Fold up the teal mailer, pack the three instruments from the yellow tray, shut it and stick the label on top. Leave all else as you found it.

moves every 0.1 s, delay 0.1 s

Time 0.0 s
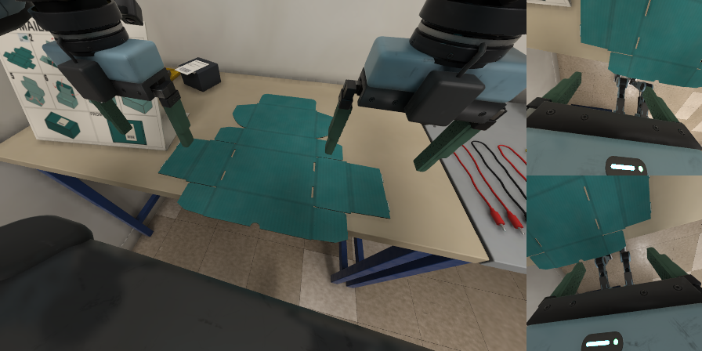C553 R541542292500600501597500474110e607502257 L455546306500600499596500474110e383510290

hold
R500497500e500505504 L500497500e501504503
R500490500e500512509 L500491499e503507507
R500483500e498512512 L500483500e505506510
R499477500501500500500e496505511 L500477500e506501509
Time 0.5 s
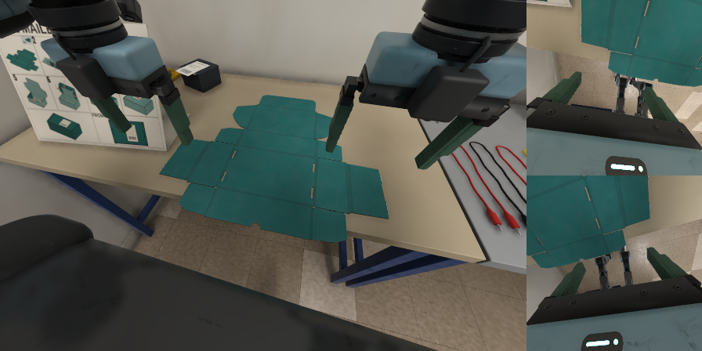C553 R541541293500600501597501474110e608506259 L455545307500600499596500474110e384514292

R499474500e494499508 L501474500501500499500e507496508
R500477499e495496506 L500477499e506494505
R500479500e495493504 L500479500500500500500e505491504
R500482500e495492503 L500482500e505490503
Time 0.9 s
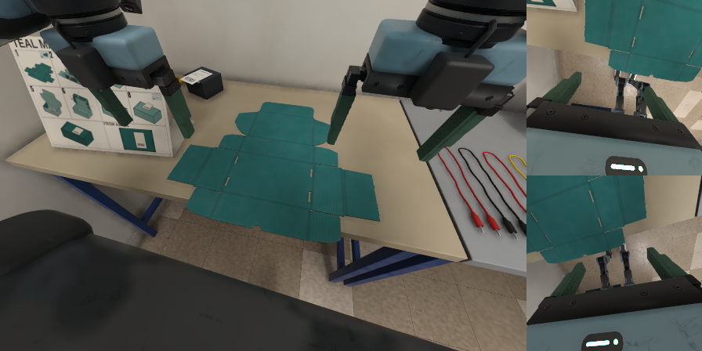C553 R541539295500600502597501474110e606516266 L456543309500600500596500474110e388522298

R500484500e496494503 L500484500e504492503
R500482500e495493503 L500482500e504490502
R500484500e496492502 L500484501e503487500
R500492501499500500500e498493500 L501492501499500500500e500488499
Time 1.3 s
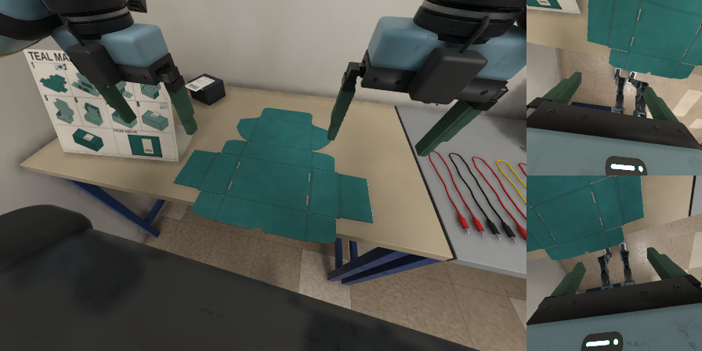C553 R542539297500600502597501474110e605520269 L456543311500600500596500474110e389526301

R500498501
L500501500
hold
hold
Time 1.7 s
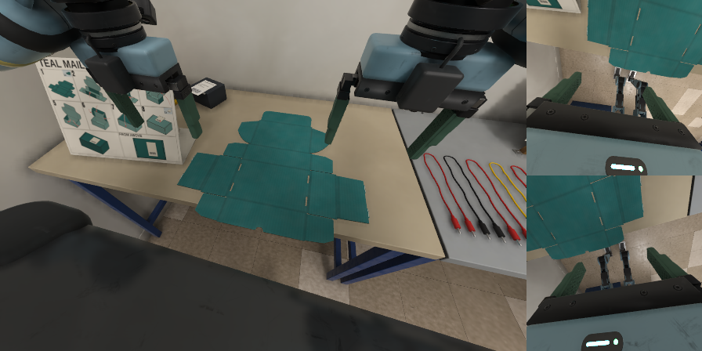C553 R542543299500600501597500474110e605523270 L457547313500600499596500474110e390527302

hold
R507520508500498501460e511501493 L500518512500501499460e493499496
R514540517500495502460e520502486 L500536525500502499460e488502492
R518548521500495502460e520504485 L499544530500502498460e492509495
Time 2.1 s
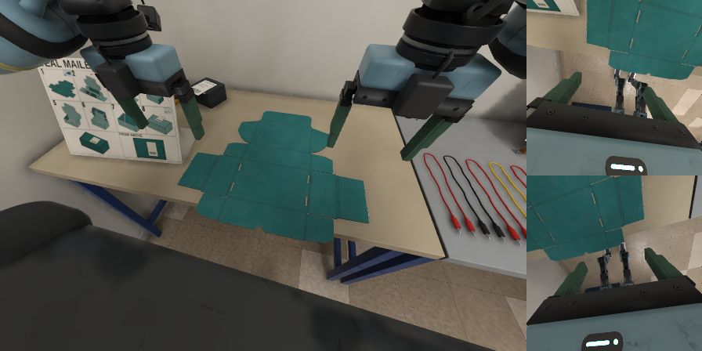C553 R544549301499600501597501476095e606523269 L457552316501600499596499473103e389527301

R518547520500495502472e516511489 L500544529500502498465
R517548520501495502500 L499544529500502498500
R517548520501495502500 L500544529500503497500
R516547519501495502500 L500544528500503497500
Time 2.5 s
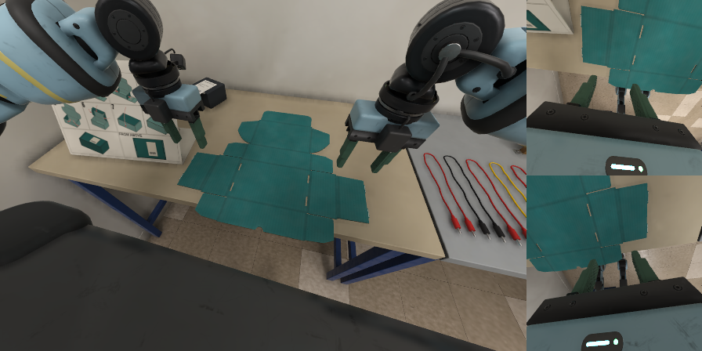C553 R553572311496600501599504485060e614532264 L456573331504600498595495469060e386535300

R515548518500495502500 L500546525500502498500
R511548513500496502500 L500546518500501499500
R507548508 L500546511500501499500
R503547504 L500545505
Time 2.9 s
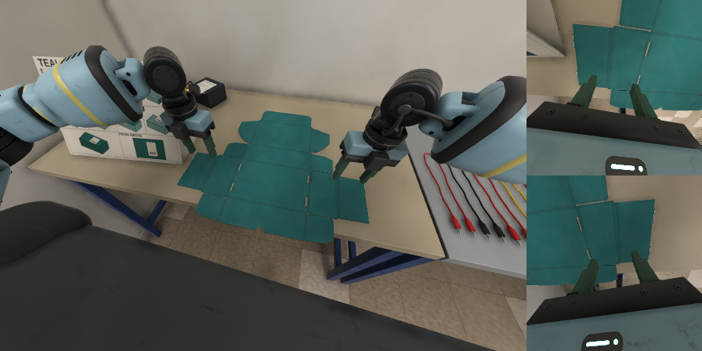C553 R558593317493600500599507490060e616543263 L456593339506600497594493467060e387544300

R501544501501500500500 L500542501
R500528500 L500526500
L500509500
hold
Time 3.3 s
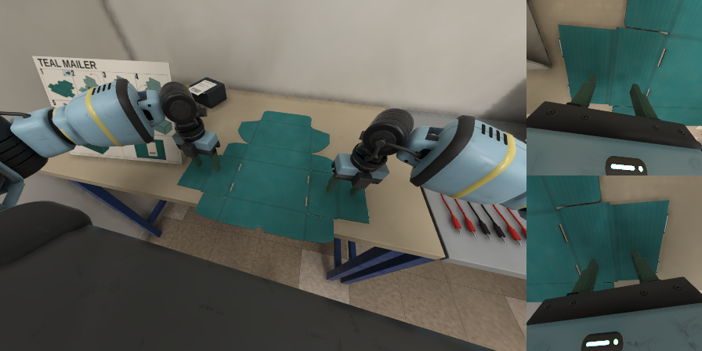C553 R558605318493600501599507490060e615549262 L456605339506600497594493467060e388549300

hold
R500509502 L499511502
R501518504 L498522504
R501519503 L498522503
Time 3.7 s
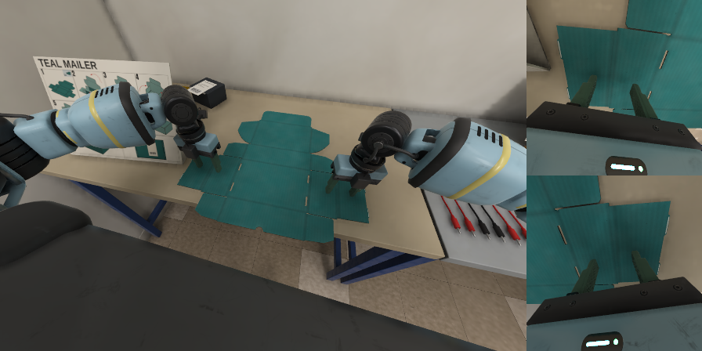C553 R558608318493600501599507490060e615550262 L455609340506600497594493467060e388549300

R502513501 L502514501
R513508499500499500500 L514509499
R526508498 L527509498e517504511
R535508498 L536510496e521504513
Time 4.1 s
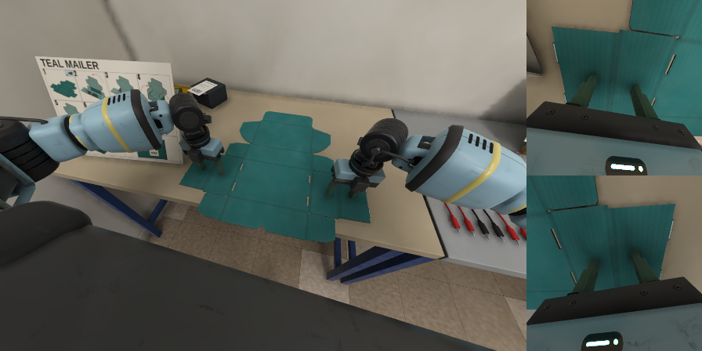C553 R562611319494600502599506491058e616552263 L459612341505600499594495467062e391552302

R537508497 L538509495
R537508497 L538509495
R536508496 L537509495
R536508497 L537509495
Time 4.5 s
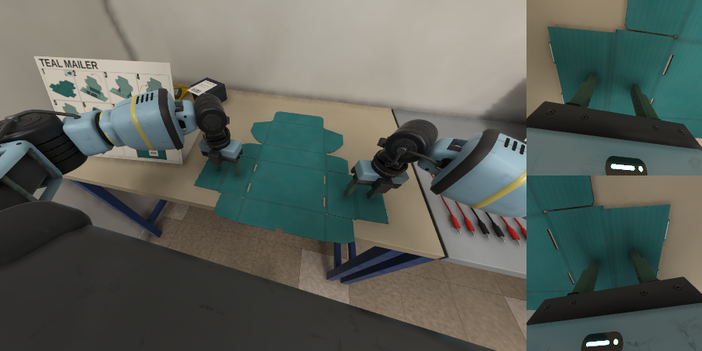C553 R575611318494600501599506491058e622551256 L472612340503600499594497467062e401552308

R534507497 L536508495
R523500498 L525501496
R513493499 L509494499
R516488497 L490489503
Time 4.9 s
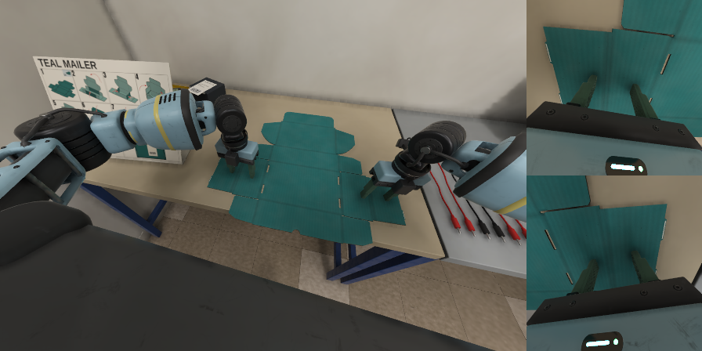C553 R586610316494600501599506491060e626550250 L482611338504600498594496467060e409554311

R525486494 L474486506e476490492
R533490492 L465489507e472490489
R536493492 L465493509e473492488
R524497495 L477497506
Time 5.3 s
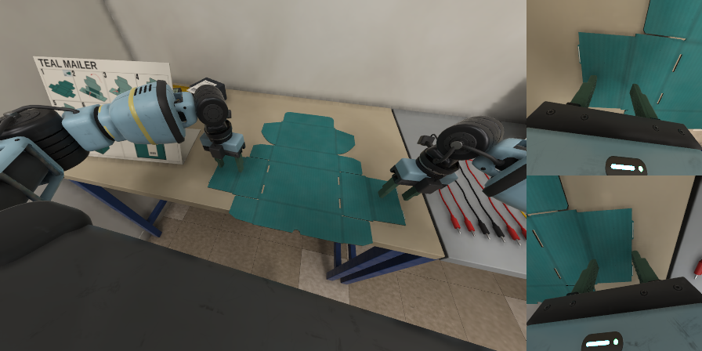C553 R599606314493600501599507491060e632547242 L469607341506600498594493467060e398550307

hold
hold
hold
R500500500
R499501500 L499502500
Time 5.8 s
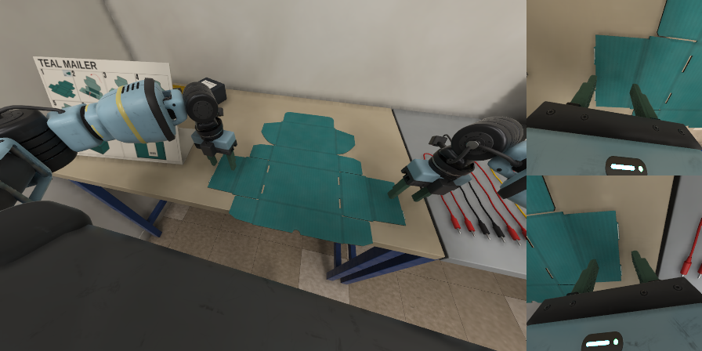C553 R601605313493600501599507491060e632547241 L467606342506600498594493467060e397550306

R495511501 L493511499500499500500
R491521503 L487521499
R493521502 L490521499
R497515501 L497515500
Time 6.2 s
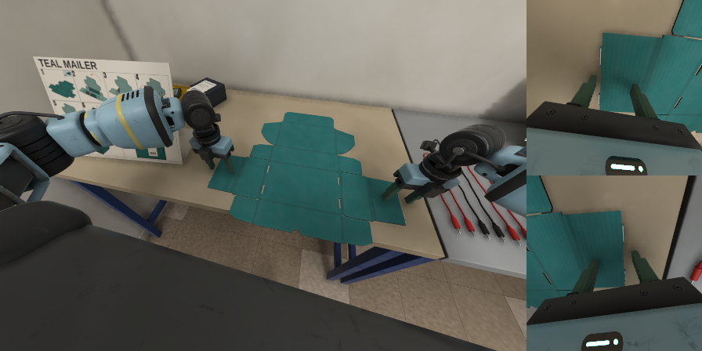C553 R599612314493600501599507491060e631550242 L464612341507600498594493468060e395552304

R499508500 L500510500
hold
hold
R499506500 L501507500
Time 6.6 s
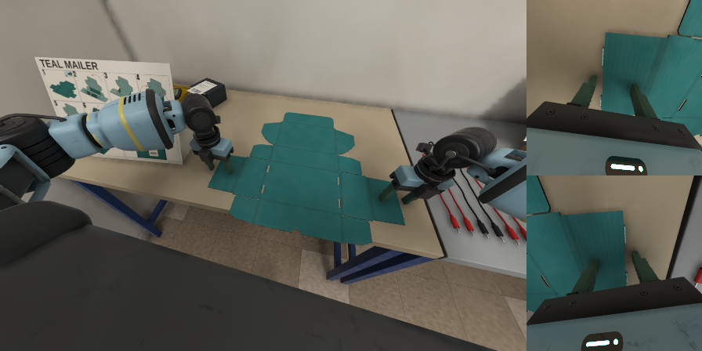C553 R599612315495600501599505491060e631550243 L464613342505600498594495468060e395553305

R499504500 L501505500
R499502500 L501502500
R498501501 L502500500
R494500501 L506500499
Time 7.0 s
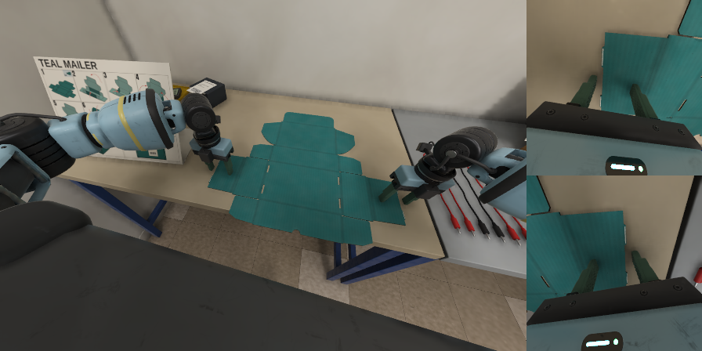C553 R599612314495600501599505491060e631550243 L464612341505600498594495468060e395552305

R490500502 L510500498
R493501502 L508500498
R497501501
hold
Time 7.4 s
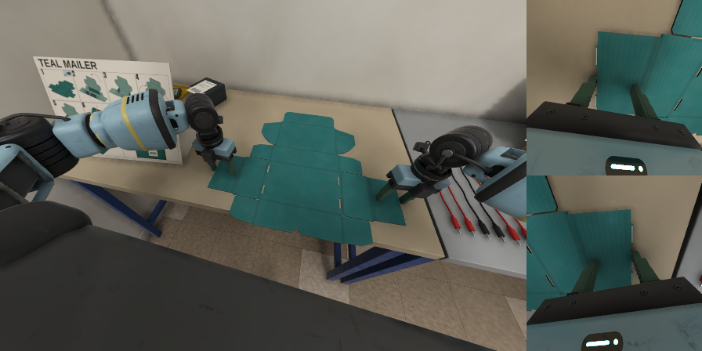C553 R596612314494600501599506491060e630550244 L466612341506600498594494468061e396553305

hold
R498498500500499501500 L502498499
R498496501501499501500 L503495499501500499500
R498493501509499500500 L503492500508500496500
R497492500517500499500 L503491500516500493500
R496491499521500499500 L503491498519501492500
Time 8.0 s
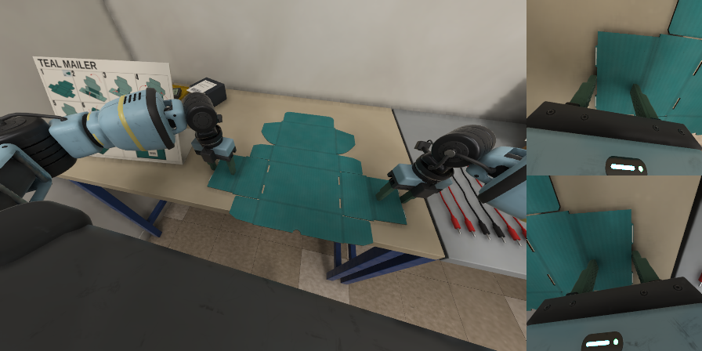C553 R596610314495599509599506492061e633550239 L466610341509599506594494468061e392552302

R496491500520501499500 L504490499518499493500
R496489504513509499500 L505488502512490495500e493496496
R496486507505518500500 L507486504505482498500
R494481508501517500500 L509481504501483500500
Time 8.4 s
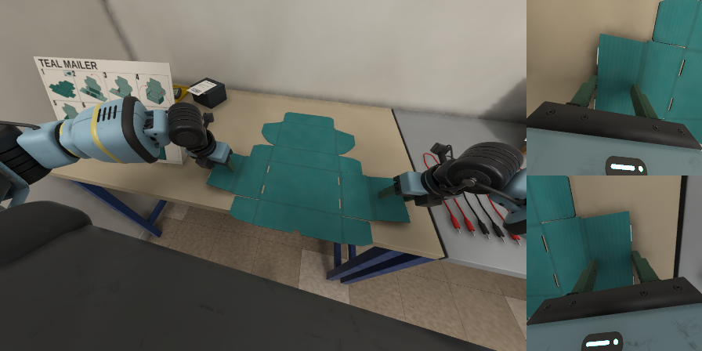C553 R596605315500595532598506483060e636549234 L467606341513595529597494476061e389551301

R491476506500511499500e494489516 L511476501500489501500
R486473505499505499500 L515473498500495501500
R483471504499502499500 L517471497500498501500
R481472504500501499500 L519472496
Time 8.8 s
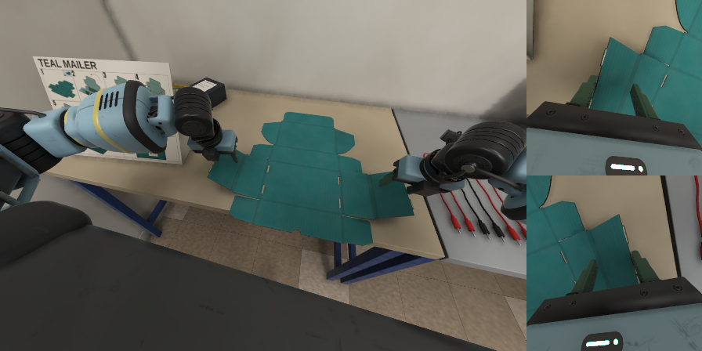C553 R593597317506595531595504469061e634546238 L471597342506595531599497490061e394548304

R479473505500500499500 L522473496500500500500
R477475506500500499500 L524475495500499501500
R476477506 L525477495e524487512
R475479506500500499500 L526479494500500501500
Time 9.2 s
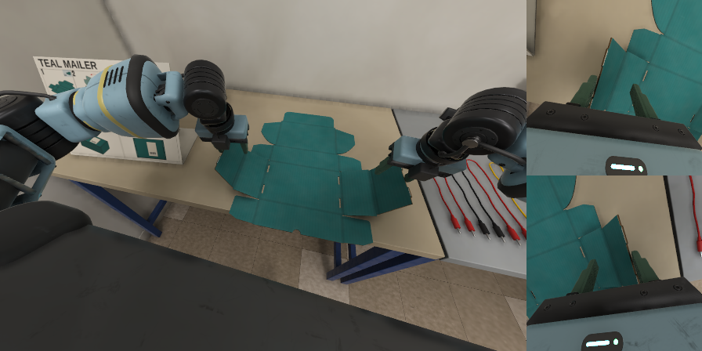C553 R584585319508595530595502468060e630542246 L479586340504595531600498491061e402544310

R473481506 L528481494500500501500
R471485506499501499500 L529485493
R475488506 L525488494500499501500
R500494500 L500494500
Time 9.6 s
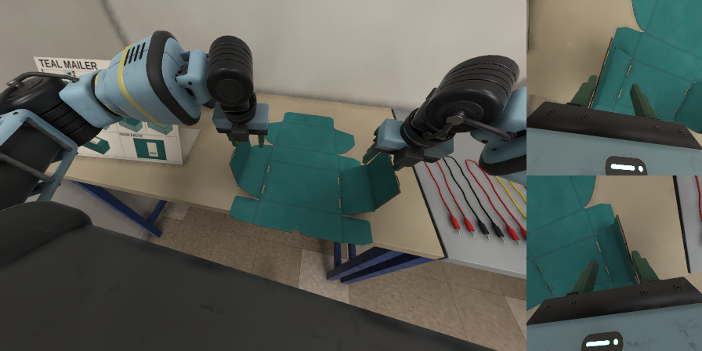C553 R573578322510595529595500467060e624538255 L491578338503595530600500491061e415540314

R525499491500499500500 L474499502500501499500
R524501473497496502500 L466501487497504499500e464500489
R509499458494493503500e521498470 L473499466494507500500e468498489
R498497449493492503500 L481497452492508500500e478500491
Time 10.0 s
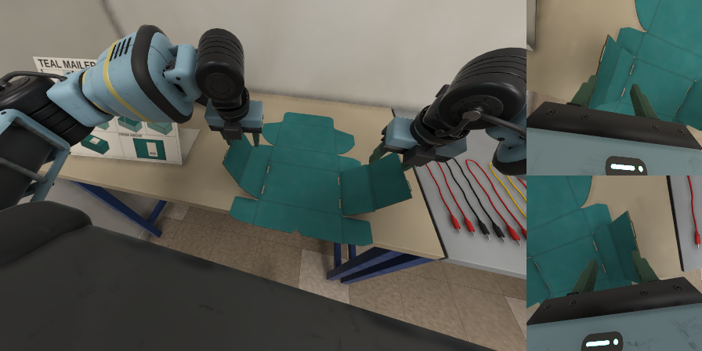C553 R577576317509596528595500470060e627538250 L485576335503596529599500489060e408539312

R491497447492491504500 L486498447491509500500e482499492
R488509449490490505500 L490509449489510501500
R487520456489490505500 L494519455488510500500
R489536476490493504500 L500536474489507500500
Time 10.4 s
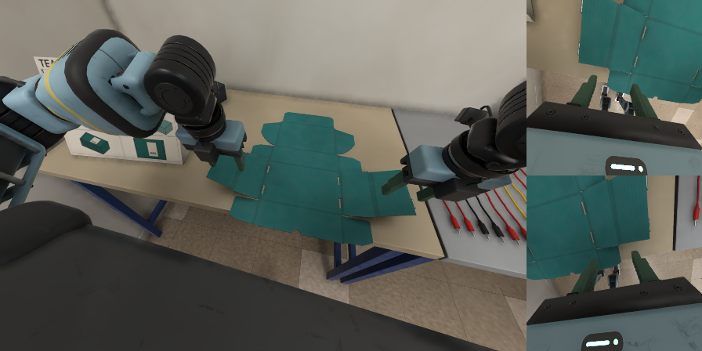C553 R574577295500599517598503483060e634537240 L479577314506599516597498476060e400540309

R492547496492496503500 L505548493492504501500
R494554506493497502500 L508554503493503501500
R495550508494497502500 L509550505493503500500
R497531505496498502500e495510507 L505531503
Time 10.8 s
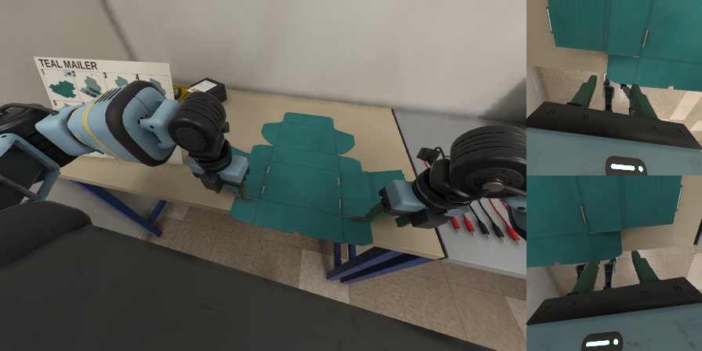C553 R570598290494600503599506491060e632549240 L480599308506600500595494468060e401553307

Re499501502 Le501502500
R500500500 L500500500500500500500
hold
R500500500
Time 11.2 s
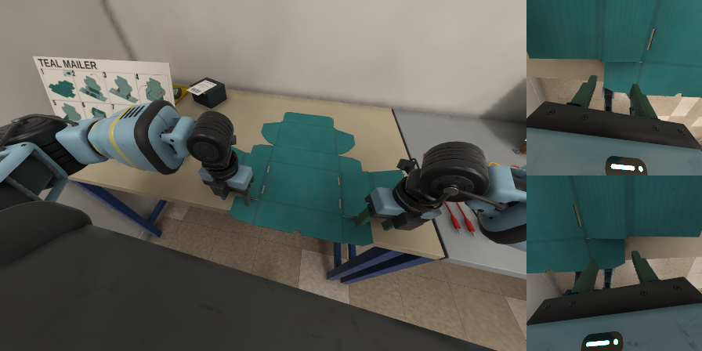C553 R570603292493600501599507492060e632549241 L481604309507600498594493468060e401554308

R500501500 L500502500
R500511499 L501511499
R500521499 L502521499
R500521499 L502521499
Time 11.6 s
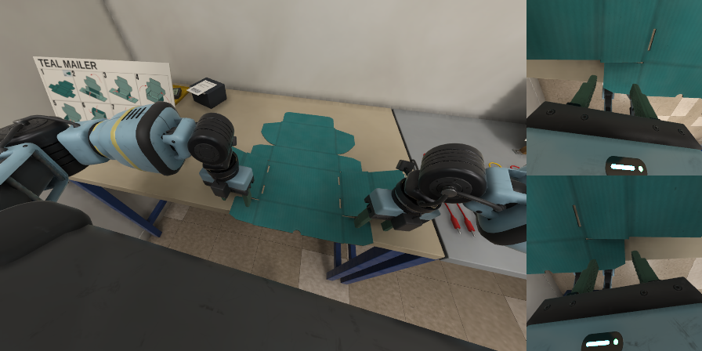C553 R570607291493600501599507492060e632551241 L481607309507600498594493468060e402556307

R499515500 L502514500
R494508501 L506507498
R489502502 L510502497
R491500502 L508500498
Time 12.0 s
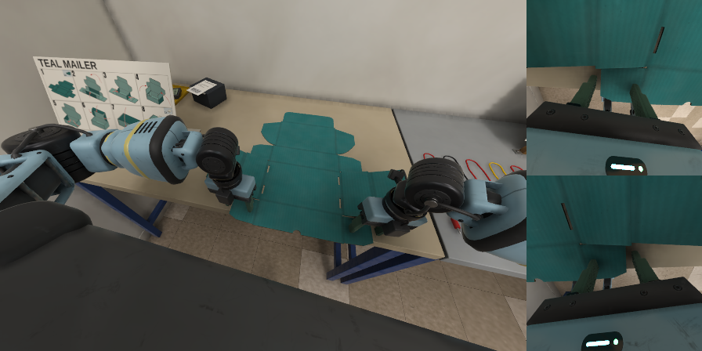C553 R568612292493600501599507492060e630554242 L483612308507600498594493468060e404559308

hold
L503500500500500499500
hold
hold
R497498500 L503498500
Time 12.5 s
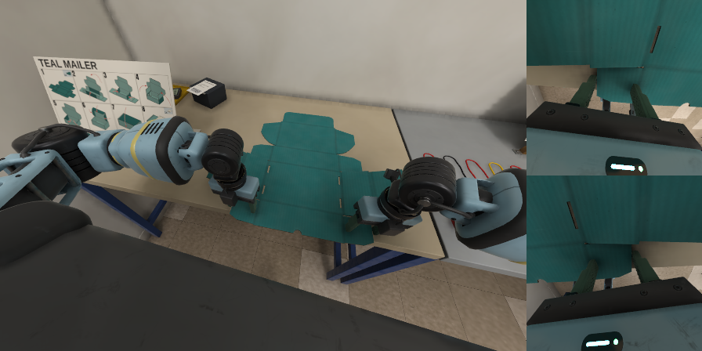C553 R568612292494600500599506491061e630554243 L484612308505600498595494468062e405559308

R497496500502499501500 L503496500501501498500
R497495501509499500500 L503495499508501495500
R496496501517499500500 L503495499516500493500
R496496500521499500500 L503496498519500492500
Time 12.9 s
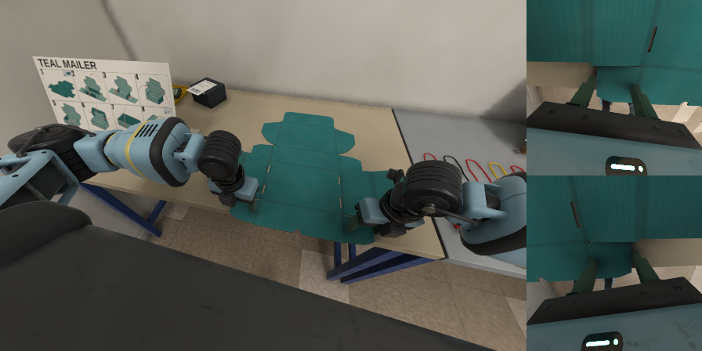C553 R567611292495599509600505492061e631553241 L484611308508599506594494468062e404558307

R496495500520501500500 L504495499518499492500e494501497
R496493503513510500500 L505493501511491495500e503501501
R497492506505518500500 L505491505504482498500e514501506
R496487507500517499500 L507487504501483500500
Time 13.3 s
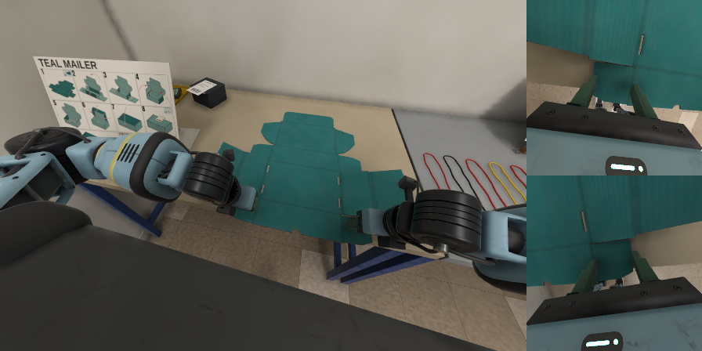C553 R566608293500595532598507480060e633555237 L486608309512595529598494480060e404559308

R493484506499511498500 L509484501500489501500
R487480504500503499500 L513481498500497501500
R483481502500498500500e491490518 L517481495500502501500
R479484503500495500500 L520483494500505500500
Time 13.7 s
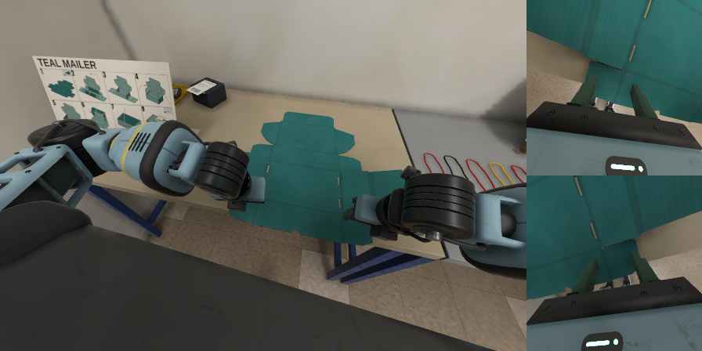C553 R562601295504595531596505472060e630553244 L490601309508595530599495488060e411558310

R477488503500493500500 L523487493500507499500
R473492504501492504500 L526492492499508496500
R470495504502493508500 L528495491498508492500
R471499504503493514500 L528499492497507486500
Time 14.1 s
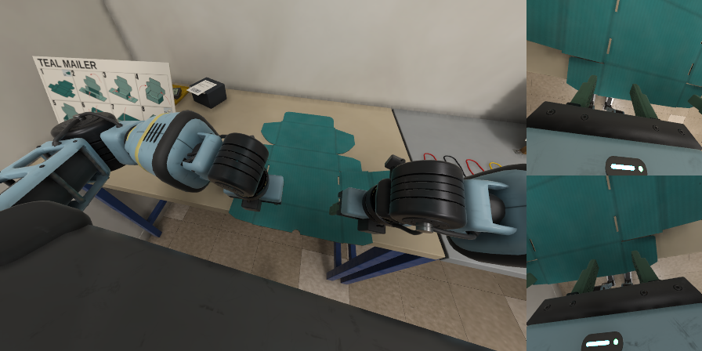C553 R551596296497595532598509481060e625551252 L501596305515595528597491478060e420556313

R474502505504492520500 L526501494496507480500e484514493
R479509504505492523500 L521508496495507477500e471519487
R484515503505493522500 L515514497496507478500
R490520502503495515500 L509520498497505485500
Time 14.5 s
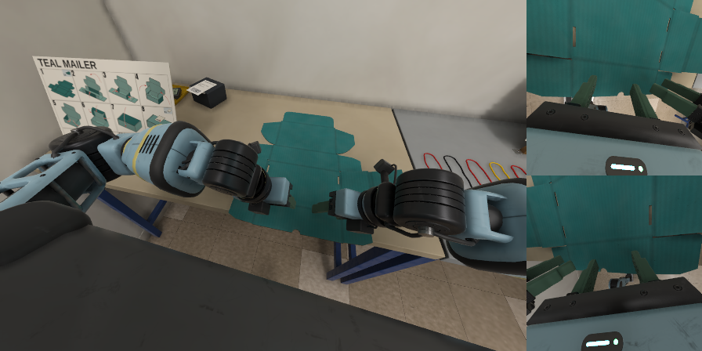C553 R540599298467588536593537493060e627557247 L511599303544588520588463470060e415562311

R496520501502498507500 L504520499499503493500
R504503500500501498500 L496504501501499502500
R512485498498503491500 L489486502502497509500
R516482497497505485500 L485482503503495515500
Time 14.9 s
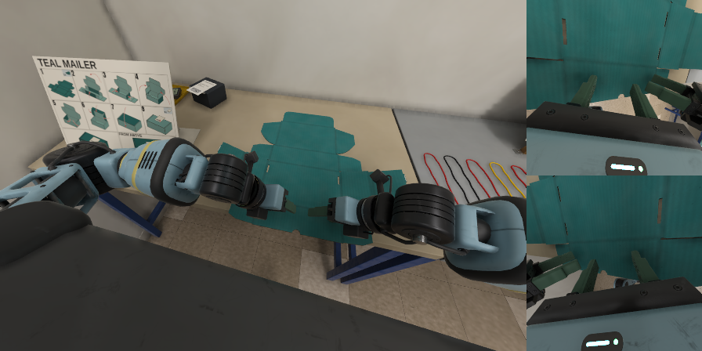C553 R541601298464586536591540495060e629560242 L511602303548586519586459468060e411566308

R518491496496506482500 L482491504504494518500
R522502497499507481500 L479502507507493518500
R525510498502507481500 L476511509509493517500e513491506
R527516498504507482500 L475517508511493515500e508496503
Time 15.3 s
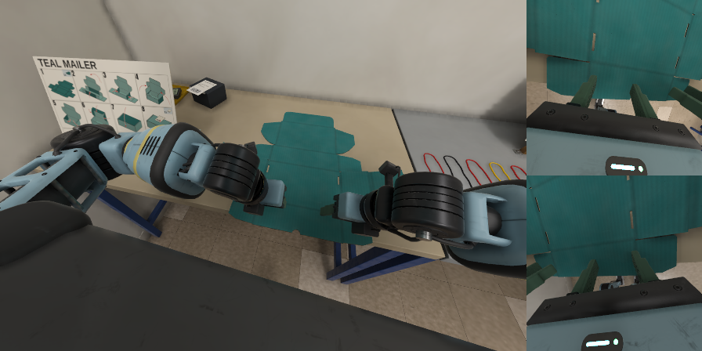C553 R550601297492592537598514485060e626556248 L502601306522593531596486475060e418560312

R526517498505506484500 L476518508511494512500
R516512498503503490500 L485512505507497508500
R505505499501501496500
L500500501
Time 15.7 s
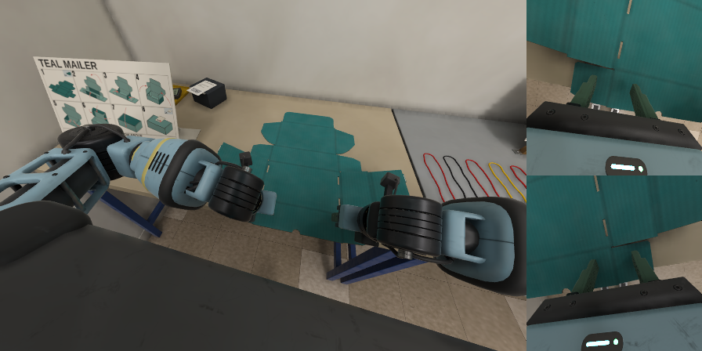C553 R557606296508591541598500480060e626558248 L495606308508591541598500479060e419561312

R500500500
R502500500498499501500 L498500500499500500500
R510501497491497503500 L489501501491503501500
R518501493483495505500 L480502502482506503500
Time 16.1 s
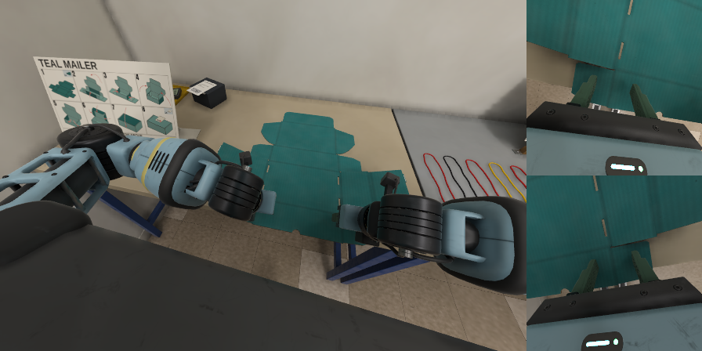C553 R559606296506593536598501482060e627557247 L493607308508593536597500478060e416560311

R521500491478493506500 L476501503478507503500
R521500492478493507500 L476501503478507502500
R518506493482495506500 L480506502481506502500
R513511494487496504500 L485511501486504502500
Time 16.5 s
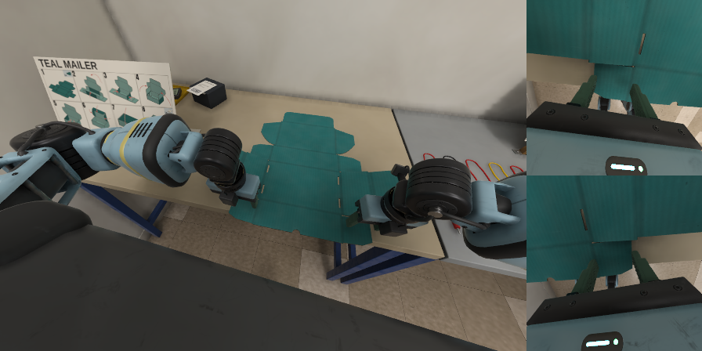C553 R567607293496599510599505489060e631553242 L484607309508599508595495470060e405558308

R506514496493497502500 L493514501493502501500
R501514499 L499513501
R495509501e497501505 L505508498
R491502502 L509503497500500500500
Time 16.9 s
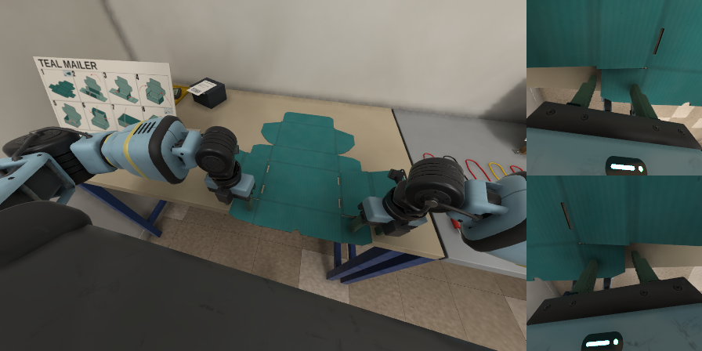C553 R569612292493600501599507492060e631554241 L482613309507600498594493468061e403560307

R492501502 L507500499
L504500500
R498501501500500501500
hold
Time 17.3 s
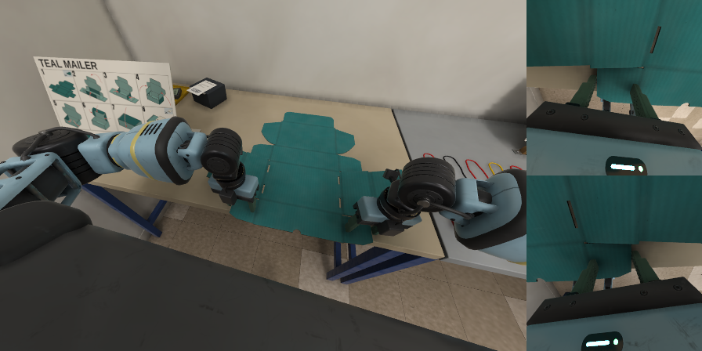C553 R567612292494600500599506492061e630554243 L484613309506600498595494468061e404560307

hold
R498498501 L503498500
R498496501 L503495500e501495502
R497494501 L503494499
R497494500 L503494499
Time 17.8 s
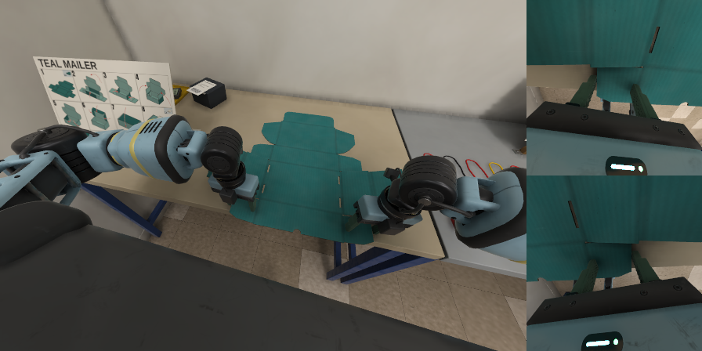C553 R567611292494600500599506491061e630554243 L484611309506600498595494468062e404559307

R497495500 L503494499
R497495500 L503495499
L503497499
hold
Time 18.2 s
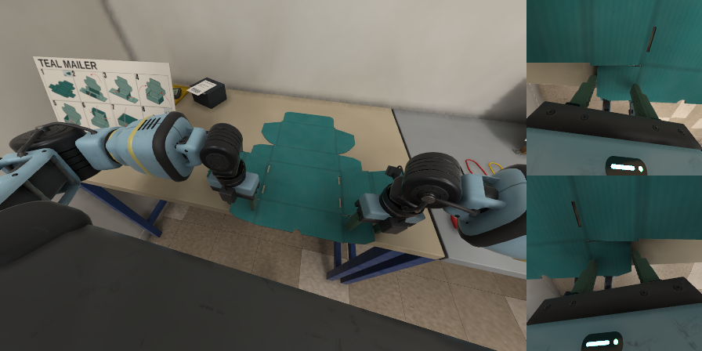C553 R567609292494600500599506491061e630553243 L484610309506600498595494468062e405558308

L502499500
hold
R497499501 L502499500
R496496501 L503496499
R495492501 L504492499
R495490501 L505490499
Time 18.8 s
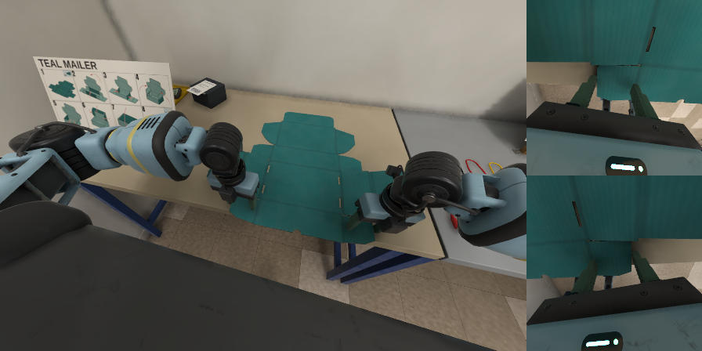C553 R567609292494600500599506491061e630553243 L484609309506600498595494468062e405558308

R494491501502500501500 L506491499501500499500
R495495501509500500500 L505495499508500496500
R496498501517499500500 L504498499516501493500
R496500500521499500500 L504499498519501492500
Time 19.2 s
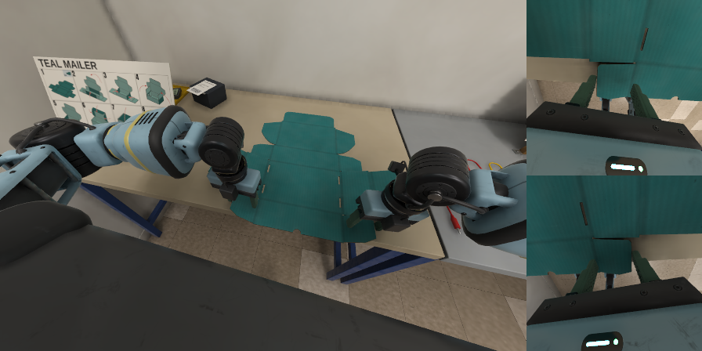C553 R566605292495599509599505492061e631552241 L485606309508599506595494468062e404557308

R495499500520500500500 L504499498518499492500
R496498502512506500500 L505499500511494494500
R497498505505513500500 L504498502504488497500
R499498506501516500500 L503497505500484499500e512500505
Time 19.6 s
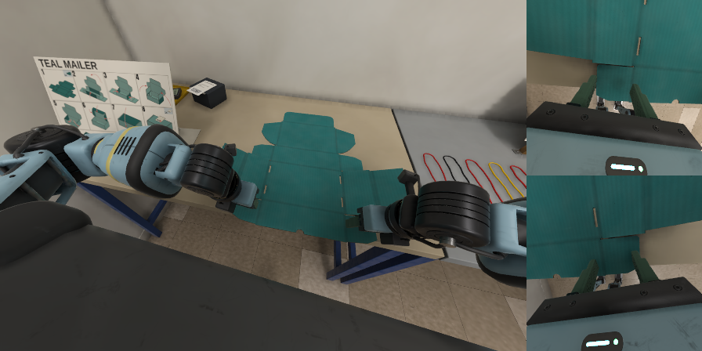C553 R565605293498595531599506487060e632554239 L487605309514595528596494472060e404559308

R500498505500515500500 L502498505500485500500e512499505
R500498503500509500500 L501499502500491500500
hold
L500500500
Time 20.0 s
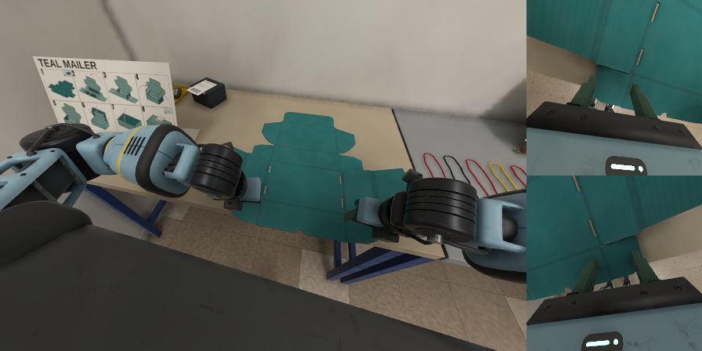C553 R564604294503595531595506470060e631554241 L487604310510595530599493489060e407559309

hold
R502501500 L499500500
R511502499501499501500 L494504501500499498500
R519504498501498502500 L489508502500499497500
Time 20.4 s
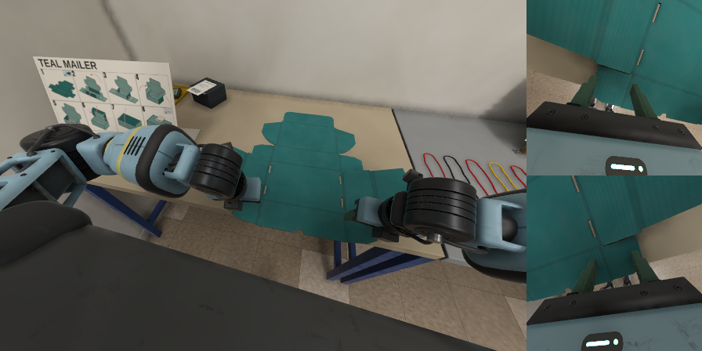C553 R565604294503595532595507470060e631554241 L487605310510595530599493489060e407559309

R519509498501498503500 L491512501
R513514499 L496515500
R506515500 L501513500
R499512501 L503508500
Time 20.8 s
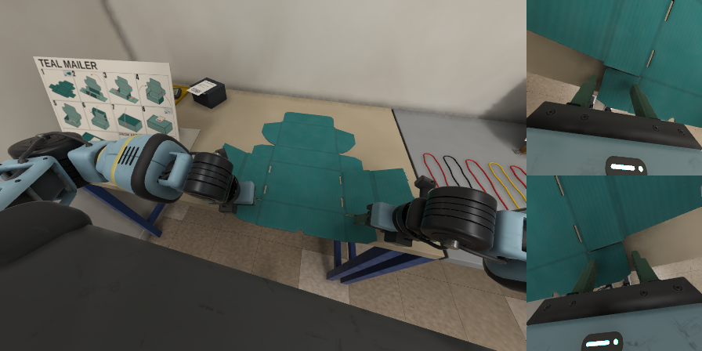C553 R572609294500595533596510472060e635554232 L484610311512595530599491490060e402561306

R493507501 L506504499
R491502502 L509501498
R493501502 L507500498
hold
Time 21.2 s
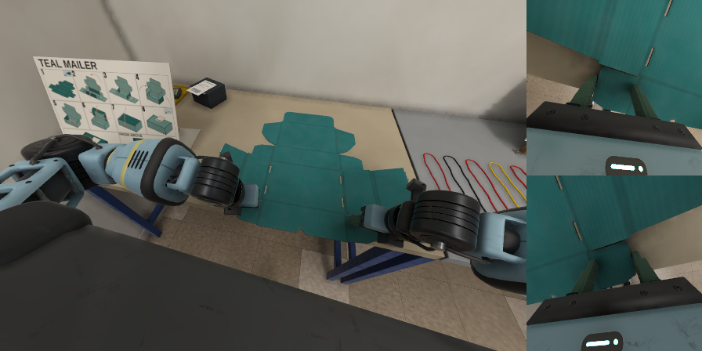C553 R570611294501595532596509472061e634557234 L487612310511595530599491490062e405563306

hold
R496497501 L503496499
R495492501 L504492499
R494488501e500491505 L505488499
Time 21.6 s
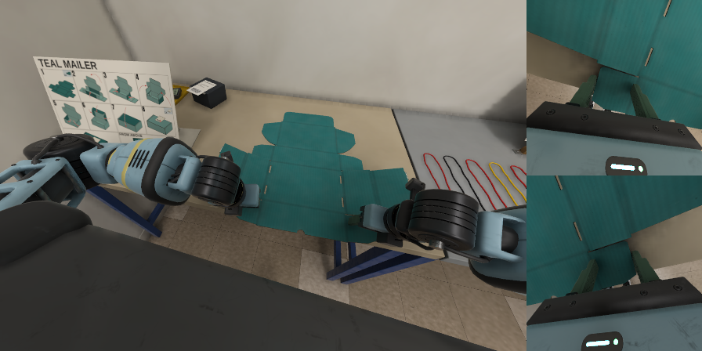C553 R570610294501595532596508472061e634557235 L487611310511595530599492490062e405563307

R492485502e499492507 L507485499
R490484502e498494508 L509484498499500498500
R489485502500499502500 L510485498
R491490502 L508490498
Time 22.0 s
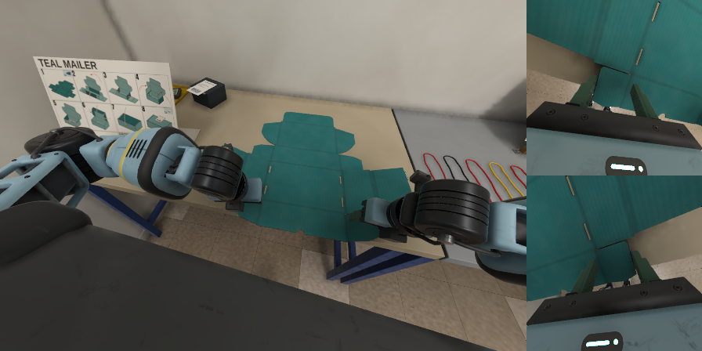C553 R567603295501595532596509472061e633553238 L489603310511595530599491490062e409560309

L505497499
hold
hold
R490494502500498498500 L509494498500501502500e514493507
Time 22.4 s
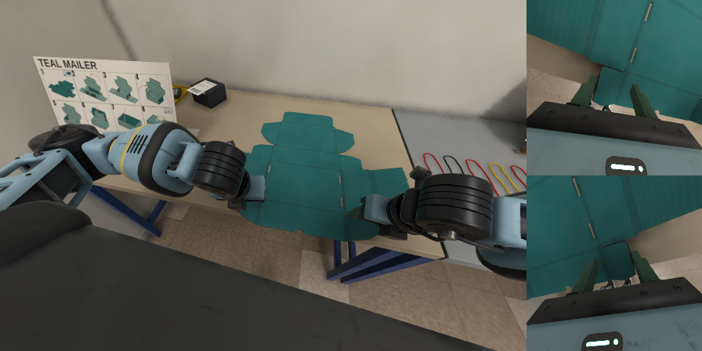C553 R566602295500595532596509473061e633552239 L490603309512595530599491490061e410560309

R482487504499496496500 L517487496501503504500
R476486505499494497500 L522486494501505503500
R475489504500493500500 L524489493500506500500
R472492503501493505500 L527492492499507496500
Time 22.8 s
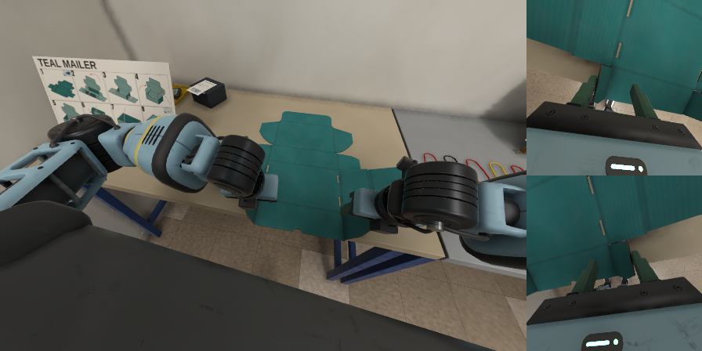C553 R559597296502595531598505479060e628551246 L497598307509595530599495485061e418557313

R470496503502494509500 L529496492498507491500
R471500504503493515500 L528499494497507485500
R474503505504492520500 L525501495496507480500
R480509504504493523500 L520508496496507477500e471520487
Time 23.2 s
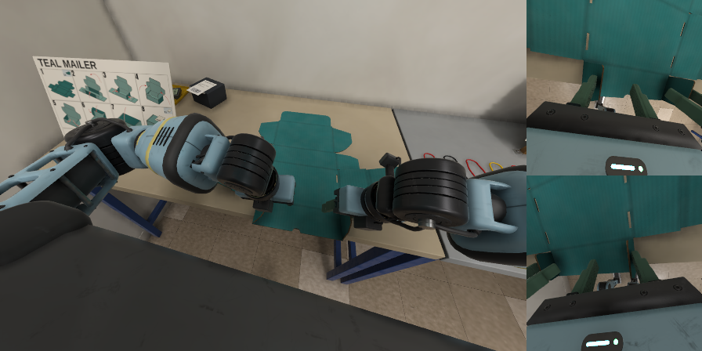C553 R545596298479592534596526491060e626555248 L511597304532592524593474474061e421561312

R484515502504493522500 L515515497496507478500
R490520501503495515500 L509520498497505485500
R496520501 L504520499
R504504500499501498500 L496504501501499502500
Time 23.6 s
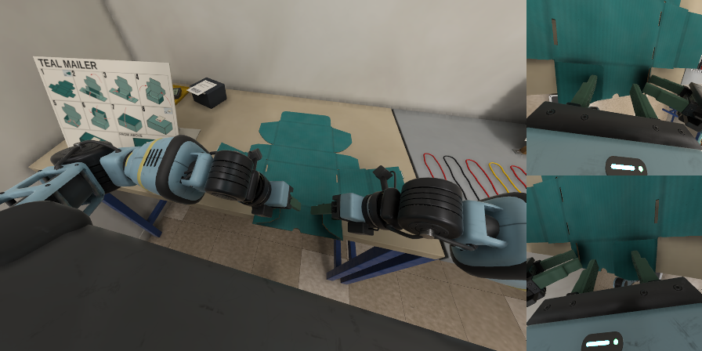C553 R541604299457583535589546499059e630562239 L515604304553583517583454469060e412570307

R512486498498503491500 L488486503502497509500
R516482497498505485500 L484482503503495515500
R518491497497506481500 L482491503504494519500
R522502498499507480500 L479503505506493519500
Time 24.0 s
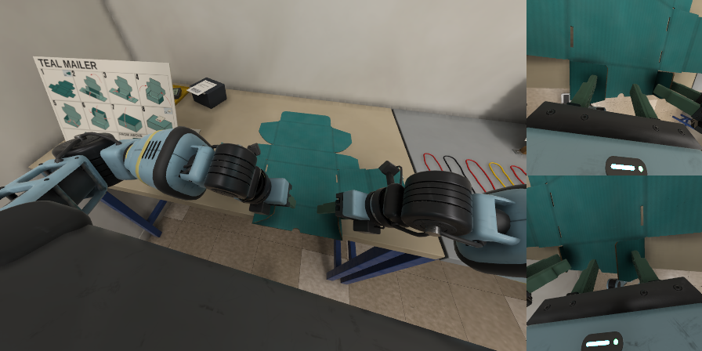C553 R546599298473590535595532493060e629558242 L510599305538590523591468473060e415565310

R525509499502507481500e496493510 L476511508509493517500e513490506
R527516498505507482500 L474516508511493515500e508495503
R526517498506506484500 L476518508511494513500e505500501
R516512499503503491500 L485512505506497508500
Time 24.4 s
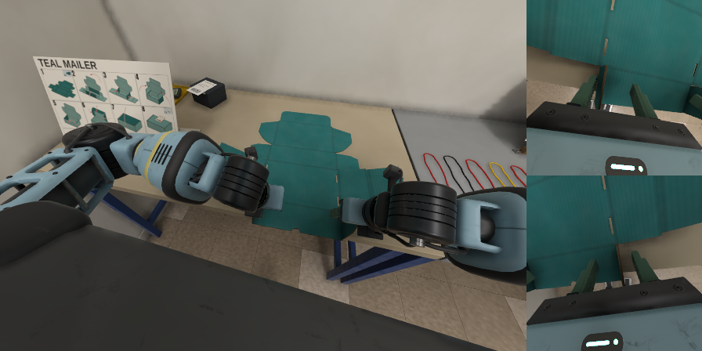C553 R558605297505591541598503483060e627556247 L498605308510591540598497481060e421561312

R506504500501501497500 L495504502502499503500
hold
hold
R499500500
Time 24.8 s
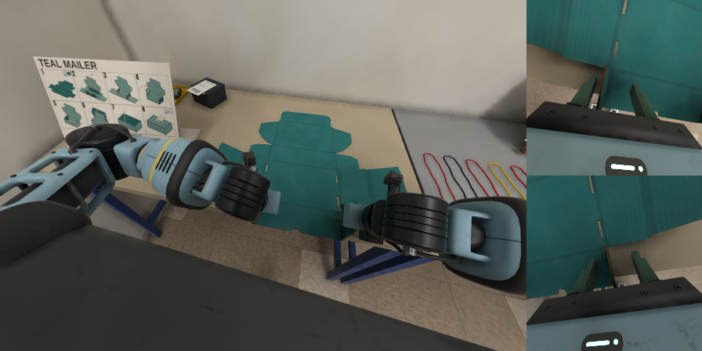C553 R560606297508591542598500482060e627557246 L497606309507591542598500482060e422561312

R499500500500500500460 L500500500500500500460
R500500500500500500460 L500500500500500500460
R500500500500500500460 L500500500500500500460
R500500500500500500460 L500500500500500500460
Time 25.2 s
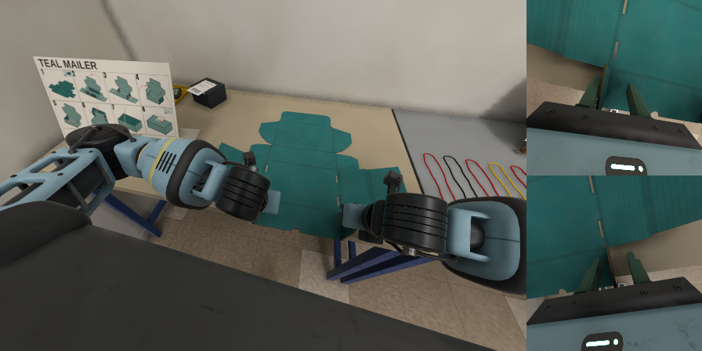C553 R560606297508591542598500482038e627557247 L497606309507591542598500482038e422561312

R500500500500500500470 L500500500500500500469
hold
hold
L499501500500500500500
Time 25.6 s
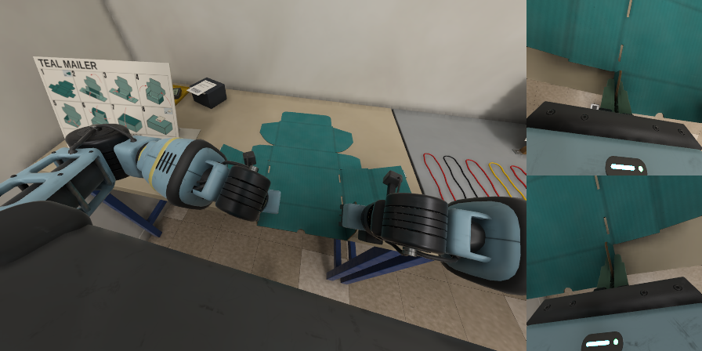C553 R559606297507591542598501482002e627557247 L497606309508591542598500482003e422561312

R501500501498501500500 L499500500499500501500
R501499502491501501500 L499499502491501503500
R502498503482501502500 L500498504483501504500
R503497504478501503500 L501497505478501505500
R504498503477502503500 L502497504477501505500
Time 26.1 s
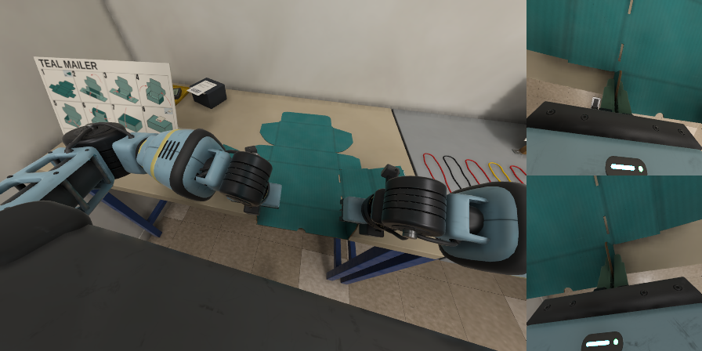C553 R559605298505595530598501482002e626555249 L497605310506595530598500482003e421560313

R505498502477501503500 L503498503477502505500
R505499501476501503500 L504498502477502505500
R505500501476501504500 L504499503478501505500
R506500502477501504500 L504499503478501505500
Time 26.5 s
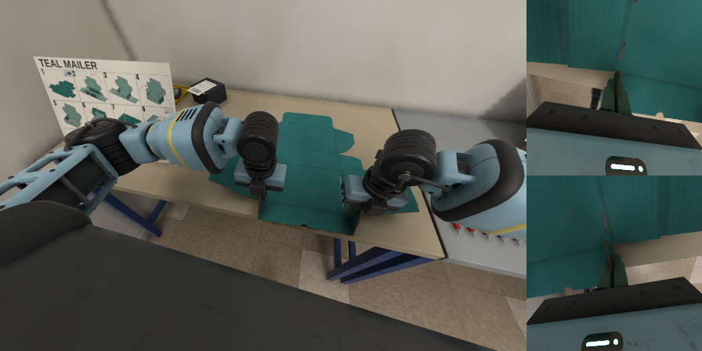C553 R560603299499600497598501482002e622553255 L499604311499600496598500481003e424560313

R506501501476501503500 L504500503478501505500e516498503
R505502501476501503500e483498518 L503501503478501505500e517492504
R505504501476501503500e482491519 L503502504478501505500e519492503
R506504501476500503500e480489520 L503503504478501505500e523492503
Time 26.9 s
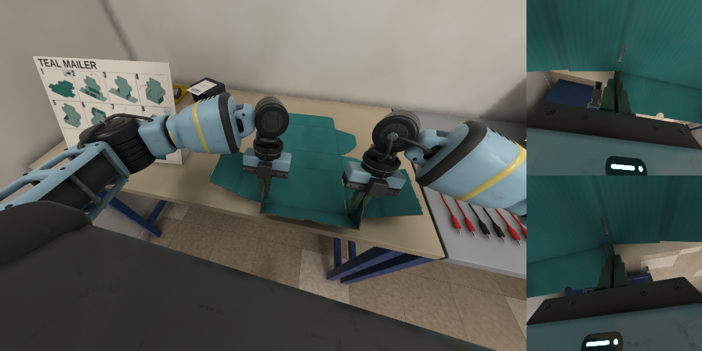C553 R562602301491592461598502480002e614551263 L500603313492591460598500480003e433558315

R506505501477500503500e478491520 L504503504478501505500e526491503
R506505500479500503500e477494519 L503503503480501504500e526493502
R505505499487500501500e484498513 L502503502488500503500
hold
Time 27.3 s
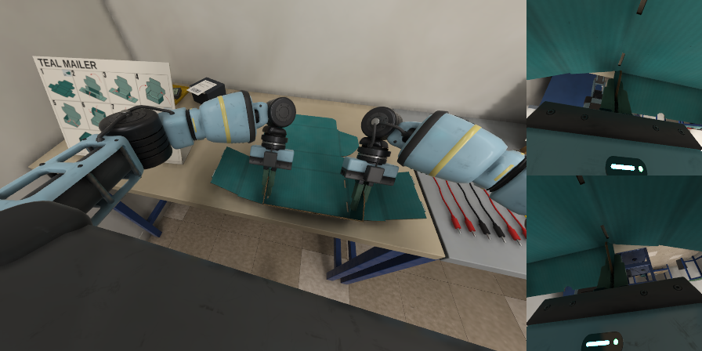C553 R563602302485576437598502479002e607548269 L502603314487575436598500479003e441555315

hold
hold
R500500500500500500500
L499501500
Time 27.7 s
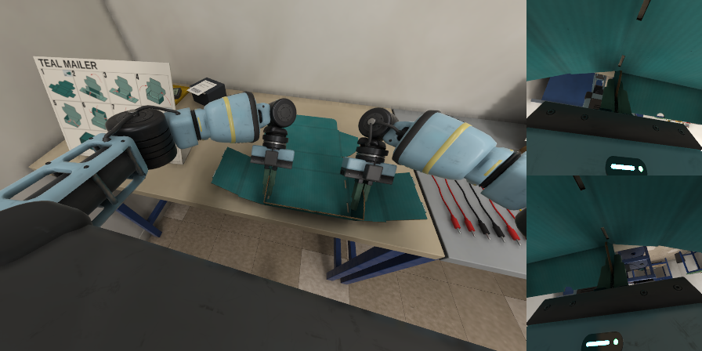C553 R563602302485574434598501478002e605548270 L502604314486573433598500480003e443555315

hold
hold
R501500500500500500540 L499501500500501500540
R502502500499500500540 L500501500500501500540
R502503499499499499540e498497502 L500501500500500500540e501496501
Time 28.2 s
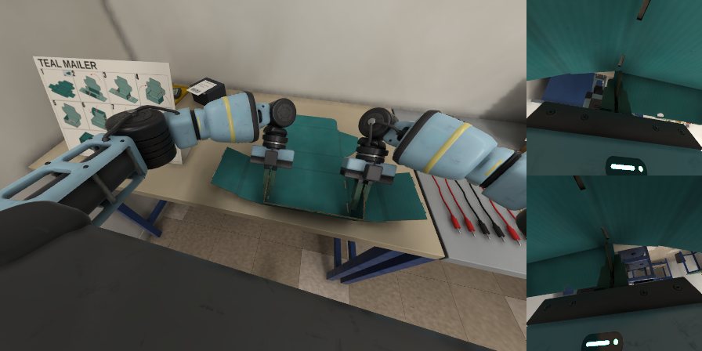C553 R563602302485574434598501478010e606548270 L502604314486573433598500479005e443555315

R501503499499499499535e498496502 L500500500500500500540e501494501
L500499501500500500527
hold
hold
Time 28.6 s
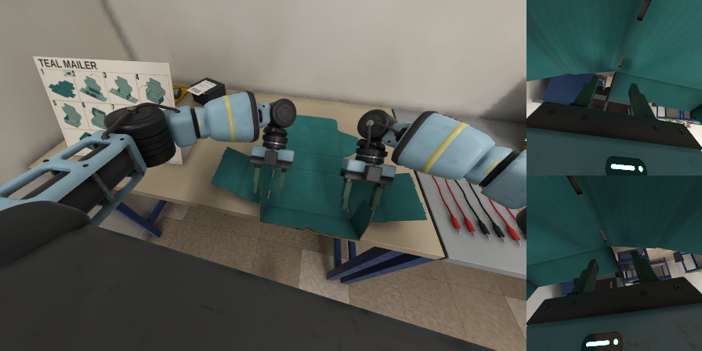C553 R564604302486573433598500479059e605547271 L502604314486573433598500479061e443554316

hold
R500499501e500494501 L500500501501500500500e500495501
R503492511505500499500e498481503 L502492512505500499500e501487502
R507483526512500497500e497472504 L504482526511500498500e503479503
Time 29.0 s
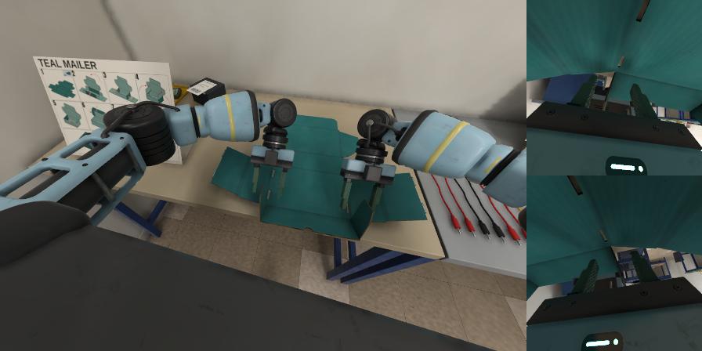C553 R564603302486574434598500479059e605546271 L502603315486574434598500479061e443553316

R509477534515500496500e496473503 L505477535515500497500
R511478535515500497500e495479504 L505479536516500496500
R515481537517499498500 L503482540517501495500
R519487539520498498500 L500486544519502494500
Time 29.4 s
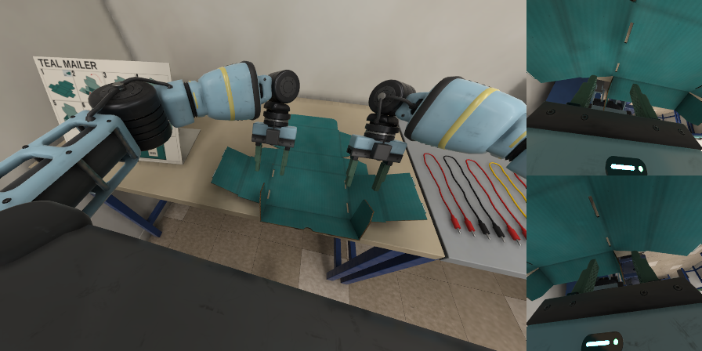C553 R568594317489587452598500479059e603536273 L504594330490587452598500479061e444543317

R524494540522496498500 L495493547520503492500
R528500540524495499500 L491499548521505490500
R529506539524495500500 L490506547522506490500
R528511536523495500500 L491511544522505490500
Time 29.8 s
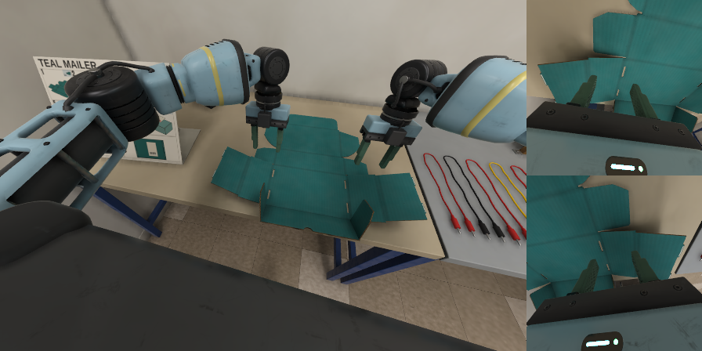C553 R579592334493598482599505486059e605532271 L501592350499598481596495472061e440538317

R520523525516496500500 L494522531515503493500
R510534512 L496533516
R503528504 L499527505
L500511501
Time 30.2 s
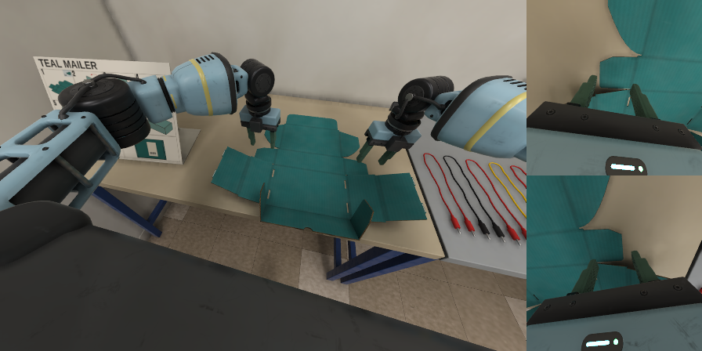C553 R586603343493600500599507492059e609538269 L499603361506600498594493468061e434544317

hold
hold
R498513501501505500500 L498513498500493500500
R496524502500510500500 L496524496500486500500
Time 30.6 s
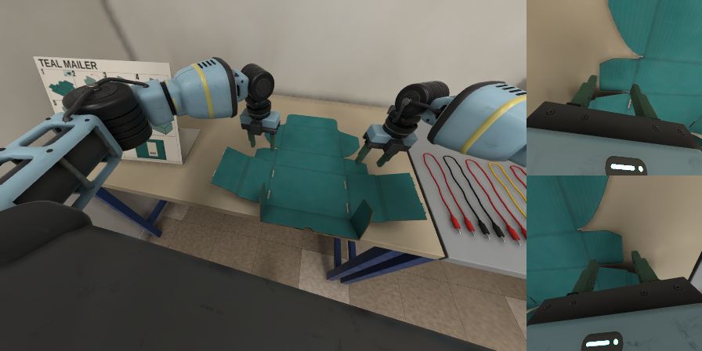C553 R586603343493600501599507491059e609538269 L499604361507600498595493469061e434544317

R496524501500508500500 L497524497500489500500
R496514501 L500515498
R494507500500501500500 L506507498500499500500
R490503501 L510503497
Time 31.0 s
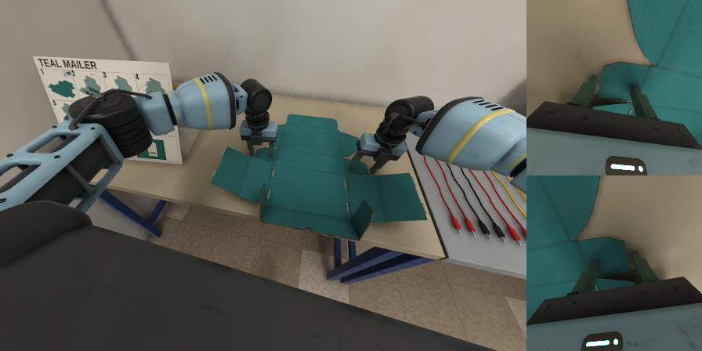C553 R584612344494600502598507481060e608542270 L498612360507600499598493481061e432548317

R491502502 L510503497
R495502501
hold
hold
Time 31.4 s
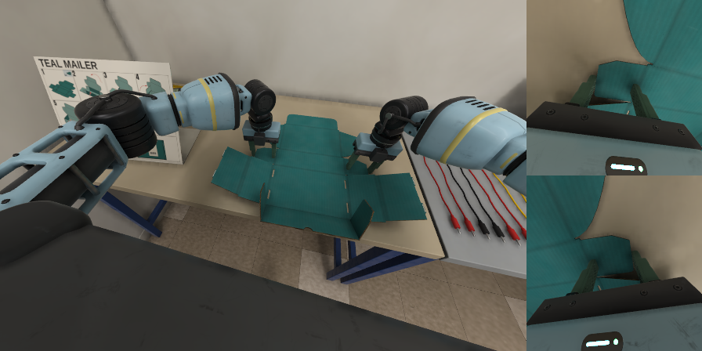C553 R583612344495600501598505481060e606542271 L499612360505600499598495482062e435548317

R497501501 L505502498
R497500501 L505500498
R497498501 L505498498e500496501
R496496501 L506495498
R495490501 L506489498
R493484501 L507484498
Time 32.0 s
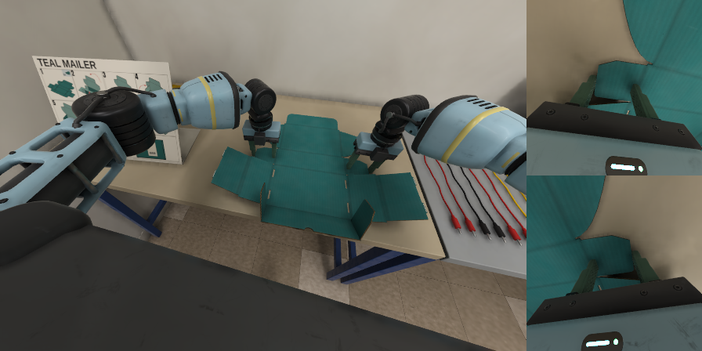C553 R583611344495600501598505481061e606542270 L499611360505600499598495482062e434547317

R490481501 L509481497
R490482502 L510483497
R496493501 L504493499
R504506499 L496506500
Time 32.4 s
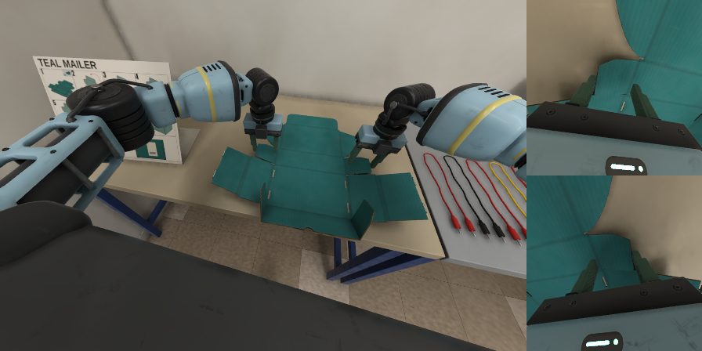C553 R581603344495600501598505481061e606538271 L501604359505600499598495482062e435544317

R510514498 L491513502
R511514498 L489514502
R507513498 L493513501
R501511499 L499512500
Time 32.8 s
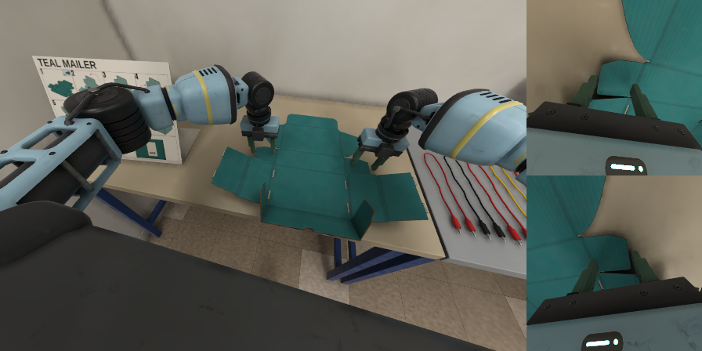C553 R584608343494600501598507481059e608541269 L498608360507600499598493481061e432546317

R494507501 L506507499
R490503502 L510503498
R492501502 L508500498
L503500499
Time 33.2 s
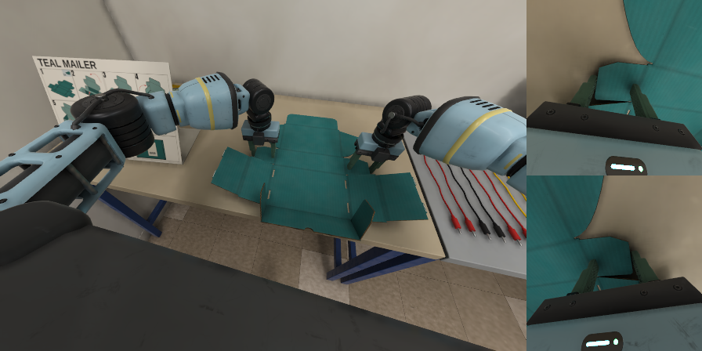C553 R583611344494600501598507481060e607542270 L500612360507600499598493481061e434548317

hold
R497500500
R497499500 L503499499
R495494501500499501500 L505495498
R494488502 L507489498
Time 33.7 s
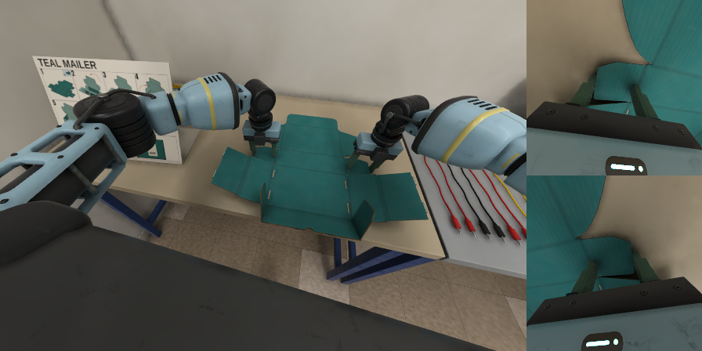C553 R583611344494600501598506481061e606542270 L500611360506600499598494482062e434548317

R490483503 L511483497e506488501
R486480503 L514479496500500499500
R482479503500499500500 L518479496500500500500
R478482504 L521482495
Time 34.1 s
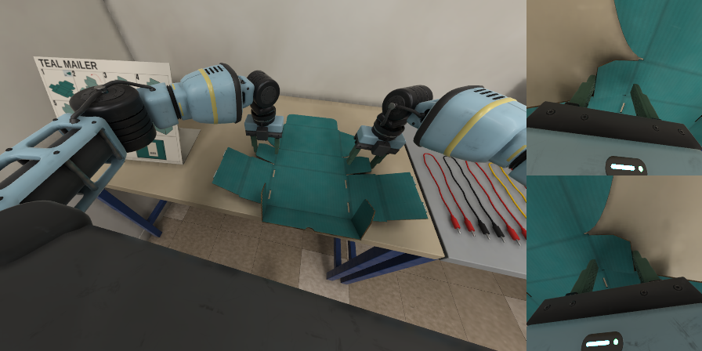C553 R580603345495600501598505481061e605538272 L503604359505600500598495482062e438543317

R475485505 L524485495
R475487505 L525487495
R473492505501500504500 L528491494499500496500
R471496505502500509500 L530496494498500491500
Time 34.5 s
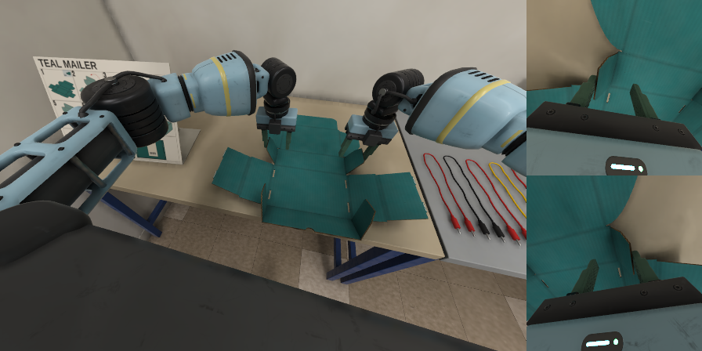C553 R569597346494600501598506482060e600536275 L513598357506600499598494482061e446541317

R471500505503500516500 L529500494497500484500
R474503505504500521500 L526502495496500479500
R480509504504500524500 L520508496495500476500e480521500
R484515503504500523500 L516515497495500477500
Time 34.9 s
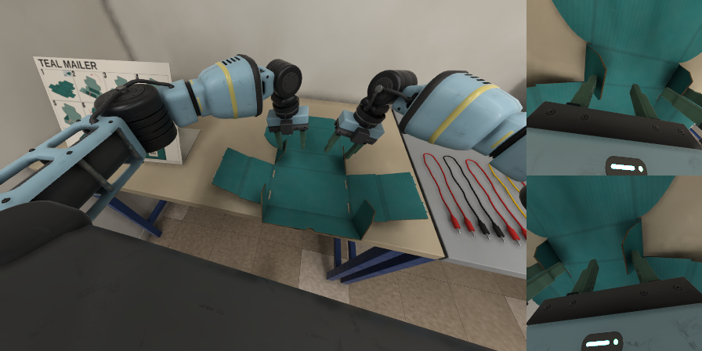C553 R559597348474596505595527483060e601540274 L524598355526596495595474482061e445546317

R490521502503501516500 L510521498497500484500
R495521501502500507500 L504521499499500493500
R504504499500500498500 L496503501500500502500
R512485498498500490500e500479503 L488486503502500509500
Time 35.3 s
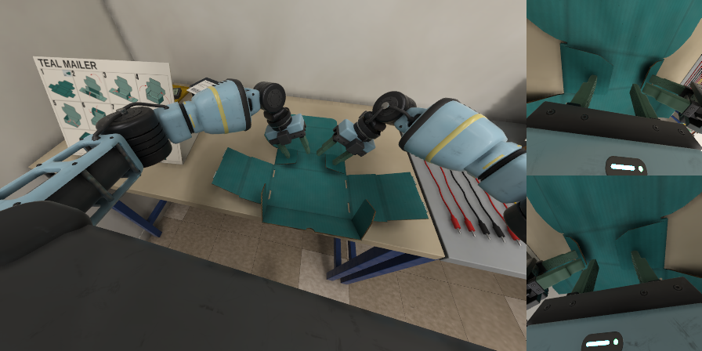C553 R554605349452588509586548484059e604549271 L529606354547588491586452484060e440554316

R517482497497500483500 L485482503503500516500
R519491496495500479500 L482491503504500520500
R522502497491499481500 L479502506504500520500
R525509497487498484500 L476510509504500519500
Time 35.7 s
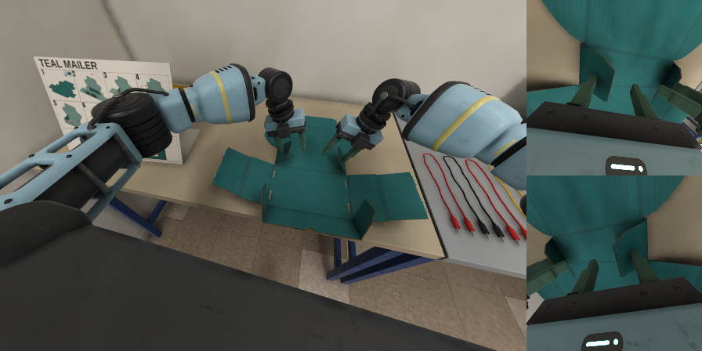C553 R562600348476597503595524482059e599540275 L521600356525597495595474482061e444546317

R524514498486498486500 L477515509503500517500
R521515498486499489500 L479516509503500514500
R516512497488499492500 L483513507502500510500
R508506498 L492507503501500505500
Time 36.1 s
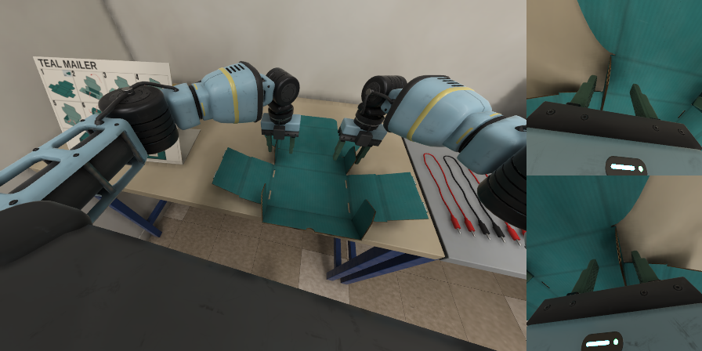C553 R571605347492599485598505481059e588542280 L513605359504600499598496482061e447545316

hold
R501500500500500499500
L500500500
hold
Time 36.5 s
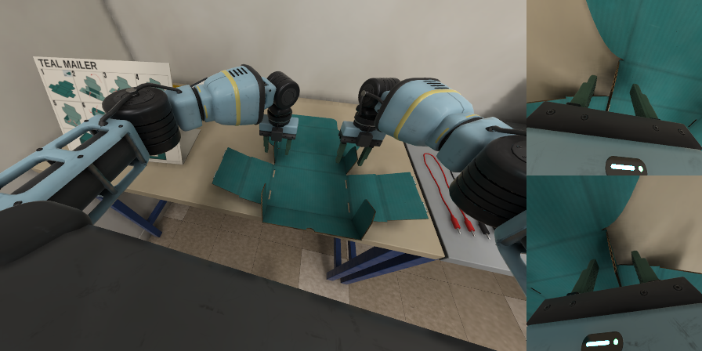C553 R573606347497598480598500482059e582543282 L511607360500600500598500482061e448545316

hold
R500500500500500500460 L501500500500500500470
R500500500500500500460
R500500500500500500460 L500500500
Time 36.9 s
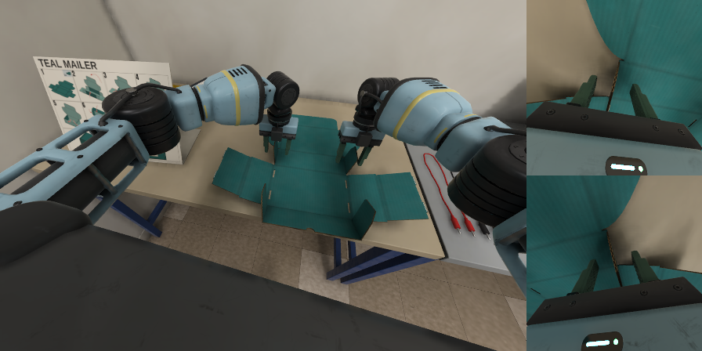C553 R573606347497598480598500482050e582543282 L511607360500600500598500482047e448546316

R500501500500500500460 Le499496500
R500500500500500500471
R500500500 L500499500
hold
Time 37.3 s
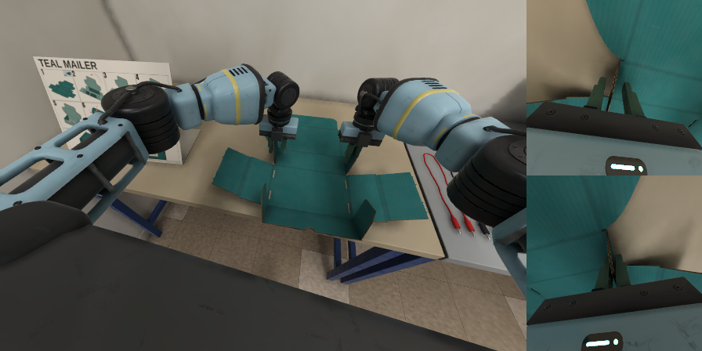C553 R573606347497598480598500482003e582543282 L511607360500600500598500482031e448545316

hold
R500500500501500500500
R500499499505500499500 L499498497499500500500
R500498497509500499500 L499496494
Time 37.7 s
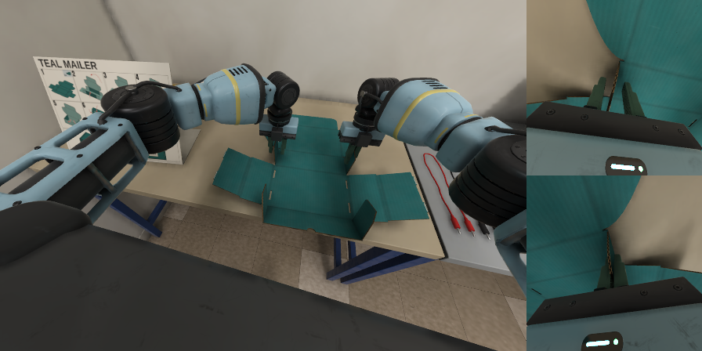C553 R573606346497598482598499482002e586542281 L511607359500600500598500482031e448544316

R500497496511500498500 L500495492498499500500
R499497495513499498500 L499495492
R498497494517499497500 L498494490496500501500
R498496492520499497500 L497494487493500502500
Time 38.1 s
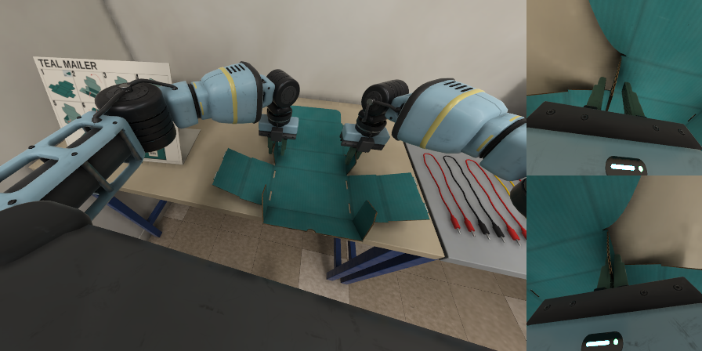C553 R572605345500600499598499482002e598539276 L510605356500600497598500482031e446544317

R498496491521499497500 L498494484491500502500
R498497490523499496500 L497495483490500502500
R498497490523499496500 L496496484489500502500
R498498489523499496500e522496480 L496497485488500502500
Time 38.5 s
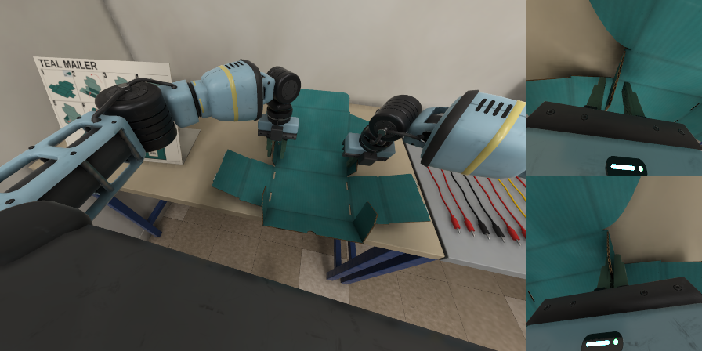C553 R572603341506595531598500482002e612535266 L509602349497599484598500482031e447544317

R498499489523500496500e518499482 L497498485488500503500
R497499490522500496500 L498498486489500503500
R498500494514499497500 L499497492493500501500
R499501498 L499500497
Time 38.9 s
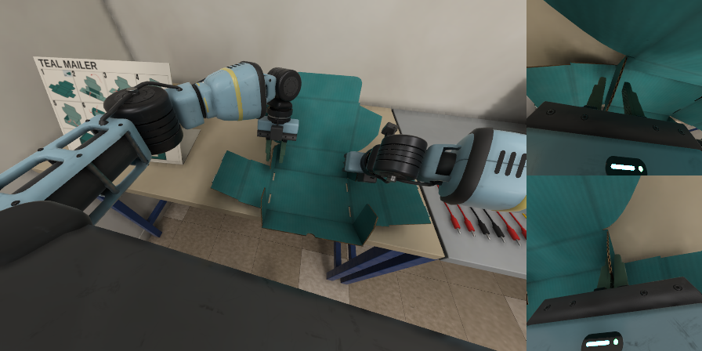C553 R571601336510579560598500482002e621535257 L508601343494594467598500482031e449545316

L499500500499500500500
hold
hold
L501500500500500500470
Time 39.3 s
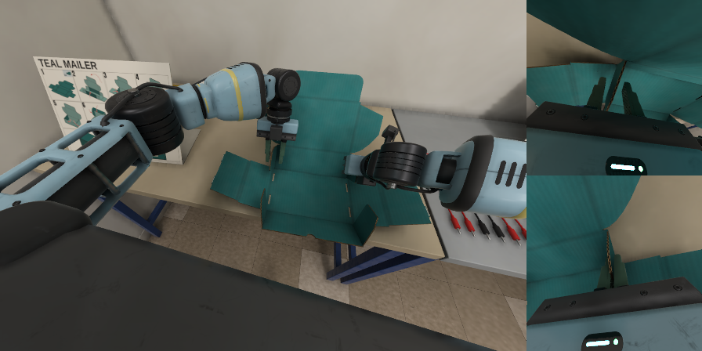C553 R570601336511579560598500483002e622535257 L508601343494594466598500482031e450545316

hold
L500500500
hold
hold
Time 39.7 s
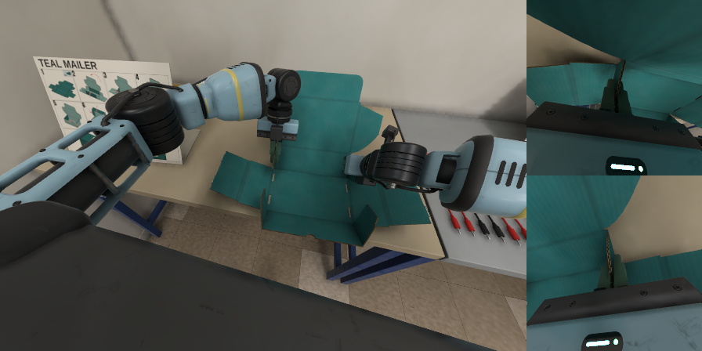C553 R570601336510579560598500483002e622535257 L508601343494594466598500482003e450545316

hold
R498483486501500500540
R496466472500502500540
R497464468499508502540
R497475470496515505540 L501501499503500499500
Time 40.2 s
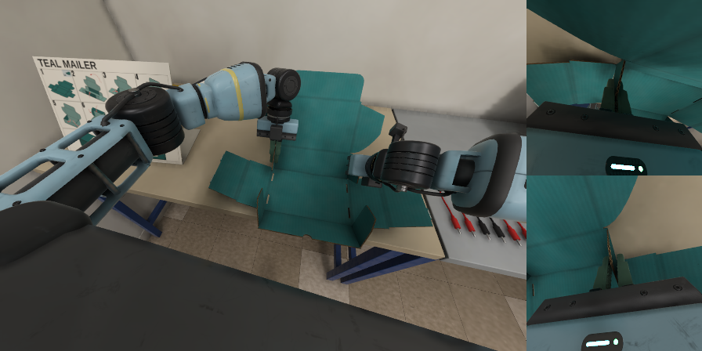C553 R569594330511579560598501482019e624531254 L508601343494594465598500482003e450545316

R498485474493522508540 L500503498510500498500
R500490478492527510532e495492504 L499504496518500497500e469492504
R499493478492530511500e494493506 L498505493523500495500
R498494477491531512500e495496505 L498506492524500495500
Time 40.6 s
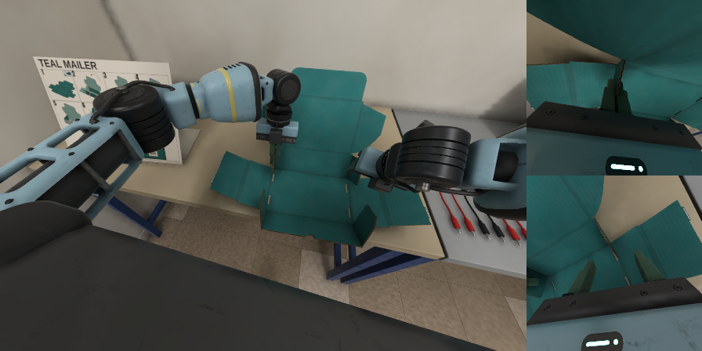C553 R569586317518586547585510448080e624526254 L508602341496598483598501482003e439543317

R498495477491531512500e497498503 L498507492523500495500
R498495476491530512500e500500500 L499509493522500495500
R498494475491530512500e502498497 L499513493522500495500
R497494476491530512500 L499516493520500495500
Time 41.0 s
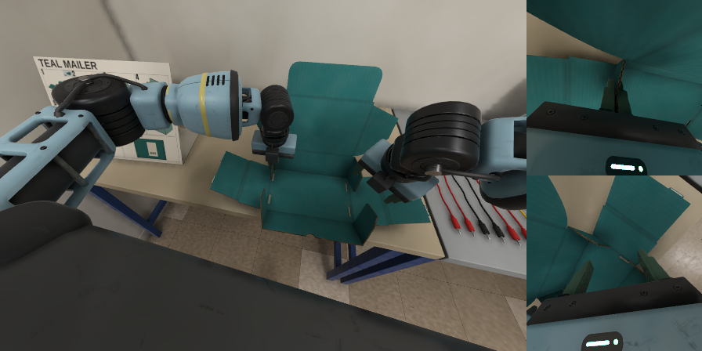C553 R568584308519594529555514418080e623526254 L507603338502599514598501482003e431541317

R496494477492531512500 L500515495511500497500
R496496477491531512500 L500512497502500499500
R497498479491530512500
R496503482492528511500
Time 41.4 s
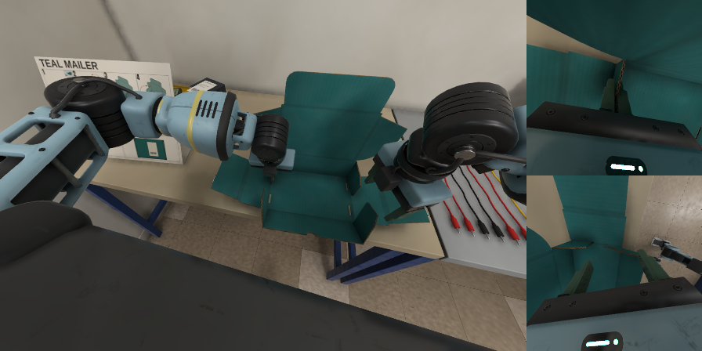C553 R566581296508599508505507400080e627527250 L507606337506593536598501483003e429542317

R497518487495518507500
R498532493498507503500e502513498
R500526497
R500510500
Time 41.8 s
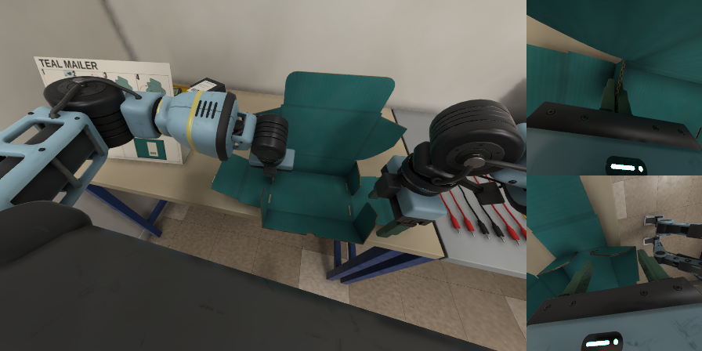C553 R565589291500600500482500402080e628531249 L507606337506593536598501483003e429542317

hold
hold
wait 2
R501500502
R501500503
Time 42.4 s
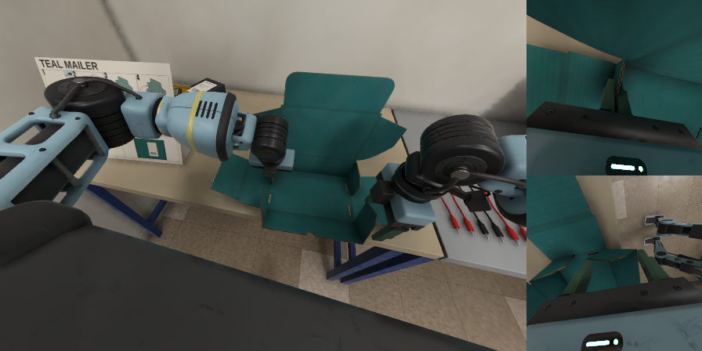C553 R565591291500600501483501402080e629532248 L507606337506593536598501483003e429542317

hold
hold
hold
R502512501 L500511499498500501500
R503520504500499500500 L500512499498500503500
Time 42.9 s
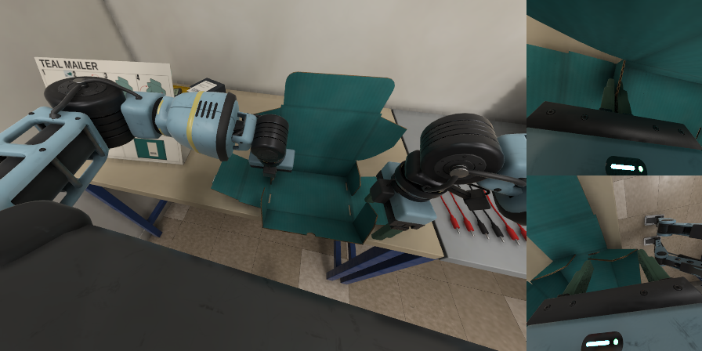C553 R565591291500600501483501402080e628532249 L507606337506593536598501483003e429542317

R504511512 L499514499498501504500
R503500518 L499515500498501504500
R503495524
R504492527
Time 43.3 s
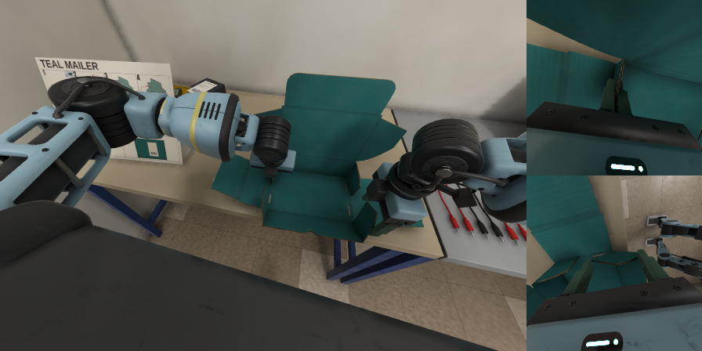C553 R566595296500600501483501401080e628535250 L507607337504593536598503483003e430542318

R504495529
R503498529
R503503530
R503506528e489500513
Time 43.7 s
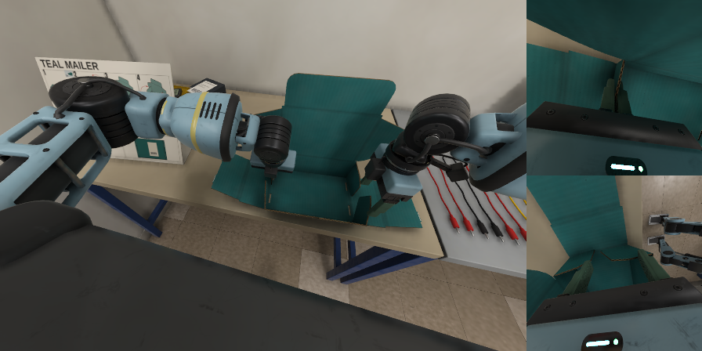C553 R568592308500600499484499401080e623534257 L507607337503593536598503483003e430542318

R502510521 L499514500
R501512513
R501511506
R500510503
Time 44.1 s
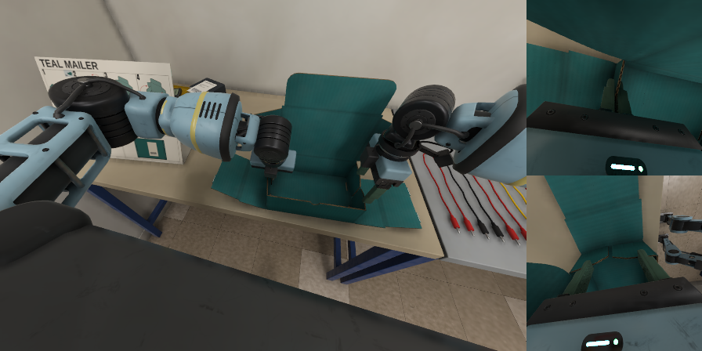C553 R568593315500600499484499401080e620534259 L507606337503593536598503483003e430542318

hold
hold
R500511503 L499510500498501503540
R500511503501500500500 L499503499498501503540
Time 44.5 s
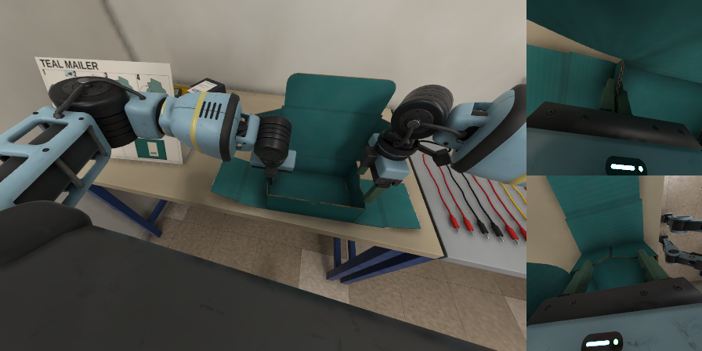C553 R568593315500600499484499401080e620534260 L507607337503593535598504482009e430542318

L499479494499500502540
L497456487499500501540e495474500
R501512501 L484454487497500500540e482473498
L470463493495500499528e467481495
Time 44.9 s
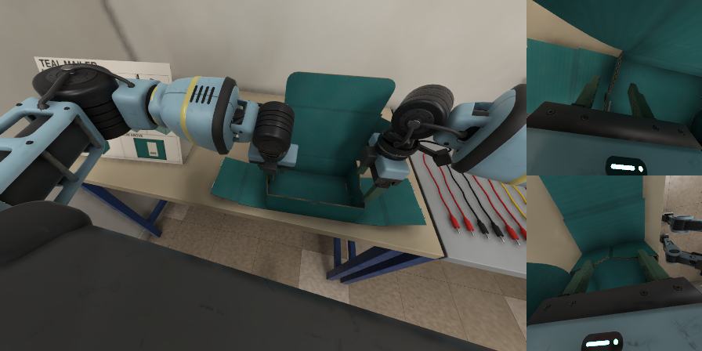C553 R568593315500600500484500401080e620534259 L505596332502594534598504482059e429537318

L456480501492500499500e451490490
L448493507490500499500
L445500510489500498500
L444503509489500498500
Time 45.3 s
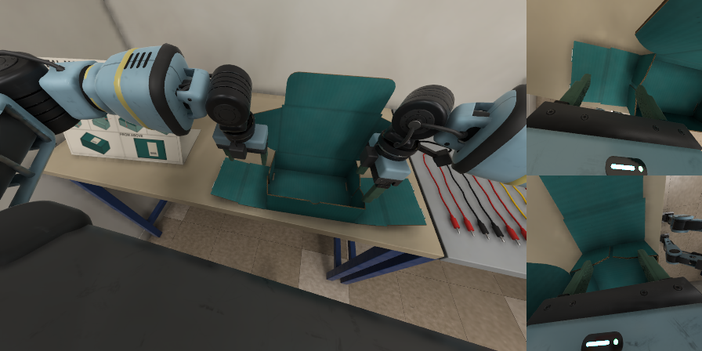C553 R568593315500600500484500401080e620534259 L483588332505598520598499482080e405533311

L444501510490499498500
L444501510490499498500
L445503510489500498500e462501473
L448507509490500498500
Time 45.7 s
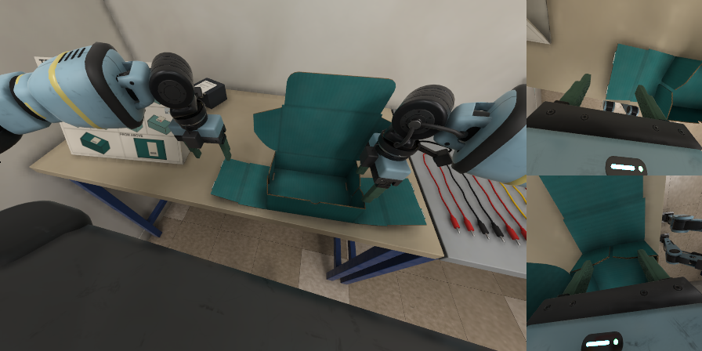C553 R568593315500600500484500401080e620534259 L458588335509599505598491483080e385535299

L465522507493500498500
L484538504496500498500
L501542501498500495500
L510535499498500492500
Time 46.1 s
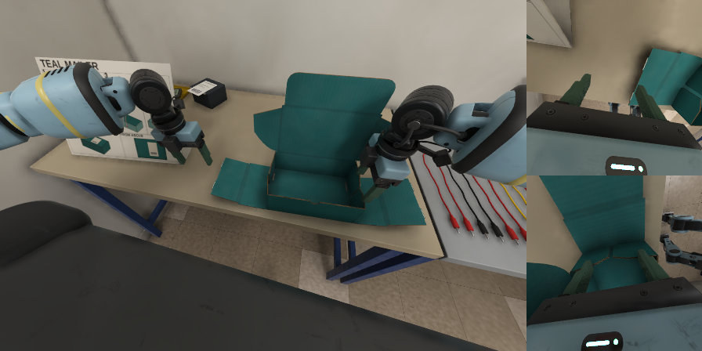C553 R568593315500600500484500401079e620534259 L449599337514599498598486484080e380539295

L515519498499500494500
L518502499500500497500
L519486499499500496500
L520475498498500493500e502491503
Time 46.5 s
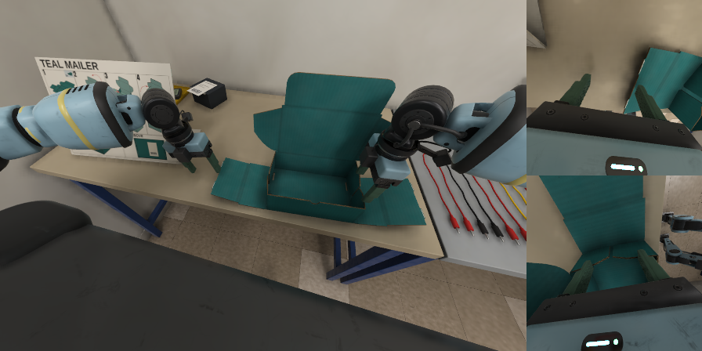C553 R568593315500600500484500401080e620534259 L456603335523597496596477484080e381543296

L527471496498500486500
L535474494497500479500
L542481494498501474500
L546488493499501473500
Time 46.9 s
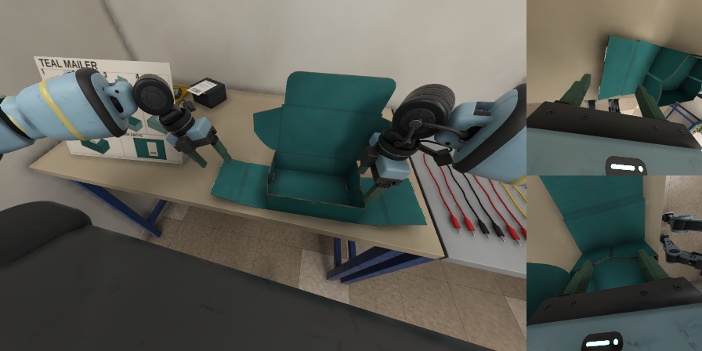C553 R568593315500600500484500401079e620534259 L468592333545589494588455485080e380541295

L547492493500501476500
L547494493502501481500e509510507
L547497493503501487500e514505512
L545500493504500493500e521505516
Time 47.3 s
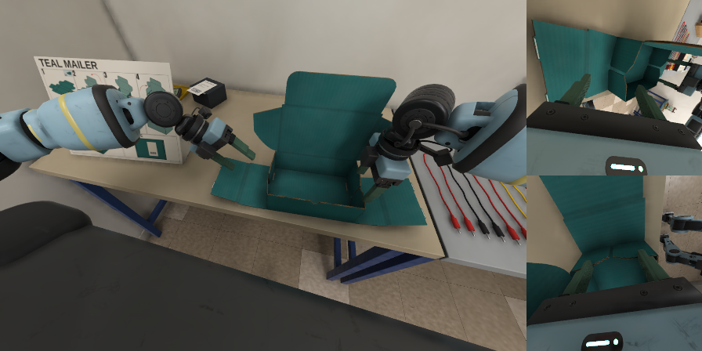C553 R568593315500600500484500401079e620534259 L491589330571570495568429481080e384546298

L543504493504500498500e526504519
L538506494504500501500
L523504497
hold
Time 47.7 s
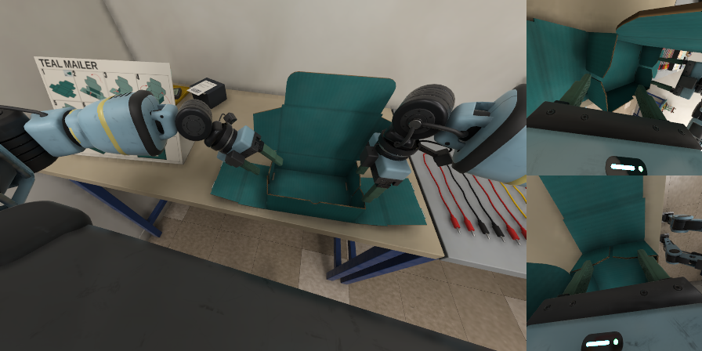C553 R568593315499600500484500401079e620534259 L505590327572570499568430477080e392547304

hold
hold
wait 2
L501502502
L501502503
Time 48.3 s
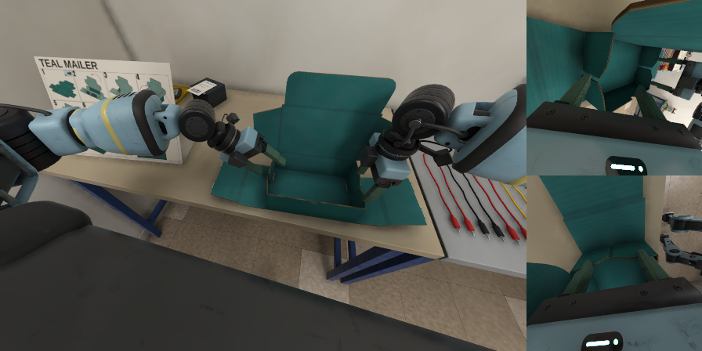C553 R568593315500600500484500401079e620534259 L506590327572570499568430477080e394547305

hold
hold
hold
L477503506499499506500
L453505511498499511500
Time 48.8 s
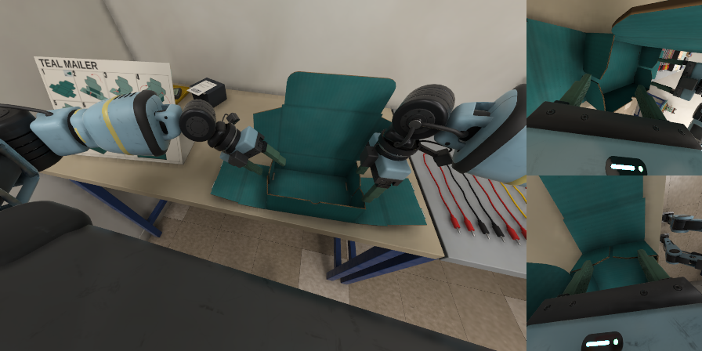C553 R568593315500600500484500401079e620534259 L506590327572570499568430477080e394548305

L443505513497499512500
L443506513497499512500e476489482
L444505513497499513500e480488484
L444505512497500513500e483491485
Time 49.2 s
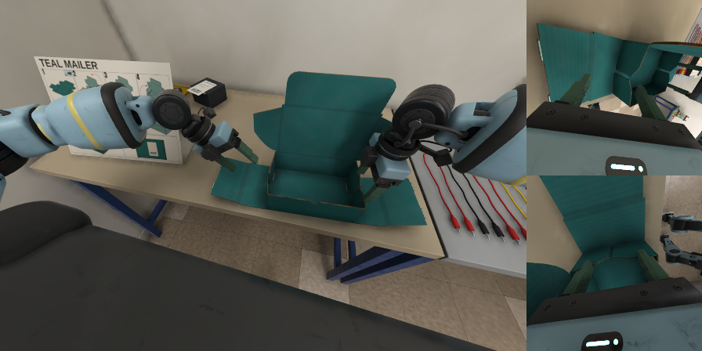C553 R568593315500600500484500401080e620534259 L480592332558582497580443482080e381543296

L444507512497500513500e484494485
L446508512497499515500e489495489
L457512510500499522500e498494499
L469516508504500527500e508494509
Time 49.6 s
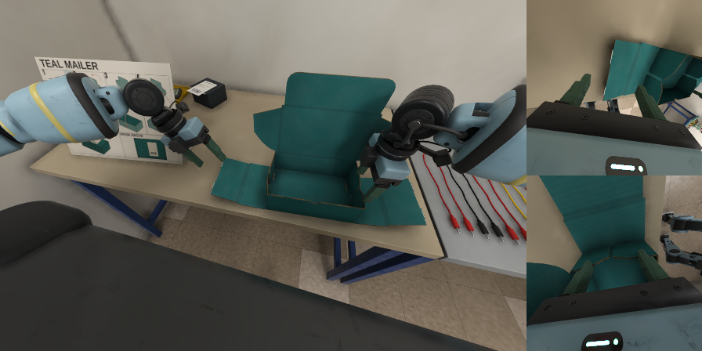C553 R568593315500600500484500401079e620534259 L459595335543590494589457484080e377541291

L481521505505500526500e514497514
L490524504504500521500
L500528502502500512500
L508528500
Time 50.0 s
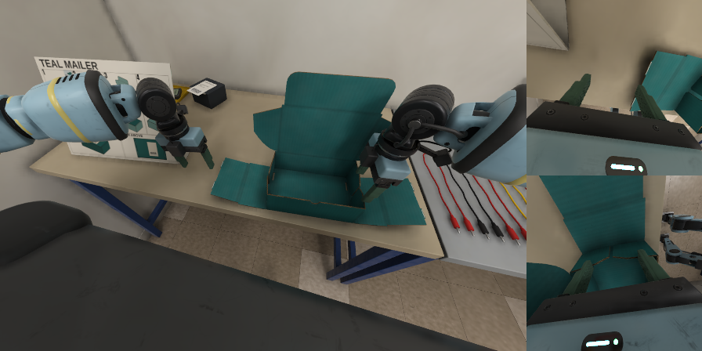C553 R568593315500600500484500401079e620534259 L449603337508600499598492483080e381540296

L512518499
L514505499
L510500500
hold
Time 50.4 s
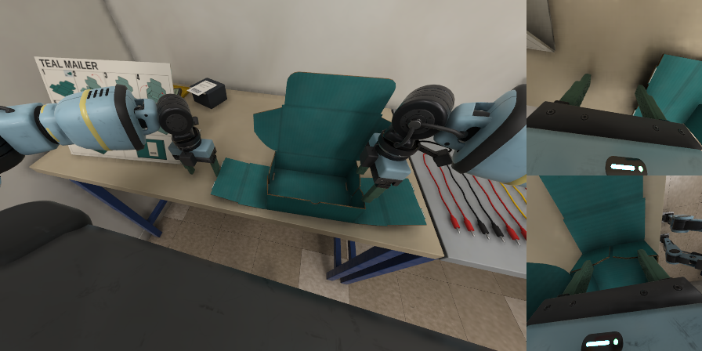C553 R568593315500600500484500401079e620534259 L453610337504600500599496484079e385543299

hold
L507491500499500497500
L511481499498500493500
L517475498497500486500
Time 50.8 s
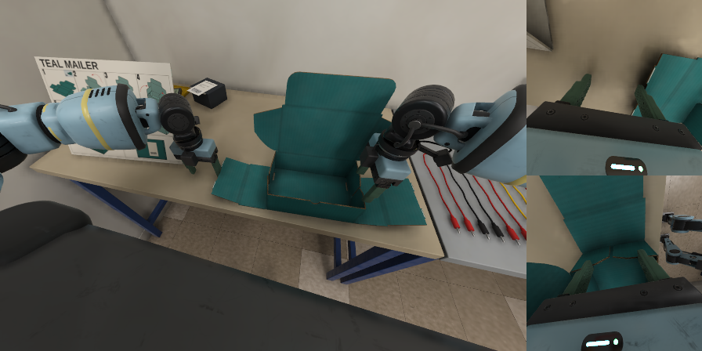C553 R568593315500600500484500401079e621534259 L454608336506600499598494483079e386542300

L523474497496500480500e490495492
L531475496496500475500
L538477494497500473500
L544481493498500473500
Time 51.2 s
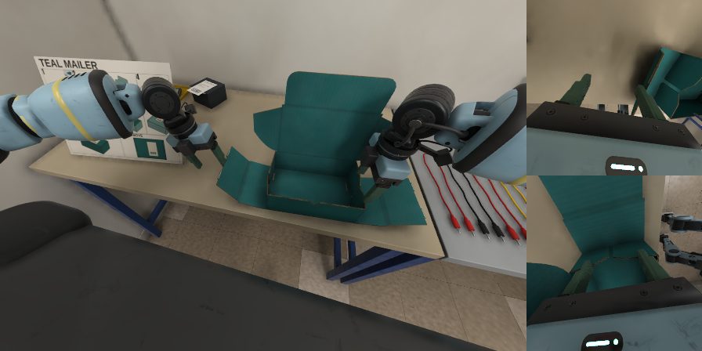C553 R568593315499600500484500401081e620534259 L463597335533594495593467484080e382540296

L547485493499501474500
L548490493501501478500
L548494492502501482500e510508508
L546498492503501488500
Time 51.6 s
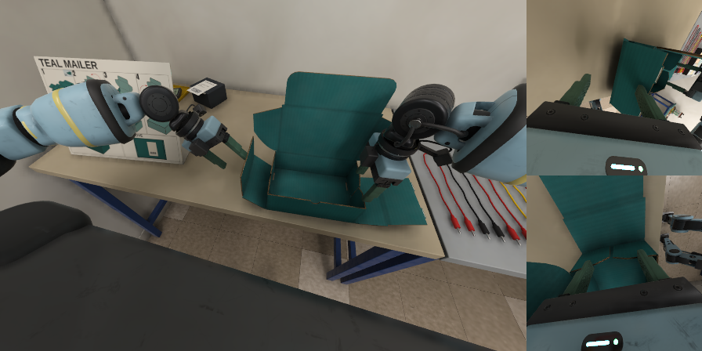C553 R568593315500600500484500401078e621534259 L485590331567574495572433483080e383546297

L544501492504501494500
L543504493504501499500
L538506493504500502500
L523505496
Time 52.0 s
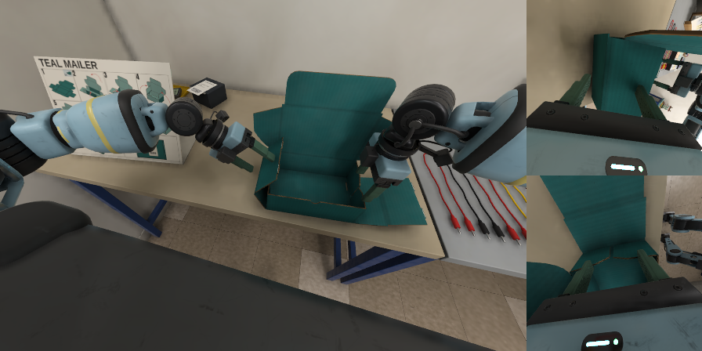C553 R568593315500600501484501401079e621534259 L503590328573569498567429479080e393548304

hold
L500502502501500501500
L500502502
hold
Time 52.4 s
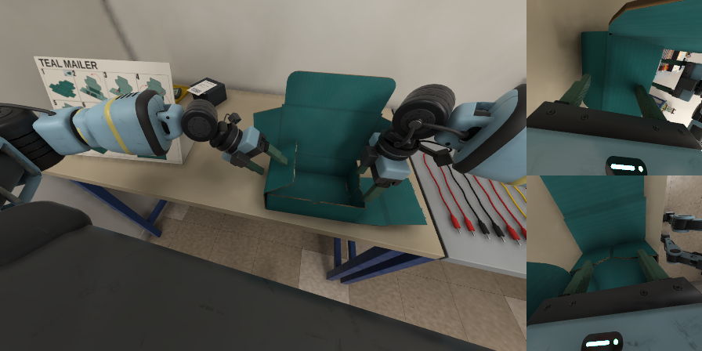C553 R568593315500600501484501401079e621534259 L507590327572570500568430477080e395547305

L502503502500500502465
L505507503504498512500
L508511504509496523500
L509512506512494528500e546473522
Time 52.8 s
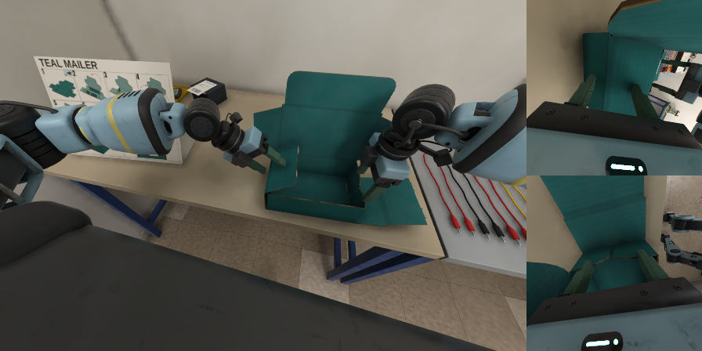C553 R568593315500600501484501401079e621534259 L508591328567574502573435477057e398546307

L507513509513493529500e551473520
L506513511513492528500e555477516
L506517511512491527500e558484512
L505522510510493522500e551494508
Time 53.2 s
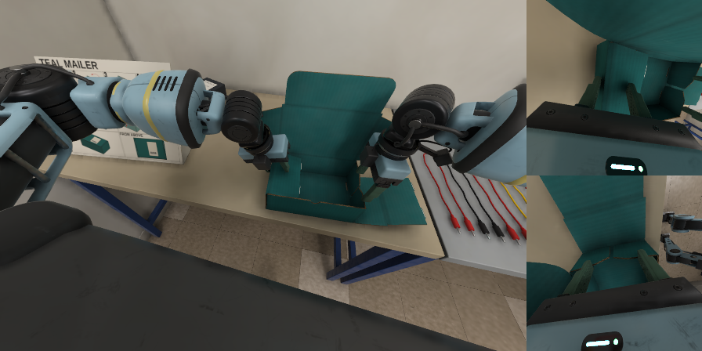C553 R568593315499600500484500401079e620534259 L510596330530593522594475477046e418535316

L504528509507495515500e538504504
L503532507503497507500e522512502
L503531505
L502524503
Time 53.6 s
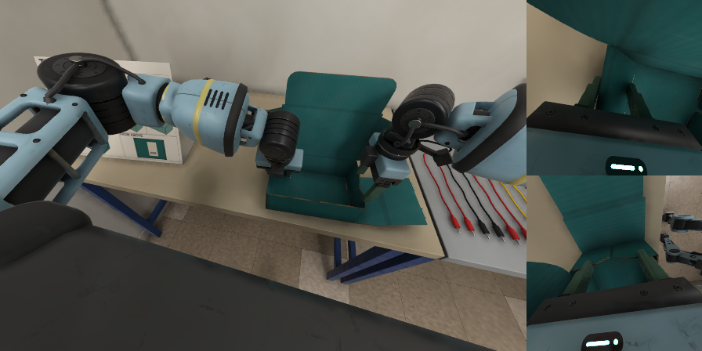C553 R568593315499600500484500401079e620534259 L511604334505594534599501484047e435534318

hold
hold
hold
L500502501499500500490
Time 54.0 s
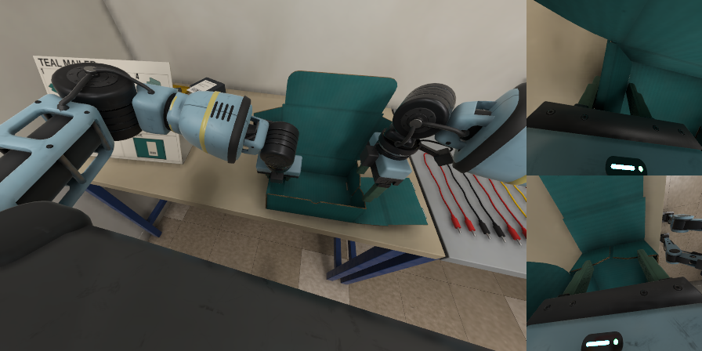C553 R568593315499600500484500401079e620534259 L511609334505594534599501484047e435537318

L497501501499500500490
L496500502500501499490
L497500502500501499490
L496499502499500500490
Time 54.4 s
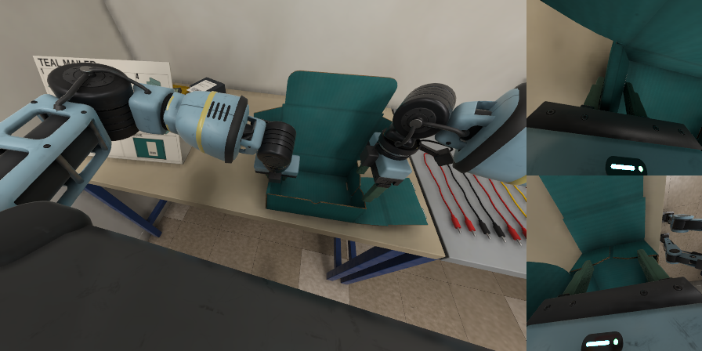C553 R568593315499600500484500401079e620534259 L509609334505594534599501483033e434537318

L496499502499500500490
L494499503500500500490
L493500503500500501490
L495500503500500501490
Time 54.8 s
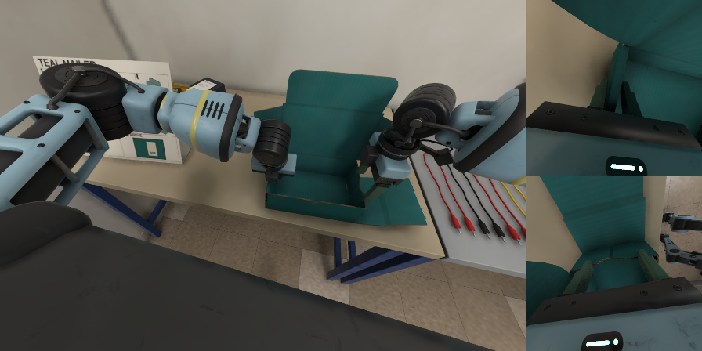C553 R568593315499600500484500401079e620534259 L508608335506594534599499483023e431537318

L496501502500500501490
L498501502500500501491
L499501502500500501492
L500500502500500501493
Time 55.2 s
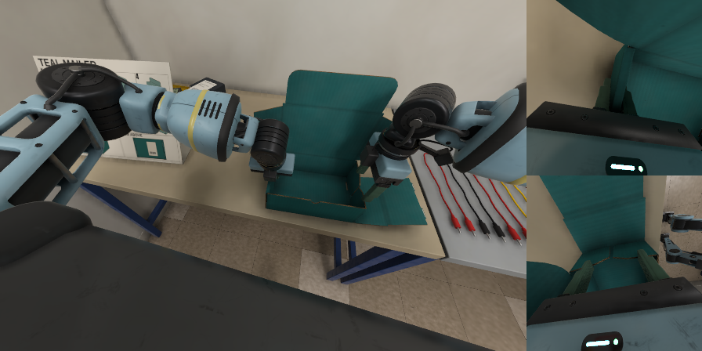C553 R568593315499600500484500401079e620534259 L507608335506594533599500483012e430537318

L501500501500500500495
L501500501500500500495
L501500501500500500495
hold
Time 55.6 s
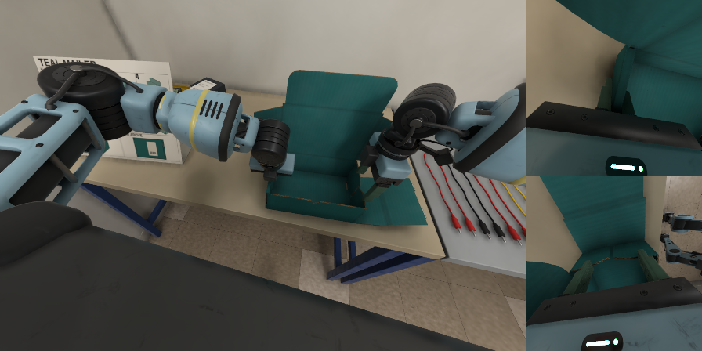C553 R568593315499600500484500401079e620534259 L507608335505594534599501483010e431537318

hold
hold
L502507501500501498507
L502512501
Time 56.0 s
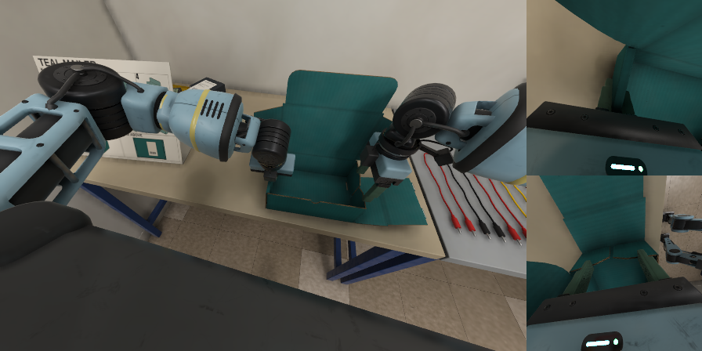C553 R568593315499600500483500401079e621534259 L507609335505594534599501483010e431537318

L501515500
L501517500499500499500
L501520500e502506500
L502521500e502508500
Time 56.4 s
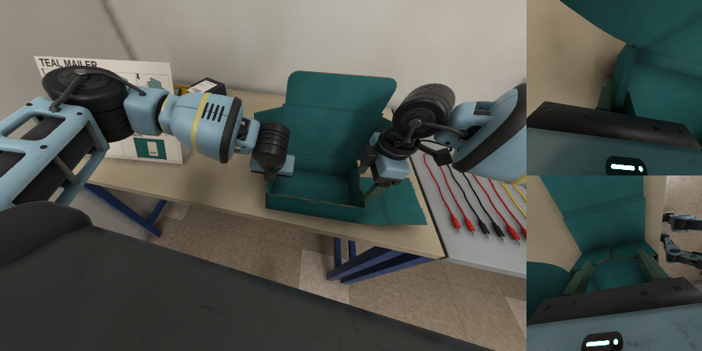C553 R568593315499600500483500401079e621534259 L507610335505594533599501483010e432538318

hold
hold
hold
R502509500 L501519501
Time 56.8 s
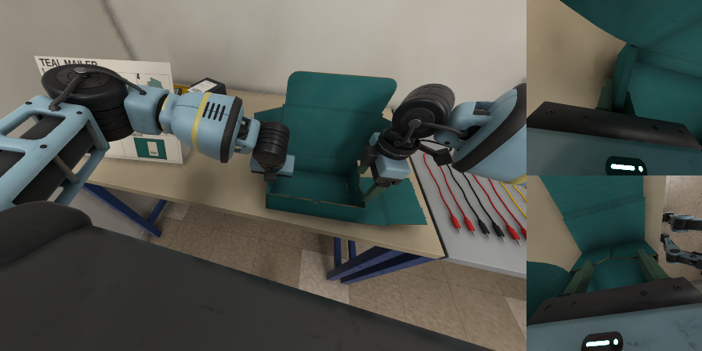C553 R568593315499600500483500401079e621534260 L507610335505594533599501483010e432538318

R505495500500499499500 L501514502
R510481499500496499500 L501510502
R517478499502485501500 L501509502501501499500
R524488498502473501500e514493482 L499509503
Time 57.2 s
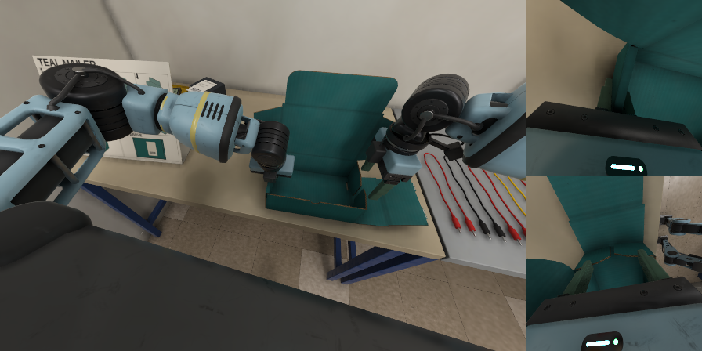C553 R571587314500600500489500401080e621532258 L507610335505594532599501483010e431538317

R531497498501468501500 L491509504
R533501498501467501500 L481509506
R533503496501467501500 L474509507
R533502496502467501500 L474509506
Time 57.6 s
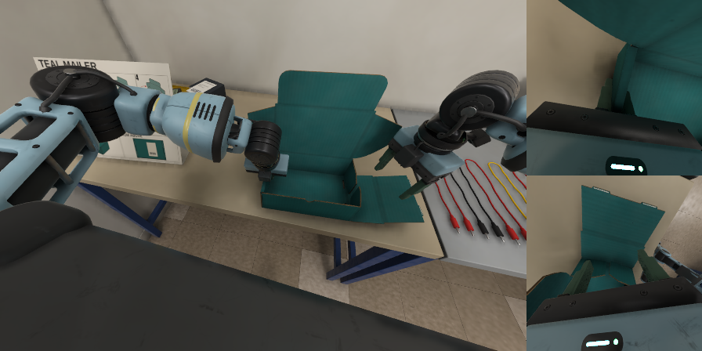C553 R584587313498600502535503406080e627532250 L502611336506594532599499483010e427538317

R533502496502467502500 L482509504
R533502496501467502500
R533502497501467501500
R533503497501467501500
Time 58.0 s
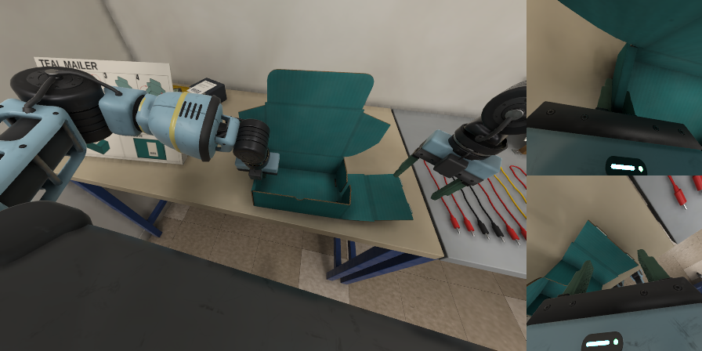C553 R600587311494600503579507439080e634535239 L497611337506595532599499483010e421538316

R531504496502467501500e507499485
R528508496502469501500e505500489
R522521498501477500500
R515532499500486500500
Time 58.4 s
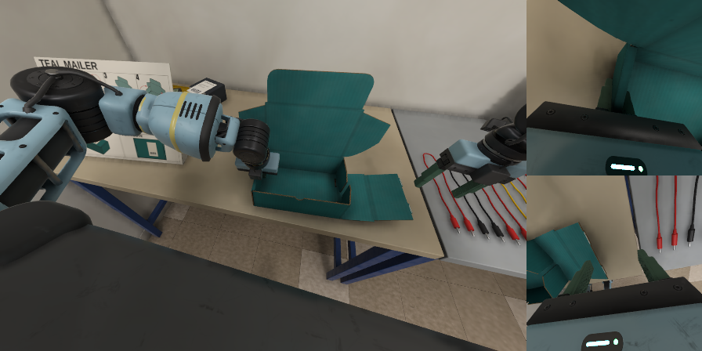C553 R612592309492600502597509478080e636536234 L498611337506595532599499483010e421538316

R507525499500494500500
hold
R500501501
hold
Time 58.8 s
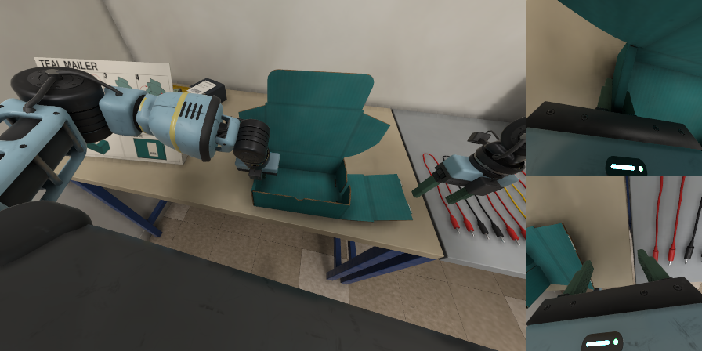C553 R614598309491600502598509483080e636539234 L498611337506595532599499483010e421538316

R499502501500500501500
R498511503500500504500
R497519505501500507500
R494520506501500507500
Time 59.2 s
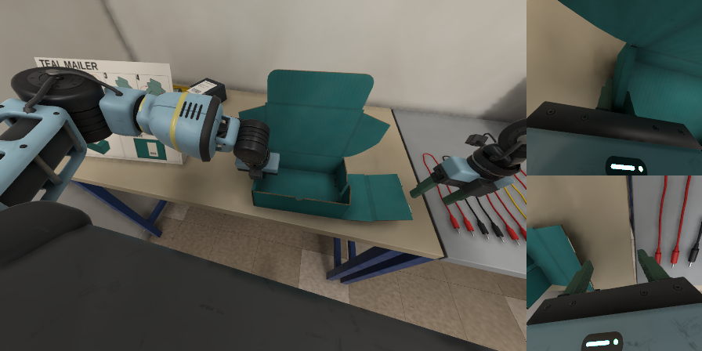C553 R614601310488599502598513483080e636540234 L498611337506595532599499483010e421538316

R491515506501500506500
R489507505
R488498503501500502500
R486485503501500503500
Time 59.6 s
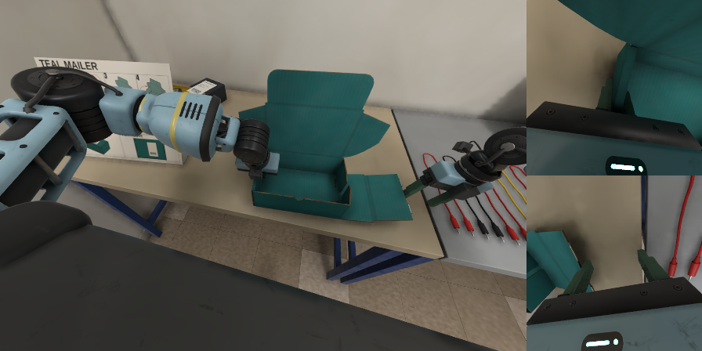C553 R610606311481598503597520484079e636543235 L497611337506595532599500483010e421538316

R482475503501500507500
R472471505502500514500
R463473507504500522500
R455480509507499526500e502505495
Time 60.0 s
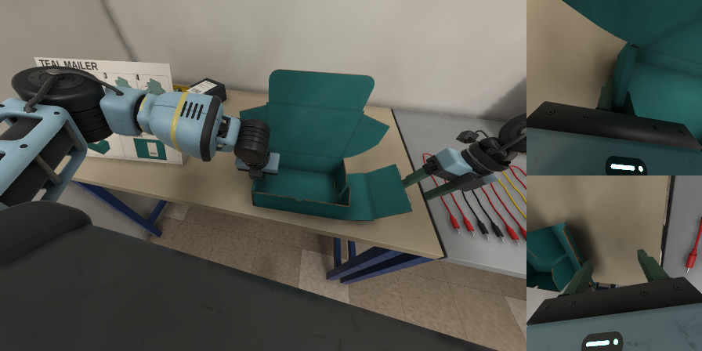C553 R601595313465594506592535484079e636542235 L497611337505595532599501483010e421538316

R451487509509499527500
R451491509509499523500
R452493509509499517500
R453497508507499510500
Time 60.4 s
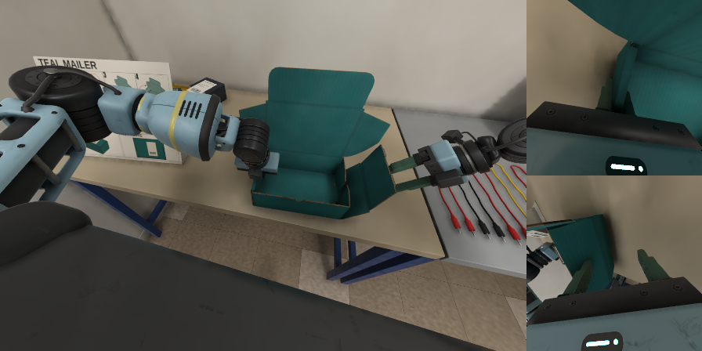C553 R578588317433572517572569494079e636547234 L497610337505595532599500483010e421538316

R455501508506499505500
R458504507505500500500e493501515
R463505506503500497500
R478503504502500497500
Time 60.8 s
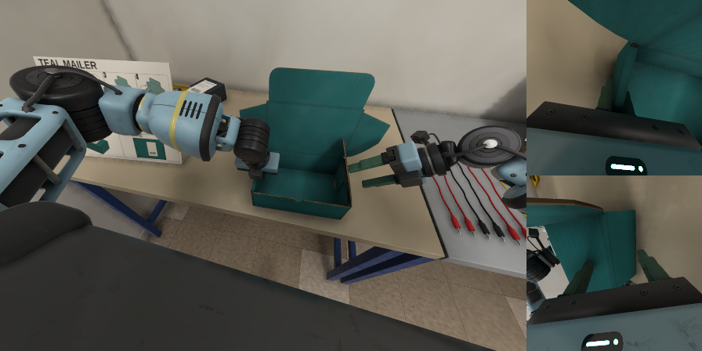C553 R562589319431569522570571499079e634549238 L497610337505595532599500483010e421538316

R492502502
hold
hold
R497506504500502487466
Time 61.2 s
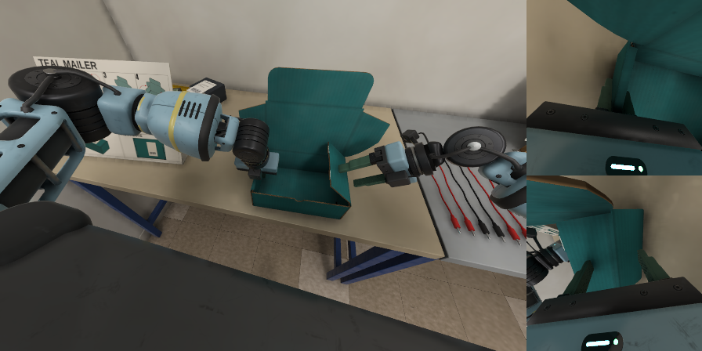C553 R558590320432570523571570500079e632548240 L497610337506595532598500483010e421538316

R494510507501505474500
R495510510502506469500
R498511511502507469500
R500513511503508469500
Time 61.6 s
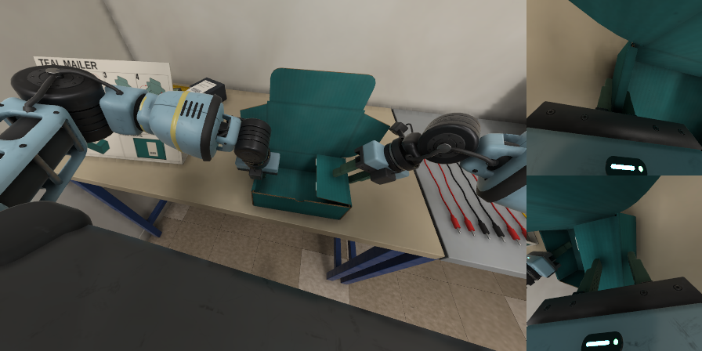C553 R556593322461588528591542496046e629541248 L497610337505595532599501483010e422538316

R501514511503509470500
R501518511503508476500
R501524510502506483500e475498524
R502530507500503491500
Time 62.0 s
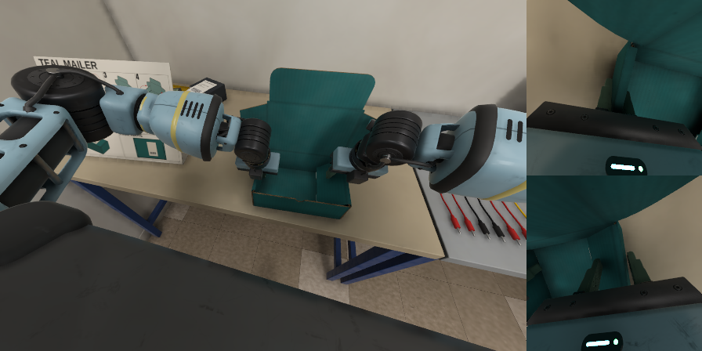C553 R556599326500594534599505485046e618535262 L497611337504595532599501483010e422538316

R502529505
R501520502
R500508501
hold
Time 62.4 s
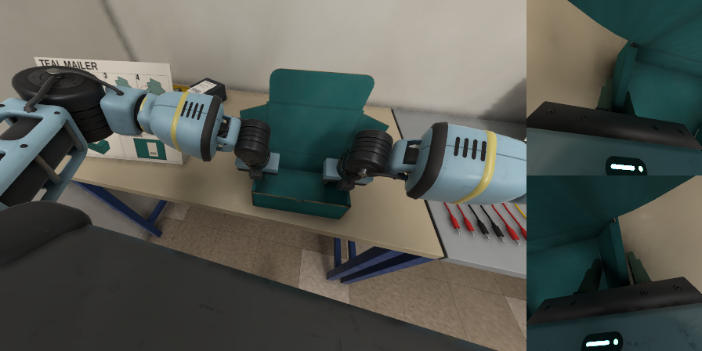C553 R556609328505594534599500484045e613539266 L497611337505595532599501483010e422538316

hold
R502500500500500500460
R504500500500500500460
R505499500500500500460
R505499500500500500467
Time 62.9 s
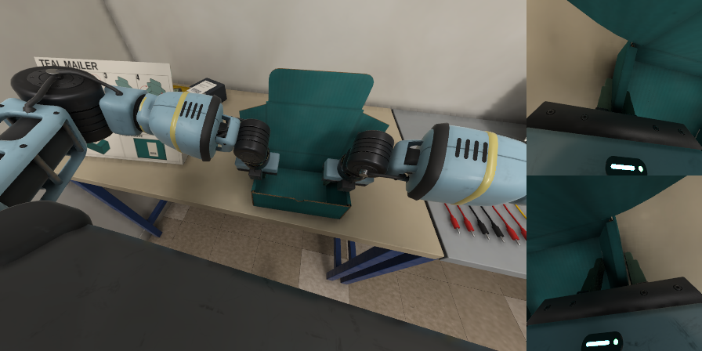C553 R557609328505594534599500484033e614539265 L497611337505595532599500483010e421538316

R504499501
R504499501
R503499501
R502499501
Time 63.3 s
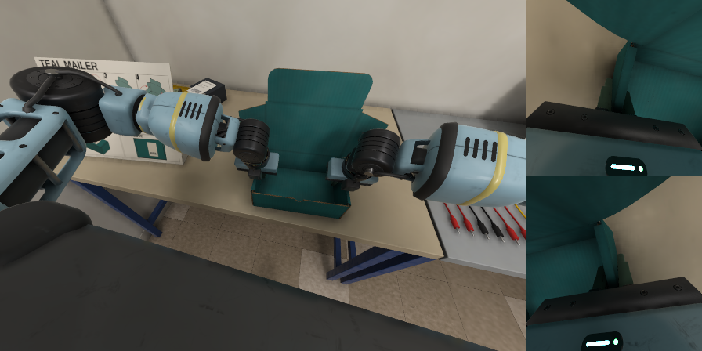C553 R559609327506594534599500483009e615538264 L497611337505595532599500483010e421538316

hold
hold
R501499501
hold
R501500501501499501507
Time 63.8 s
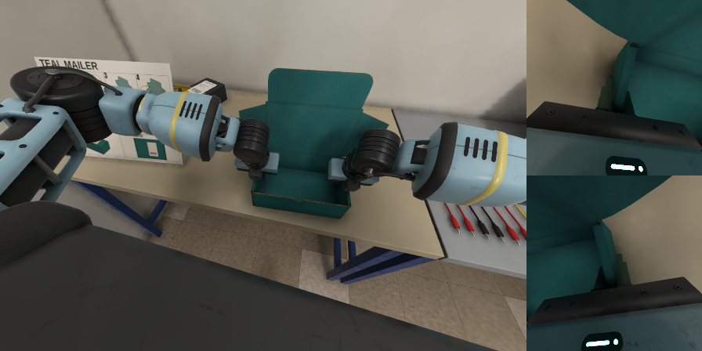C553 R559608327507594533599499483009e615538264 L497611337506595532599500483010e421538316

R501506501
R501511501
R501513501
R501515501
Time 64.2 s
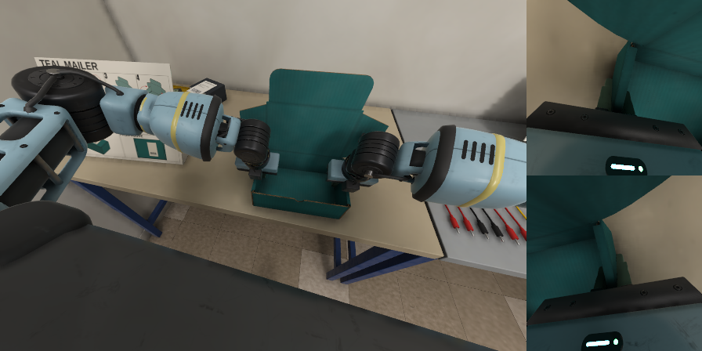C553 R559610328506594534599500483010e615539264 L497611337505595532599501483010e422538317

R501517500
R501519500
hold
hold
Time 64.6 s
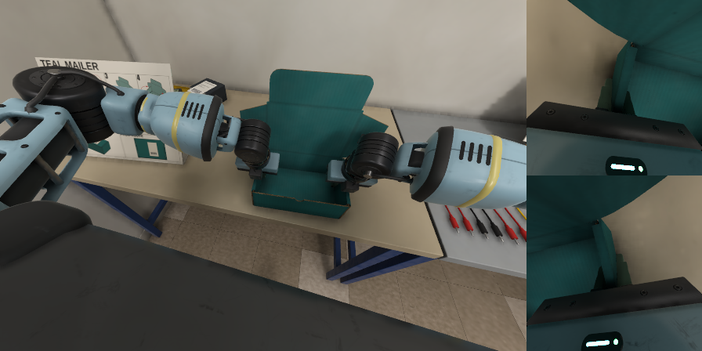C553 R559610328506594534599500483010e615540265 L497611338505595532599501483010e422538317

R501518501
hold
hold
L499508501
R501512502 L499503501e494512498
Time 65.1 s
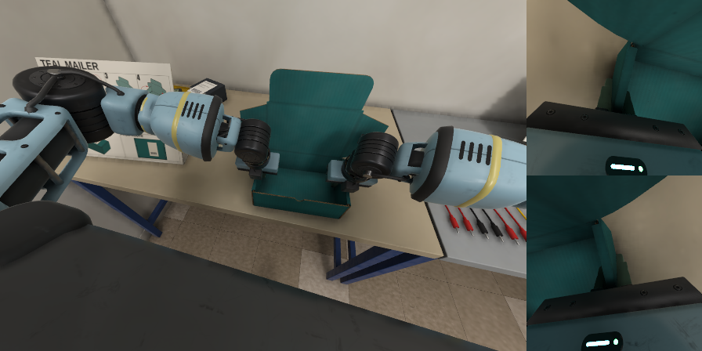C553 R559610328506594534599500483009e615540265 L497611338505595532599501483010e422538317

R501504502e500504497 L499495502502501499500e490517495
R501492503e500499494 L500483503e490514492
R502478503502500499500e499489493 L500471503502500498500e490506490
R502473500e498483493 L500469500501500497500e491501489
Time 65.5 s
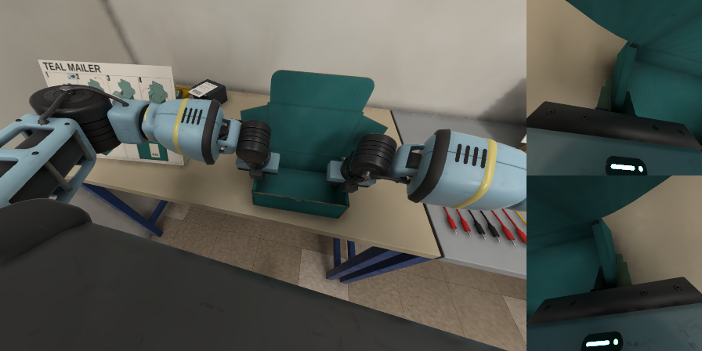C553 R559612329505594534599501484010e615543264 L497611339503594534599503483010e421546316

R502478499501500499500e497482494 L499473499e493496489
R502482500e496482494 L500477500e495493489
R502483500e495482494 L500479501e496492488
R502482500e493481494 L500478500e496492487
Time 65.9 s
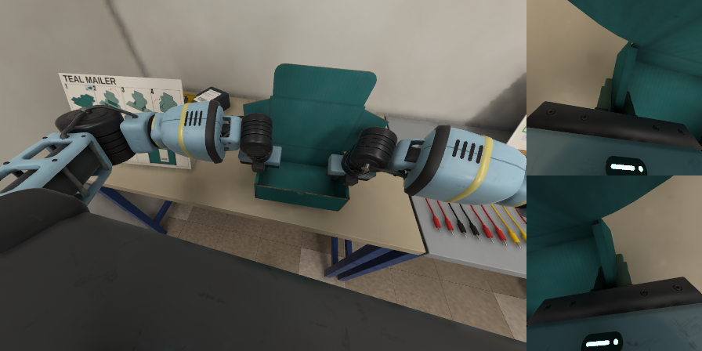C553 R561611335505593536599501484009e615545266 L499610345504593536599502484010e421556316

R502484499e493481493 L499480499e497493485
R502486499e492482492 L500483499e498494483
R502491498e490484491 L500487499e499497481
R501499497499500499500e488489491 L499494498e500501479
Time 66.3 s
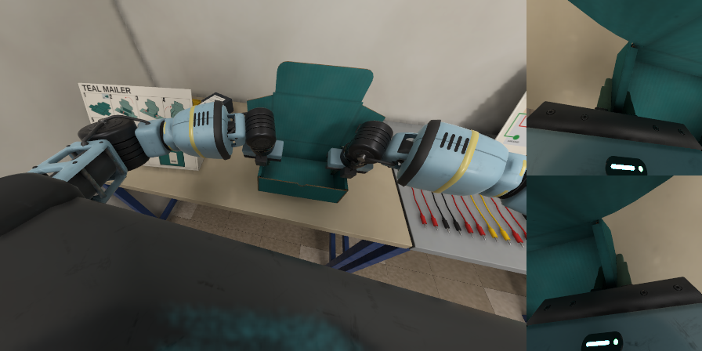C553 R563613343505593536599501484009e615548271 L501612352504593536599502483011e424563319

R501508497498500499500e491500495 L499504497497500498500e500512483
R502511497 L499507498e499514491
hold
L500496501
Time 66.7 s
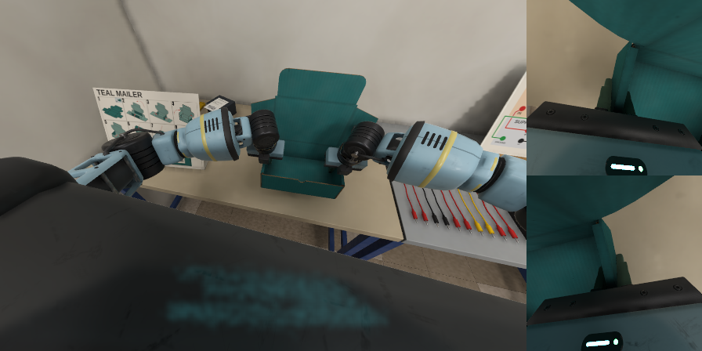C553 R564620348505594534599501484009e613553275 L502619358504594534599502483011e427572319

hold
hold
L500498500e495491504
L500498500499501498500e494480507
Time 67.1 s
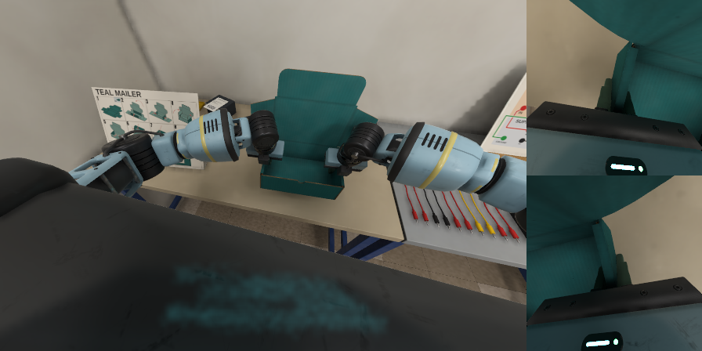C553 R564619348505594534599501484009e614552275 L502618357504594534599502483011e427572319

Le495474508
Le496472508
L500499499e497473507
Le498473507
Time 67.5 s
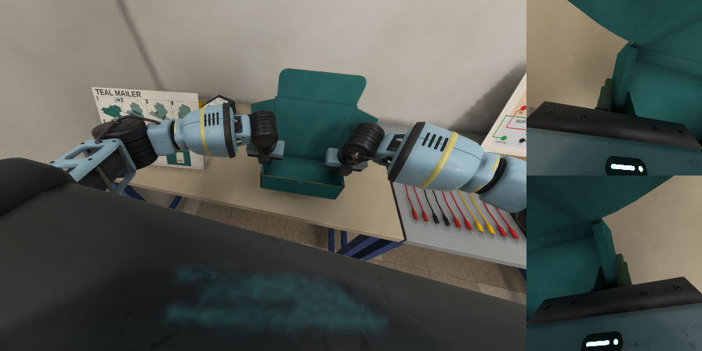C553 R564619348505594534599501484009e614552275 L502618358504594534599502483011e426560323

L500497499e499472506
L500498499499501498500e501473505
Le502473504
L500498499e501481502
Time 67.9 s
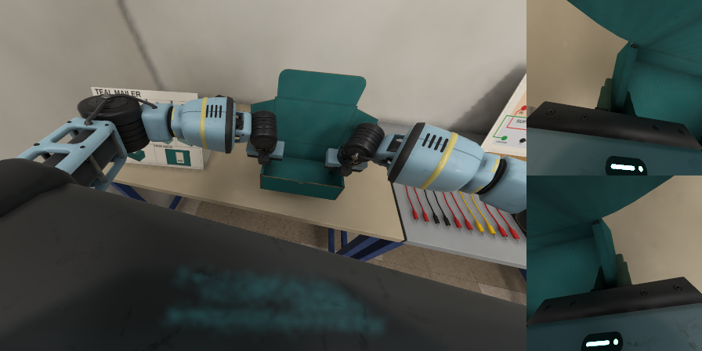C553 R564619348505594534599501484009e614552274 L502618357504594534599502483011e427549325

hold
hold
hold
hold
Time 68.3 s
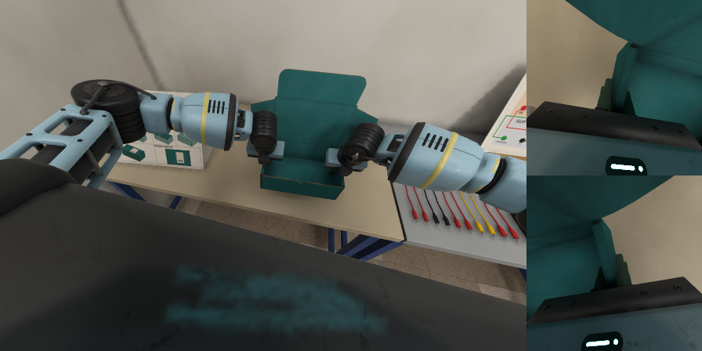C553 R564619348505594534599501484009e614552274 L502618357504594534599502483011e428547325

B500502498
B500505494
B501509490
B501512487
B501514484
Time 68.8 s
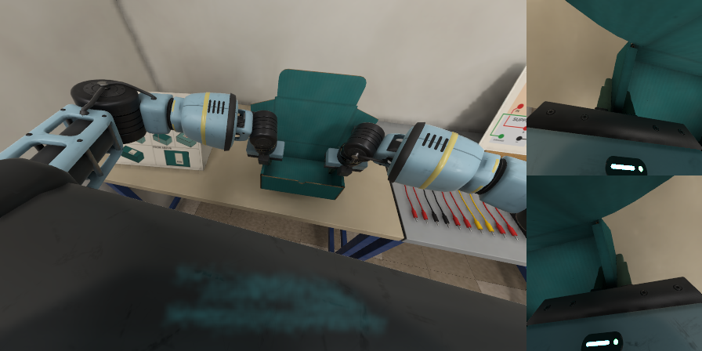C553 R564619348505594534599501484009e613552275 L502618357504594534599502483011e428547325

B501517481
B501520478
B502522475
B502524472
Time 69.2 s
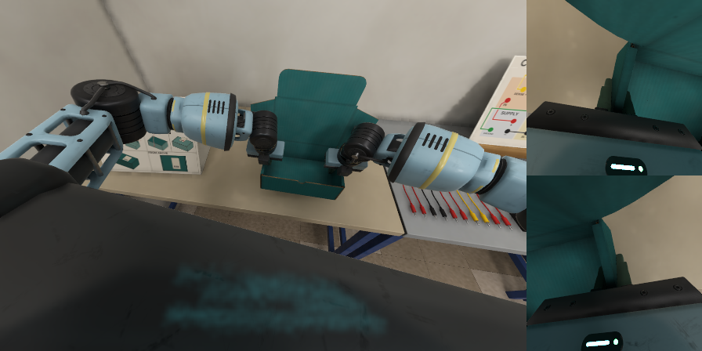C553 R564619348504594534599501484009e613552275 L502618357504594534599502483011e428547325

B502527470
B502529467
B503531465
B503533463
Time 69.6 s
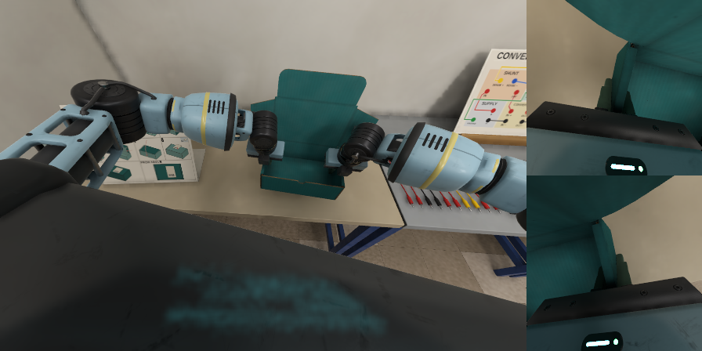C553 R564619348505594534599501484009e614552275 L502618357504594534599502483011e428547325

B503535461
B503536459
B503537458
B503538457
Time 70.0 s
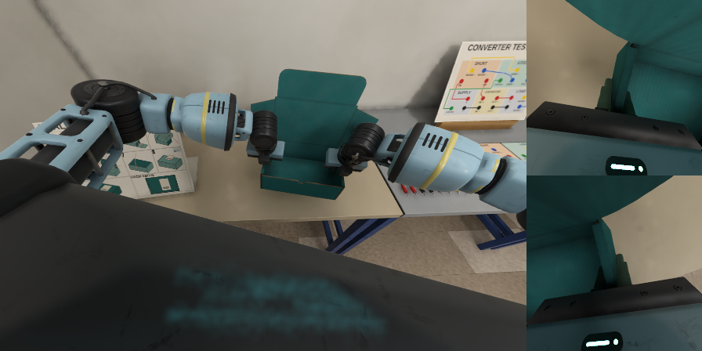C553 R564619348505594534599501484009e613552273 L502618357504594534599502483011e428547327

B504538457
B504539456
B504539455
B504540455
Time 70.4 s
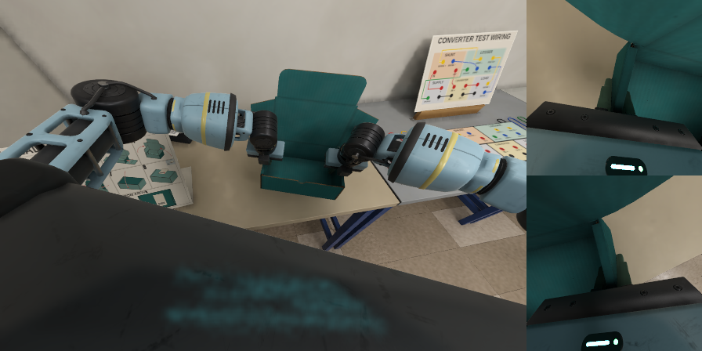C553 R564619348505594534599501484009e614552275 L502618357504594534599502483011e428547325

B503539456
B503539456
B503538457
B504537458
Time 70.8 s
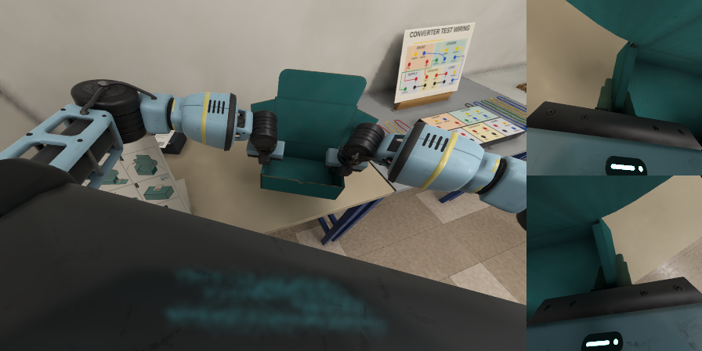C553 R564619348505594534599501484009e614552274 L502618357504594534599502483011e428547325

B504536459
B503535461
B502533462
B502532464
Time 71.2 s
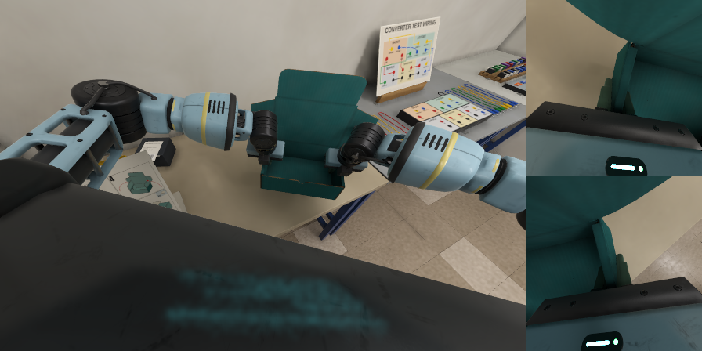C553 R564619348505594534599501484009e613552273 L502618357504594534599502483011e428547326

B503530467
B503527469
B502525472
B501523474
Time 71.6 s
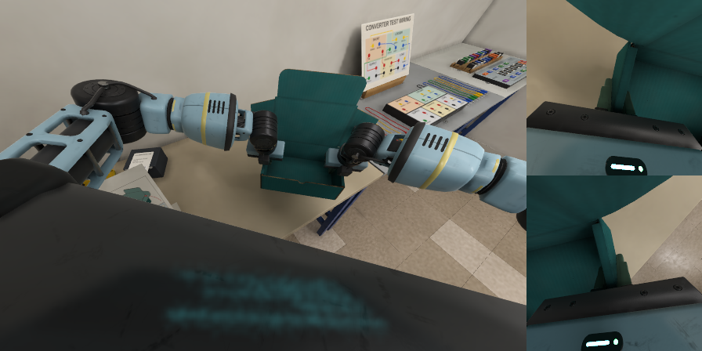C553 R565619348505594534599501484009e614552274 L502618357504594534599502483011e428547325

B501520477
B501517480
B501515484
B501512487
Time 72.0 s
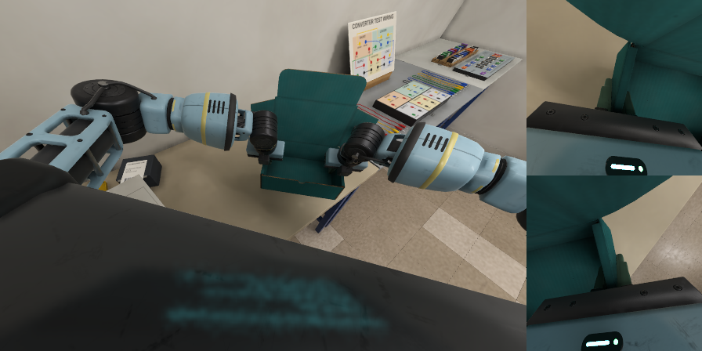C553 R565619348505594534599501484009e614552275 L502618357504594534599502483011e428547325

B501509490
B501505493
B500502497
hold
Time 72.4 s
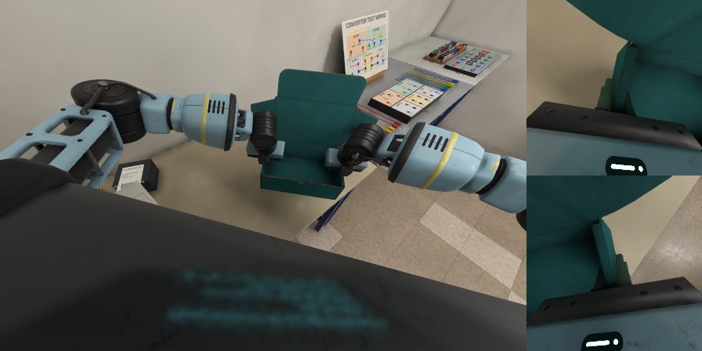C553 R565619348505594534599501484009e614552274 L502618357504594534599502483011e428547325

hold
hold
hold
R487506509500502500500 L489506512500502500500
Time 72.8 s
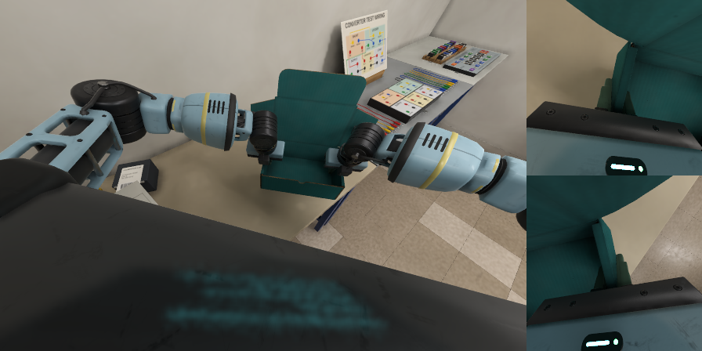C553 R564619348505594534599501484009e614552275 L502618357504594534599502483011e428547325

R475513518500504500500 L478513524499503500500
R468517521499505499500 L472518529498504499500
R469518521500504499500 L474518528499504498500
R475522517501503499500 L480522523499503498500
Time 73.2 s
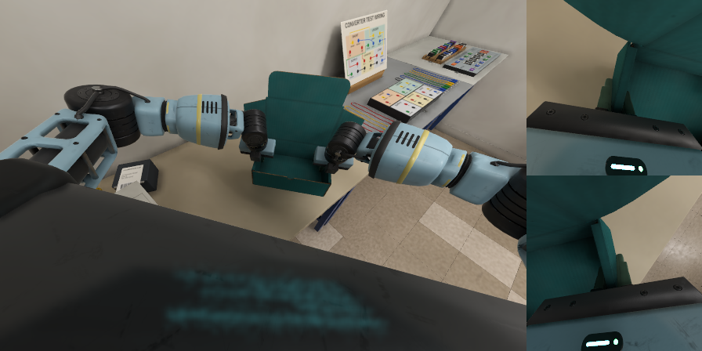C553 R556624354506594533598501479009e604555281 L494623365504594533598503480010e423549324

R482528512501502500500 L485527517499503499500e497512498
R489532506501501500500 L492532509e503514498
R495531502 L498533503e507517498
R499524500 L501528500e507515499
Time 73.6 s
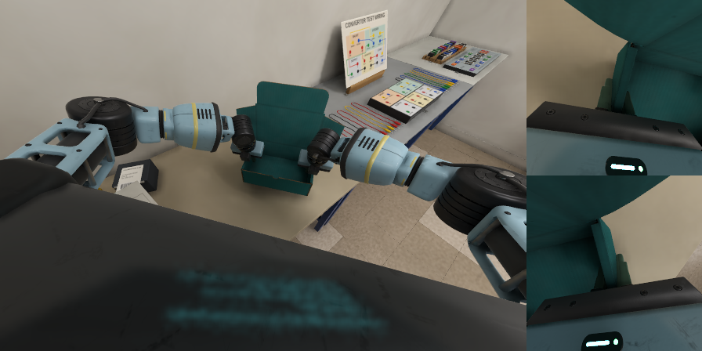C553 R548635359508594532597500475009e592562285 L487635373506595532597502476010e421555323

R499517499 L502519499e506510500
R498508500 L501509499
hold
hold
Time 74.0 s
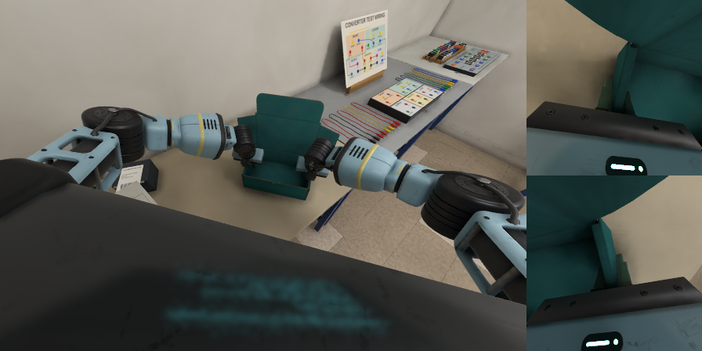C553 R548642359508594532597500475009e589566285 L487643374507595531597501476010e423559322

hold
R498498498502499500540 L500499498501500500540
R497491496502499500540 L500491495501500500540
R498474492502500500540 L497473491501500500540
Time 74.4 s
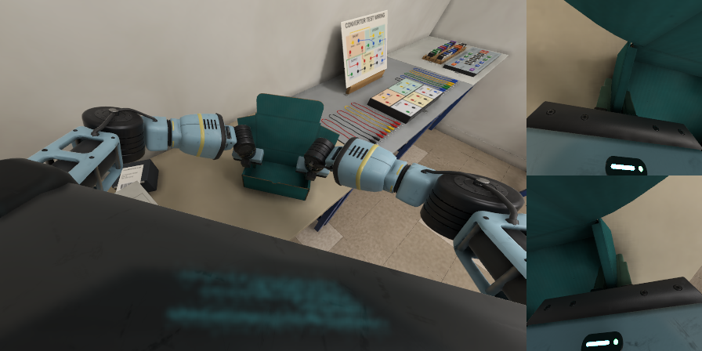C553 R548642358508595532597500475016e590565285 L487642373506595531597501476026e422558322

R498459487501500500537 L496454487501500499540
R498453484 L493447484501500499529e477470498
R499456483499499500500 L486452485500499500500e477471496
R510462483497494501500 L468466494498495501500e469480490
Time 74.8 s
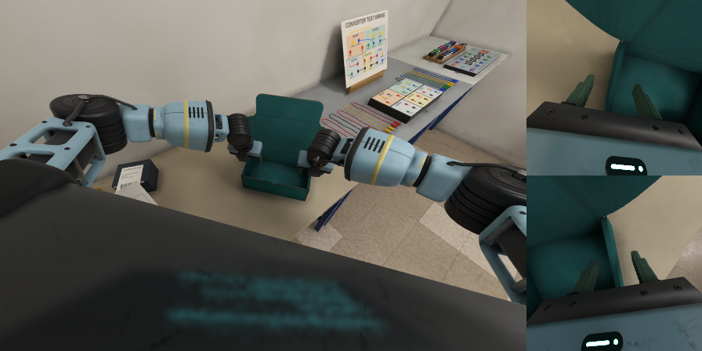C553 R547625353508594533597501476060e598555284 L484623367508594532597501476077e412547321

R523470483494488503500 L449481503497491500500e461488484
R534479482492484505500 L440491507496490500500e458493481
R539483482491482505500 L438493509497490500500e461495479
R541486482490481505500 L439495509497491500500e464496477
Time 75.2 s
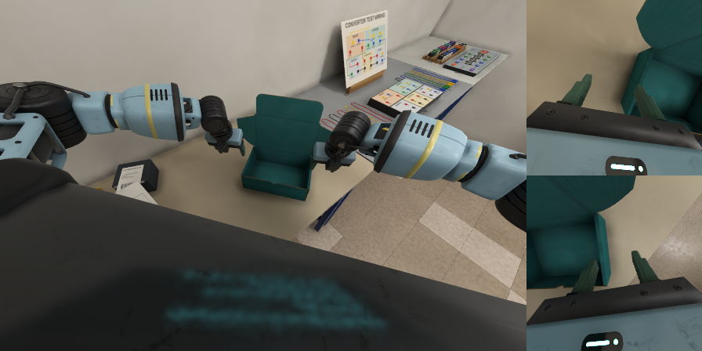C553 R555614346499596527600503491060e610550278 L466616367505595530599500486077e399543316

R541484483490481505500 L438493509497490499500e467495476
R542487482490481505500 L438495507497490500500e470496476
R539487483491482505500 L438496504497490500500e472498476
R524491489494488503500 L438496500497490500500e473498474
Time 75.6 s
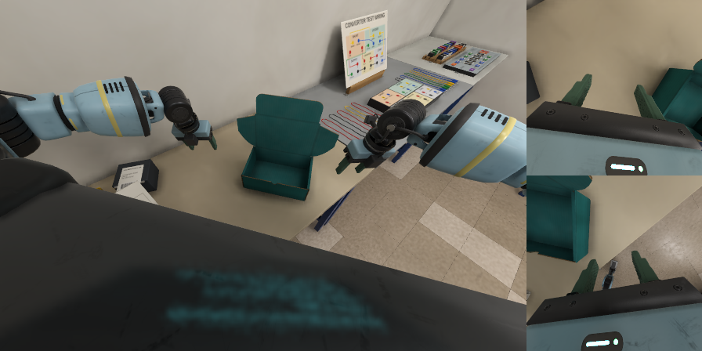C553 R575607337485599509597512521060e624546266 L436613370501597525600498502077e382542303

L437497496497490500500e474499472
L438497491498491500500e475498470
L439499486498491500500
R501501500 L441499481497492500500
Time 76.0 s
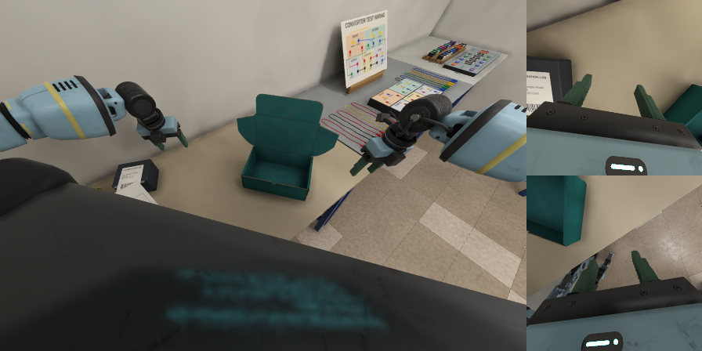C553 R579605336483598504595515528060e624546265 L413612368499598522599498515077e373541293

L443499476497493500500
L445501472498493500500
L446502469498493500500
L447503467498493500500
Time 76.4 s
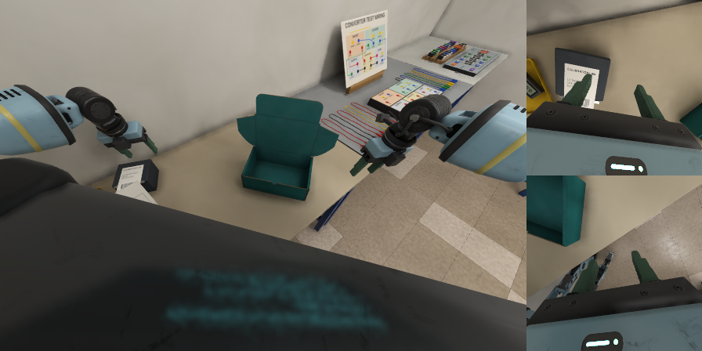C553 R579605336483599504595515528060e624546265 L388612357498598518596498526077e364541277

L448502465498493500500
L449502465498493500500
L449503465498493500500e492503463
L448503465498493500500
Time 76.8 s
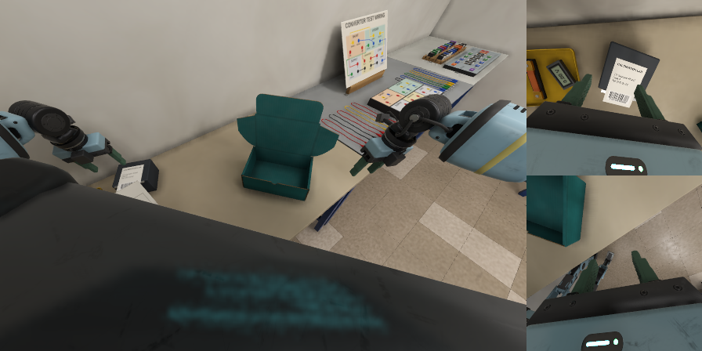C553 R579605336483599504595515528060e624546266 L366613342497599515593498536077e358541260

L449503465498494500500
L448502464498494500500
L449502465498493500500
L449503465497493500500e500503481
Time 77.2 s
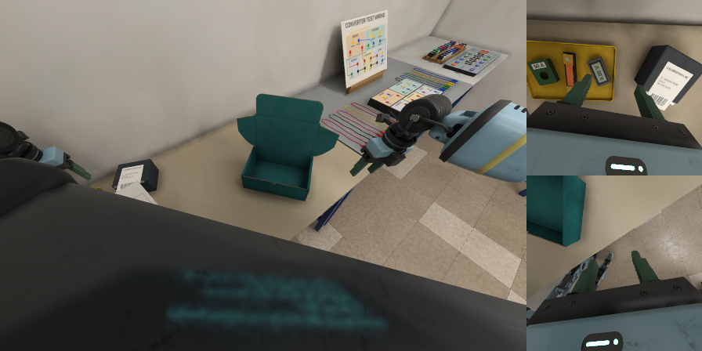C553 R579605336483599504595515528060e624546265 L344614326496599512589498545077e356542246

L449504465497493500500
L452507467498493500500
L455511468498493500500
L461517472498493500500
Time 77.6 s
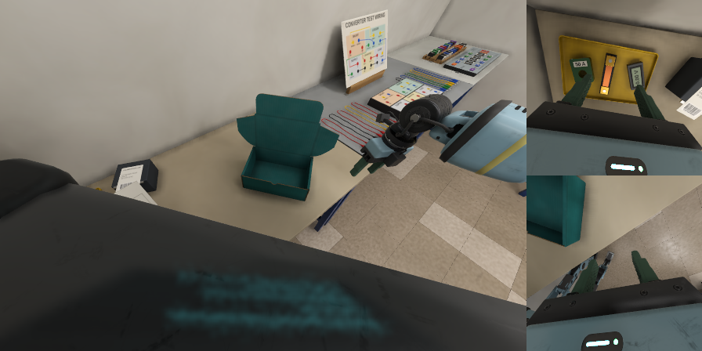C553 R579605335483599504595515528060e624546265 L322616311496600508584499554077e356542239

L469519477498493500500
L482512487
hold
hold
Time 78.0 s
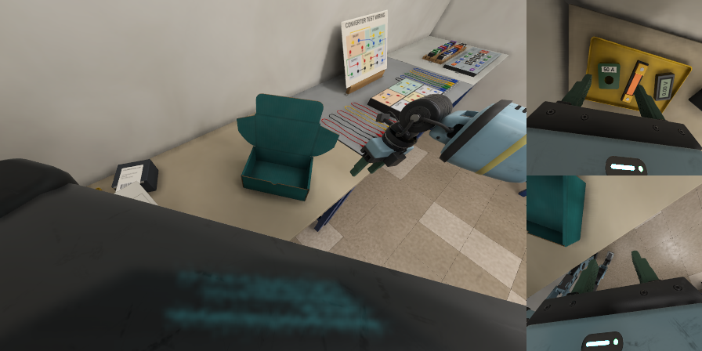C553 R579605335483599504595515528060e624546265 L309623301496600506579500561077e356543240

hold
hold
hold
L500500499
R500500499
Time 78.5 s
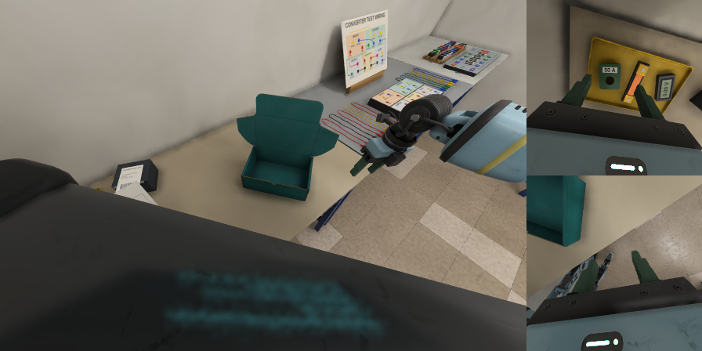C553 R579605335483599504595515528060e624546265 L309623300496600506579500561077e356543240

L500500499
hold
hold
hold
L502514496500494500495e500505499
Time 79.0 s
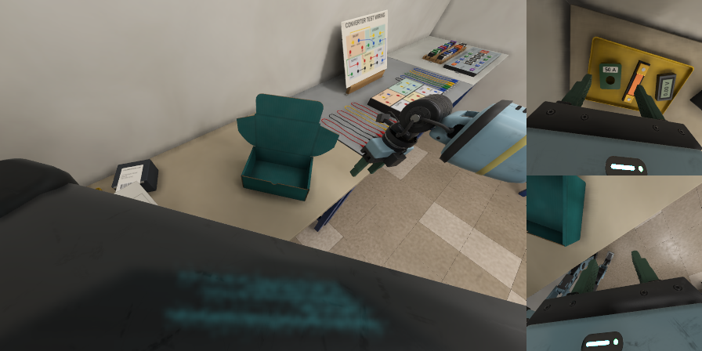C553 R579605335483599504595515528060e624546265 L309623300496600506579500561077e356543240

L503528493500488500500e500508501
L503533492500487500500e500508504
L503531493500489500500e500507506
L502527495500493500500
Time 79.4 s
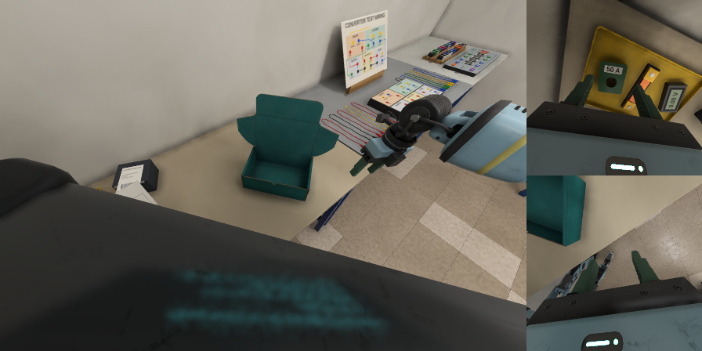C553 R579605335483599504595515528060e624546265 L311634297495600504569500573072e356546241

L500522498
L500519500
L500515500
hold
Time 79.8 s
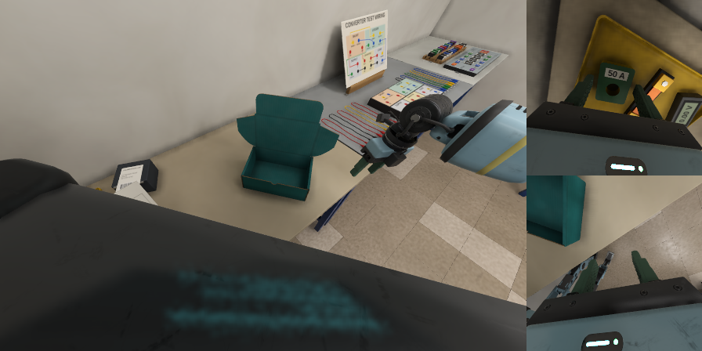C553 R579605335483599504595515528060e624546265 L311643296495600504565500576072e357548244

L499502500
hold
L500500500
L501500500500500500460
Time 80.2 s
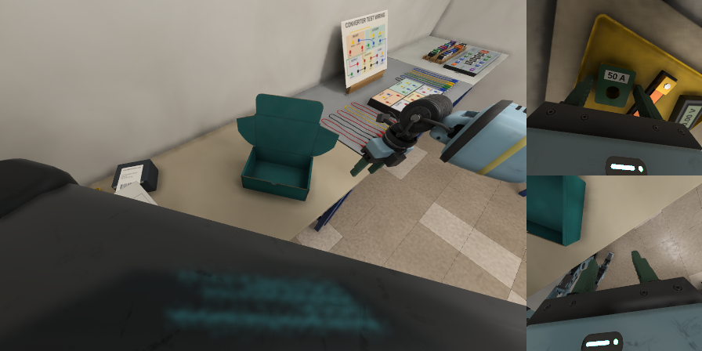C553 R579605335483599504595515528060e624546265 L311645297495600504566500576072e357549246

L500500500500500500460
L500500500500500500460
L500500500500500500460
L500497500500500500490
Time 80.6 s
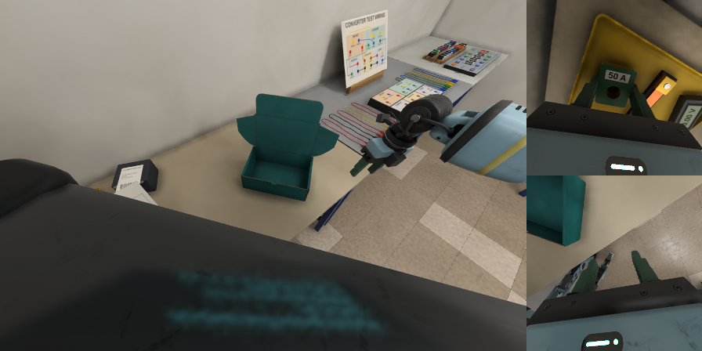C553 R579605335483599504595515528060e624546265 L311645297494600504565500576054e357549246

L501480500500500499490
L501461500500500499490
R500500499 L502452501
L506453505
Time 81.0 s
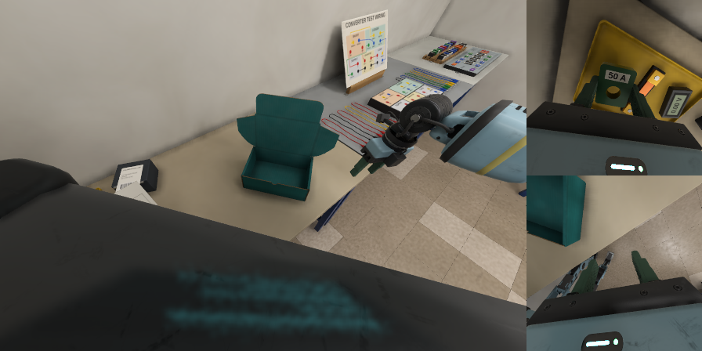C553 R579605335483599504595515528060e624546265 L311633297495600504565500576054e356546241

L519458515500504500500
L533465525500509500500
L543478533500511500500e499498505
L548489536500510500500
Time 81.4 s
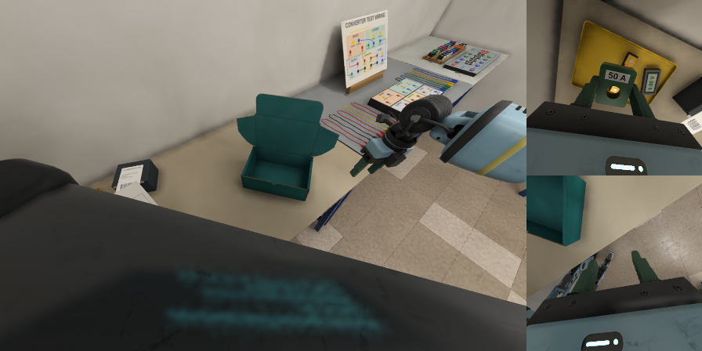C553 R579605335483599504595515528060e624546265 L321616304495600505572500570054e356540236

L550495538500509500500
L550498537500508500500
L551498537500508499500
L551498537500508499500
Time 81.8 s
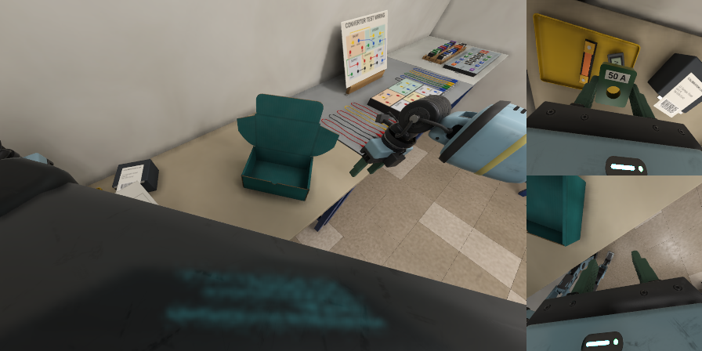C553 R579605335483599504595515528060e624546265 L342615321495600505580501560054e356540244

L550498537500508499500
L550498536500508500500
L550497536500508500500
L550497536500508499500
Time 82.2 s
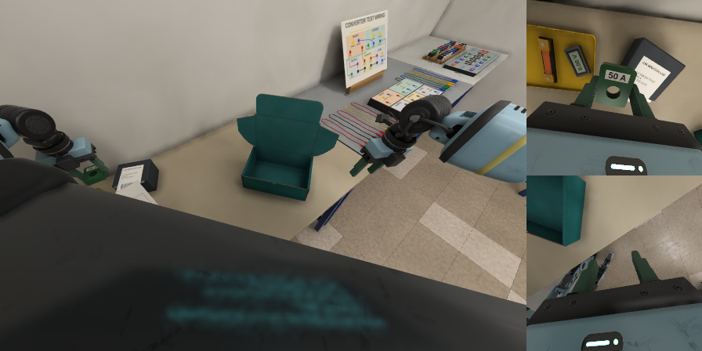C553 R579605335483599504595515528060e624546265 L363614337496600505587501549054e358541259

L550497537501508499500
L551498536501508500500
L551498534500508500500
L552498532500508500500e522499541
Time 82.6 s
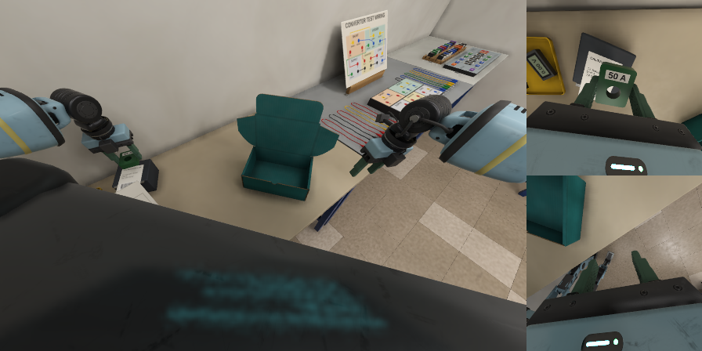C553 R579605335483599504595515528060e624546265 L385612353497600506592500539054e363542276

L555499528500508500500e524498539
L557498524501509499500e526499538
L559501518500509499500
L560500513500508500500
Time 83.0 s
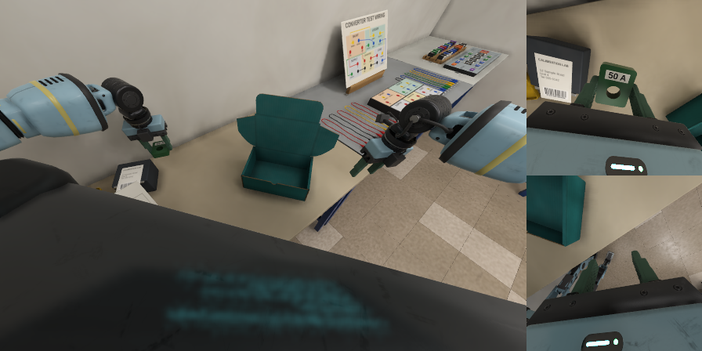C553 R579605335483599504595515528060e624546265 L412612366499600506597500525054e376542297

L561501507500508500500
L562502503500508499500
L562503497500508499500e529500524
L561504493500508500500e530499522
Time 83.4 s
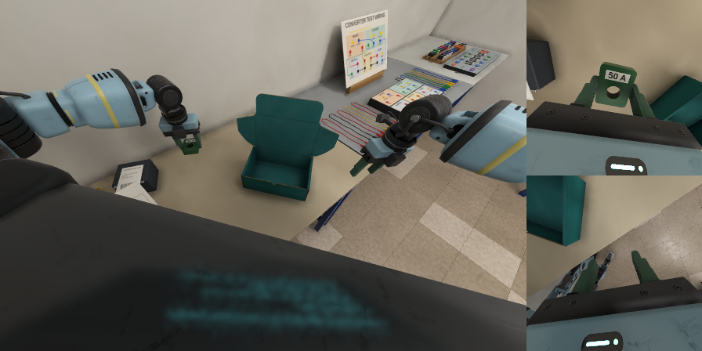C553 R579605335483599504595515528060e624546265 L435613368499600506599500515054e386543306

L561503491501507500500e532501521
L561504489500507499500e534503520
L561504489500508499500e537503519
L561504489500508500500e540504518
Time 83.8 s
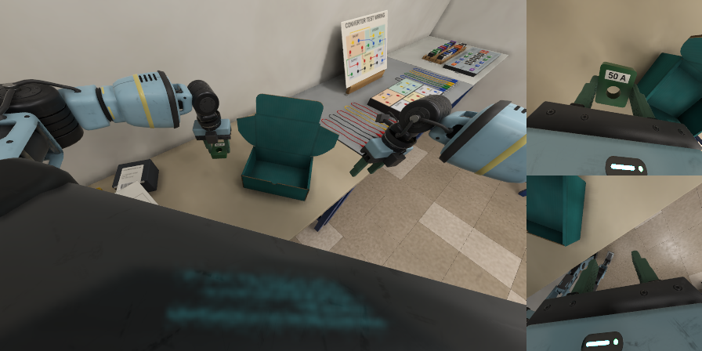C553 R579605335483599504595515528060e624546265 L462614365500600507600500503054e400543316

L561503489500507500500e543504516
L560504489500507499500e545505514
L561502489500508499500e547504511
L561504488500508500500e550505509
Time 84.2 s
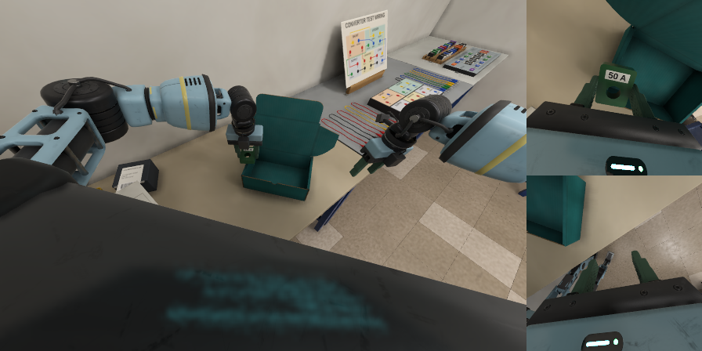C553 R579605335483599504595515528060e624546265 L488616361501600507600500492054e418545323

L561503489500507500500e552505506
L560504489500507499500e553506502
L560503489500507499500e554506497
L556503489501507500500e553506493
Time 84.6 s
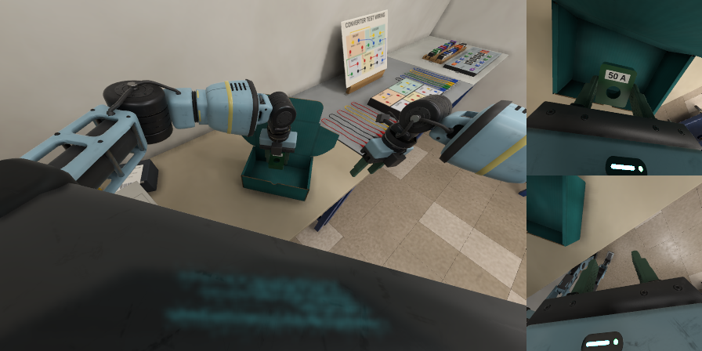C553 R579605335483599504595515528060e624546265 L514617357502600506598500481054e441547326

L535502493501505500500e533503495
hold
L499500501
hold
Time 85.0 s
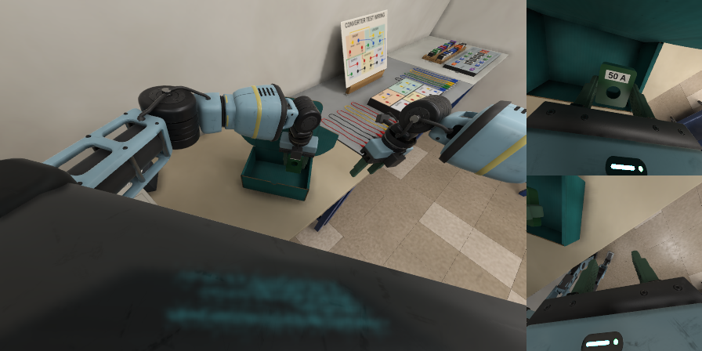C553 R579605335483599504595515528060e624546265 L527618354502600507597500475054e456549324

L500502500
L501515502
L503529505
L502537504
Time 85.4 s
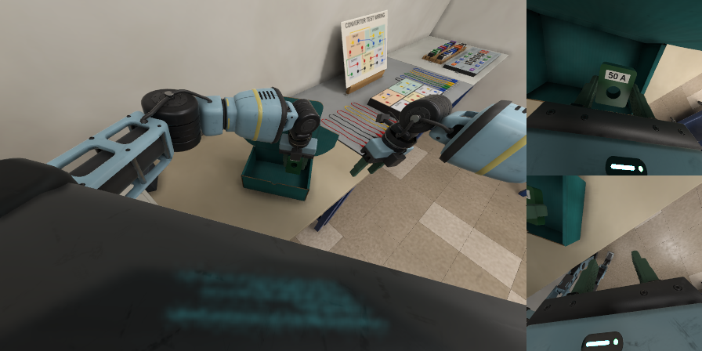C553 R579605335483599504595515528060e624546265 L527625356502600506597500475054e458553323

L501536502500500500500
L500535500
L501533500
L501525500e507511494
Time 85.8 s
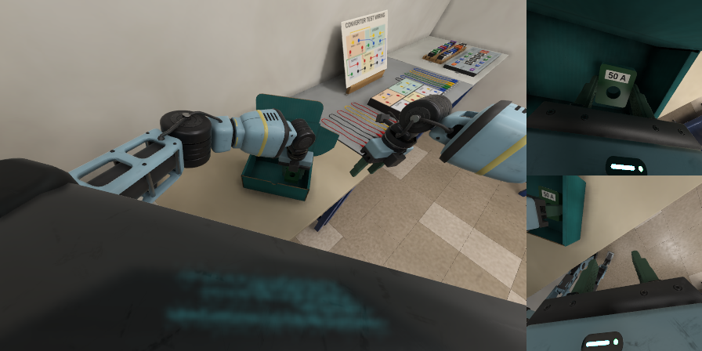C553 R579605335483599504595515528060e624546265 L528640356502600506597500475054e462562320

L500515500
L500507500
hold
hold
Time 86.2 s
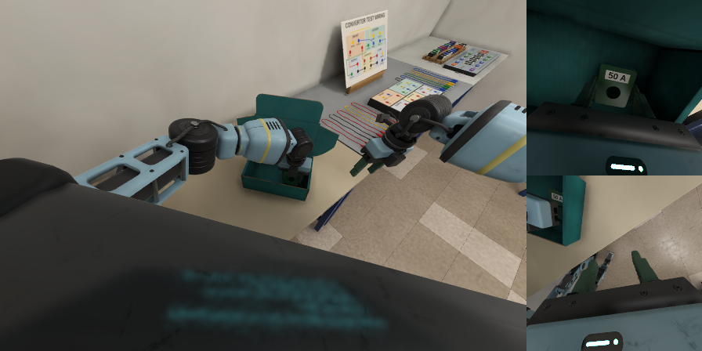C553 R579605335483599504595515528060e624546265 L528644356501600507597500475054e463564319

hold
L500500500500500500500
hold
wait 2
L500500501500500500512
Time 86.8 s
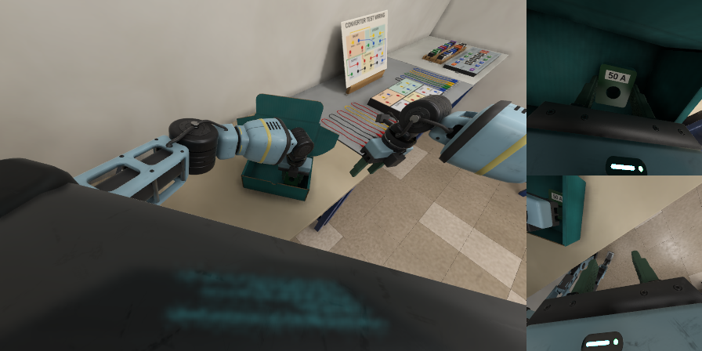C553 R579605335483599504595515528060e624546265 L528644356501600507597501475054e463564319

L500501500
L500501499500500499500
hold
hold
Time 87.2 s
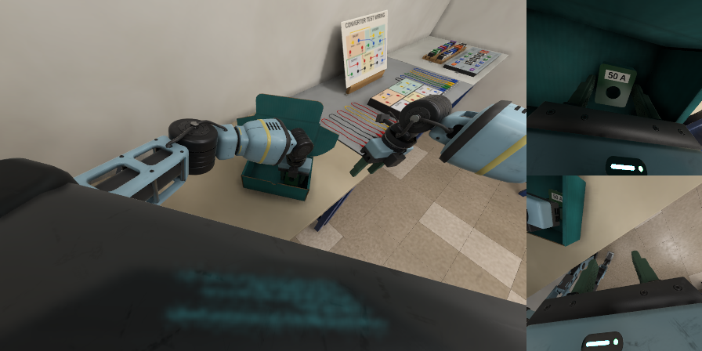C553 R579605335483599504595515528060e624546265 L528644356502600507597500475066e463564319

hold
L500499500
L500481500
L499459501
L497446502
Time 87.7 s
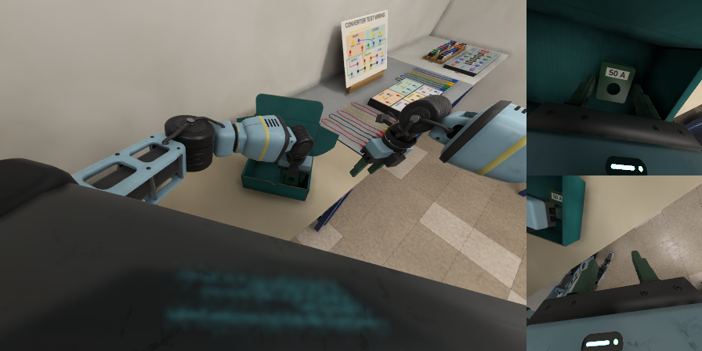C553 R579605335483599504595515528060e624546265 L528639356502600507597500475066e462562320

L492448501499499500500e484469510
L475462505499498500500
L454479509500496501500
L441491511500494501500
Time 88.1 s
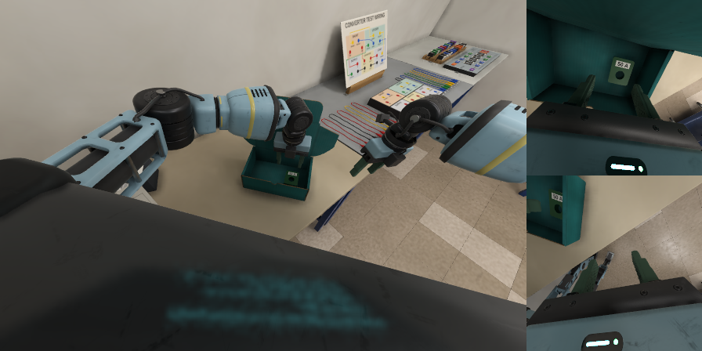C553 R579605335483598504595515528060e624546265 L520620358502600507597500477066e452550325

L438494511500494500500e445492501
L439496511499494500500e446492497
L439496511499494500500e449493494
L439497510500494500500
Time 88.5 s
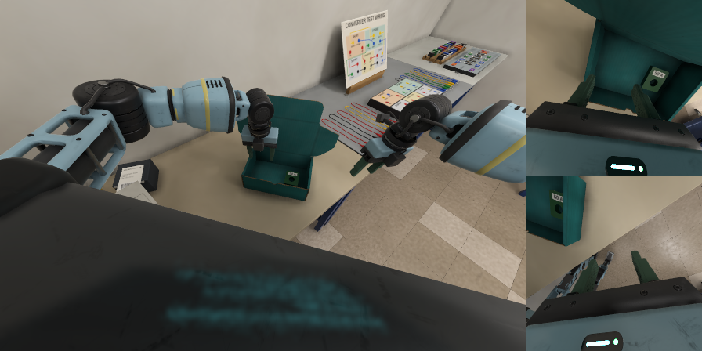C553 R579605335483599504595515528060e624546265 L490617362501600506599500488066e423546324

L439495511500495500500
L439496511500495501500
L439496511500494501500e460495484
L439496511500494501500e462494482
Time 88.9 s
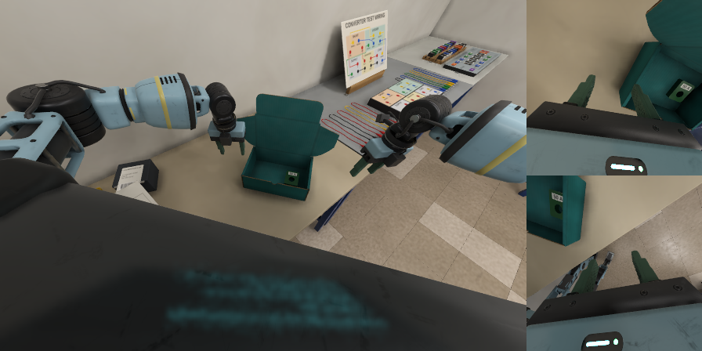C553 R579605335483599504595515528060e624546265 L467615366501600507600500495066e408545320

L439496511500494500500e465495481
L439496510500494500500
L438496508500494501500
L438497503500494501500
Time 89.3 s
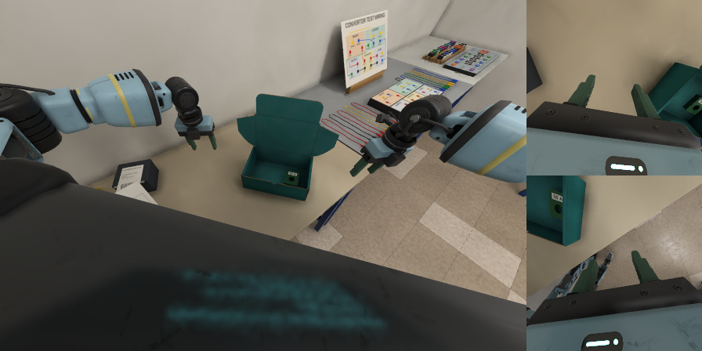C553 R579605335483599504595515528060e624546265 L437613370500600507600500505066e389543309

L438497499500494500500
L439497494500494500500
L439498489500494501500e472495471
L441500482500493501500
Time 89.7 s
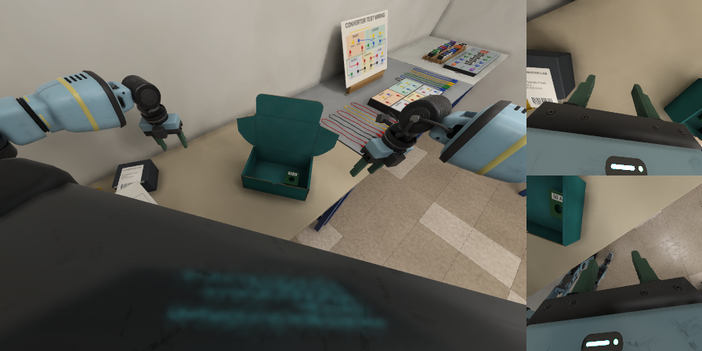C553 R579605335483599504595515528060e624546265 L410612367499600507599500514066e376542297

L443500477500492500500
L444500472500492500500
L447502468499493501500
L449503465499493501500
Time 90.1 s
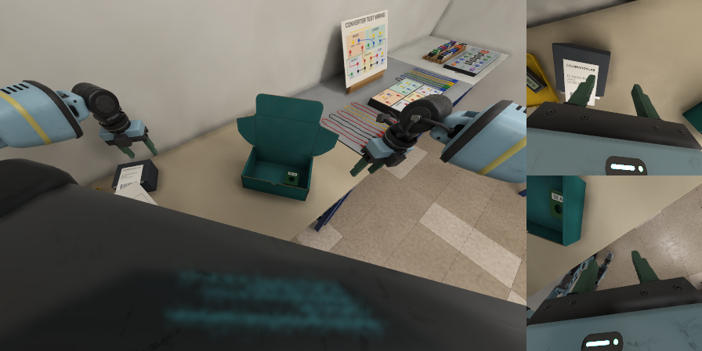C553 R579605335483599504595515528060e625546265 L387612354498600507597500525066e365542280

L450503463500493500500
L450503463500493500500
L451503463500493500500
L451502462500493500500
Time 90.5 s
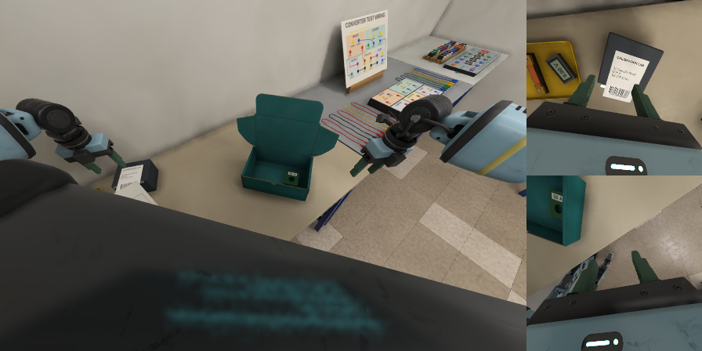C553 R579605335483599504595515528060e624546265 L365614338498600506594500535066e358541261

L451502462500493501500e493500461
L450503463499493501500
L451504463500493500500
L452509463499493500500
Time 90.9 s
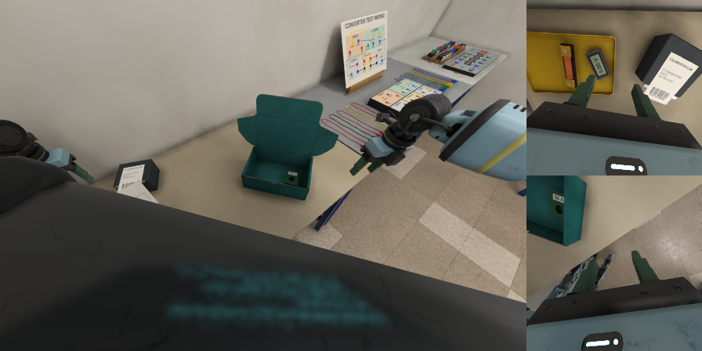C553 R579605336483599505595515528060e624546266 L347616325497600506590500544066e357541250

L456510466500493500500
L461515471500493501500e501503484
L467519475500493501500
L480514485500495500500
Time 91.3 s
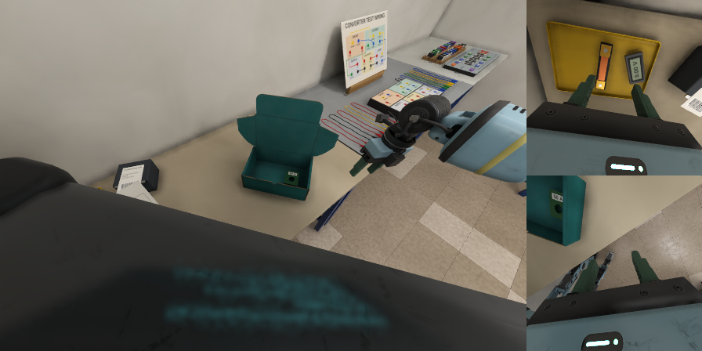C553 R579605335483599504595515528060e624546265 L329621309497600506585500553066e356541239

L492504494500498500500
hold
hold
hold
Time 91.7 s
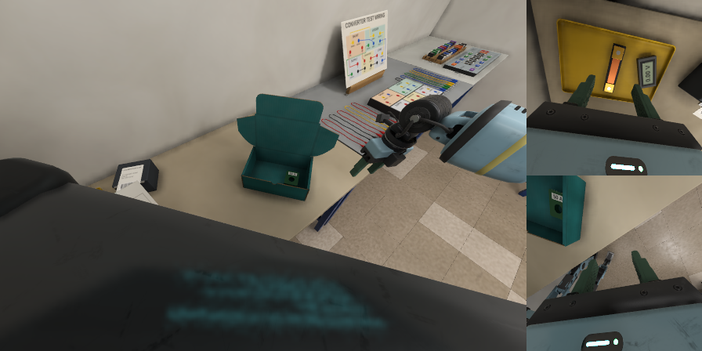C553 R579605335483599504595515528060e624546265 L326623306497600505583500556066e356541238

hold
L500519500500501500487
L500538500
L500542500500501501500
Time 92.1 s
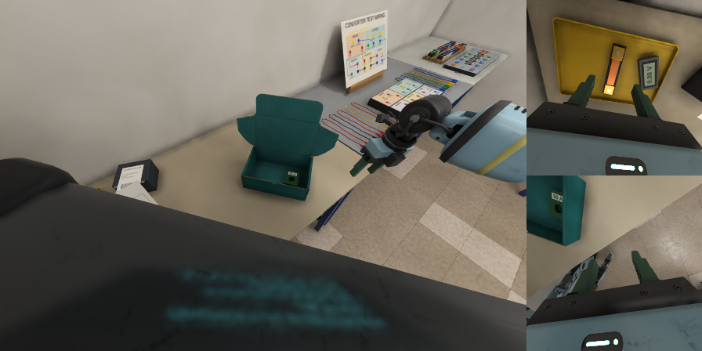C553 R579605335483599504595515528060e624546265 L326631306497600505583500555053e356542241

L500537501e501507516
L500529500e501508514
L500521500
L500511499
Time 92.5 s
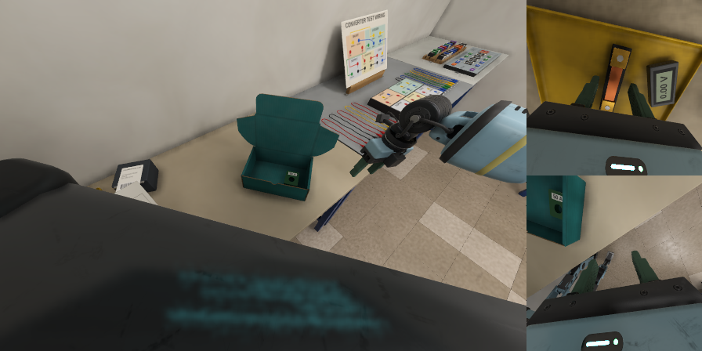C553 R579605335483599504595515528060e624546265 L326643306496600505584501555053e356544246

hold
hold
hold
L500500500500500500460
L500496500500500500460
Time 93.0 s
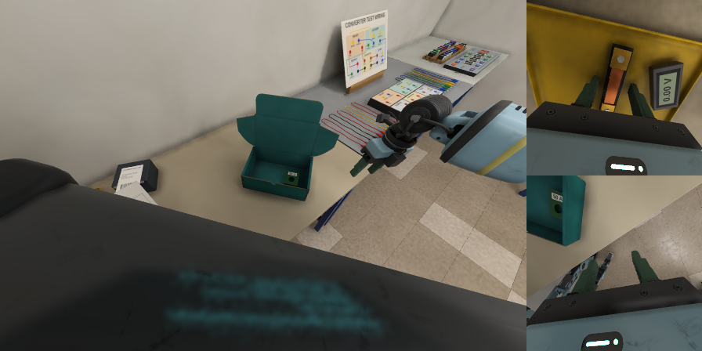C553 R579605335483599504595515528060e624546265 L325645306496600506584500555053e356545248

L500479500500500500460
L501460501500500500467
L503450502
L508449506500501500500
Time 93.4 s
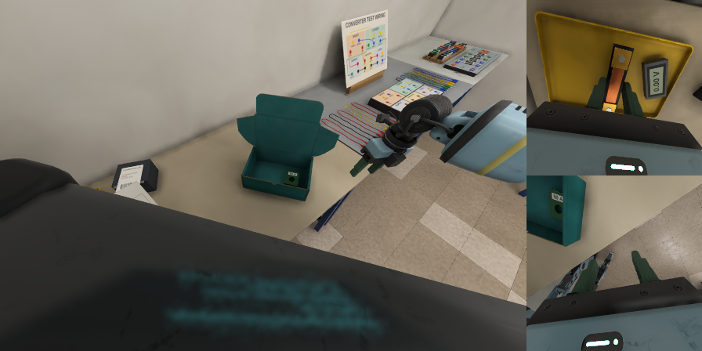C553 R579605335483599504595515528060e624546265 L326630307496600506584500555030e356542240

L522457517500504500500
L536468529500507500500e500498505
L546481536500509500500e499502519
L550490539500509499500e500501527
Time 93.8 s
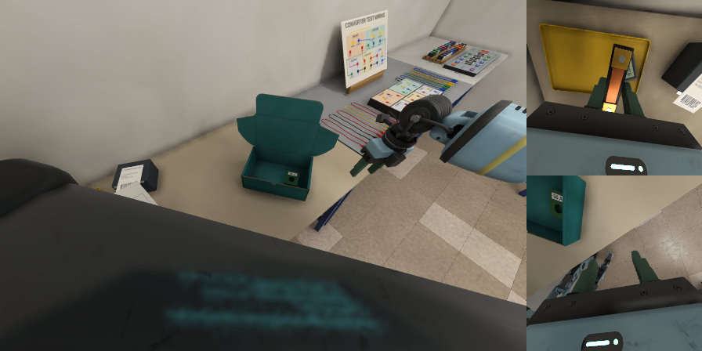C553 R579605335483599504595515528060e624546265 L337616315496600506588500548030e356540240

L552495540500508499500e502501533
L551498538499507500500
L552496540500507500500
L551495540501507499500
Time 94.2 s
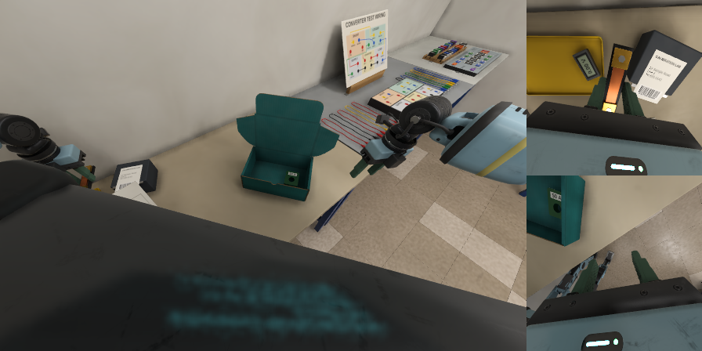C553 R579605334483599504595515528060e624546264 L358613332497600506593501538030e357540252

L552498538500507499500
L551498539500507500500
L552497539501507500500e518500546
L552497537501507500500
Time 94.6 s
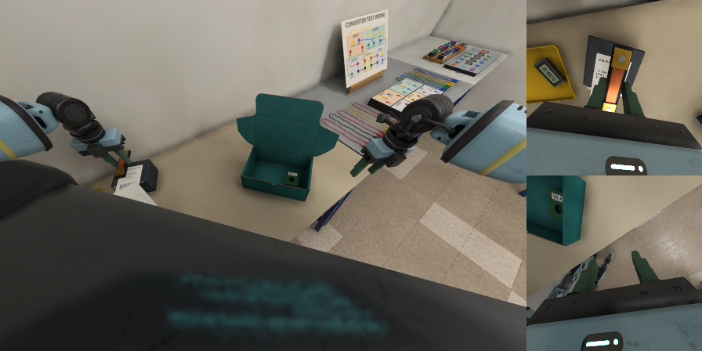C553 R579605334483599504595515528060e625546265 L380613350498600506596501527030e361542272

L554497534501508500500
L556501529499508500500
L559499526500507499500
L561499521500507499500e530499536
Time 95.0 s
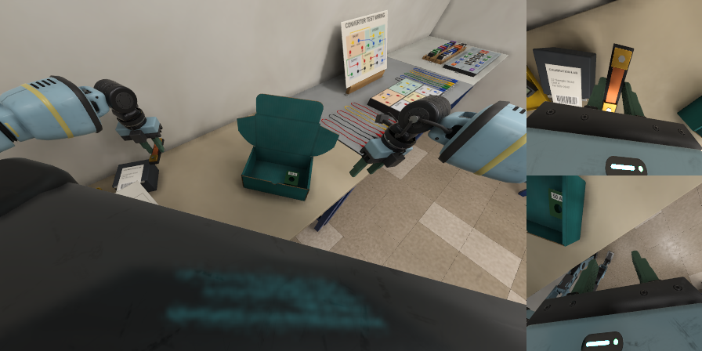C553 R579605335483599504595515528060e624546265 L407612366499600507599500515030e375543295

L562501514500508500500
L564501508501508500500
L564503502501507499500
L564503498500507499500e532501524
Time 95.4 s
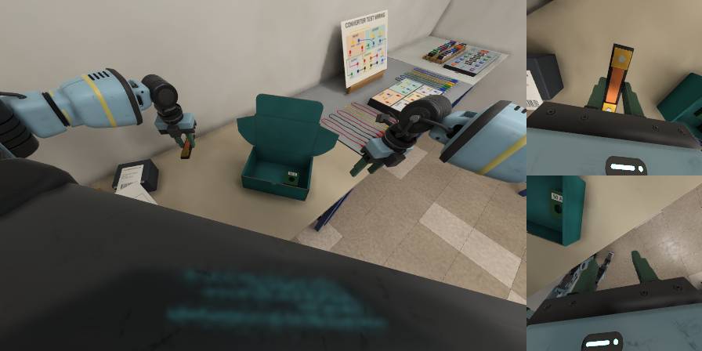C553 R579605335483599504595515528060e624546265 L431613371499600507600500505030e385543306

L563504493500507500500e534500523
L564504491500507500500e535502521
L563505489500506500500e537505520
L563504489500506499500e540504518
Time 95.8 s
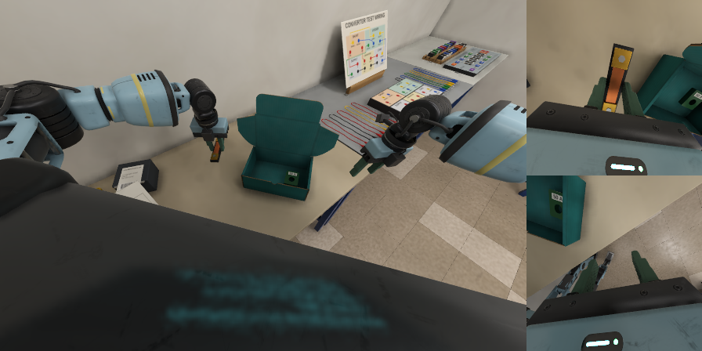C553 R579605335483599504595515528060e624546265 L462615368500600507600501494030e404544318

L563504490500507499500e543504516
L564504490500507499500e547505515
L563506489500507500500e550506512
L563504489500506500500e552505509
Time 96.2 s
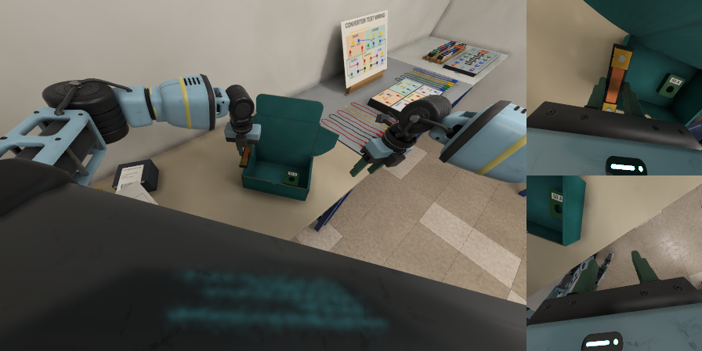C553 R579605335483599504595515528060e624546265 L490617364501600507599500483030e424547324

L563503490500506499500e554505505
L558505490500506500500
L537501494501504500500
hold
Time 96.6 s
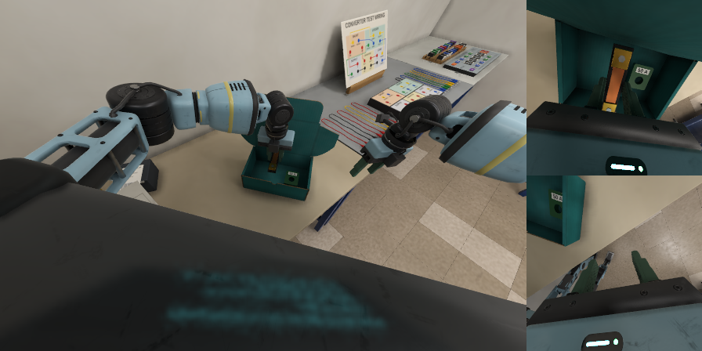C553 R579605335483599504595515528060e624546265 L512619361501600507597501476030e441549326

L499500500500500499500
hold
L499500500
hold
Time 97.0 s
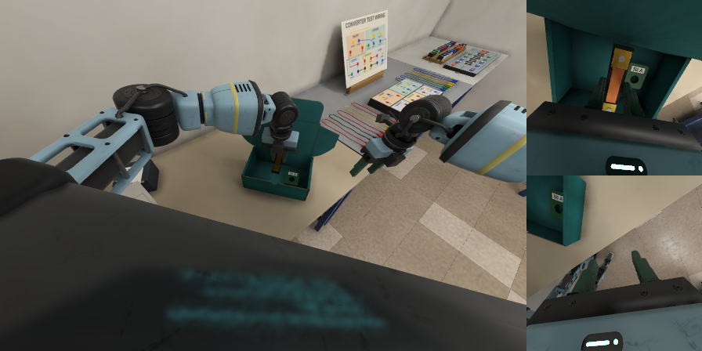C553 R579605335483599504595515528060e624546265 L513619361502600507597500475030e444549326

L499508499
L498522497
L498533497
L499536498
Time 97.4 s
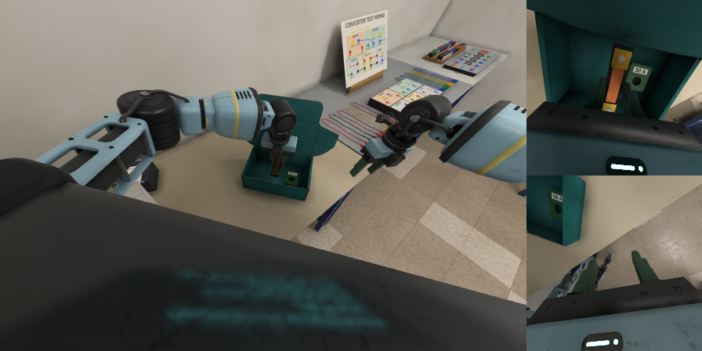C553 R579605335483599504595515528060e624546265 L513625360502600507597500476030e444552325

L501536499e508517496
L501535499e509516496
L500529499
L500520499
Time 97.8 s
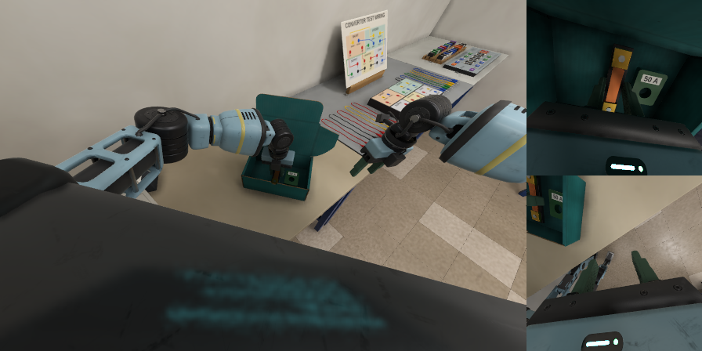C553 R579605335483599504595515528060e624546265 L513642359502600507597500476030e448561323

L500510500
L499506500
hold
hold
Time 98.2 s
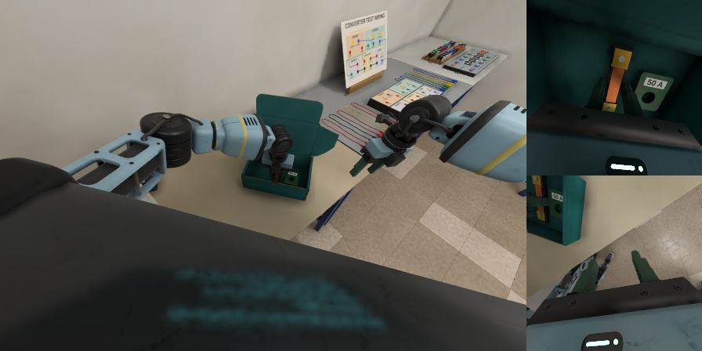C553 R579605335483599504595515528060e624546266 L513644360502600507597500475030e448562323

hold
L499504500499500500512
L499502500
hold
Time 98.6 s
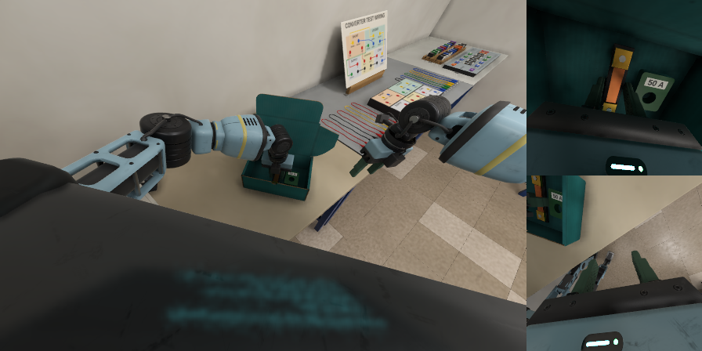C553 R579605335483599504595515528060e624546265 L512644359501600506597500475042e448563323

L500493500
L500475500
L499454501
L494445502500499500500e484468507
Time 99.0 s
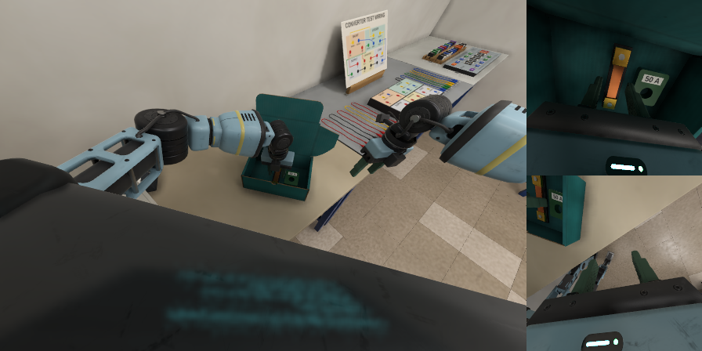C553 R579605335483599504595515528060e624546265 L512634360502600507597500475042e445557324

L484451503500498501500e479469506
L465468506500495501500e465479503
L447485508500491500500e452489499
L438493510500489500500e447493494
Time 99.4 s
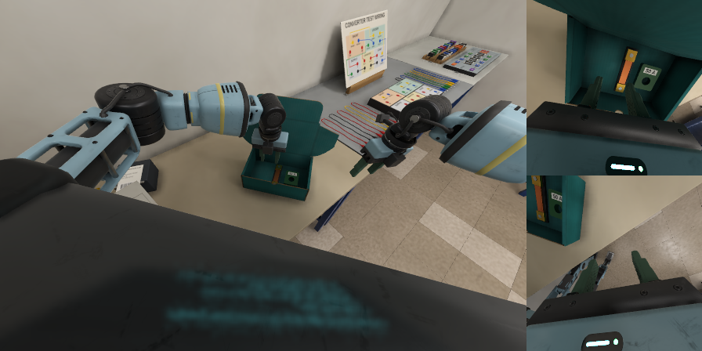C553 R579605335483599504595515528060e624546265 L498619361501600507599500483042e430548325

L438494511499490500500e450493491
L438495511499490500500e452494488
L438495510500490500500e454495486
L438494510500490501500
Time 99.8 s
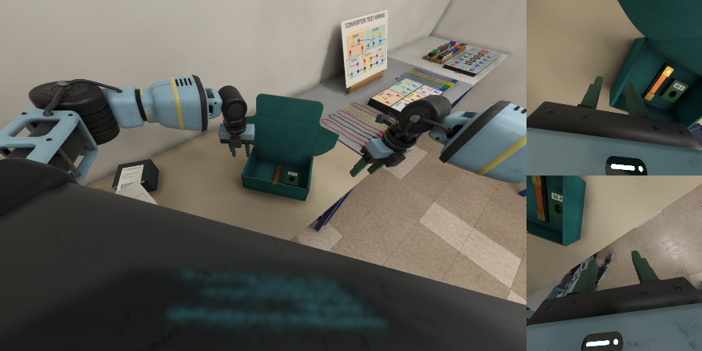C553 R579605335483599504595515528060e624546265 L471616366500600507600500499042e409545320

L438495510500490501500
L438494511500490500500
L437495510500490500500e466495480
L437496507500490501500e468494478
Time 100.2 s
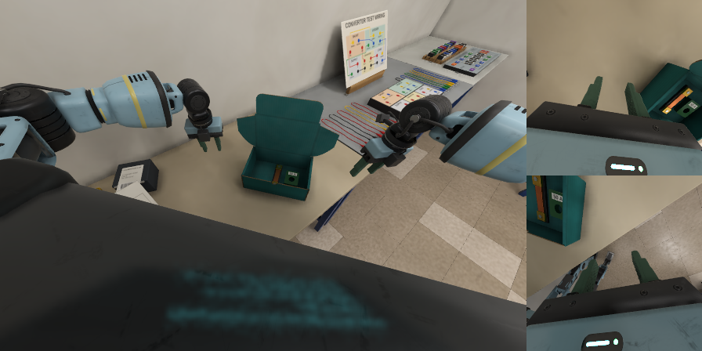C553 R579605335483599504595515528060e624546265 L448614369499600507599500512042e396544314

L437496503500489501500e470496477
L437496499500489500500e470498475
R500501500 L437498494500489500500e471499473
L438499489500488501500e472499471
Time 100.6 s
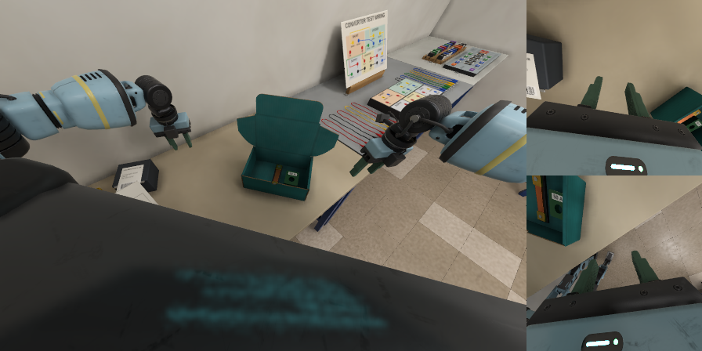C553 R579605335483599504595515528060e624546265 L417613368498600507595500530042e379543300

L439498484500487501500e472498467
L441502478500486500500e473499465
L443501475500485500500
L444502470500485500500
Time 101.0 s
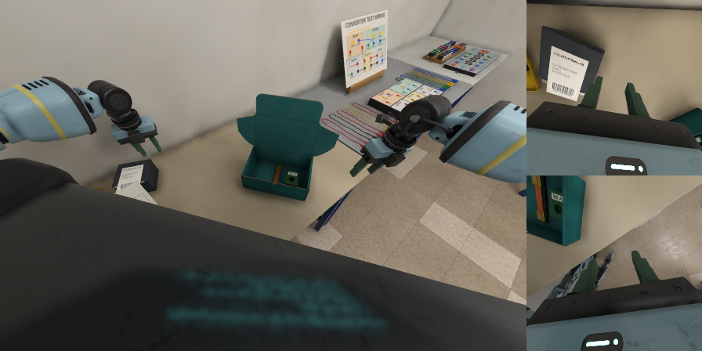C553 R579605335483599504595515528060e624546265 L394613360497600507588500547042e370542289

L446503467500486500500
L447504465500486501500
L448504465499486501500
L448504465500487500500
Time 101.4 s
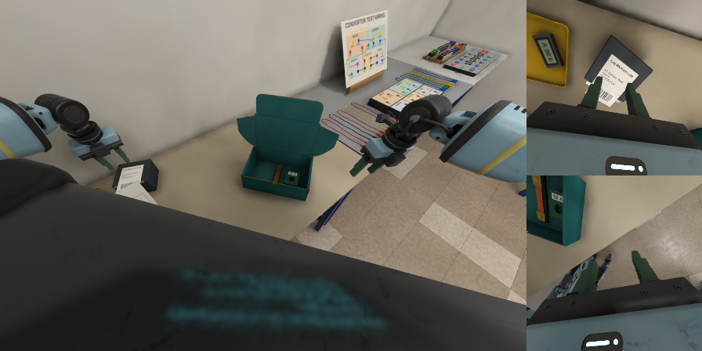C553 R579605335483599504595515528060e624546265 L368614344495600505575500567042e360541268

L448504465500487500500
L451508466500486500500
L455512468500486500500e495503474
L460517471499488500500e497504481
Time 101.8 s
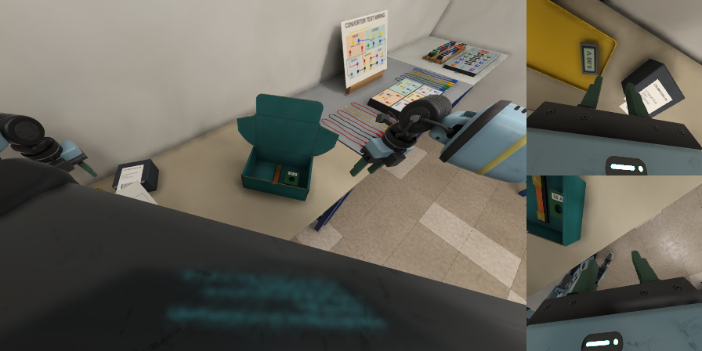C553 R579605335483599504595515528060e624546265 L350617330494600504561500579042e357540256

L468519477500490500500
L482515486
L494504496500498501500
hold
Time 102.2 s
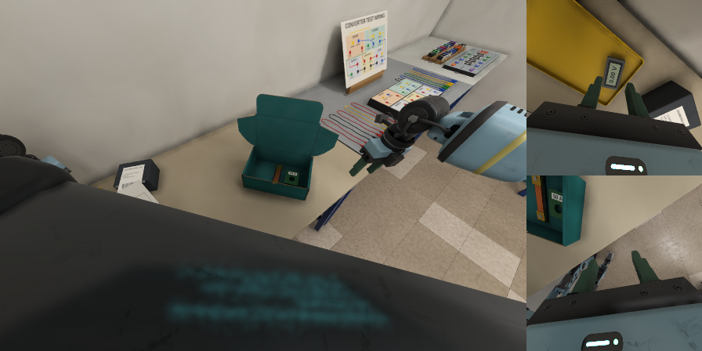C553 R579606336483599504595515528060e624546266 L339624323494600504552500586042e357542251

hold
hold
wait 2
L500499500
hold
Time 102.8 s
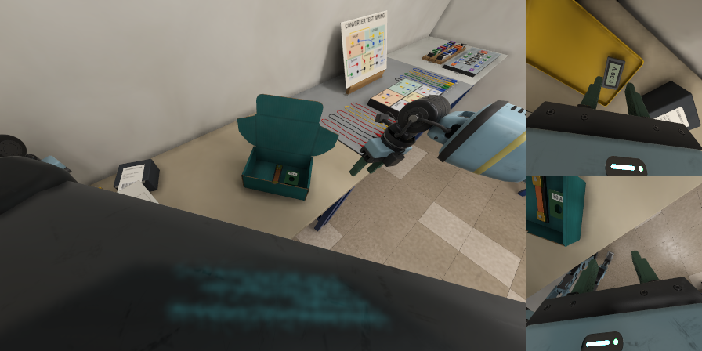C553 R579606336483599504595515528060e624546266 L339624323494600503551500586042e357542251

hold
hold
L498519502500500500519
L497537502500501499500
L497542502
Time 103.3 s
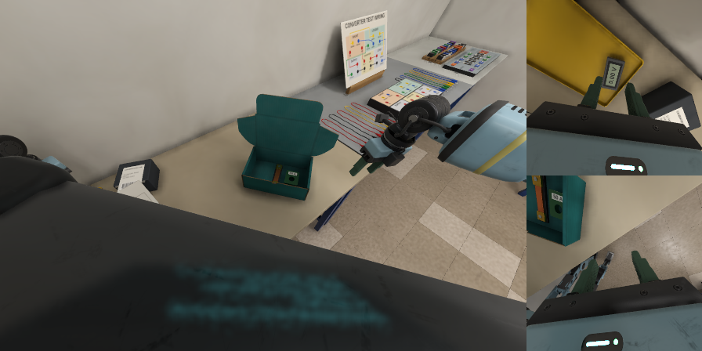C553 R579606336483599504595515528060e624546266 L339627323494600504551500586043e357542253

L497536501
L499529500
L500521499
L500511499
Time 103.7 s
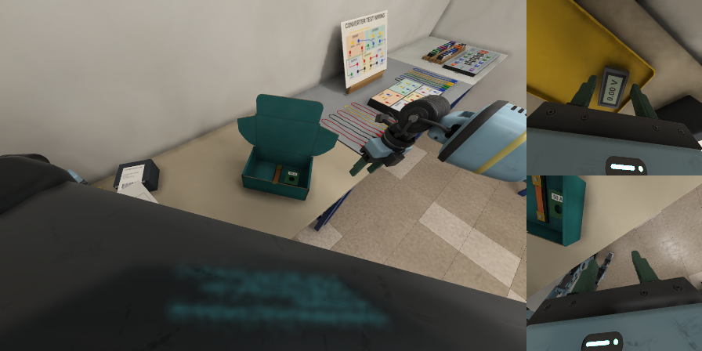C553 R579606336483599504595515528060e624546266 L338643324494600503552500585061e359544263

L500503500
hold
hold
L500500500500500500460
L500500500500500500460
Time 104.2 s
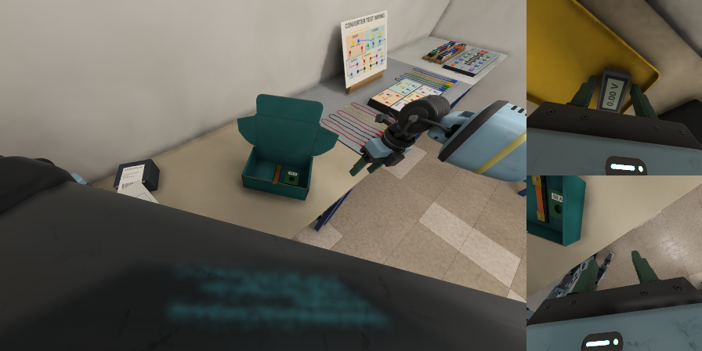C553 R579606336483599504595515528060e624546266 L338645324494600504552500585061e359544264

L500500500500500500460
L500500500500500500460
L500500500500500500490
L500500500500500500490
L500489500500500500490
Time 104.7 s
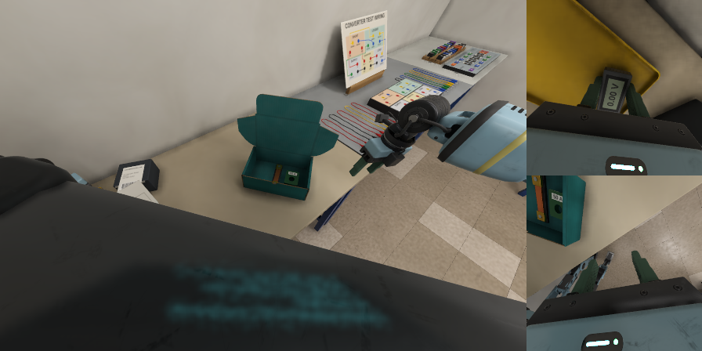C553 R579606336483599504595515528060e624546266 L338645324494600504552500585042e359544264

L500469500
L501454501
L503449503e496499476
L513454510500503501500
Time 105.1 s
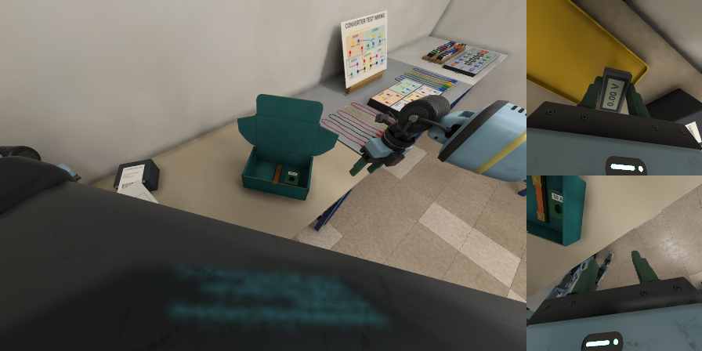C553 R579605336483599504595515528060e624546266 L338628324494600504552500585042e357542254

L528462521500508500500
L541471530500513500500
L549483534499515500500
L553491535499515500500
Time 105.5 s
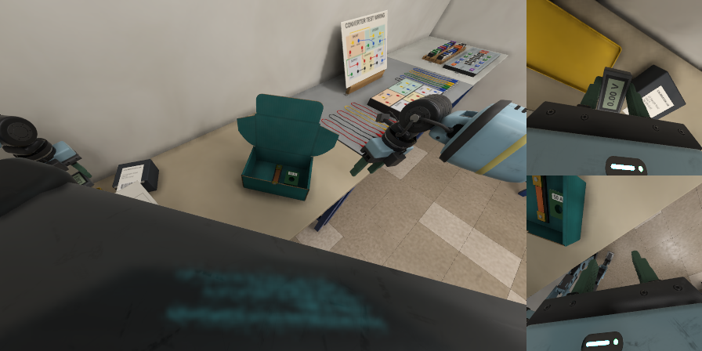C553 R579605335483599504595515528060e624546265 L351615333494600505564500577042e357541255

L553494535500514500500
L553494534500514499500
L552494534500514499500
L553495534500514500500
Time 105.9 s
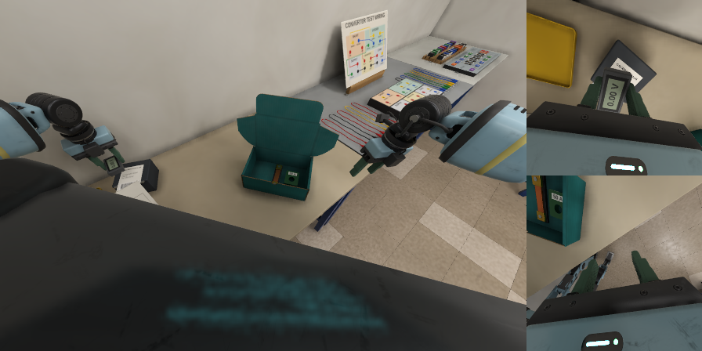C553 R579605335483599504595515528060e624546265 L376612350496600505580500559042e362542275

L554496533500513500500
L555496530501513500500e522498539
L557497526501514500500
L559497522500514499500
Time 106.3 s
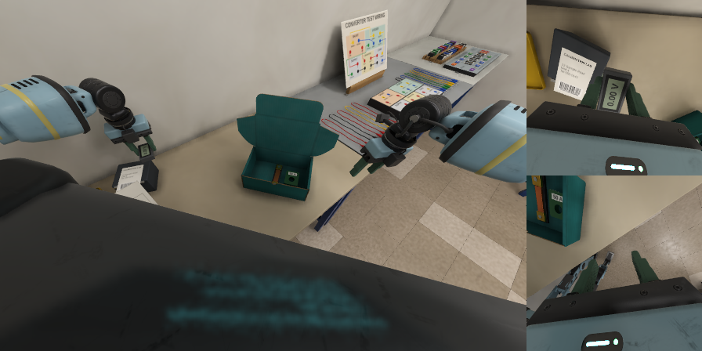C553 R579605335483599504595515528060e624546265 L400610364496600507591500542042e372541291

L561500518500514499500
L561502513500513500500
L562503509500513500500
L563503504500512500500e531500527
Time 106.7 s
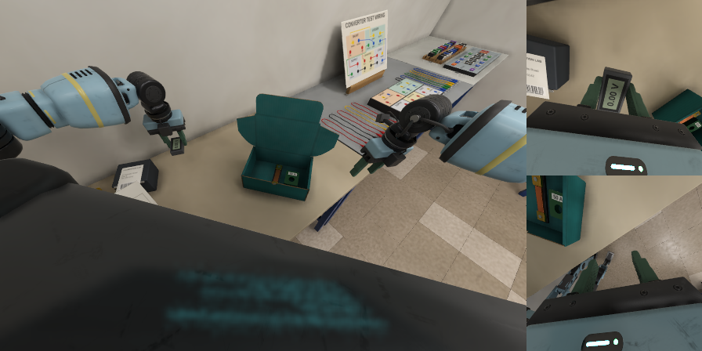C553 R579605335483599504595515528060e624546265 L423610370498600507597500525042e381542302

L563505500500512499500e532499525
L562506496500512499500
L562506493500511499500
L563507492500511500500
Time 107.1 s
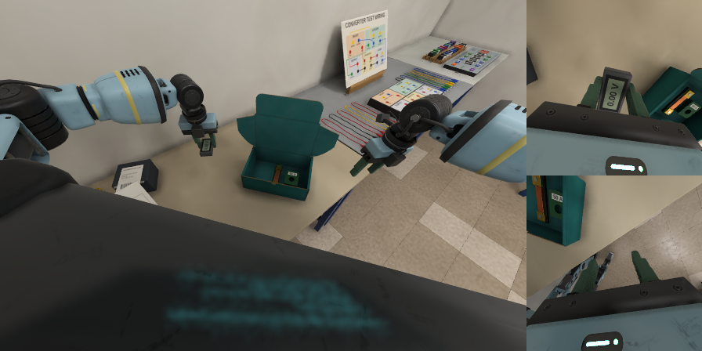C553 R579605335483599504595515528060e624546265 L453613370500600507600500505042e399543315

L563507493500512500500e541504519
L562507492500512500500e544503517
L562507492500511499500e546504514
L562507492500511499500e548506512
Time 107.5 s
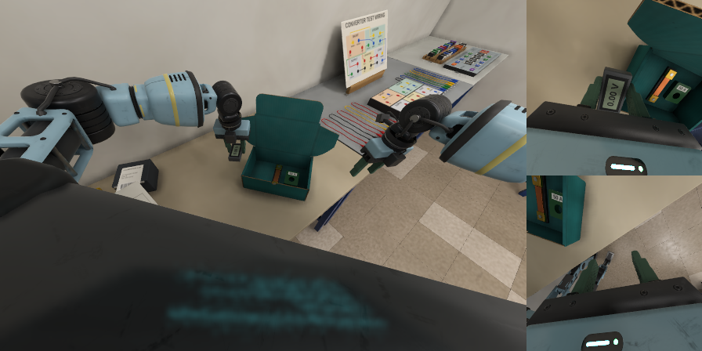C553 R579605335483599504595515528060e624546265 L481616367501600507599500488042e418545323

L562508492500511500500e551508509
L548506494500509500500e540507505
L523501498
hold
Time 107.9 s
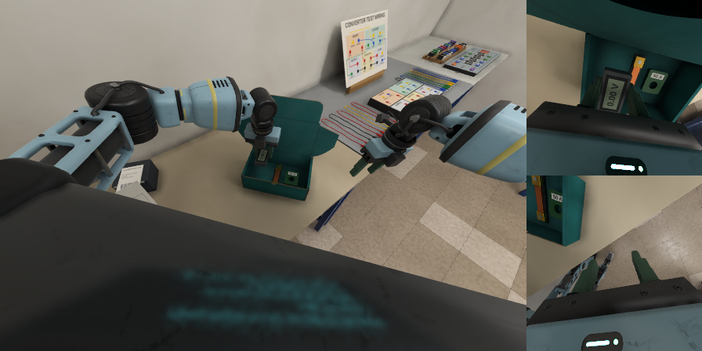C553 R579605335483599504595515528060e624546265 L500618365501600506597500475042e433548326

L498500500
hold
hold
L500515500
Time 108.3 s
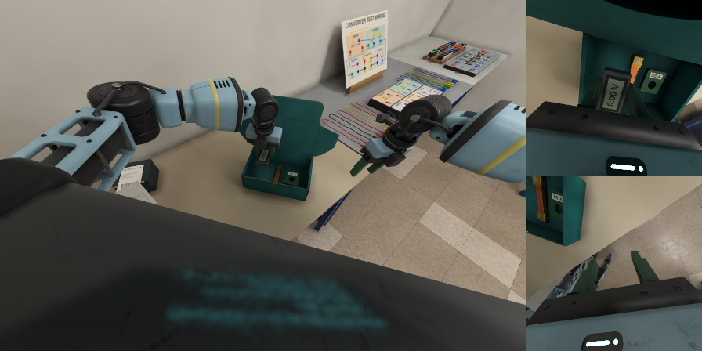C553 R579605335483599504595515528060e624546265 L500619365502600507597500476042e434548326

L499530500
L499537499
L500535501
L501534500e508516497
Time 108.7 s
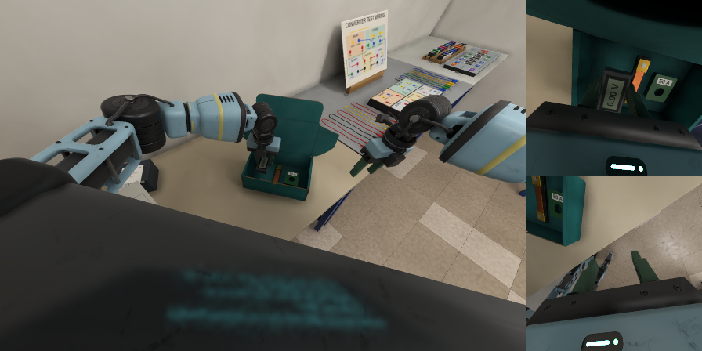C553 R579605335483599504595515528060e624546265 L500633365501600506597500476042e436556325

L501532499e508514497
L500524499
L499516500
L500507500
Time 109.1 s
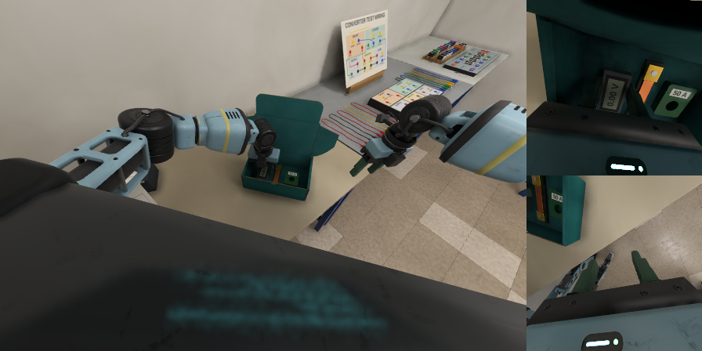C553 R579605335483599504595515528060e624546265 L500643365501600507597500476042e439560324

hold
hold
L500500500
R500500500499501502500 L500500500500500500512
R499497499492508508500
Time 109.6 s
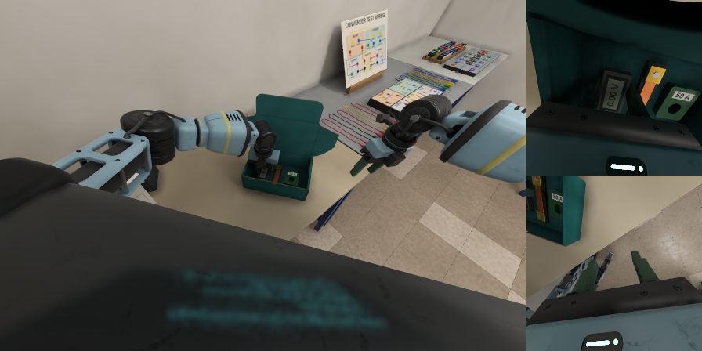C553 R579605335483598504595515527060e624546265 L500644365501600507597500476042e439561323

R498493499486516515500
R496491500483519518500
R496491500482519519500 L500497500
R496490501482519519500 L500480499
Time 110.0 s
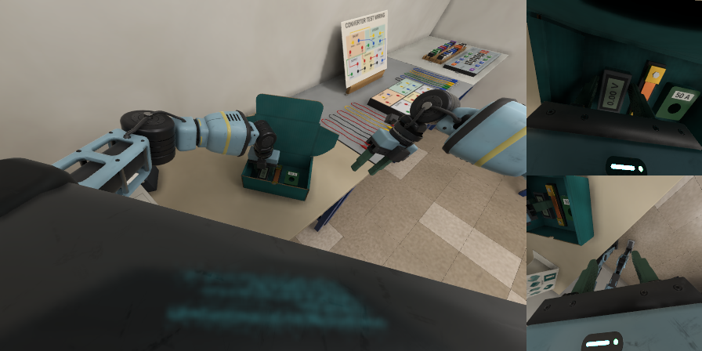C553 R578602335461592491592539500060e623548267 L500644365501600507597500476054e439561323

R497491502482519519500 L499461498
R496490502483519519500 L498451494
R496491502482520519500 L496451490500501500500e483471504
R497491504482519518500 L492454494500506499500e481472502
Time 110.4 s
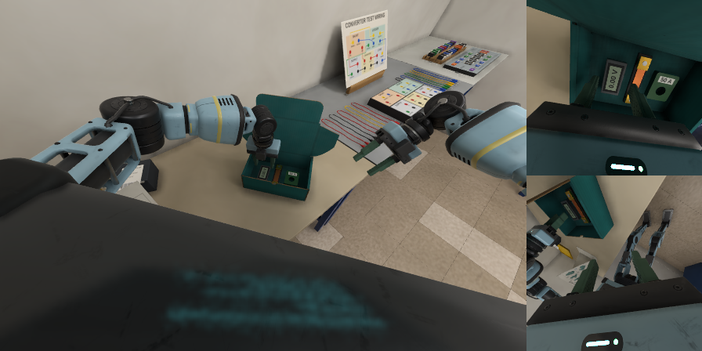C553 R577598336433572484572558463060e620553268 L499628363502600507597500476054e434554325

R497491505482519518500 L488457501501512498500
R497491506483519519500 L485464510502520497500
R498491506483520518500 L482469516503526496500
R499491510482522512500 L481470520503528496500
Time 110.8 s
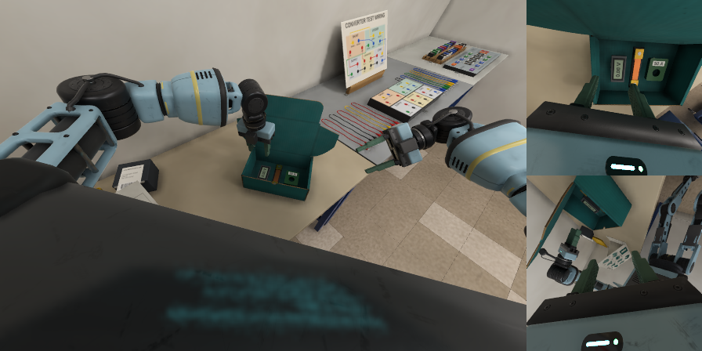C553 R575594338412547490539560430060e620559268 L494610365507599508589497454054e425544325

R500491513482524506500 L481470520503529496500
R500494516481525503500 L480471520504529496500
R501497517481526502500e514494486 L480471520504529496500e485490496
R500498518481526502500 L480471520503529496500e489490497
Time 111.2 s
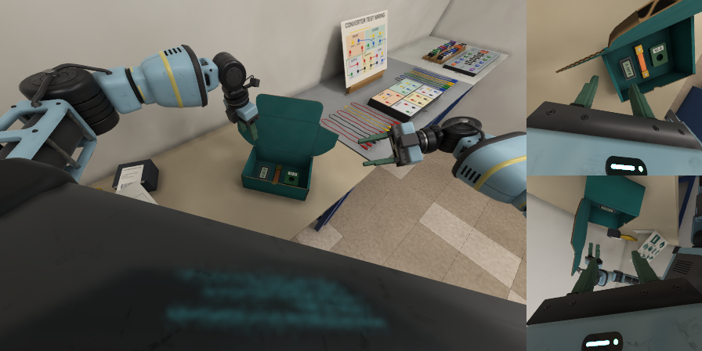C553 R575591344408538512504539408060e624561262 L486597373518598508561495421054e416541323

R500499518481526502500 L480471520503529495500e492493497
R500502518481526502500 L480472519504529495500e496494498
R500503519481525502500 L482473520504528496500
R496509525485520502500 L494486522503523497500
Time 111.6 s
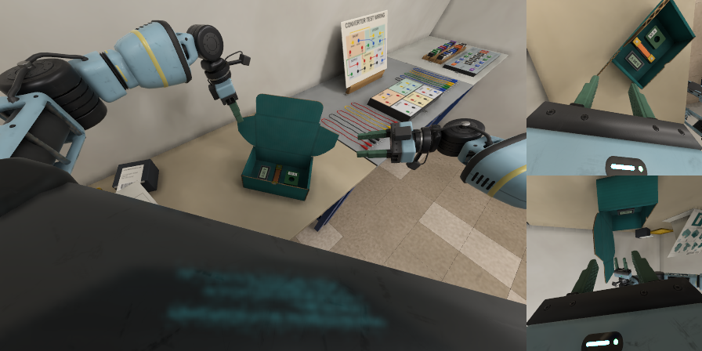C553 R575591352416542535467511406060e628558257 L477584381528596503522497402054e412537322

R493514529490513501500 L506498523502516498500
R495510521495507500500 L508503516501509499500
hold
hold
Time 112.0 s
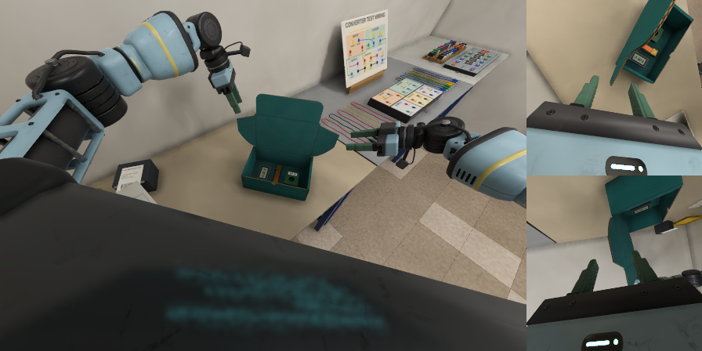C553 R573595361422546543451498413060e625557262 L478583389531595499501498400054e421537324

hold
R500501500
hold
L501501501
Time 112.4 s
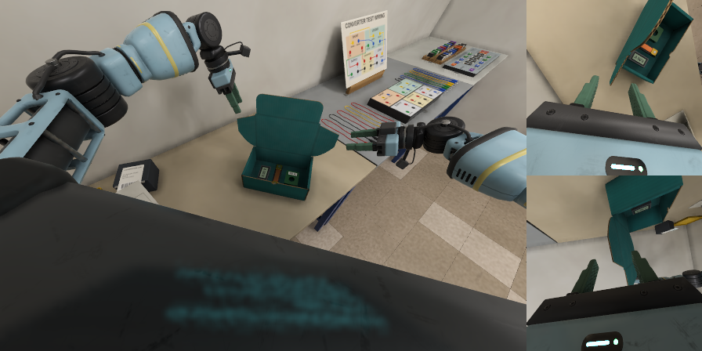C553 R573595361422546543451499413060e625557262 L478582389531595499501499400054e421537324

L501501501
hold
hold
hold
R490505504 L502510494500500500506
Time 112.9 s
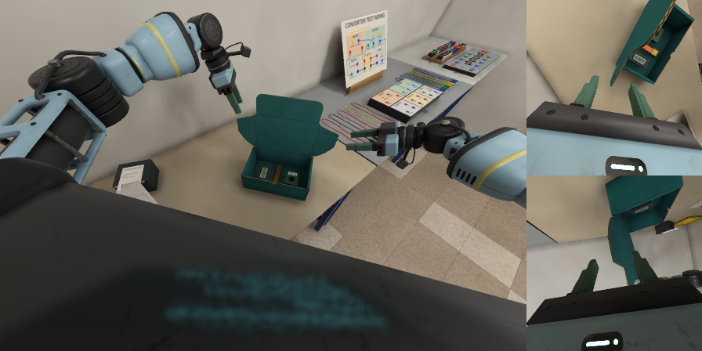C553 R573595361422546543451499413060e625557262 L478583389531595499501499400054e422537324

R480510508 L504521490
R475513510 L505527492
R477512512 L506527497
R478513512 L509527498
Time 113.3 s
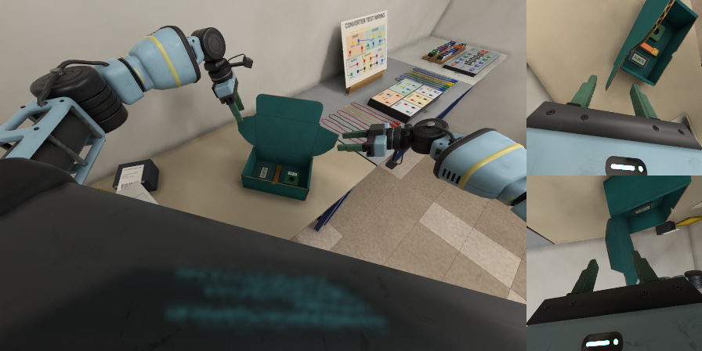C553 R567598364422546543451499413060e621559266 L479590386530595499501499400060e420541324

R480513511 L509526499e504509501
R488507507 L505516500e502504501
R495502502 Le500501500
hold
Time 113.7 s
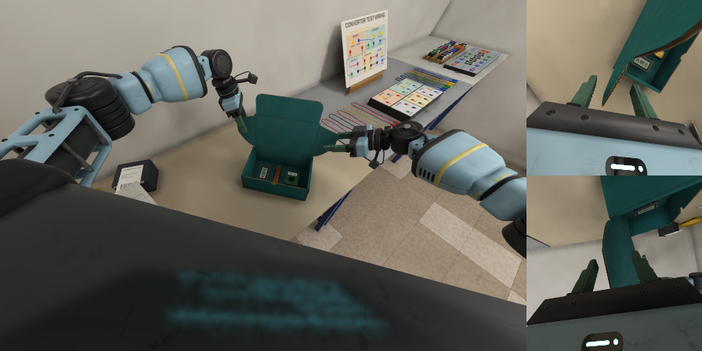C553 R558603368422546543451499413060e615562270 L482600385530595499501498400060e421545324

hold
L500502499500500500500
hold
R500500499500500500460 L500500499500500500460
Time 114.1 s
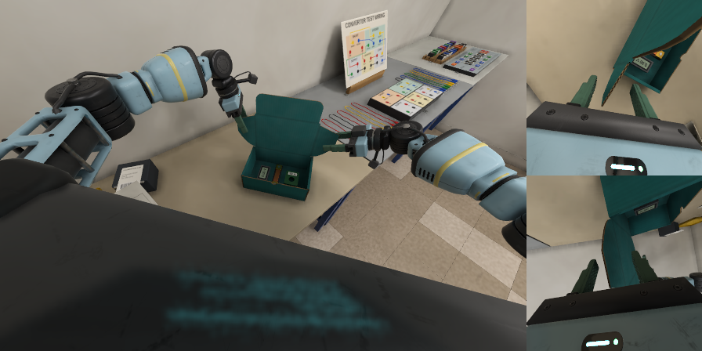C553 R558603368422546543451499413060e615562270 L482600385530595499501499400060e421545324

R500500496500500500460 L500499498500500500460
R499500494500500500460 L499499496500500500460
R499500494500500500460 L499500496500500500460
R499500496500500500469 L499500497
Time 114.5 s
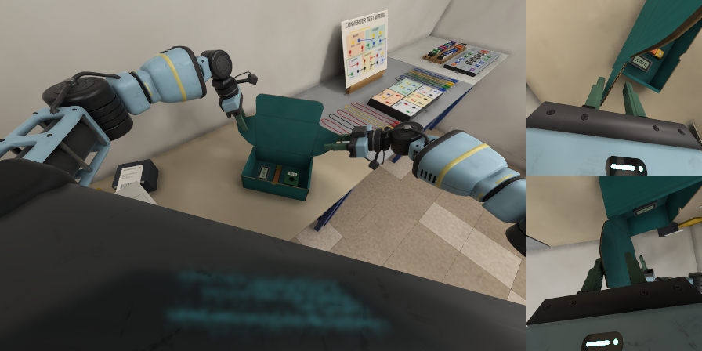C553 R558603366422546543451499413023e617562269 L482600384530595499501499400020e419545324

hold
hold
hold
hold
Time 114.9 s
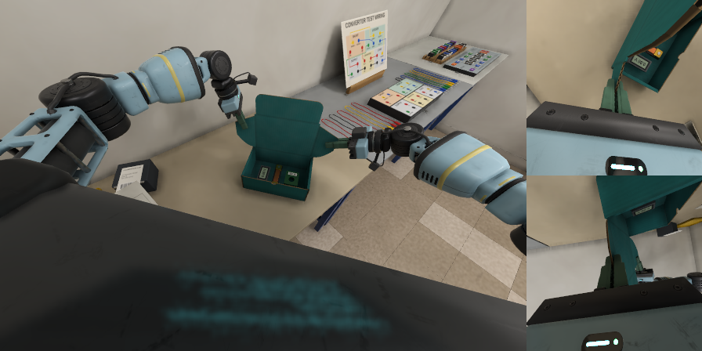C553 R558602366422546543451499413002e617562269 L482600384531595499501499400003e419545323

R498501496501511500500 L499500495501489500500
R495501491502521499500 L500500490502479499500
R493501488502522499500 L500500489502478499500
R494501491501517500500 L501500492501483499500
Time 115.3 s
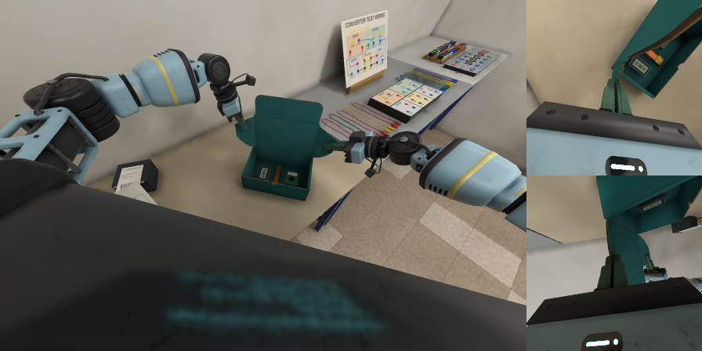C553 R556603363435545561432502426002e624556264 L482600381530595509524502403003e412545322

R494501495500513500500 L501500495501486499500
R494501495500512501500 L502500495500486499500
R493501494500514501500e483452520 L502500494500484499500
R491501494500519500500e473456524 L503500493500480499500e495494498
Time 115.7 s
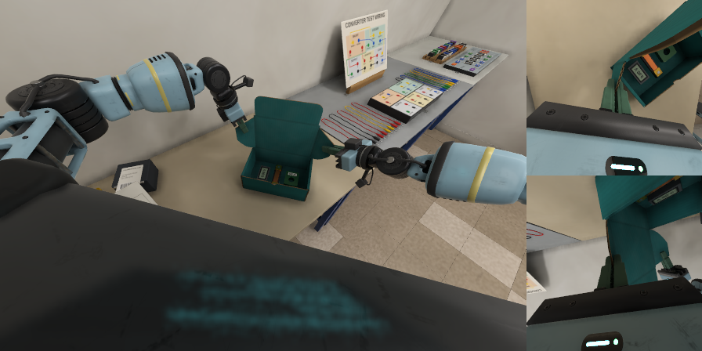C553 R554603361447543573420502440002e623542267 L483600378529594516542503409003e409544320

R491501495500523500500e470470523 L504500492500476499500e498493499
R490500497500526501500e474489520 L506500492500474498500
R489501498500528501500e479510518 L507500493500472498500
R488502498501528501500e482526517 L508501494500471498500
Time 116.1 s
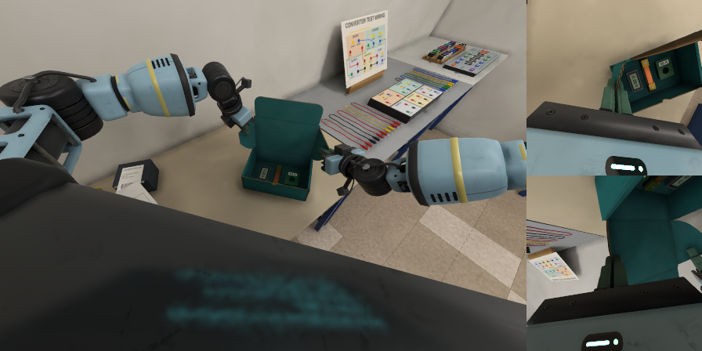C553 R551603359481542589402502479002e610531278 L485601375521594528575503434003e409542320

R488502498501527501500e477530517 L508500493500472497500
R487502497504527501500 L508501492502473496500
R487504495508525500500 L506503490507475495500
R488510490516517499500 L502509485514482493500
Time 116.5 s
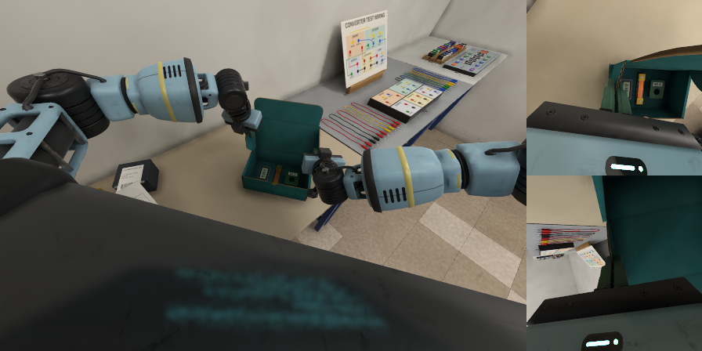C553 R547604358515537592401501515002e601540284 L487601373512592537594502466003e411542321

R490513487523509496500 L499512482521490491500
R492515485526503495500e479552500 L497515480524496490500
R493516486525501494500e487556491 L497515482523499491500e484523491
R496511491516500496500e493538491 L499510489514501494500
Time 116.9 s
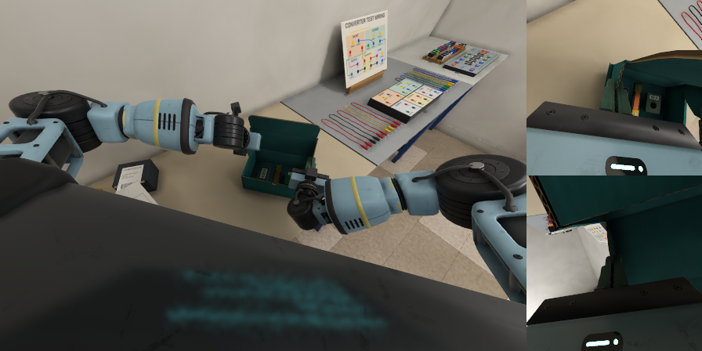C553 R544609352528504596404498528002e589558287 L487606365514573567598500479003e406548319

L501503496504501497500
hold
hold
R498501500 L502500499500501499540
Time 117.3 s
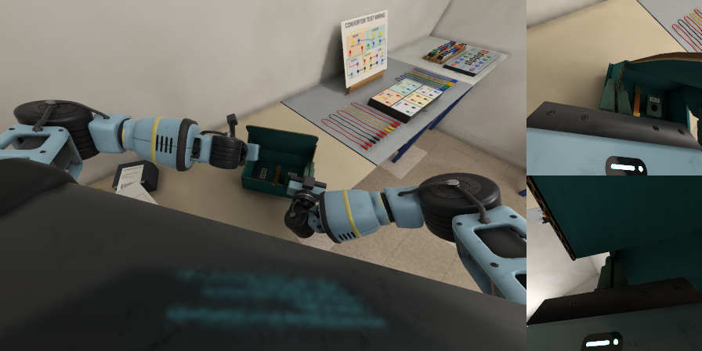C553 R543611351528495596404498528002e587567285 L486608363516567573598499480003e404552317

L501497496499501499540
L497486485499501499540
L492474473500502500540
L491470471498508504528
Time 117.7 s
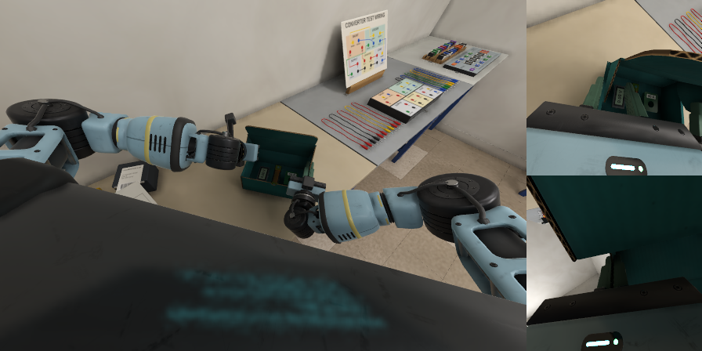C553 R543611351528495596404498527002e587567285 L485602357518567572597499478052e401550316

L492473475496515508500
L494477480493521512500
L494479483492526515500e484469490
L495479486492529516500
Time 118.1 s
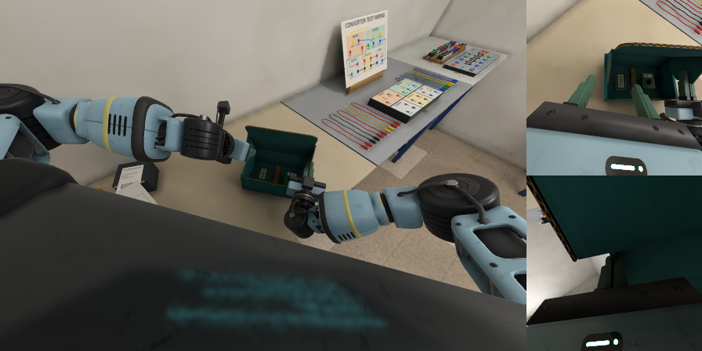C553 R543611351528495596404498527002e587567285 L483592347525577559586510450066e393539312

L495479488491529516500
L498480491491528516500
L503480495491528516500
L512479504491529516500
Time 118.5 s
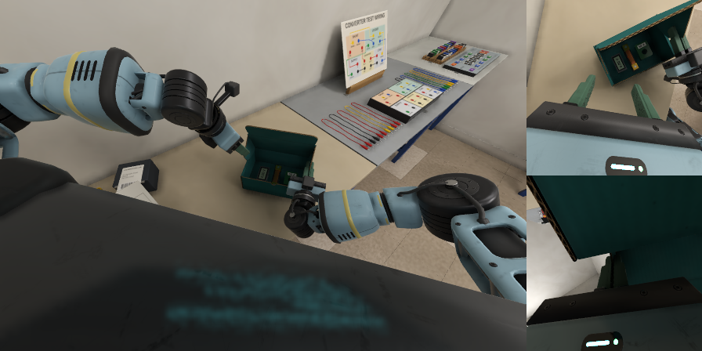C553 R543611351528495596404498528002e587567285 L482583343526590536554517417066e393529311

L520477514491529516500
L526476521492529516500
L529477525492529516500
L527481528492528515500
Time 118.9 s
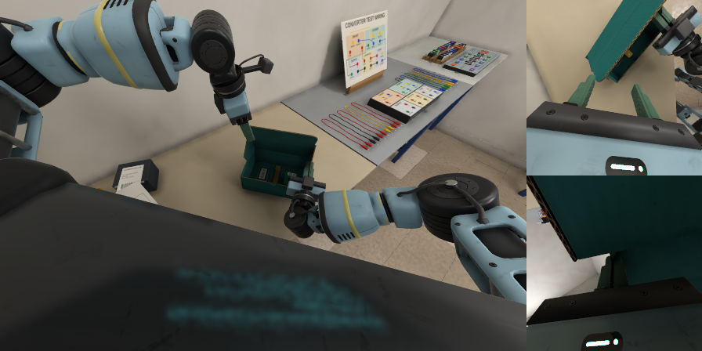C553 R543611351528495596404498527002e587567285 L492572351515598513510512401066e412522319

L524488529492526514500
L516503526494520511500
L508518522496514508500
L501527511499507504500e513510504
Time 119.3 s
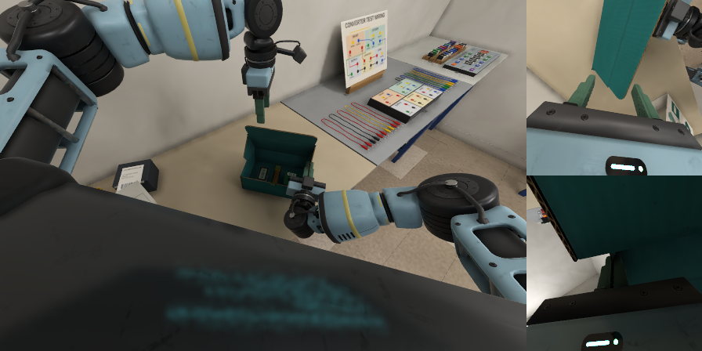C553 R542611351527495596404498527002e587567285 L499571361502600501480501402066e430521324

L497527497e496508502
L495526488e488509501
L495526485e487510500
L495531486502500499500e486511500
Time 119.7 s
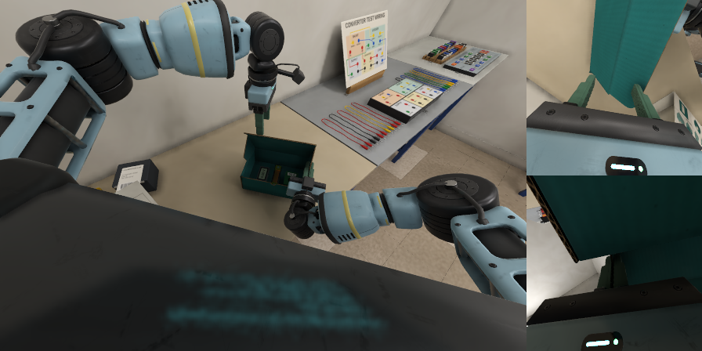C553 R543611351527494596404498527002e587568285 L499583358500600500476500403066e431526325

L496532489505500498500
L498532497506500499500
L500531504
L503529511497500501500
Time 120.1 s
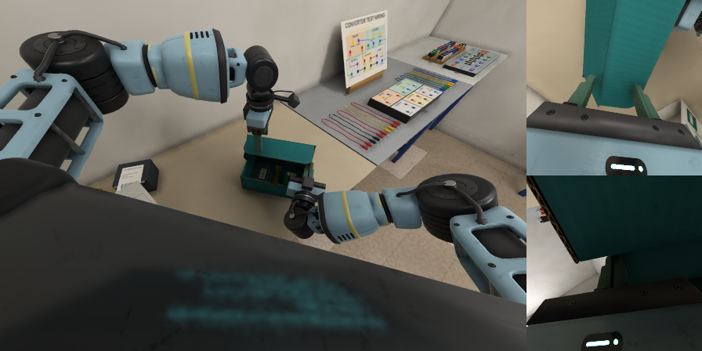C553 R543611351527494596404499527002e587568285 L498594356501600505475505403066e427529325

L504526515491500502500
L503517512493499501500
L501508506498499500500
hold
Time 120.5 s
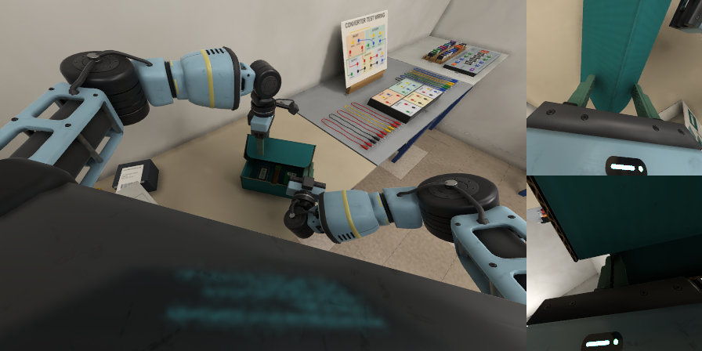C553 R543611351527495596404498527002e587567285 L499602361499600496476496403066e434536326

hold
R500500500500500500520 L500501501501500500491
R499500497e505507496 L500501502
R495502483497500501500e511514491 L500501502
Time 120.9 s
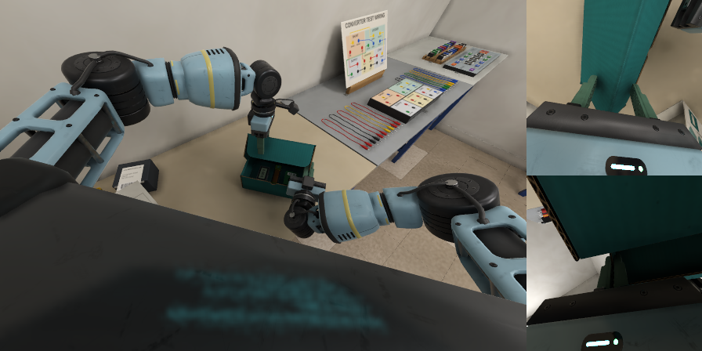C553 R543611351528495596404499527010e587567285 L499602361499600497476496403059e434536326

R491504468493500502500e515520486
R492503462490500503500e516521483
R498502464489500503500e518515484 L500501502
R517498474486500503500
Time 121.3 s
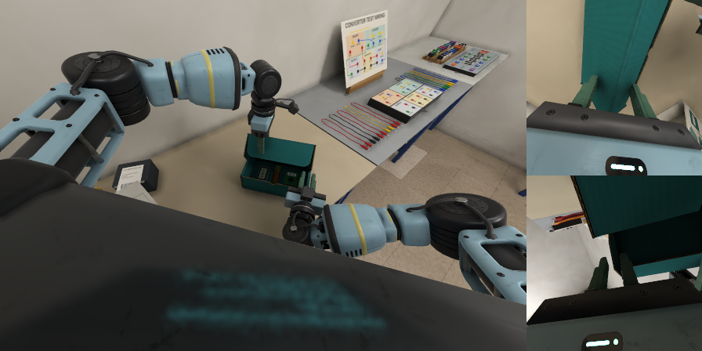C553 R540613335527510596404499528022e595576278 L499602361499600497475496403058e434536326

R536494483483500504500 L500503501501500500500
R546491488481500505500 L498507496507500498500
R547491488480500505500 L497512491514500497500
R546490487480500504500e548464470 L496514489517500496500e477496497
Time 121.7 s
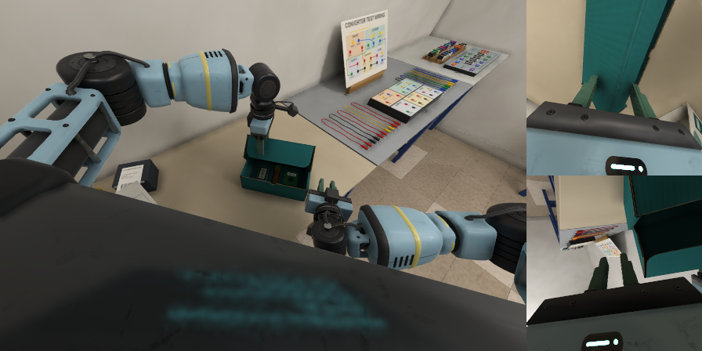C553 R555610329526534591404500528022e610569272 L499604360501600504475504403058e432536326

R542490487482500504500e541465469 L497515489517500495500e480497497
R526494493489500503500 L497516490517500495500
R509498498 L497517490517500495500
L498517491516500495500
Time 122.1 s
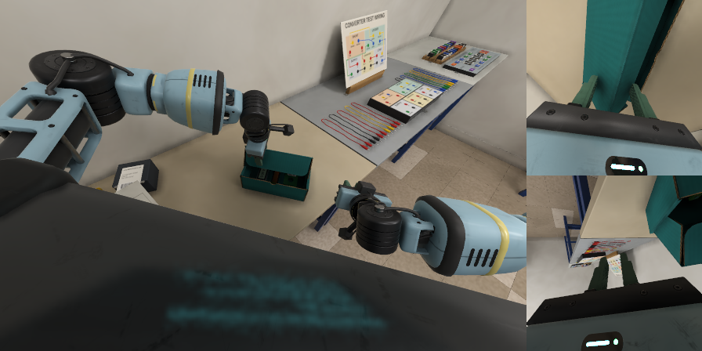C553 R569607325523553582404501527022e627556260 L497610356506595530477530408058e423535325

L498517492516500495500
L499518493516500495500
L499517494515500496500e499515499
L500511496509500497500
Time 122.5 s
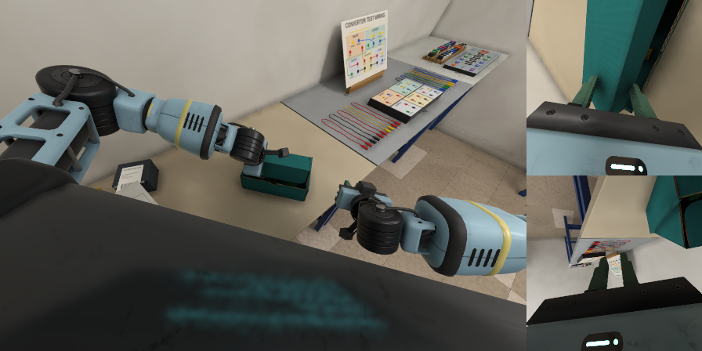C553 R569606325524553582404501527022e627556260 L497618353513583555480556420059e420542324

L500504498503500499500
hold
hold
L499503498491500502504
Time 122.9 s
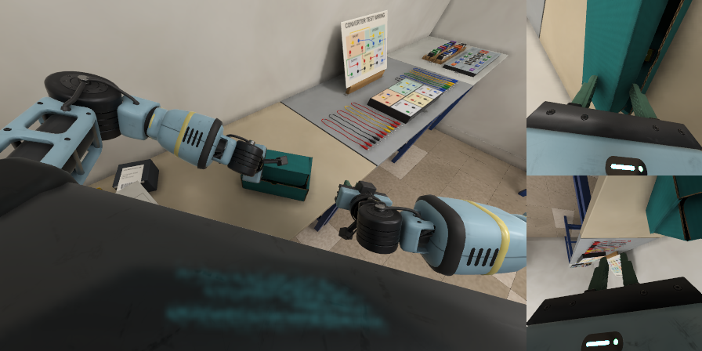C553 R569606325524553582404501527022e627556260 L497619352513581557480559422059e420543324

L498505496482500505500
L498505496478500506500
L499505497477500506500
L499506496477500506500
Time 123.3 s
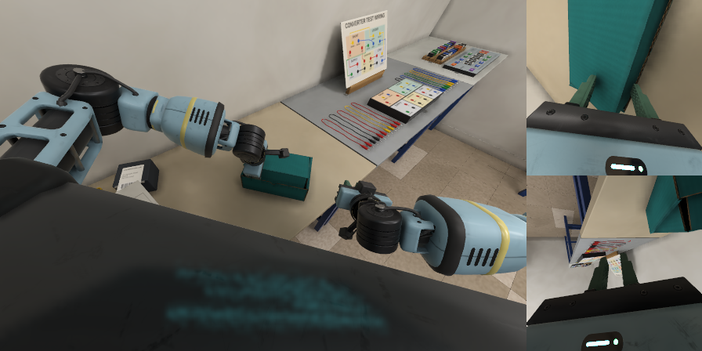C553 R569606325524553582404501527022e627556260 L496620350507595531477532408063e422540325

L499507497477500506500
L499508497478500506500
L499509498480500505500
L500510499487501503500
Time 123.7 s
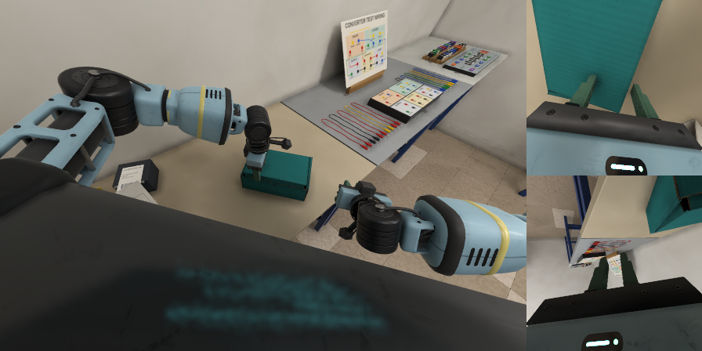C553 R569606325524553582404501527022e627556260 L496623349500600500476500403063e428543326

L500511500
R500500500 L500507500499500500500
L500501500
L500489500e499491501
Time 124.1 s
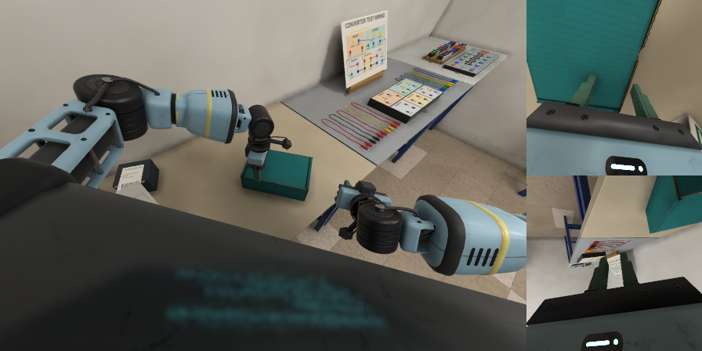C553 R569606325524553582404501527022e627556260 L496625349499600495476495403063e430545326

L500475500e498483501
L500466501
L500467500
L499481500
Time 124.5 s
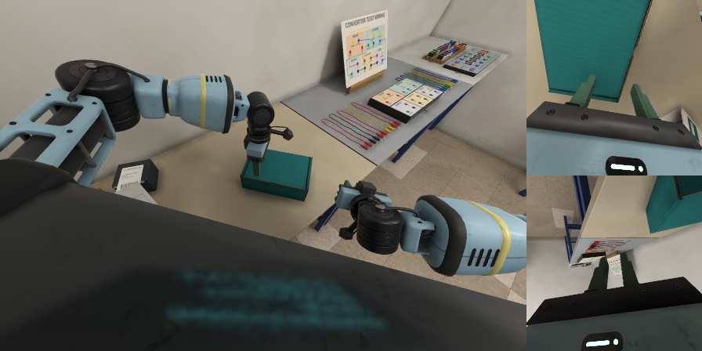C553 R569606325524553582404501527022e627556260 L496614349499600495476495403062e428539326

L500494500
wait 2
L500500500
R500500500
L500500500
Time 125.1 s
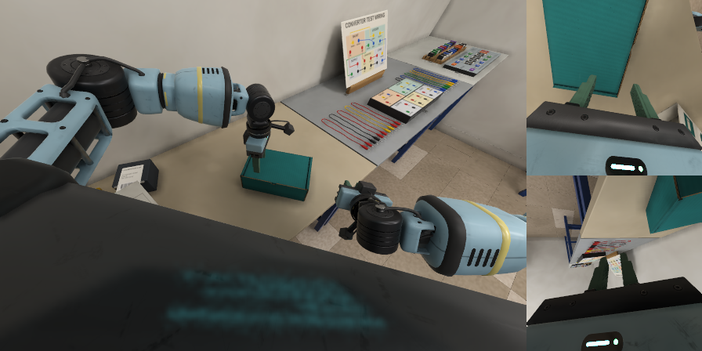C553 R569606325524553582404501527022e627556260 L496611349499600495476495403062e428537325

L499499499
hold
L500500500
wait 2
R498500507496507509478 L481500516503499493474
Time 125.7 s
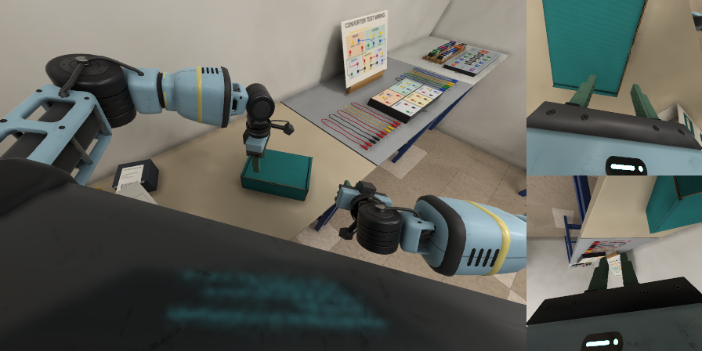C553 R569606325524553582404501527022e627556260 L496611348499600495476495403062e427537325

R495500514493513517500 L462499532506498485500
R491500517492515520500 L451499540507498481500e437507481
R491501516491515521500 L451499539507498480500e442508477
R494500515491515521500 L452497535508497480500
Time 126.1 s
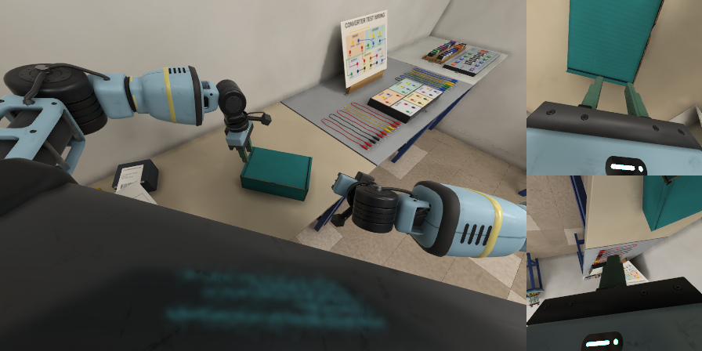C553 R567606330524564573411485542000e625557262 L483611359517599502478506403036e410539321

R494500515492515521500 L452497531508497481500
R493500516492515521500 L448498526508498481500
R492500517492515521500 L444498521508498482500
R492499516492515521500 L443498513508499488500e465505468
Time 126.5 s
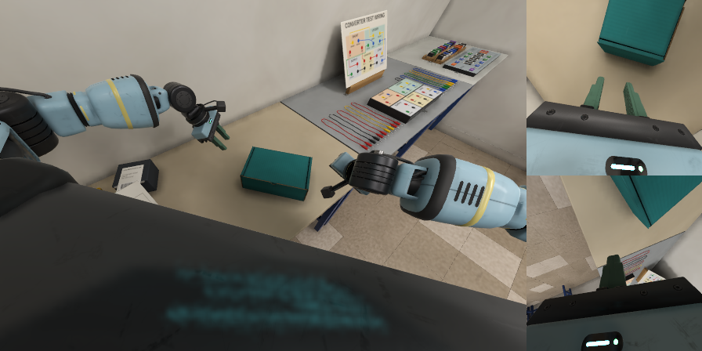C553 R564607337516579559431466564000e622558266 L461610372544588514485523404036e388545308

R492499516492515521500 L444498506509499494500e471500471
R492499516492515521500 L445499499508499497500e473499469
R492498516492515521500 L444500494508500498500
R491498516492515520500 L444500490508500498500
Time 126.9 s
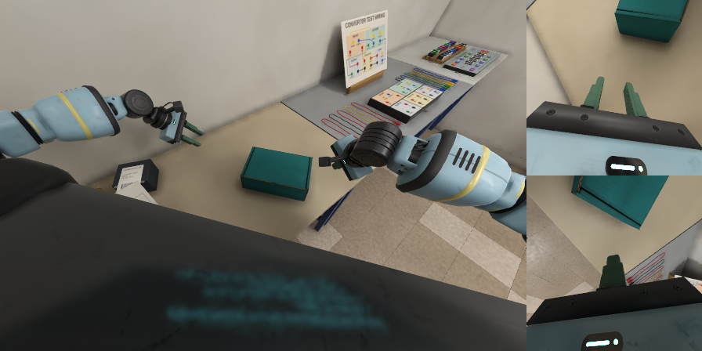C553 R561606344501588547461457581000e619560268 L437609375555580526491536407036e374546294

R491498517492515520500 L444500487507500498500
R491497517492515521500 L445499486507500498500
R491498517492515521500 L446500486507500498500
R491497518492515521500 L447500484507499498500
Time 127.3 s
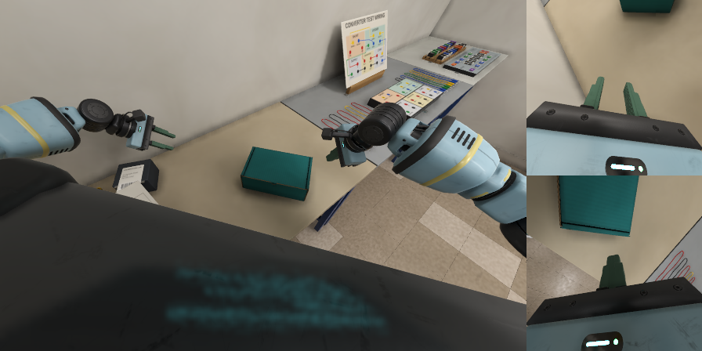C553 R557605351482591537494461592000e615563271 L413608370557574535492547412036e365545280

R491497518492515521500 L449500482507499498500
R491496517492515520500 L455502475506495499500
R492496516493514519500 L465505469505491501500e488489460
R495497510496508512500 L476506464503488503500e490488455
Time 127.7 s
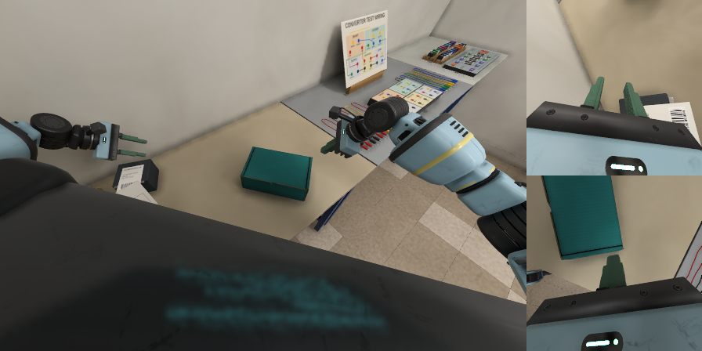C553 R552603360459585533529478593000e609567274 L389609359556568546498557418036e358540261

L483507461502486504500e493484456
R500498501 L486507460501486504500
R500501500500500500500 L487507459501486504500
L488507459501486504500
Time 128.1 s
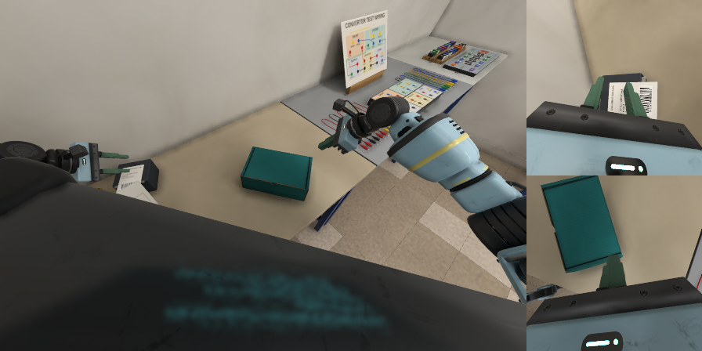C553 R552603362455583532534483592000e608568274 L382612342542570558512560421036e357532244

L489507462501487504500
L493504476501492503500
hold
hold
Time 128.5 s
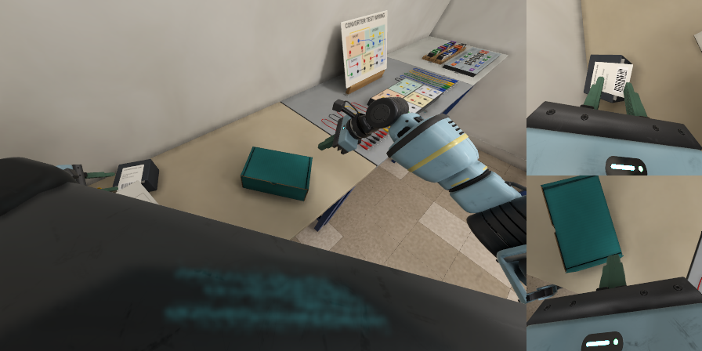C553 R551603362454583532534483592000e608568275 L378614330529570565521562424036e358527235

hold
L500513499
L501524499500500499500
L502526501
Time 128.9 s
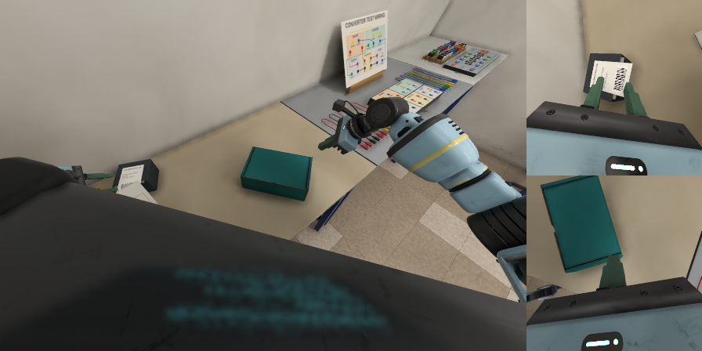C553 R552603362455583532534483592000e608568274 L378616329528571565521561424036e357528235

L502523503
L504515507
L505506510
L504502507
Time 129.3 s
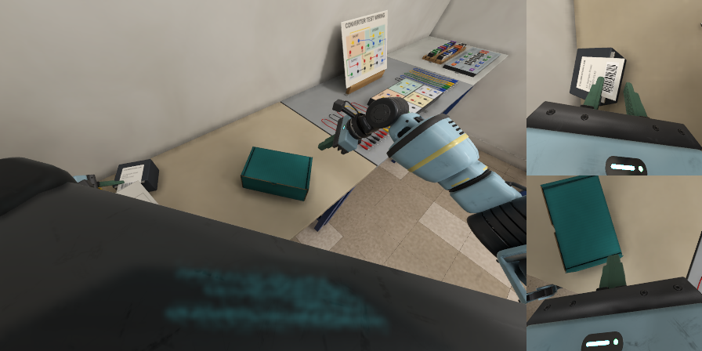C553 R552603362455583532534483592000e608568274 L379626331529570565522562424036e356536238

hold
R500500500
hold
hold
hold
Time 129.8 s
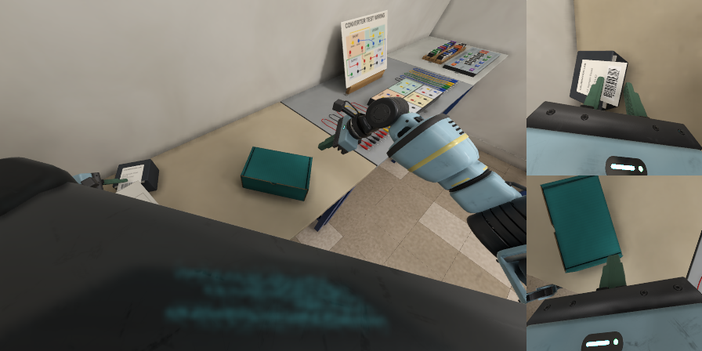C553 R552603362455583532534483592000e608568274 L380626333529570565522561424036e356536241

L500500500500500500464
hold
hold
hold
hold
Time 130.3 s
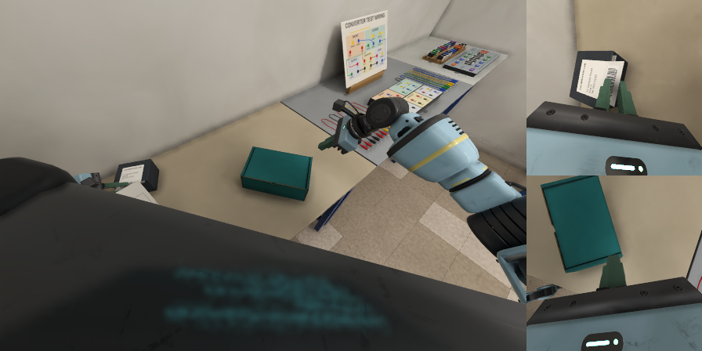C553 R552603362455583532534483592000e608568275 L380626333529570565521562424011e356536241

hold
hold
hold
L500501502
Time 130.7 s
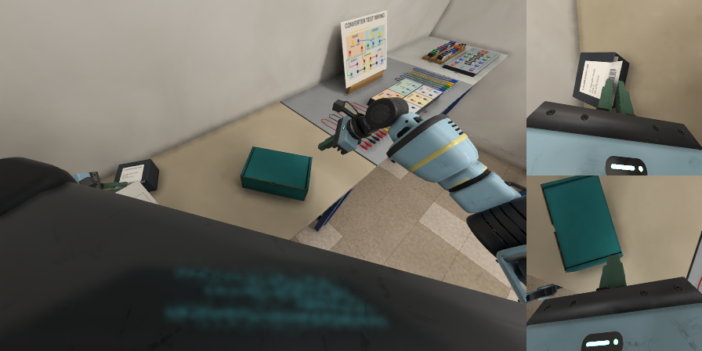C553 R552603362455583532534483592000e608568275 L380625333529569566521563425008e356536240

L500496503
L500494504
L500491502
L501481499
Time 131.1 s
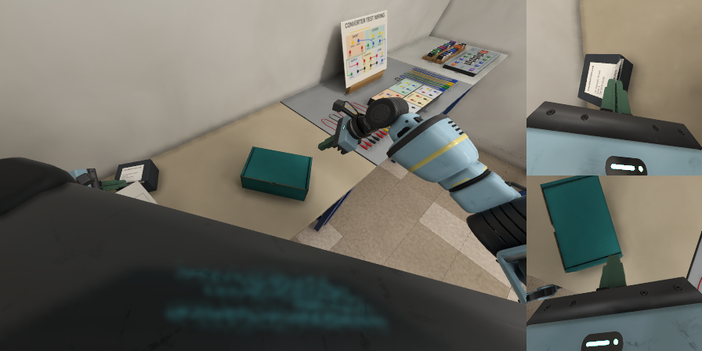C553 R552603362455583532534483592000e608568274 L380622334529569566521563425000e356534240

L501470498
L501465497
L501463498
L501461498
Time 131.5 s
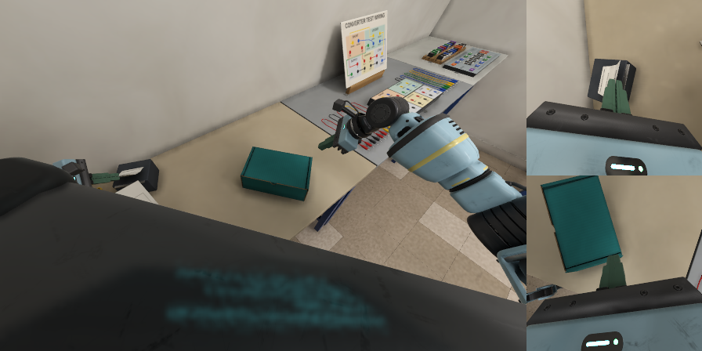C553 R552603362455583532534483592000e608567274 L380610334529570565521562424000e358525238

L501462498
L500476499
L500492500
hold
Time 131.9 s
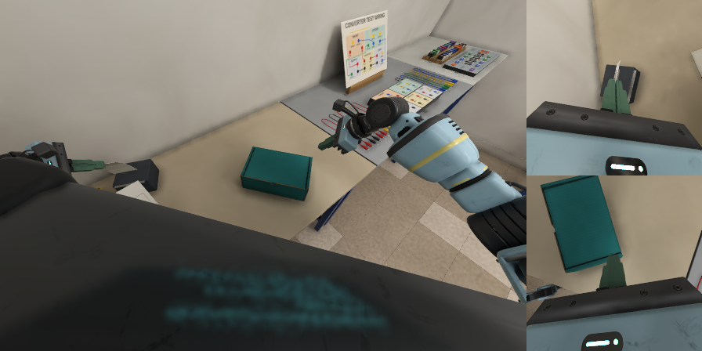C553 R552603362455583532534483592000e608568274 L380596333529571565521561424000e360516233

hold
L512498523503509497500e493522514
L525494544505518494500e489540532
Re503497500 L532493553505521493500
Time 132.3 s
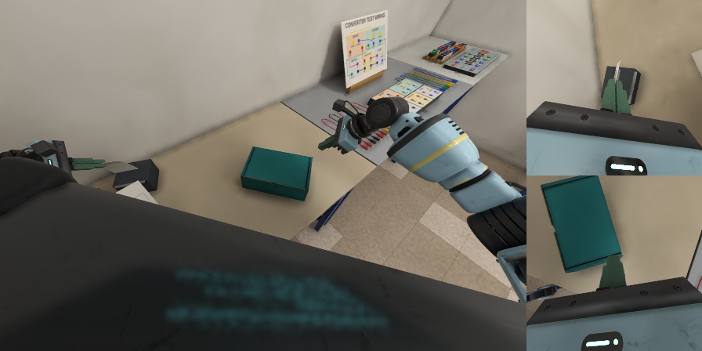C553 R551603362455583532534483592000e608568275 L383595339537567564516563424000e358525239

L535493550505521493500
L541492544504519493500
L545492539502514494500
L549493534499507495500
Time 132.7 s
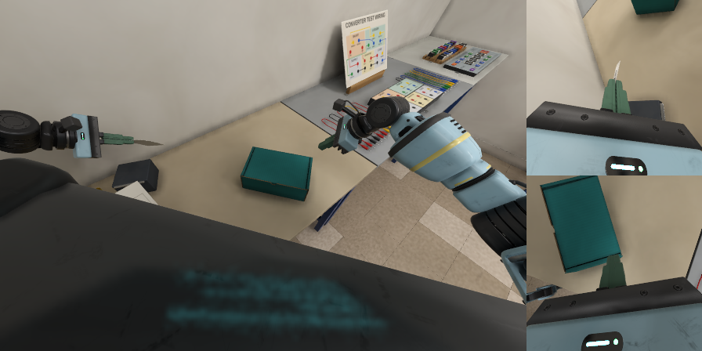C553 R552603361455583533534483592000e609566274 L400591360561559553500567426000e358538260

L551493529496501496500
L554493524495498496500
L556493520495497497500
L557494518495497497500
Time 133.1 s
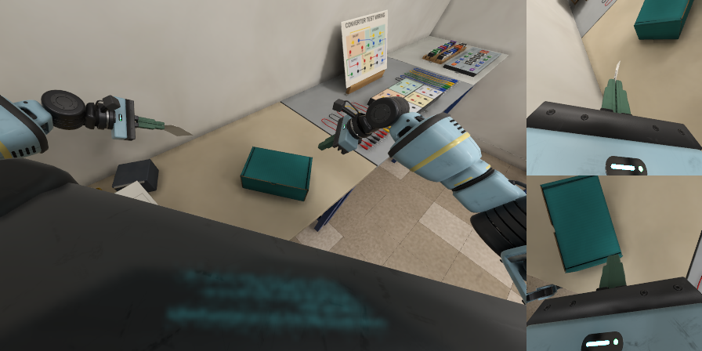C553 R552603361455583532534483592000e609566274 L419589371566558549502563422000e362542272

L557494517495497496500
L557494515495498496500
L557494513495498497500e523503535
L558496507494498497500e524499533
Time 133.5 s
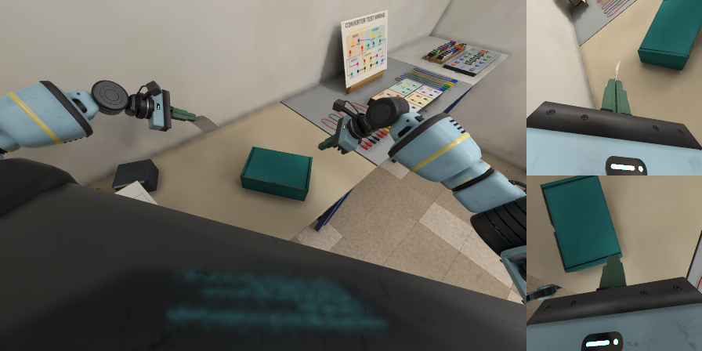C553 R552603361455583532534483592000e609566274 L447586379567558546508556417000e372547291

L559498499495498497500
L557501489498501501500
L554503481503504505500
L550505475505505507500
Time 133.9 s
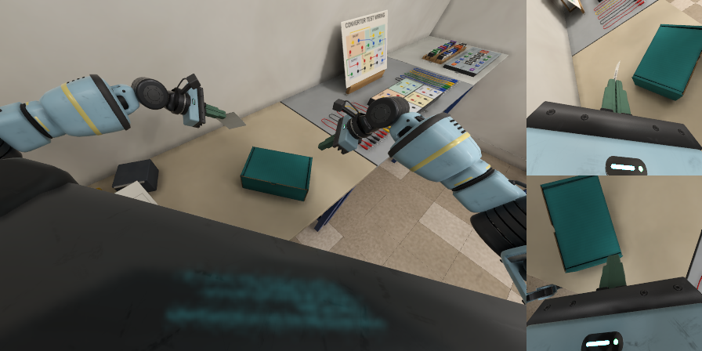C553 R551603361455583532534483592000e609566274 L472586378567560543508552415000e381546302

L547507469505505507500
L544508465505504507500e519501516
L543509464505504507500e521503516
L543508464505505507500e526506518
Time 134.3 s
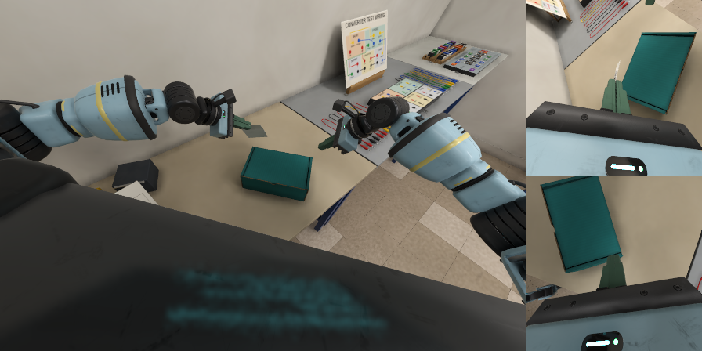C553 R551603361455583532534483592000e609566274 L492589365563564544496559419000e390547309

L543508464505505506500e530508519
L543510463504505507500
L540508466504504506500
L525504479503502504500
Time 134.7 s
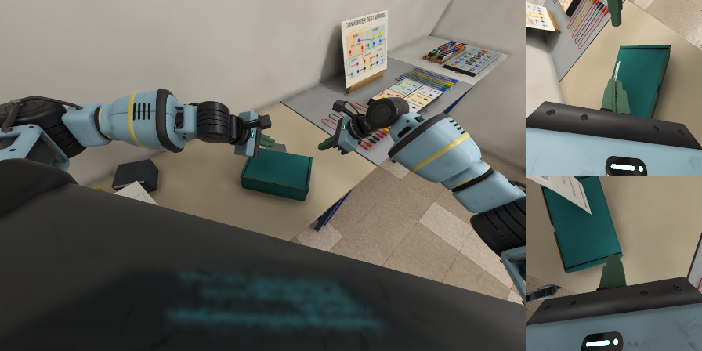C553 R551603361455583532534483592000e609567274 L509592351560567544485563424000e400550316

L508502492
hold
hold
hold
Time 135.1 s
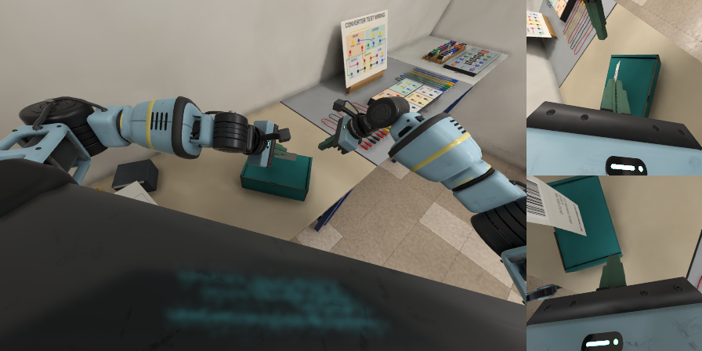C553 R551603361455583532534483592000e609566274 L515593346558568545482564426000e407552319

hold
Le500491501
L500500500e502479503
L500500500500501500500e504471504
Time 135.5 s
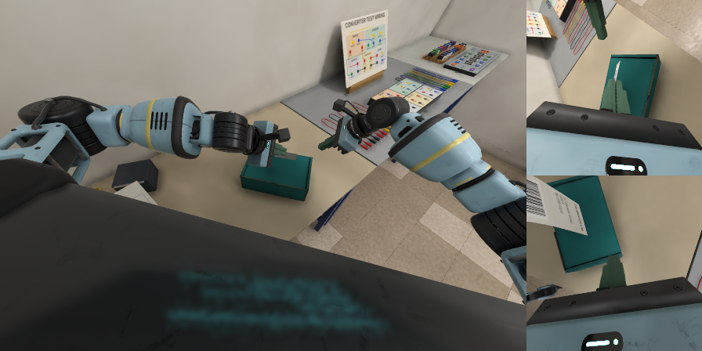C553 R551603361455583532534483592000e609566274 L515594346558568544482564426000e407550319

Le505468503
L500501500e507468503
Le509467502
L500502499e511469501
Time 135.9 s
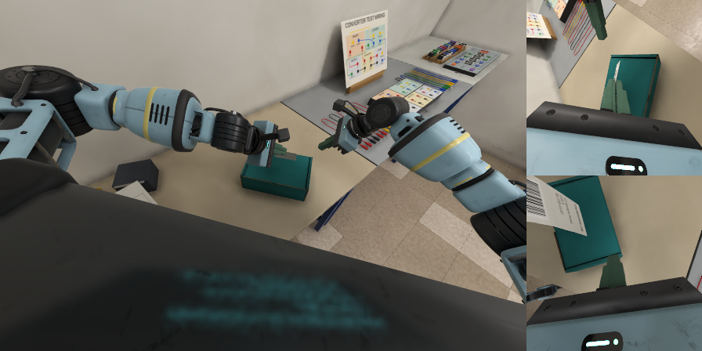C553 R552602361455583533534482592000e609566274 L515593346559568545482565426000e409537320

L500499499e512468500
Le513469499
L500502499499500501500e515471499
L500499500e516470497
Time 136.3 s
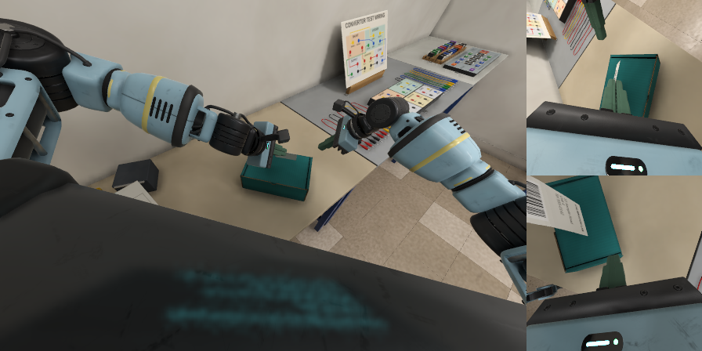C553 R551603361455583532534483592000e609566274 L515594346559568545482565426000e416521320

Le517473497
L500500500e516475496
Le511484497
hold
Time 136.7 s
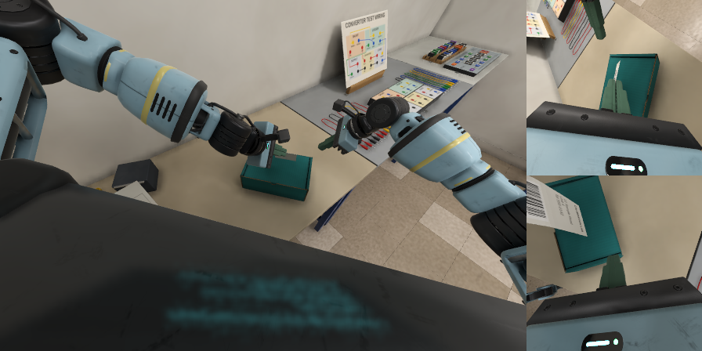C553 R552603361455583532534483592000e608566274 L515594346559568544482564426000e422511319

hold
hold
hold
R489503503 L501507500509501498500e487532507
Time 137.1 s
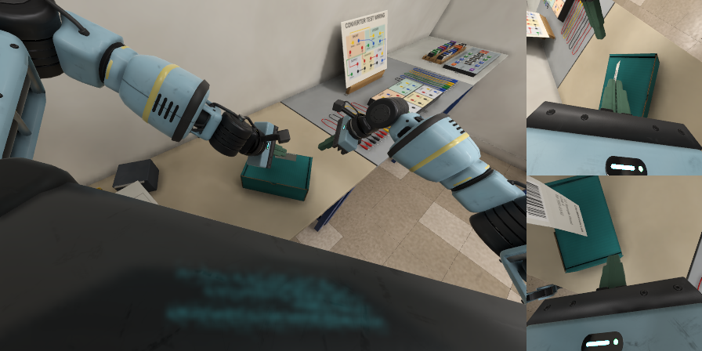C553 R552603362455583532534483592000e608567274 L515594346559568544482564426000e422511319

R478508506 L500515501519501495500e481558512
R472511507 L498519503523500494500e487562510
R473509508 L500516502523499493500e494554506
R474507507 L502514500522500493500e497551501
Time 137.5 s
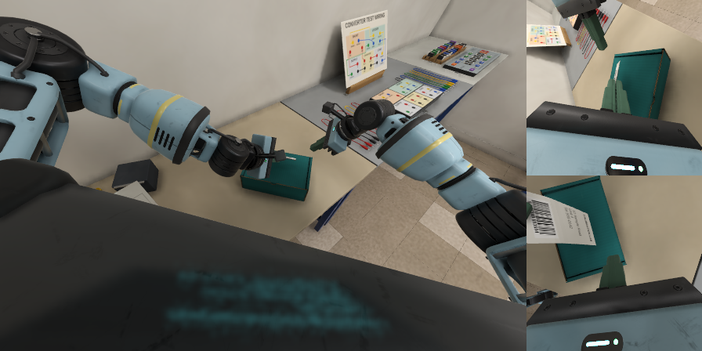C553 R543606363455583532534483592000e602568278 L515600347562551560485582445000e417534322

R475511505500501500500 L501518499518500494500e495553498
R474511507 L499522500e497540497
R475512507 L499527500500500500500
R483514505 L501526500494500502500
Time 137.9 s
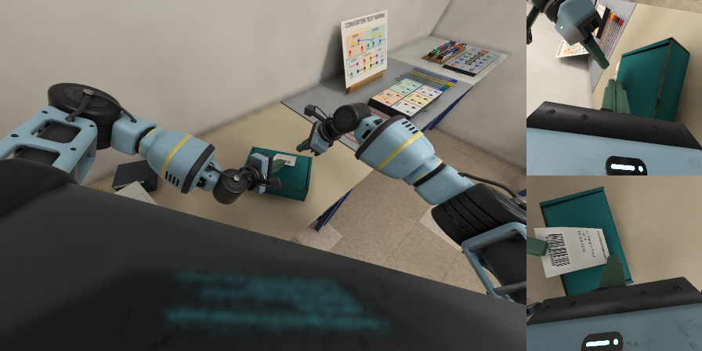C553 R532610366455583533535483592000e595569281 L515607347564535568490592463000e415549322

R491518502 L501526500490500503500
R497520500 L500523500487500503500
R499519500 L500518500487500504500
R499516500 L500510499491501503500
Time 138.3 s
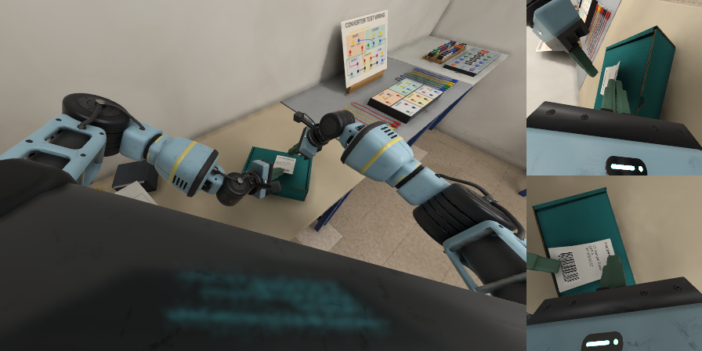C553 R527617368455583533535483592000e589572282 L515618347563545563487586451000e417552322

R500511500 L500504500
R500509500
R500507500
R500505500
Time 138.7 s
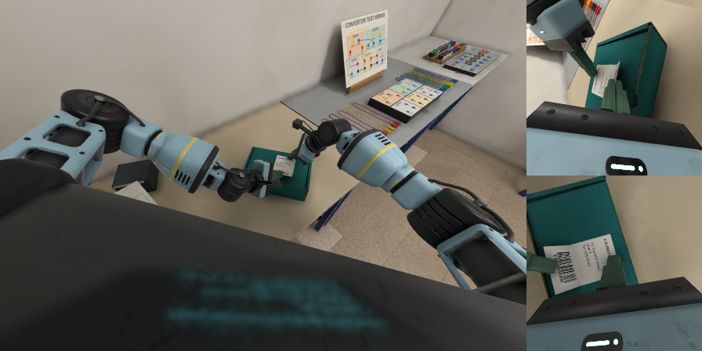C553 R527623368455583533535483592000e588575282 L515621347562552559485582445000e418551323

hold
hold
L500497500500500499512e501496501
L500495498e500495501
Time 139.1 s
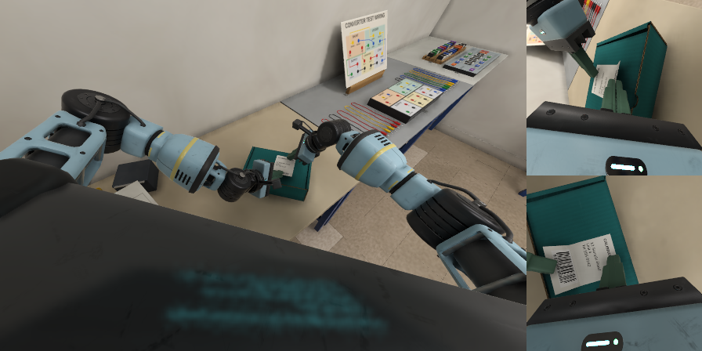C553 R527623368455583533535482592000e588575282 L515621347562552559485582445000e418550323

L498494489
L495495480500499500500
L494494484501495503500
L497494491501490506500
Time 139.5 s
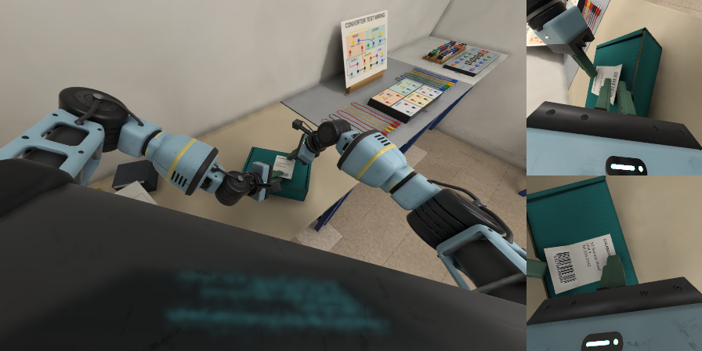C553 R527623368455583533535482592000e588575282 L514619343561551560485582445013e417550323

L500492500502485510500
L500492507503481513500e541491507
L500492511504480514500e544492505
L501493515504482512500e539495503
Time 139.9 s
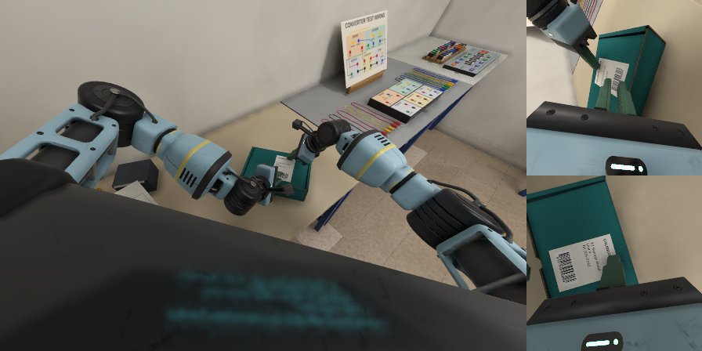C553 R527623368455583533535482592000e588575282 L513616342536557574485582444013e433547326

L505497524502489508500
L509501534
L510506536
L508512531
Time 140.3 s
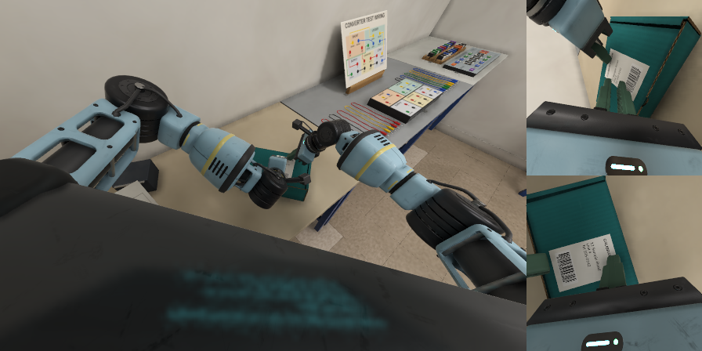C553 R527623368454583533535482592000e588575282 L515615351520558579485582444013e439546326

R501504500 L506516521
L503516512e506508499
L502511504
L501504501
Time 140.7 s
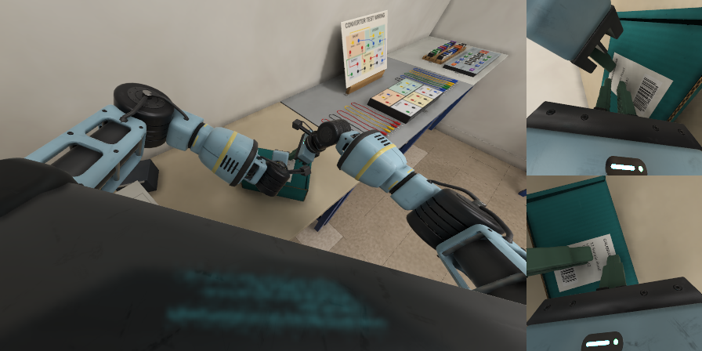C553 R527623368454583533535483592000e588575282 L517621361520558579485582444013e441550326

hold
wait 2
L500503500
L500504500
hold
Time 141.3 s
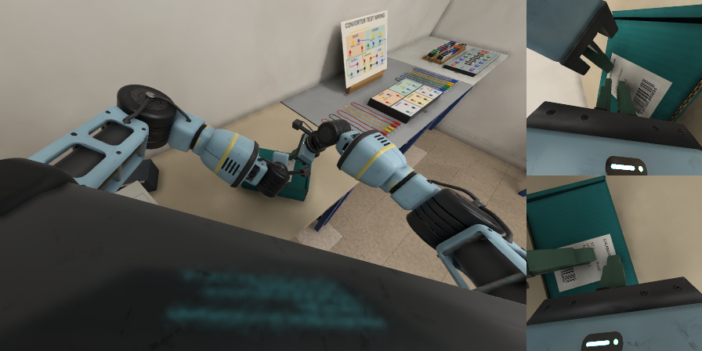C553 R527623368455583533535482592000e588575282 L517622361521557579485582445011e442550326

L500504501
hold
L499504497
L497504492
L496504486
L495505483
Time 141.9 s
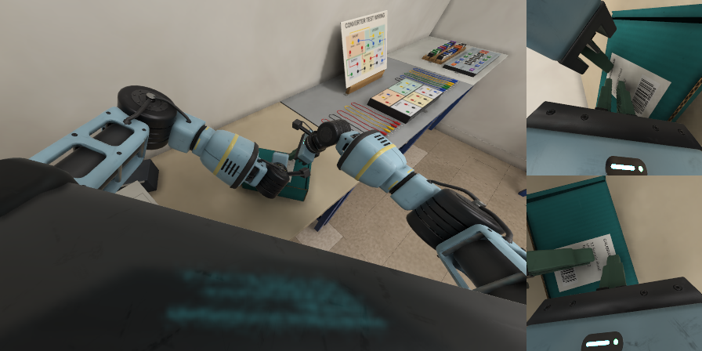C553 R527623368454583533535483592000e588575282 L517622360521556580485583446011e442551326

L495505482
L495504482
L495504482
L495505483
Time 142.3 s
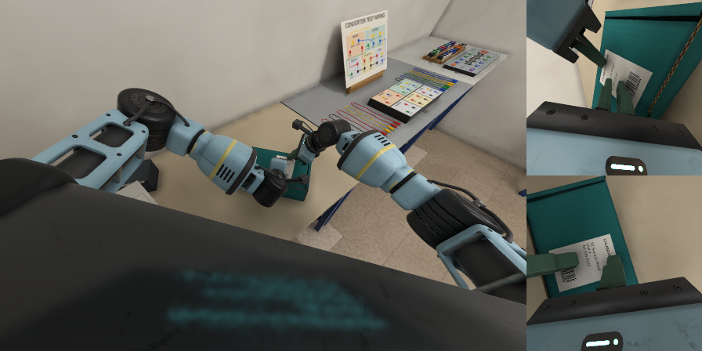C553 R527623368454583533535483592000e588575282 L515622354521556580485583446011e441552326

L496505487
L498504492
hold
L499504496
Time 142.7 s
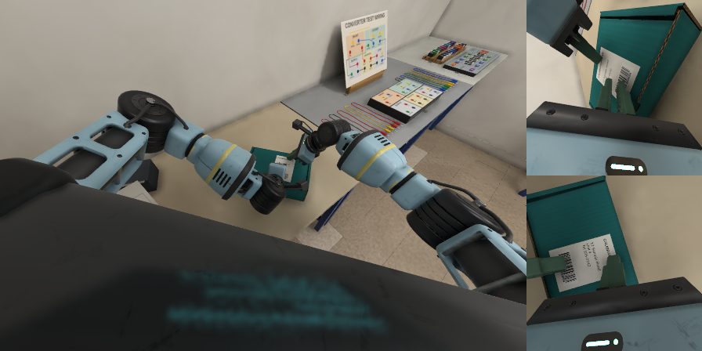C553 R527623368454583533535483592000e588575282 L514622350521556580485583446011e440553325

hold
R502497500 L498498497
R504486500 L496486498
R505474500 L495474501499499500500e492481502
R504469499 L496470502e492477502
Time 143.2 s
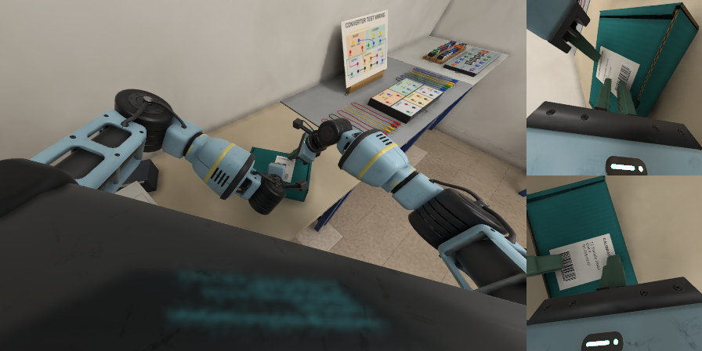C553 R528619367455583533535483592000e590572282 L513618349521557579485582445013e438549325

R503478499 L497479501
R502491499 L498491501
hold
L500501500
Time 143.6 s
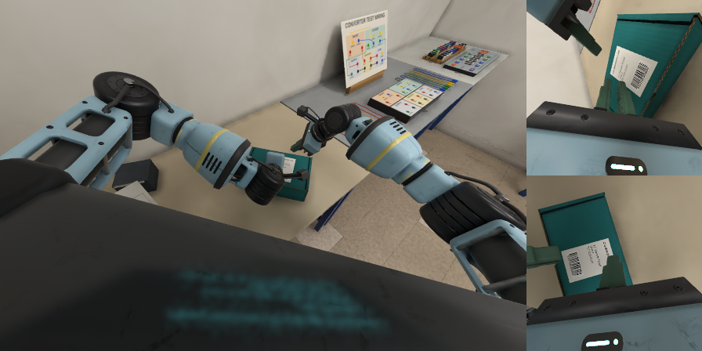C553 R529611367455583533535482592000e592570282 L512610349520557579486582444013e436545326

hold
hold
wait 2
L500502499
hold
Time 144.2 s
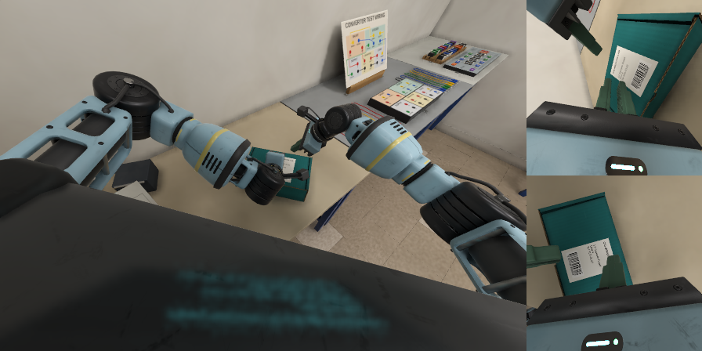C553 R529611367455583533535483592000e592570282 L512611349520557579486582444013e436545326

hold
hold
R509489493500500500540 L486488503500500500538
R519477485500500500540 L473476505
R524471482500500500540 L467470506
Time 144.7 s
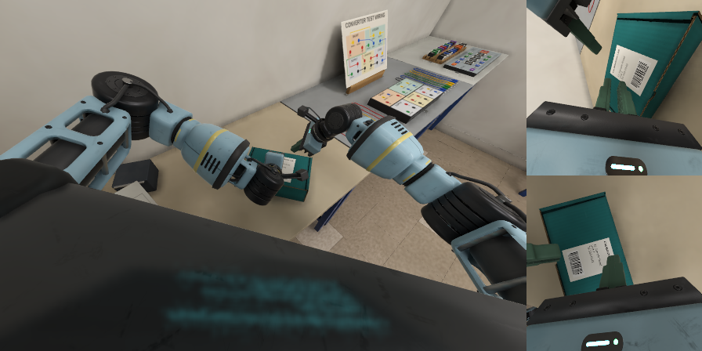C553 R530609366455583533535483592000e594570281 L510609349520558579485582444020e434543326

R523472481500500500537e528488488 L467472505e462476492
R523472482e527486488 L467472506e462476490
R522474484 L470474505501500501500e464480488
R514485490 L481485503e478489492
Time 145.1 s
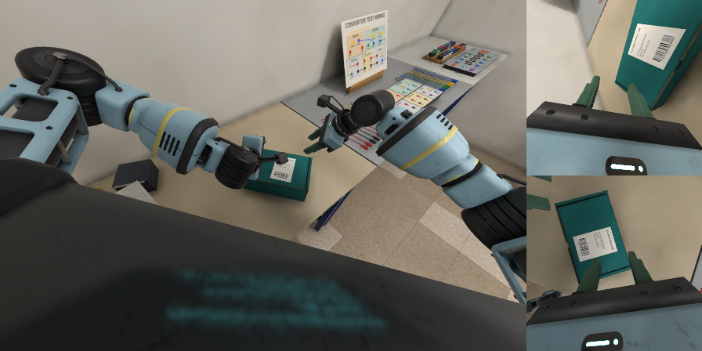C553 R541596358455583534535482592050e607565276 L496596352520557579486582444051e417533323

L494494501500500500500
L500501501
hold
hold
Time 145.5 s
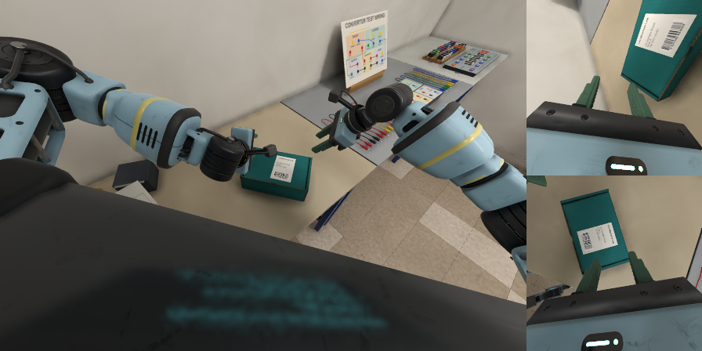C553 R544593356455583533535482592050e610563274 L491592352520557579485582445051e411530320

hold
R500500500 L500500500
R500500500
hold
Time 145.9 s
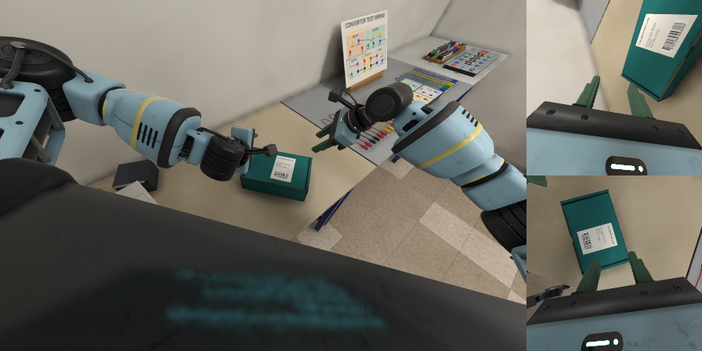C553 R544593356455583533535482592050e610563274 L491592352520557579485582445051e411530321

hold
hold
hold
L500500500
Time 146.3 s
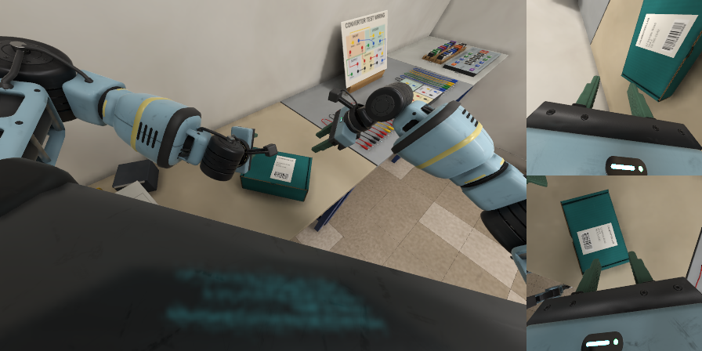C553 R544592356455583533535482592050e610563274 L491592353520557579485582445051e411530321

hold
hold
hold
hold
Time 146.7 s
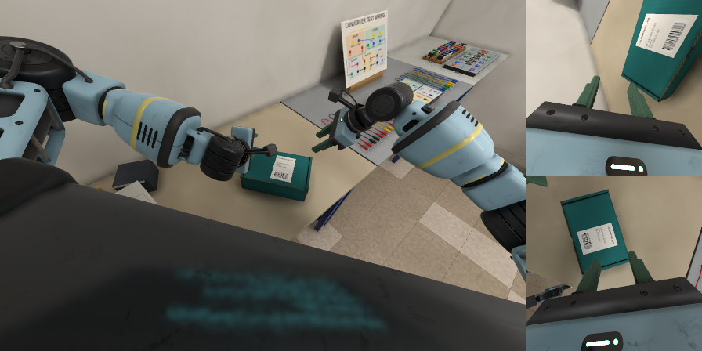C553 R544592356455583533535482592050e610563274 L491592353520557579485582445051e411530321

done
